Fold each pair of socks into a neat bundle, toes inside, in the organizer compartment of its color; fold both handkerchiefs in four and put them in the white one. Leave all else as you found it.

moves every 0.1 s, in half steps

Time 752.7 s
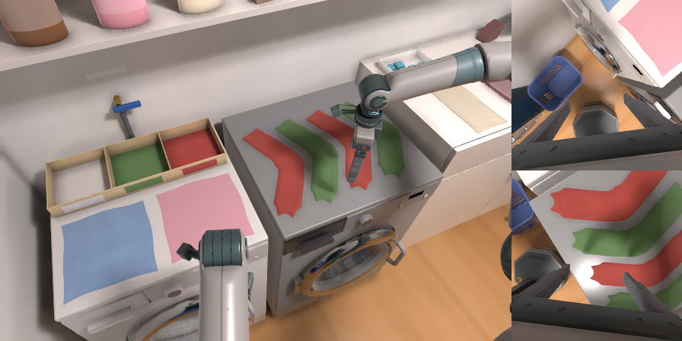C551 R571700418500600500523500597128e652606410 L485696311500600500523500597128e499638227

R503498498 L502498496
R501498494
R498498490498498501500
R489496478497494502500e495528511
R482494464494490502500e495546518 L502498499
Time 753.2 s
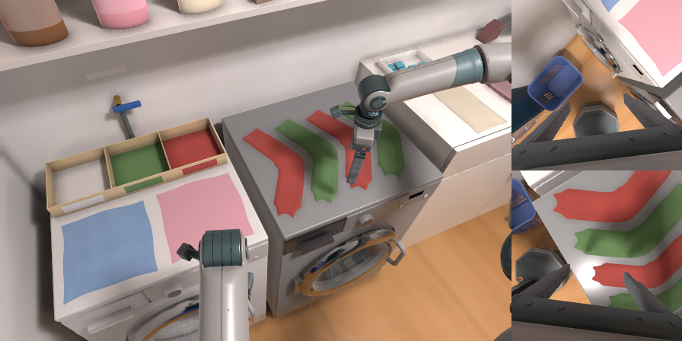C551 R570700416499600499521501598128e652607410 L485696310500600500523500597128e499638227

R473492451491486504500e493568525
R466490438489482505500e491582529
R463486430489478508500e484596529
R463480426490476510500e485606528
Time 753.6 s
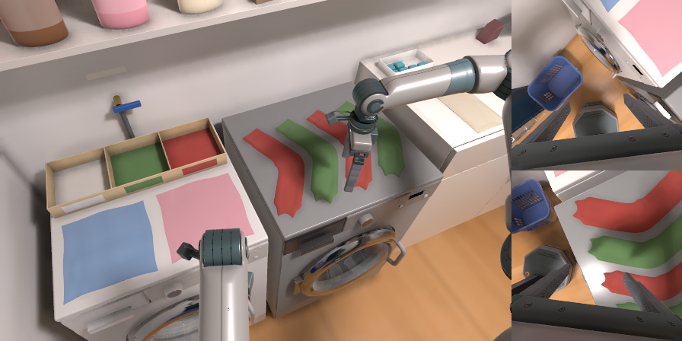C551 R565699408497600493513507599128e651618414 L485696311500600500523500597128e499638227

R465474427490474510500e477618526
R468468430491474511500e475624523
R472464436492476513500e468624517
R478464445495478513500e466620511
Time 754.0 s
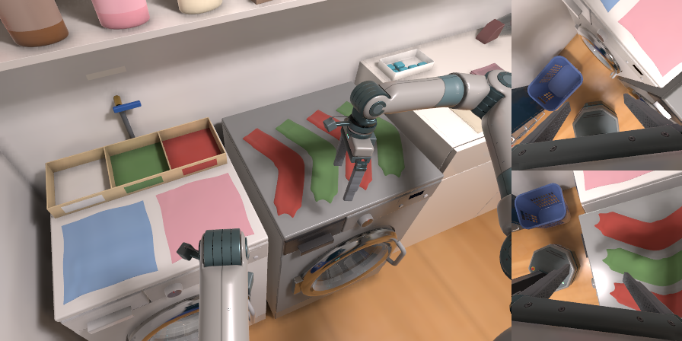C551 R558694395492599487496513599128e648636418 L485696311500600500523500597128e499638227

R483464451495480513500e469614507
R488468459496482512500e463606504
R493474469498486511500e466592500
R497478478500490510500e473574497
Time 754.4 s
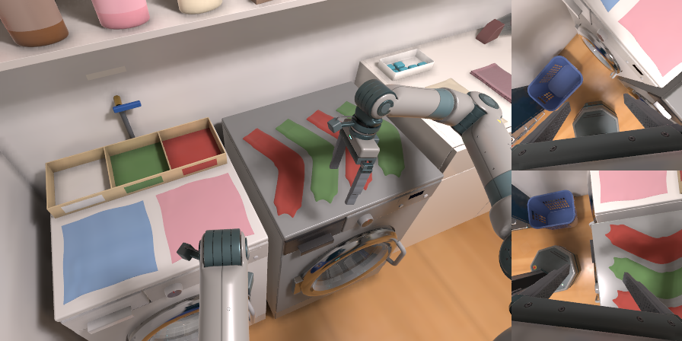C551 R556689389486598484485514598128e643653419 L485696311500600500523500597128e499638227

R498484484499492508500e480552497
R502490489e488534496
Re492518499
hold
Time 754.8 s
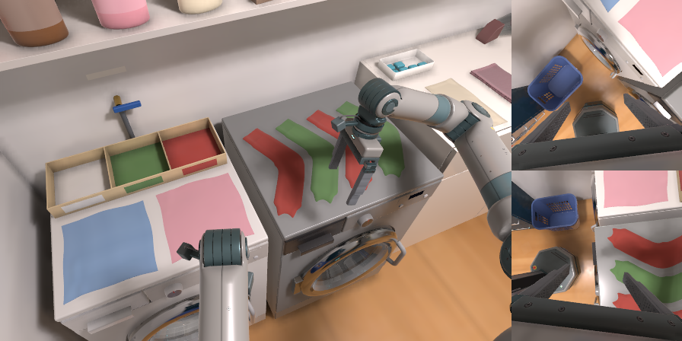C551 R556688388484597483482514597128e640660418 L485696311500600500523500597128e499638227

hold
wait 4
R505496497
hold
R505496497
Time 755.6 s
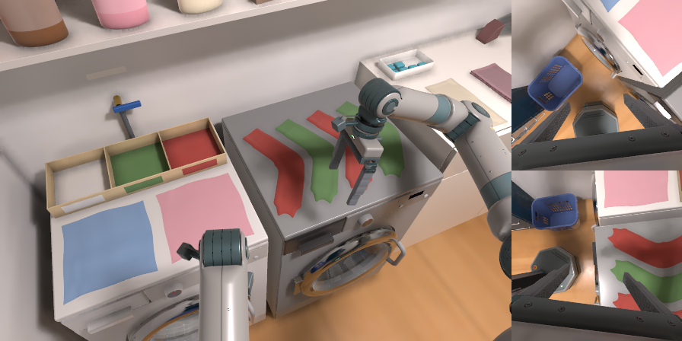C551 R556687388484597483482514597128e640660418 L485696311500600500523500597128e499638227

hold
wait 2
B502500495
B506500486
B511499477
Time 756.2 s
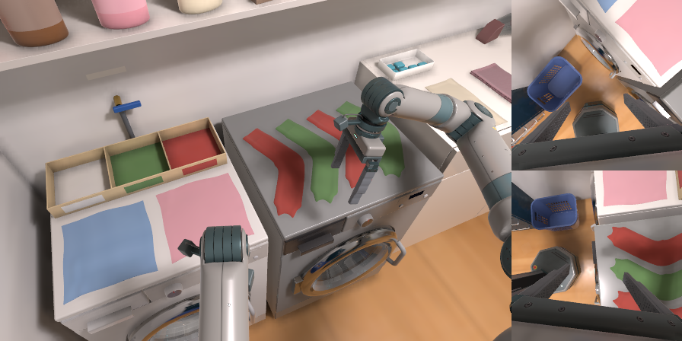C551 R558687389484597484484514598128e642660418 L486696313500600500525500597128e497638230

B515499469
B518498460
B521498452
B525498445
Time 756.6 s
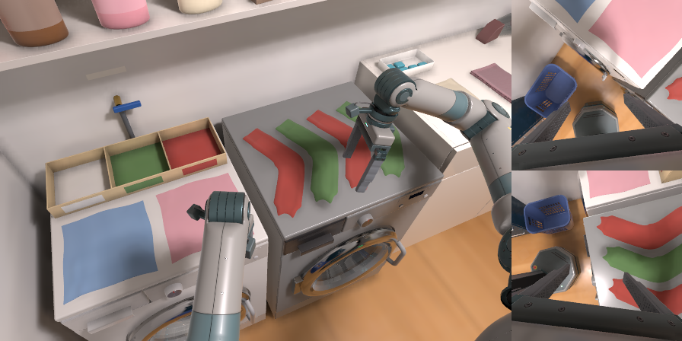C551 R565687398482597485494514599128e655660418 L486697330500600500534500594128e489638248

B528498439
B530497434
R500498497 B532496429
B534496425
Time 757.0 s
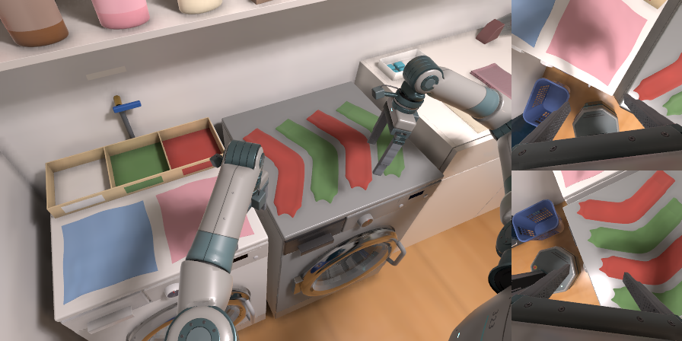C551 R586687414479597489515514598128e676660415 L494696365500600500554500584128e479638282

B535496422
B535495420
B536495419
B536496420
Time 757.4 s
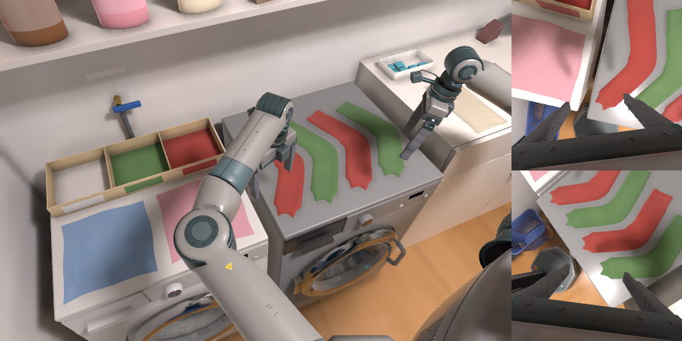C551 R613687427477597495539514591128e700660406 L511696401500600500573500569128e477638324

B535496421
B534496423
B533496427
B531497431
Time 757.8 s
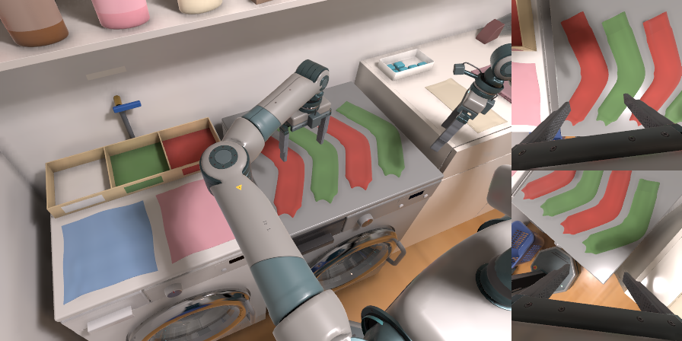C551 R641687432477597500559514580128e721660392 L536696431500600499587500550128e484638364

B528497437
B525497443
B523498450
B519498457
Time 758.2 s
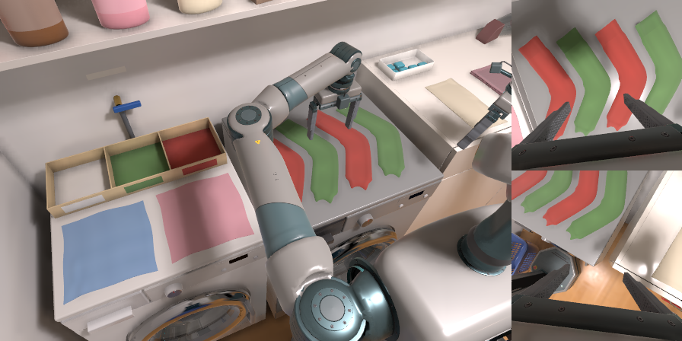C551 R662687432477597504572514568128e734660378 L559696450500600499594500534128e496638393

B515499465
B512499474
B508500482
B504500491
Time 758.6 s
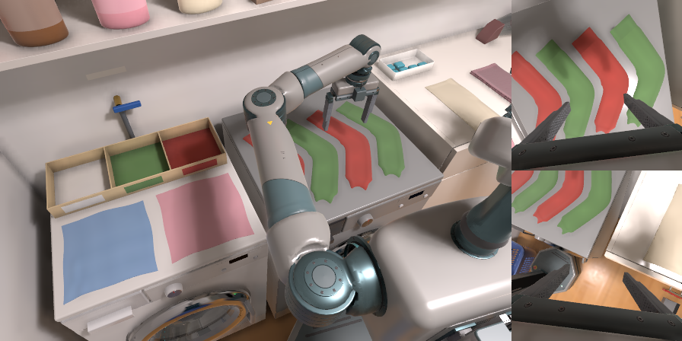C551 R672687431477597506577514562128e739660370 L571696456500600500597500526128e503638406

hold
hold
hold
hold
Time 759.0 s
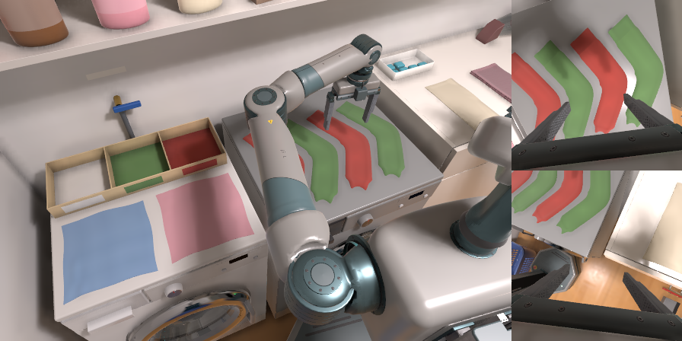C551 R673687430478597507578514561128e739660370 L572696457500600500597500525128e504638406

R485502506500500500460 L501500494500502500460
R469504515502498499460 L502502489500502500460
R447506525502498499460 L503502483503504500460
R429510535502498499460 L503504480503506500460
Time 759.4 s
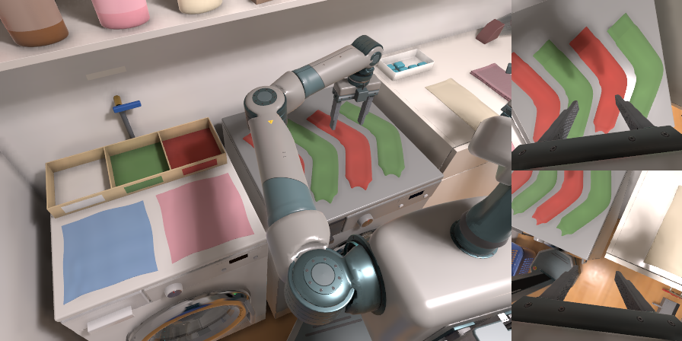C551 R670688432478597507578514562088e737661374 L572697456500600500597500524088e503638406

R418512543503498498460 L505506479503508500465
R402514552502496496489e419556611 L510508476502508499500
R387514558502496496500e417522612 L511508470503510500500
R372516565502494496500e416494610 L513510466504510499500
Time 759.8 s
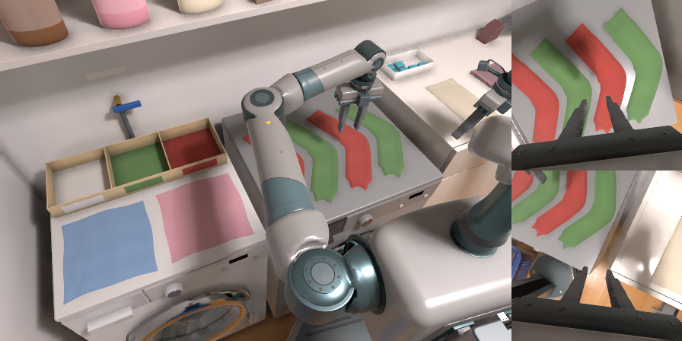C551 R654691441479598507577512563044e725670392 L574698453500600501598500520045e502639406

R365518568505494497500e417472605 L513510464504512499500
R361520574505494497500e417458600 L513510464504512499500
R361522574505496497500e407458597 L513512464503512500500
R362522575505496497500e399464593 L513512464503512500500
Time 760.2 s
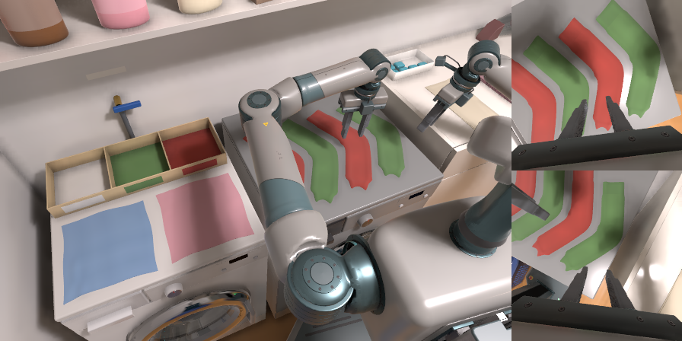C551 R634694452481598507575509565044e710664410 L576700448500600504599500514045e501640406

R359522575505496497500e384486589 L513512464503512500500
R359522575505494497500e377498582 L512512462503512500500
R359524575 L512510462504510499500
R363524572505496497500 L513510464504510499500
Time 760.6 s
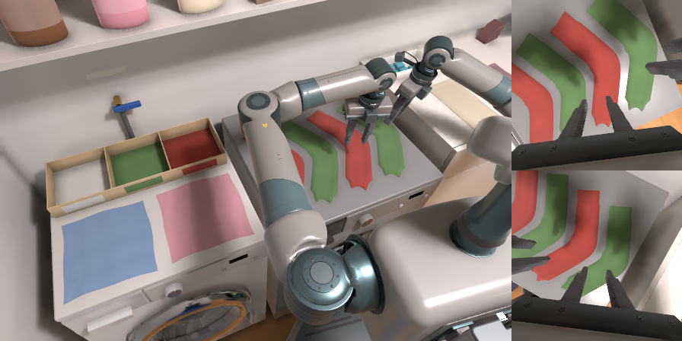C551 R609698466484598508573506568044e690662424 L578703441500600506600500506045e500641406

R364524571505496497500 L513510464504512499500
R364522571506494498500 L515510465503512500500
R366522570506494498500 L513510464503512500500
R367524569 L515510462503512500500
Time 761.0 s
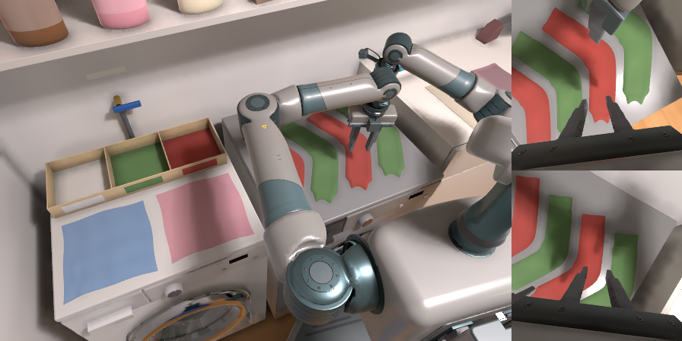C551 R590702477486599510571503570044e667662433 L580704437500600508600500500045e500643406

R369522568504496499500 L513512464504512499500
R383522560503496498500 L511510468503510498500
R409516547 L509508474502508499500
R439512531504498499500 L506504481
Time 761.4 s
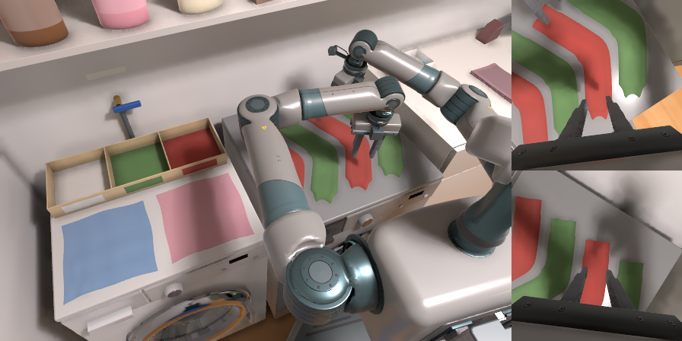C551 R569705488487599510569501572044e645660437 L583706431501599510600500494045e500644406

L504502488500504500500
L503500493
R498500501
hold
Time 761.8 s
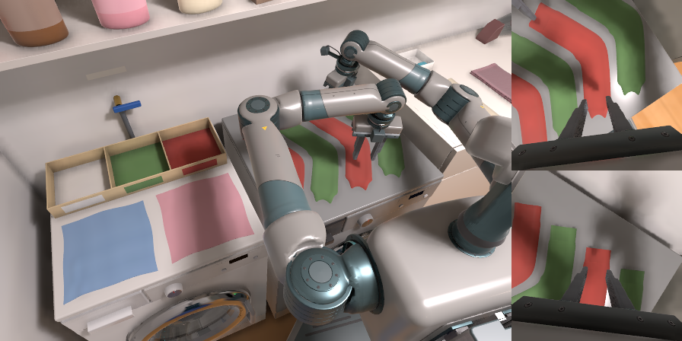C551 R564706491487598512569500572044e641660437 L584707430501599510600500492045e500644406

hold
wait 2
L499496496
hold
hold
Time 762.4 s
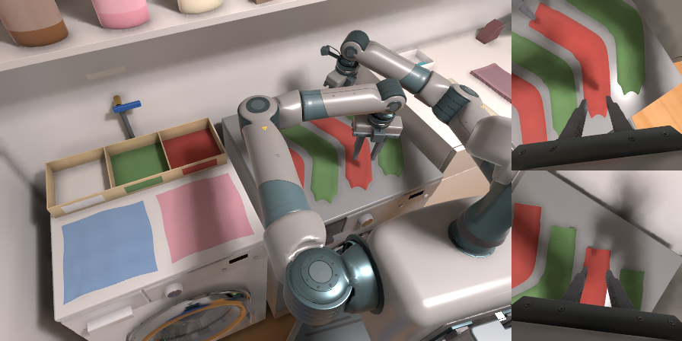C551 R564707491487598512569500572044e641660437 L584707430501599510600500492045e500644406

L498496497
hold
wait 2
R498510497 L498510497
R498524497500502500500 L498524497
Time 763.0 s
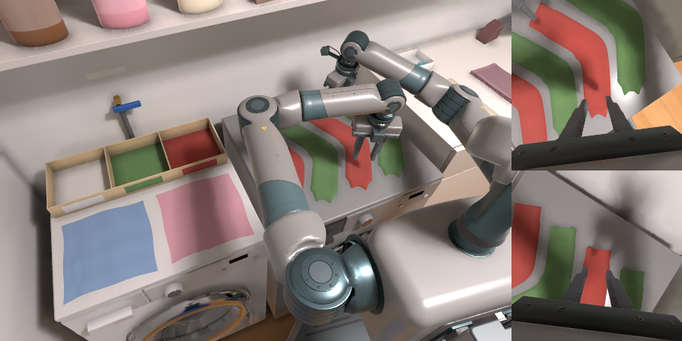C551 R564707491487598512569500572044e641661437 L583707429501599510600500492045e500644406

R496548498 L498548497501502502500
R494564499500504500500 L498566497
R494574499 L497576495500504500500e498546497
R494572499500504500500 L497574495e495542496
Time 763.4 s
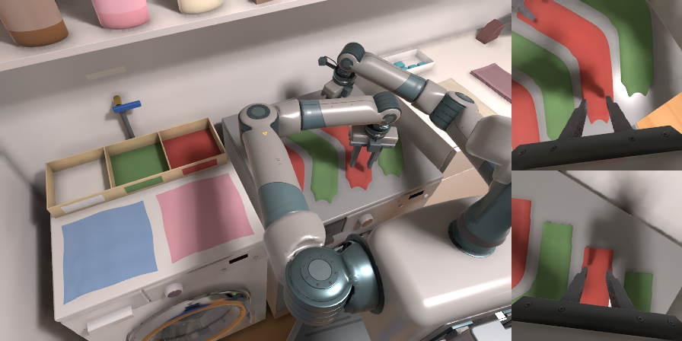C551 R563718492487598512570500571044e641666436 L583718429501599510600500491045e500650406

R494558499 L498558497
R496542498 L499542498
R497524500 L500526500
R496514498 L500516500
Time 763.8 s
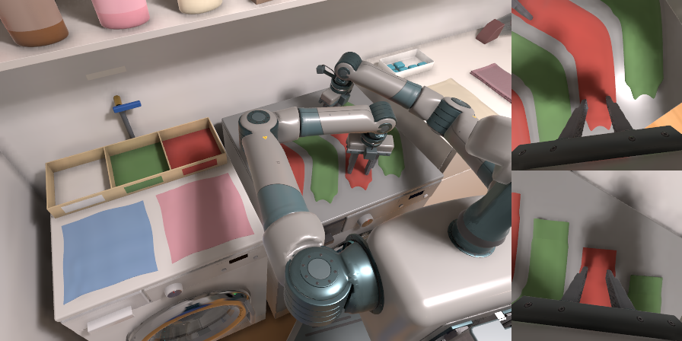C551 R562725492488598512571500570044e640670435 L583725429501599510599500490044e499655405

R498508497 L499508498
hold
R499508498
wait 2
R498508497500500500490 L499508498501500502490
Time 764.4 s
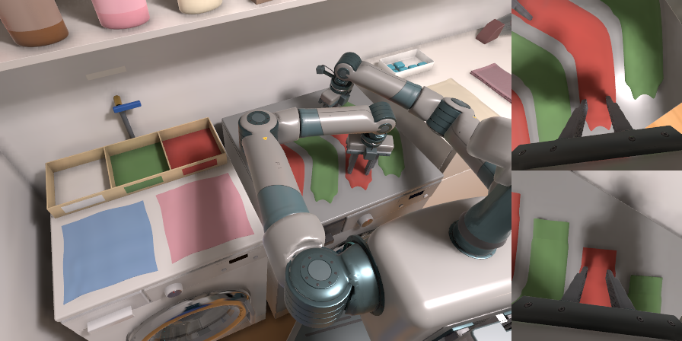C551 R562725492488598512571500570044e640670435 L583725429501599510599500490044e499655405

R498508497500500500490 L497508500501500502490
R497508495500500500490 L494508499501500502490
R497508495500500500490 L494508499500500500490
R497508495498500501490 L494508499500500500490
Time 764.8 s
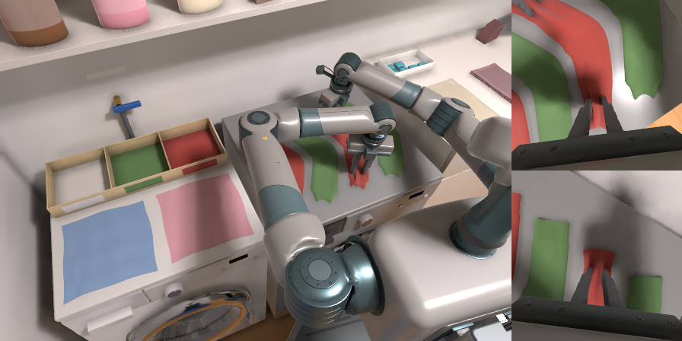C551 R562725492488598513571500570024e639670435 L583725429501599511599500490025e499655405

R498508497497500500490 L494508499500500500490
R498508497497500500490 L496508498500500500493
R499508498500500500493 L496508498501500502493
L496508498501500502495
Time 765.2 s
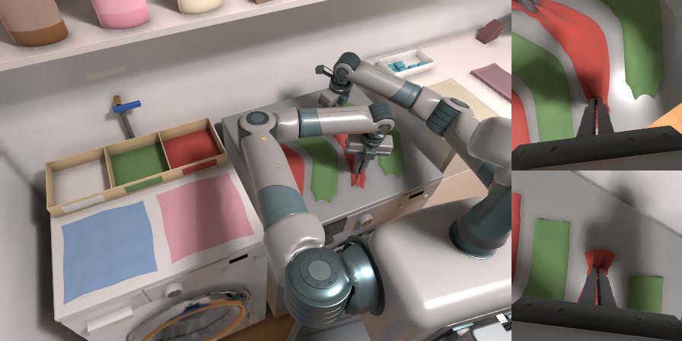C551 R562725491488599512571500570005e639670435 L583725429501599511599500490006e499655405

R500508497500500500495
hold
hold
hold
R497494495 L495494496
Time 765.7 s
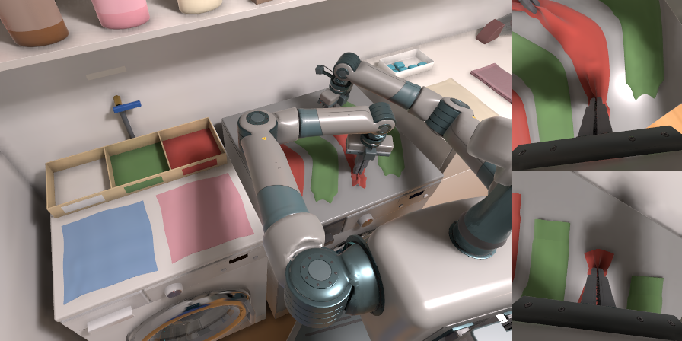C551 R562725491488598512571500570003e639670435 L582725429501599511599500490003e499655405

R491478494e492484503 L489476495
R480448489e483466507 L480448489
R466420483 L467422481
R438416471 L441418468
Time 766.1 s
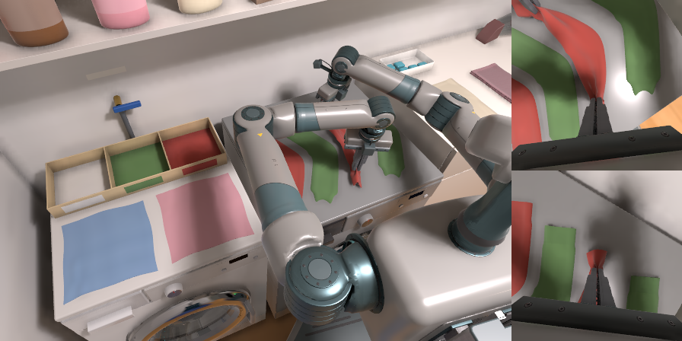C551 R558717490488599512571500570003e638666436 L579717428501599511599500490003e496651405

R412432459500498500500 L415432459
R389460451 L392458451
R377480447 L378480449497498500500
R373492445 L373492445
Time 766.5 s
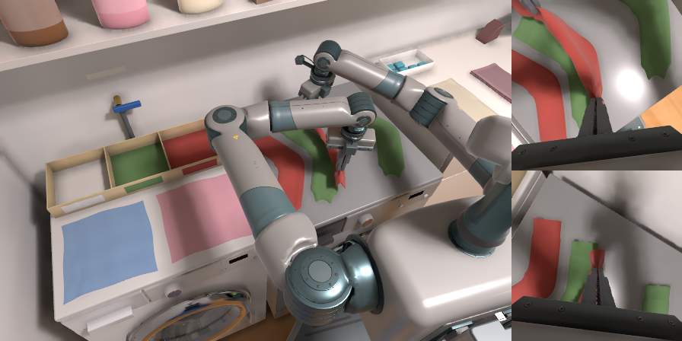C551 R540710483488599512571500571003e624661436 L561710421501599511600500490003e480646399

R370496445 L374498442e380496433
R372496443501498502500e384486471 L374498442498498501500e380498428
R372498443e383480465 L376500443e383498421
R376500445 L378502444
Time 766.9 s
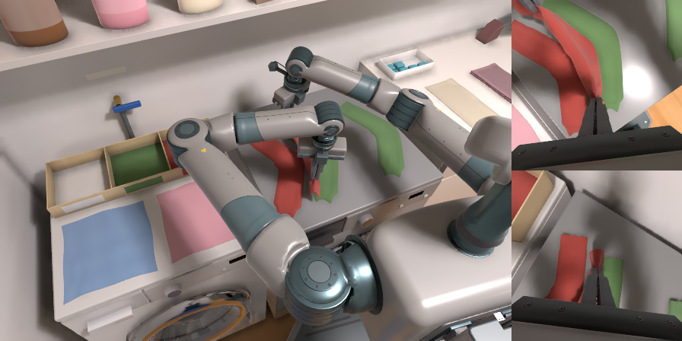C551 R519710474488599511570500571003e606659432 L541710412501599511600500491003e460646387

R383510448 L384510447
R402530454 L403532456
R426550464 L428552467
R455564478 L458564478
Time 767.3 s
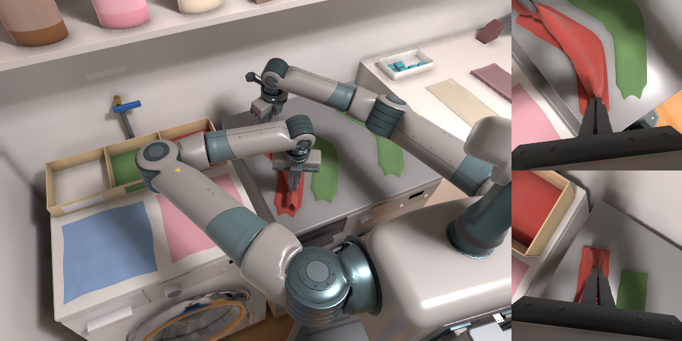C551 R504714467488599512570500571003e589659424 L526714405501599511600499491003e445649373

R478566489 L480564489
R492550496 L493550493501498502500
R500534497 L498532497
L500516497
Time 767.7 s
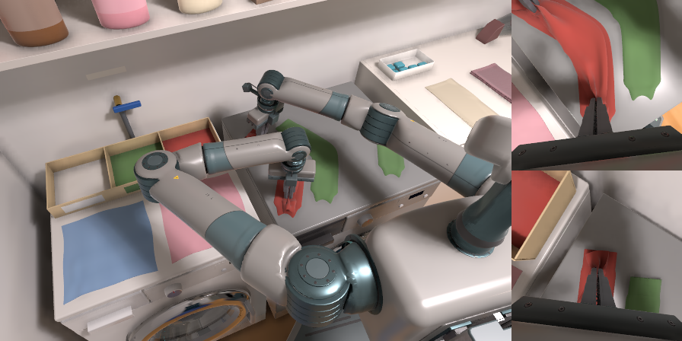C551 R500724466487598512570500572003e586663422 L523724404501599511600500492003e442655370

hold
hold
hold
R503502498499498498540 L502500499500500500540
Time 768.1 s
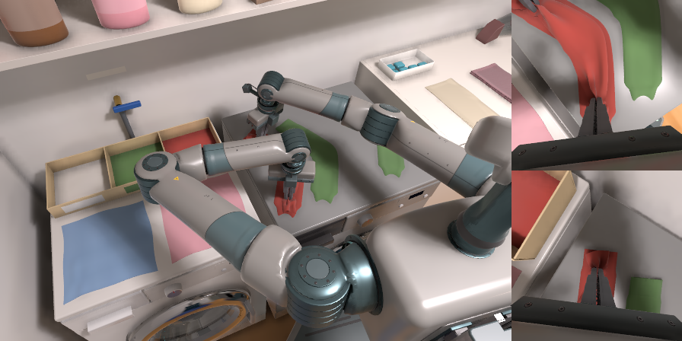C551 R500724466487598512570500572003e586664422 L523724404501599511600500492003e442656370

R503502498499498498540 L502500499500500500540
R503500498500500500534 L502498499500500500528
hold
hold
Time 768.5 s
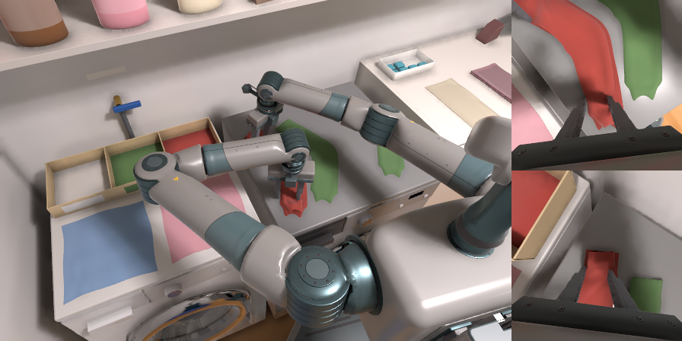C551 R500724466488599512570500572052e586664421 L522724404501599511600500492052e442656369

R503498498500500500500
R503496498 L504496499
R503476498 L504478499
R507450500 L503456498498504501500
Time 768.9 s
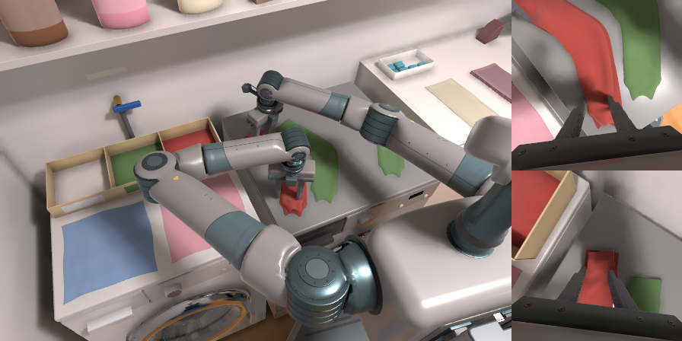C551 R500723466488599512570500572052e586663421 L523723404501599511600500492052e442655370

R527424508 L504438492498524504500
R554412518e547458533 L504432485497546507500
R593424532 L505444479495566511500
R623440543 L505460477495578513500e508462511
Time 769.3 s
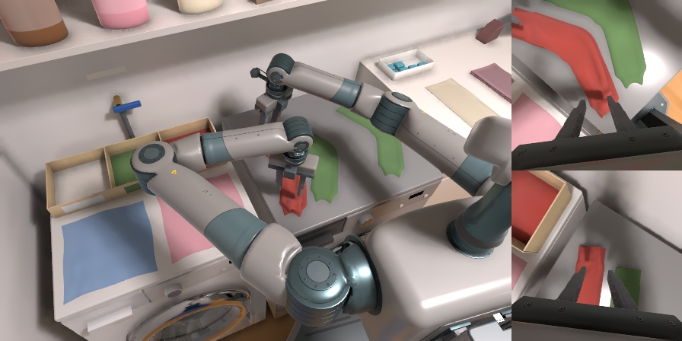C551 R510710470488598512570500572052e593658426 L523713402500600509594503466052e443648371

R641458550 L507474475495584513500e508472511
R647468553 L504482475495586513500e509478509
R650476553 L504488475495586513500e510480510
R652484552 L504490475495588513500
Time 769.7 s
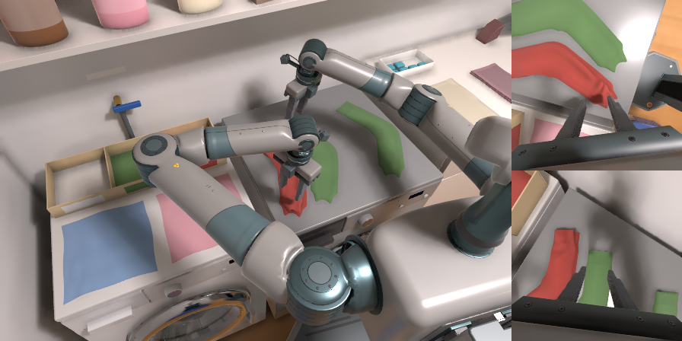C551 R534705479487598512570500572052e615658434 L523710398496600508566508426052e444644373

R652490552 L506490474495588513500
R653494554 L506490474495588513500
R650496553 L504490475495586513500
R648494554500502500500e606500504 L504492478495582513500
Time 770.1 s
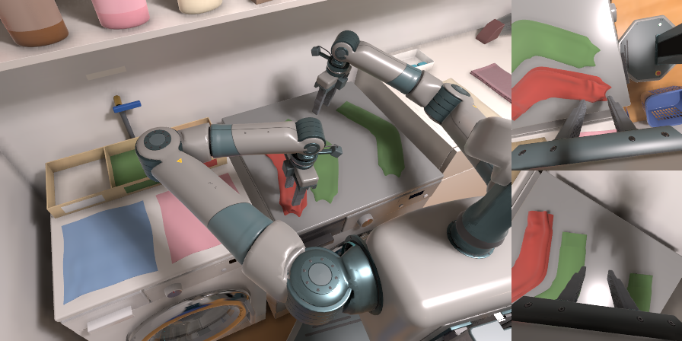C551 R558704488487598512570500572052e635660437 L524709394492599508522509403052e446641374

R645492552e602494499 L503492480495568511500
R645492552e595492496 L504494485496552508500
R642490549e589490494 L503496490496532505500
R635490546
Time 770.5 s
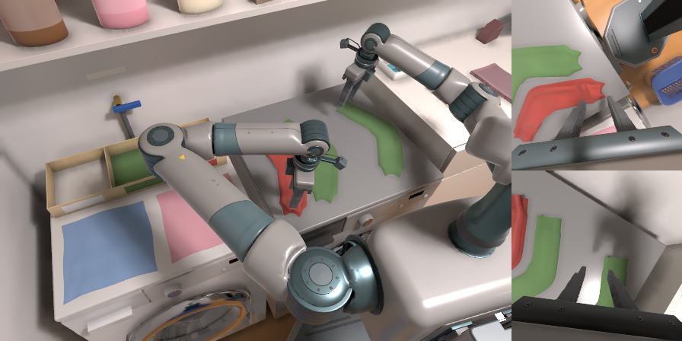C551 R582703497487598512570500571052e653659437 L525708392490599508493507401052e447639376

R611490539
R584492529
R548494515
R523496505
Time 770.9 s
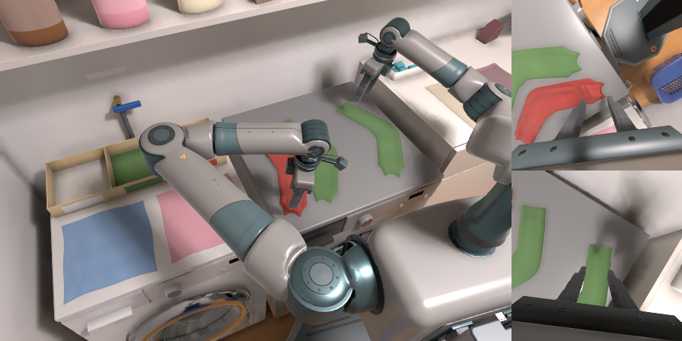C551 R595702502487598512570501571052e662658435 L525708392490599507491507401052e448639376

hold
hold
hold
L498498497501498492503
L495498496501496480500
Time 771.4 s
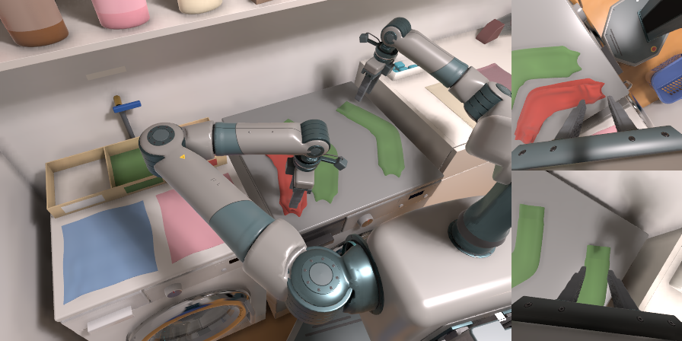C551 R596702502487598512570500571052e662658435 L525708392491599508492507401055e447640376

L490498492499496464500
L487498492497494451500
L487496492498494452500
L489494495500494461500
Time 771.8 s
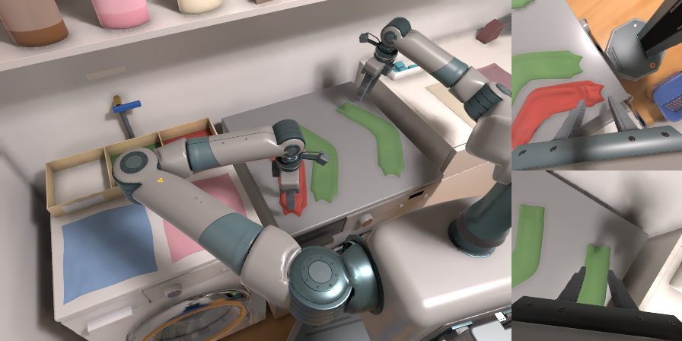C551 R596702502488598512570500571052e662658435 L523708391514599506497507400055e434645359

L493494497500498476500
L499498498501498487500
hold
L502498499
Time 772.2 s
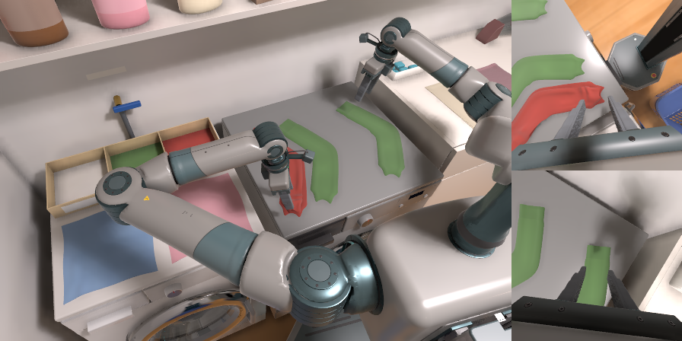C551 R596702502488598512570500571052e662658435 L522708391524597507499507400055e429648351

L502498499
hold
hold
hold
L503500498
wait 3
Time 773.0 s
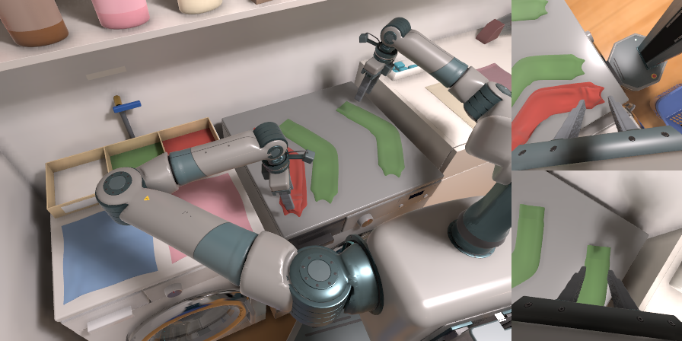C551 R596702502488598512570500571052e662658435 L522708391524597507499507400055e429648351

L506512501500502503500
L511530502501502504500
L518560505499500508500
L522580504500500510500
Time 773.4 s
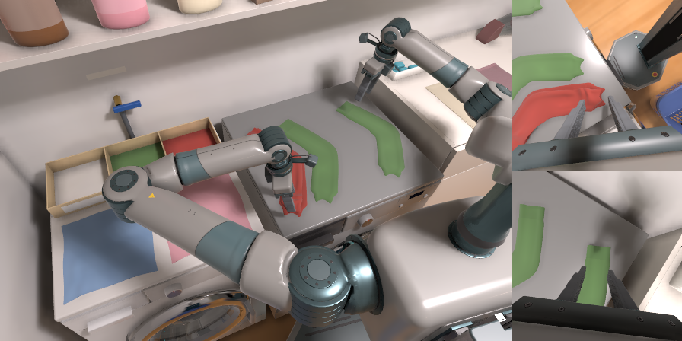C551 R596702502488598512570500571052e662658435 L524714392521597506498507400055e431650354

L522580504500500510500
L517566503
L510544500501500504500
L506526498
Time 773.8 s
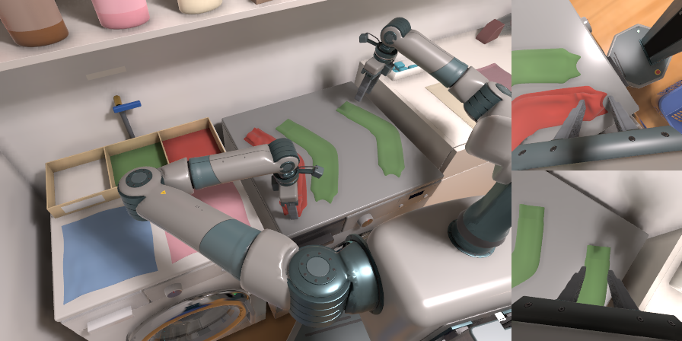C551 R596702502488598512570500571052e662658435 L527725392518598506498506400055e435657359

hold
hold
hold
L502506503502500499495
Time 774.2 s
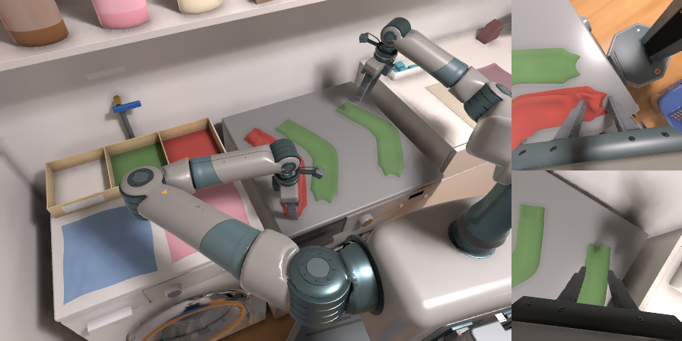C551 R596702502488598512570500571052e662658435 L527725392517598506498506400055e435658360

L503506508
L501506512
L502506516
L501506519
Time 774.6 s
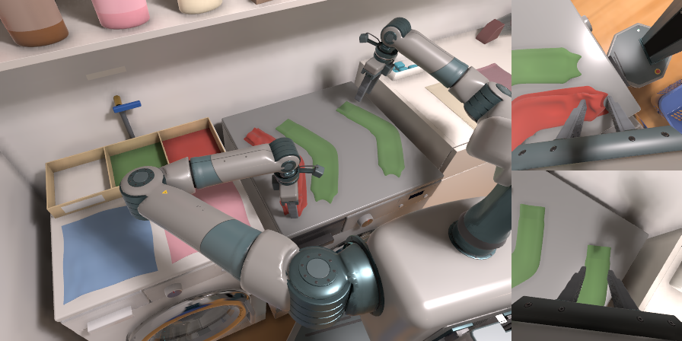C551 R596702501488598512570500571052e662658435 L527725393517598505498506400050e436658360

L503506518502500499495
L503506518
L502506516503500500495
L502506516e501498504
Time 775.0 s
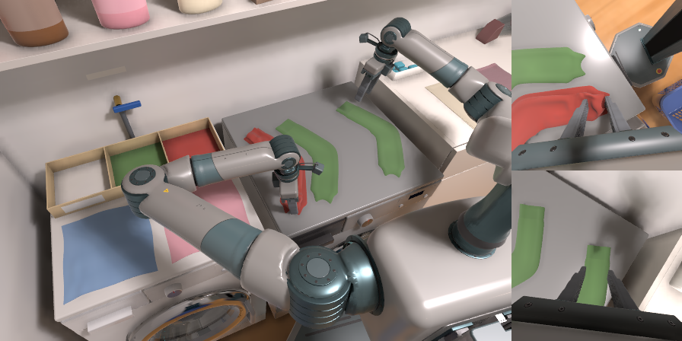C551 R596702502488598512570500571052e662658435 L527725396517598506497506400041e436658361

L502506513502500499495
L502506513
L502506510500500500495
L501506509
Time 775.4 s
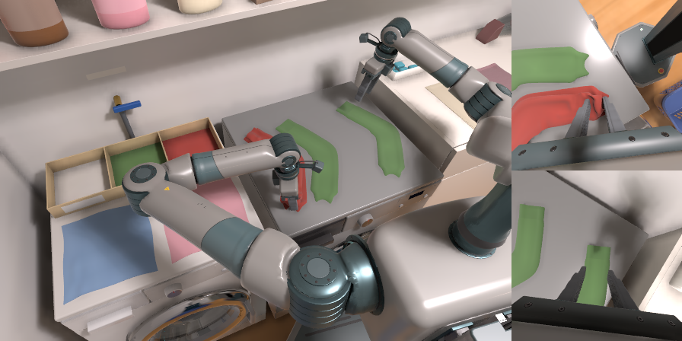C551 R596702502488598512570500571052e662658435 L527725398517598506497507400030e437657362

L502506506500500500495
hold
L500506500499500498495
hold
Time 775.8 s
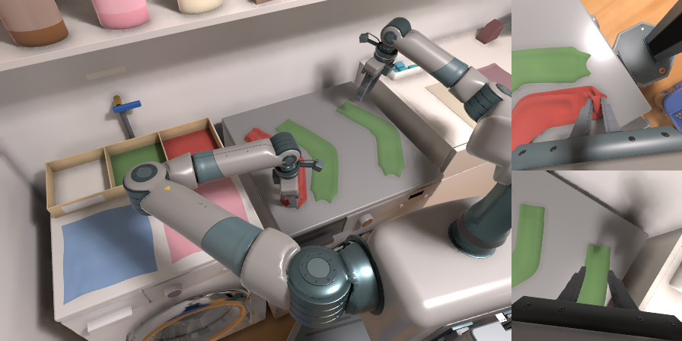C551 R596702502488598512570500571052e662658435 L527725399517598507497507400020e437657363

L499506498499500498495
hold
L499508496498498501495
hold
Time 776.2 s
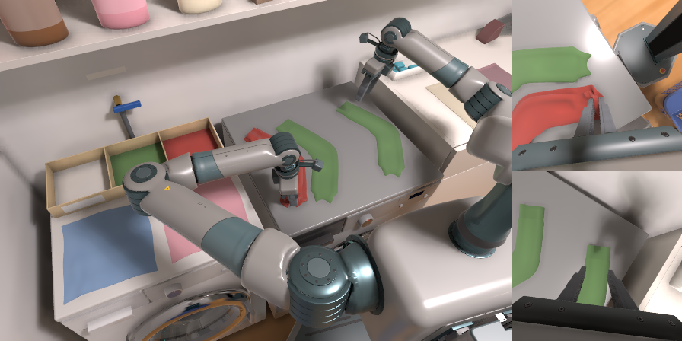C551 R596702502487598512570500571052e662658435 L527725399517598507498508400011e437657362

L499508496497500500497
hold
L499508496497500500497
L500504497
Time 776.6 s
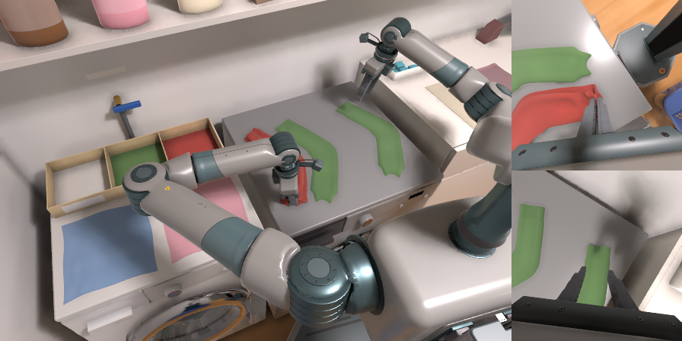C551 R596702502487598512570500571052e662658435 L527725399517598507498507400005e437657362

L498492501497498500500
L499476508494496499500
L496450522490492500500
L496428539486488500500
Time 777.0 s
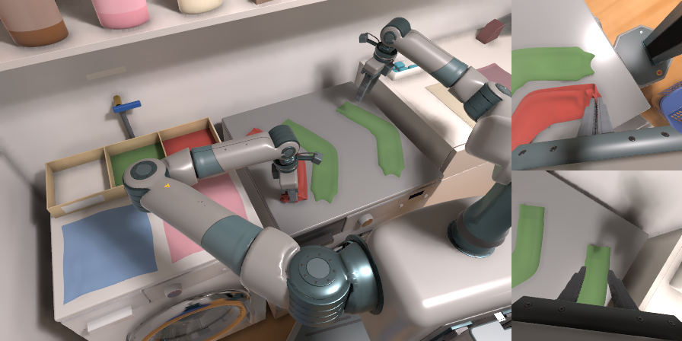C551 R596702502488599512570500571052e662658435 L527722401518598504499505400005e437655363

L493422556480484499500
L492430569476480497500
L488448580472476498500
L486466588470474496500
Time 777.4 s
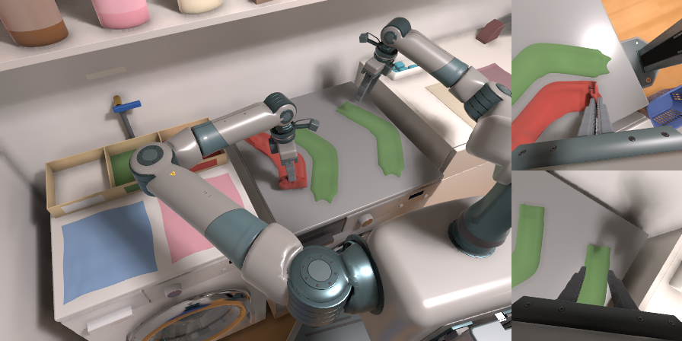C551 R596702502488598512570500571052e662658435 L525710413519598491512489401005e442648370

L486488591469472495500
L487508590471472494500e547506550
L487534582474474494500e548518547
L488548570478478496500e548530544
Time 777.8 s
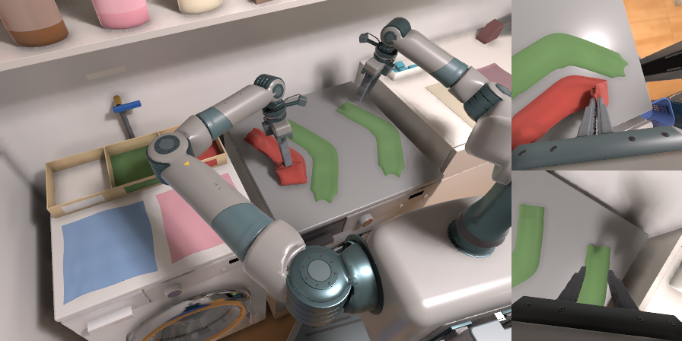C551 R596702502488598512570500571052e662658435 L522712428525594478525471408004e449649378

L491550550485484496500
L493542532492490499500
L496526515497494500500
hold
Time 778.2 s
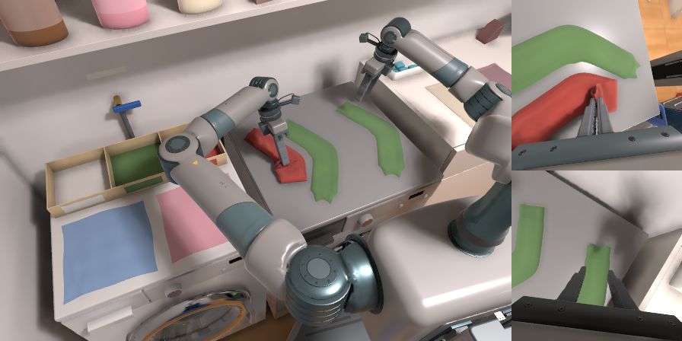C551 R596702502488598512570500571052e663658435 L521718434527593474530466411004e454654382

hold
hold
hold
hold
hold
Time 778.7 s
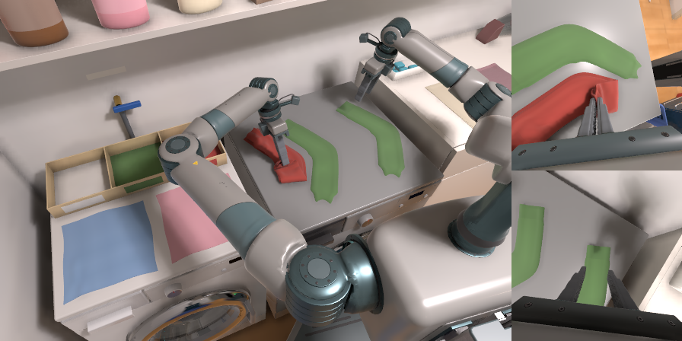C551 R596702502488598512570500571052e663658435 L521719434527593474531466411004e454654382

L500498500500500500516
L500498503501500502500
L495500513513500505500
L491504526527500510500
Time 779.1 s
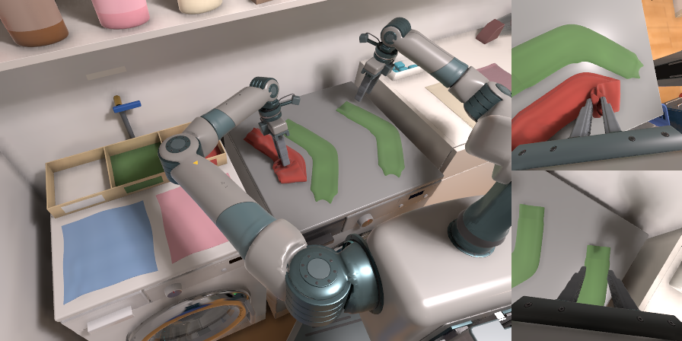C551 R596702502488598512570500571052e663658435 L521719435526593476531468410020e454654382

L484508540545500515500
L481508553554500518500
L478506559552500518500
L480498558538500512500e494492495
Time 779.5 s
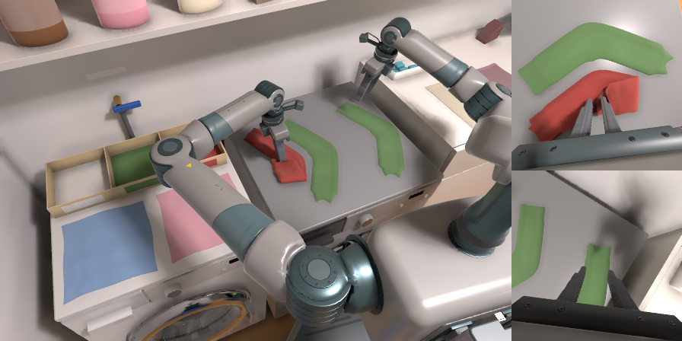C551 R596702502488598512570500571052e662658435 L518720444516599504533498405020e450652378

L487470536519502506500e502480503
L499440506504504502500e505468507
Re494500502 L514434458500510503500e492462496
L529448416505516507500
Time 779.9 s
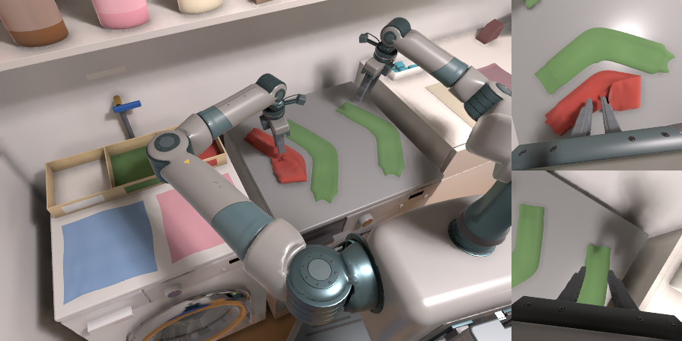C551 R596703502488599512570500571052e663657435 L518713444514599508529504405020e449647378

R500496497 L536466391510520510500
L539476385511522512500
L531484402510518510500
L526490426507514507500
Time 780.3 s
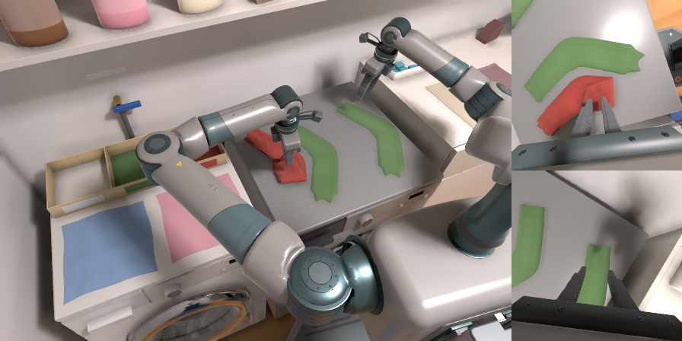C551 R596702502488598512570500571052e663657435 L524709427509599514518512402020e445644374

L515494455503508505500
hold
L503498490
hold
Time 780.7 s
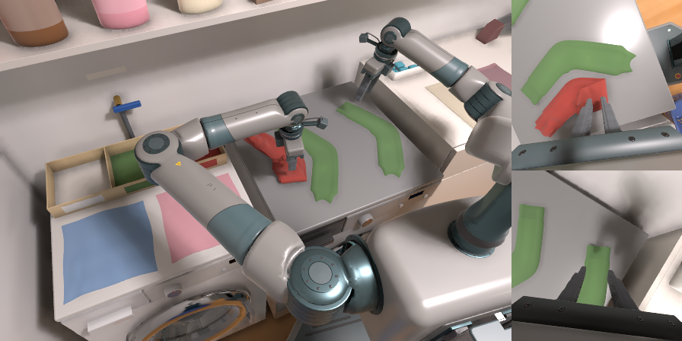C551 R596702502488598512570500571052e662657435 L525708423508599514515513402020e445643374

hold
hold
L502512496500504500528
L505530494500508500500
L508558490500512500500e500534500
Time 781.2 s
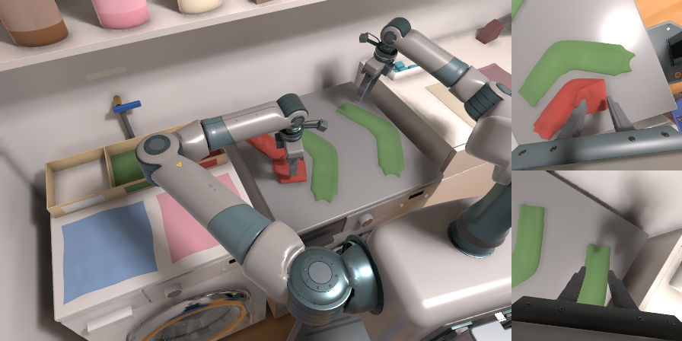C551 R596702502488598512570500571052e663657435 L525710423508599514514513402048e445644374

L511578488502516499500e503544500
L510576490502514499500
L508564494
L506540498
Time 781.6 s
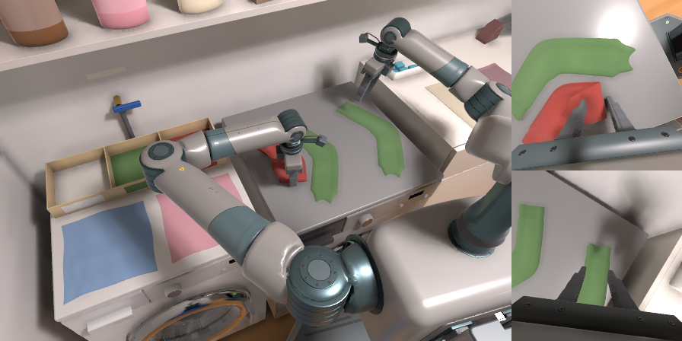C551 R596702502488598512570500571052e663657435 L527723422510599514506513401048e445651374

L504524499500502500500
hold
hold
hold
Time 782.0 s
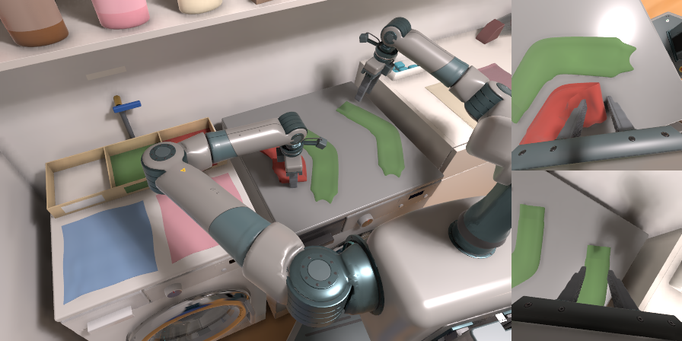C551 R596702502487598512570500571052e663657435 L527724422509599514506513401048e446652374

L501506504500500500495
L501506509
L499506513502500499495
L500506514
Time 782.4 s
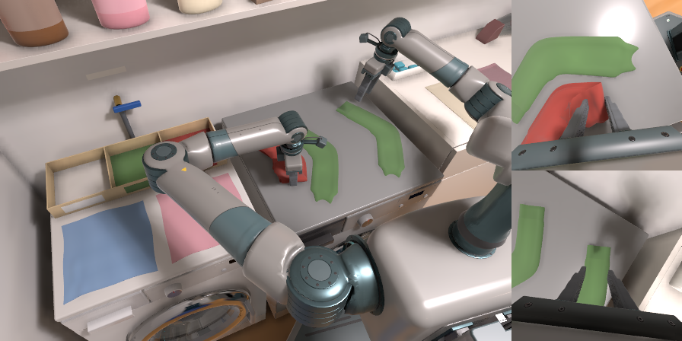C551 R596702502488598512570500571052e662657435 L527725423509599513505513401039e446652374

L499506513502500499495
L499506513
L498506511499500498495
L500506510
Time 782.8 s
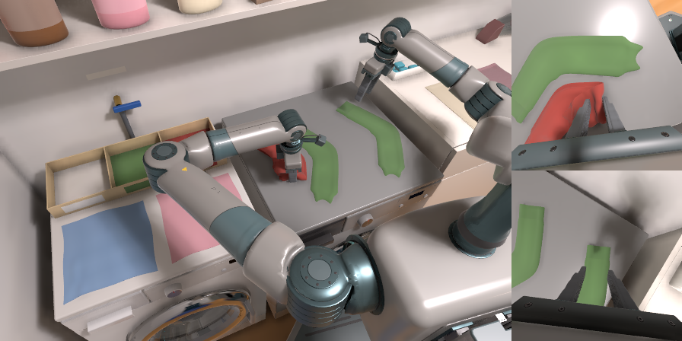C551 R596702502487598512570500571052e662657435 L527725425510598514505514401029e446652375

L500506510497500500495
L500506510
L500506507500500500495
L500506507
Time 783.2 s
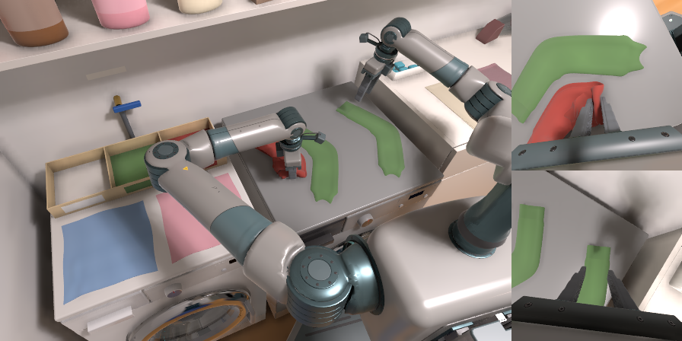C551 R596702502487598512570500571052e662657435 L527724427510599514505513401019e447652375

L500508503500500500495
hold
L499508498497500500495
hold
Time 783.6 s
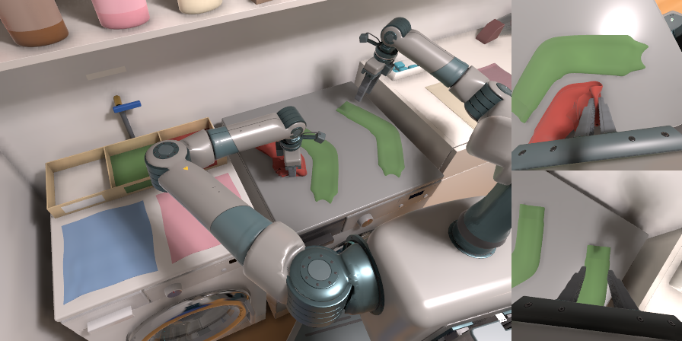C551 R596702502487598512570500571052e662657435 L527724428510598514505514401010e447652376

L499508496497500500497
hold
L498504497498498501497
L497490502497496500500
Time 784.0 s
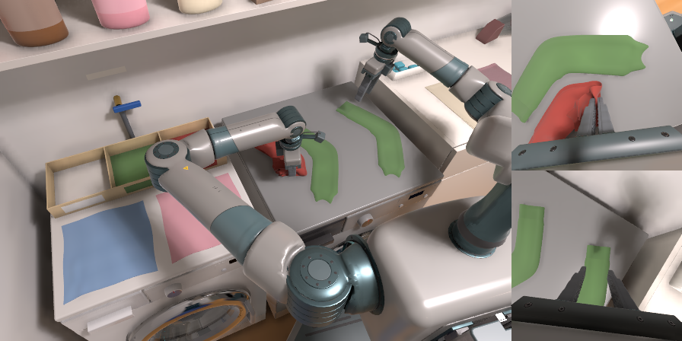C551 R596702502487598512570500571052e662657435 L527724428510599514506514401006e447652376

L490472510497492500500
L480444527494486499500
L470424541493478500500
L460416555492472499500
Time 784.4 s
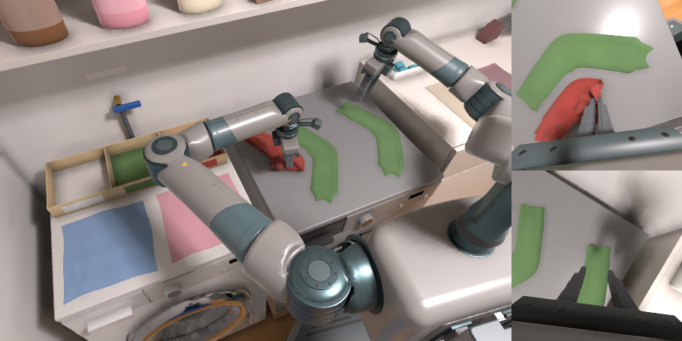C551 R596702502488598512570500571052e663657435 L524716433509599512514510402006e448648376

L456424566489466498500
Re494498502 L448436576488462496500e518464519
L443452582488458496500e522474521
Re490502502 L439468587489456495500e529482524
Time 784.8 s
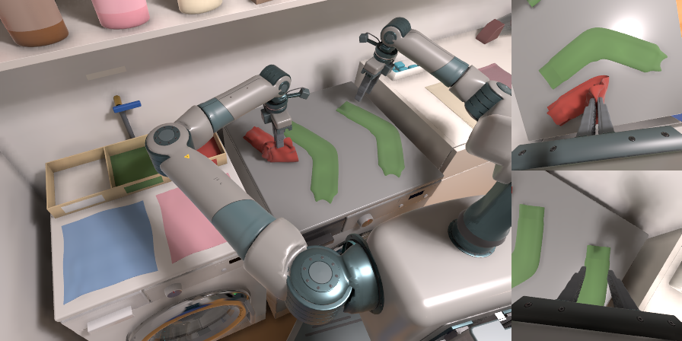C551 R596702502488598512570500571052e663657435 L515706446509599507535503406006e450642379

L437486588489454495500
L437504588488454494500
L439522587488456494500
L443542579491460494500
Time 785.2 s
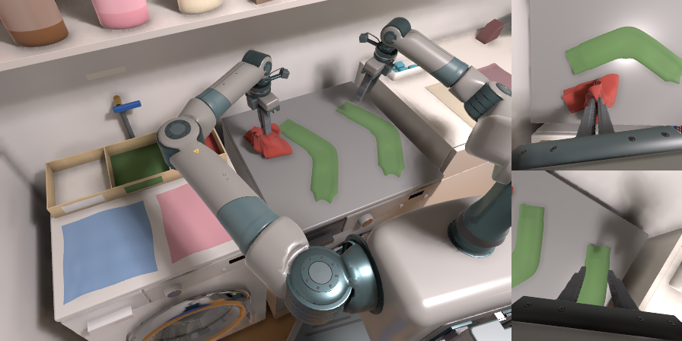C551 R596702502488598512570500571052e663657435 L505707461512599502557494418006e455642384

L451554566494466495500
L466554549496474498500
L477544531499482498500
hold
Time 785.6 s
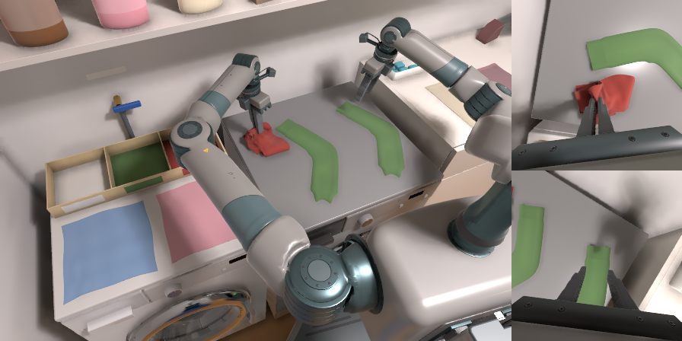C551 R596702502488598512570500571052e663657435 L499715469514599500568491427006e461647388

hold
hold
hold
hold
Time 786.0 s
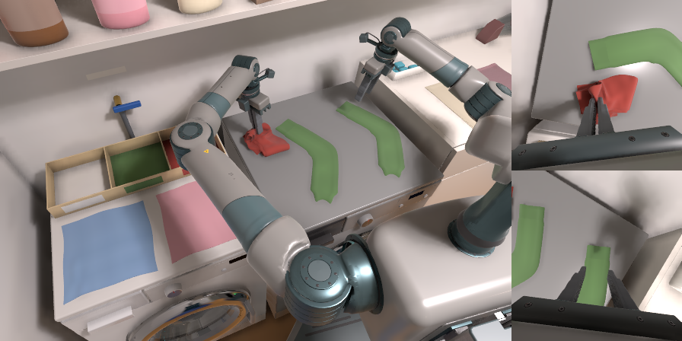C551 R596702502488598512570500571052e663657435 L499716469514599501569491428006e461648388

L499500498500498500520
L499498498500500500500
L497500502501500502500
L486504512507500507500
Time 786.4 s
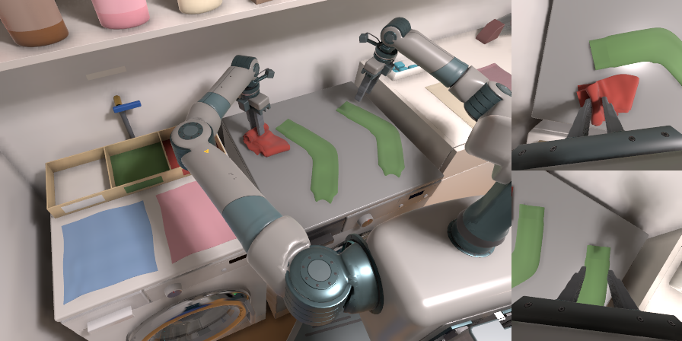C551 R596702502488598512570500571052e663657435 L499716470514599501569491428026e461648388

L476508524514500512500e504496502
L460504538522500521500e500490500
L455488544528498526500e495482496
L469454529523490523500e496470498
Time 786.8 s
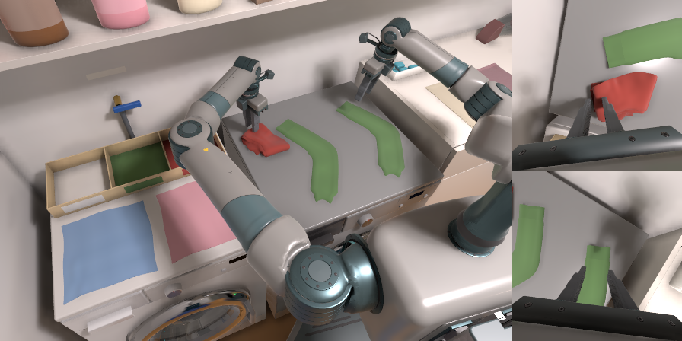C551 R596702502488598512570500571052e663657435 L492717476502599513569508429026e460647387

L490426507515478511500e494458495
L514424488508454501500
L524446476507432495500
L529472472506414491500
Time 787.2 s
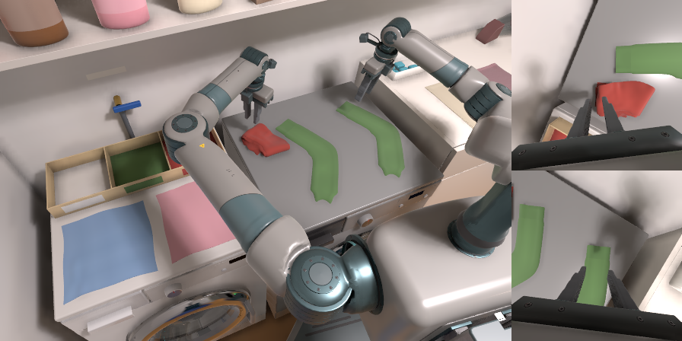C551 R596702502488598512570500571052e663657435 L494706475495598519586513451026e459640386

L530486469506408491500
L528494470508404490500e505496504
L530496469508404490500
L530498469506404488500
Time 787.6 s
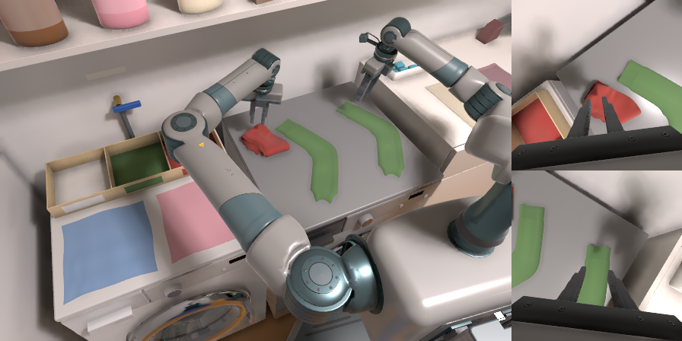C551 R596702502488598512570500571052e663657435 L499705470491598519600509503026e458639386

L530500466506404488500
L530500466506404488500
L530500469506408491500e515504511
L524498476504424492500e515502511
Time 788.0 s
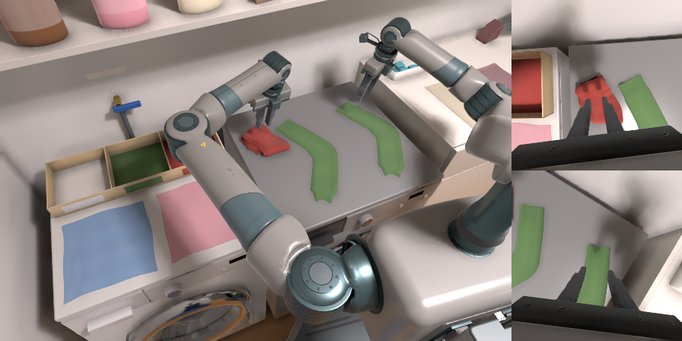C551 R596702502488598512570500571052e663657435 L504705465487598516585502553026e459640387

L518498480504444495500e515498511
L510500486502466496500
hold
hold
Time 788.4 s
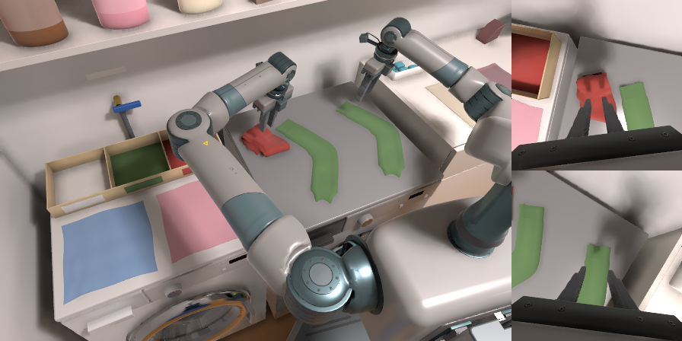C551 R596702502488598512570500571052e663658435 L505705464486598515573500569026e461639387

L500498497
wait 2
L500512497500496500540
L499528496500492500540
L498556494500486500540
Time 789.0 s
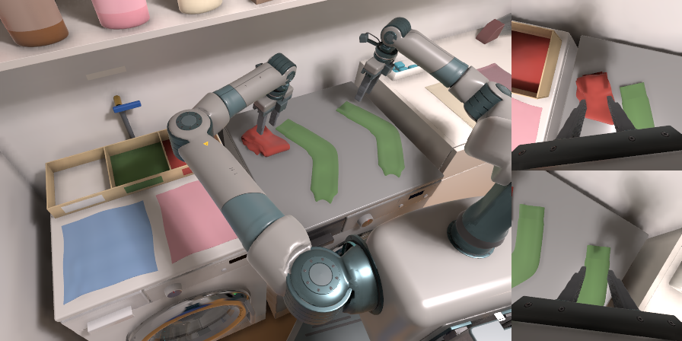C551 R596702502487598512570500571052e662658435 L505706464486598515572500570050e461640388

L495574493501482502540
L497578495501484502540
L495566496501488502518
L496550501
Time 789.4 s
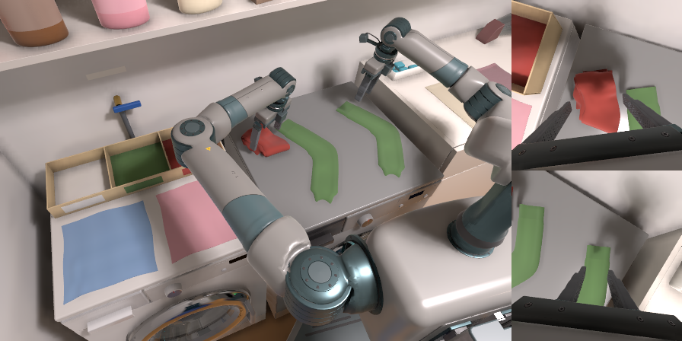C551 R596702502488598512570500571052e662658435 L505718463484598513565500576123e461647388

L496534501
L497524500
L497516500
hold
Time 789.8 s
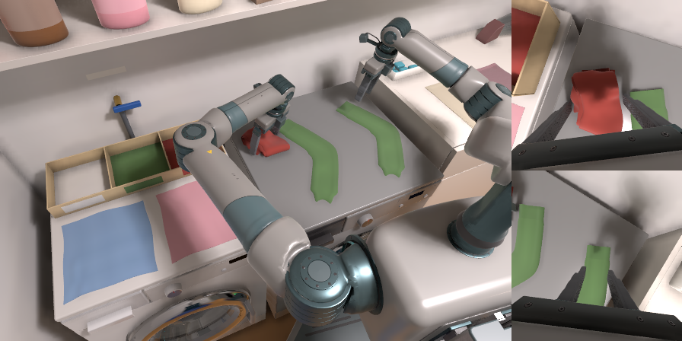C551 R596702502487598512570500571052e663658435 L504724463483598513564500577123e462650388

hold
hold
hold
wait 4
L498496497500500500460
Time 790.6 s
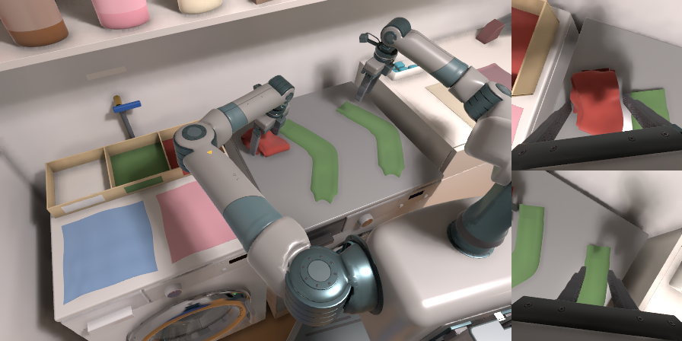C551 R596702502488598512570500571052e663658435 L504725464483598513564500577123e462651388

L497496495500500500460
L497498495500500500460
L497498495502500499490
L499498496502500499490
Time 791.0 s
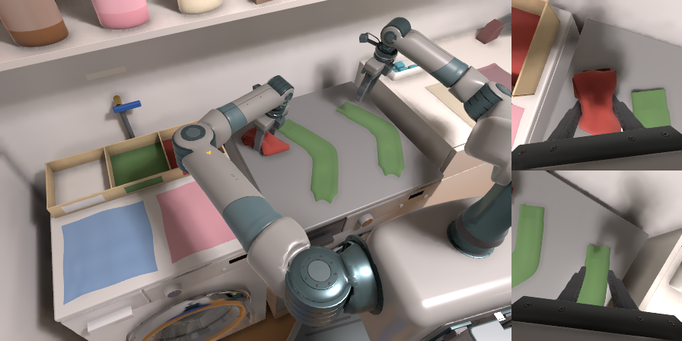C551 R596702502487598512570500571052e663658435 L503725463484598514564500577073e461651388

L499498496500500500490
L498498497500500500490
L498498497500500500490e506498505
L498498497500500500490e505498504
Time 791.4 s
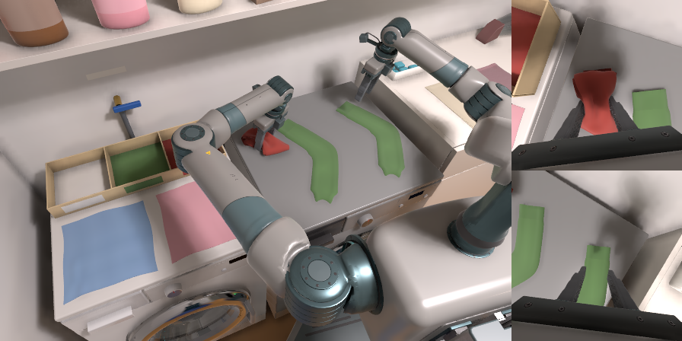C551 R596702502487598512570500571052e662658435 L503725463484598514564500577050e461651388

L500498497500500500490e505494504
L500500497500500500490e505498504
L500498497500500500490e505502504
L500498497500500500490
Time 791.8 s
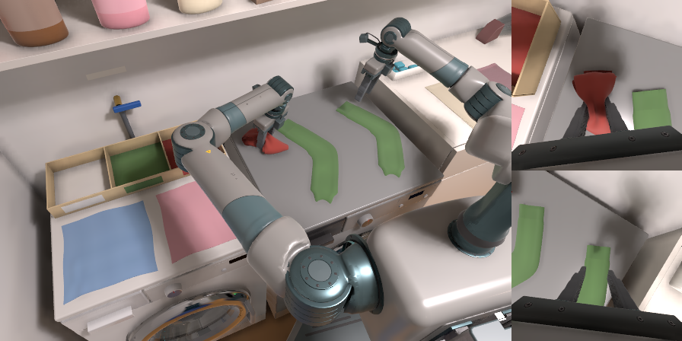C551 R596702502488598512570500571052e663657435 L503725463484598513564500577031e461650388

L499498498500500500490
L499498498500500500490
L499498498500500500490
L500500497500500500490
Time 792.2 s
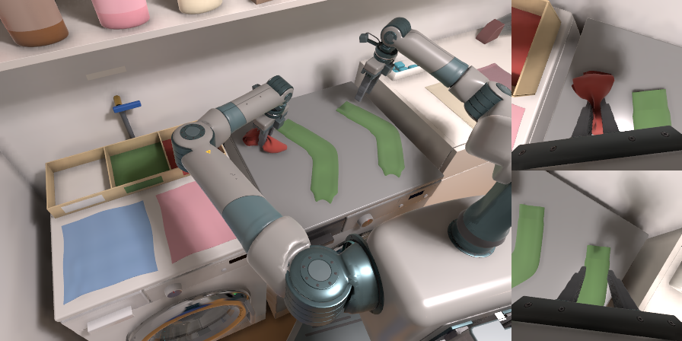C551 R596702502487598512570500571052e663657435 L503725463484598513564500577014e461650388

L500500497500500500492
L500500497500500500493
L500500497500500500494
L500494497500500500494
L500480497500500500494
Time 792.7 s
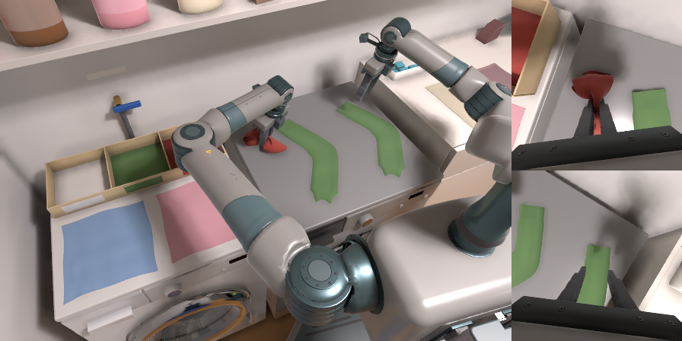C551 R596702502487598512570500571052e663657435 L503725463484598513564500577012e461650388

L500458500
L500430500
L499406498
L493390497e498446497
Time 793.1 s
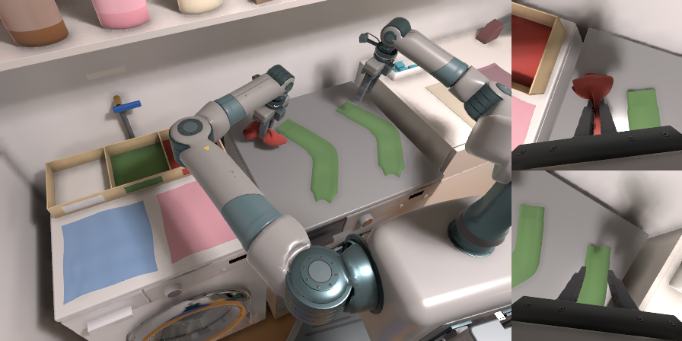C551 R596702502488598512570500571052e663657435 L503713463484598514564500577012e461645388

L475390496500504500500e491440491
L441404490501508502500
L410426483501512502500
L382456478502514503500
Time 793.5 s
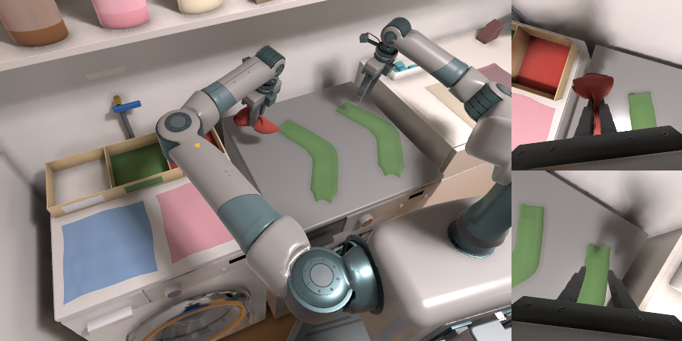C551 R596702502487598512570500571052e663658435 L493699462484598515567500574012e456636383

L367478474502516503500
L358492473502518503500e428504429
L356496472502520503500e429504420
L354496470503520505500e435502421
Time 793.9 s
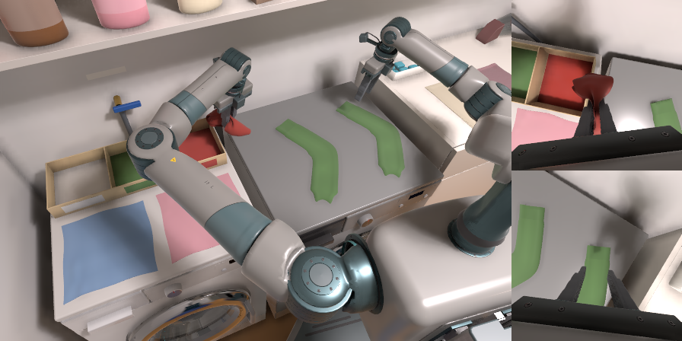C551 R596702502487598512570500571052e663657435 L470697458484597518574500567011e443636371

L356498472505520504500e440506422
L357496474505518504500
L368498476503518505500
L395498479502514503500
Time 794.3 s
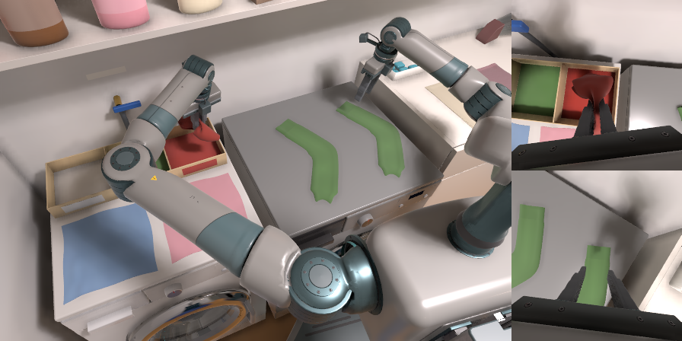C551 R596702502488598512570500571052e663657435 L449697454484596521580499560011e434637358

L427498483502510503500
L461496490
hold
hold
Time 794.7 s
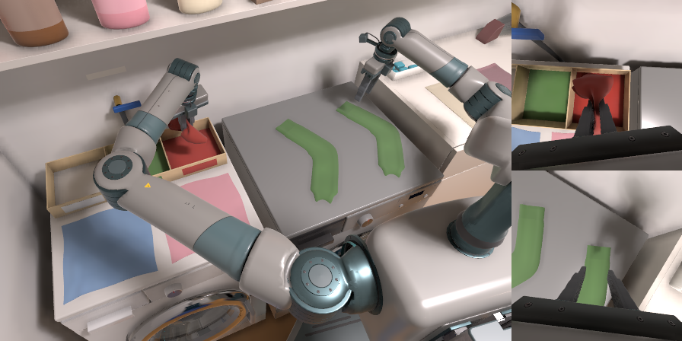C551 R595702502488598512570500571052e662657435 L440697452484596523582500557011e431638354

hold
L502498499500504500500
hold
L502502499
L501512502
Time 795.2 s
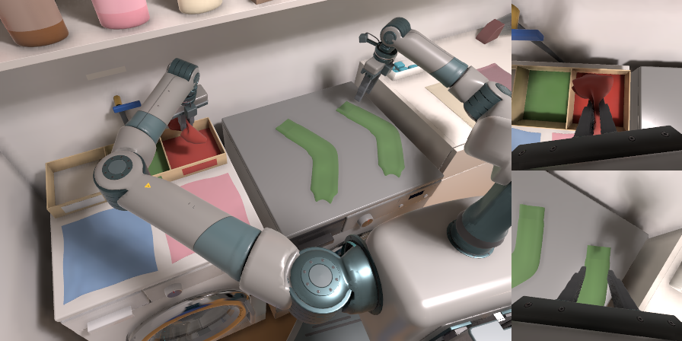C551 R595702502488598512570500571052e662657435 L440697452484596523583500556011e431638354

L499530506
L498554511
L496574515
L498588514e511538522
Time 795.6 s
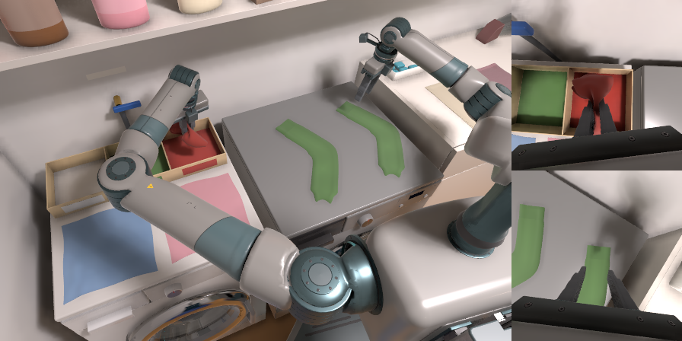C551 R596702502488598512570500571052e662657435 L439705454485596523583500556011e432642355

L497588510e509534516
Re493502500 L501580504e508534511
L500566500
L502546499
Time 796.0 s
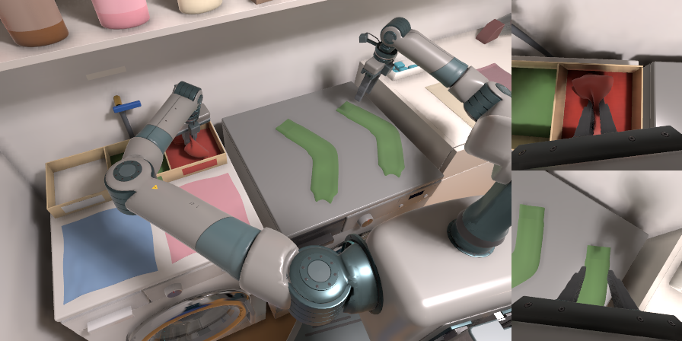C551 R595702502487598512570500571052e662657435 L439719456484596523583500556011e432647357

L502528499
hold
hold
hold
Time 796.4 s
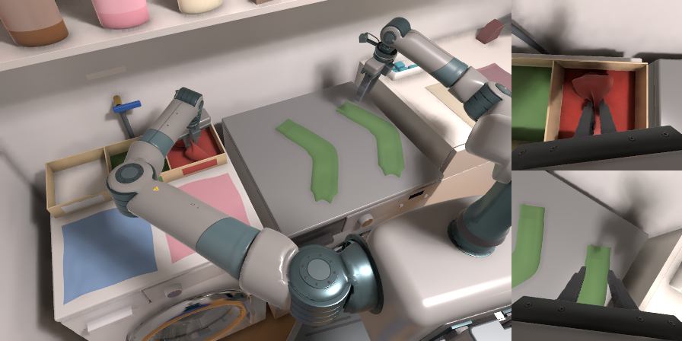C551 R595702502488598512570500571052e662658435 L439723456484596523583500556011e432649357

hold
hold
hold
L503498498
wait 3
R498510501498500497492 L502498499500500500540
R496522505495500493500 L502496499500500500540
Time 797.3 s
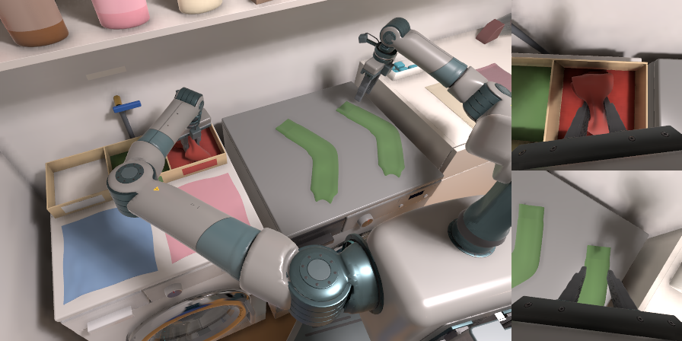C551 R595703502488599511570500571044e662658435 L439723456484596523582500557046e433649357

R493530507494500492500 L502496499500500500540
R493530507491500491500 L500490497500500500540
R493522505 L504472495500500500537
R498510501 L506448491
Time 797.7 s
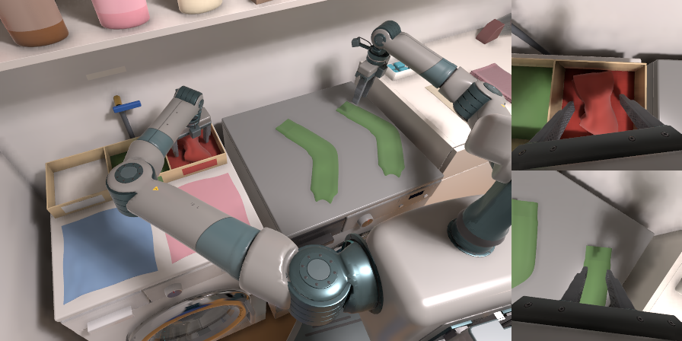C551 R594708504493599507570500571044e656658436 L439721456484596523582500557108e432649357

L509422489
L517404486
L546404482500504500500e502454503
L579420481497508500500
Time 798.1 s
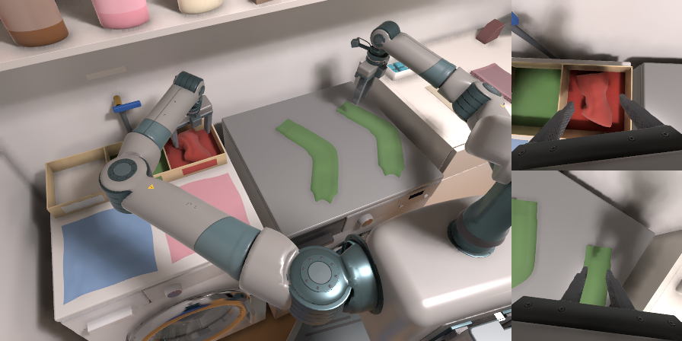C551 R594708503493599507570500571044e655658436 L443706454485596523583500556108e431643355

L618450483496514498500
L644476486496516498500
L660496488496518498500
L666502486496518498500e541500562
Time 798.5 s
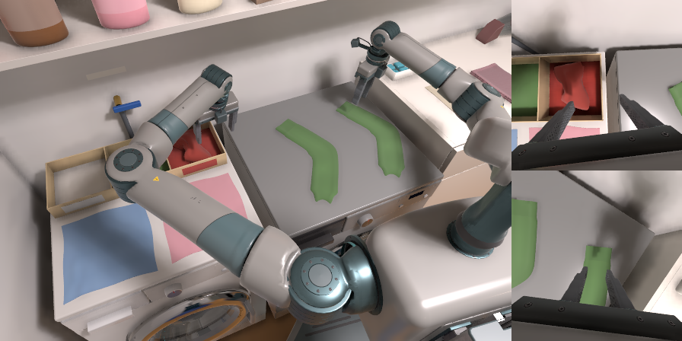C551 R594708504493599507570500571044e655659436 L466702452487597523588500548108e434640359

L669504486495520496500e545498564
L668504485493520497500e555494571
Re494496502 L666504486493520497500
L666502486496518498500
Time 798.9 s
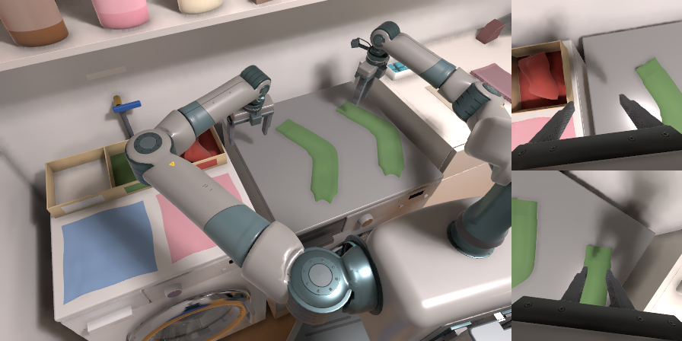C551 R594708503493600507570500571044e655658436 L493703450491597521593501538108e442639370

L666500489496518498500
L666502486496520498500
L666500486495520496500
L666500486495520496500
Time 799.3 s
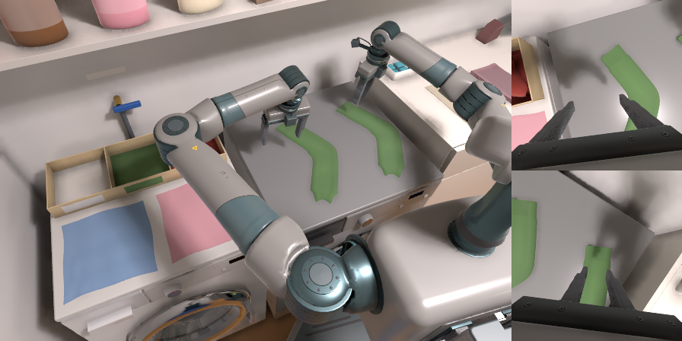C551 R594708504493599507570500571044e655658436 L521704448494598519596501528108e455638383

L666500486496518498500e606500577
L664500487494518499500e610496572
L664500487494520499500
L662502486496520498500
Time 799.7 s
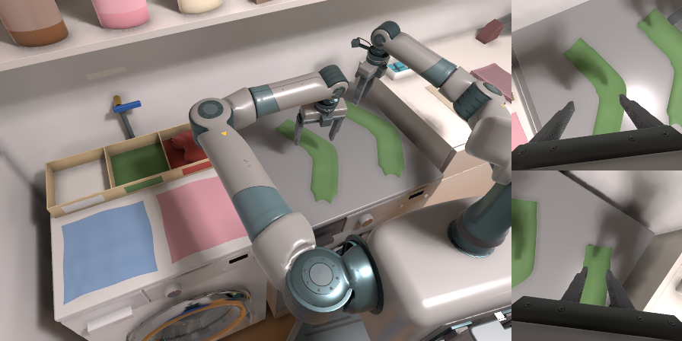C551 R594708504493599507570500571044e655658436 L545704446496598517598501519108e472638395

L660504488496518498500
L657506487496518498500
L656506485496518498500e632506544
L654506487496518498500e634506538
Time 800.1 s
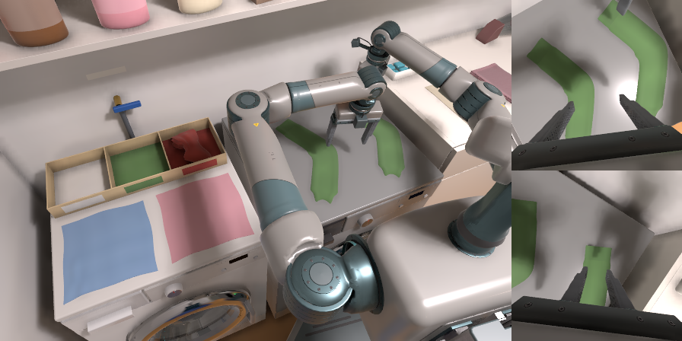C551 R594708504493599507570500571044e655658436 L574705444498599514600501507108e493639404

L653508488497518500500e633506529
L652510486497518500500e638510523
L649510486497518500500e637510514
L643508487496516498500
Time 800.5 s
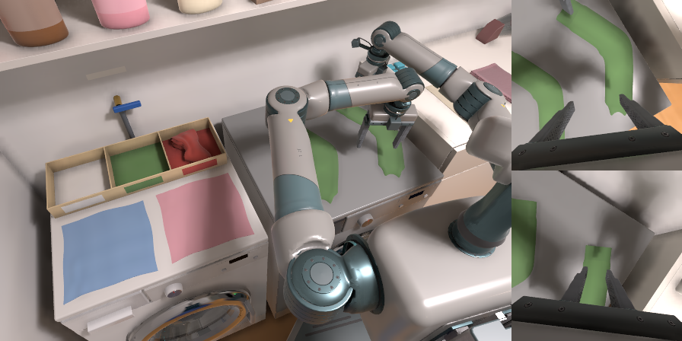C551 R594708504493599507570500571044e655658436 L600707442499599512600501497108e516639408

L620506489499514498500
L589502491499510498500
L551500493
hold
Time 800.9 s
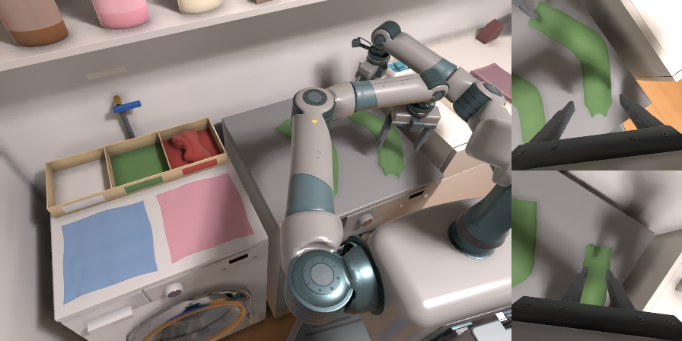C551 R594708504493599507570500571044e655658437 L614708441500599510600501491108e532641408

hold
hold
hold
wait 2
L498498497
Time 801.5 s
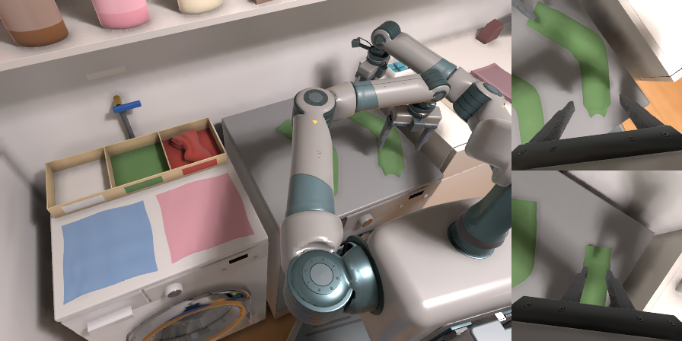C551 R594708504493599507570500571044e655658437 L615708441501599511600500491108e533641408

L495498496
hold
hold
hold
hold
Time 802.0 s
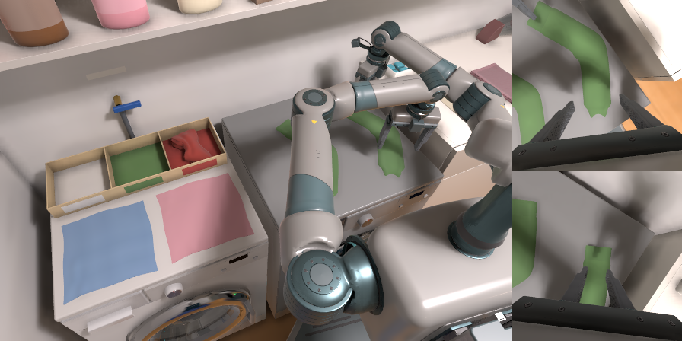C551 R594708504493599507570500571044e655658437 L614708441501599511600500491108e533641408

R498512497 L499514498500502500460
R496530498502502499500 L496532498500502500460
R493560500 L496560498500504500460
R491580501502504499500e488536494 L494580499499504498476e497548500
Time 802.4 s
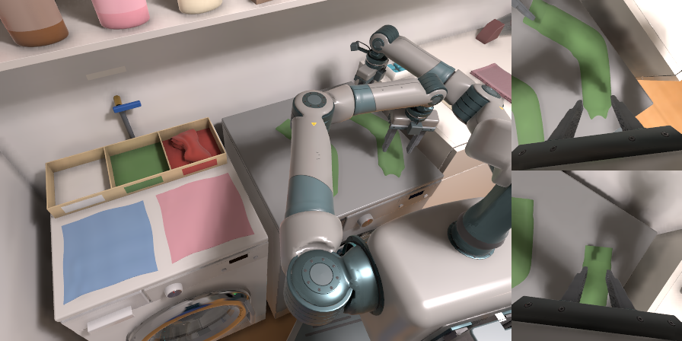C551 R594713504493599508571500571044e655661436 L614713441501599511600500490053e532644408

R493578500 L496578501
R494564499501502502500 L496564501
R496542498 L497542500500502500500
R497524500 L499524498
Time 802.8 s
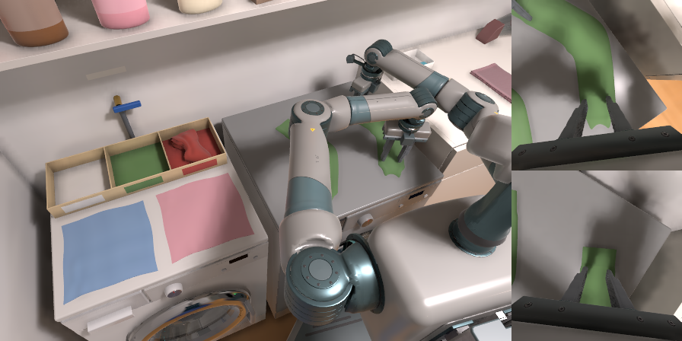C551 R593724504493599508571500570044e654666435 L613724442501600510599500489044e532650408

hold
L499504498
hold
hold
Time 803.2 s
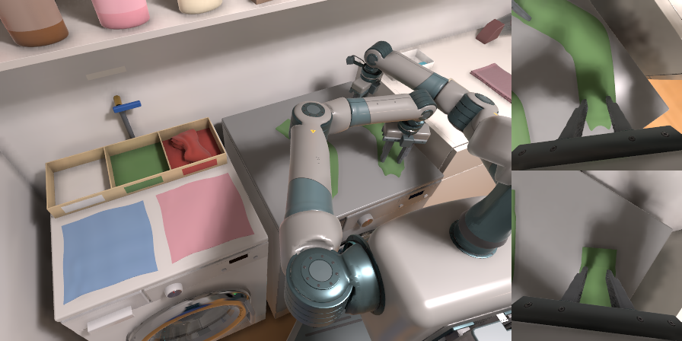C551 R593725504493599508572500570044e654666435 L613725442501599510599500488044e532651408

R498506497500500500490 L499504498500500500490
R497506495500500500490 L496504498500500500490
R497506495500500500490 L496504498500500500490
R497506495500500500490 L494504499500500500490
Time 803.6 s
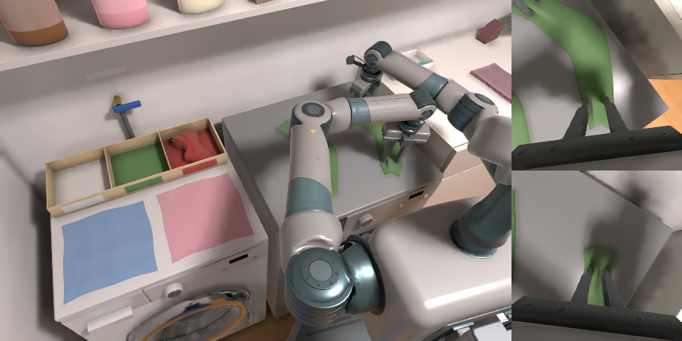C551 R593725504493599508572500570024e654666435 L613725442501600510599500488029e532651408

R497506495500500500490 L494504499500500500490
R497506495500500500490 L496504498500500500490
R497506495500500500491 L496504498501500502491
R498506497499500498493 L496504498501500502493
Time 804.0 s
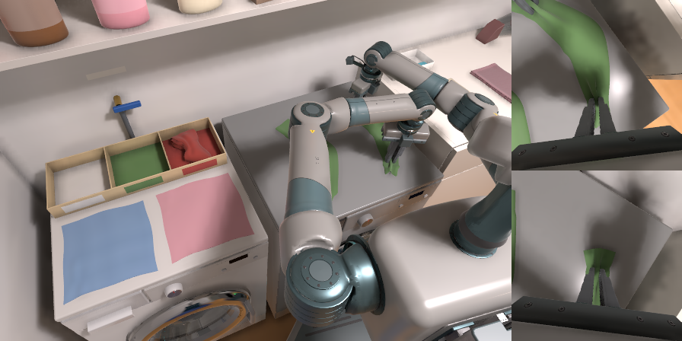C551 R593725504493599509572499570010e654666435 L613725442502600510599500488010e532651408

R499506496499500498495 L497504500500500500495
hold
hold
hold
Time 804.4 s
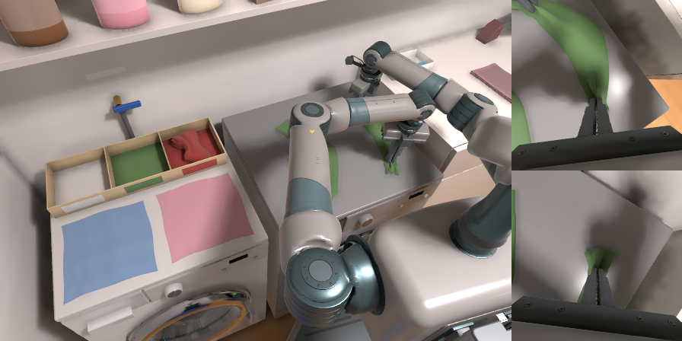C551 R593725504493599508572499570003e653666435 L613725442502600510599500488003e532651408

R495492496 L495490496
R490476492 L489474495
R478446489 L478446489
R462420480 L463422482
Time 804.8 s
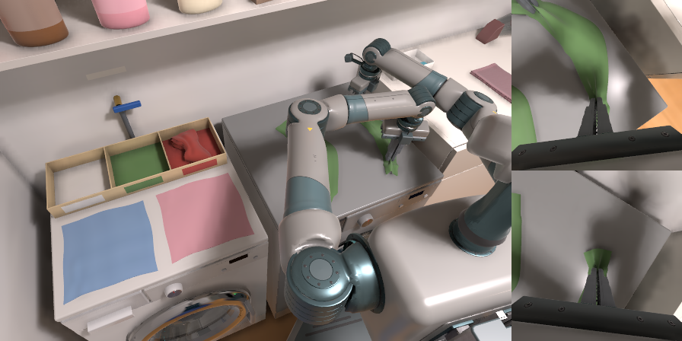C551 R591721504493599508572499570003e653665436 L611721441501600510599500488003e530649408

R436418469 L438420471
R410432458 L414434461
R391460452500498500500 L392460454500498500500e388472493
R377480447 L378480449e378480486
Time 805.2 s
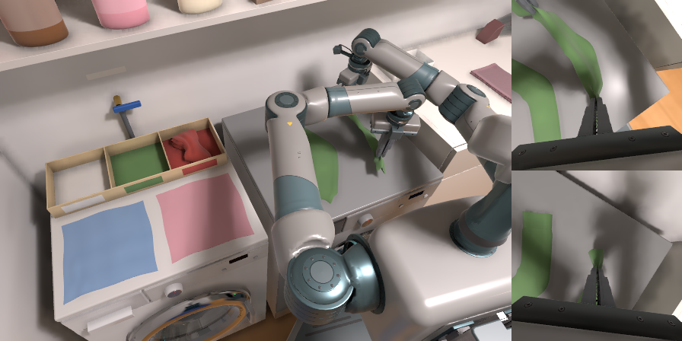C551 R579711498493599508572499570003e645660437 L600711436502599511599499488003e516643408

R373492445e414496499 L373492445
R372498443e406496498 L374498442
R370494445 L372496443498498501500
R369498443498498501500 L374500442
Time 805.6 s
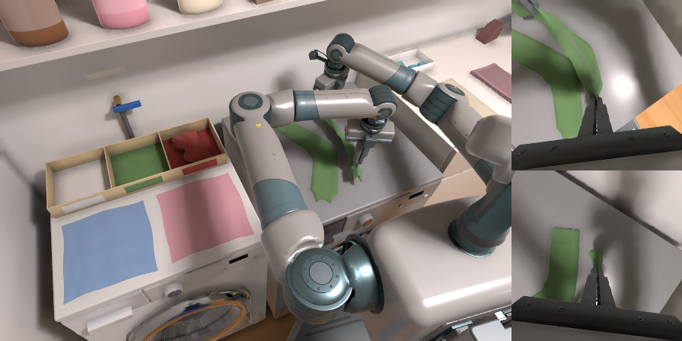C551 R555710489493599508571499570003e631659437 L576710427502599511599499489003e495640404

R373502445 L375504444
R380510448501498502500 L382512446
R401530457 L403532456
R424550465 L427552466
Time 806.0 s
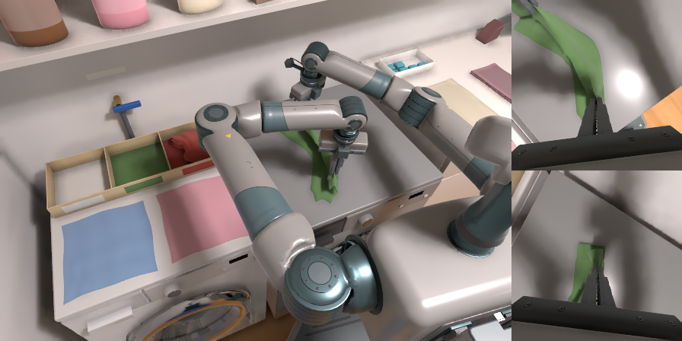C551 R536713481493599508570499571003e615660434 L558713419502599511599499490003e475642397

R455564478 L455564478
R476566487 L476566487
R491552494 L491550494
R498532497 L498534497
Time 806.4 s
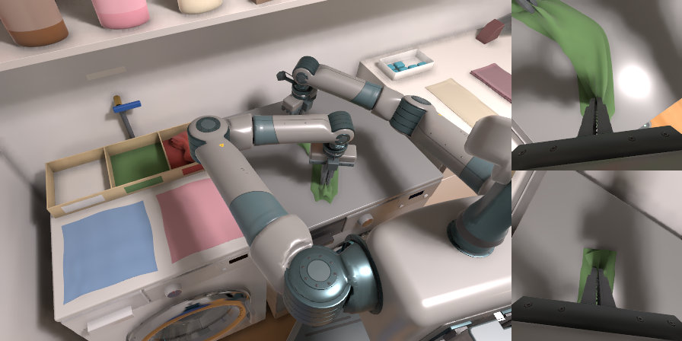C551 R531723479493599508570499571003e610665432 L553723417502599510599499490003e470649393

R500516497 L500516497501498502500
hold
hold
hold
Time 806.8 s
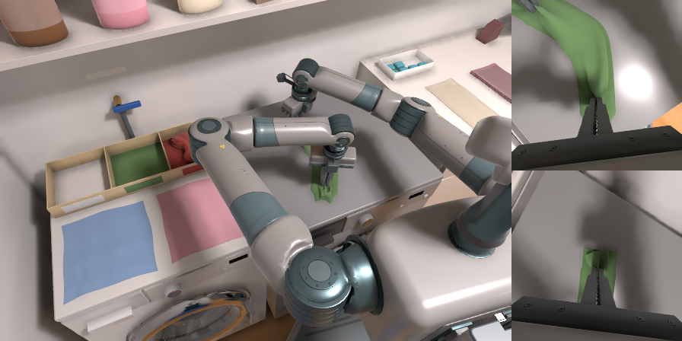C551 R531724479492599508570499571003e610666432 L553724417501599511600500490003e470651394

R502502499499500498540 L502502499500500500540
R502502499499500498540 L502500499500500500540
R500502497500500500531 L502500499500500500540
hold
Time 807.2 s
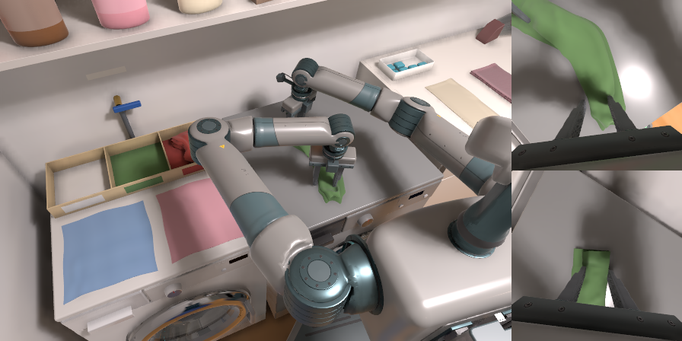C551 R531724479493599508570499571052e609666431 L553724417501599511600500490052e470651394

R503498498 L502496499
R503478498 L502478499
R505454497e499472506 L500456497500504500500
R525426494500496500500e522460514 L500438493500524500500
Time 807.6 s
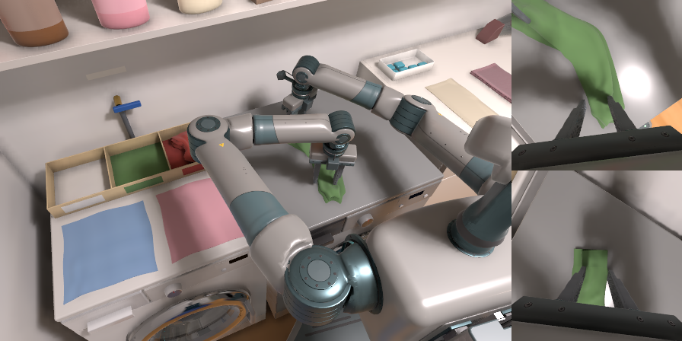C551 R531720479493599508570499571052e610665432 L553721417501599510599500489052e470649393

R553412492500492500500 L498432487501546502500
R592422489500488500500 L499444481502566503500
R623438487500484500500 L499460478504580502500
R645456483499482498500 L498476477502586503500
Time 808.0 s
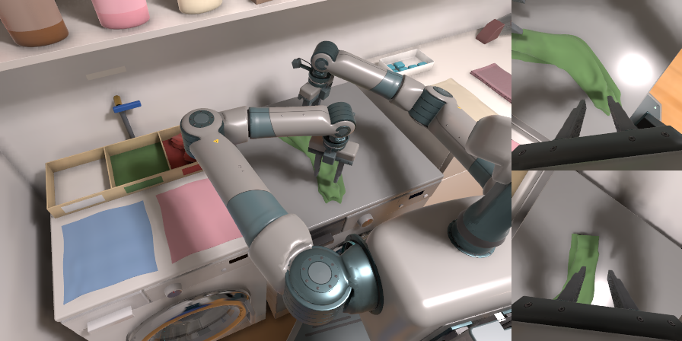C551 R543709478492599508566499575052e623660436 L553712414504599511591501459052e467643392

R654464482497482500500 L498482477504588502500e477484485
R655470481497480500500e649500503 L497486478504588502500e479488488
R658474481499480498500e656478495 L497488475504588502500
R658478481499480498500e653472488 L497490475502588503500
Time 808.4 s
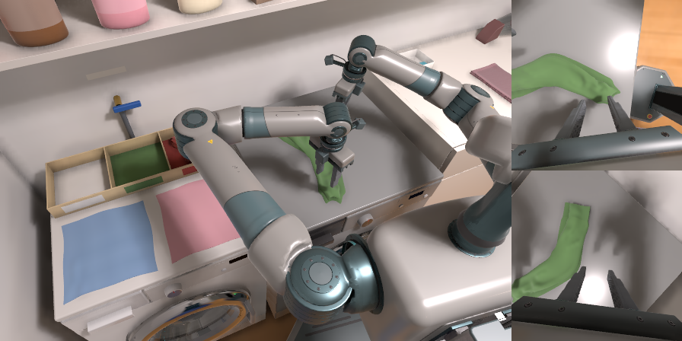C551 R568704475491599507557499582052e649660437 L552710411508599510560503420052e464640390

R658480481499480498500e650478477 L496490473503588505500
R655482481497480500500e642488469 L494492475502588503500
R654480482497480500500 L496492476504584502500
R651480482499480498500 L496492481504570502500
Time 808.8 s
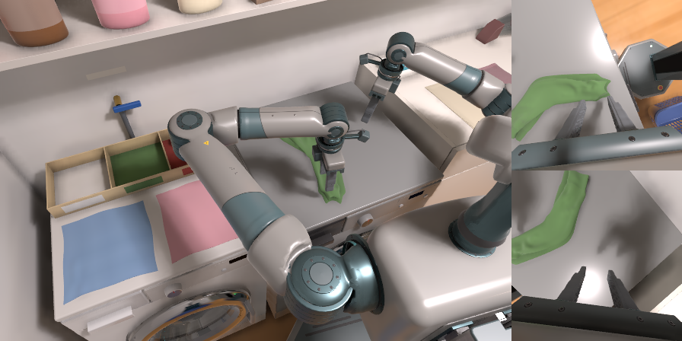C551 R597700472490599506547499588052e674657432 L551709407511599507509506401052e461640388

R648478481499482498500 L496494483503552500500
R644478482499482498500 L498496490501530502500
R637476482499482498500
R613480484499486498500 L499500496500506500500
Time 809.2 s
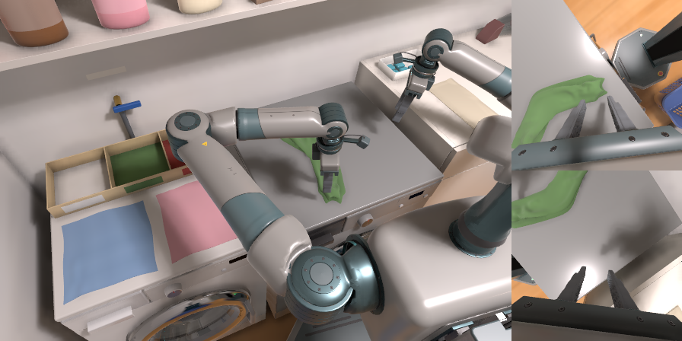C551 R621697470490599505537499593052e693656424 L551708405511599506491507401052e460640387

R585484489499490498500 L499500498500502500500
R549490493
hold
R505496497500498500500
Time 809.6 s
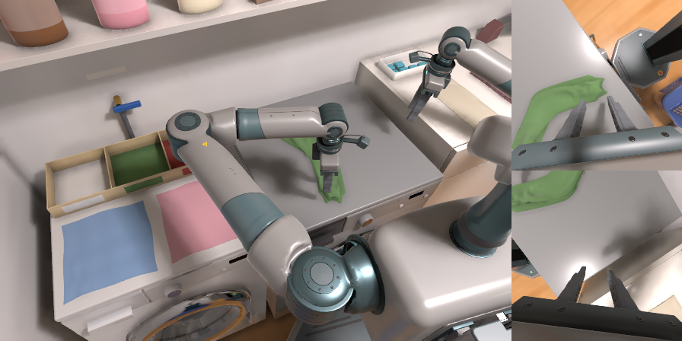C551 R629696469490599504534500594052e701655419 L551708405511599506490507401052e460640387

hold
hold
hold
L504508495500496500503
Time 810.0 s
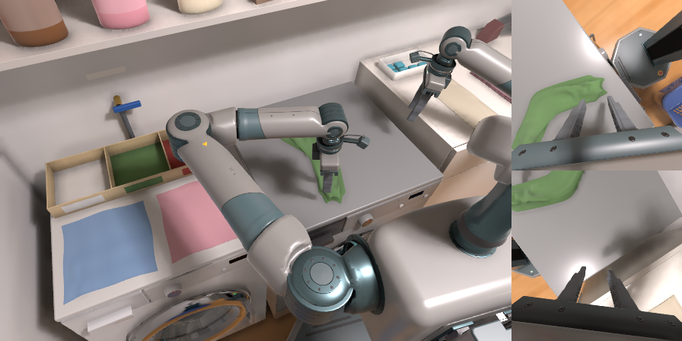C551 R629696469490599504533500594052e701655419 L551708406511599506490507401052e460640387

L513520494500492500500
L523540491500486500500
R499498498 L534556489500480500500
L535566487500478500500
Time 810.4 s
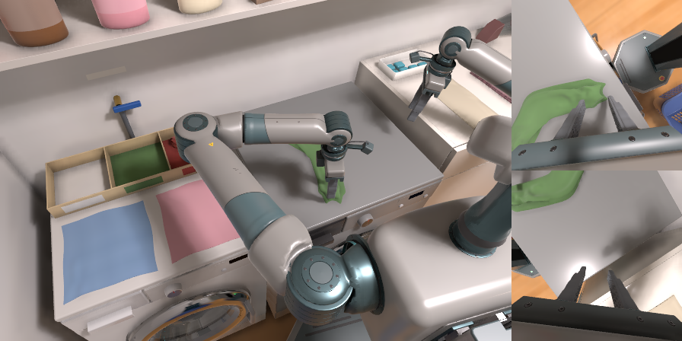C551 R629696469490599504534500594052e701655419 L555715404510599506499506400055e463643390

L534566489502480499500
L523554491502486499500
L514540495
L506524498500496500500
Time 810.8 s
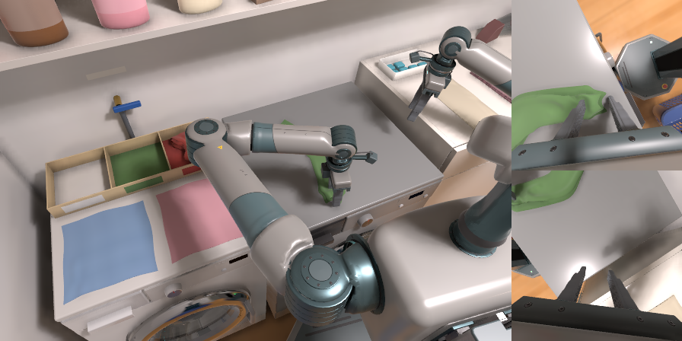C551 R629696469490599504534500594052e701655419 L559724404510599507506507400055e468651392

L503516498
hold
hold
hold
L500506503502500499495
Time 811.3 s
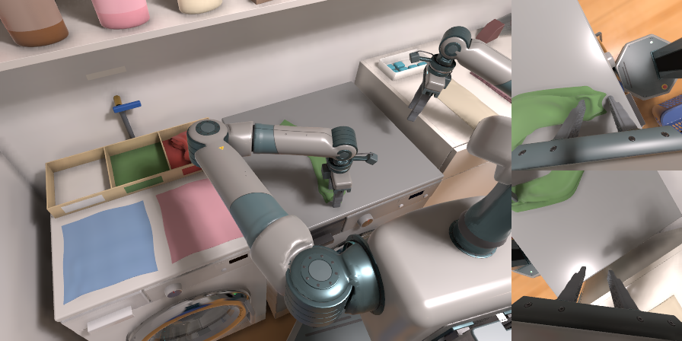C551 R629696469490599504534500594052e701655419 L559725404510599507507506400055e469652393

L499506506
L498506511502500499495
L498504514
L497504517502500499495
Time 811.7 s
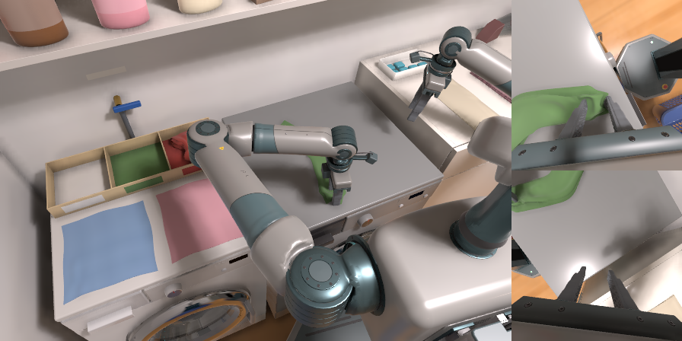C551 R629696469490599504534500594052e701655419 L559725405510599507507506400046e469652393

L497504517
L498504514502500499495
L496504512
L497504510500500500495
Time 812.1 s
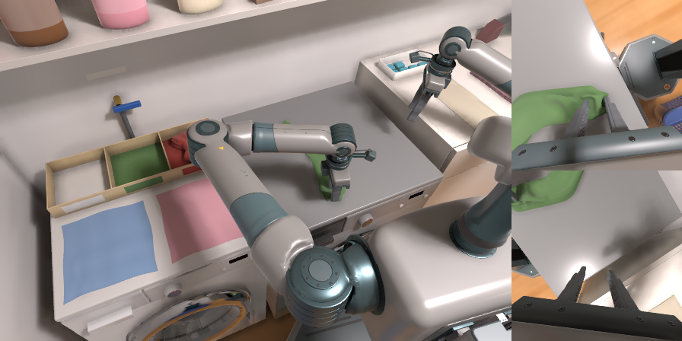C551 R629696469490599504534500594052e701655419 L559725407510599508507507400036e468652393

L497504510
L497504510500500500495
L497504510
L497506507500500500495
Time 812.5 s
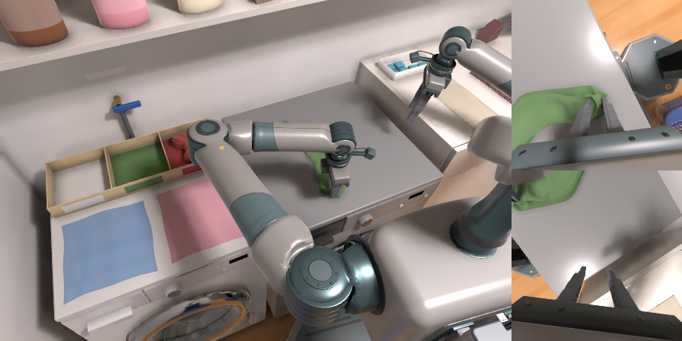C551 R629696469490599504534500594052e701655419 L559725409510599508507507401026e469652393

L497506507
L498506504498500501495
hold
L497506500500500500495
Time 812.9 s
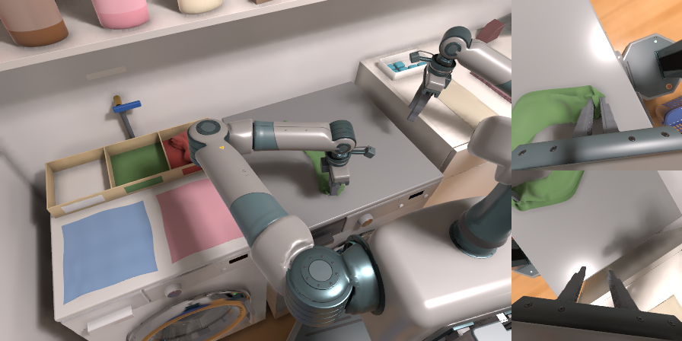C551 R629696469490599504534500594052e701655419 L559725410510599508507507401016e469651393

hold
L498506497499500498497
hold
L499506496497500500497
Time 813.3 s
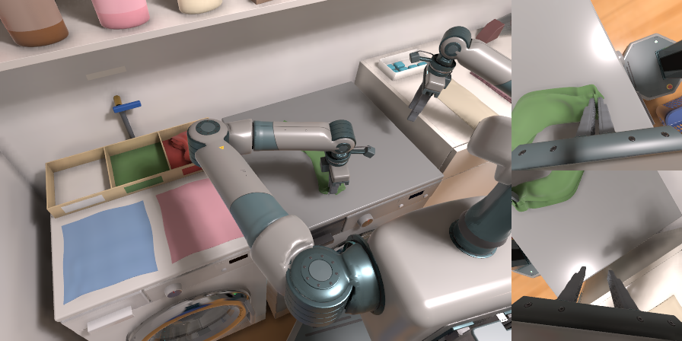C551 R629696469490599504534500594052e701655419 L559725410510599508507508401008e469651393

hold
hold
L497494500
L495478506494498499500
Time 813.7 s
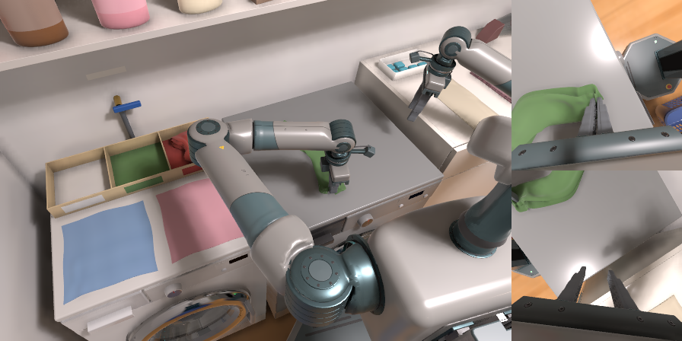C551 R629696469490599504534500594052e701655419 L559725410510599508507507400004e469651393

L493452522492496499500
L491430536487492499500
L490424551482490498500
L486428564478486496500
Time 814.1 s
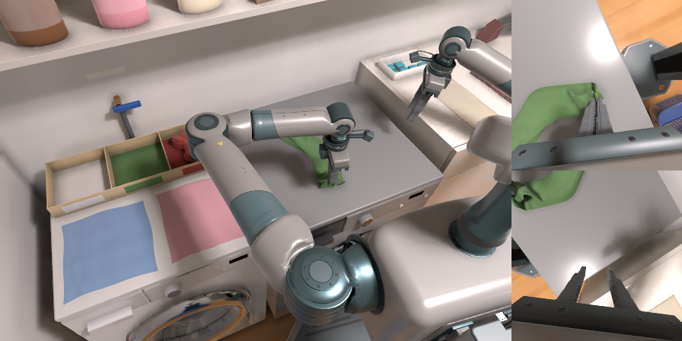C551 R629696469490599504534500594052e701655419 L558716416510599501511500401004e469646393

Re497500502 L484444578472484495500e520474511
L482460586471482494500
L482484589471482494500
L482504589471482494500
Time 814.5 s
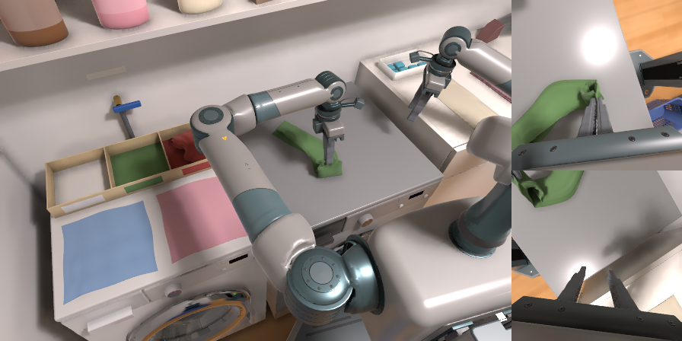C551 R629696469490599504534500594052e701654419 L555709429514598486520483403004e473643395

L483530583474482494500
L483548573477484495500
L486552554484488494497
L490544534490492497500
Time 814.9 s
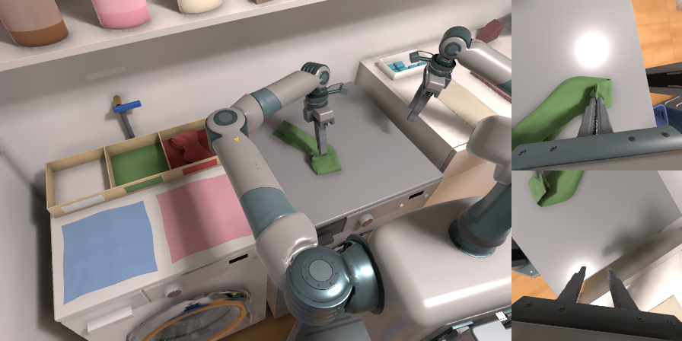C551 R629696469490599504534500594052e701654419 L553714441519595473527469409004e481650399

L495528518
L497514507498498501505
hold
hold
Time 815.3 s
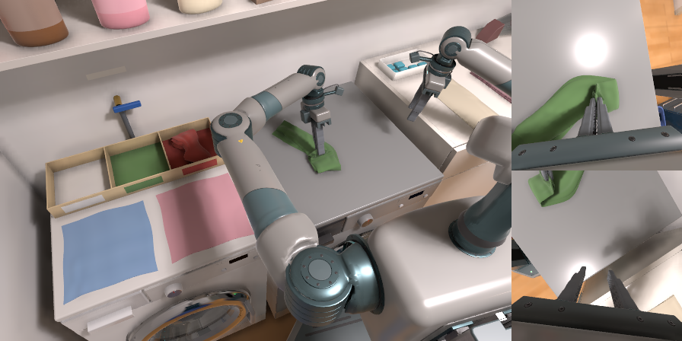C551 R629696469490599504534500594052e701654419 L552718445520594471529466410003e483652400

hold
hold
hold
hold
L499498498502500499517
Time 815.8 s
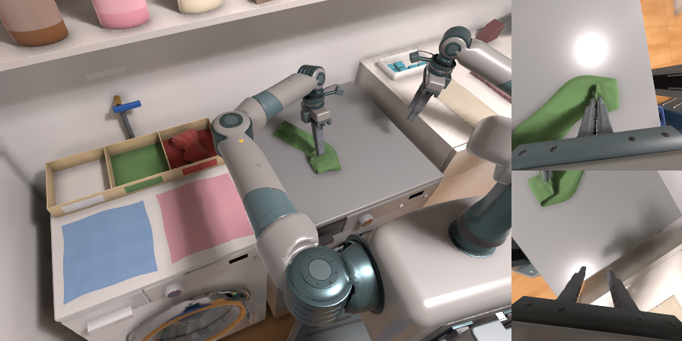C551 R629696469490599504534500594052e701654419 L552718445520594471529466410009e483652400

L497498502504500499500
L493502517521500505500
L485506535538500512500e481472494
L479510554554500518500e473466490
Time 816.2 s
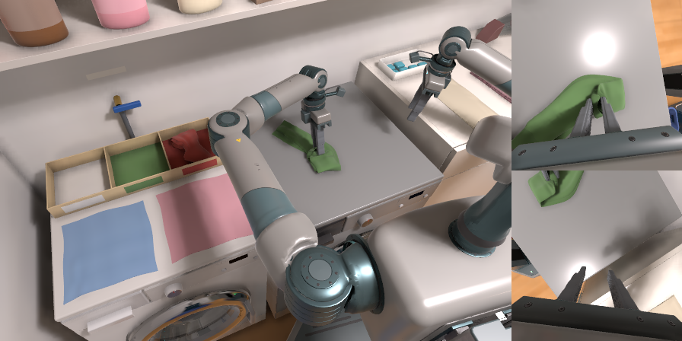C551 R629696469490599504534500594052e701654419 L551719449516597483530479407020e481651399

L476506563557500519500
L479486561544500513500
L485464545
L499446496511504502500
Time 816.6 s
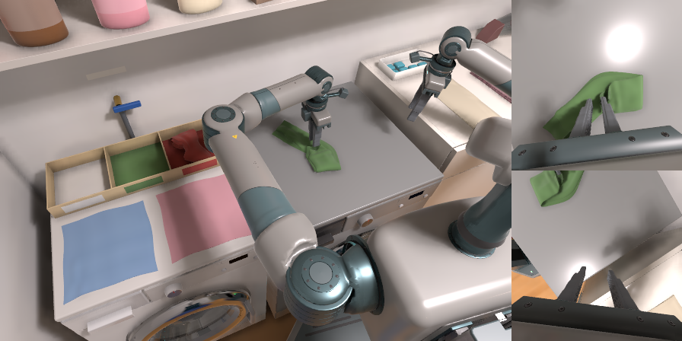C551 R629696469490599504534500594052e701655419 L548718458509599505530502405020e478645398

L517440441508510501500
L531448395511516502500
L537460376514516502500e467470481
L533476387512514504500e475476486
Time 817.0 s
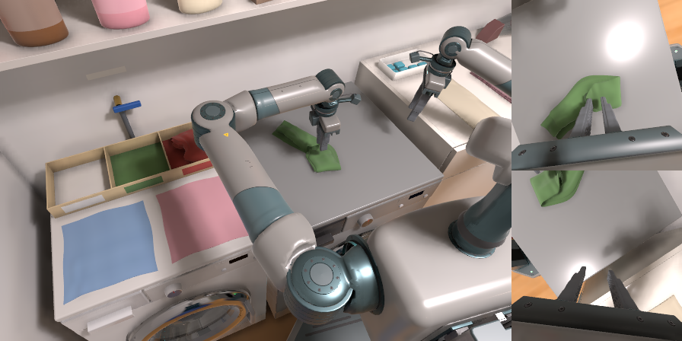C551 R629696469490599504534500594052e701655419 L553709443508599512523510403020e473640395

L527486413510512503500
L515494448
L508498473
hold
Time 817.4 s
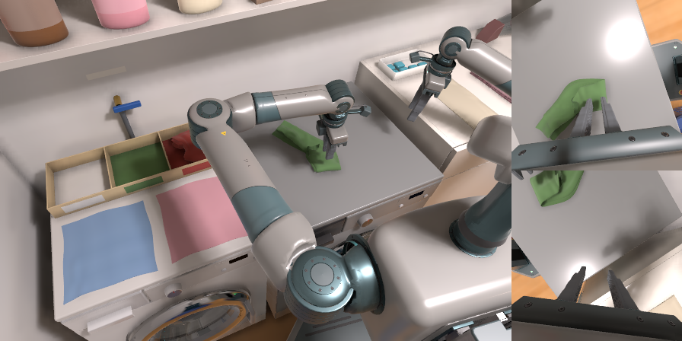C551 R629696469490599504534500594052e701654419 L556708434508599515519513403020e471637394

hold
hold
hold
L500512497500500500528
L500530497
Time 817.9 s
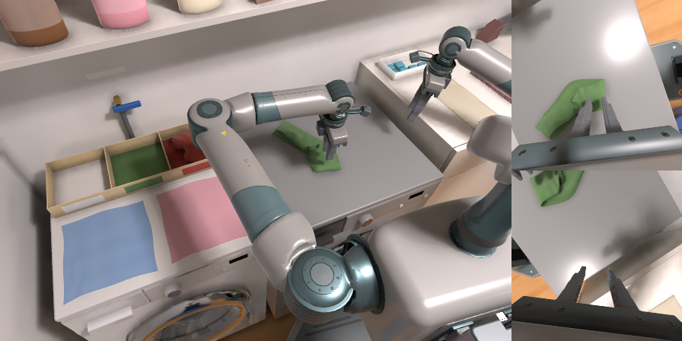C551 R629696469490599504534500594052e701654419 L556708434508599515519513403038e471638394

L502558496
L505578497
L505578497
L504564499502498499500
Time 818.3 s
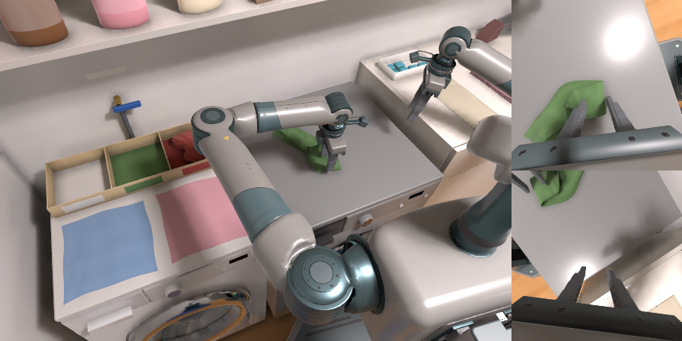C551 R629696469490599504534500594052e701654419 L557719434507599514519513403048e472645395

L503542500
L502524499
hold
L500506497
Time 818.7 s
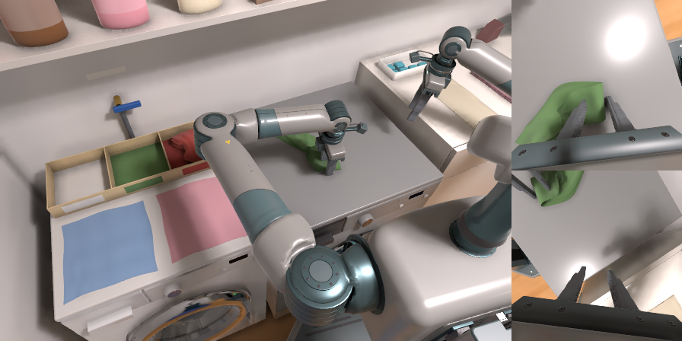C551 R629696469490599504534500594052e701654419 L557724434508599515520513403048e473648395

hold
hold
L498506501500500500495
L497506507
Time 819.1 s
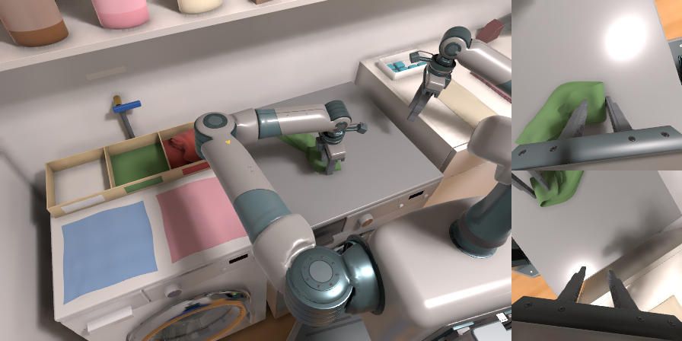C551 R629696469490599504534500594052e701654419 L557725434507599515519513403043e473648395

L497506510500500500495
L496506515
L496504512500500497495
L495504513
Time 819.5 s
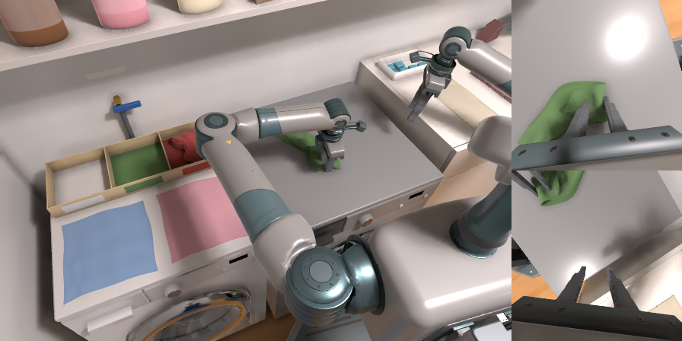C551 R629696469490599504534500594052e701654419 L557725437508599515520513403034e473648396

L495504511500500500495
L495506511
L496506508500500500495
L496506508
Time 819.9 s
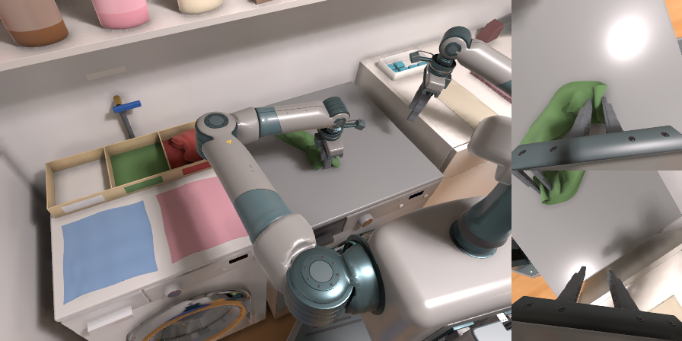C551 R629696469490599504534500594052e701654419 L556724439508598516519514403024e473648396

L497506507499500498495
L497506507e504502502
L498506504497500500495e504500502
hold
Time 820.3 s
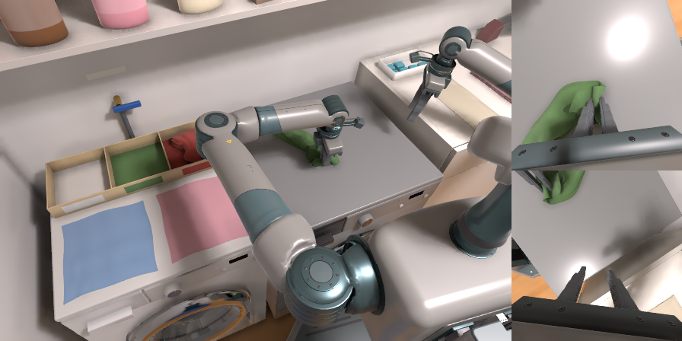C551 R629696469490599504534500594052e701654419 L556724440508599515520513403014e474648396

L498506497500500500496
hold
L499508496500500500497
hold
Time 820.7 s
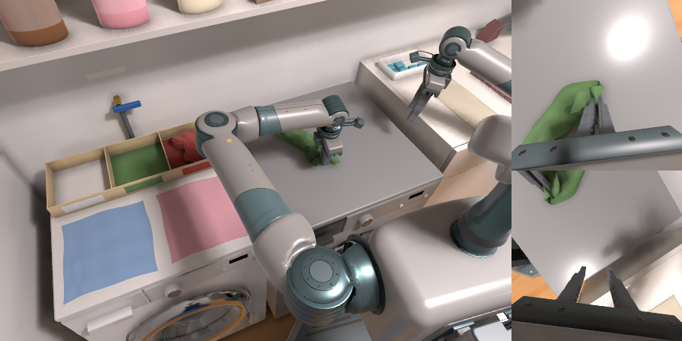C551 R629696469490599504534500594052e701654419 L556724440508598516520514403008e474648396

L496502498497500500497
L494488502497498500500
L487468509496494498500
L476442522494486499500
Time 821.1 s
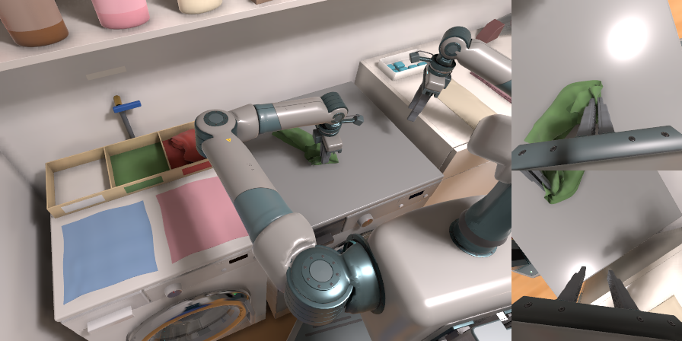C551 R629696469490599504534500594052e701654419 L556723441508599515521513403006e473647396

L467422536493480497500
L457418547490474497500
L448426558489468495500
L440438567489464495500
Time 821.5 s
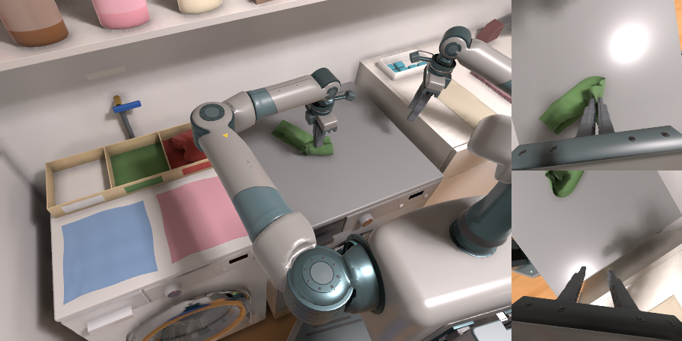C551 R629696469490599504534500594052e702654418 L548709450508599510536507407006e472641395

L436452572489460495500e506476501
L432470577488458494500
L432486580488456494500
L430504578490456492500
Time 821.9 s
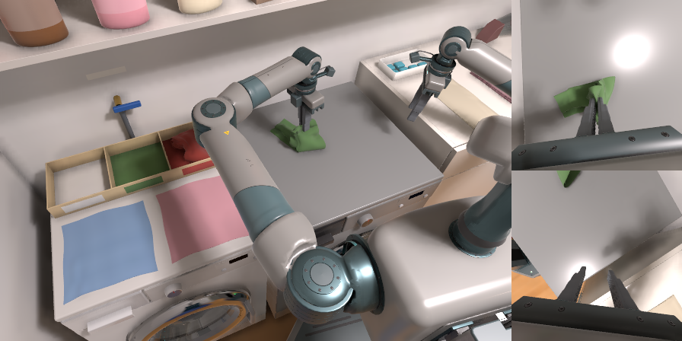C551 R629696469490599504534500594052e702654419 L537705463509599505557499418006e474638396

L435524575491458491500
L438544568493462493500
L447554557494468495500
L463554541497476495500
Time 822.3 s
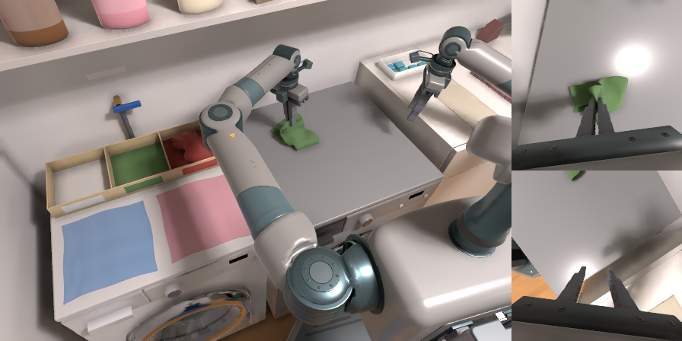C551 R629696469490599504534500594052e702654419 L528712474513599502573492432006e477643398

L478540525498484497500
L488524511
hold
hold
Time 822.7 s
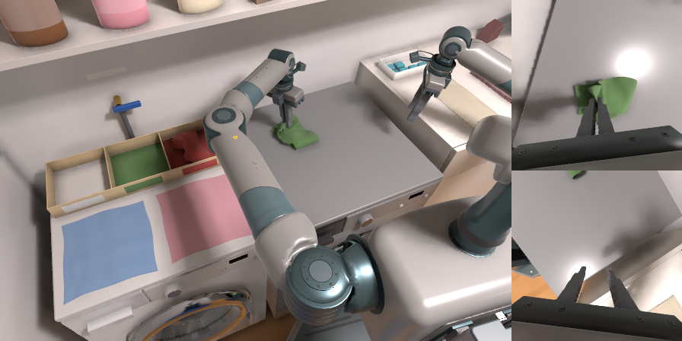C551 R629696469490599504534500594052e702654418 L526716477514599502576491436006e479647398

hold
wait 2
L496498498500500500520
L493498500503500500500
L482504510507500507500
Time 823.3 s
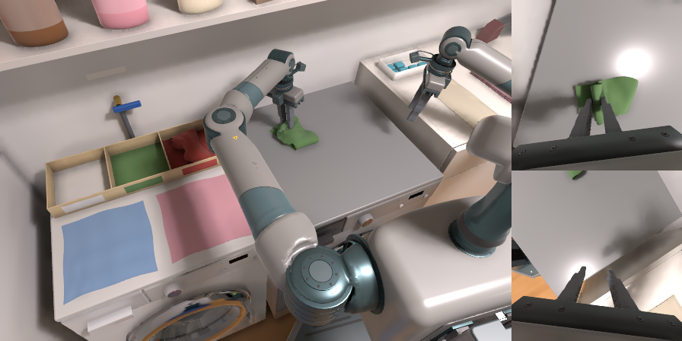C551 R629696469490599504534500594052e702654419 L525716477514599502576491435026e479647398

L471508521513500515500e503490500
L457504533520500525500
L450488540525498529500
L465454527521490522500
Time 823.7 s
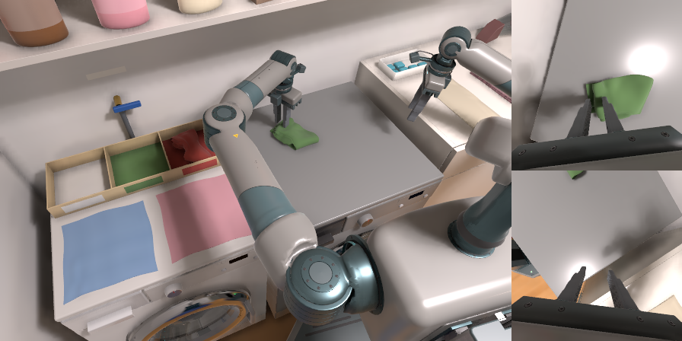C551 R629696469490599504534500594052e701655419 L520717482502599512576506435026e479644398

L487426506514478512500
L511424488508454501500
L524444478507430495500e508466501
L530470474507414493500e513478505
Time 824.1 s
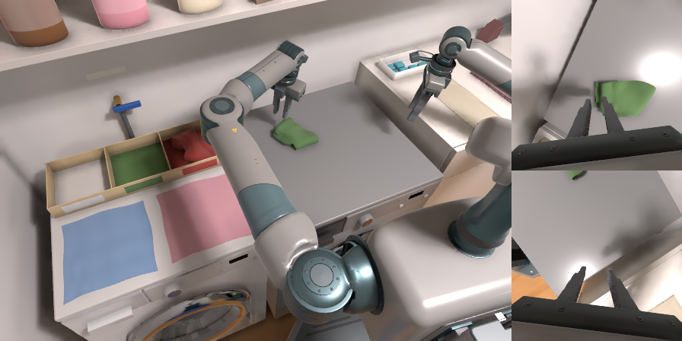C551 R629696469490599504534500594052e701655419 L520706482495598518588513454026e478637398

L532486473509408491500e515488507
L531496471508406490500e515496507
L531498471508404490500e517500507
L531500471508404490500e521500509
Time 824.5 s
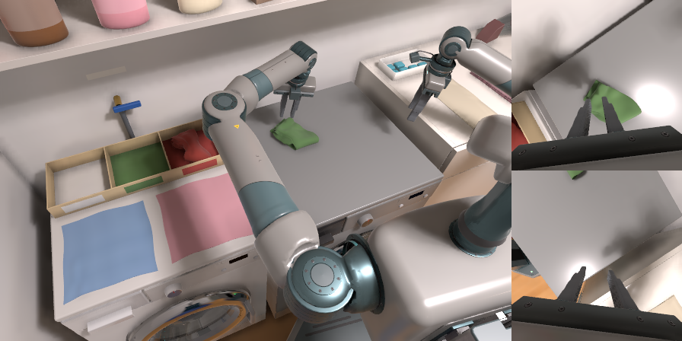C551 R629696469490599504534500594052e702654418 L525705478490598518599509506026e479635398

L531500471508404490500e525500512
L532500473508404490500
L529498472509408491500
L525498477507422493500
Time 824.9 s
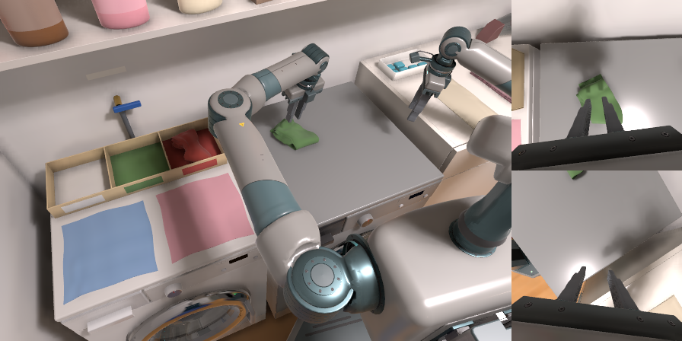C551 R629696469490599504534500594052e702654418 L530705474486598516582503557026e483635400

L519498482504442495500
L511500488502466496500
hold
hold
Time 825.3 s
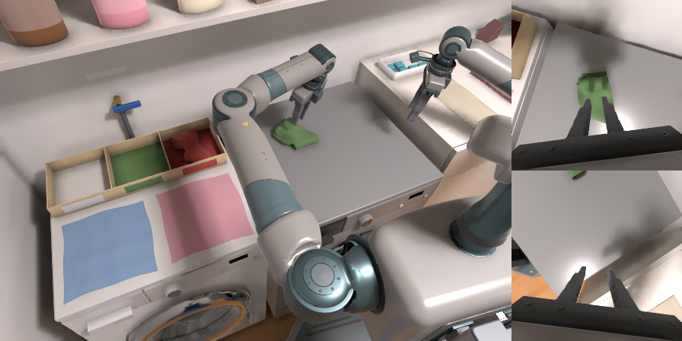C551 R629696469490599504534500594052e701654419 L533705472484598514566500576026e485635400

hold
hold
L498510497500496500540
L495528496500492500540
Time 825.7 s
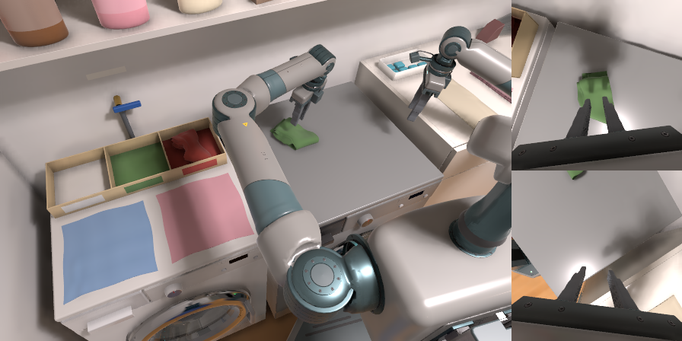C551 R629696469490599504534500594052e701654419 L533706472484598513564500577044e485635400

L494556495500488500540
L492576496500484500540e509544506
L492578496500486500540e508542504
L492566499500488500525
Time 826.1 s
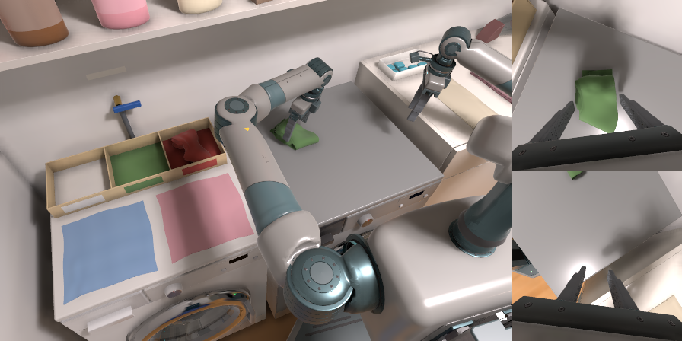C551 R629696469490599504534500594052e701654419 L532716471483598512558500581108e485641401

L493548500
L494536499
L494522499
L496516498
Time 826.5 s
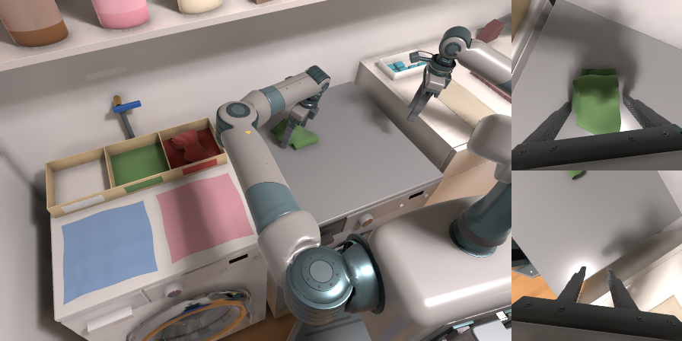C551 R629696469490599504534500594052e702654418 L531724472483598511556500583123e486645401

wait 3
L499498498
hold
hold
L498498497500500500460
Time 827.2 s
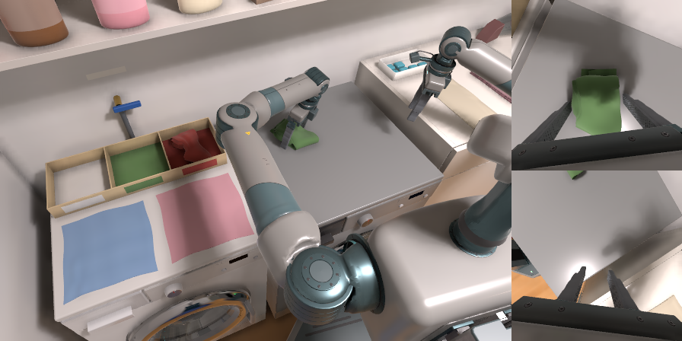C551 R629696469490599504534500594052e702654418 L531725472483598511556500583123e486646401

L498498497500500500460
L497498495500500500460
L497498495502500499490
L497498495502500499490
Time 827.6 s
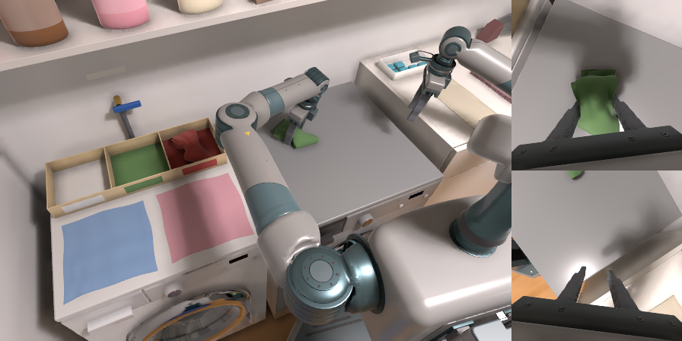C551 R629696469490599504534500594052e702654418 L530725472483598511556500583072e485646401

L497496495500500500490
L498498494500500500490
L499498496500500500490
L498498497500500500490
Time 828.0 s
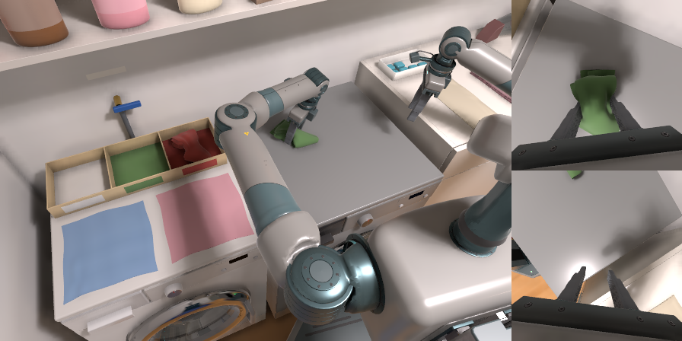C551 R629696469490599504534500594052e702654418 L530725471483598511556500583051e485646401

L498498497500500500490
L498498497500500500490
L499498498500500500490
L499498498500500500490
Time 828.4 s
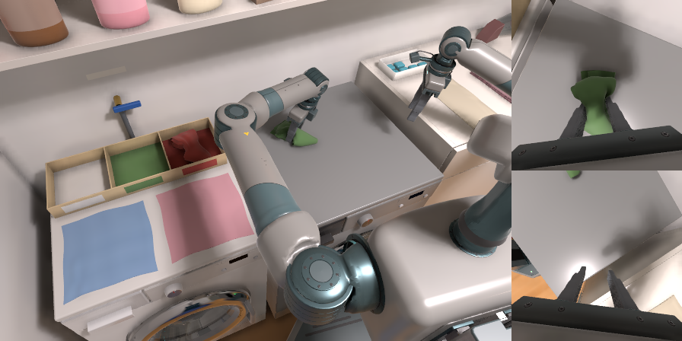C551 R629696469490599504534500594052e702654418 L530725471483598511556500583042e485646401

L499498498500500500490
L500498497500500500490
L499498496500500500490
L498498497500500500490
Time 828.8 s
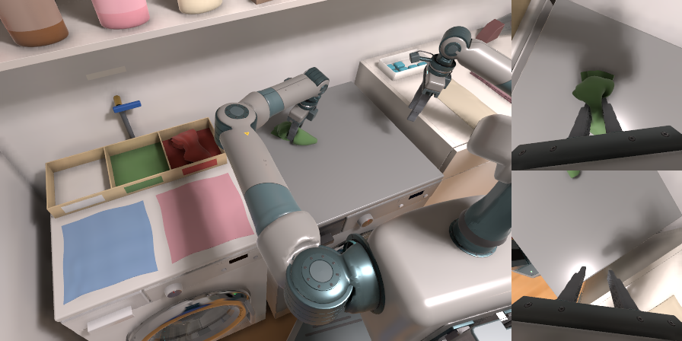C551 R629696469490599504534500594052e702654418 L530725471483598511556500583023e485646401

L498498497500500500490
L499498498500500500491
L499498498502500499492
L499500498502500499493
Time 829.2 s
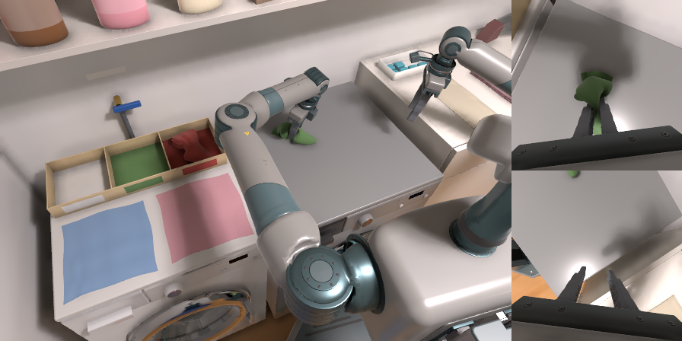C551 R629696469490599504534500594052e702654418 L530725471483598511556500583013e485646401

L499500498500500500493
L499500498500502500493
hold
hold
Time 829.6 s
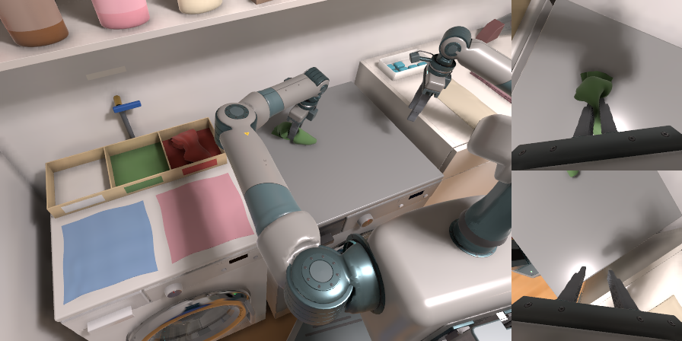C551 R629696469490599504534500594052e702654418 L530725471483598511556500583013e485646401

R481498494 L498484497
R460498489501498502500 L499466498
R426500479502496506500 L499436498
R399500471503492508500 L499412498e502452499
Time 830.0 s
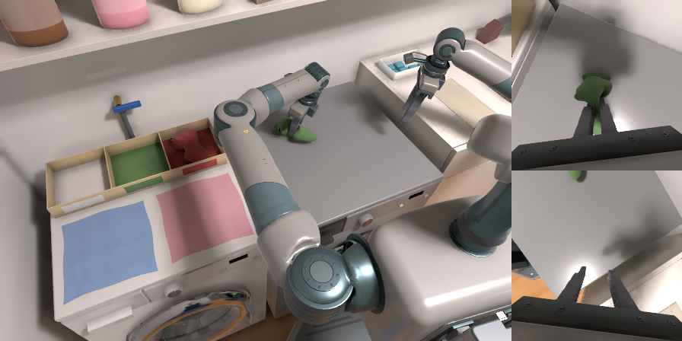C551 R622696467488599504532500595052e699655420 L530719472483598512556500583013e484644401

R380500465504492509500 L493394497e500438497
R371500463502492510500 L481388494
R369500463502492510500 L451400486501504502500
R366502462502492510500 L419418476501506502500
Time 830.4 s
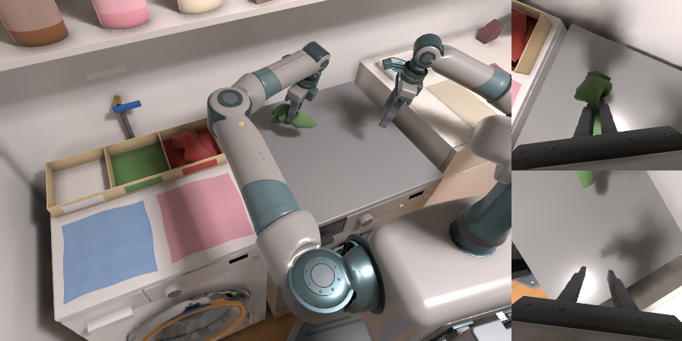C551 R601697462483598505528500596052e688657426 L526702471483598512557500582013e482634399

R366502462502492510500e415510535 L389448468501510502500
R366502462504490512500 L369472463501510502500
R367500464504490512500 L361490459501512502500e395498434
R367500464504492512500 L358496458501512502500e400498431
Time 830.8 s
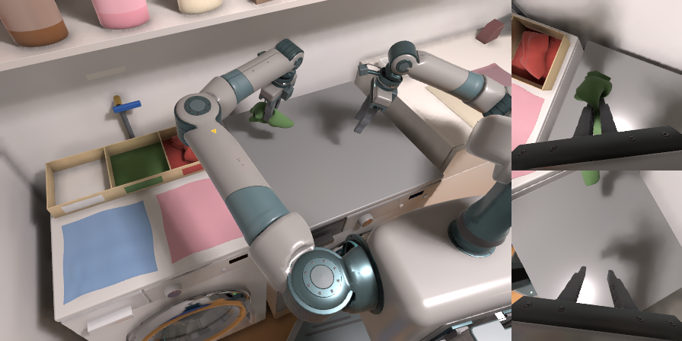C551 R579697456477597506523499597052e675659432 L505697465483597514561500579013e466631390

R369502463501492512500 L358496458501512502500
R369502463501492512500 L358498458501512502500
R369502463501492512500 L358498458501512502500
R369502463502492510500 L358498458501512502500
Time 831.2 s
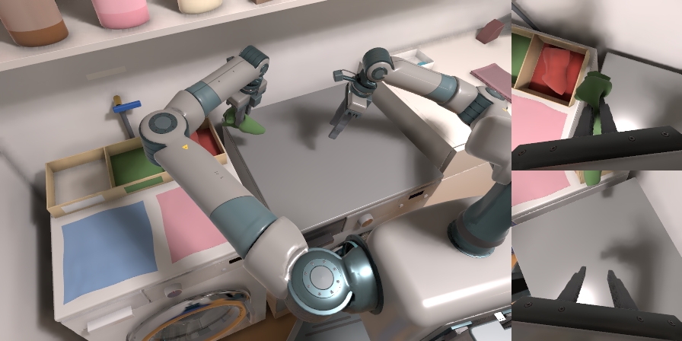C551 R557698451471595505519500598052e658661435 L481697459483597516566499575013e450631377

R369500463504492512500 L358498458501512502500e428510421
R369500463504492512500 L358498458501514502500e432504418
R371500463502492513500 L358498458501514502500
R374502464501492512500 L361496459502514503500
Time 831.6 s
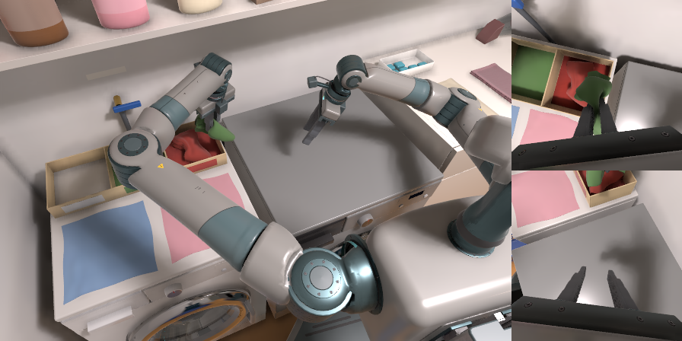C551 R535698445465593505514500599052e641663437 L457697452484597518571499570013e437632363

R375502465501492512500 L361496459502512503500
R377502467501492512500 L361496459502512503500
R378502466502492510500 L359498460502512503500e463510433
R380500465502492510500 L359498460502512503500e468508437
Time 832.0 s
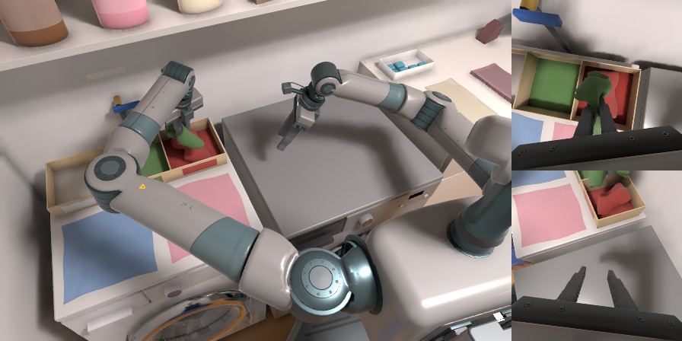C551 R517699440460592503510500600052e625664435 L437697447484597519575499566013e429634350

R380500465502492513500 L361496459502512503500e472508444
R381500466501492512500 L361496459501512502500e478508452
R382502468501492512500 L364496459501514502500
R386502470502492510500e408498470 L367496461502512503500
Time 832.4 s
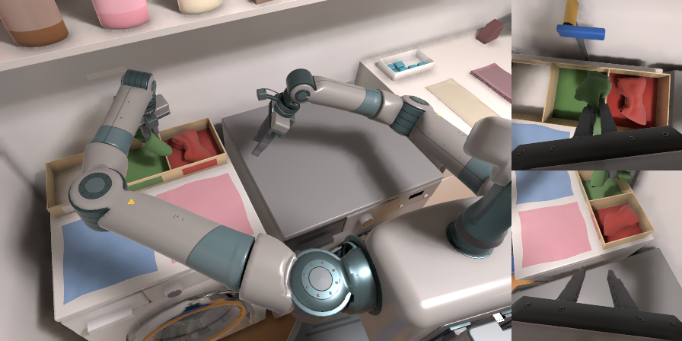C551 R494700434454589502504500600052e609665431 L410697439485596521580499560012e425635340

R406500474502494510500e424498473 L389496468502510503500
R431498478e445496478 L418496474501508504500
R462496488 L455496485
hold
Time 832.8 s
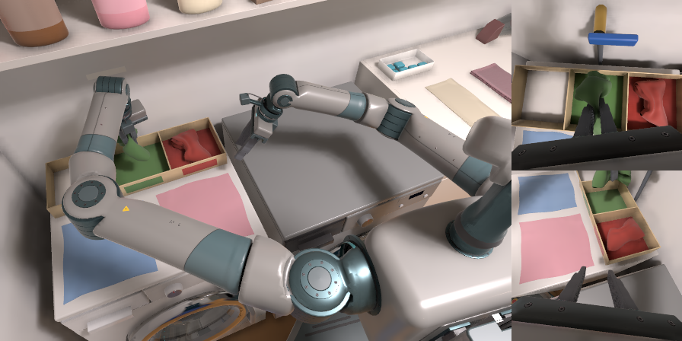C551 R483700431451587501502500600052e598664428 L397697436484596522582500558012e423636337

R499498498500500503500
L500496497500502500500
hold
hold
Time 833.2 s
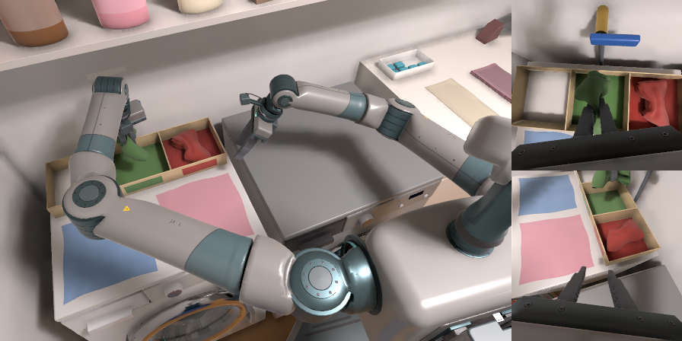C551 R482700431450587501502500600052e598665428 L396697436484596522582500558012e423636336

hold
hold
L504496499
R506496501 L507496500
L510494500
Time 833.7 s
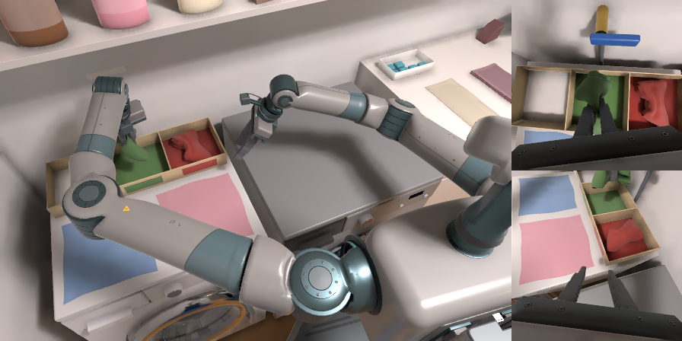C551 R483700431450587501502500600052e598665428 L396697436484596522582500558012e423636336

hold
hold
L503496498
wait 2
L502510499
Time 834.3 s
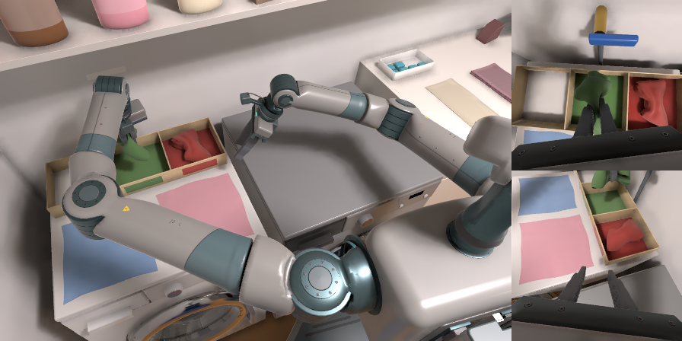C551 R483700432450587501502500600052e598665428 L397697436484596522582500558012e423636336

L500526503
L497550507
L497570510
L496586508
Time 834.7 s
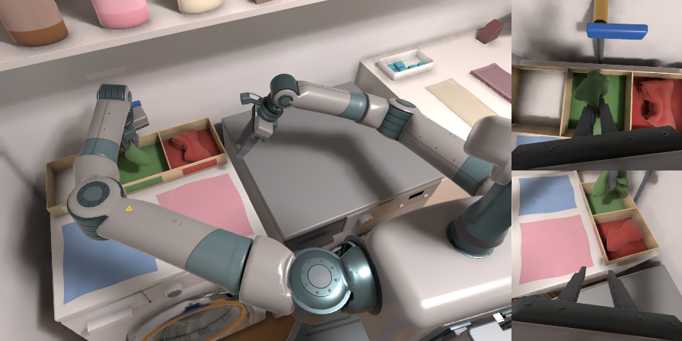C551 R483700432450587501502500600052e598665428 L396706437484596522582500558012e423639338

R503498498 L497590507
L500582503
L503568500
L503548498
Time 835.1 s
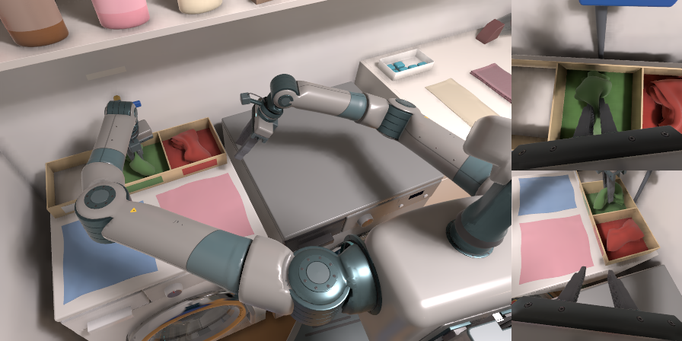C551 R483700432450587501502500600052e599665428 L396720438484596522582500558012e424645339

L503530498
hold
L503504498
hold
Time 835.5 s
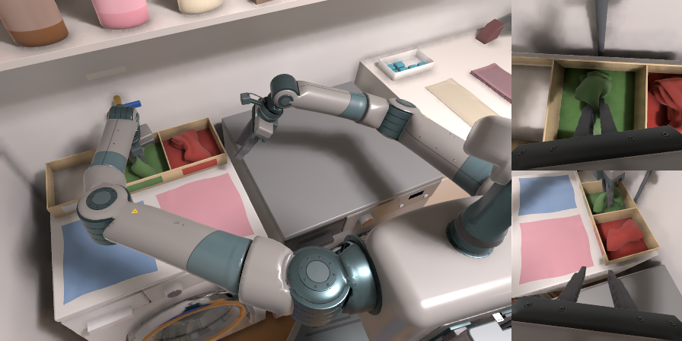C551 R483700432450587501502500600052e599665428 L396723438484596522582500558012e424647339

hold
hold
L503496498500502500540
L503496498500502500540
L503496498500500500540
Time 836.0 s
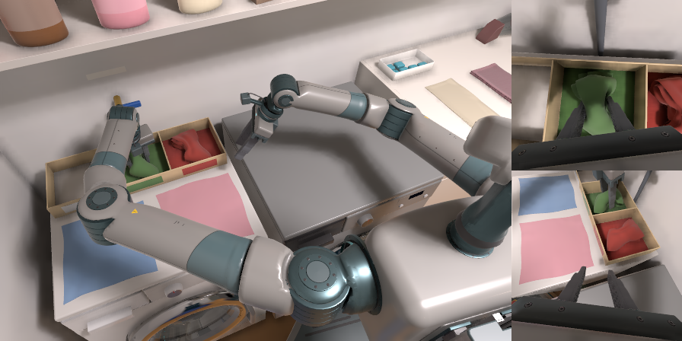C551 R483700432450587501502500600052e599665428 L396723438484596522582500557048e424647339

L502496499500500500540
L502496499500500500535
hold
hold
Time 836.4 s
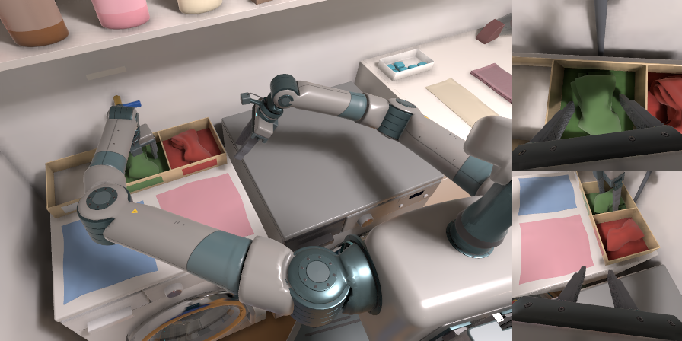C551 R483700432450587501502500600052e599665428 L396723438484596522582500557108e424647339

hold
L503496498
L503494498
L502484496
L504468495e500484500
L507446493
L509424489
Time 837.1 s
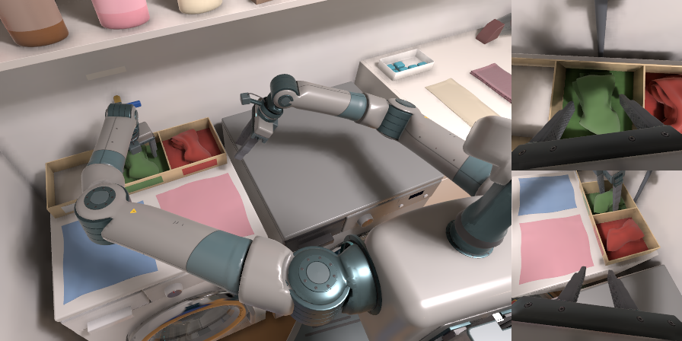C551 R483700432450587501502500600052e599665428 L396720437484596522582500557108e424645338

L520410486500494500500
L535402483499482498500
L557416484499464496500
L584442487498442494500e508468519
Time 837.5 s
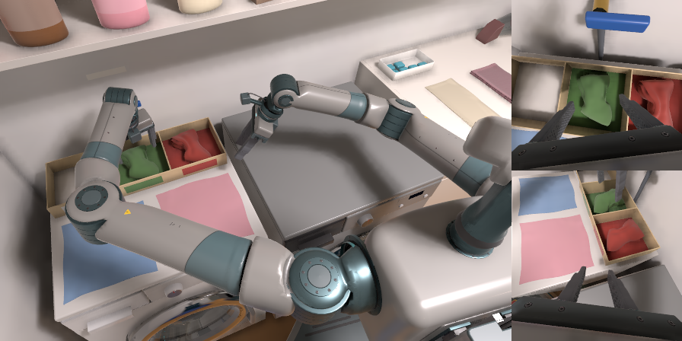C551 R483700432450587501502500600052e599665428 L400704435483596521577499564108e423639336

L604470491497426492500
L615486493494418492500
L616492491493416490500
L616494491493414490500
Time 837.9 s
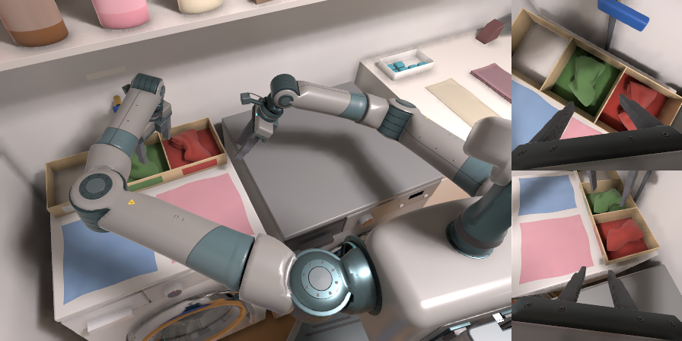C551 R483700432450587501502500600052e599665428 L418701434480597511542499591108e425636341

L605494492496424491500
L585494492497438492500
L557494494498458497500
L532496497
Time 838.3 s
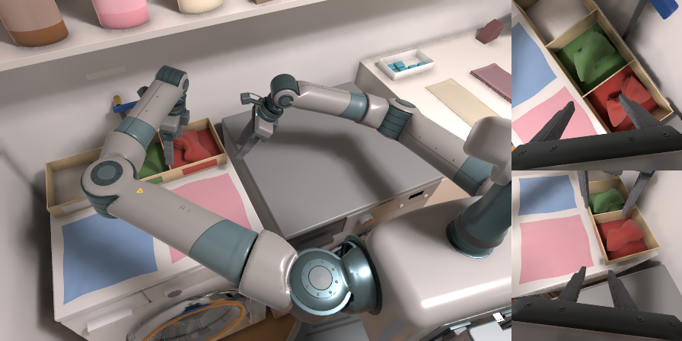C551 R483700432450587501502500600052e598665428 L432700433482598501505500600108e428635348

hold
hold
hold
hold
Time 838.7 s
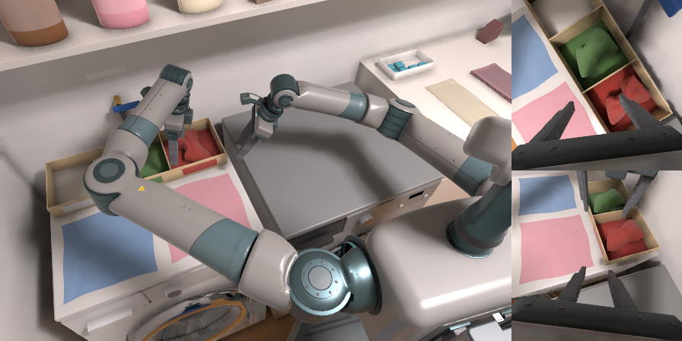C551 R483700432450587501502500600052e598665428 L434700433482598500502500600108e429635349

B500501504
B500505516
B500509532
B500514546
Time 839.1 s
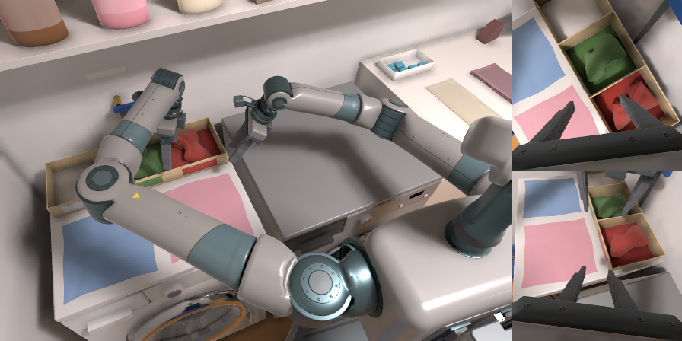C551 R475700426450586498497500600052e590665428 L426700425482598499497500600108e425635341

B500517558
L499498496502500499500 B499519565
L503496498 B499520568
B499519565
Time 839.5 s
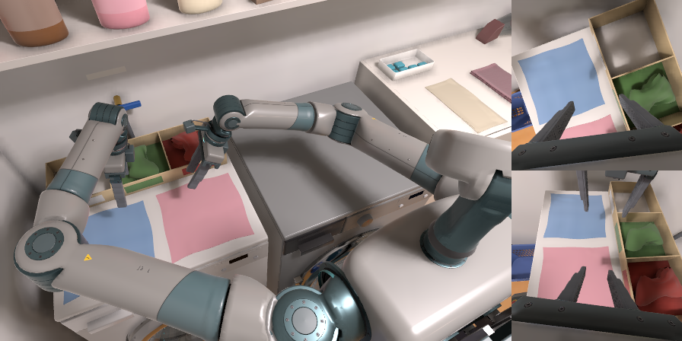C551 R444700400451587489478500598052e558665423 L396701389483598496478500598108e412635306

B499516558
B500513547
B500509533
B500505517
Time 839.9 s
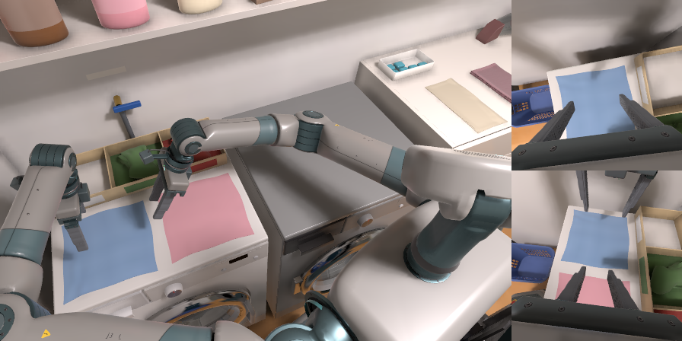C551 R426700376454587482464500593052e535665416 L380700359484599494464500593108e407635279

hold
hold
hold
hold
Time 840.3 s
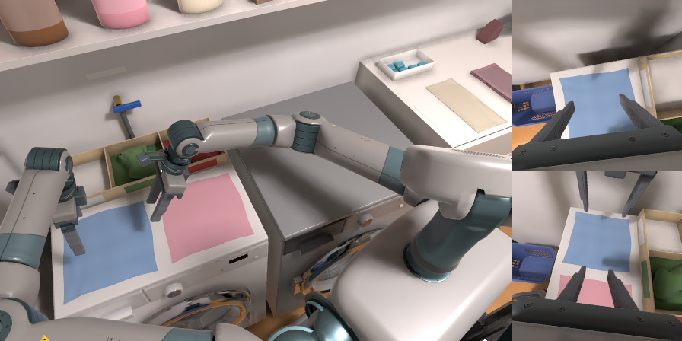C551 R425700375454587482464500593052e533665416 L380700358484598494463500593108e407635278

hold
hold
hold
hold
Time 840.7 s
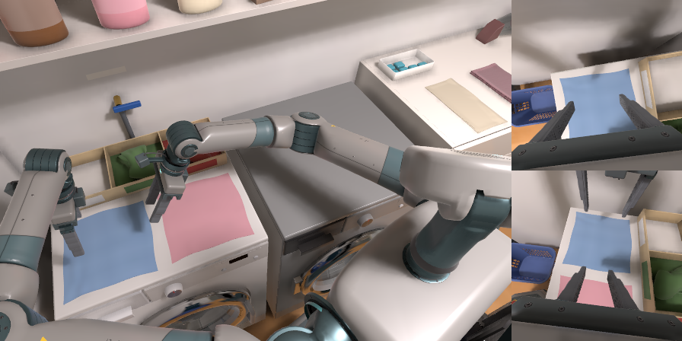C551 R425700375454587482464500593052e533665416 L379700357484598494463500593108e407635278

R496508498500500500492 L499508498498500501460
R487520492 L493522497500500503460
R472542488 L487544495498500504460
R461558483 L479562495499500506477
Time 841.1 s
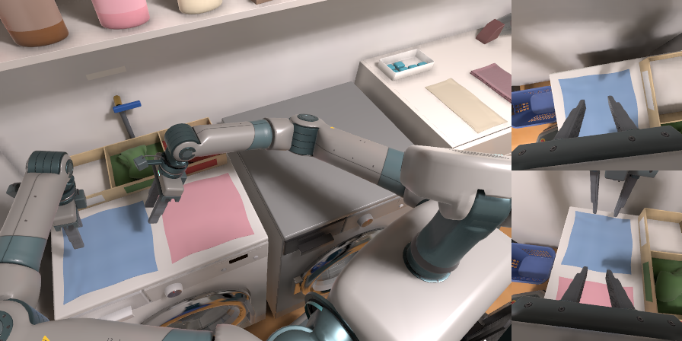C551 R423703374454587482464500593044e532666414 L378703357483598493463500593053e407637278

R453570482 L475574493497500507500
R450574481 L475578496497500507500
R449574480 L477576495497500507500
R453570482 L479570495497500507500e501528512
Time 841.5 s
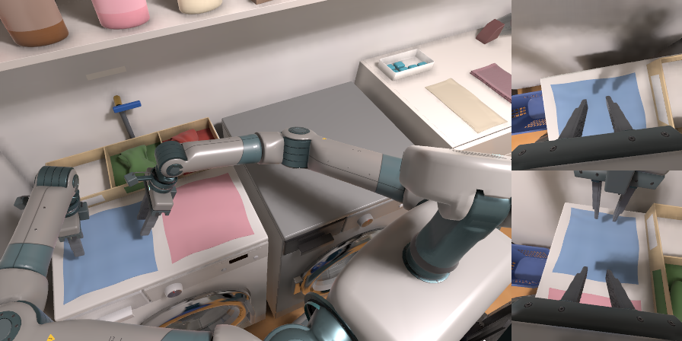C551 R415714371454587481463501593044e526671406 L374715356480598492463500593044e406643279

R465558485501500502500 L485554496
R476542490 L490540497
R488526494 L496524498
R495516496 L500514497
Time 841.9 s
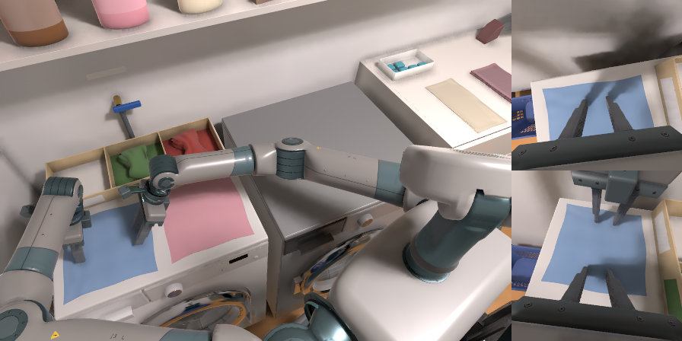C551 R409724369454587482463500593044e523674400 L371725356478597491463500593044e406645280

L502506499
hold
hold
R500504500500500500495 L502504499500500500495
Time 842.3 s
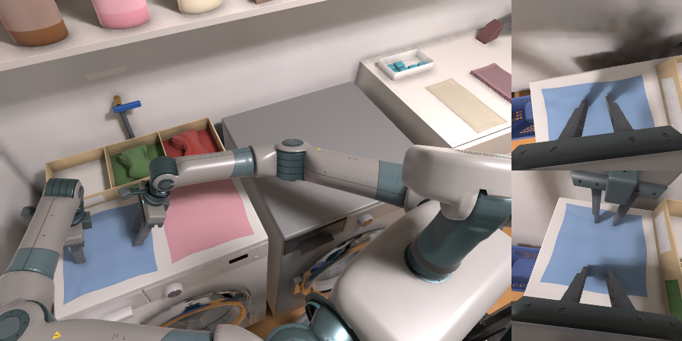C551 R409724369453587482463500593044e523674399 L371725356477597491463500593044e406646280

L501504502
R500504503 L501504502500500500495
R501504504500500500495
L501504502500500500495
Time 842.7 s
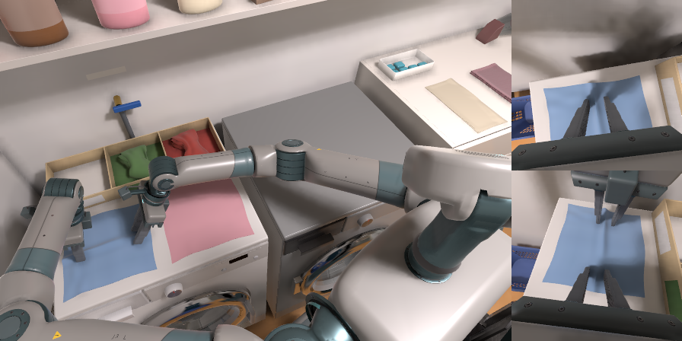C551 R408724369453586482463500593034e523674399 L371725356477597491463500593034e406646280

R501504504500500500495 L500504503
R501504504 L500504503500500500495
R501504504500500500495 L500504503
R501504504 L501504502500500500495
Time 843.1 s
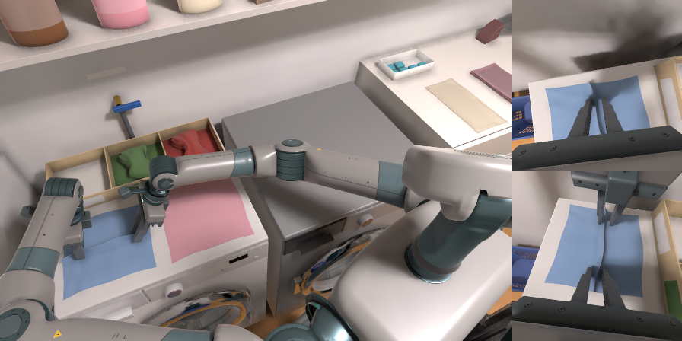C551 R408724369453586481463500593024e523674399 L371725356477597491463500593024e406646281

R502504506500500500495 L500504503
L500504503500500500495
R502504506502500499495
L501504502500500500496
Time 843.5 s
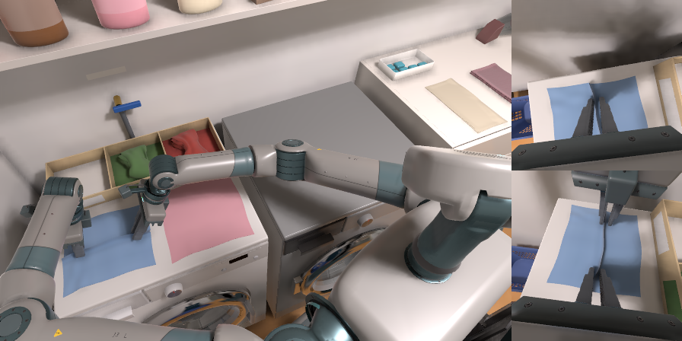C551 R408724370453586481463500593014e523674399 L370725357477597491463500593014e407646281

R502504503500500497496
L503504500500500500497
R503504500500502500497
R503504500500502500500 L503504500500500500497
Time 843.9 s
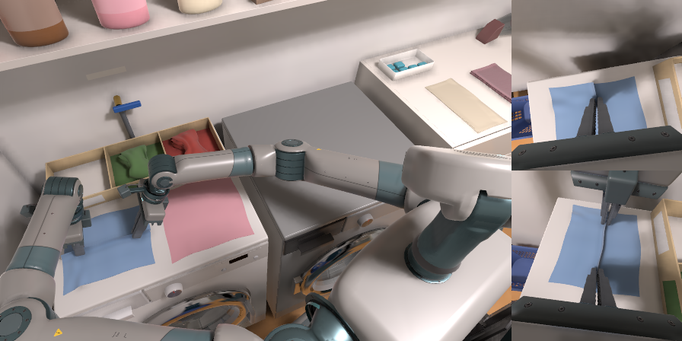C551 R408724370453586481463500593005e523674399 L370725357477597491463500593006e407646281

R503504500500500500497
R503498500 L502498499
R503484500 L502482499
R503456500500502500500 L502456499500502500500
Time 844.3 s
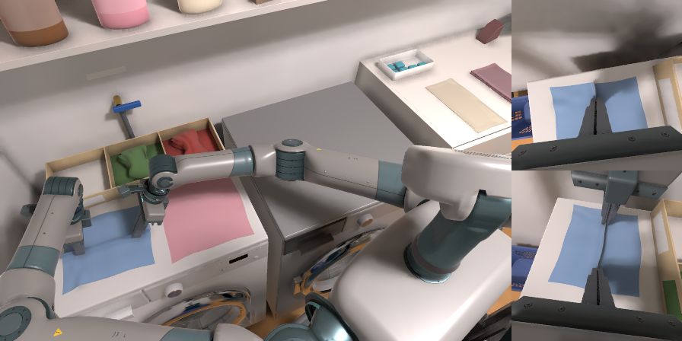C551 R408724370453587481463500593002e523674399 L370725357478597491463500593002e407646281

R503418500500504500500 L504416499500504500505
R506388501500504500505e487436509 L506388501500508500500e498452501
R505374504500500500500e486424508 L502372513500518500500e503446508
R503380508 L498380526500534500500e505448514
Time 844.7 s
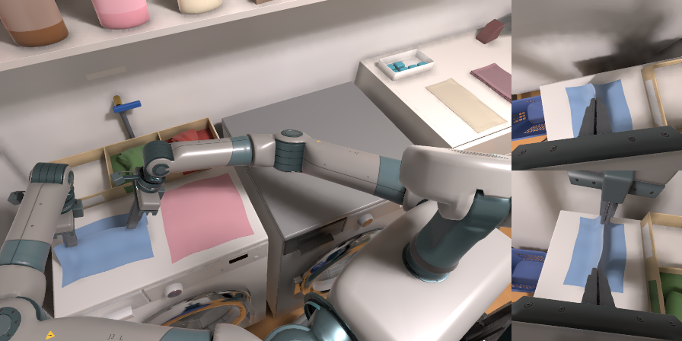C551 R408709371453587482464500593002e522665401 L370710358477597493467499595002e407639280

R501406509500496500500 L498406538501552502500
R501434509500496500500 L499432547504566502500
R501454509 L501454550506576501500
R502466506501496502500 L505466553507582500500
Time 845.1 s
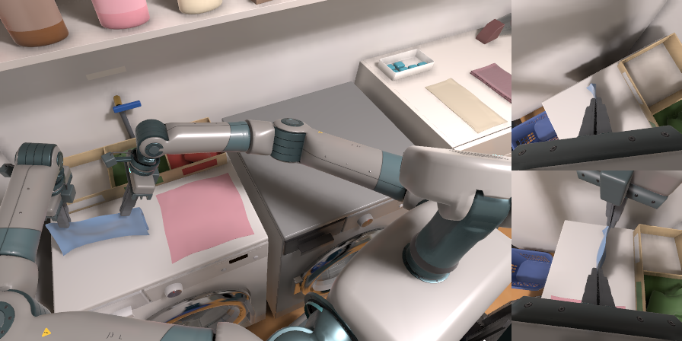C551 R407696372454587481462500593002e520657402 L369697365476597502501498600002e407634281

R503478505504496502500 L511478551509584499500
R502486503 L517486549509584499500e498508501
R502490503507498503500 L522490548508584497500e501504504
R504492502507500503500 L526490548508584497500
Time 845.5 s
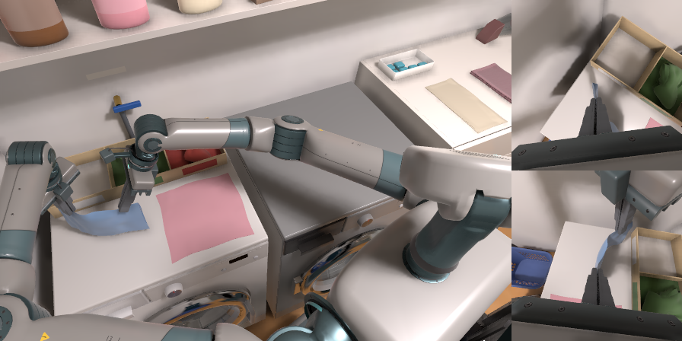C551 R407693373453587482461498592002e520655402 L371694373482597517546493588002e407635280

R504492502507500503500 L531492547505584497500
R505494504507500503500 L534492542503584498500
R502496503508500504500 L536494541504584499500
R502496503508500504500 L539496538504584499500
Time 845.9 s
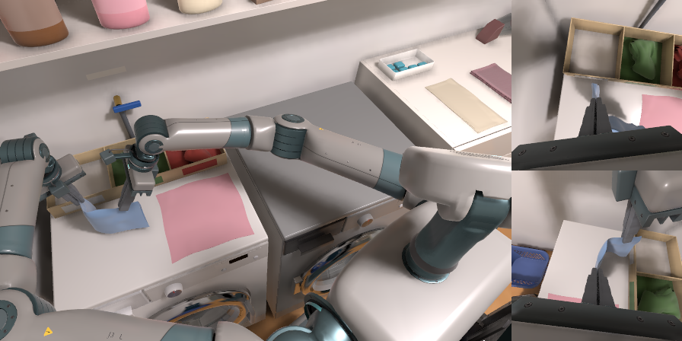C551 R407692374452586486461493592002e521655402 L376693380494597525582490557002e407636283

R502496506509500506500 L543496536504584499500
R500496507511500505500 L545496532506584501500e505506538
R500498510511500505500 L545498529506586501500
R500498510511500505500 L544498525507586503500
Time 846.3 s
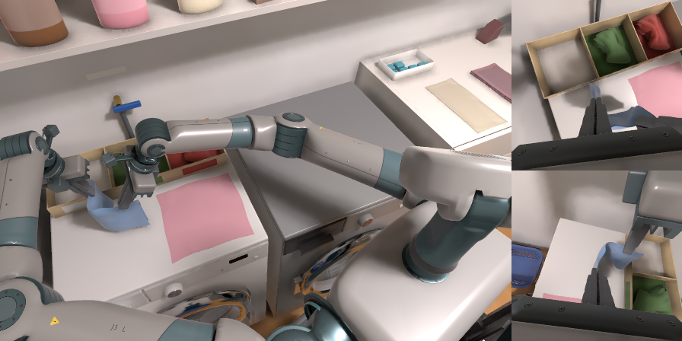C551 R407692375450586491461487591002e521655403 L383693386507596527599489512002e408637288

R498498511511500505500 L544498521506584501500
R498498514511500505500 L543496516507584503500
R498498514511500505500 L545496512506584501500
R498498511511500505500 L542496507507584500500
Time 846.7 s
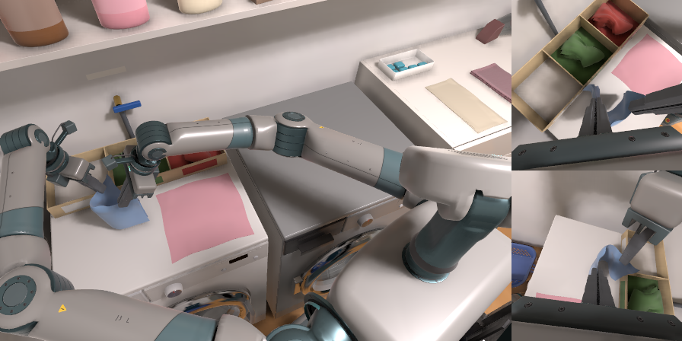C551 R406692377448585496462481590002e521654404 L389693389519595524593490464002e409639294

R499498508511500505500 L534496500507584500500e513506547
R499500506512500506500 L526498492508582501500e512502538
R501504502515500507500 L520500483510580503500
R508512490517500507500 L519504472512570504500
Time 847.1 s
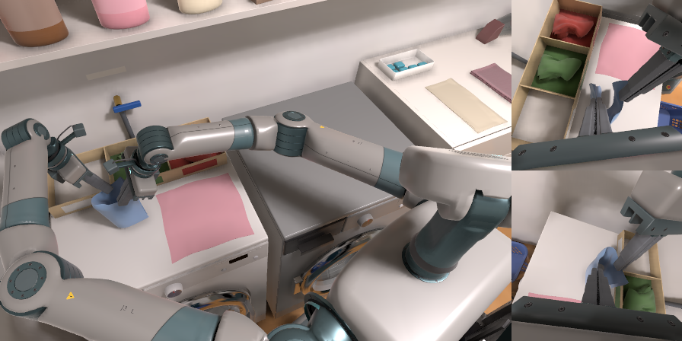C551 R405693378445583501462474589002e522654404 L394693389529594517566493426002e410640300

R517526468521500509500 L525514453515554507500
R525540448523500508500 L530522435517534510500
R530548435522500511500e500530493 L535528424519520509500
R531552429521500509500e494528485 L535528421517514507500
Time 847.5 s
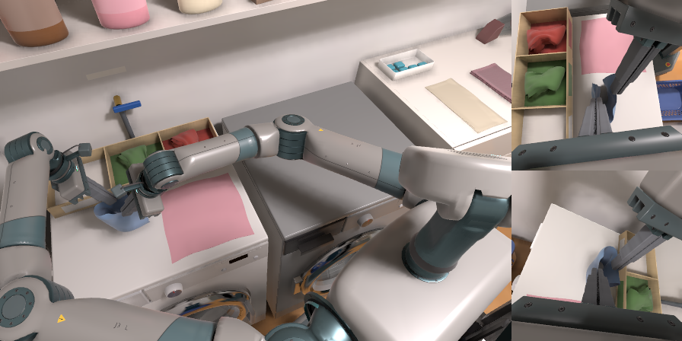C551 R408699372441580512464461585002e522658404 L398697380528594518546503411002e407643287

R532556431519500509500 L536528423517510507500
R532560434516500506500 L537530425517508507500
R531562436513500505500 L536530423516508506500
R531562436513498505500 L536528423516506506500
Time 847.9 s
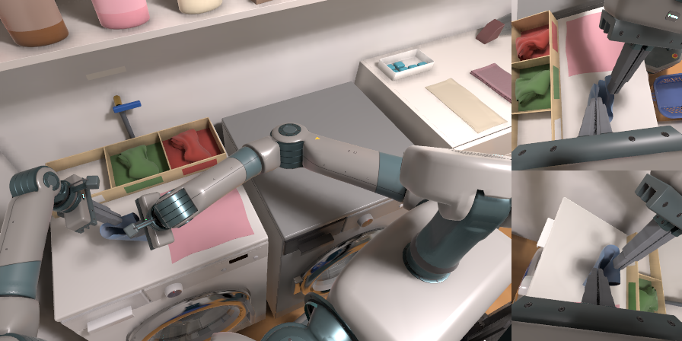C551 R413709361437575520466451580002e521663401 L403702367525593526541514410002e406647267

R529564438513500505500 L536532423516504506500
R525560446513500505500 L534532430516502506500
R521550456511500505500 L528526443513502505500
R516534471 L520518459
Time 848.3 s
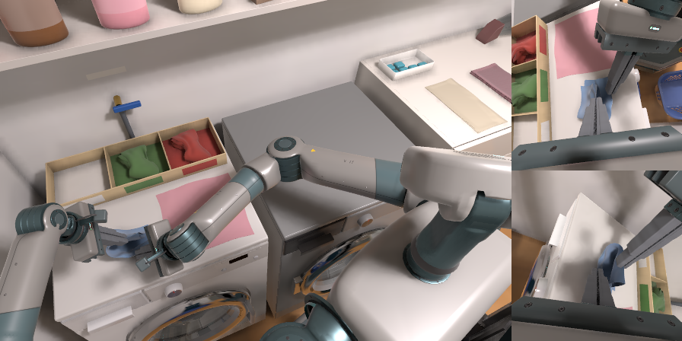C551 R416718352435572524467445577002e519670396 L408707356522592533539523411002e408650249

R510518486
hold
hold
L503498498
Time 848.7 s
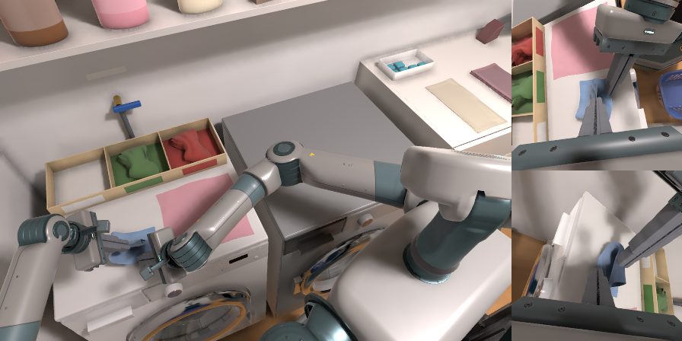C551 R417721350435571526468443576002e519672395 L409709353522591535538525411002e409650245

R503498498
R503498498501500502500
hold
hold
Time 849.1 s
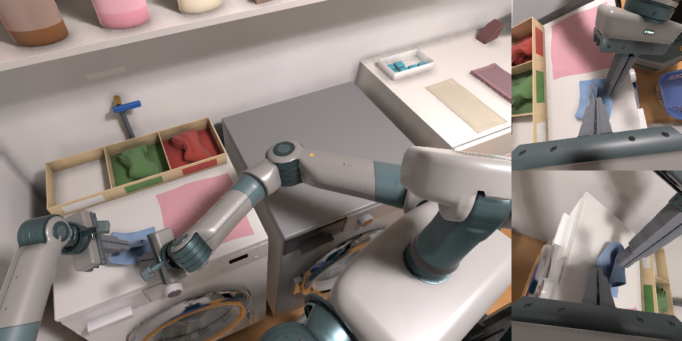C551 R417722349434571526468443575002e519672395 L409709352522591535538525411002e409650245

L502498499
hold
hold
R505498497496500498516 L503498498501500502490
R507498493489500495500
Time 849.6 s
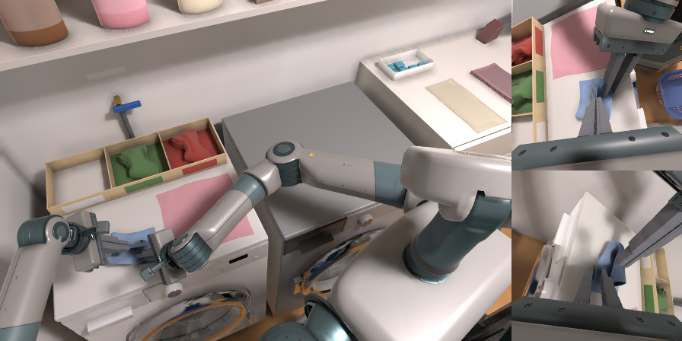C551 R418722349435572525467444576018e519672395 L409709352522591536538526411002e409650245

R512500479479500491500 L504500499
R521498463468500486500
R534486461462500485500e510504515 L503502500
R545466471462500485500 L502502499
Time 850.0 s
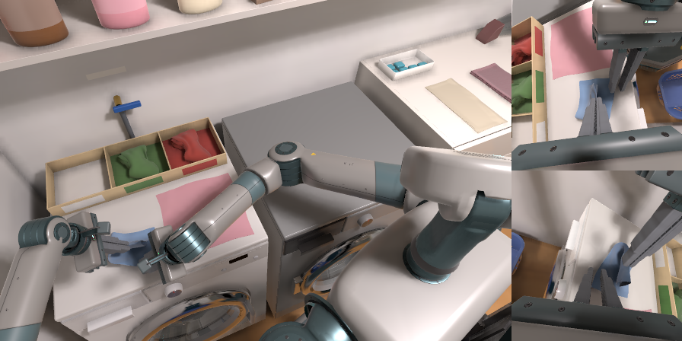C551 R421721344440579512464460584018e520674396 L409709352521591536538526411002e409651244

R561446496469500487500 L503502498
R572432523475500488500 L503502498
R584430553480500492500 L504502499
R593434576483500493500 L504502499
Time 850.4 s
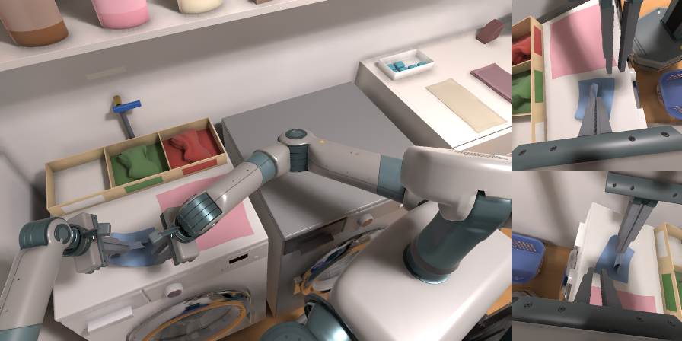C551 R433711348445584500462475589018e526671406 L409710352521591536538526411002e409651244

R600446593485500493500 L504502499
R604456603488502494500 L503502498
R605468607488502494500 L506506498501500502500
R607478610488502494500 L512512496502500503500
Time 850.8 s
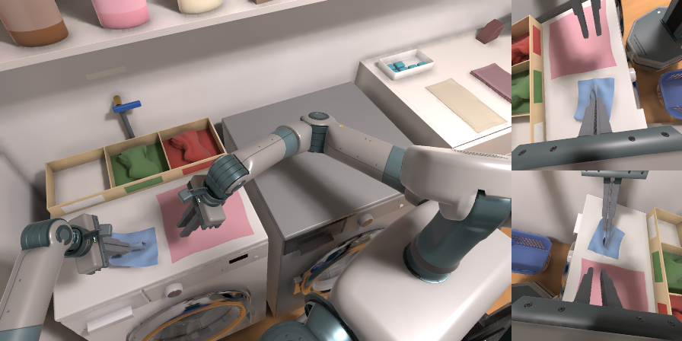C551 R449704365448585494462483591018e542671422 L410711352521591536538526411002e409651244

R607490610488502494500 L518518495503498508500
R609498609488502494500 L524524493504498509500
R608504608487500495500e634508569 L527526493504498509500
R605508604487500495500 L529528492502498510500e503500490
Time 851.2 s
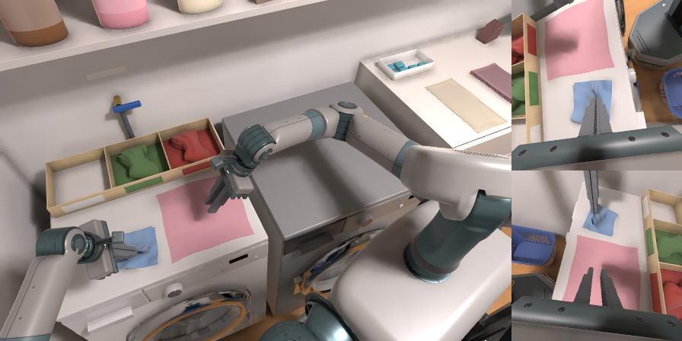C551 R466704383450586488463491592018e563673435 L413715351516591538538530412002e410652241

R603512604487502495500 L529526492504498512500
R598514597488502494500 L528524495504498512500
R581514580491502494500 L525520494504498509500
R560510558492500496500 L518514495
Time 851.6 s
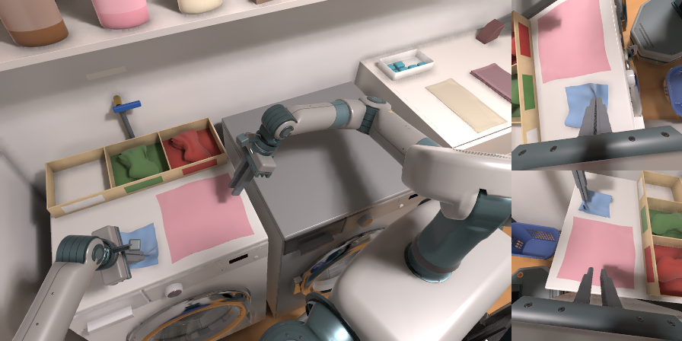C551 R481706398453586483463498593018e585674443 L417720350510591540537534413002e411652239

R534506535496500498500 L510508498502498503500
hold
hold
hold
hold
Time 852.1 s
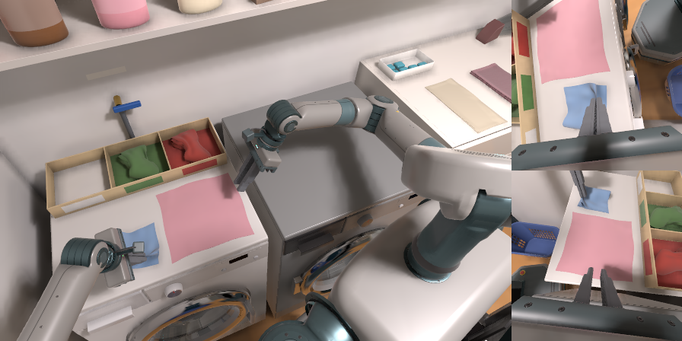C551 R484707401453586482463500593018e591674444 L418721350509591540537534414002e411652238

L505498497497500500516
R504498499 L504498492488500496500
L511502478469500487500
L516500464452502480500
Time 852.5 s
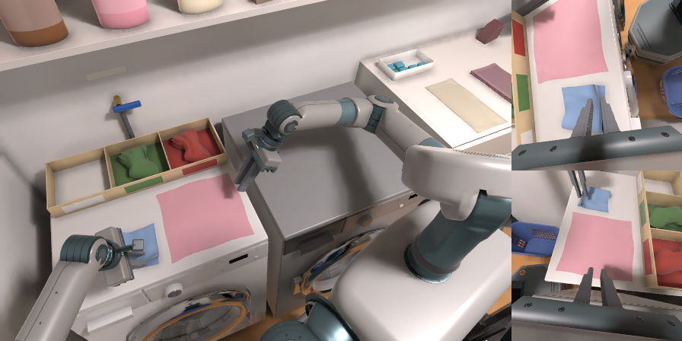C551 R484707401453587482463500593018e591674444 L418721348511593534538528412018e410652240

L521482456449502480500
L519460457458498483500
L504440478469478490500
L486432498474456498500
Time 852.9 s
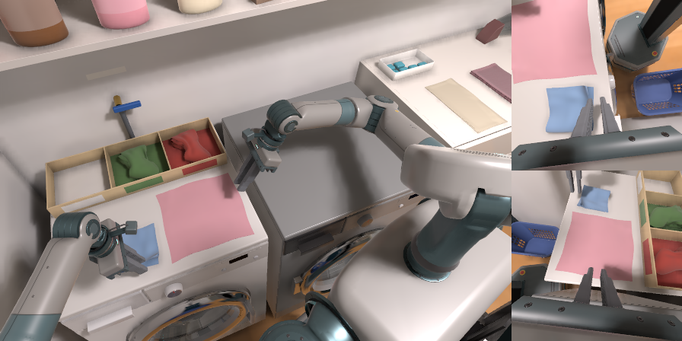C551 R484707401453587482463500593018e591674444 L420716342521597511542501409018e408650249

L470446516475436503500e489472554
L458466524473424504500
L455482527472418505500
L454488528471416508500
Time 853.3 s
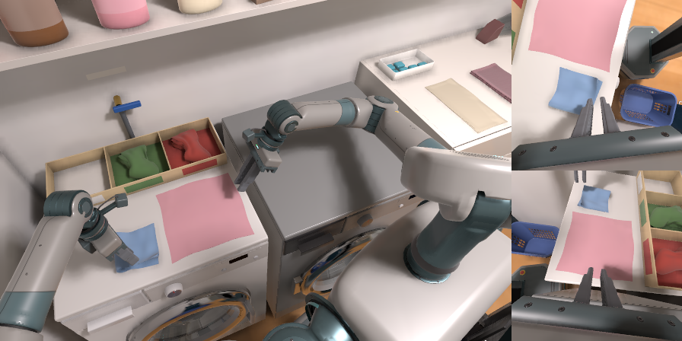C551 R484707401453587482463500593018e591675444 L414710345517599504574490433018e407647258

L455490527471414508500
L455492527471414508500
L455494527473414510500
L455494527473414510500e501484575
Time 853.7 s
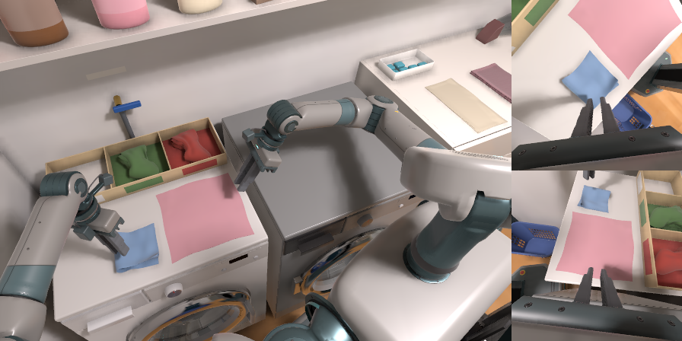C551 R484707401453587482463500593018e590675444 L406709350513599494597486478018e406645269

L457492526474414508500
L460492523474418508500
L468492520477432506500
L477494516483448504500
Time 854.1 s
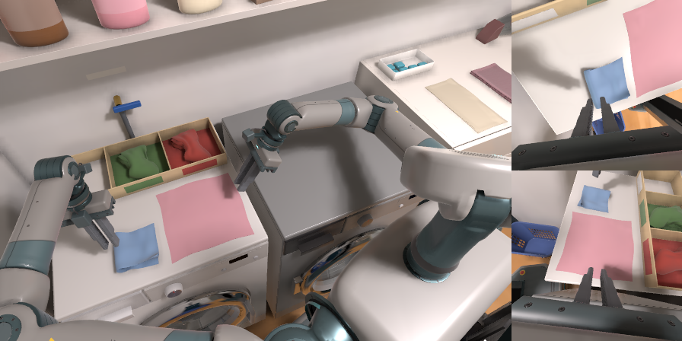C551 R484707401453587482463500593018e590674444 L399708354514598486596490526018e406643280

L489496508491470504500
L495496503
hold
hold
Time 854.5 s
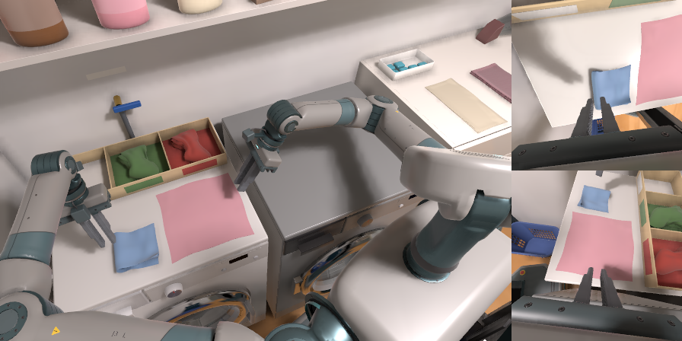C551 R484707401453587482463500593018e590675444 L397708355515598484592493539018e407643283

hold
L506512501500502500523
L508530504500504500500
L512560506500506500500
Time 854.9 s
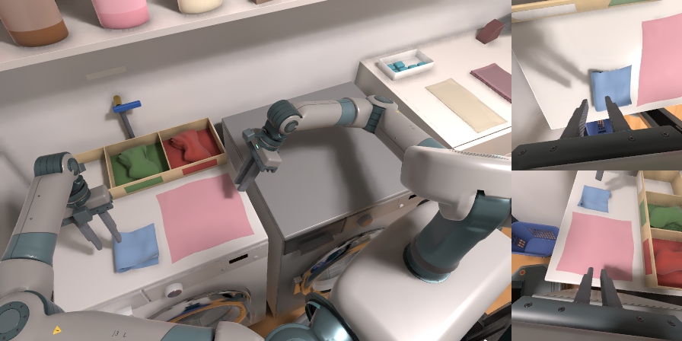C551 R484707401453587482463500593018e591675444 L398710356514598483592493538041e407644283

L514580510500510500500
L515580507
L512564504500506500500
L509542499
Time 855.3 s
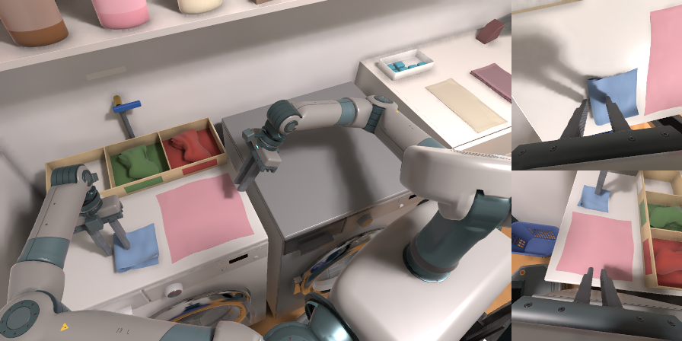C551 R484707401453587482463500593018e591675444 L399723357514597482594493534041e407650285

L506524498
hold
hold
hold
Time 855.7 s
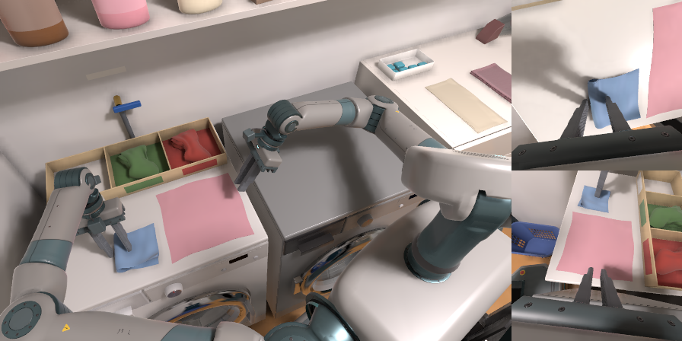C551 R484707401453586482463500593018e591674444 L400725357513598482594493533041e407651285

L507504500502500499495e500498507
L511504502
L514504502502500499495
L520504503
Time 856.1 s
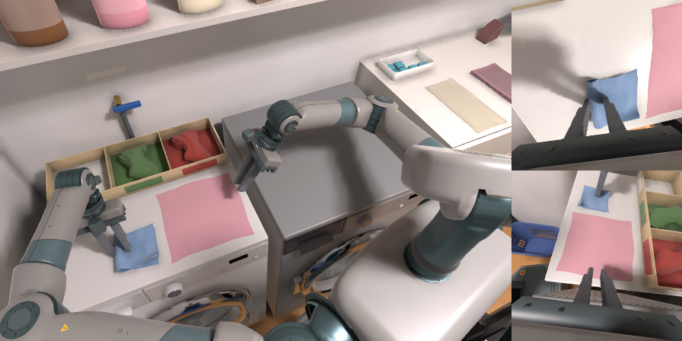C551 R484707401453587482463500593018e591674444 L400725357513598483594494534031e407650285

L520504503499500498495
R503498500 L522504504
L520504503500502497495
L518502505500502497500
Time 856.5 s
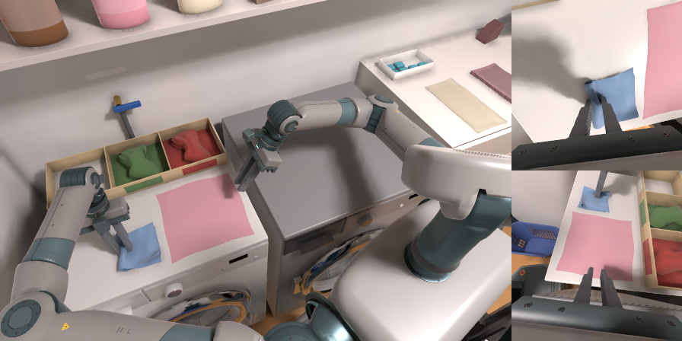C551 R484707401453587482463500593018e591674444 L403725358513598483594493533022e407650285

L515500504500500497495
L514496502499500498500
L510496500500500500495
hold
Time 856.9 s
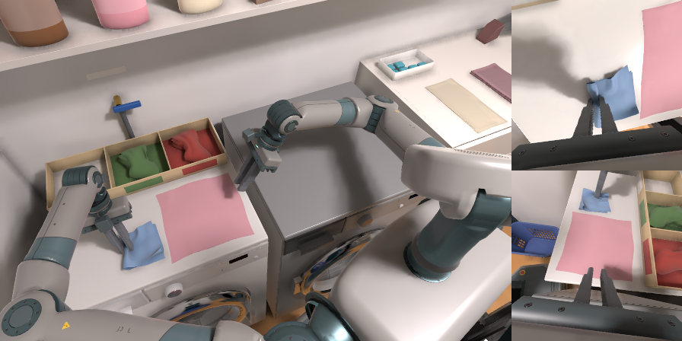C551 R484707401453587482463500593018e591674444 L404725358514598483594493533014e407650286

L504498499500500500496
hold
L503498500500500500496
hold
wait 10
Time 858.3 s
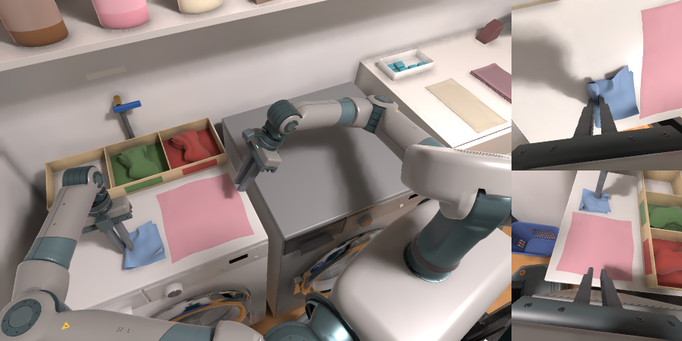C551 R484707401453587482463500593018e591674444 L404725359514598483594493533013e407650286

L504486499500504500500
L508470501500508500500
L512444504498518501500
L514422510498528501505
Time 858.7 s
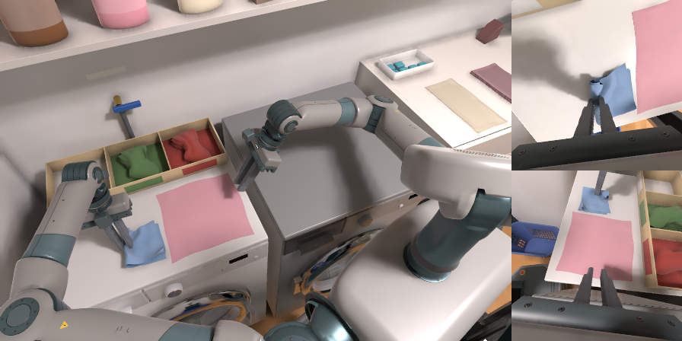C551 R484707401453587482463500593018e591674444 L405720359512598482596493527012e407649286

L504410517498544504500
L490406527496558505500e510448549
L471416532496568508500
L459426539494572509500
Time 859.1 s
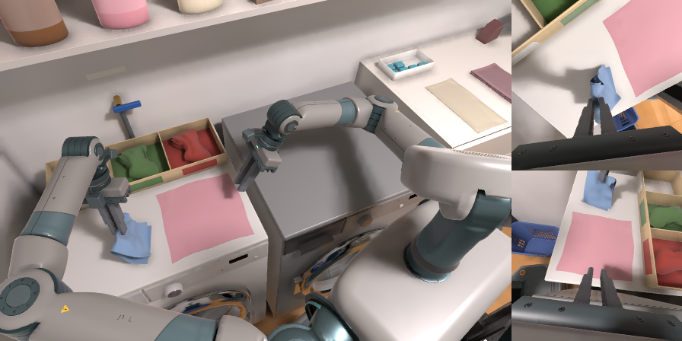C551 R484707401453587482463500593018e591674444 L403705363503598478600496495012e408641292

L448438541495574511500
L441446544495574511500
L432454546498576511500
L425462546499576513500
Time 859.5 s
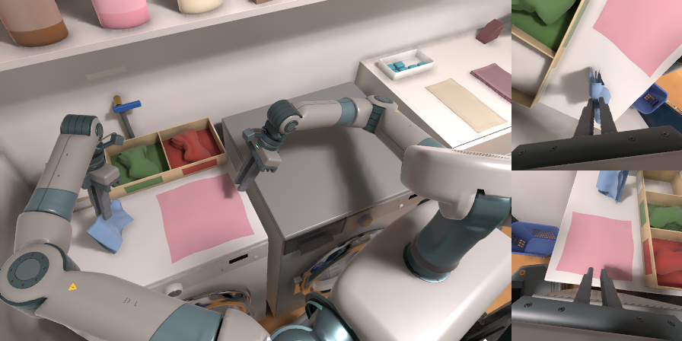C551 R484707401453587482463500593018e591674444 L393697371489597478589500454012e411636300

L414472548502576513500e511480529
L408480550505576514500e507484524
L402486552505576514500
L404490551505572514500
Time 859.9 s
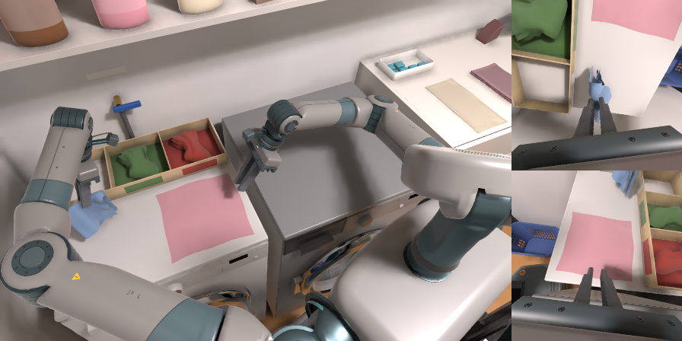C551 R484707401453587482463500593018e591674444 L377694379475596487561506421012e412633304

L418492543505560511500
L440494533504546509500
L465496520503528508500
hold
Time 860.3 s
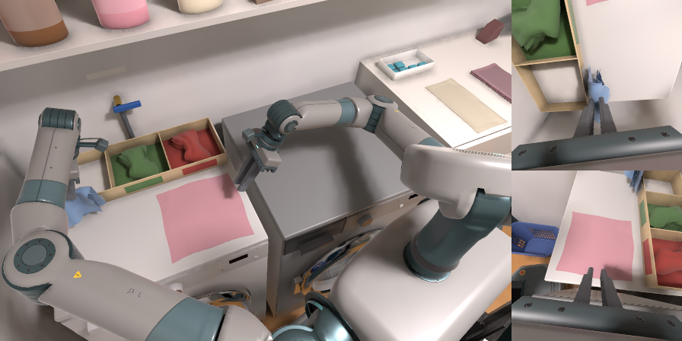C551 R484707401453587482463500593018e591674444 L367693385468595496540510409012e412633305

hold
hold
hold
hold
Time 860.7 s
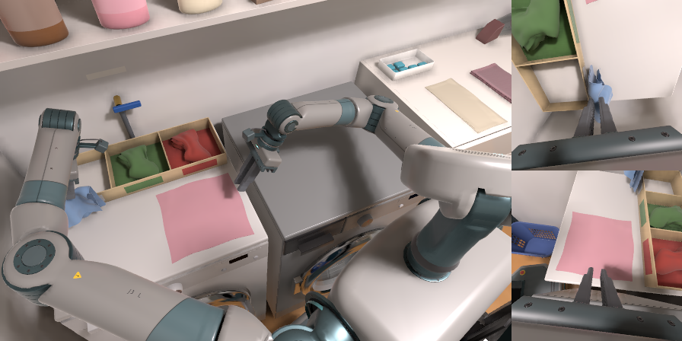C551 R484707401453587482463500593018e591674444 L367693385467594497539510408012e412633305

hold
hold
hold
hold
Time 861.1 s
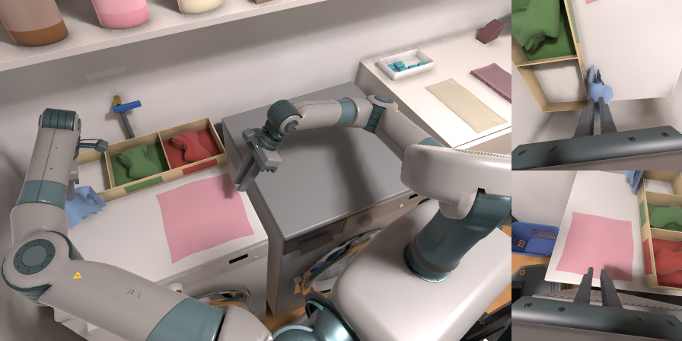C551 R484707401453587482463500593018e591674444 L367693385467594497539510408012e412633305

hold
hold
hold
hold
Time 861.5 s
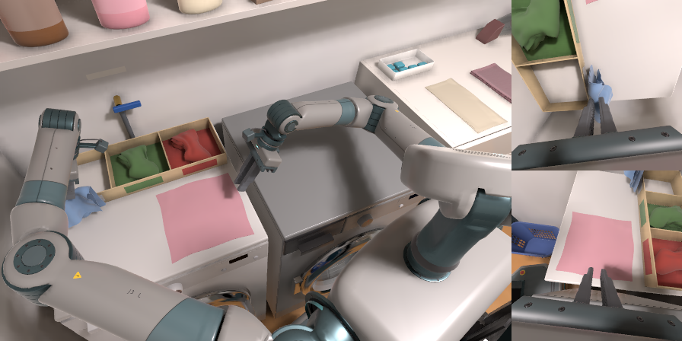C551 R484707401453587482463500593018e591674444 L367694385467594497539510408012e412633305

hold
hold
hold
hold
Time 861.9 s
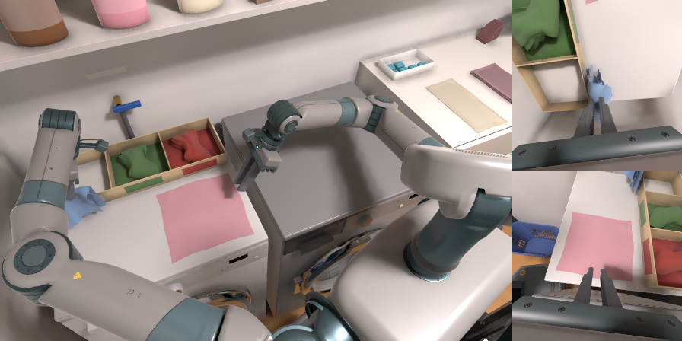C551 R484707401453587482463500593018e591674444 L367694385467594497539510408012e412633305

hold
L498500514503500500500
L491504533507500503500
L482512561516500506500
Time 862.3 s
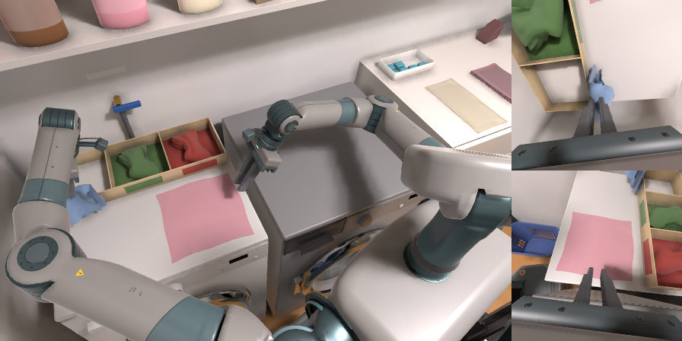C551 R484707401453587482463500593018e591674444 L366694388467594499539512409012e413634306

L474518584524498510500
L466528595532498514500e514528544
L463536597533500516500
L465546589530500515500
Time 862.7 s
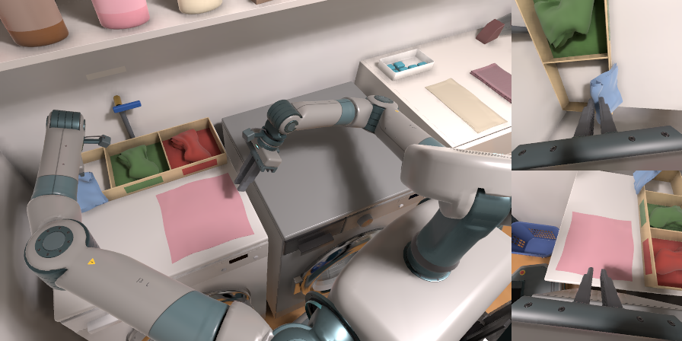C551 R484707401453587482463500593018e591674444 L360699403461591513538529412012e415638313

L468552579526500513500
L471558570521500509500
L473558563519500509500
L478558555516500508500
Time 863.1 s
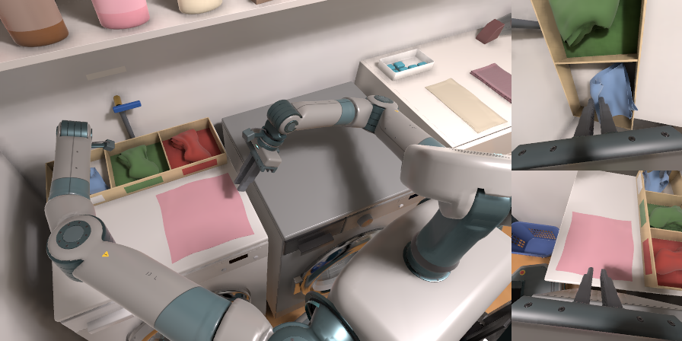C551 R484707401453587482463500593018e591674444 L355709415456587524537541417012e418645320

L482554547513502508500
L484552540512502506500
L487548534511500505500
L491538526511500505500
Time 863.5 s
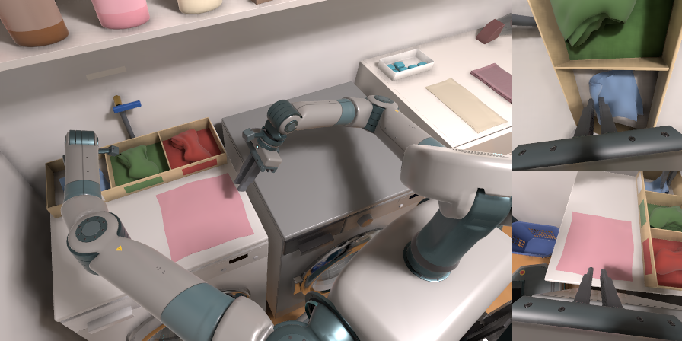C551 R484707401453587482463500593018e591674444 L352718422454584529535547419012e422652326

L494526516
L499514508
hold
hold
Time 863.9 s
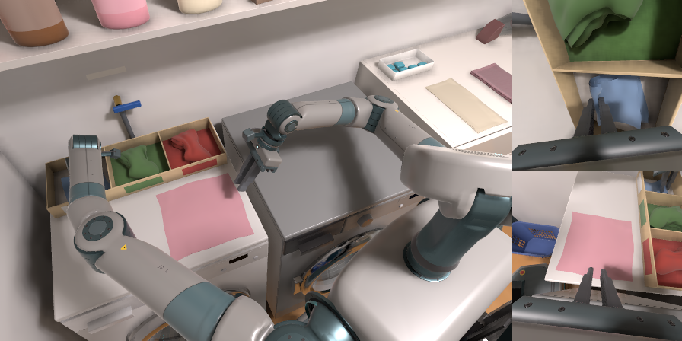C551 R484707401453587482463500593018e591674444 L351721424453582531534550420012e423655328

hold
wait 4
L504496495
hold
hold
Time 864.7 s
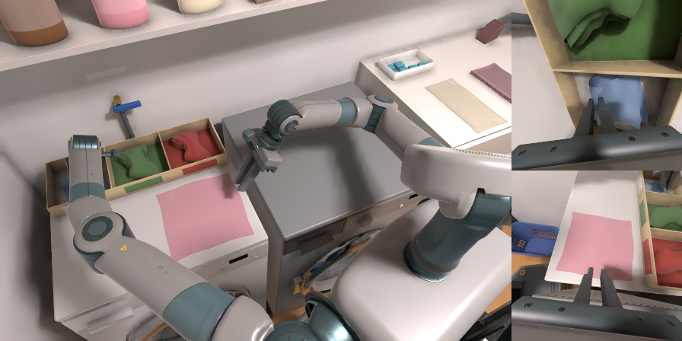C551 R484707401453586482463500593018e591674444 L351721424453582531534550420012e423655328

hold
hold
R506498501498500504526 L502498499500500500512
R508498501497500507500 L501496502
R511498502497500510500 L500494507503500500500
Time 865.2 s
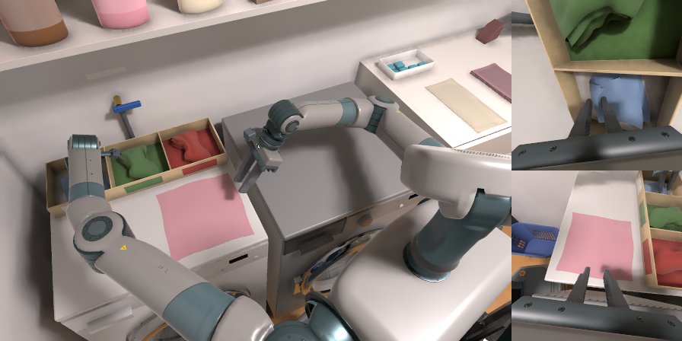C551 R485707401452586481463500593044e592675444 L351721424453582532534550420024e423655328

R511498502497500510500 L498494514504500502500
L491488526511500505500
R506498501498500504500 L487478534516500508500
L491458529517500507500
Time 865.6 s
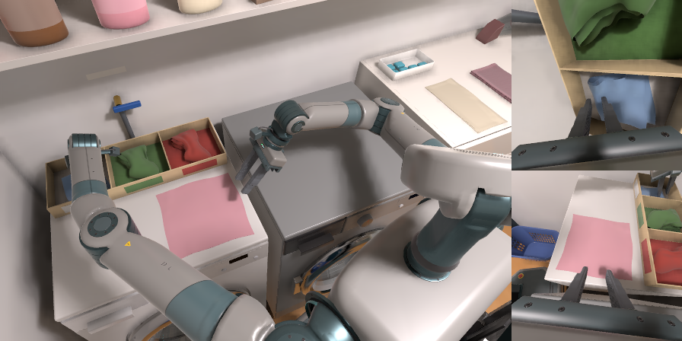C551 R486707402448583480463500593044e596677444 L349719428451580535533554423024e425656331

L495434513
L507412483500500500500e483450483
L523404457485498493500
L540406428474492487500
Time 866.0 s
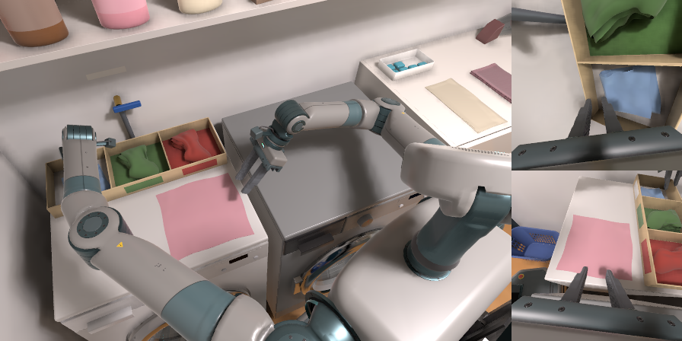C551 R486707402448583479463500593044e597676444 L349708428451579537533556424024e422649327

L555416415466480480500
L570442422473458475500
L583470437484436474500
L592494450496420476500e523480540
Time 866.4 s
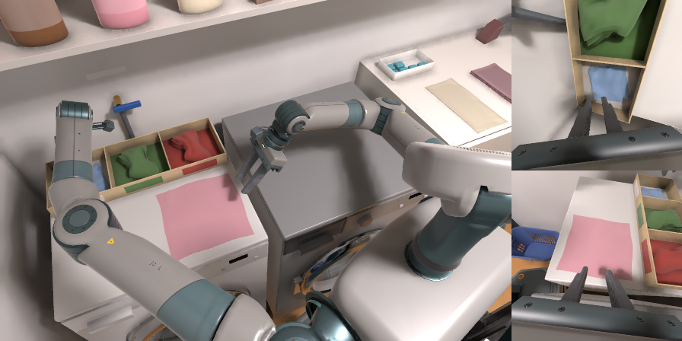C551 R486707402448583480463500593044e597676444 L359697416456588516553540425024e422639326

L594506456499412478500
L594510460503410480500
L596512462507410483500
L596512462508410484500
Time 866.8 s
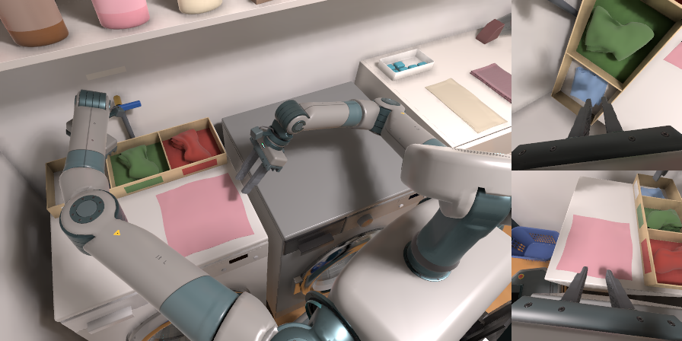C551 R486707402448583479463500593044e596677444 L374698409463593498586533462024e424638329

L596514462511410485500
L596514462512408486500e499514498
L594514463516408488500e490510490
L594512463516408491500e488512479
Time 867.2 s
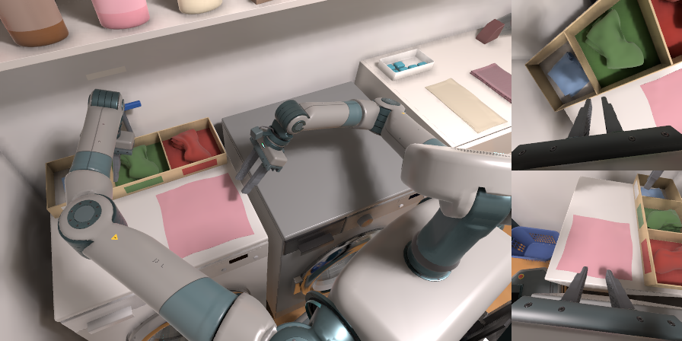C551 R486707402448583479463500593044e597677444 L387700404473596489596528506024e422640327

L595512465519410492500
L593512466519410492500
L593512466518410495500
L593514466518410497500
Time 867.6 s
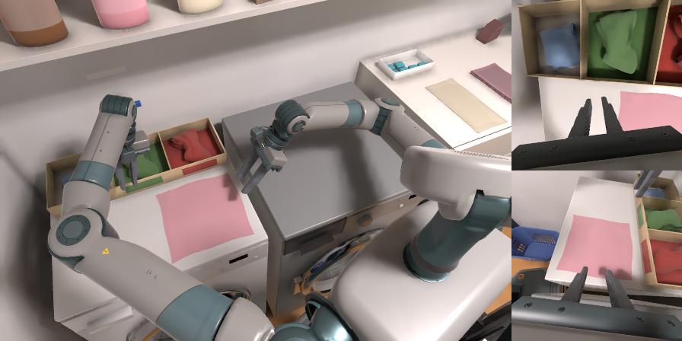C551 R486707402448583479463500593044e596677444 L404703398483598488577520560024e419643321

L595512465519410499500
L593512466518410502500
L593512466518410505500e486510470
L593512466516408506500e491496480
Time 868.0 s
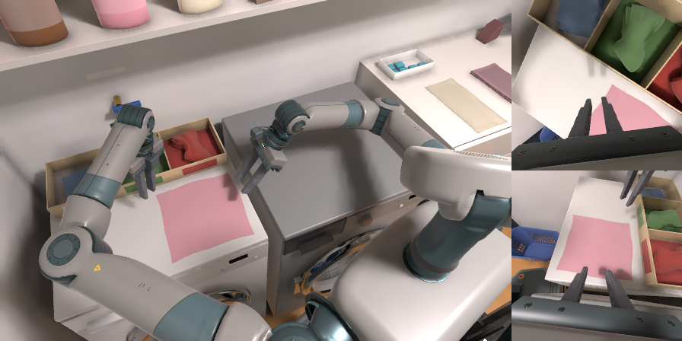C551 R486707402448583479463500593044e596677444 L419705393487599492537513592024e416647315

L593512466517410507500e494494487
L593512466516410508500e497504492
L589510467514414510500e500508500
L574508473510428508500e503496508
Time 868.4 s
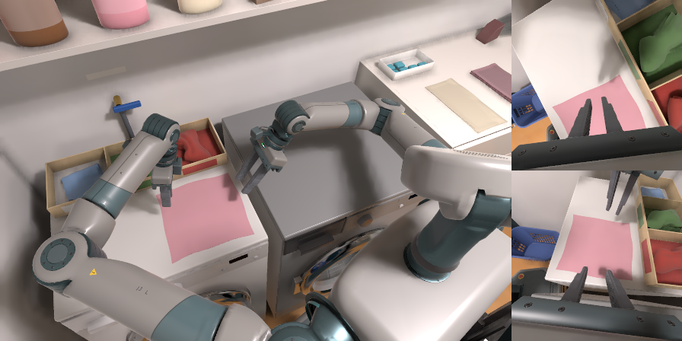C551 R486707402448583479463500593044e596677444 L434707388485599494487504599024e415646312

L555506478509446506500e501486509
L532502487505468504500e503484505
L517500493503484500500e501492504
Le503498505
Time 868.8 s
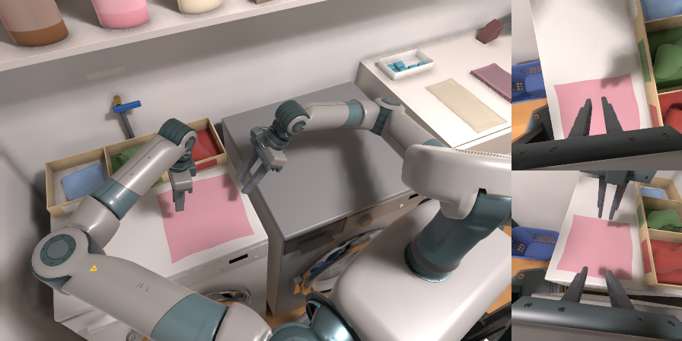C551 R486707402448583479463500593044e596677444 L441708385483598494464500593024e415644313

hold
hold
hold
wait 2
R499498496
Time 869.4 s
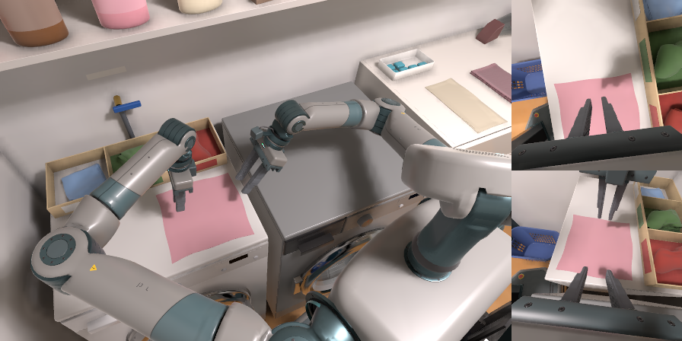C551 R486707402448583480463500593044e597677444 L441708385484599494463500593024e415644313

L499500498
hold
hold
L502498499
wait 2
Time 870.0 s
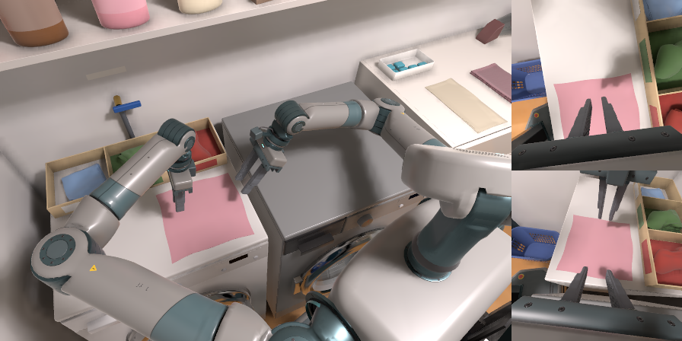C551 R486707402448583480463500593044e596677444 L441708385484599494463500593024e415644313

R495510496 L500508497500500500520
R487522492 L498522497
R474542487 L493544493
R464558484 L490562492
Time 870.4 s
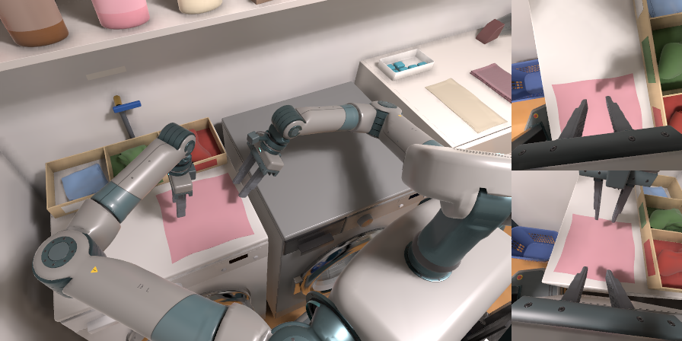C551 R483711401448583479463500593044e594679443 L440713385484599493463500593044e415646312

R459568480 L489568491
R459568480 L491566491
R467556484 L494552495501500502500
R478542489 L497538495
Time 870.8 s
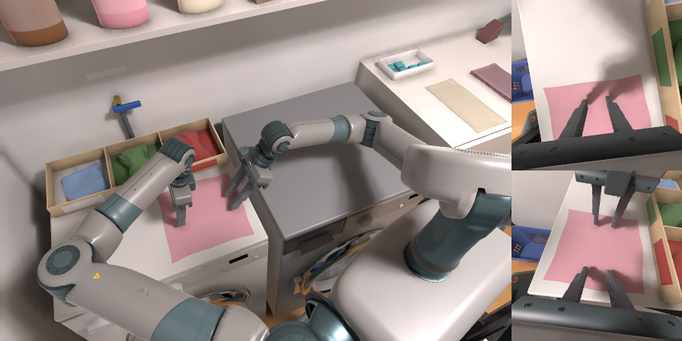C551 R476722398448583479463500593044e589686440 L438723384484598494463500593044e414652311

R488526494 L498524497
R494516495 L499514498
hold
R499506498
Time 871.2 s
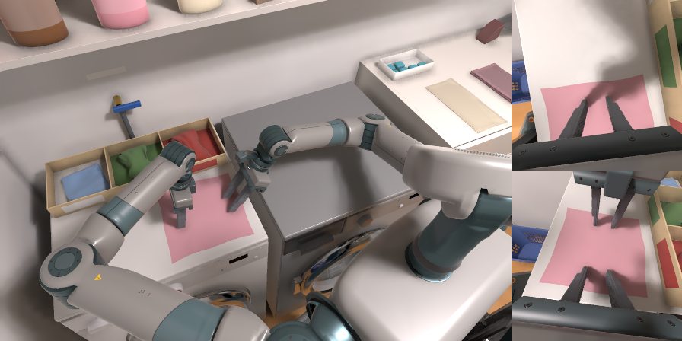C551 R475724397448583480463500593044e588688439 L438725383484598494463500593044e414654310

hold
hold
R500506500500500500495 L500504500500500500495
hold
R500506503500500500495 L498504501500500500495
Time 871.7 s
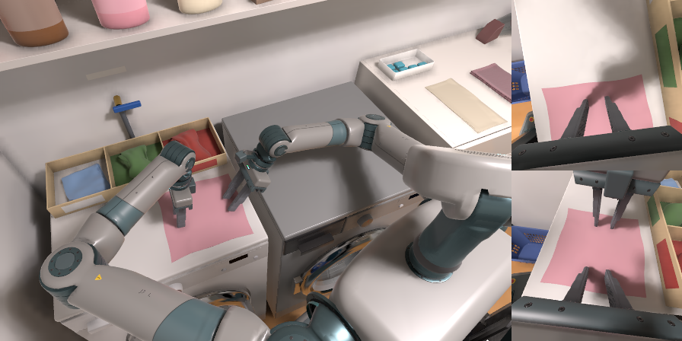C551 R475724397448583479463500593039e588688438 L438725384484598494463500593039e414654311

hold
R500506503502500499495 L500504503500500500495
R500506503 L500504503
R500506503502502499495 L500504503500500500495
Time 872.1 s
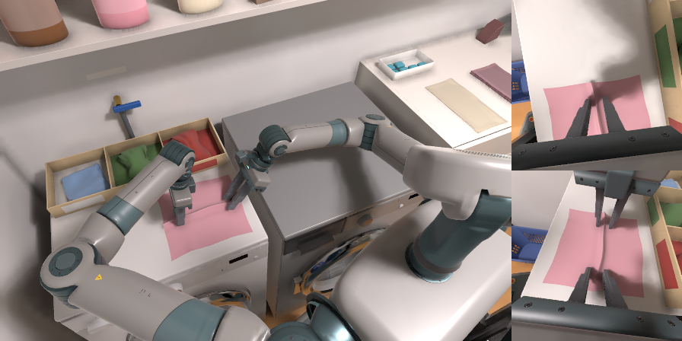C551 R475724397447583479463500593029e588688438 L438725384484598494463500593029e414654311

R501506504 L500504503
R501506504499500498495 L500504503500500500495
R501506504 L500504503
R501506504502500499495 L500504503501500502495e503498508
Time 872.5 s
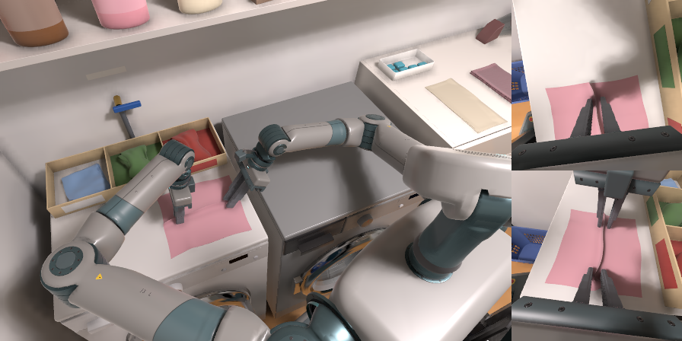C551 R474724398448582479463500593019e588688438 L437725384484599494463500593019e414654311

R501506504 L500504503e503498508
R501506502502500499496 L498504501500500500496e503498508
hold
R501506502500500497497 L500504500500500500497
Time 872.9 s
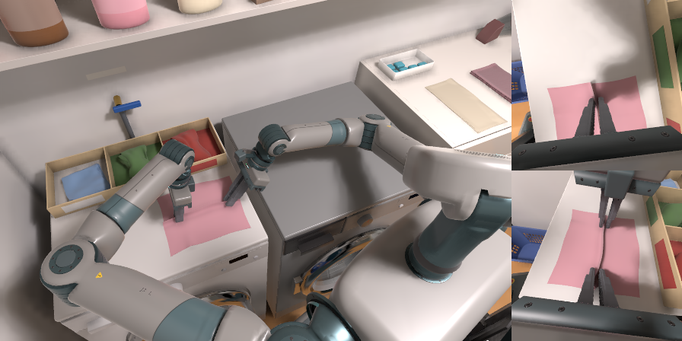C551 R474724398447583479463500593010e588688439 L437725385484598494463500593010e415653311

hold
R501506502502502499497 L502504499500502500497
hold
hold
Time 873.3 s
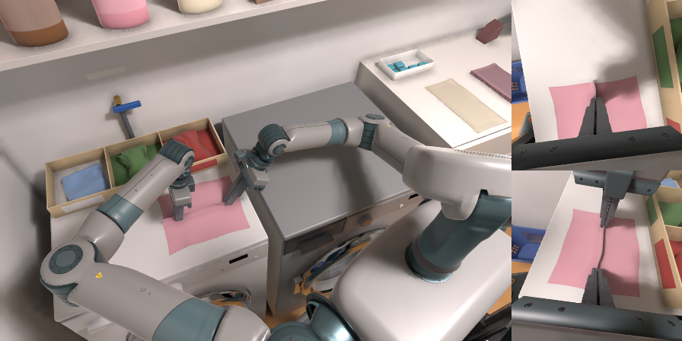C551 R474724398448583480463500593002e588687439 L437725385484599494463500593002e414653311

hold
R500490500 L499488498
R499470498499500498505 L498468497498500501505
R495434496 L494432495
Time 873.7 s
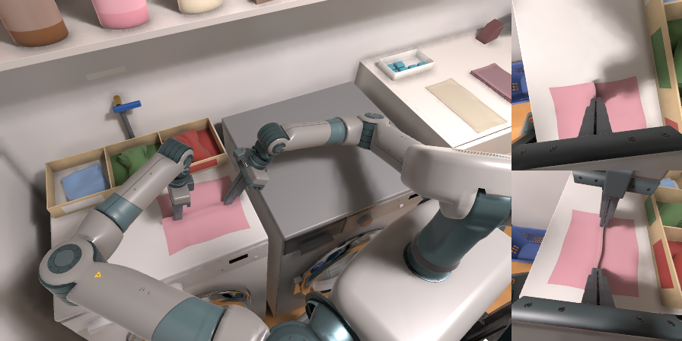C551 R474722399448583480464500593002e587687439 L437723385484598493464500593002e414652311

R490402492500502500500 L490402492500504500500
R472390488 L473388492500510500500
R454392483500500500500 L451392493500520500500e491444477
R431408478500498500500 L429406496501534502500e489448466
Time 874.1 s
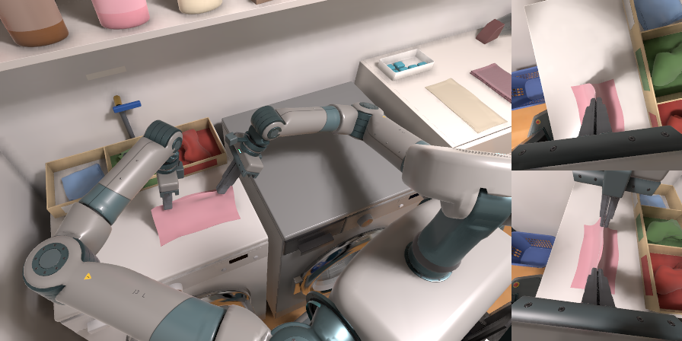C551 R469705397448583480464500593002e580678440 L431706384483598495470500596002e413644309

R418422474500496500500 L414422499503546500500e488458462
R407440468 L403440502504560502500e485474452
R401452464501496502500 L400454504506570501500e485486447
R403468463 L407468507507578500500e486494449
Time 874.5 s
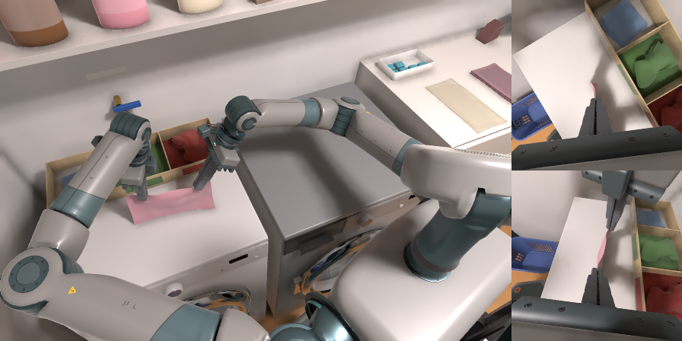C551 R453695392449583479462500592002e564669436 L415696385483599503504498600002e411638301

R409478464504498502500 L415478508507580500500
R414486465505498504500 L426486510509582499500
R420490466505498504500 L435488512509582499500
R425492470506500505500 L445490512507582500500
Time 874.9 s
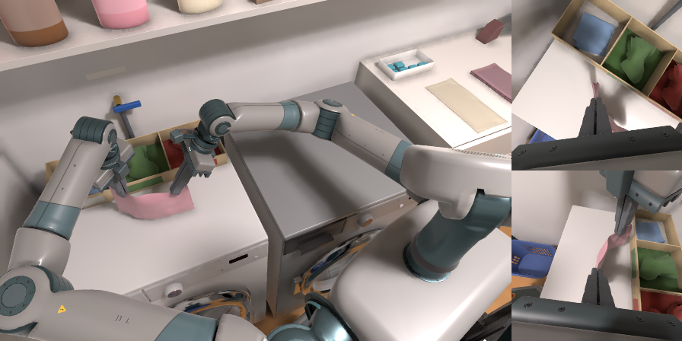C551 R440693387448583480461498592002e550666429 L404694386488598513543493590002e409639293

R430492471506500505500 L455492512506582498500
R434494473508500504500 L462494512504582499500
R436494474508500504500 L466494511503582498500e502504510
R438496478508500504500e448480458 L473496510503582500500e505502514
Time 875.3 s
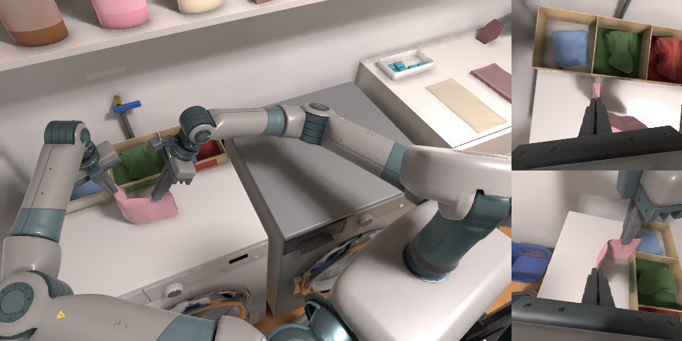C551 R427693382447583483461493592002e540663422 L396693388499598519582490556002e408640292

R442496480509500506500 L478494511503582500500
R445496485509500506500 L485494510504582502500
R448498485511500505500 L491496509506580501500
R450496489511502505500 L495498506507580503500
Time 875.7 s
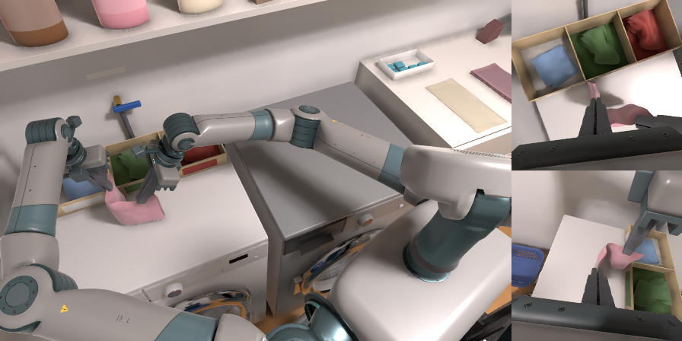C551 R417692379445582487461488591002e532660416 L393693390508598520599489513002e409641294

R451496490511502505500 L497498502507582503500
R457498494511500505500 L500496500507582503500
R461498496511500505500 L506496498506582501500
R464498498509500506500 L509496496506582501500e509498537
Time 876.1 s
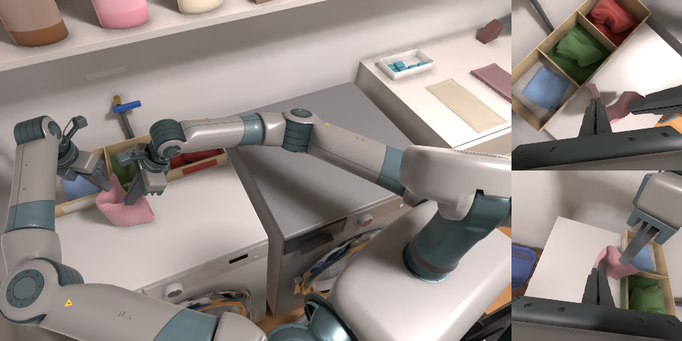C551 R409693378443582492461482590002e527657410 L392693390517597518594490467002e410642298

R467496499510500508500 L509498496506582501500e512500538
R477498502512500506500 L509496491508582501500e510498532
R488500501515500507500 L511498488508580501500e508502526
R499504496515500507500 L514498478510574503500
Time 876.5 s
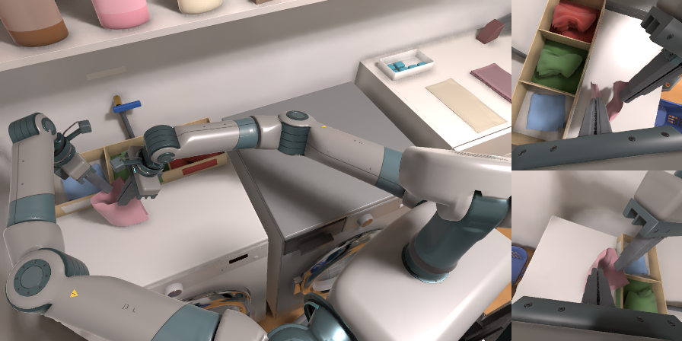C551 R405693378440580498462474589002e524657407 L393693389524596513569493428002e411642302

R508512484517500507500 L519506467511564505500
R517530466519500509500 L524516451515548507500
R523540449521500509500 L528524436516534508500
R528548439521500509500 L533526428517520507500
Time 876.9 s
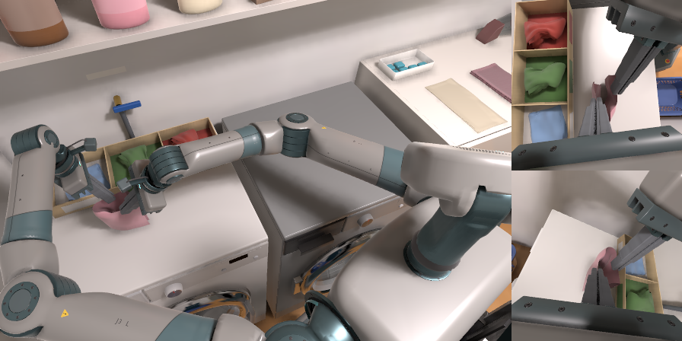C551 R407698373436577506464463585002e525659407 L397696381523596514547502412002e409644294

R529550433521500509500 L536526426517514507500
R530552435520500508500 L536526426517510507500e488524386
R531556436517500507500 L536526426516508506500e494518387
R532558438515500507500e491540477 L536528426516508506500
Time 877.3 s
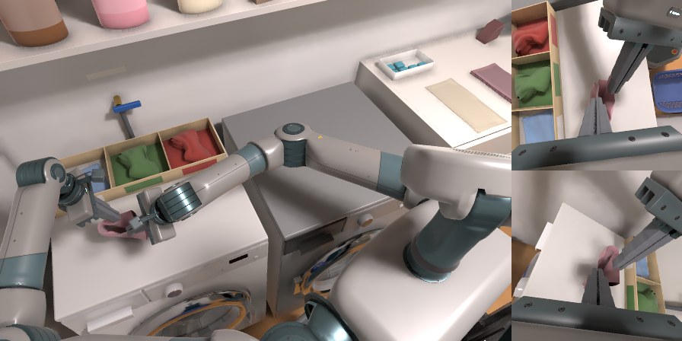C551 R412707362433573515466452581002e524665405 L402701369519596522542513410002e406649274

R529560438513500505500e488534472 L536528426516506506500
R528562439513500505500 L536530426515506507500
R527560444512500504500 L534532427515504507500
R523552457510500503500 L529528440513502505500
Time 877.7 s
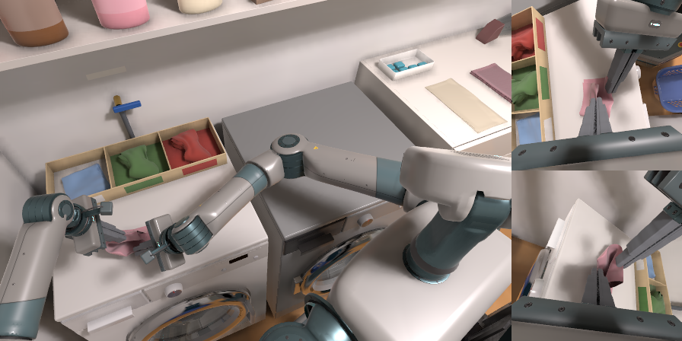C551 R416717353431569520467445577002e522671400 L407706357516594530538522410002e407651255

R517538468507500503500 L522520455510500503500
R511522480 L514510475506500501500
hold
R503502498501500502500 L505500497
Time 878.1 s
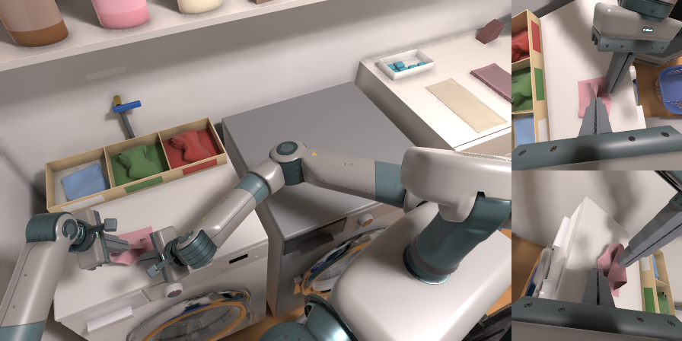C551 R417722349430568522468443576002e522675397 L409708352515593534538526411002e409652246

hold
hold
hold
R503498498496500498516 L502498499500500500490
R507498493490500497500
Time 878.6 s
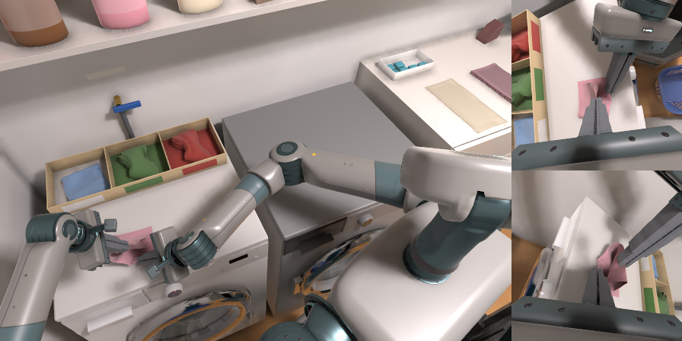C551 R417722349430568521468443576010e522675397 L409709352515593534538526411002e409652245

R512500479479500491500 L503500500
R520498466468500486500 L504502499
R532488463462500485500 L504502499
R544470469462500485500 L503502498
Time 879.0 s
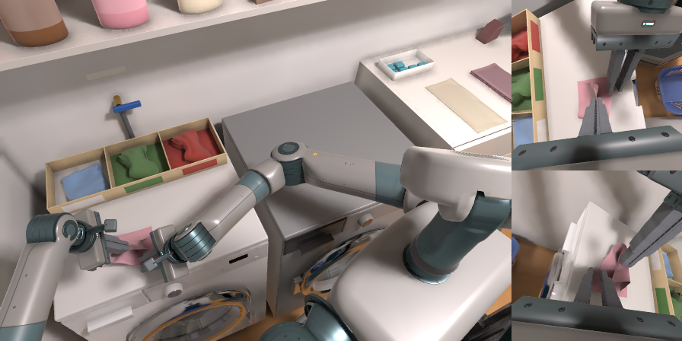C551 R420722345435575511465457583018e523677398 L409709352515593533538526411002e409652245

R558448489469500487500 L503502498
R570430512475500488500e532476556
R584422536479500491500 L502502499
R597422554480498492500 L503502500
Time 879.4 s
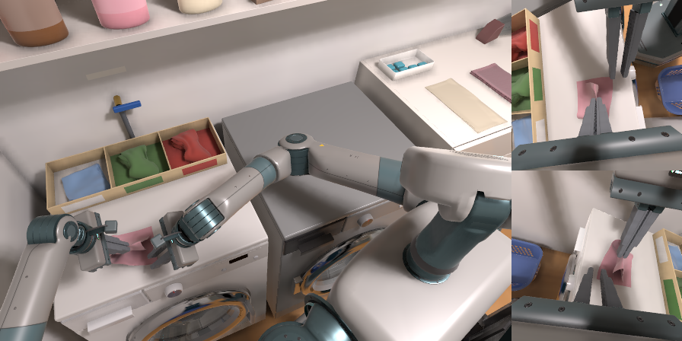C551 R430712345440580498462474589018e528674407 L409710352516593534538526411002e409652245

R606428567480498492500 L503502500
R613436574481500491500 L504502499501500502500
R619444578481500491500 L509508496502500503500
R619450578481500491500 L515514494502500506500
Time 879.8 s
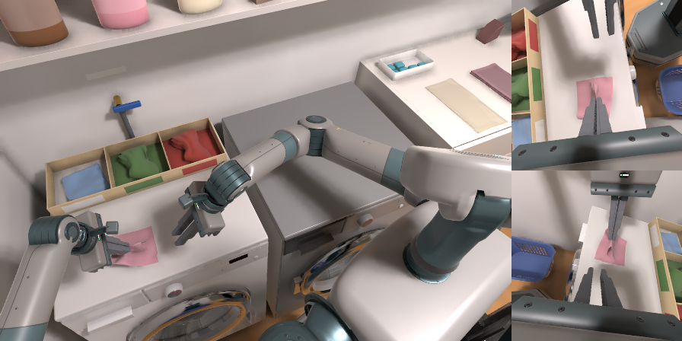C551 R447701357444582489461486591018e542672422 L409711352515593534538526411002e409653245

R616452577481500491500 L523520494503498508500
R611454574481500491500 L527522496502498510500
R591460560485500493500 L530524494504498509500
R568470545488500494500 L530526494504498509500
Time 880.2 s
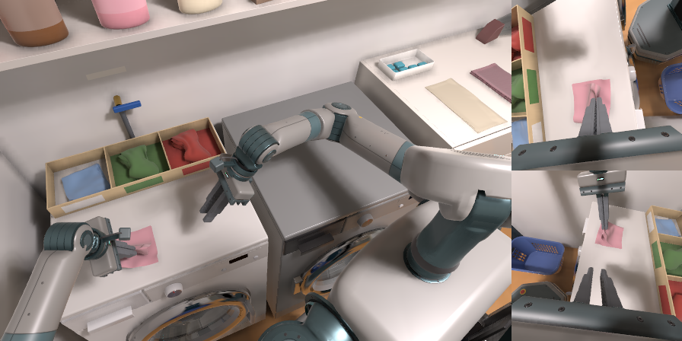C551 R463695368447583481461496592018e559671434 L412714351511593535538529412002e410653242

R542482524 L531526493502498510500
L530526494502498510500
L525520494504498509500
L519514496
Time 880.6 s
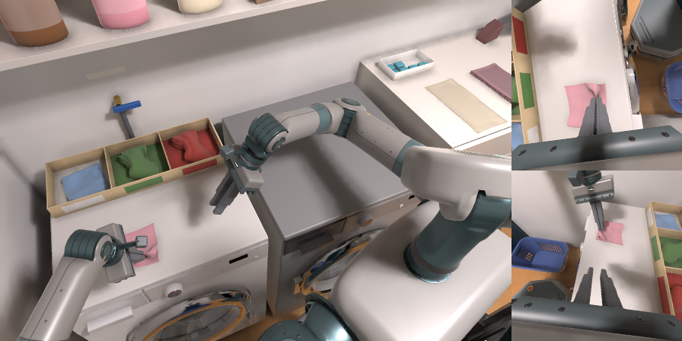C551 R470692372449583478461500592018e564670436 L417719350504593537537533413002e411655240

L513506498
R503498500 L507502500500500503500
hold
hold
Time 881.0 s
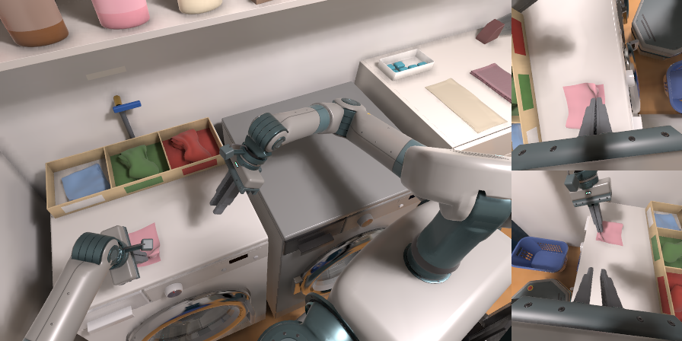C551 R470692372449583478461500592018e564670436 L419720350503593537537534413002e411655240

hold
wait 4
R506498501
hold
hold
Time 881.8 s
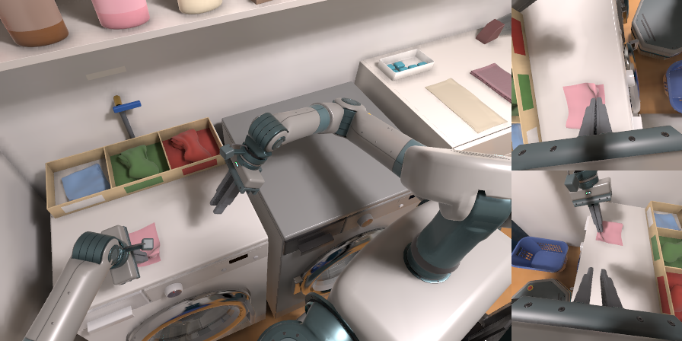C551 R470692372449583478461500592018e564670437 L419720350502593537537534413002e411655240

R503498500
hold
hold
L505498497499500498516
L506500491492500496500
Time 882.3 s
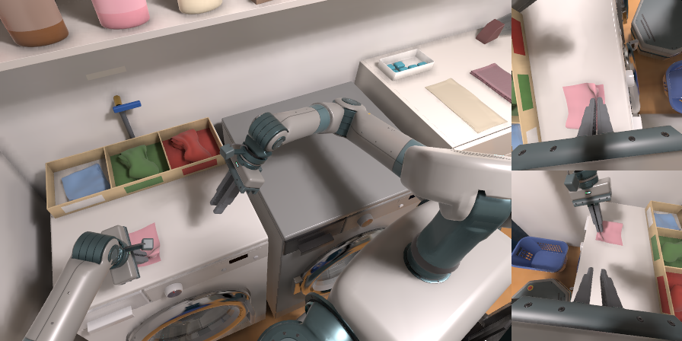C551 R470692372449583478461500592018e564670437 L419720350503593537537534413004e411655240

L509504479472500488500
L516504467455500481500e482496571
L522488458451500479500
L522466458458496483500
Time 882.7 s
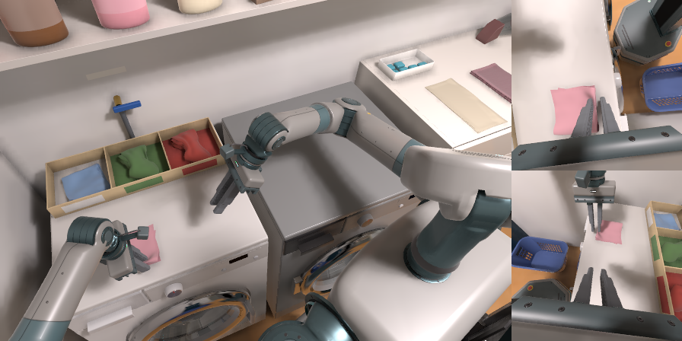C551 R470692373449583478461500592018e564670437 L421721345512598516539510409018e409654248

L506442474470480489500
L487430495475460496500
R503498498 L468442513478438501500
L458462524477424502500
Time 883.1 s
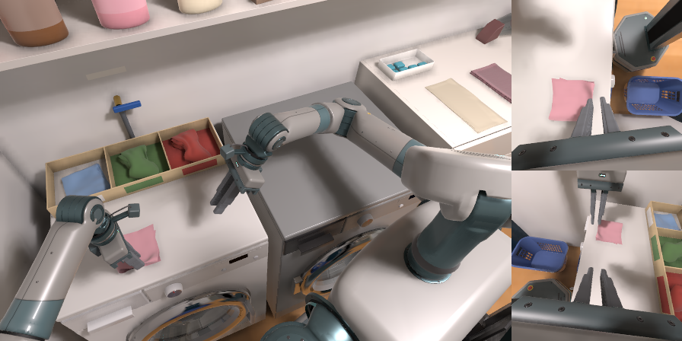C551 R470692372449583478461500592018e564670437 L418711344513599505560496420018e407651255

L452480526476416504500
L451488527476414504500e493488563
Re501496502 L452490526475412506500
L452492526475412506500
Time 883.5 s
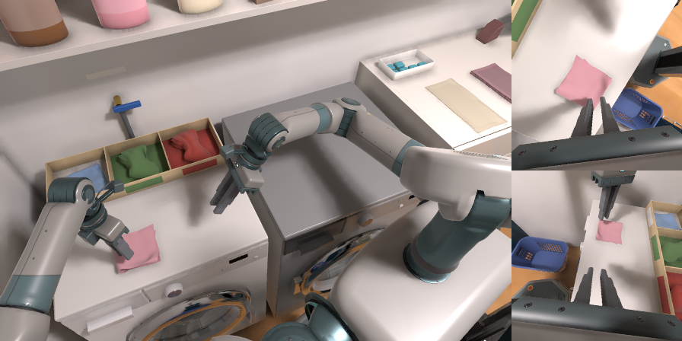C551 R470692372449583478461500592018e564670437 L410709348512599496591488460018e406649264

L455492527475412506500
L455494527476414507500
L455492527476414507500
L457492526477416506500
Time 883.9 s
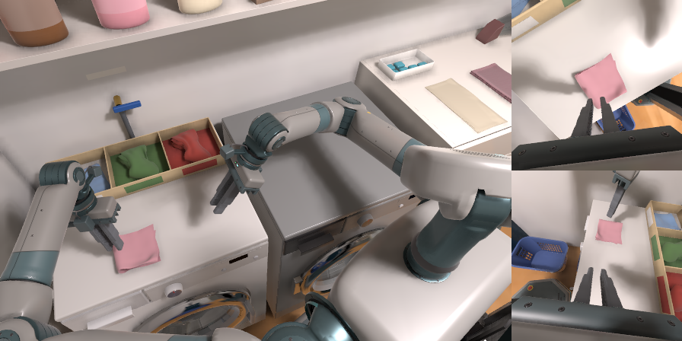C551 R470692372449583478461500592018e564670437 L403709352512599489599488504018e406648275

L465492520482430505500
L476494514486448505500
L486494508492470503500
hold
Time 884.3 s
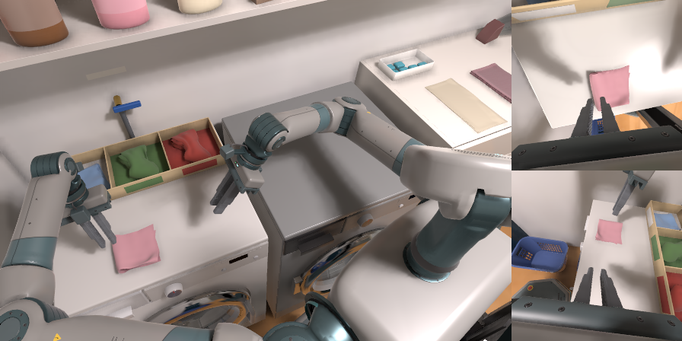C551 R470692372449583478461500592018e564670437 L397708355515598484592492538018e407647282

hold
L503498500
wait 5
L504496502
hold
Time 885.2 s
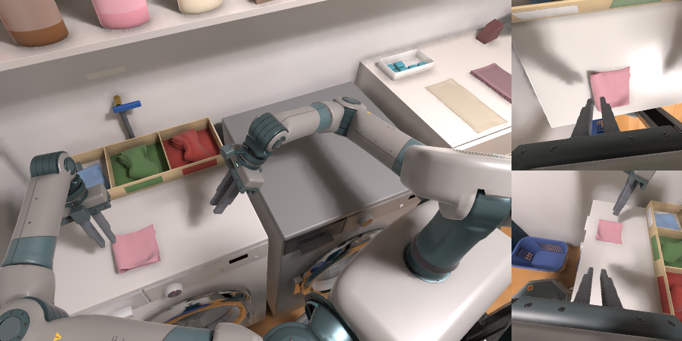C551 R470692372449583478461500592018e564670437 L397708355515598484592492539018e407647283

hold
hold
hold
L506512498500500500523
L509530499
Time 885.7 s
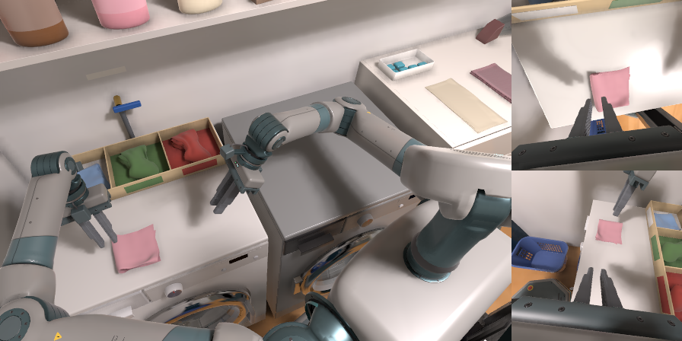C551 R470692372449583478461500592018e564670437 L398708356515598484592492539023e407647283

L512560499498500501500
L514580500498502501500e503534508
L514580500e503534508
L513564498e502524503
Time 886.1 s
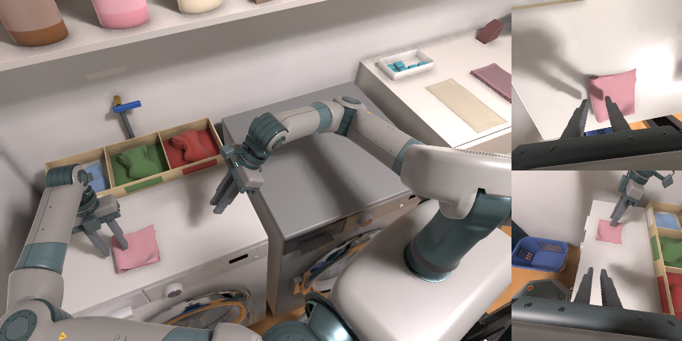C551 R470692372449583478461500592018e564669437 L399721356515598483592493538041e407652283

L509540496e501516502
L507524495e501512502
hold
hold
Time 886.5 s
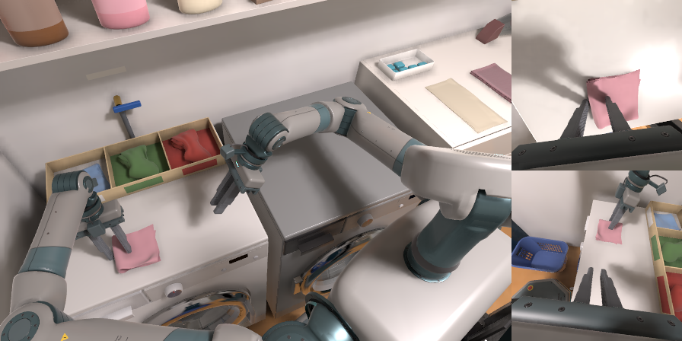C551 R470692372449583478461500592018e564670437 L400725355514598484592493538041e407654283

hold
L507504500499500498495
L511504502
L515504504
L519504506
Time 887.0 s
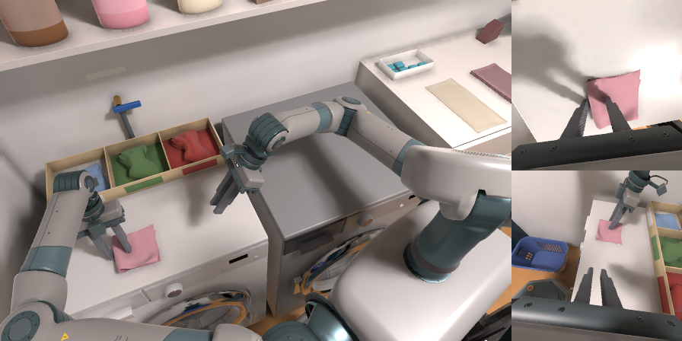C551 R470692372449583478461500592018e564670437 L400725355513598483592494538041e407654283

L523504505
L525504507
L522504507502500496495
L521502505
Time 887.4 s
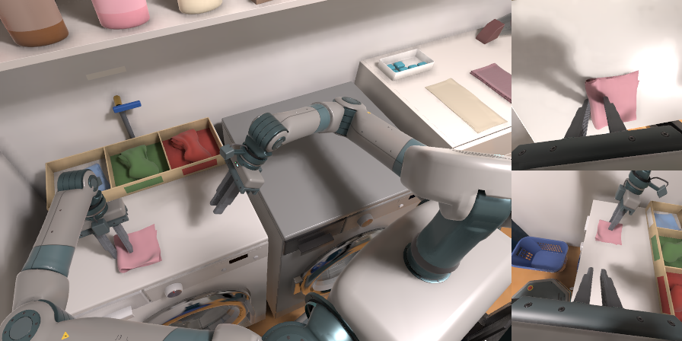C551 R470692372449583478461500592018e564670437 L402725356513598483592494539032e407654283

L518500505500500497495
L518496505
L512496504500500497495
hold
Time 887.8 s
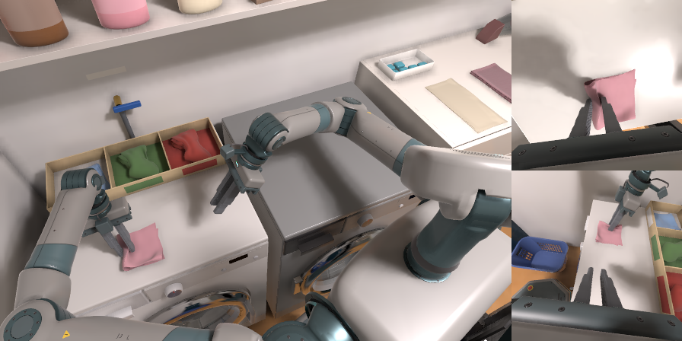C551 R470692372449583478461500592018e565670437 L405725357514598483592493539022e407654284

L504496499500500500495
L503496498500500500500
L502496499500500500495
hold
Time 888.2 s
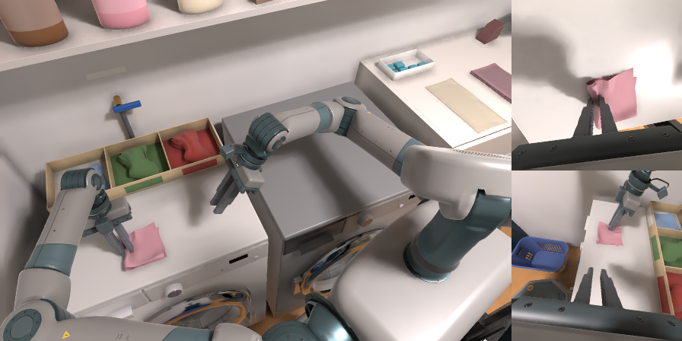C551 R470692372449583478461500592018e564670437 L405725357515598483592493539014e407654284

L503498500500500500496
hold
L504498499500500500496
hold
L502498499
L502498499
hold
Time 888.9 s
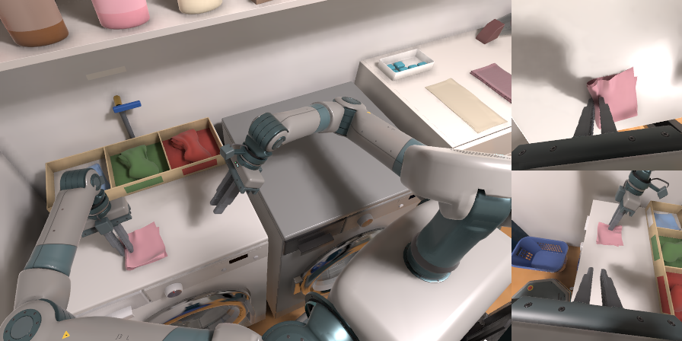C551 R470692372449583478461500592018e564670437 L405725357515598484592493539012e407655284

hold
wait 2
L506486501500504500500
L508470501500510500500
L513442505500520503500
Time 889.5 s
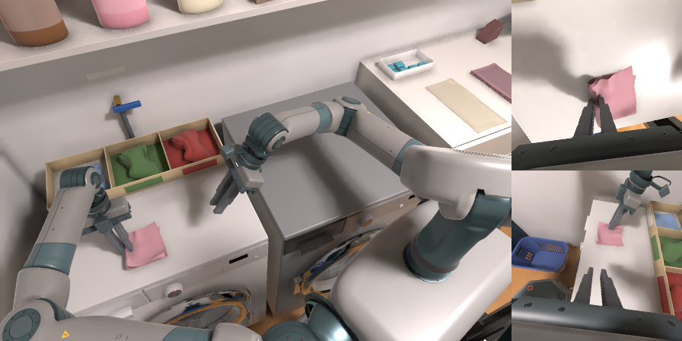C551 R470692372449583478461500592018e564670437 L405723357515597483593492537012e407654284

L514420510500530503500
L504408519498546504500e504454544
Re500502500 L488408528496560505500e508432556
L474416536495570506500e512420562
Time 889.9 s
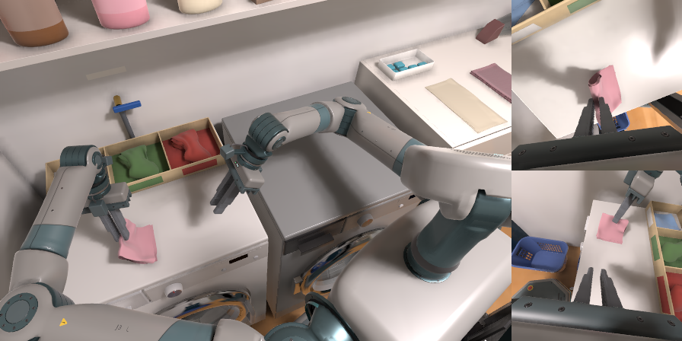C551 R470692372449583478461500592018e564669437 L405710360509598480599494514012e408647288

L460426538494574509500e515420560
L451436542495576511500e517436559
L444446542495578511500e517456552
L435454543498578511500e514468541
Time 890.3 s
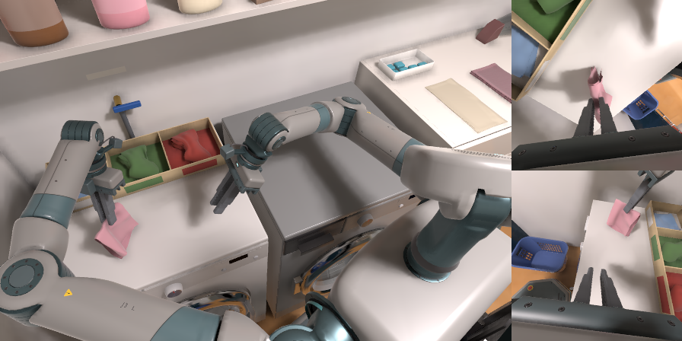C551 R470692372449583478461500592018e564669437 L396698367493597477594499467012e410635297

L429462545499578513500e513474535
L419472548502578513500
L412480549502578513500
L408486550504576512500
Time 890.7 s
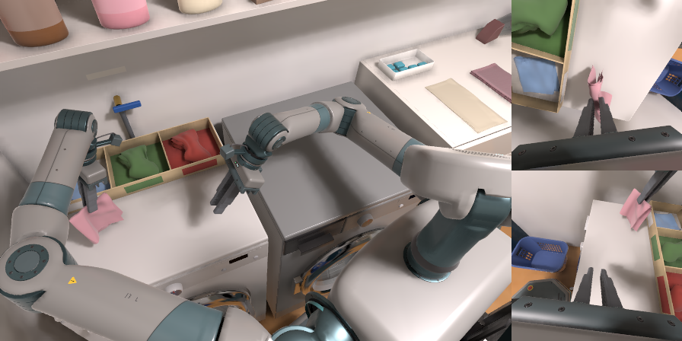C551 R470692372449583478461500592018e564669437 L382694375478596484571505429012e412632302

L410490549505574514500
L424492541504562512500
L443494530504548509500
L468494517
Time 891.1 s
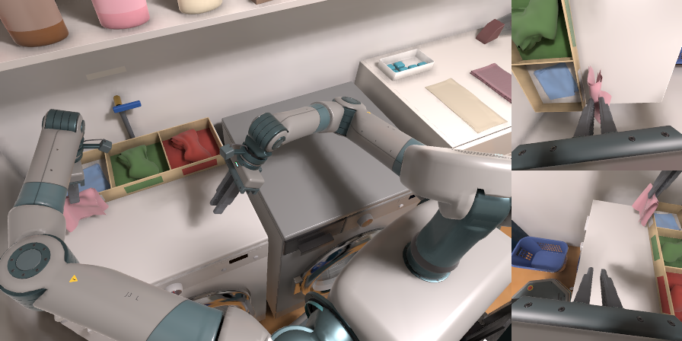C551 R470692372449583478461500592018e564669437 L370693382469595495543509410012e412632303

L486496508502514503500
hold
hold
hold
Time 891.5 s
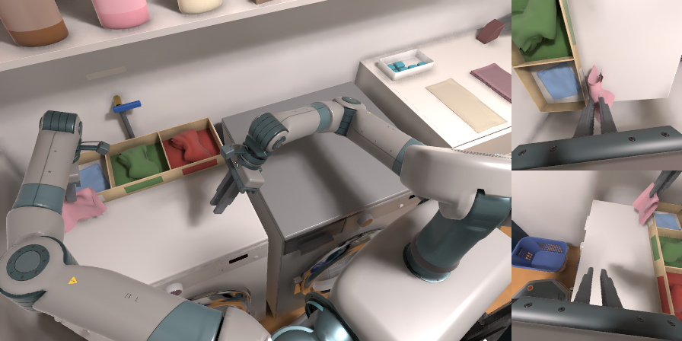C551 R470692372449583478461500592018e564669437 L369693383468595497539510409012e412632302

hold
hold
hold
hold
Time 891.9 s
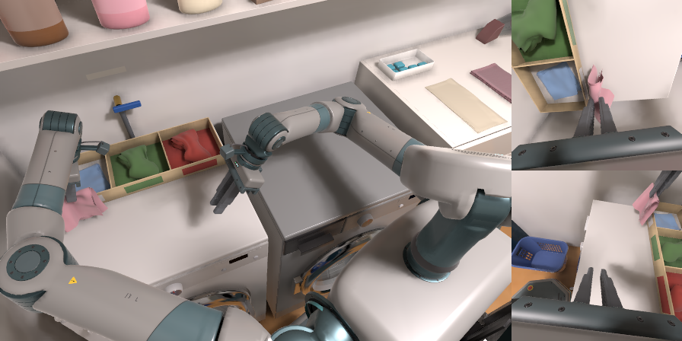C551 R470692372449583478461500592018e564669437 L369693383468595497539510409012e411632302

hold
hold
hold
hold
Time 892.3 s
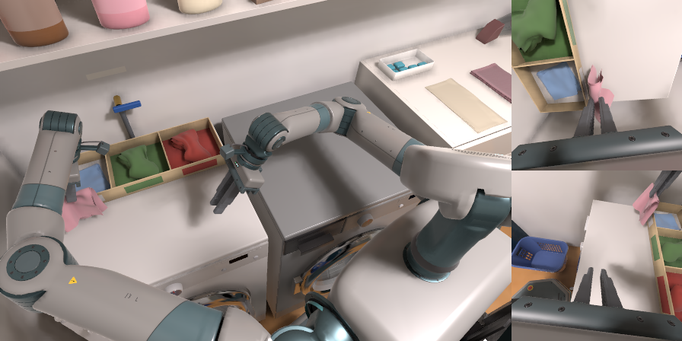C551 R470692372449583478461500592018e564669437 L369693383468595497539510409012e411632302

hold
hold
L498498514504500502500
L490500534507500503500
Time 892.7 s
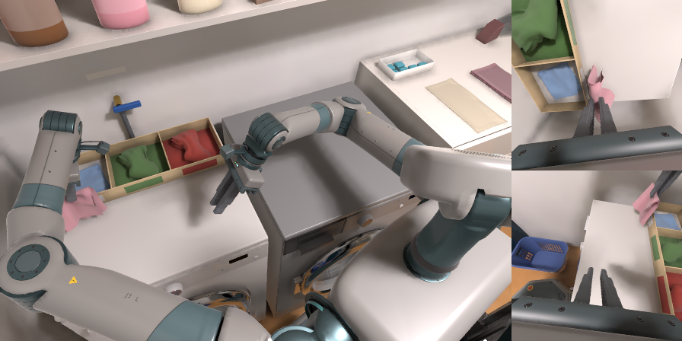C551 R470692372449583478461500592018e564669437 L369693383468595497539511409012e412632302

L476506563512500506500
L465512586519500509500e522514565
L460520599526500513500
L458528603533500516500
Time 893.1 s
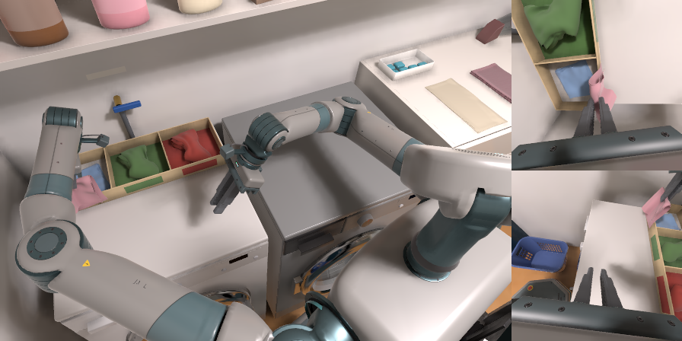C551 R470692372449583478461500592018e564669437 L363695395465593505539520410012e414634311

L460538596533500516500
L462546588530500515500
L466552577524500513500
L472554568520500511500
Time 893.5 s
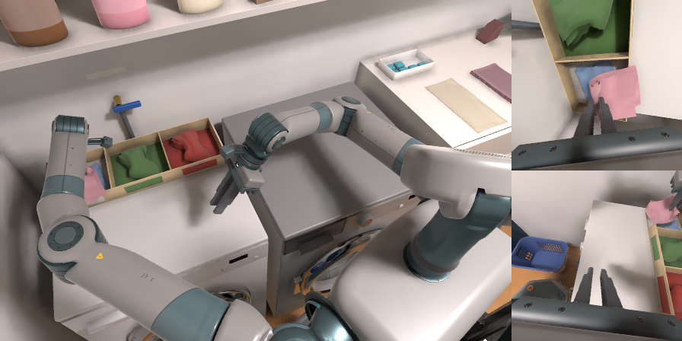C551 R470692372449583478461500592018e564669437 L356704412457588521537538415012e417641317

L477554561516500508500
L481554553515500507500
L484552543513500505500
L487548536512500506500
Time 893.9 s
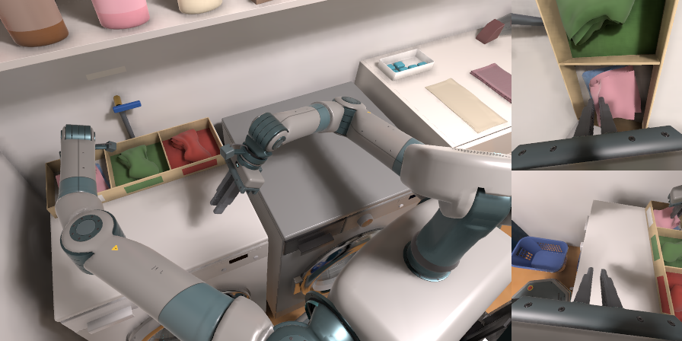C551 R470692372449583478461500592018e564669437 L352714421454585528536546419012e421649325

L491538526509500506500
L494526519
L499514508504500502500
hold
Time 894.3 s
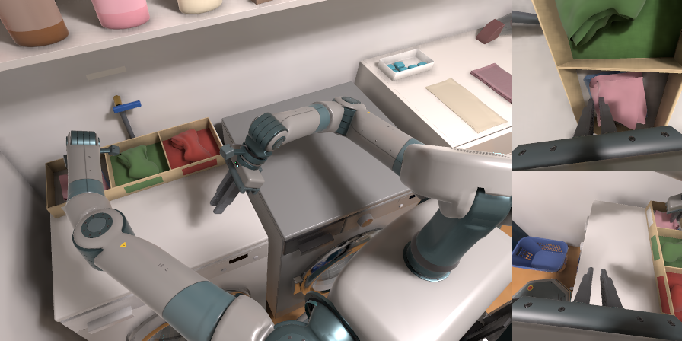C551 R470692372449583478461500592018e564669437 L351718424453583531535549420012e423653328

L503500498
L503498498
hold
hold
L504496499500500500512
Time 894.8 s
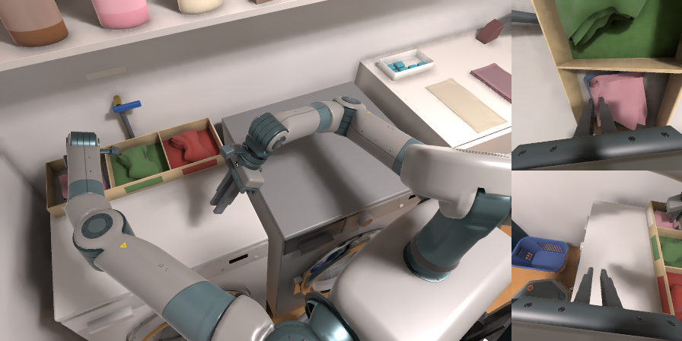C551 R470692372449583478461500592018e564669437 L351719424453582531535550421012e423653328

hold
hold
hold
L503494500
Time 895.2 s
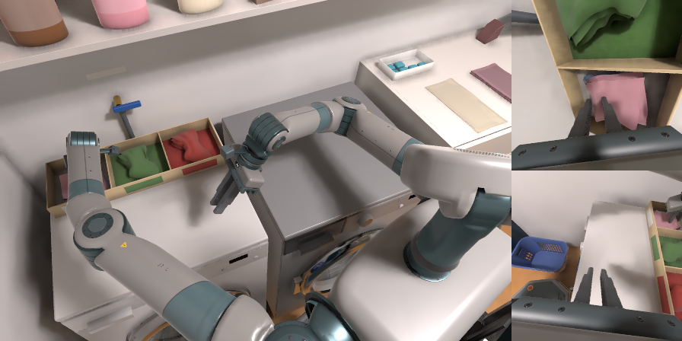C551 R470692372449583478461500592018e564669437 L351719424453583531535550420024e424653329

L499490506501500502500
L496486515505500504500
L493482525511500505500
L492472530515500507500
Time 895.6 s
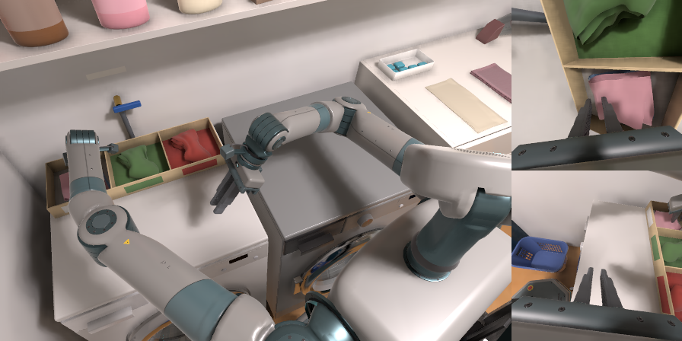C551 R470692372449583478461500592018e564669437 L350717427452581533534552422024e425653331

L492458527517500507500
L498440511e491476487
L506424488503500500500e485458479
L520416462488500496500
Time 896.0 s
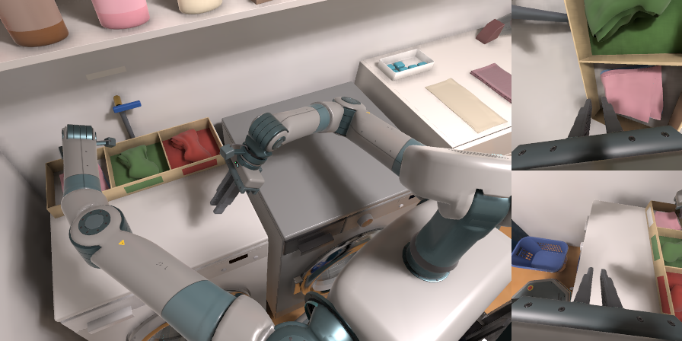C551 R470692372449583478461500592018e564670437 L349708429450578538533558425024e423650328

L531416436473500490500
L535428429468500486500
L533442435471500486500
L524462454478500489500
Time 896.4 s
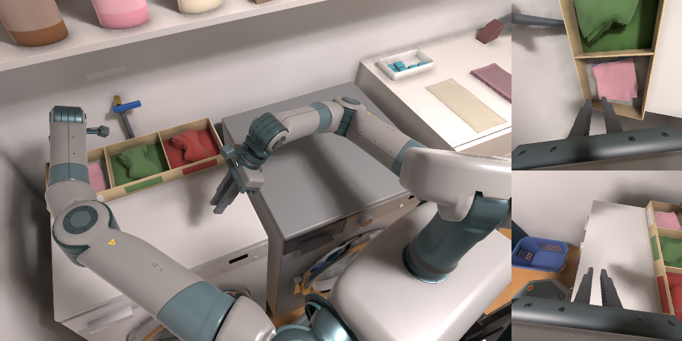C551 R470692372449583478461500592018e564670437 L353696419455586525536543417024e421640325

L516478474
hold
hold
hold
hold
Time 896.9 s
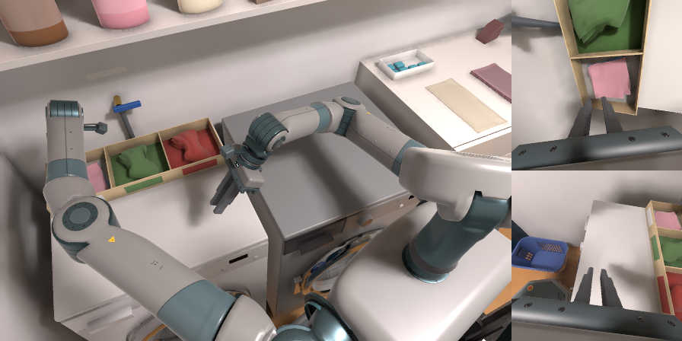C551 R470692372449583478461500592018e564670437 L354695417457588521537539416024e422638325

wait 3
L504498495
hold
hold
L503496498
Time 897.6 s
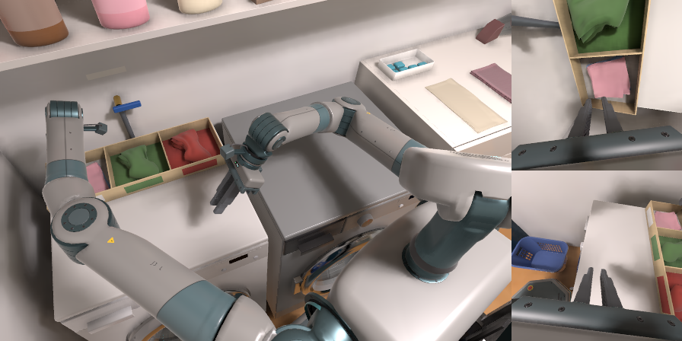C551 R470692372449583478461500592018e564670437 L354695416457588521537539416024e421638325

L504496499
R502498499500500500540 L506496498500500500540
R502496499500500500540 L518492490500500500540
R502494499500500500540 L534488479500500500540
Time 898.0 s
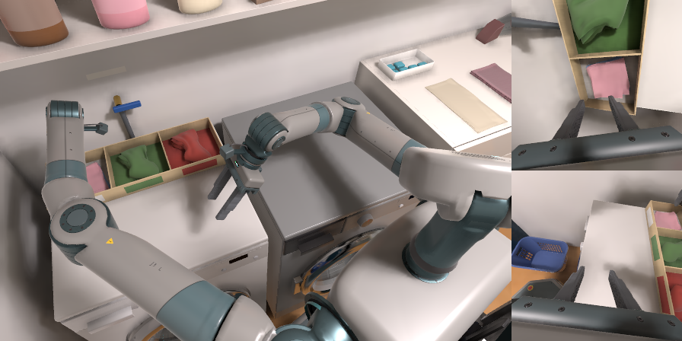C551 R470692372449583478461500592070e564670437 L355695416457588521537539416064e421638324

R503488498501500502540 L560480460500500500540e467480433
R503486498501500502540 L583474444500500500540
R504484499500500500530 L601468431500500500532
R504484499 L609468426
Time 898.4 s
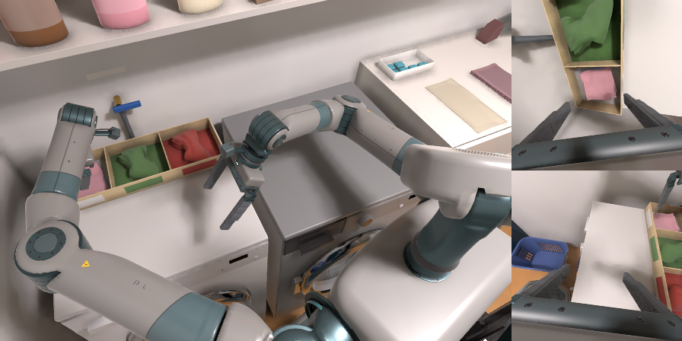C551 R470690372449583478461500592128e564668437 L368690407456587522537539416128e414634310

R503482500500500500500 L612468426
R503482500 L610468427e481478428
R503482500 L610468427e486476439
R503482500 L606468428e490476444
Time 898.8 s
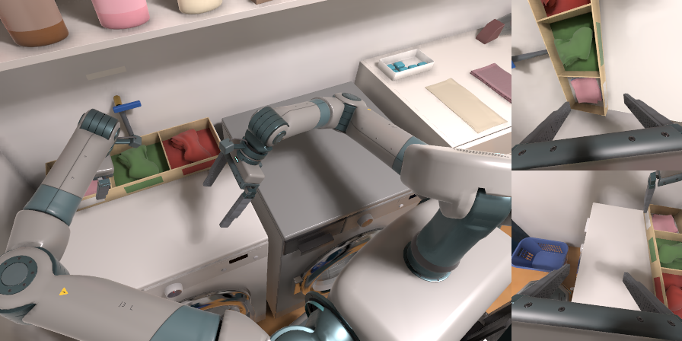C551 R470687372449583478461500592128e563666437 L386685395456587522536540416128e410630296

R503486500 L589474439
R502488499 L567480456
L540488474
hold
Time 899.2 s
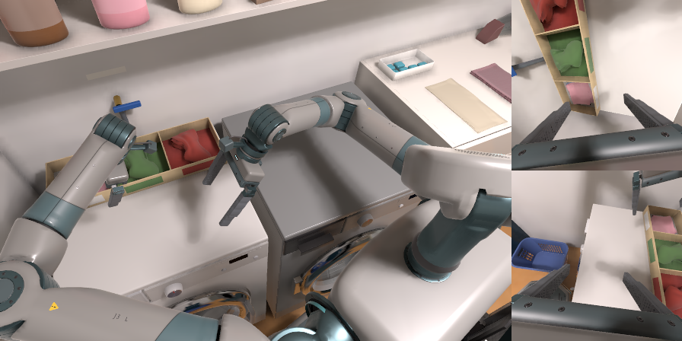C551 R470686372449583478461500592128e563665437 L396683388456587522537539416128e409628290

hold
R504498499
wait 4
L504498502
hold
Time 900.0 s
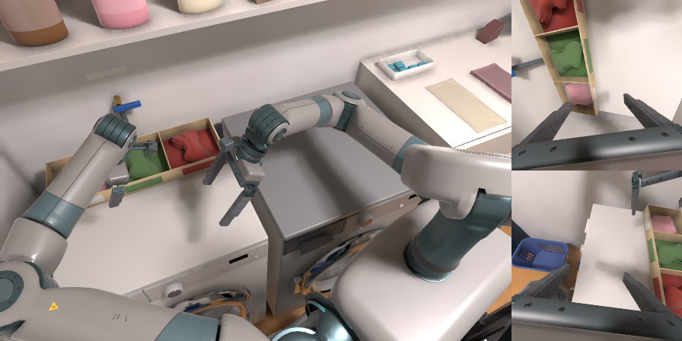C551 R470686372449583478461500592128e563665437 L396683388457588521537539416128e409627290

hold
hold
hold
hold
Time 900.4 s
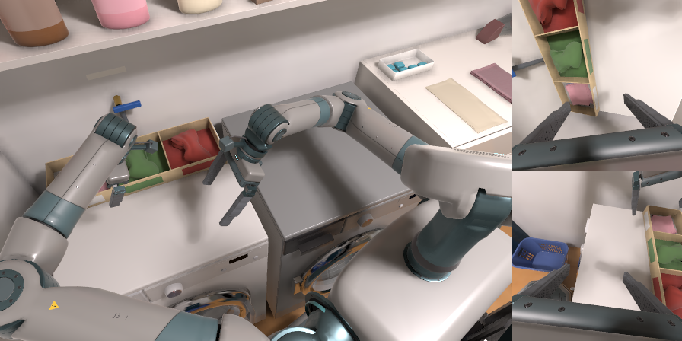C551 R470686372449583478461500592128e563665437 L396683388457588521537539416128e409627290

hold
hold
hold
hold
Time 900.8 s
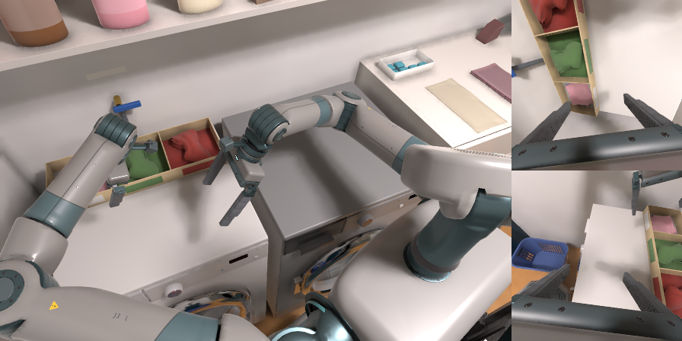C551 R470686372449583478461500592128e563665437 L396683388457588521537539416128e409627290

done
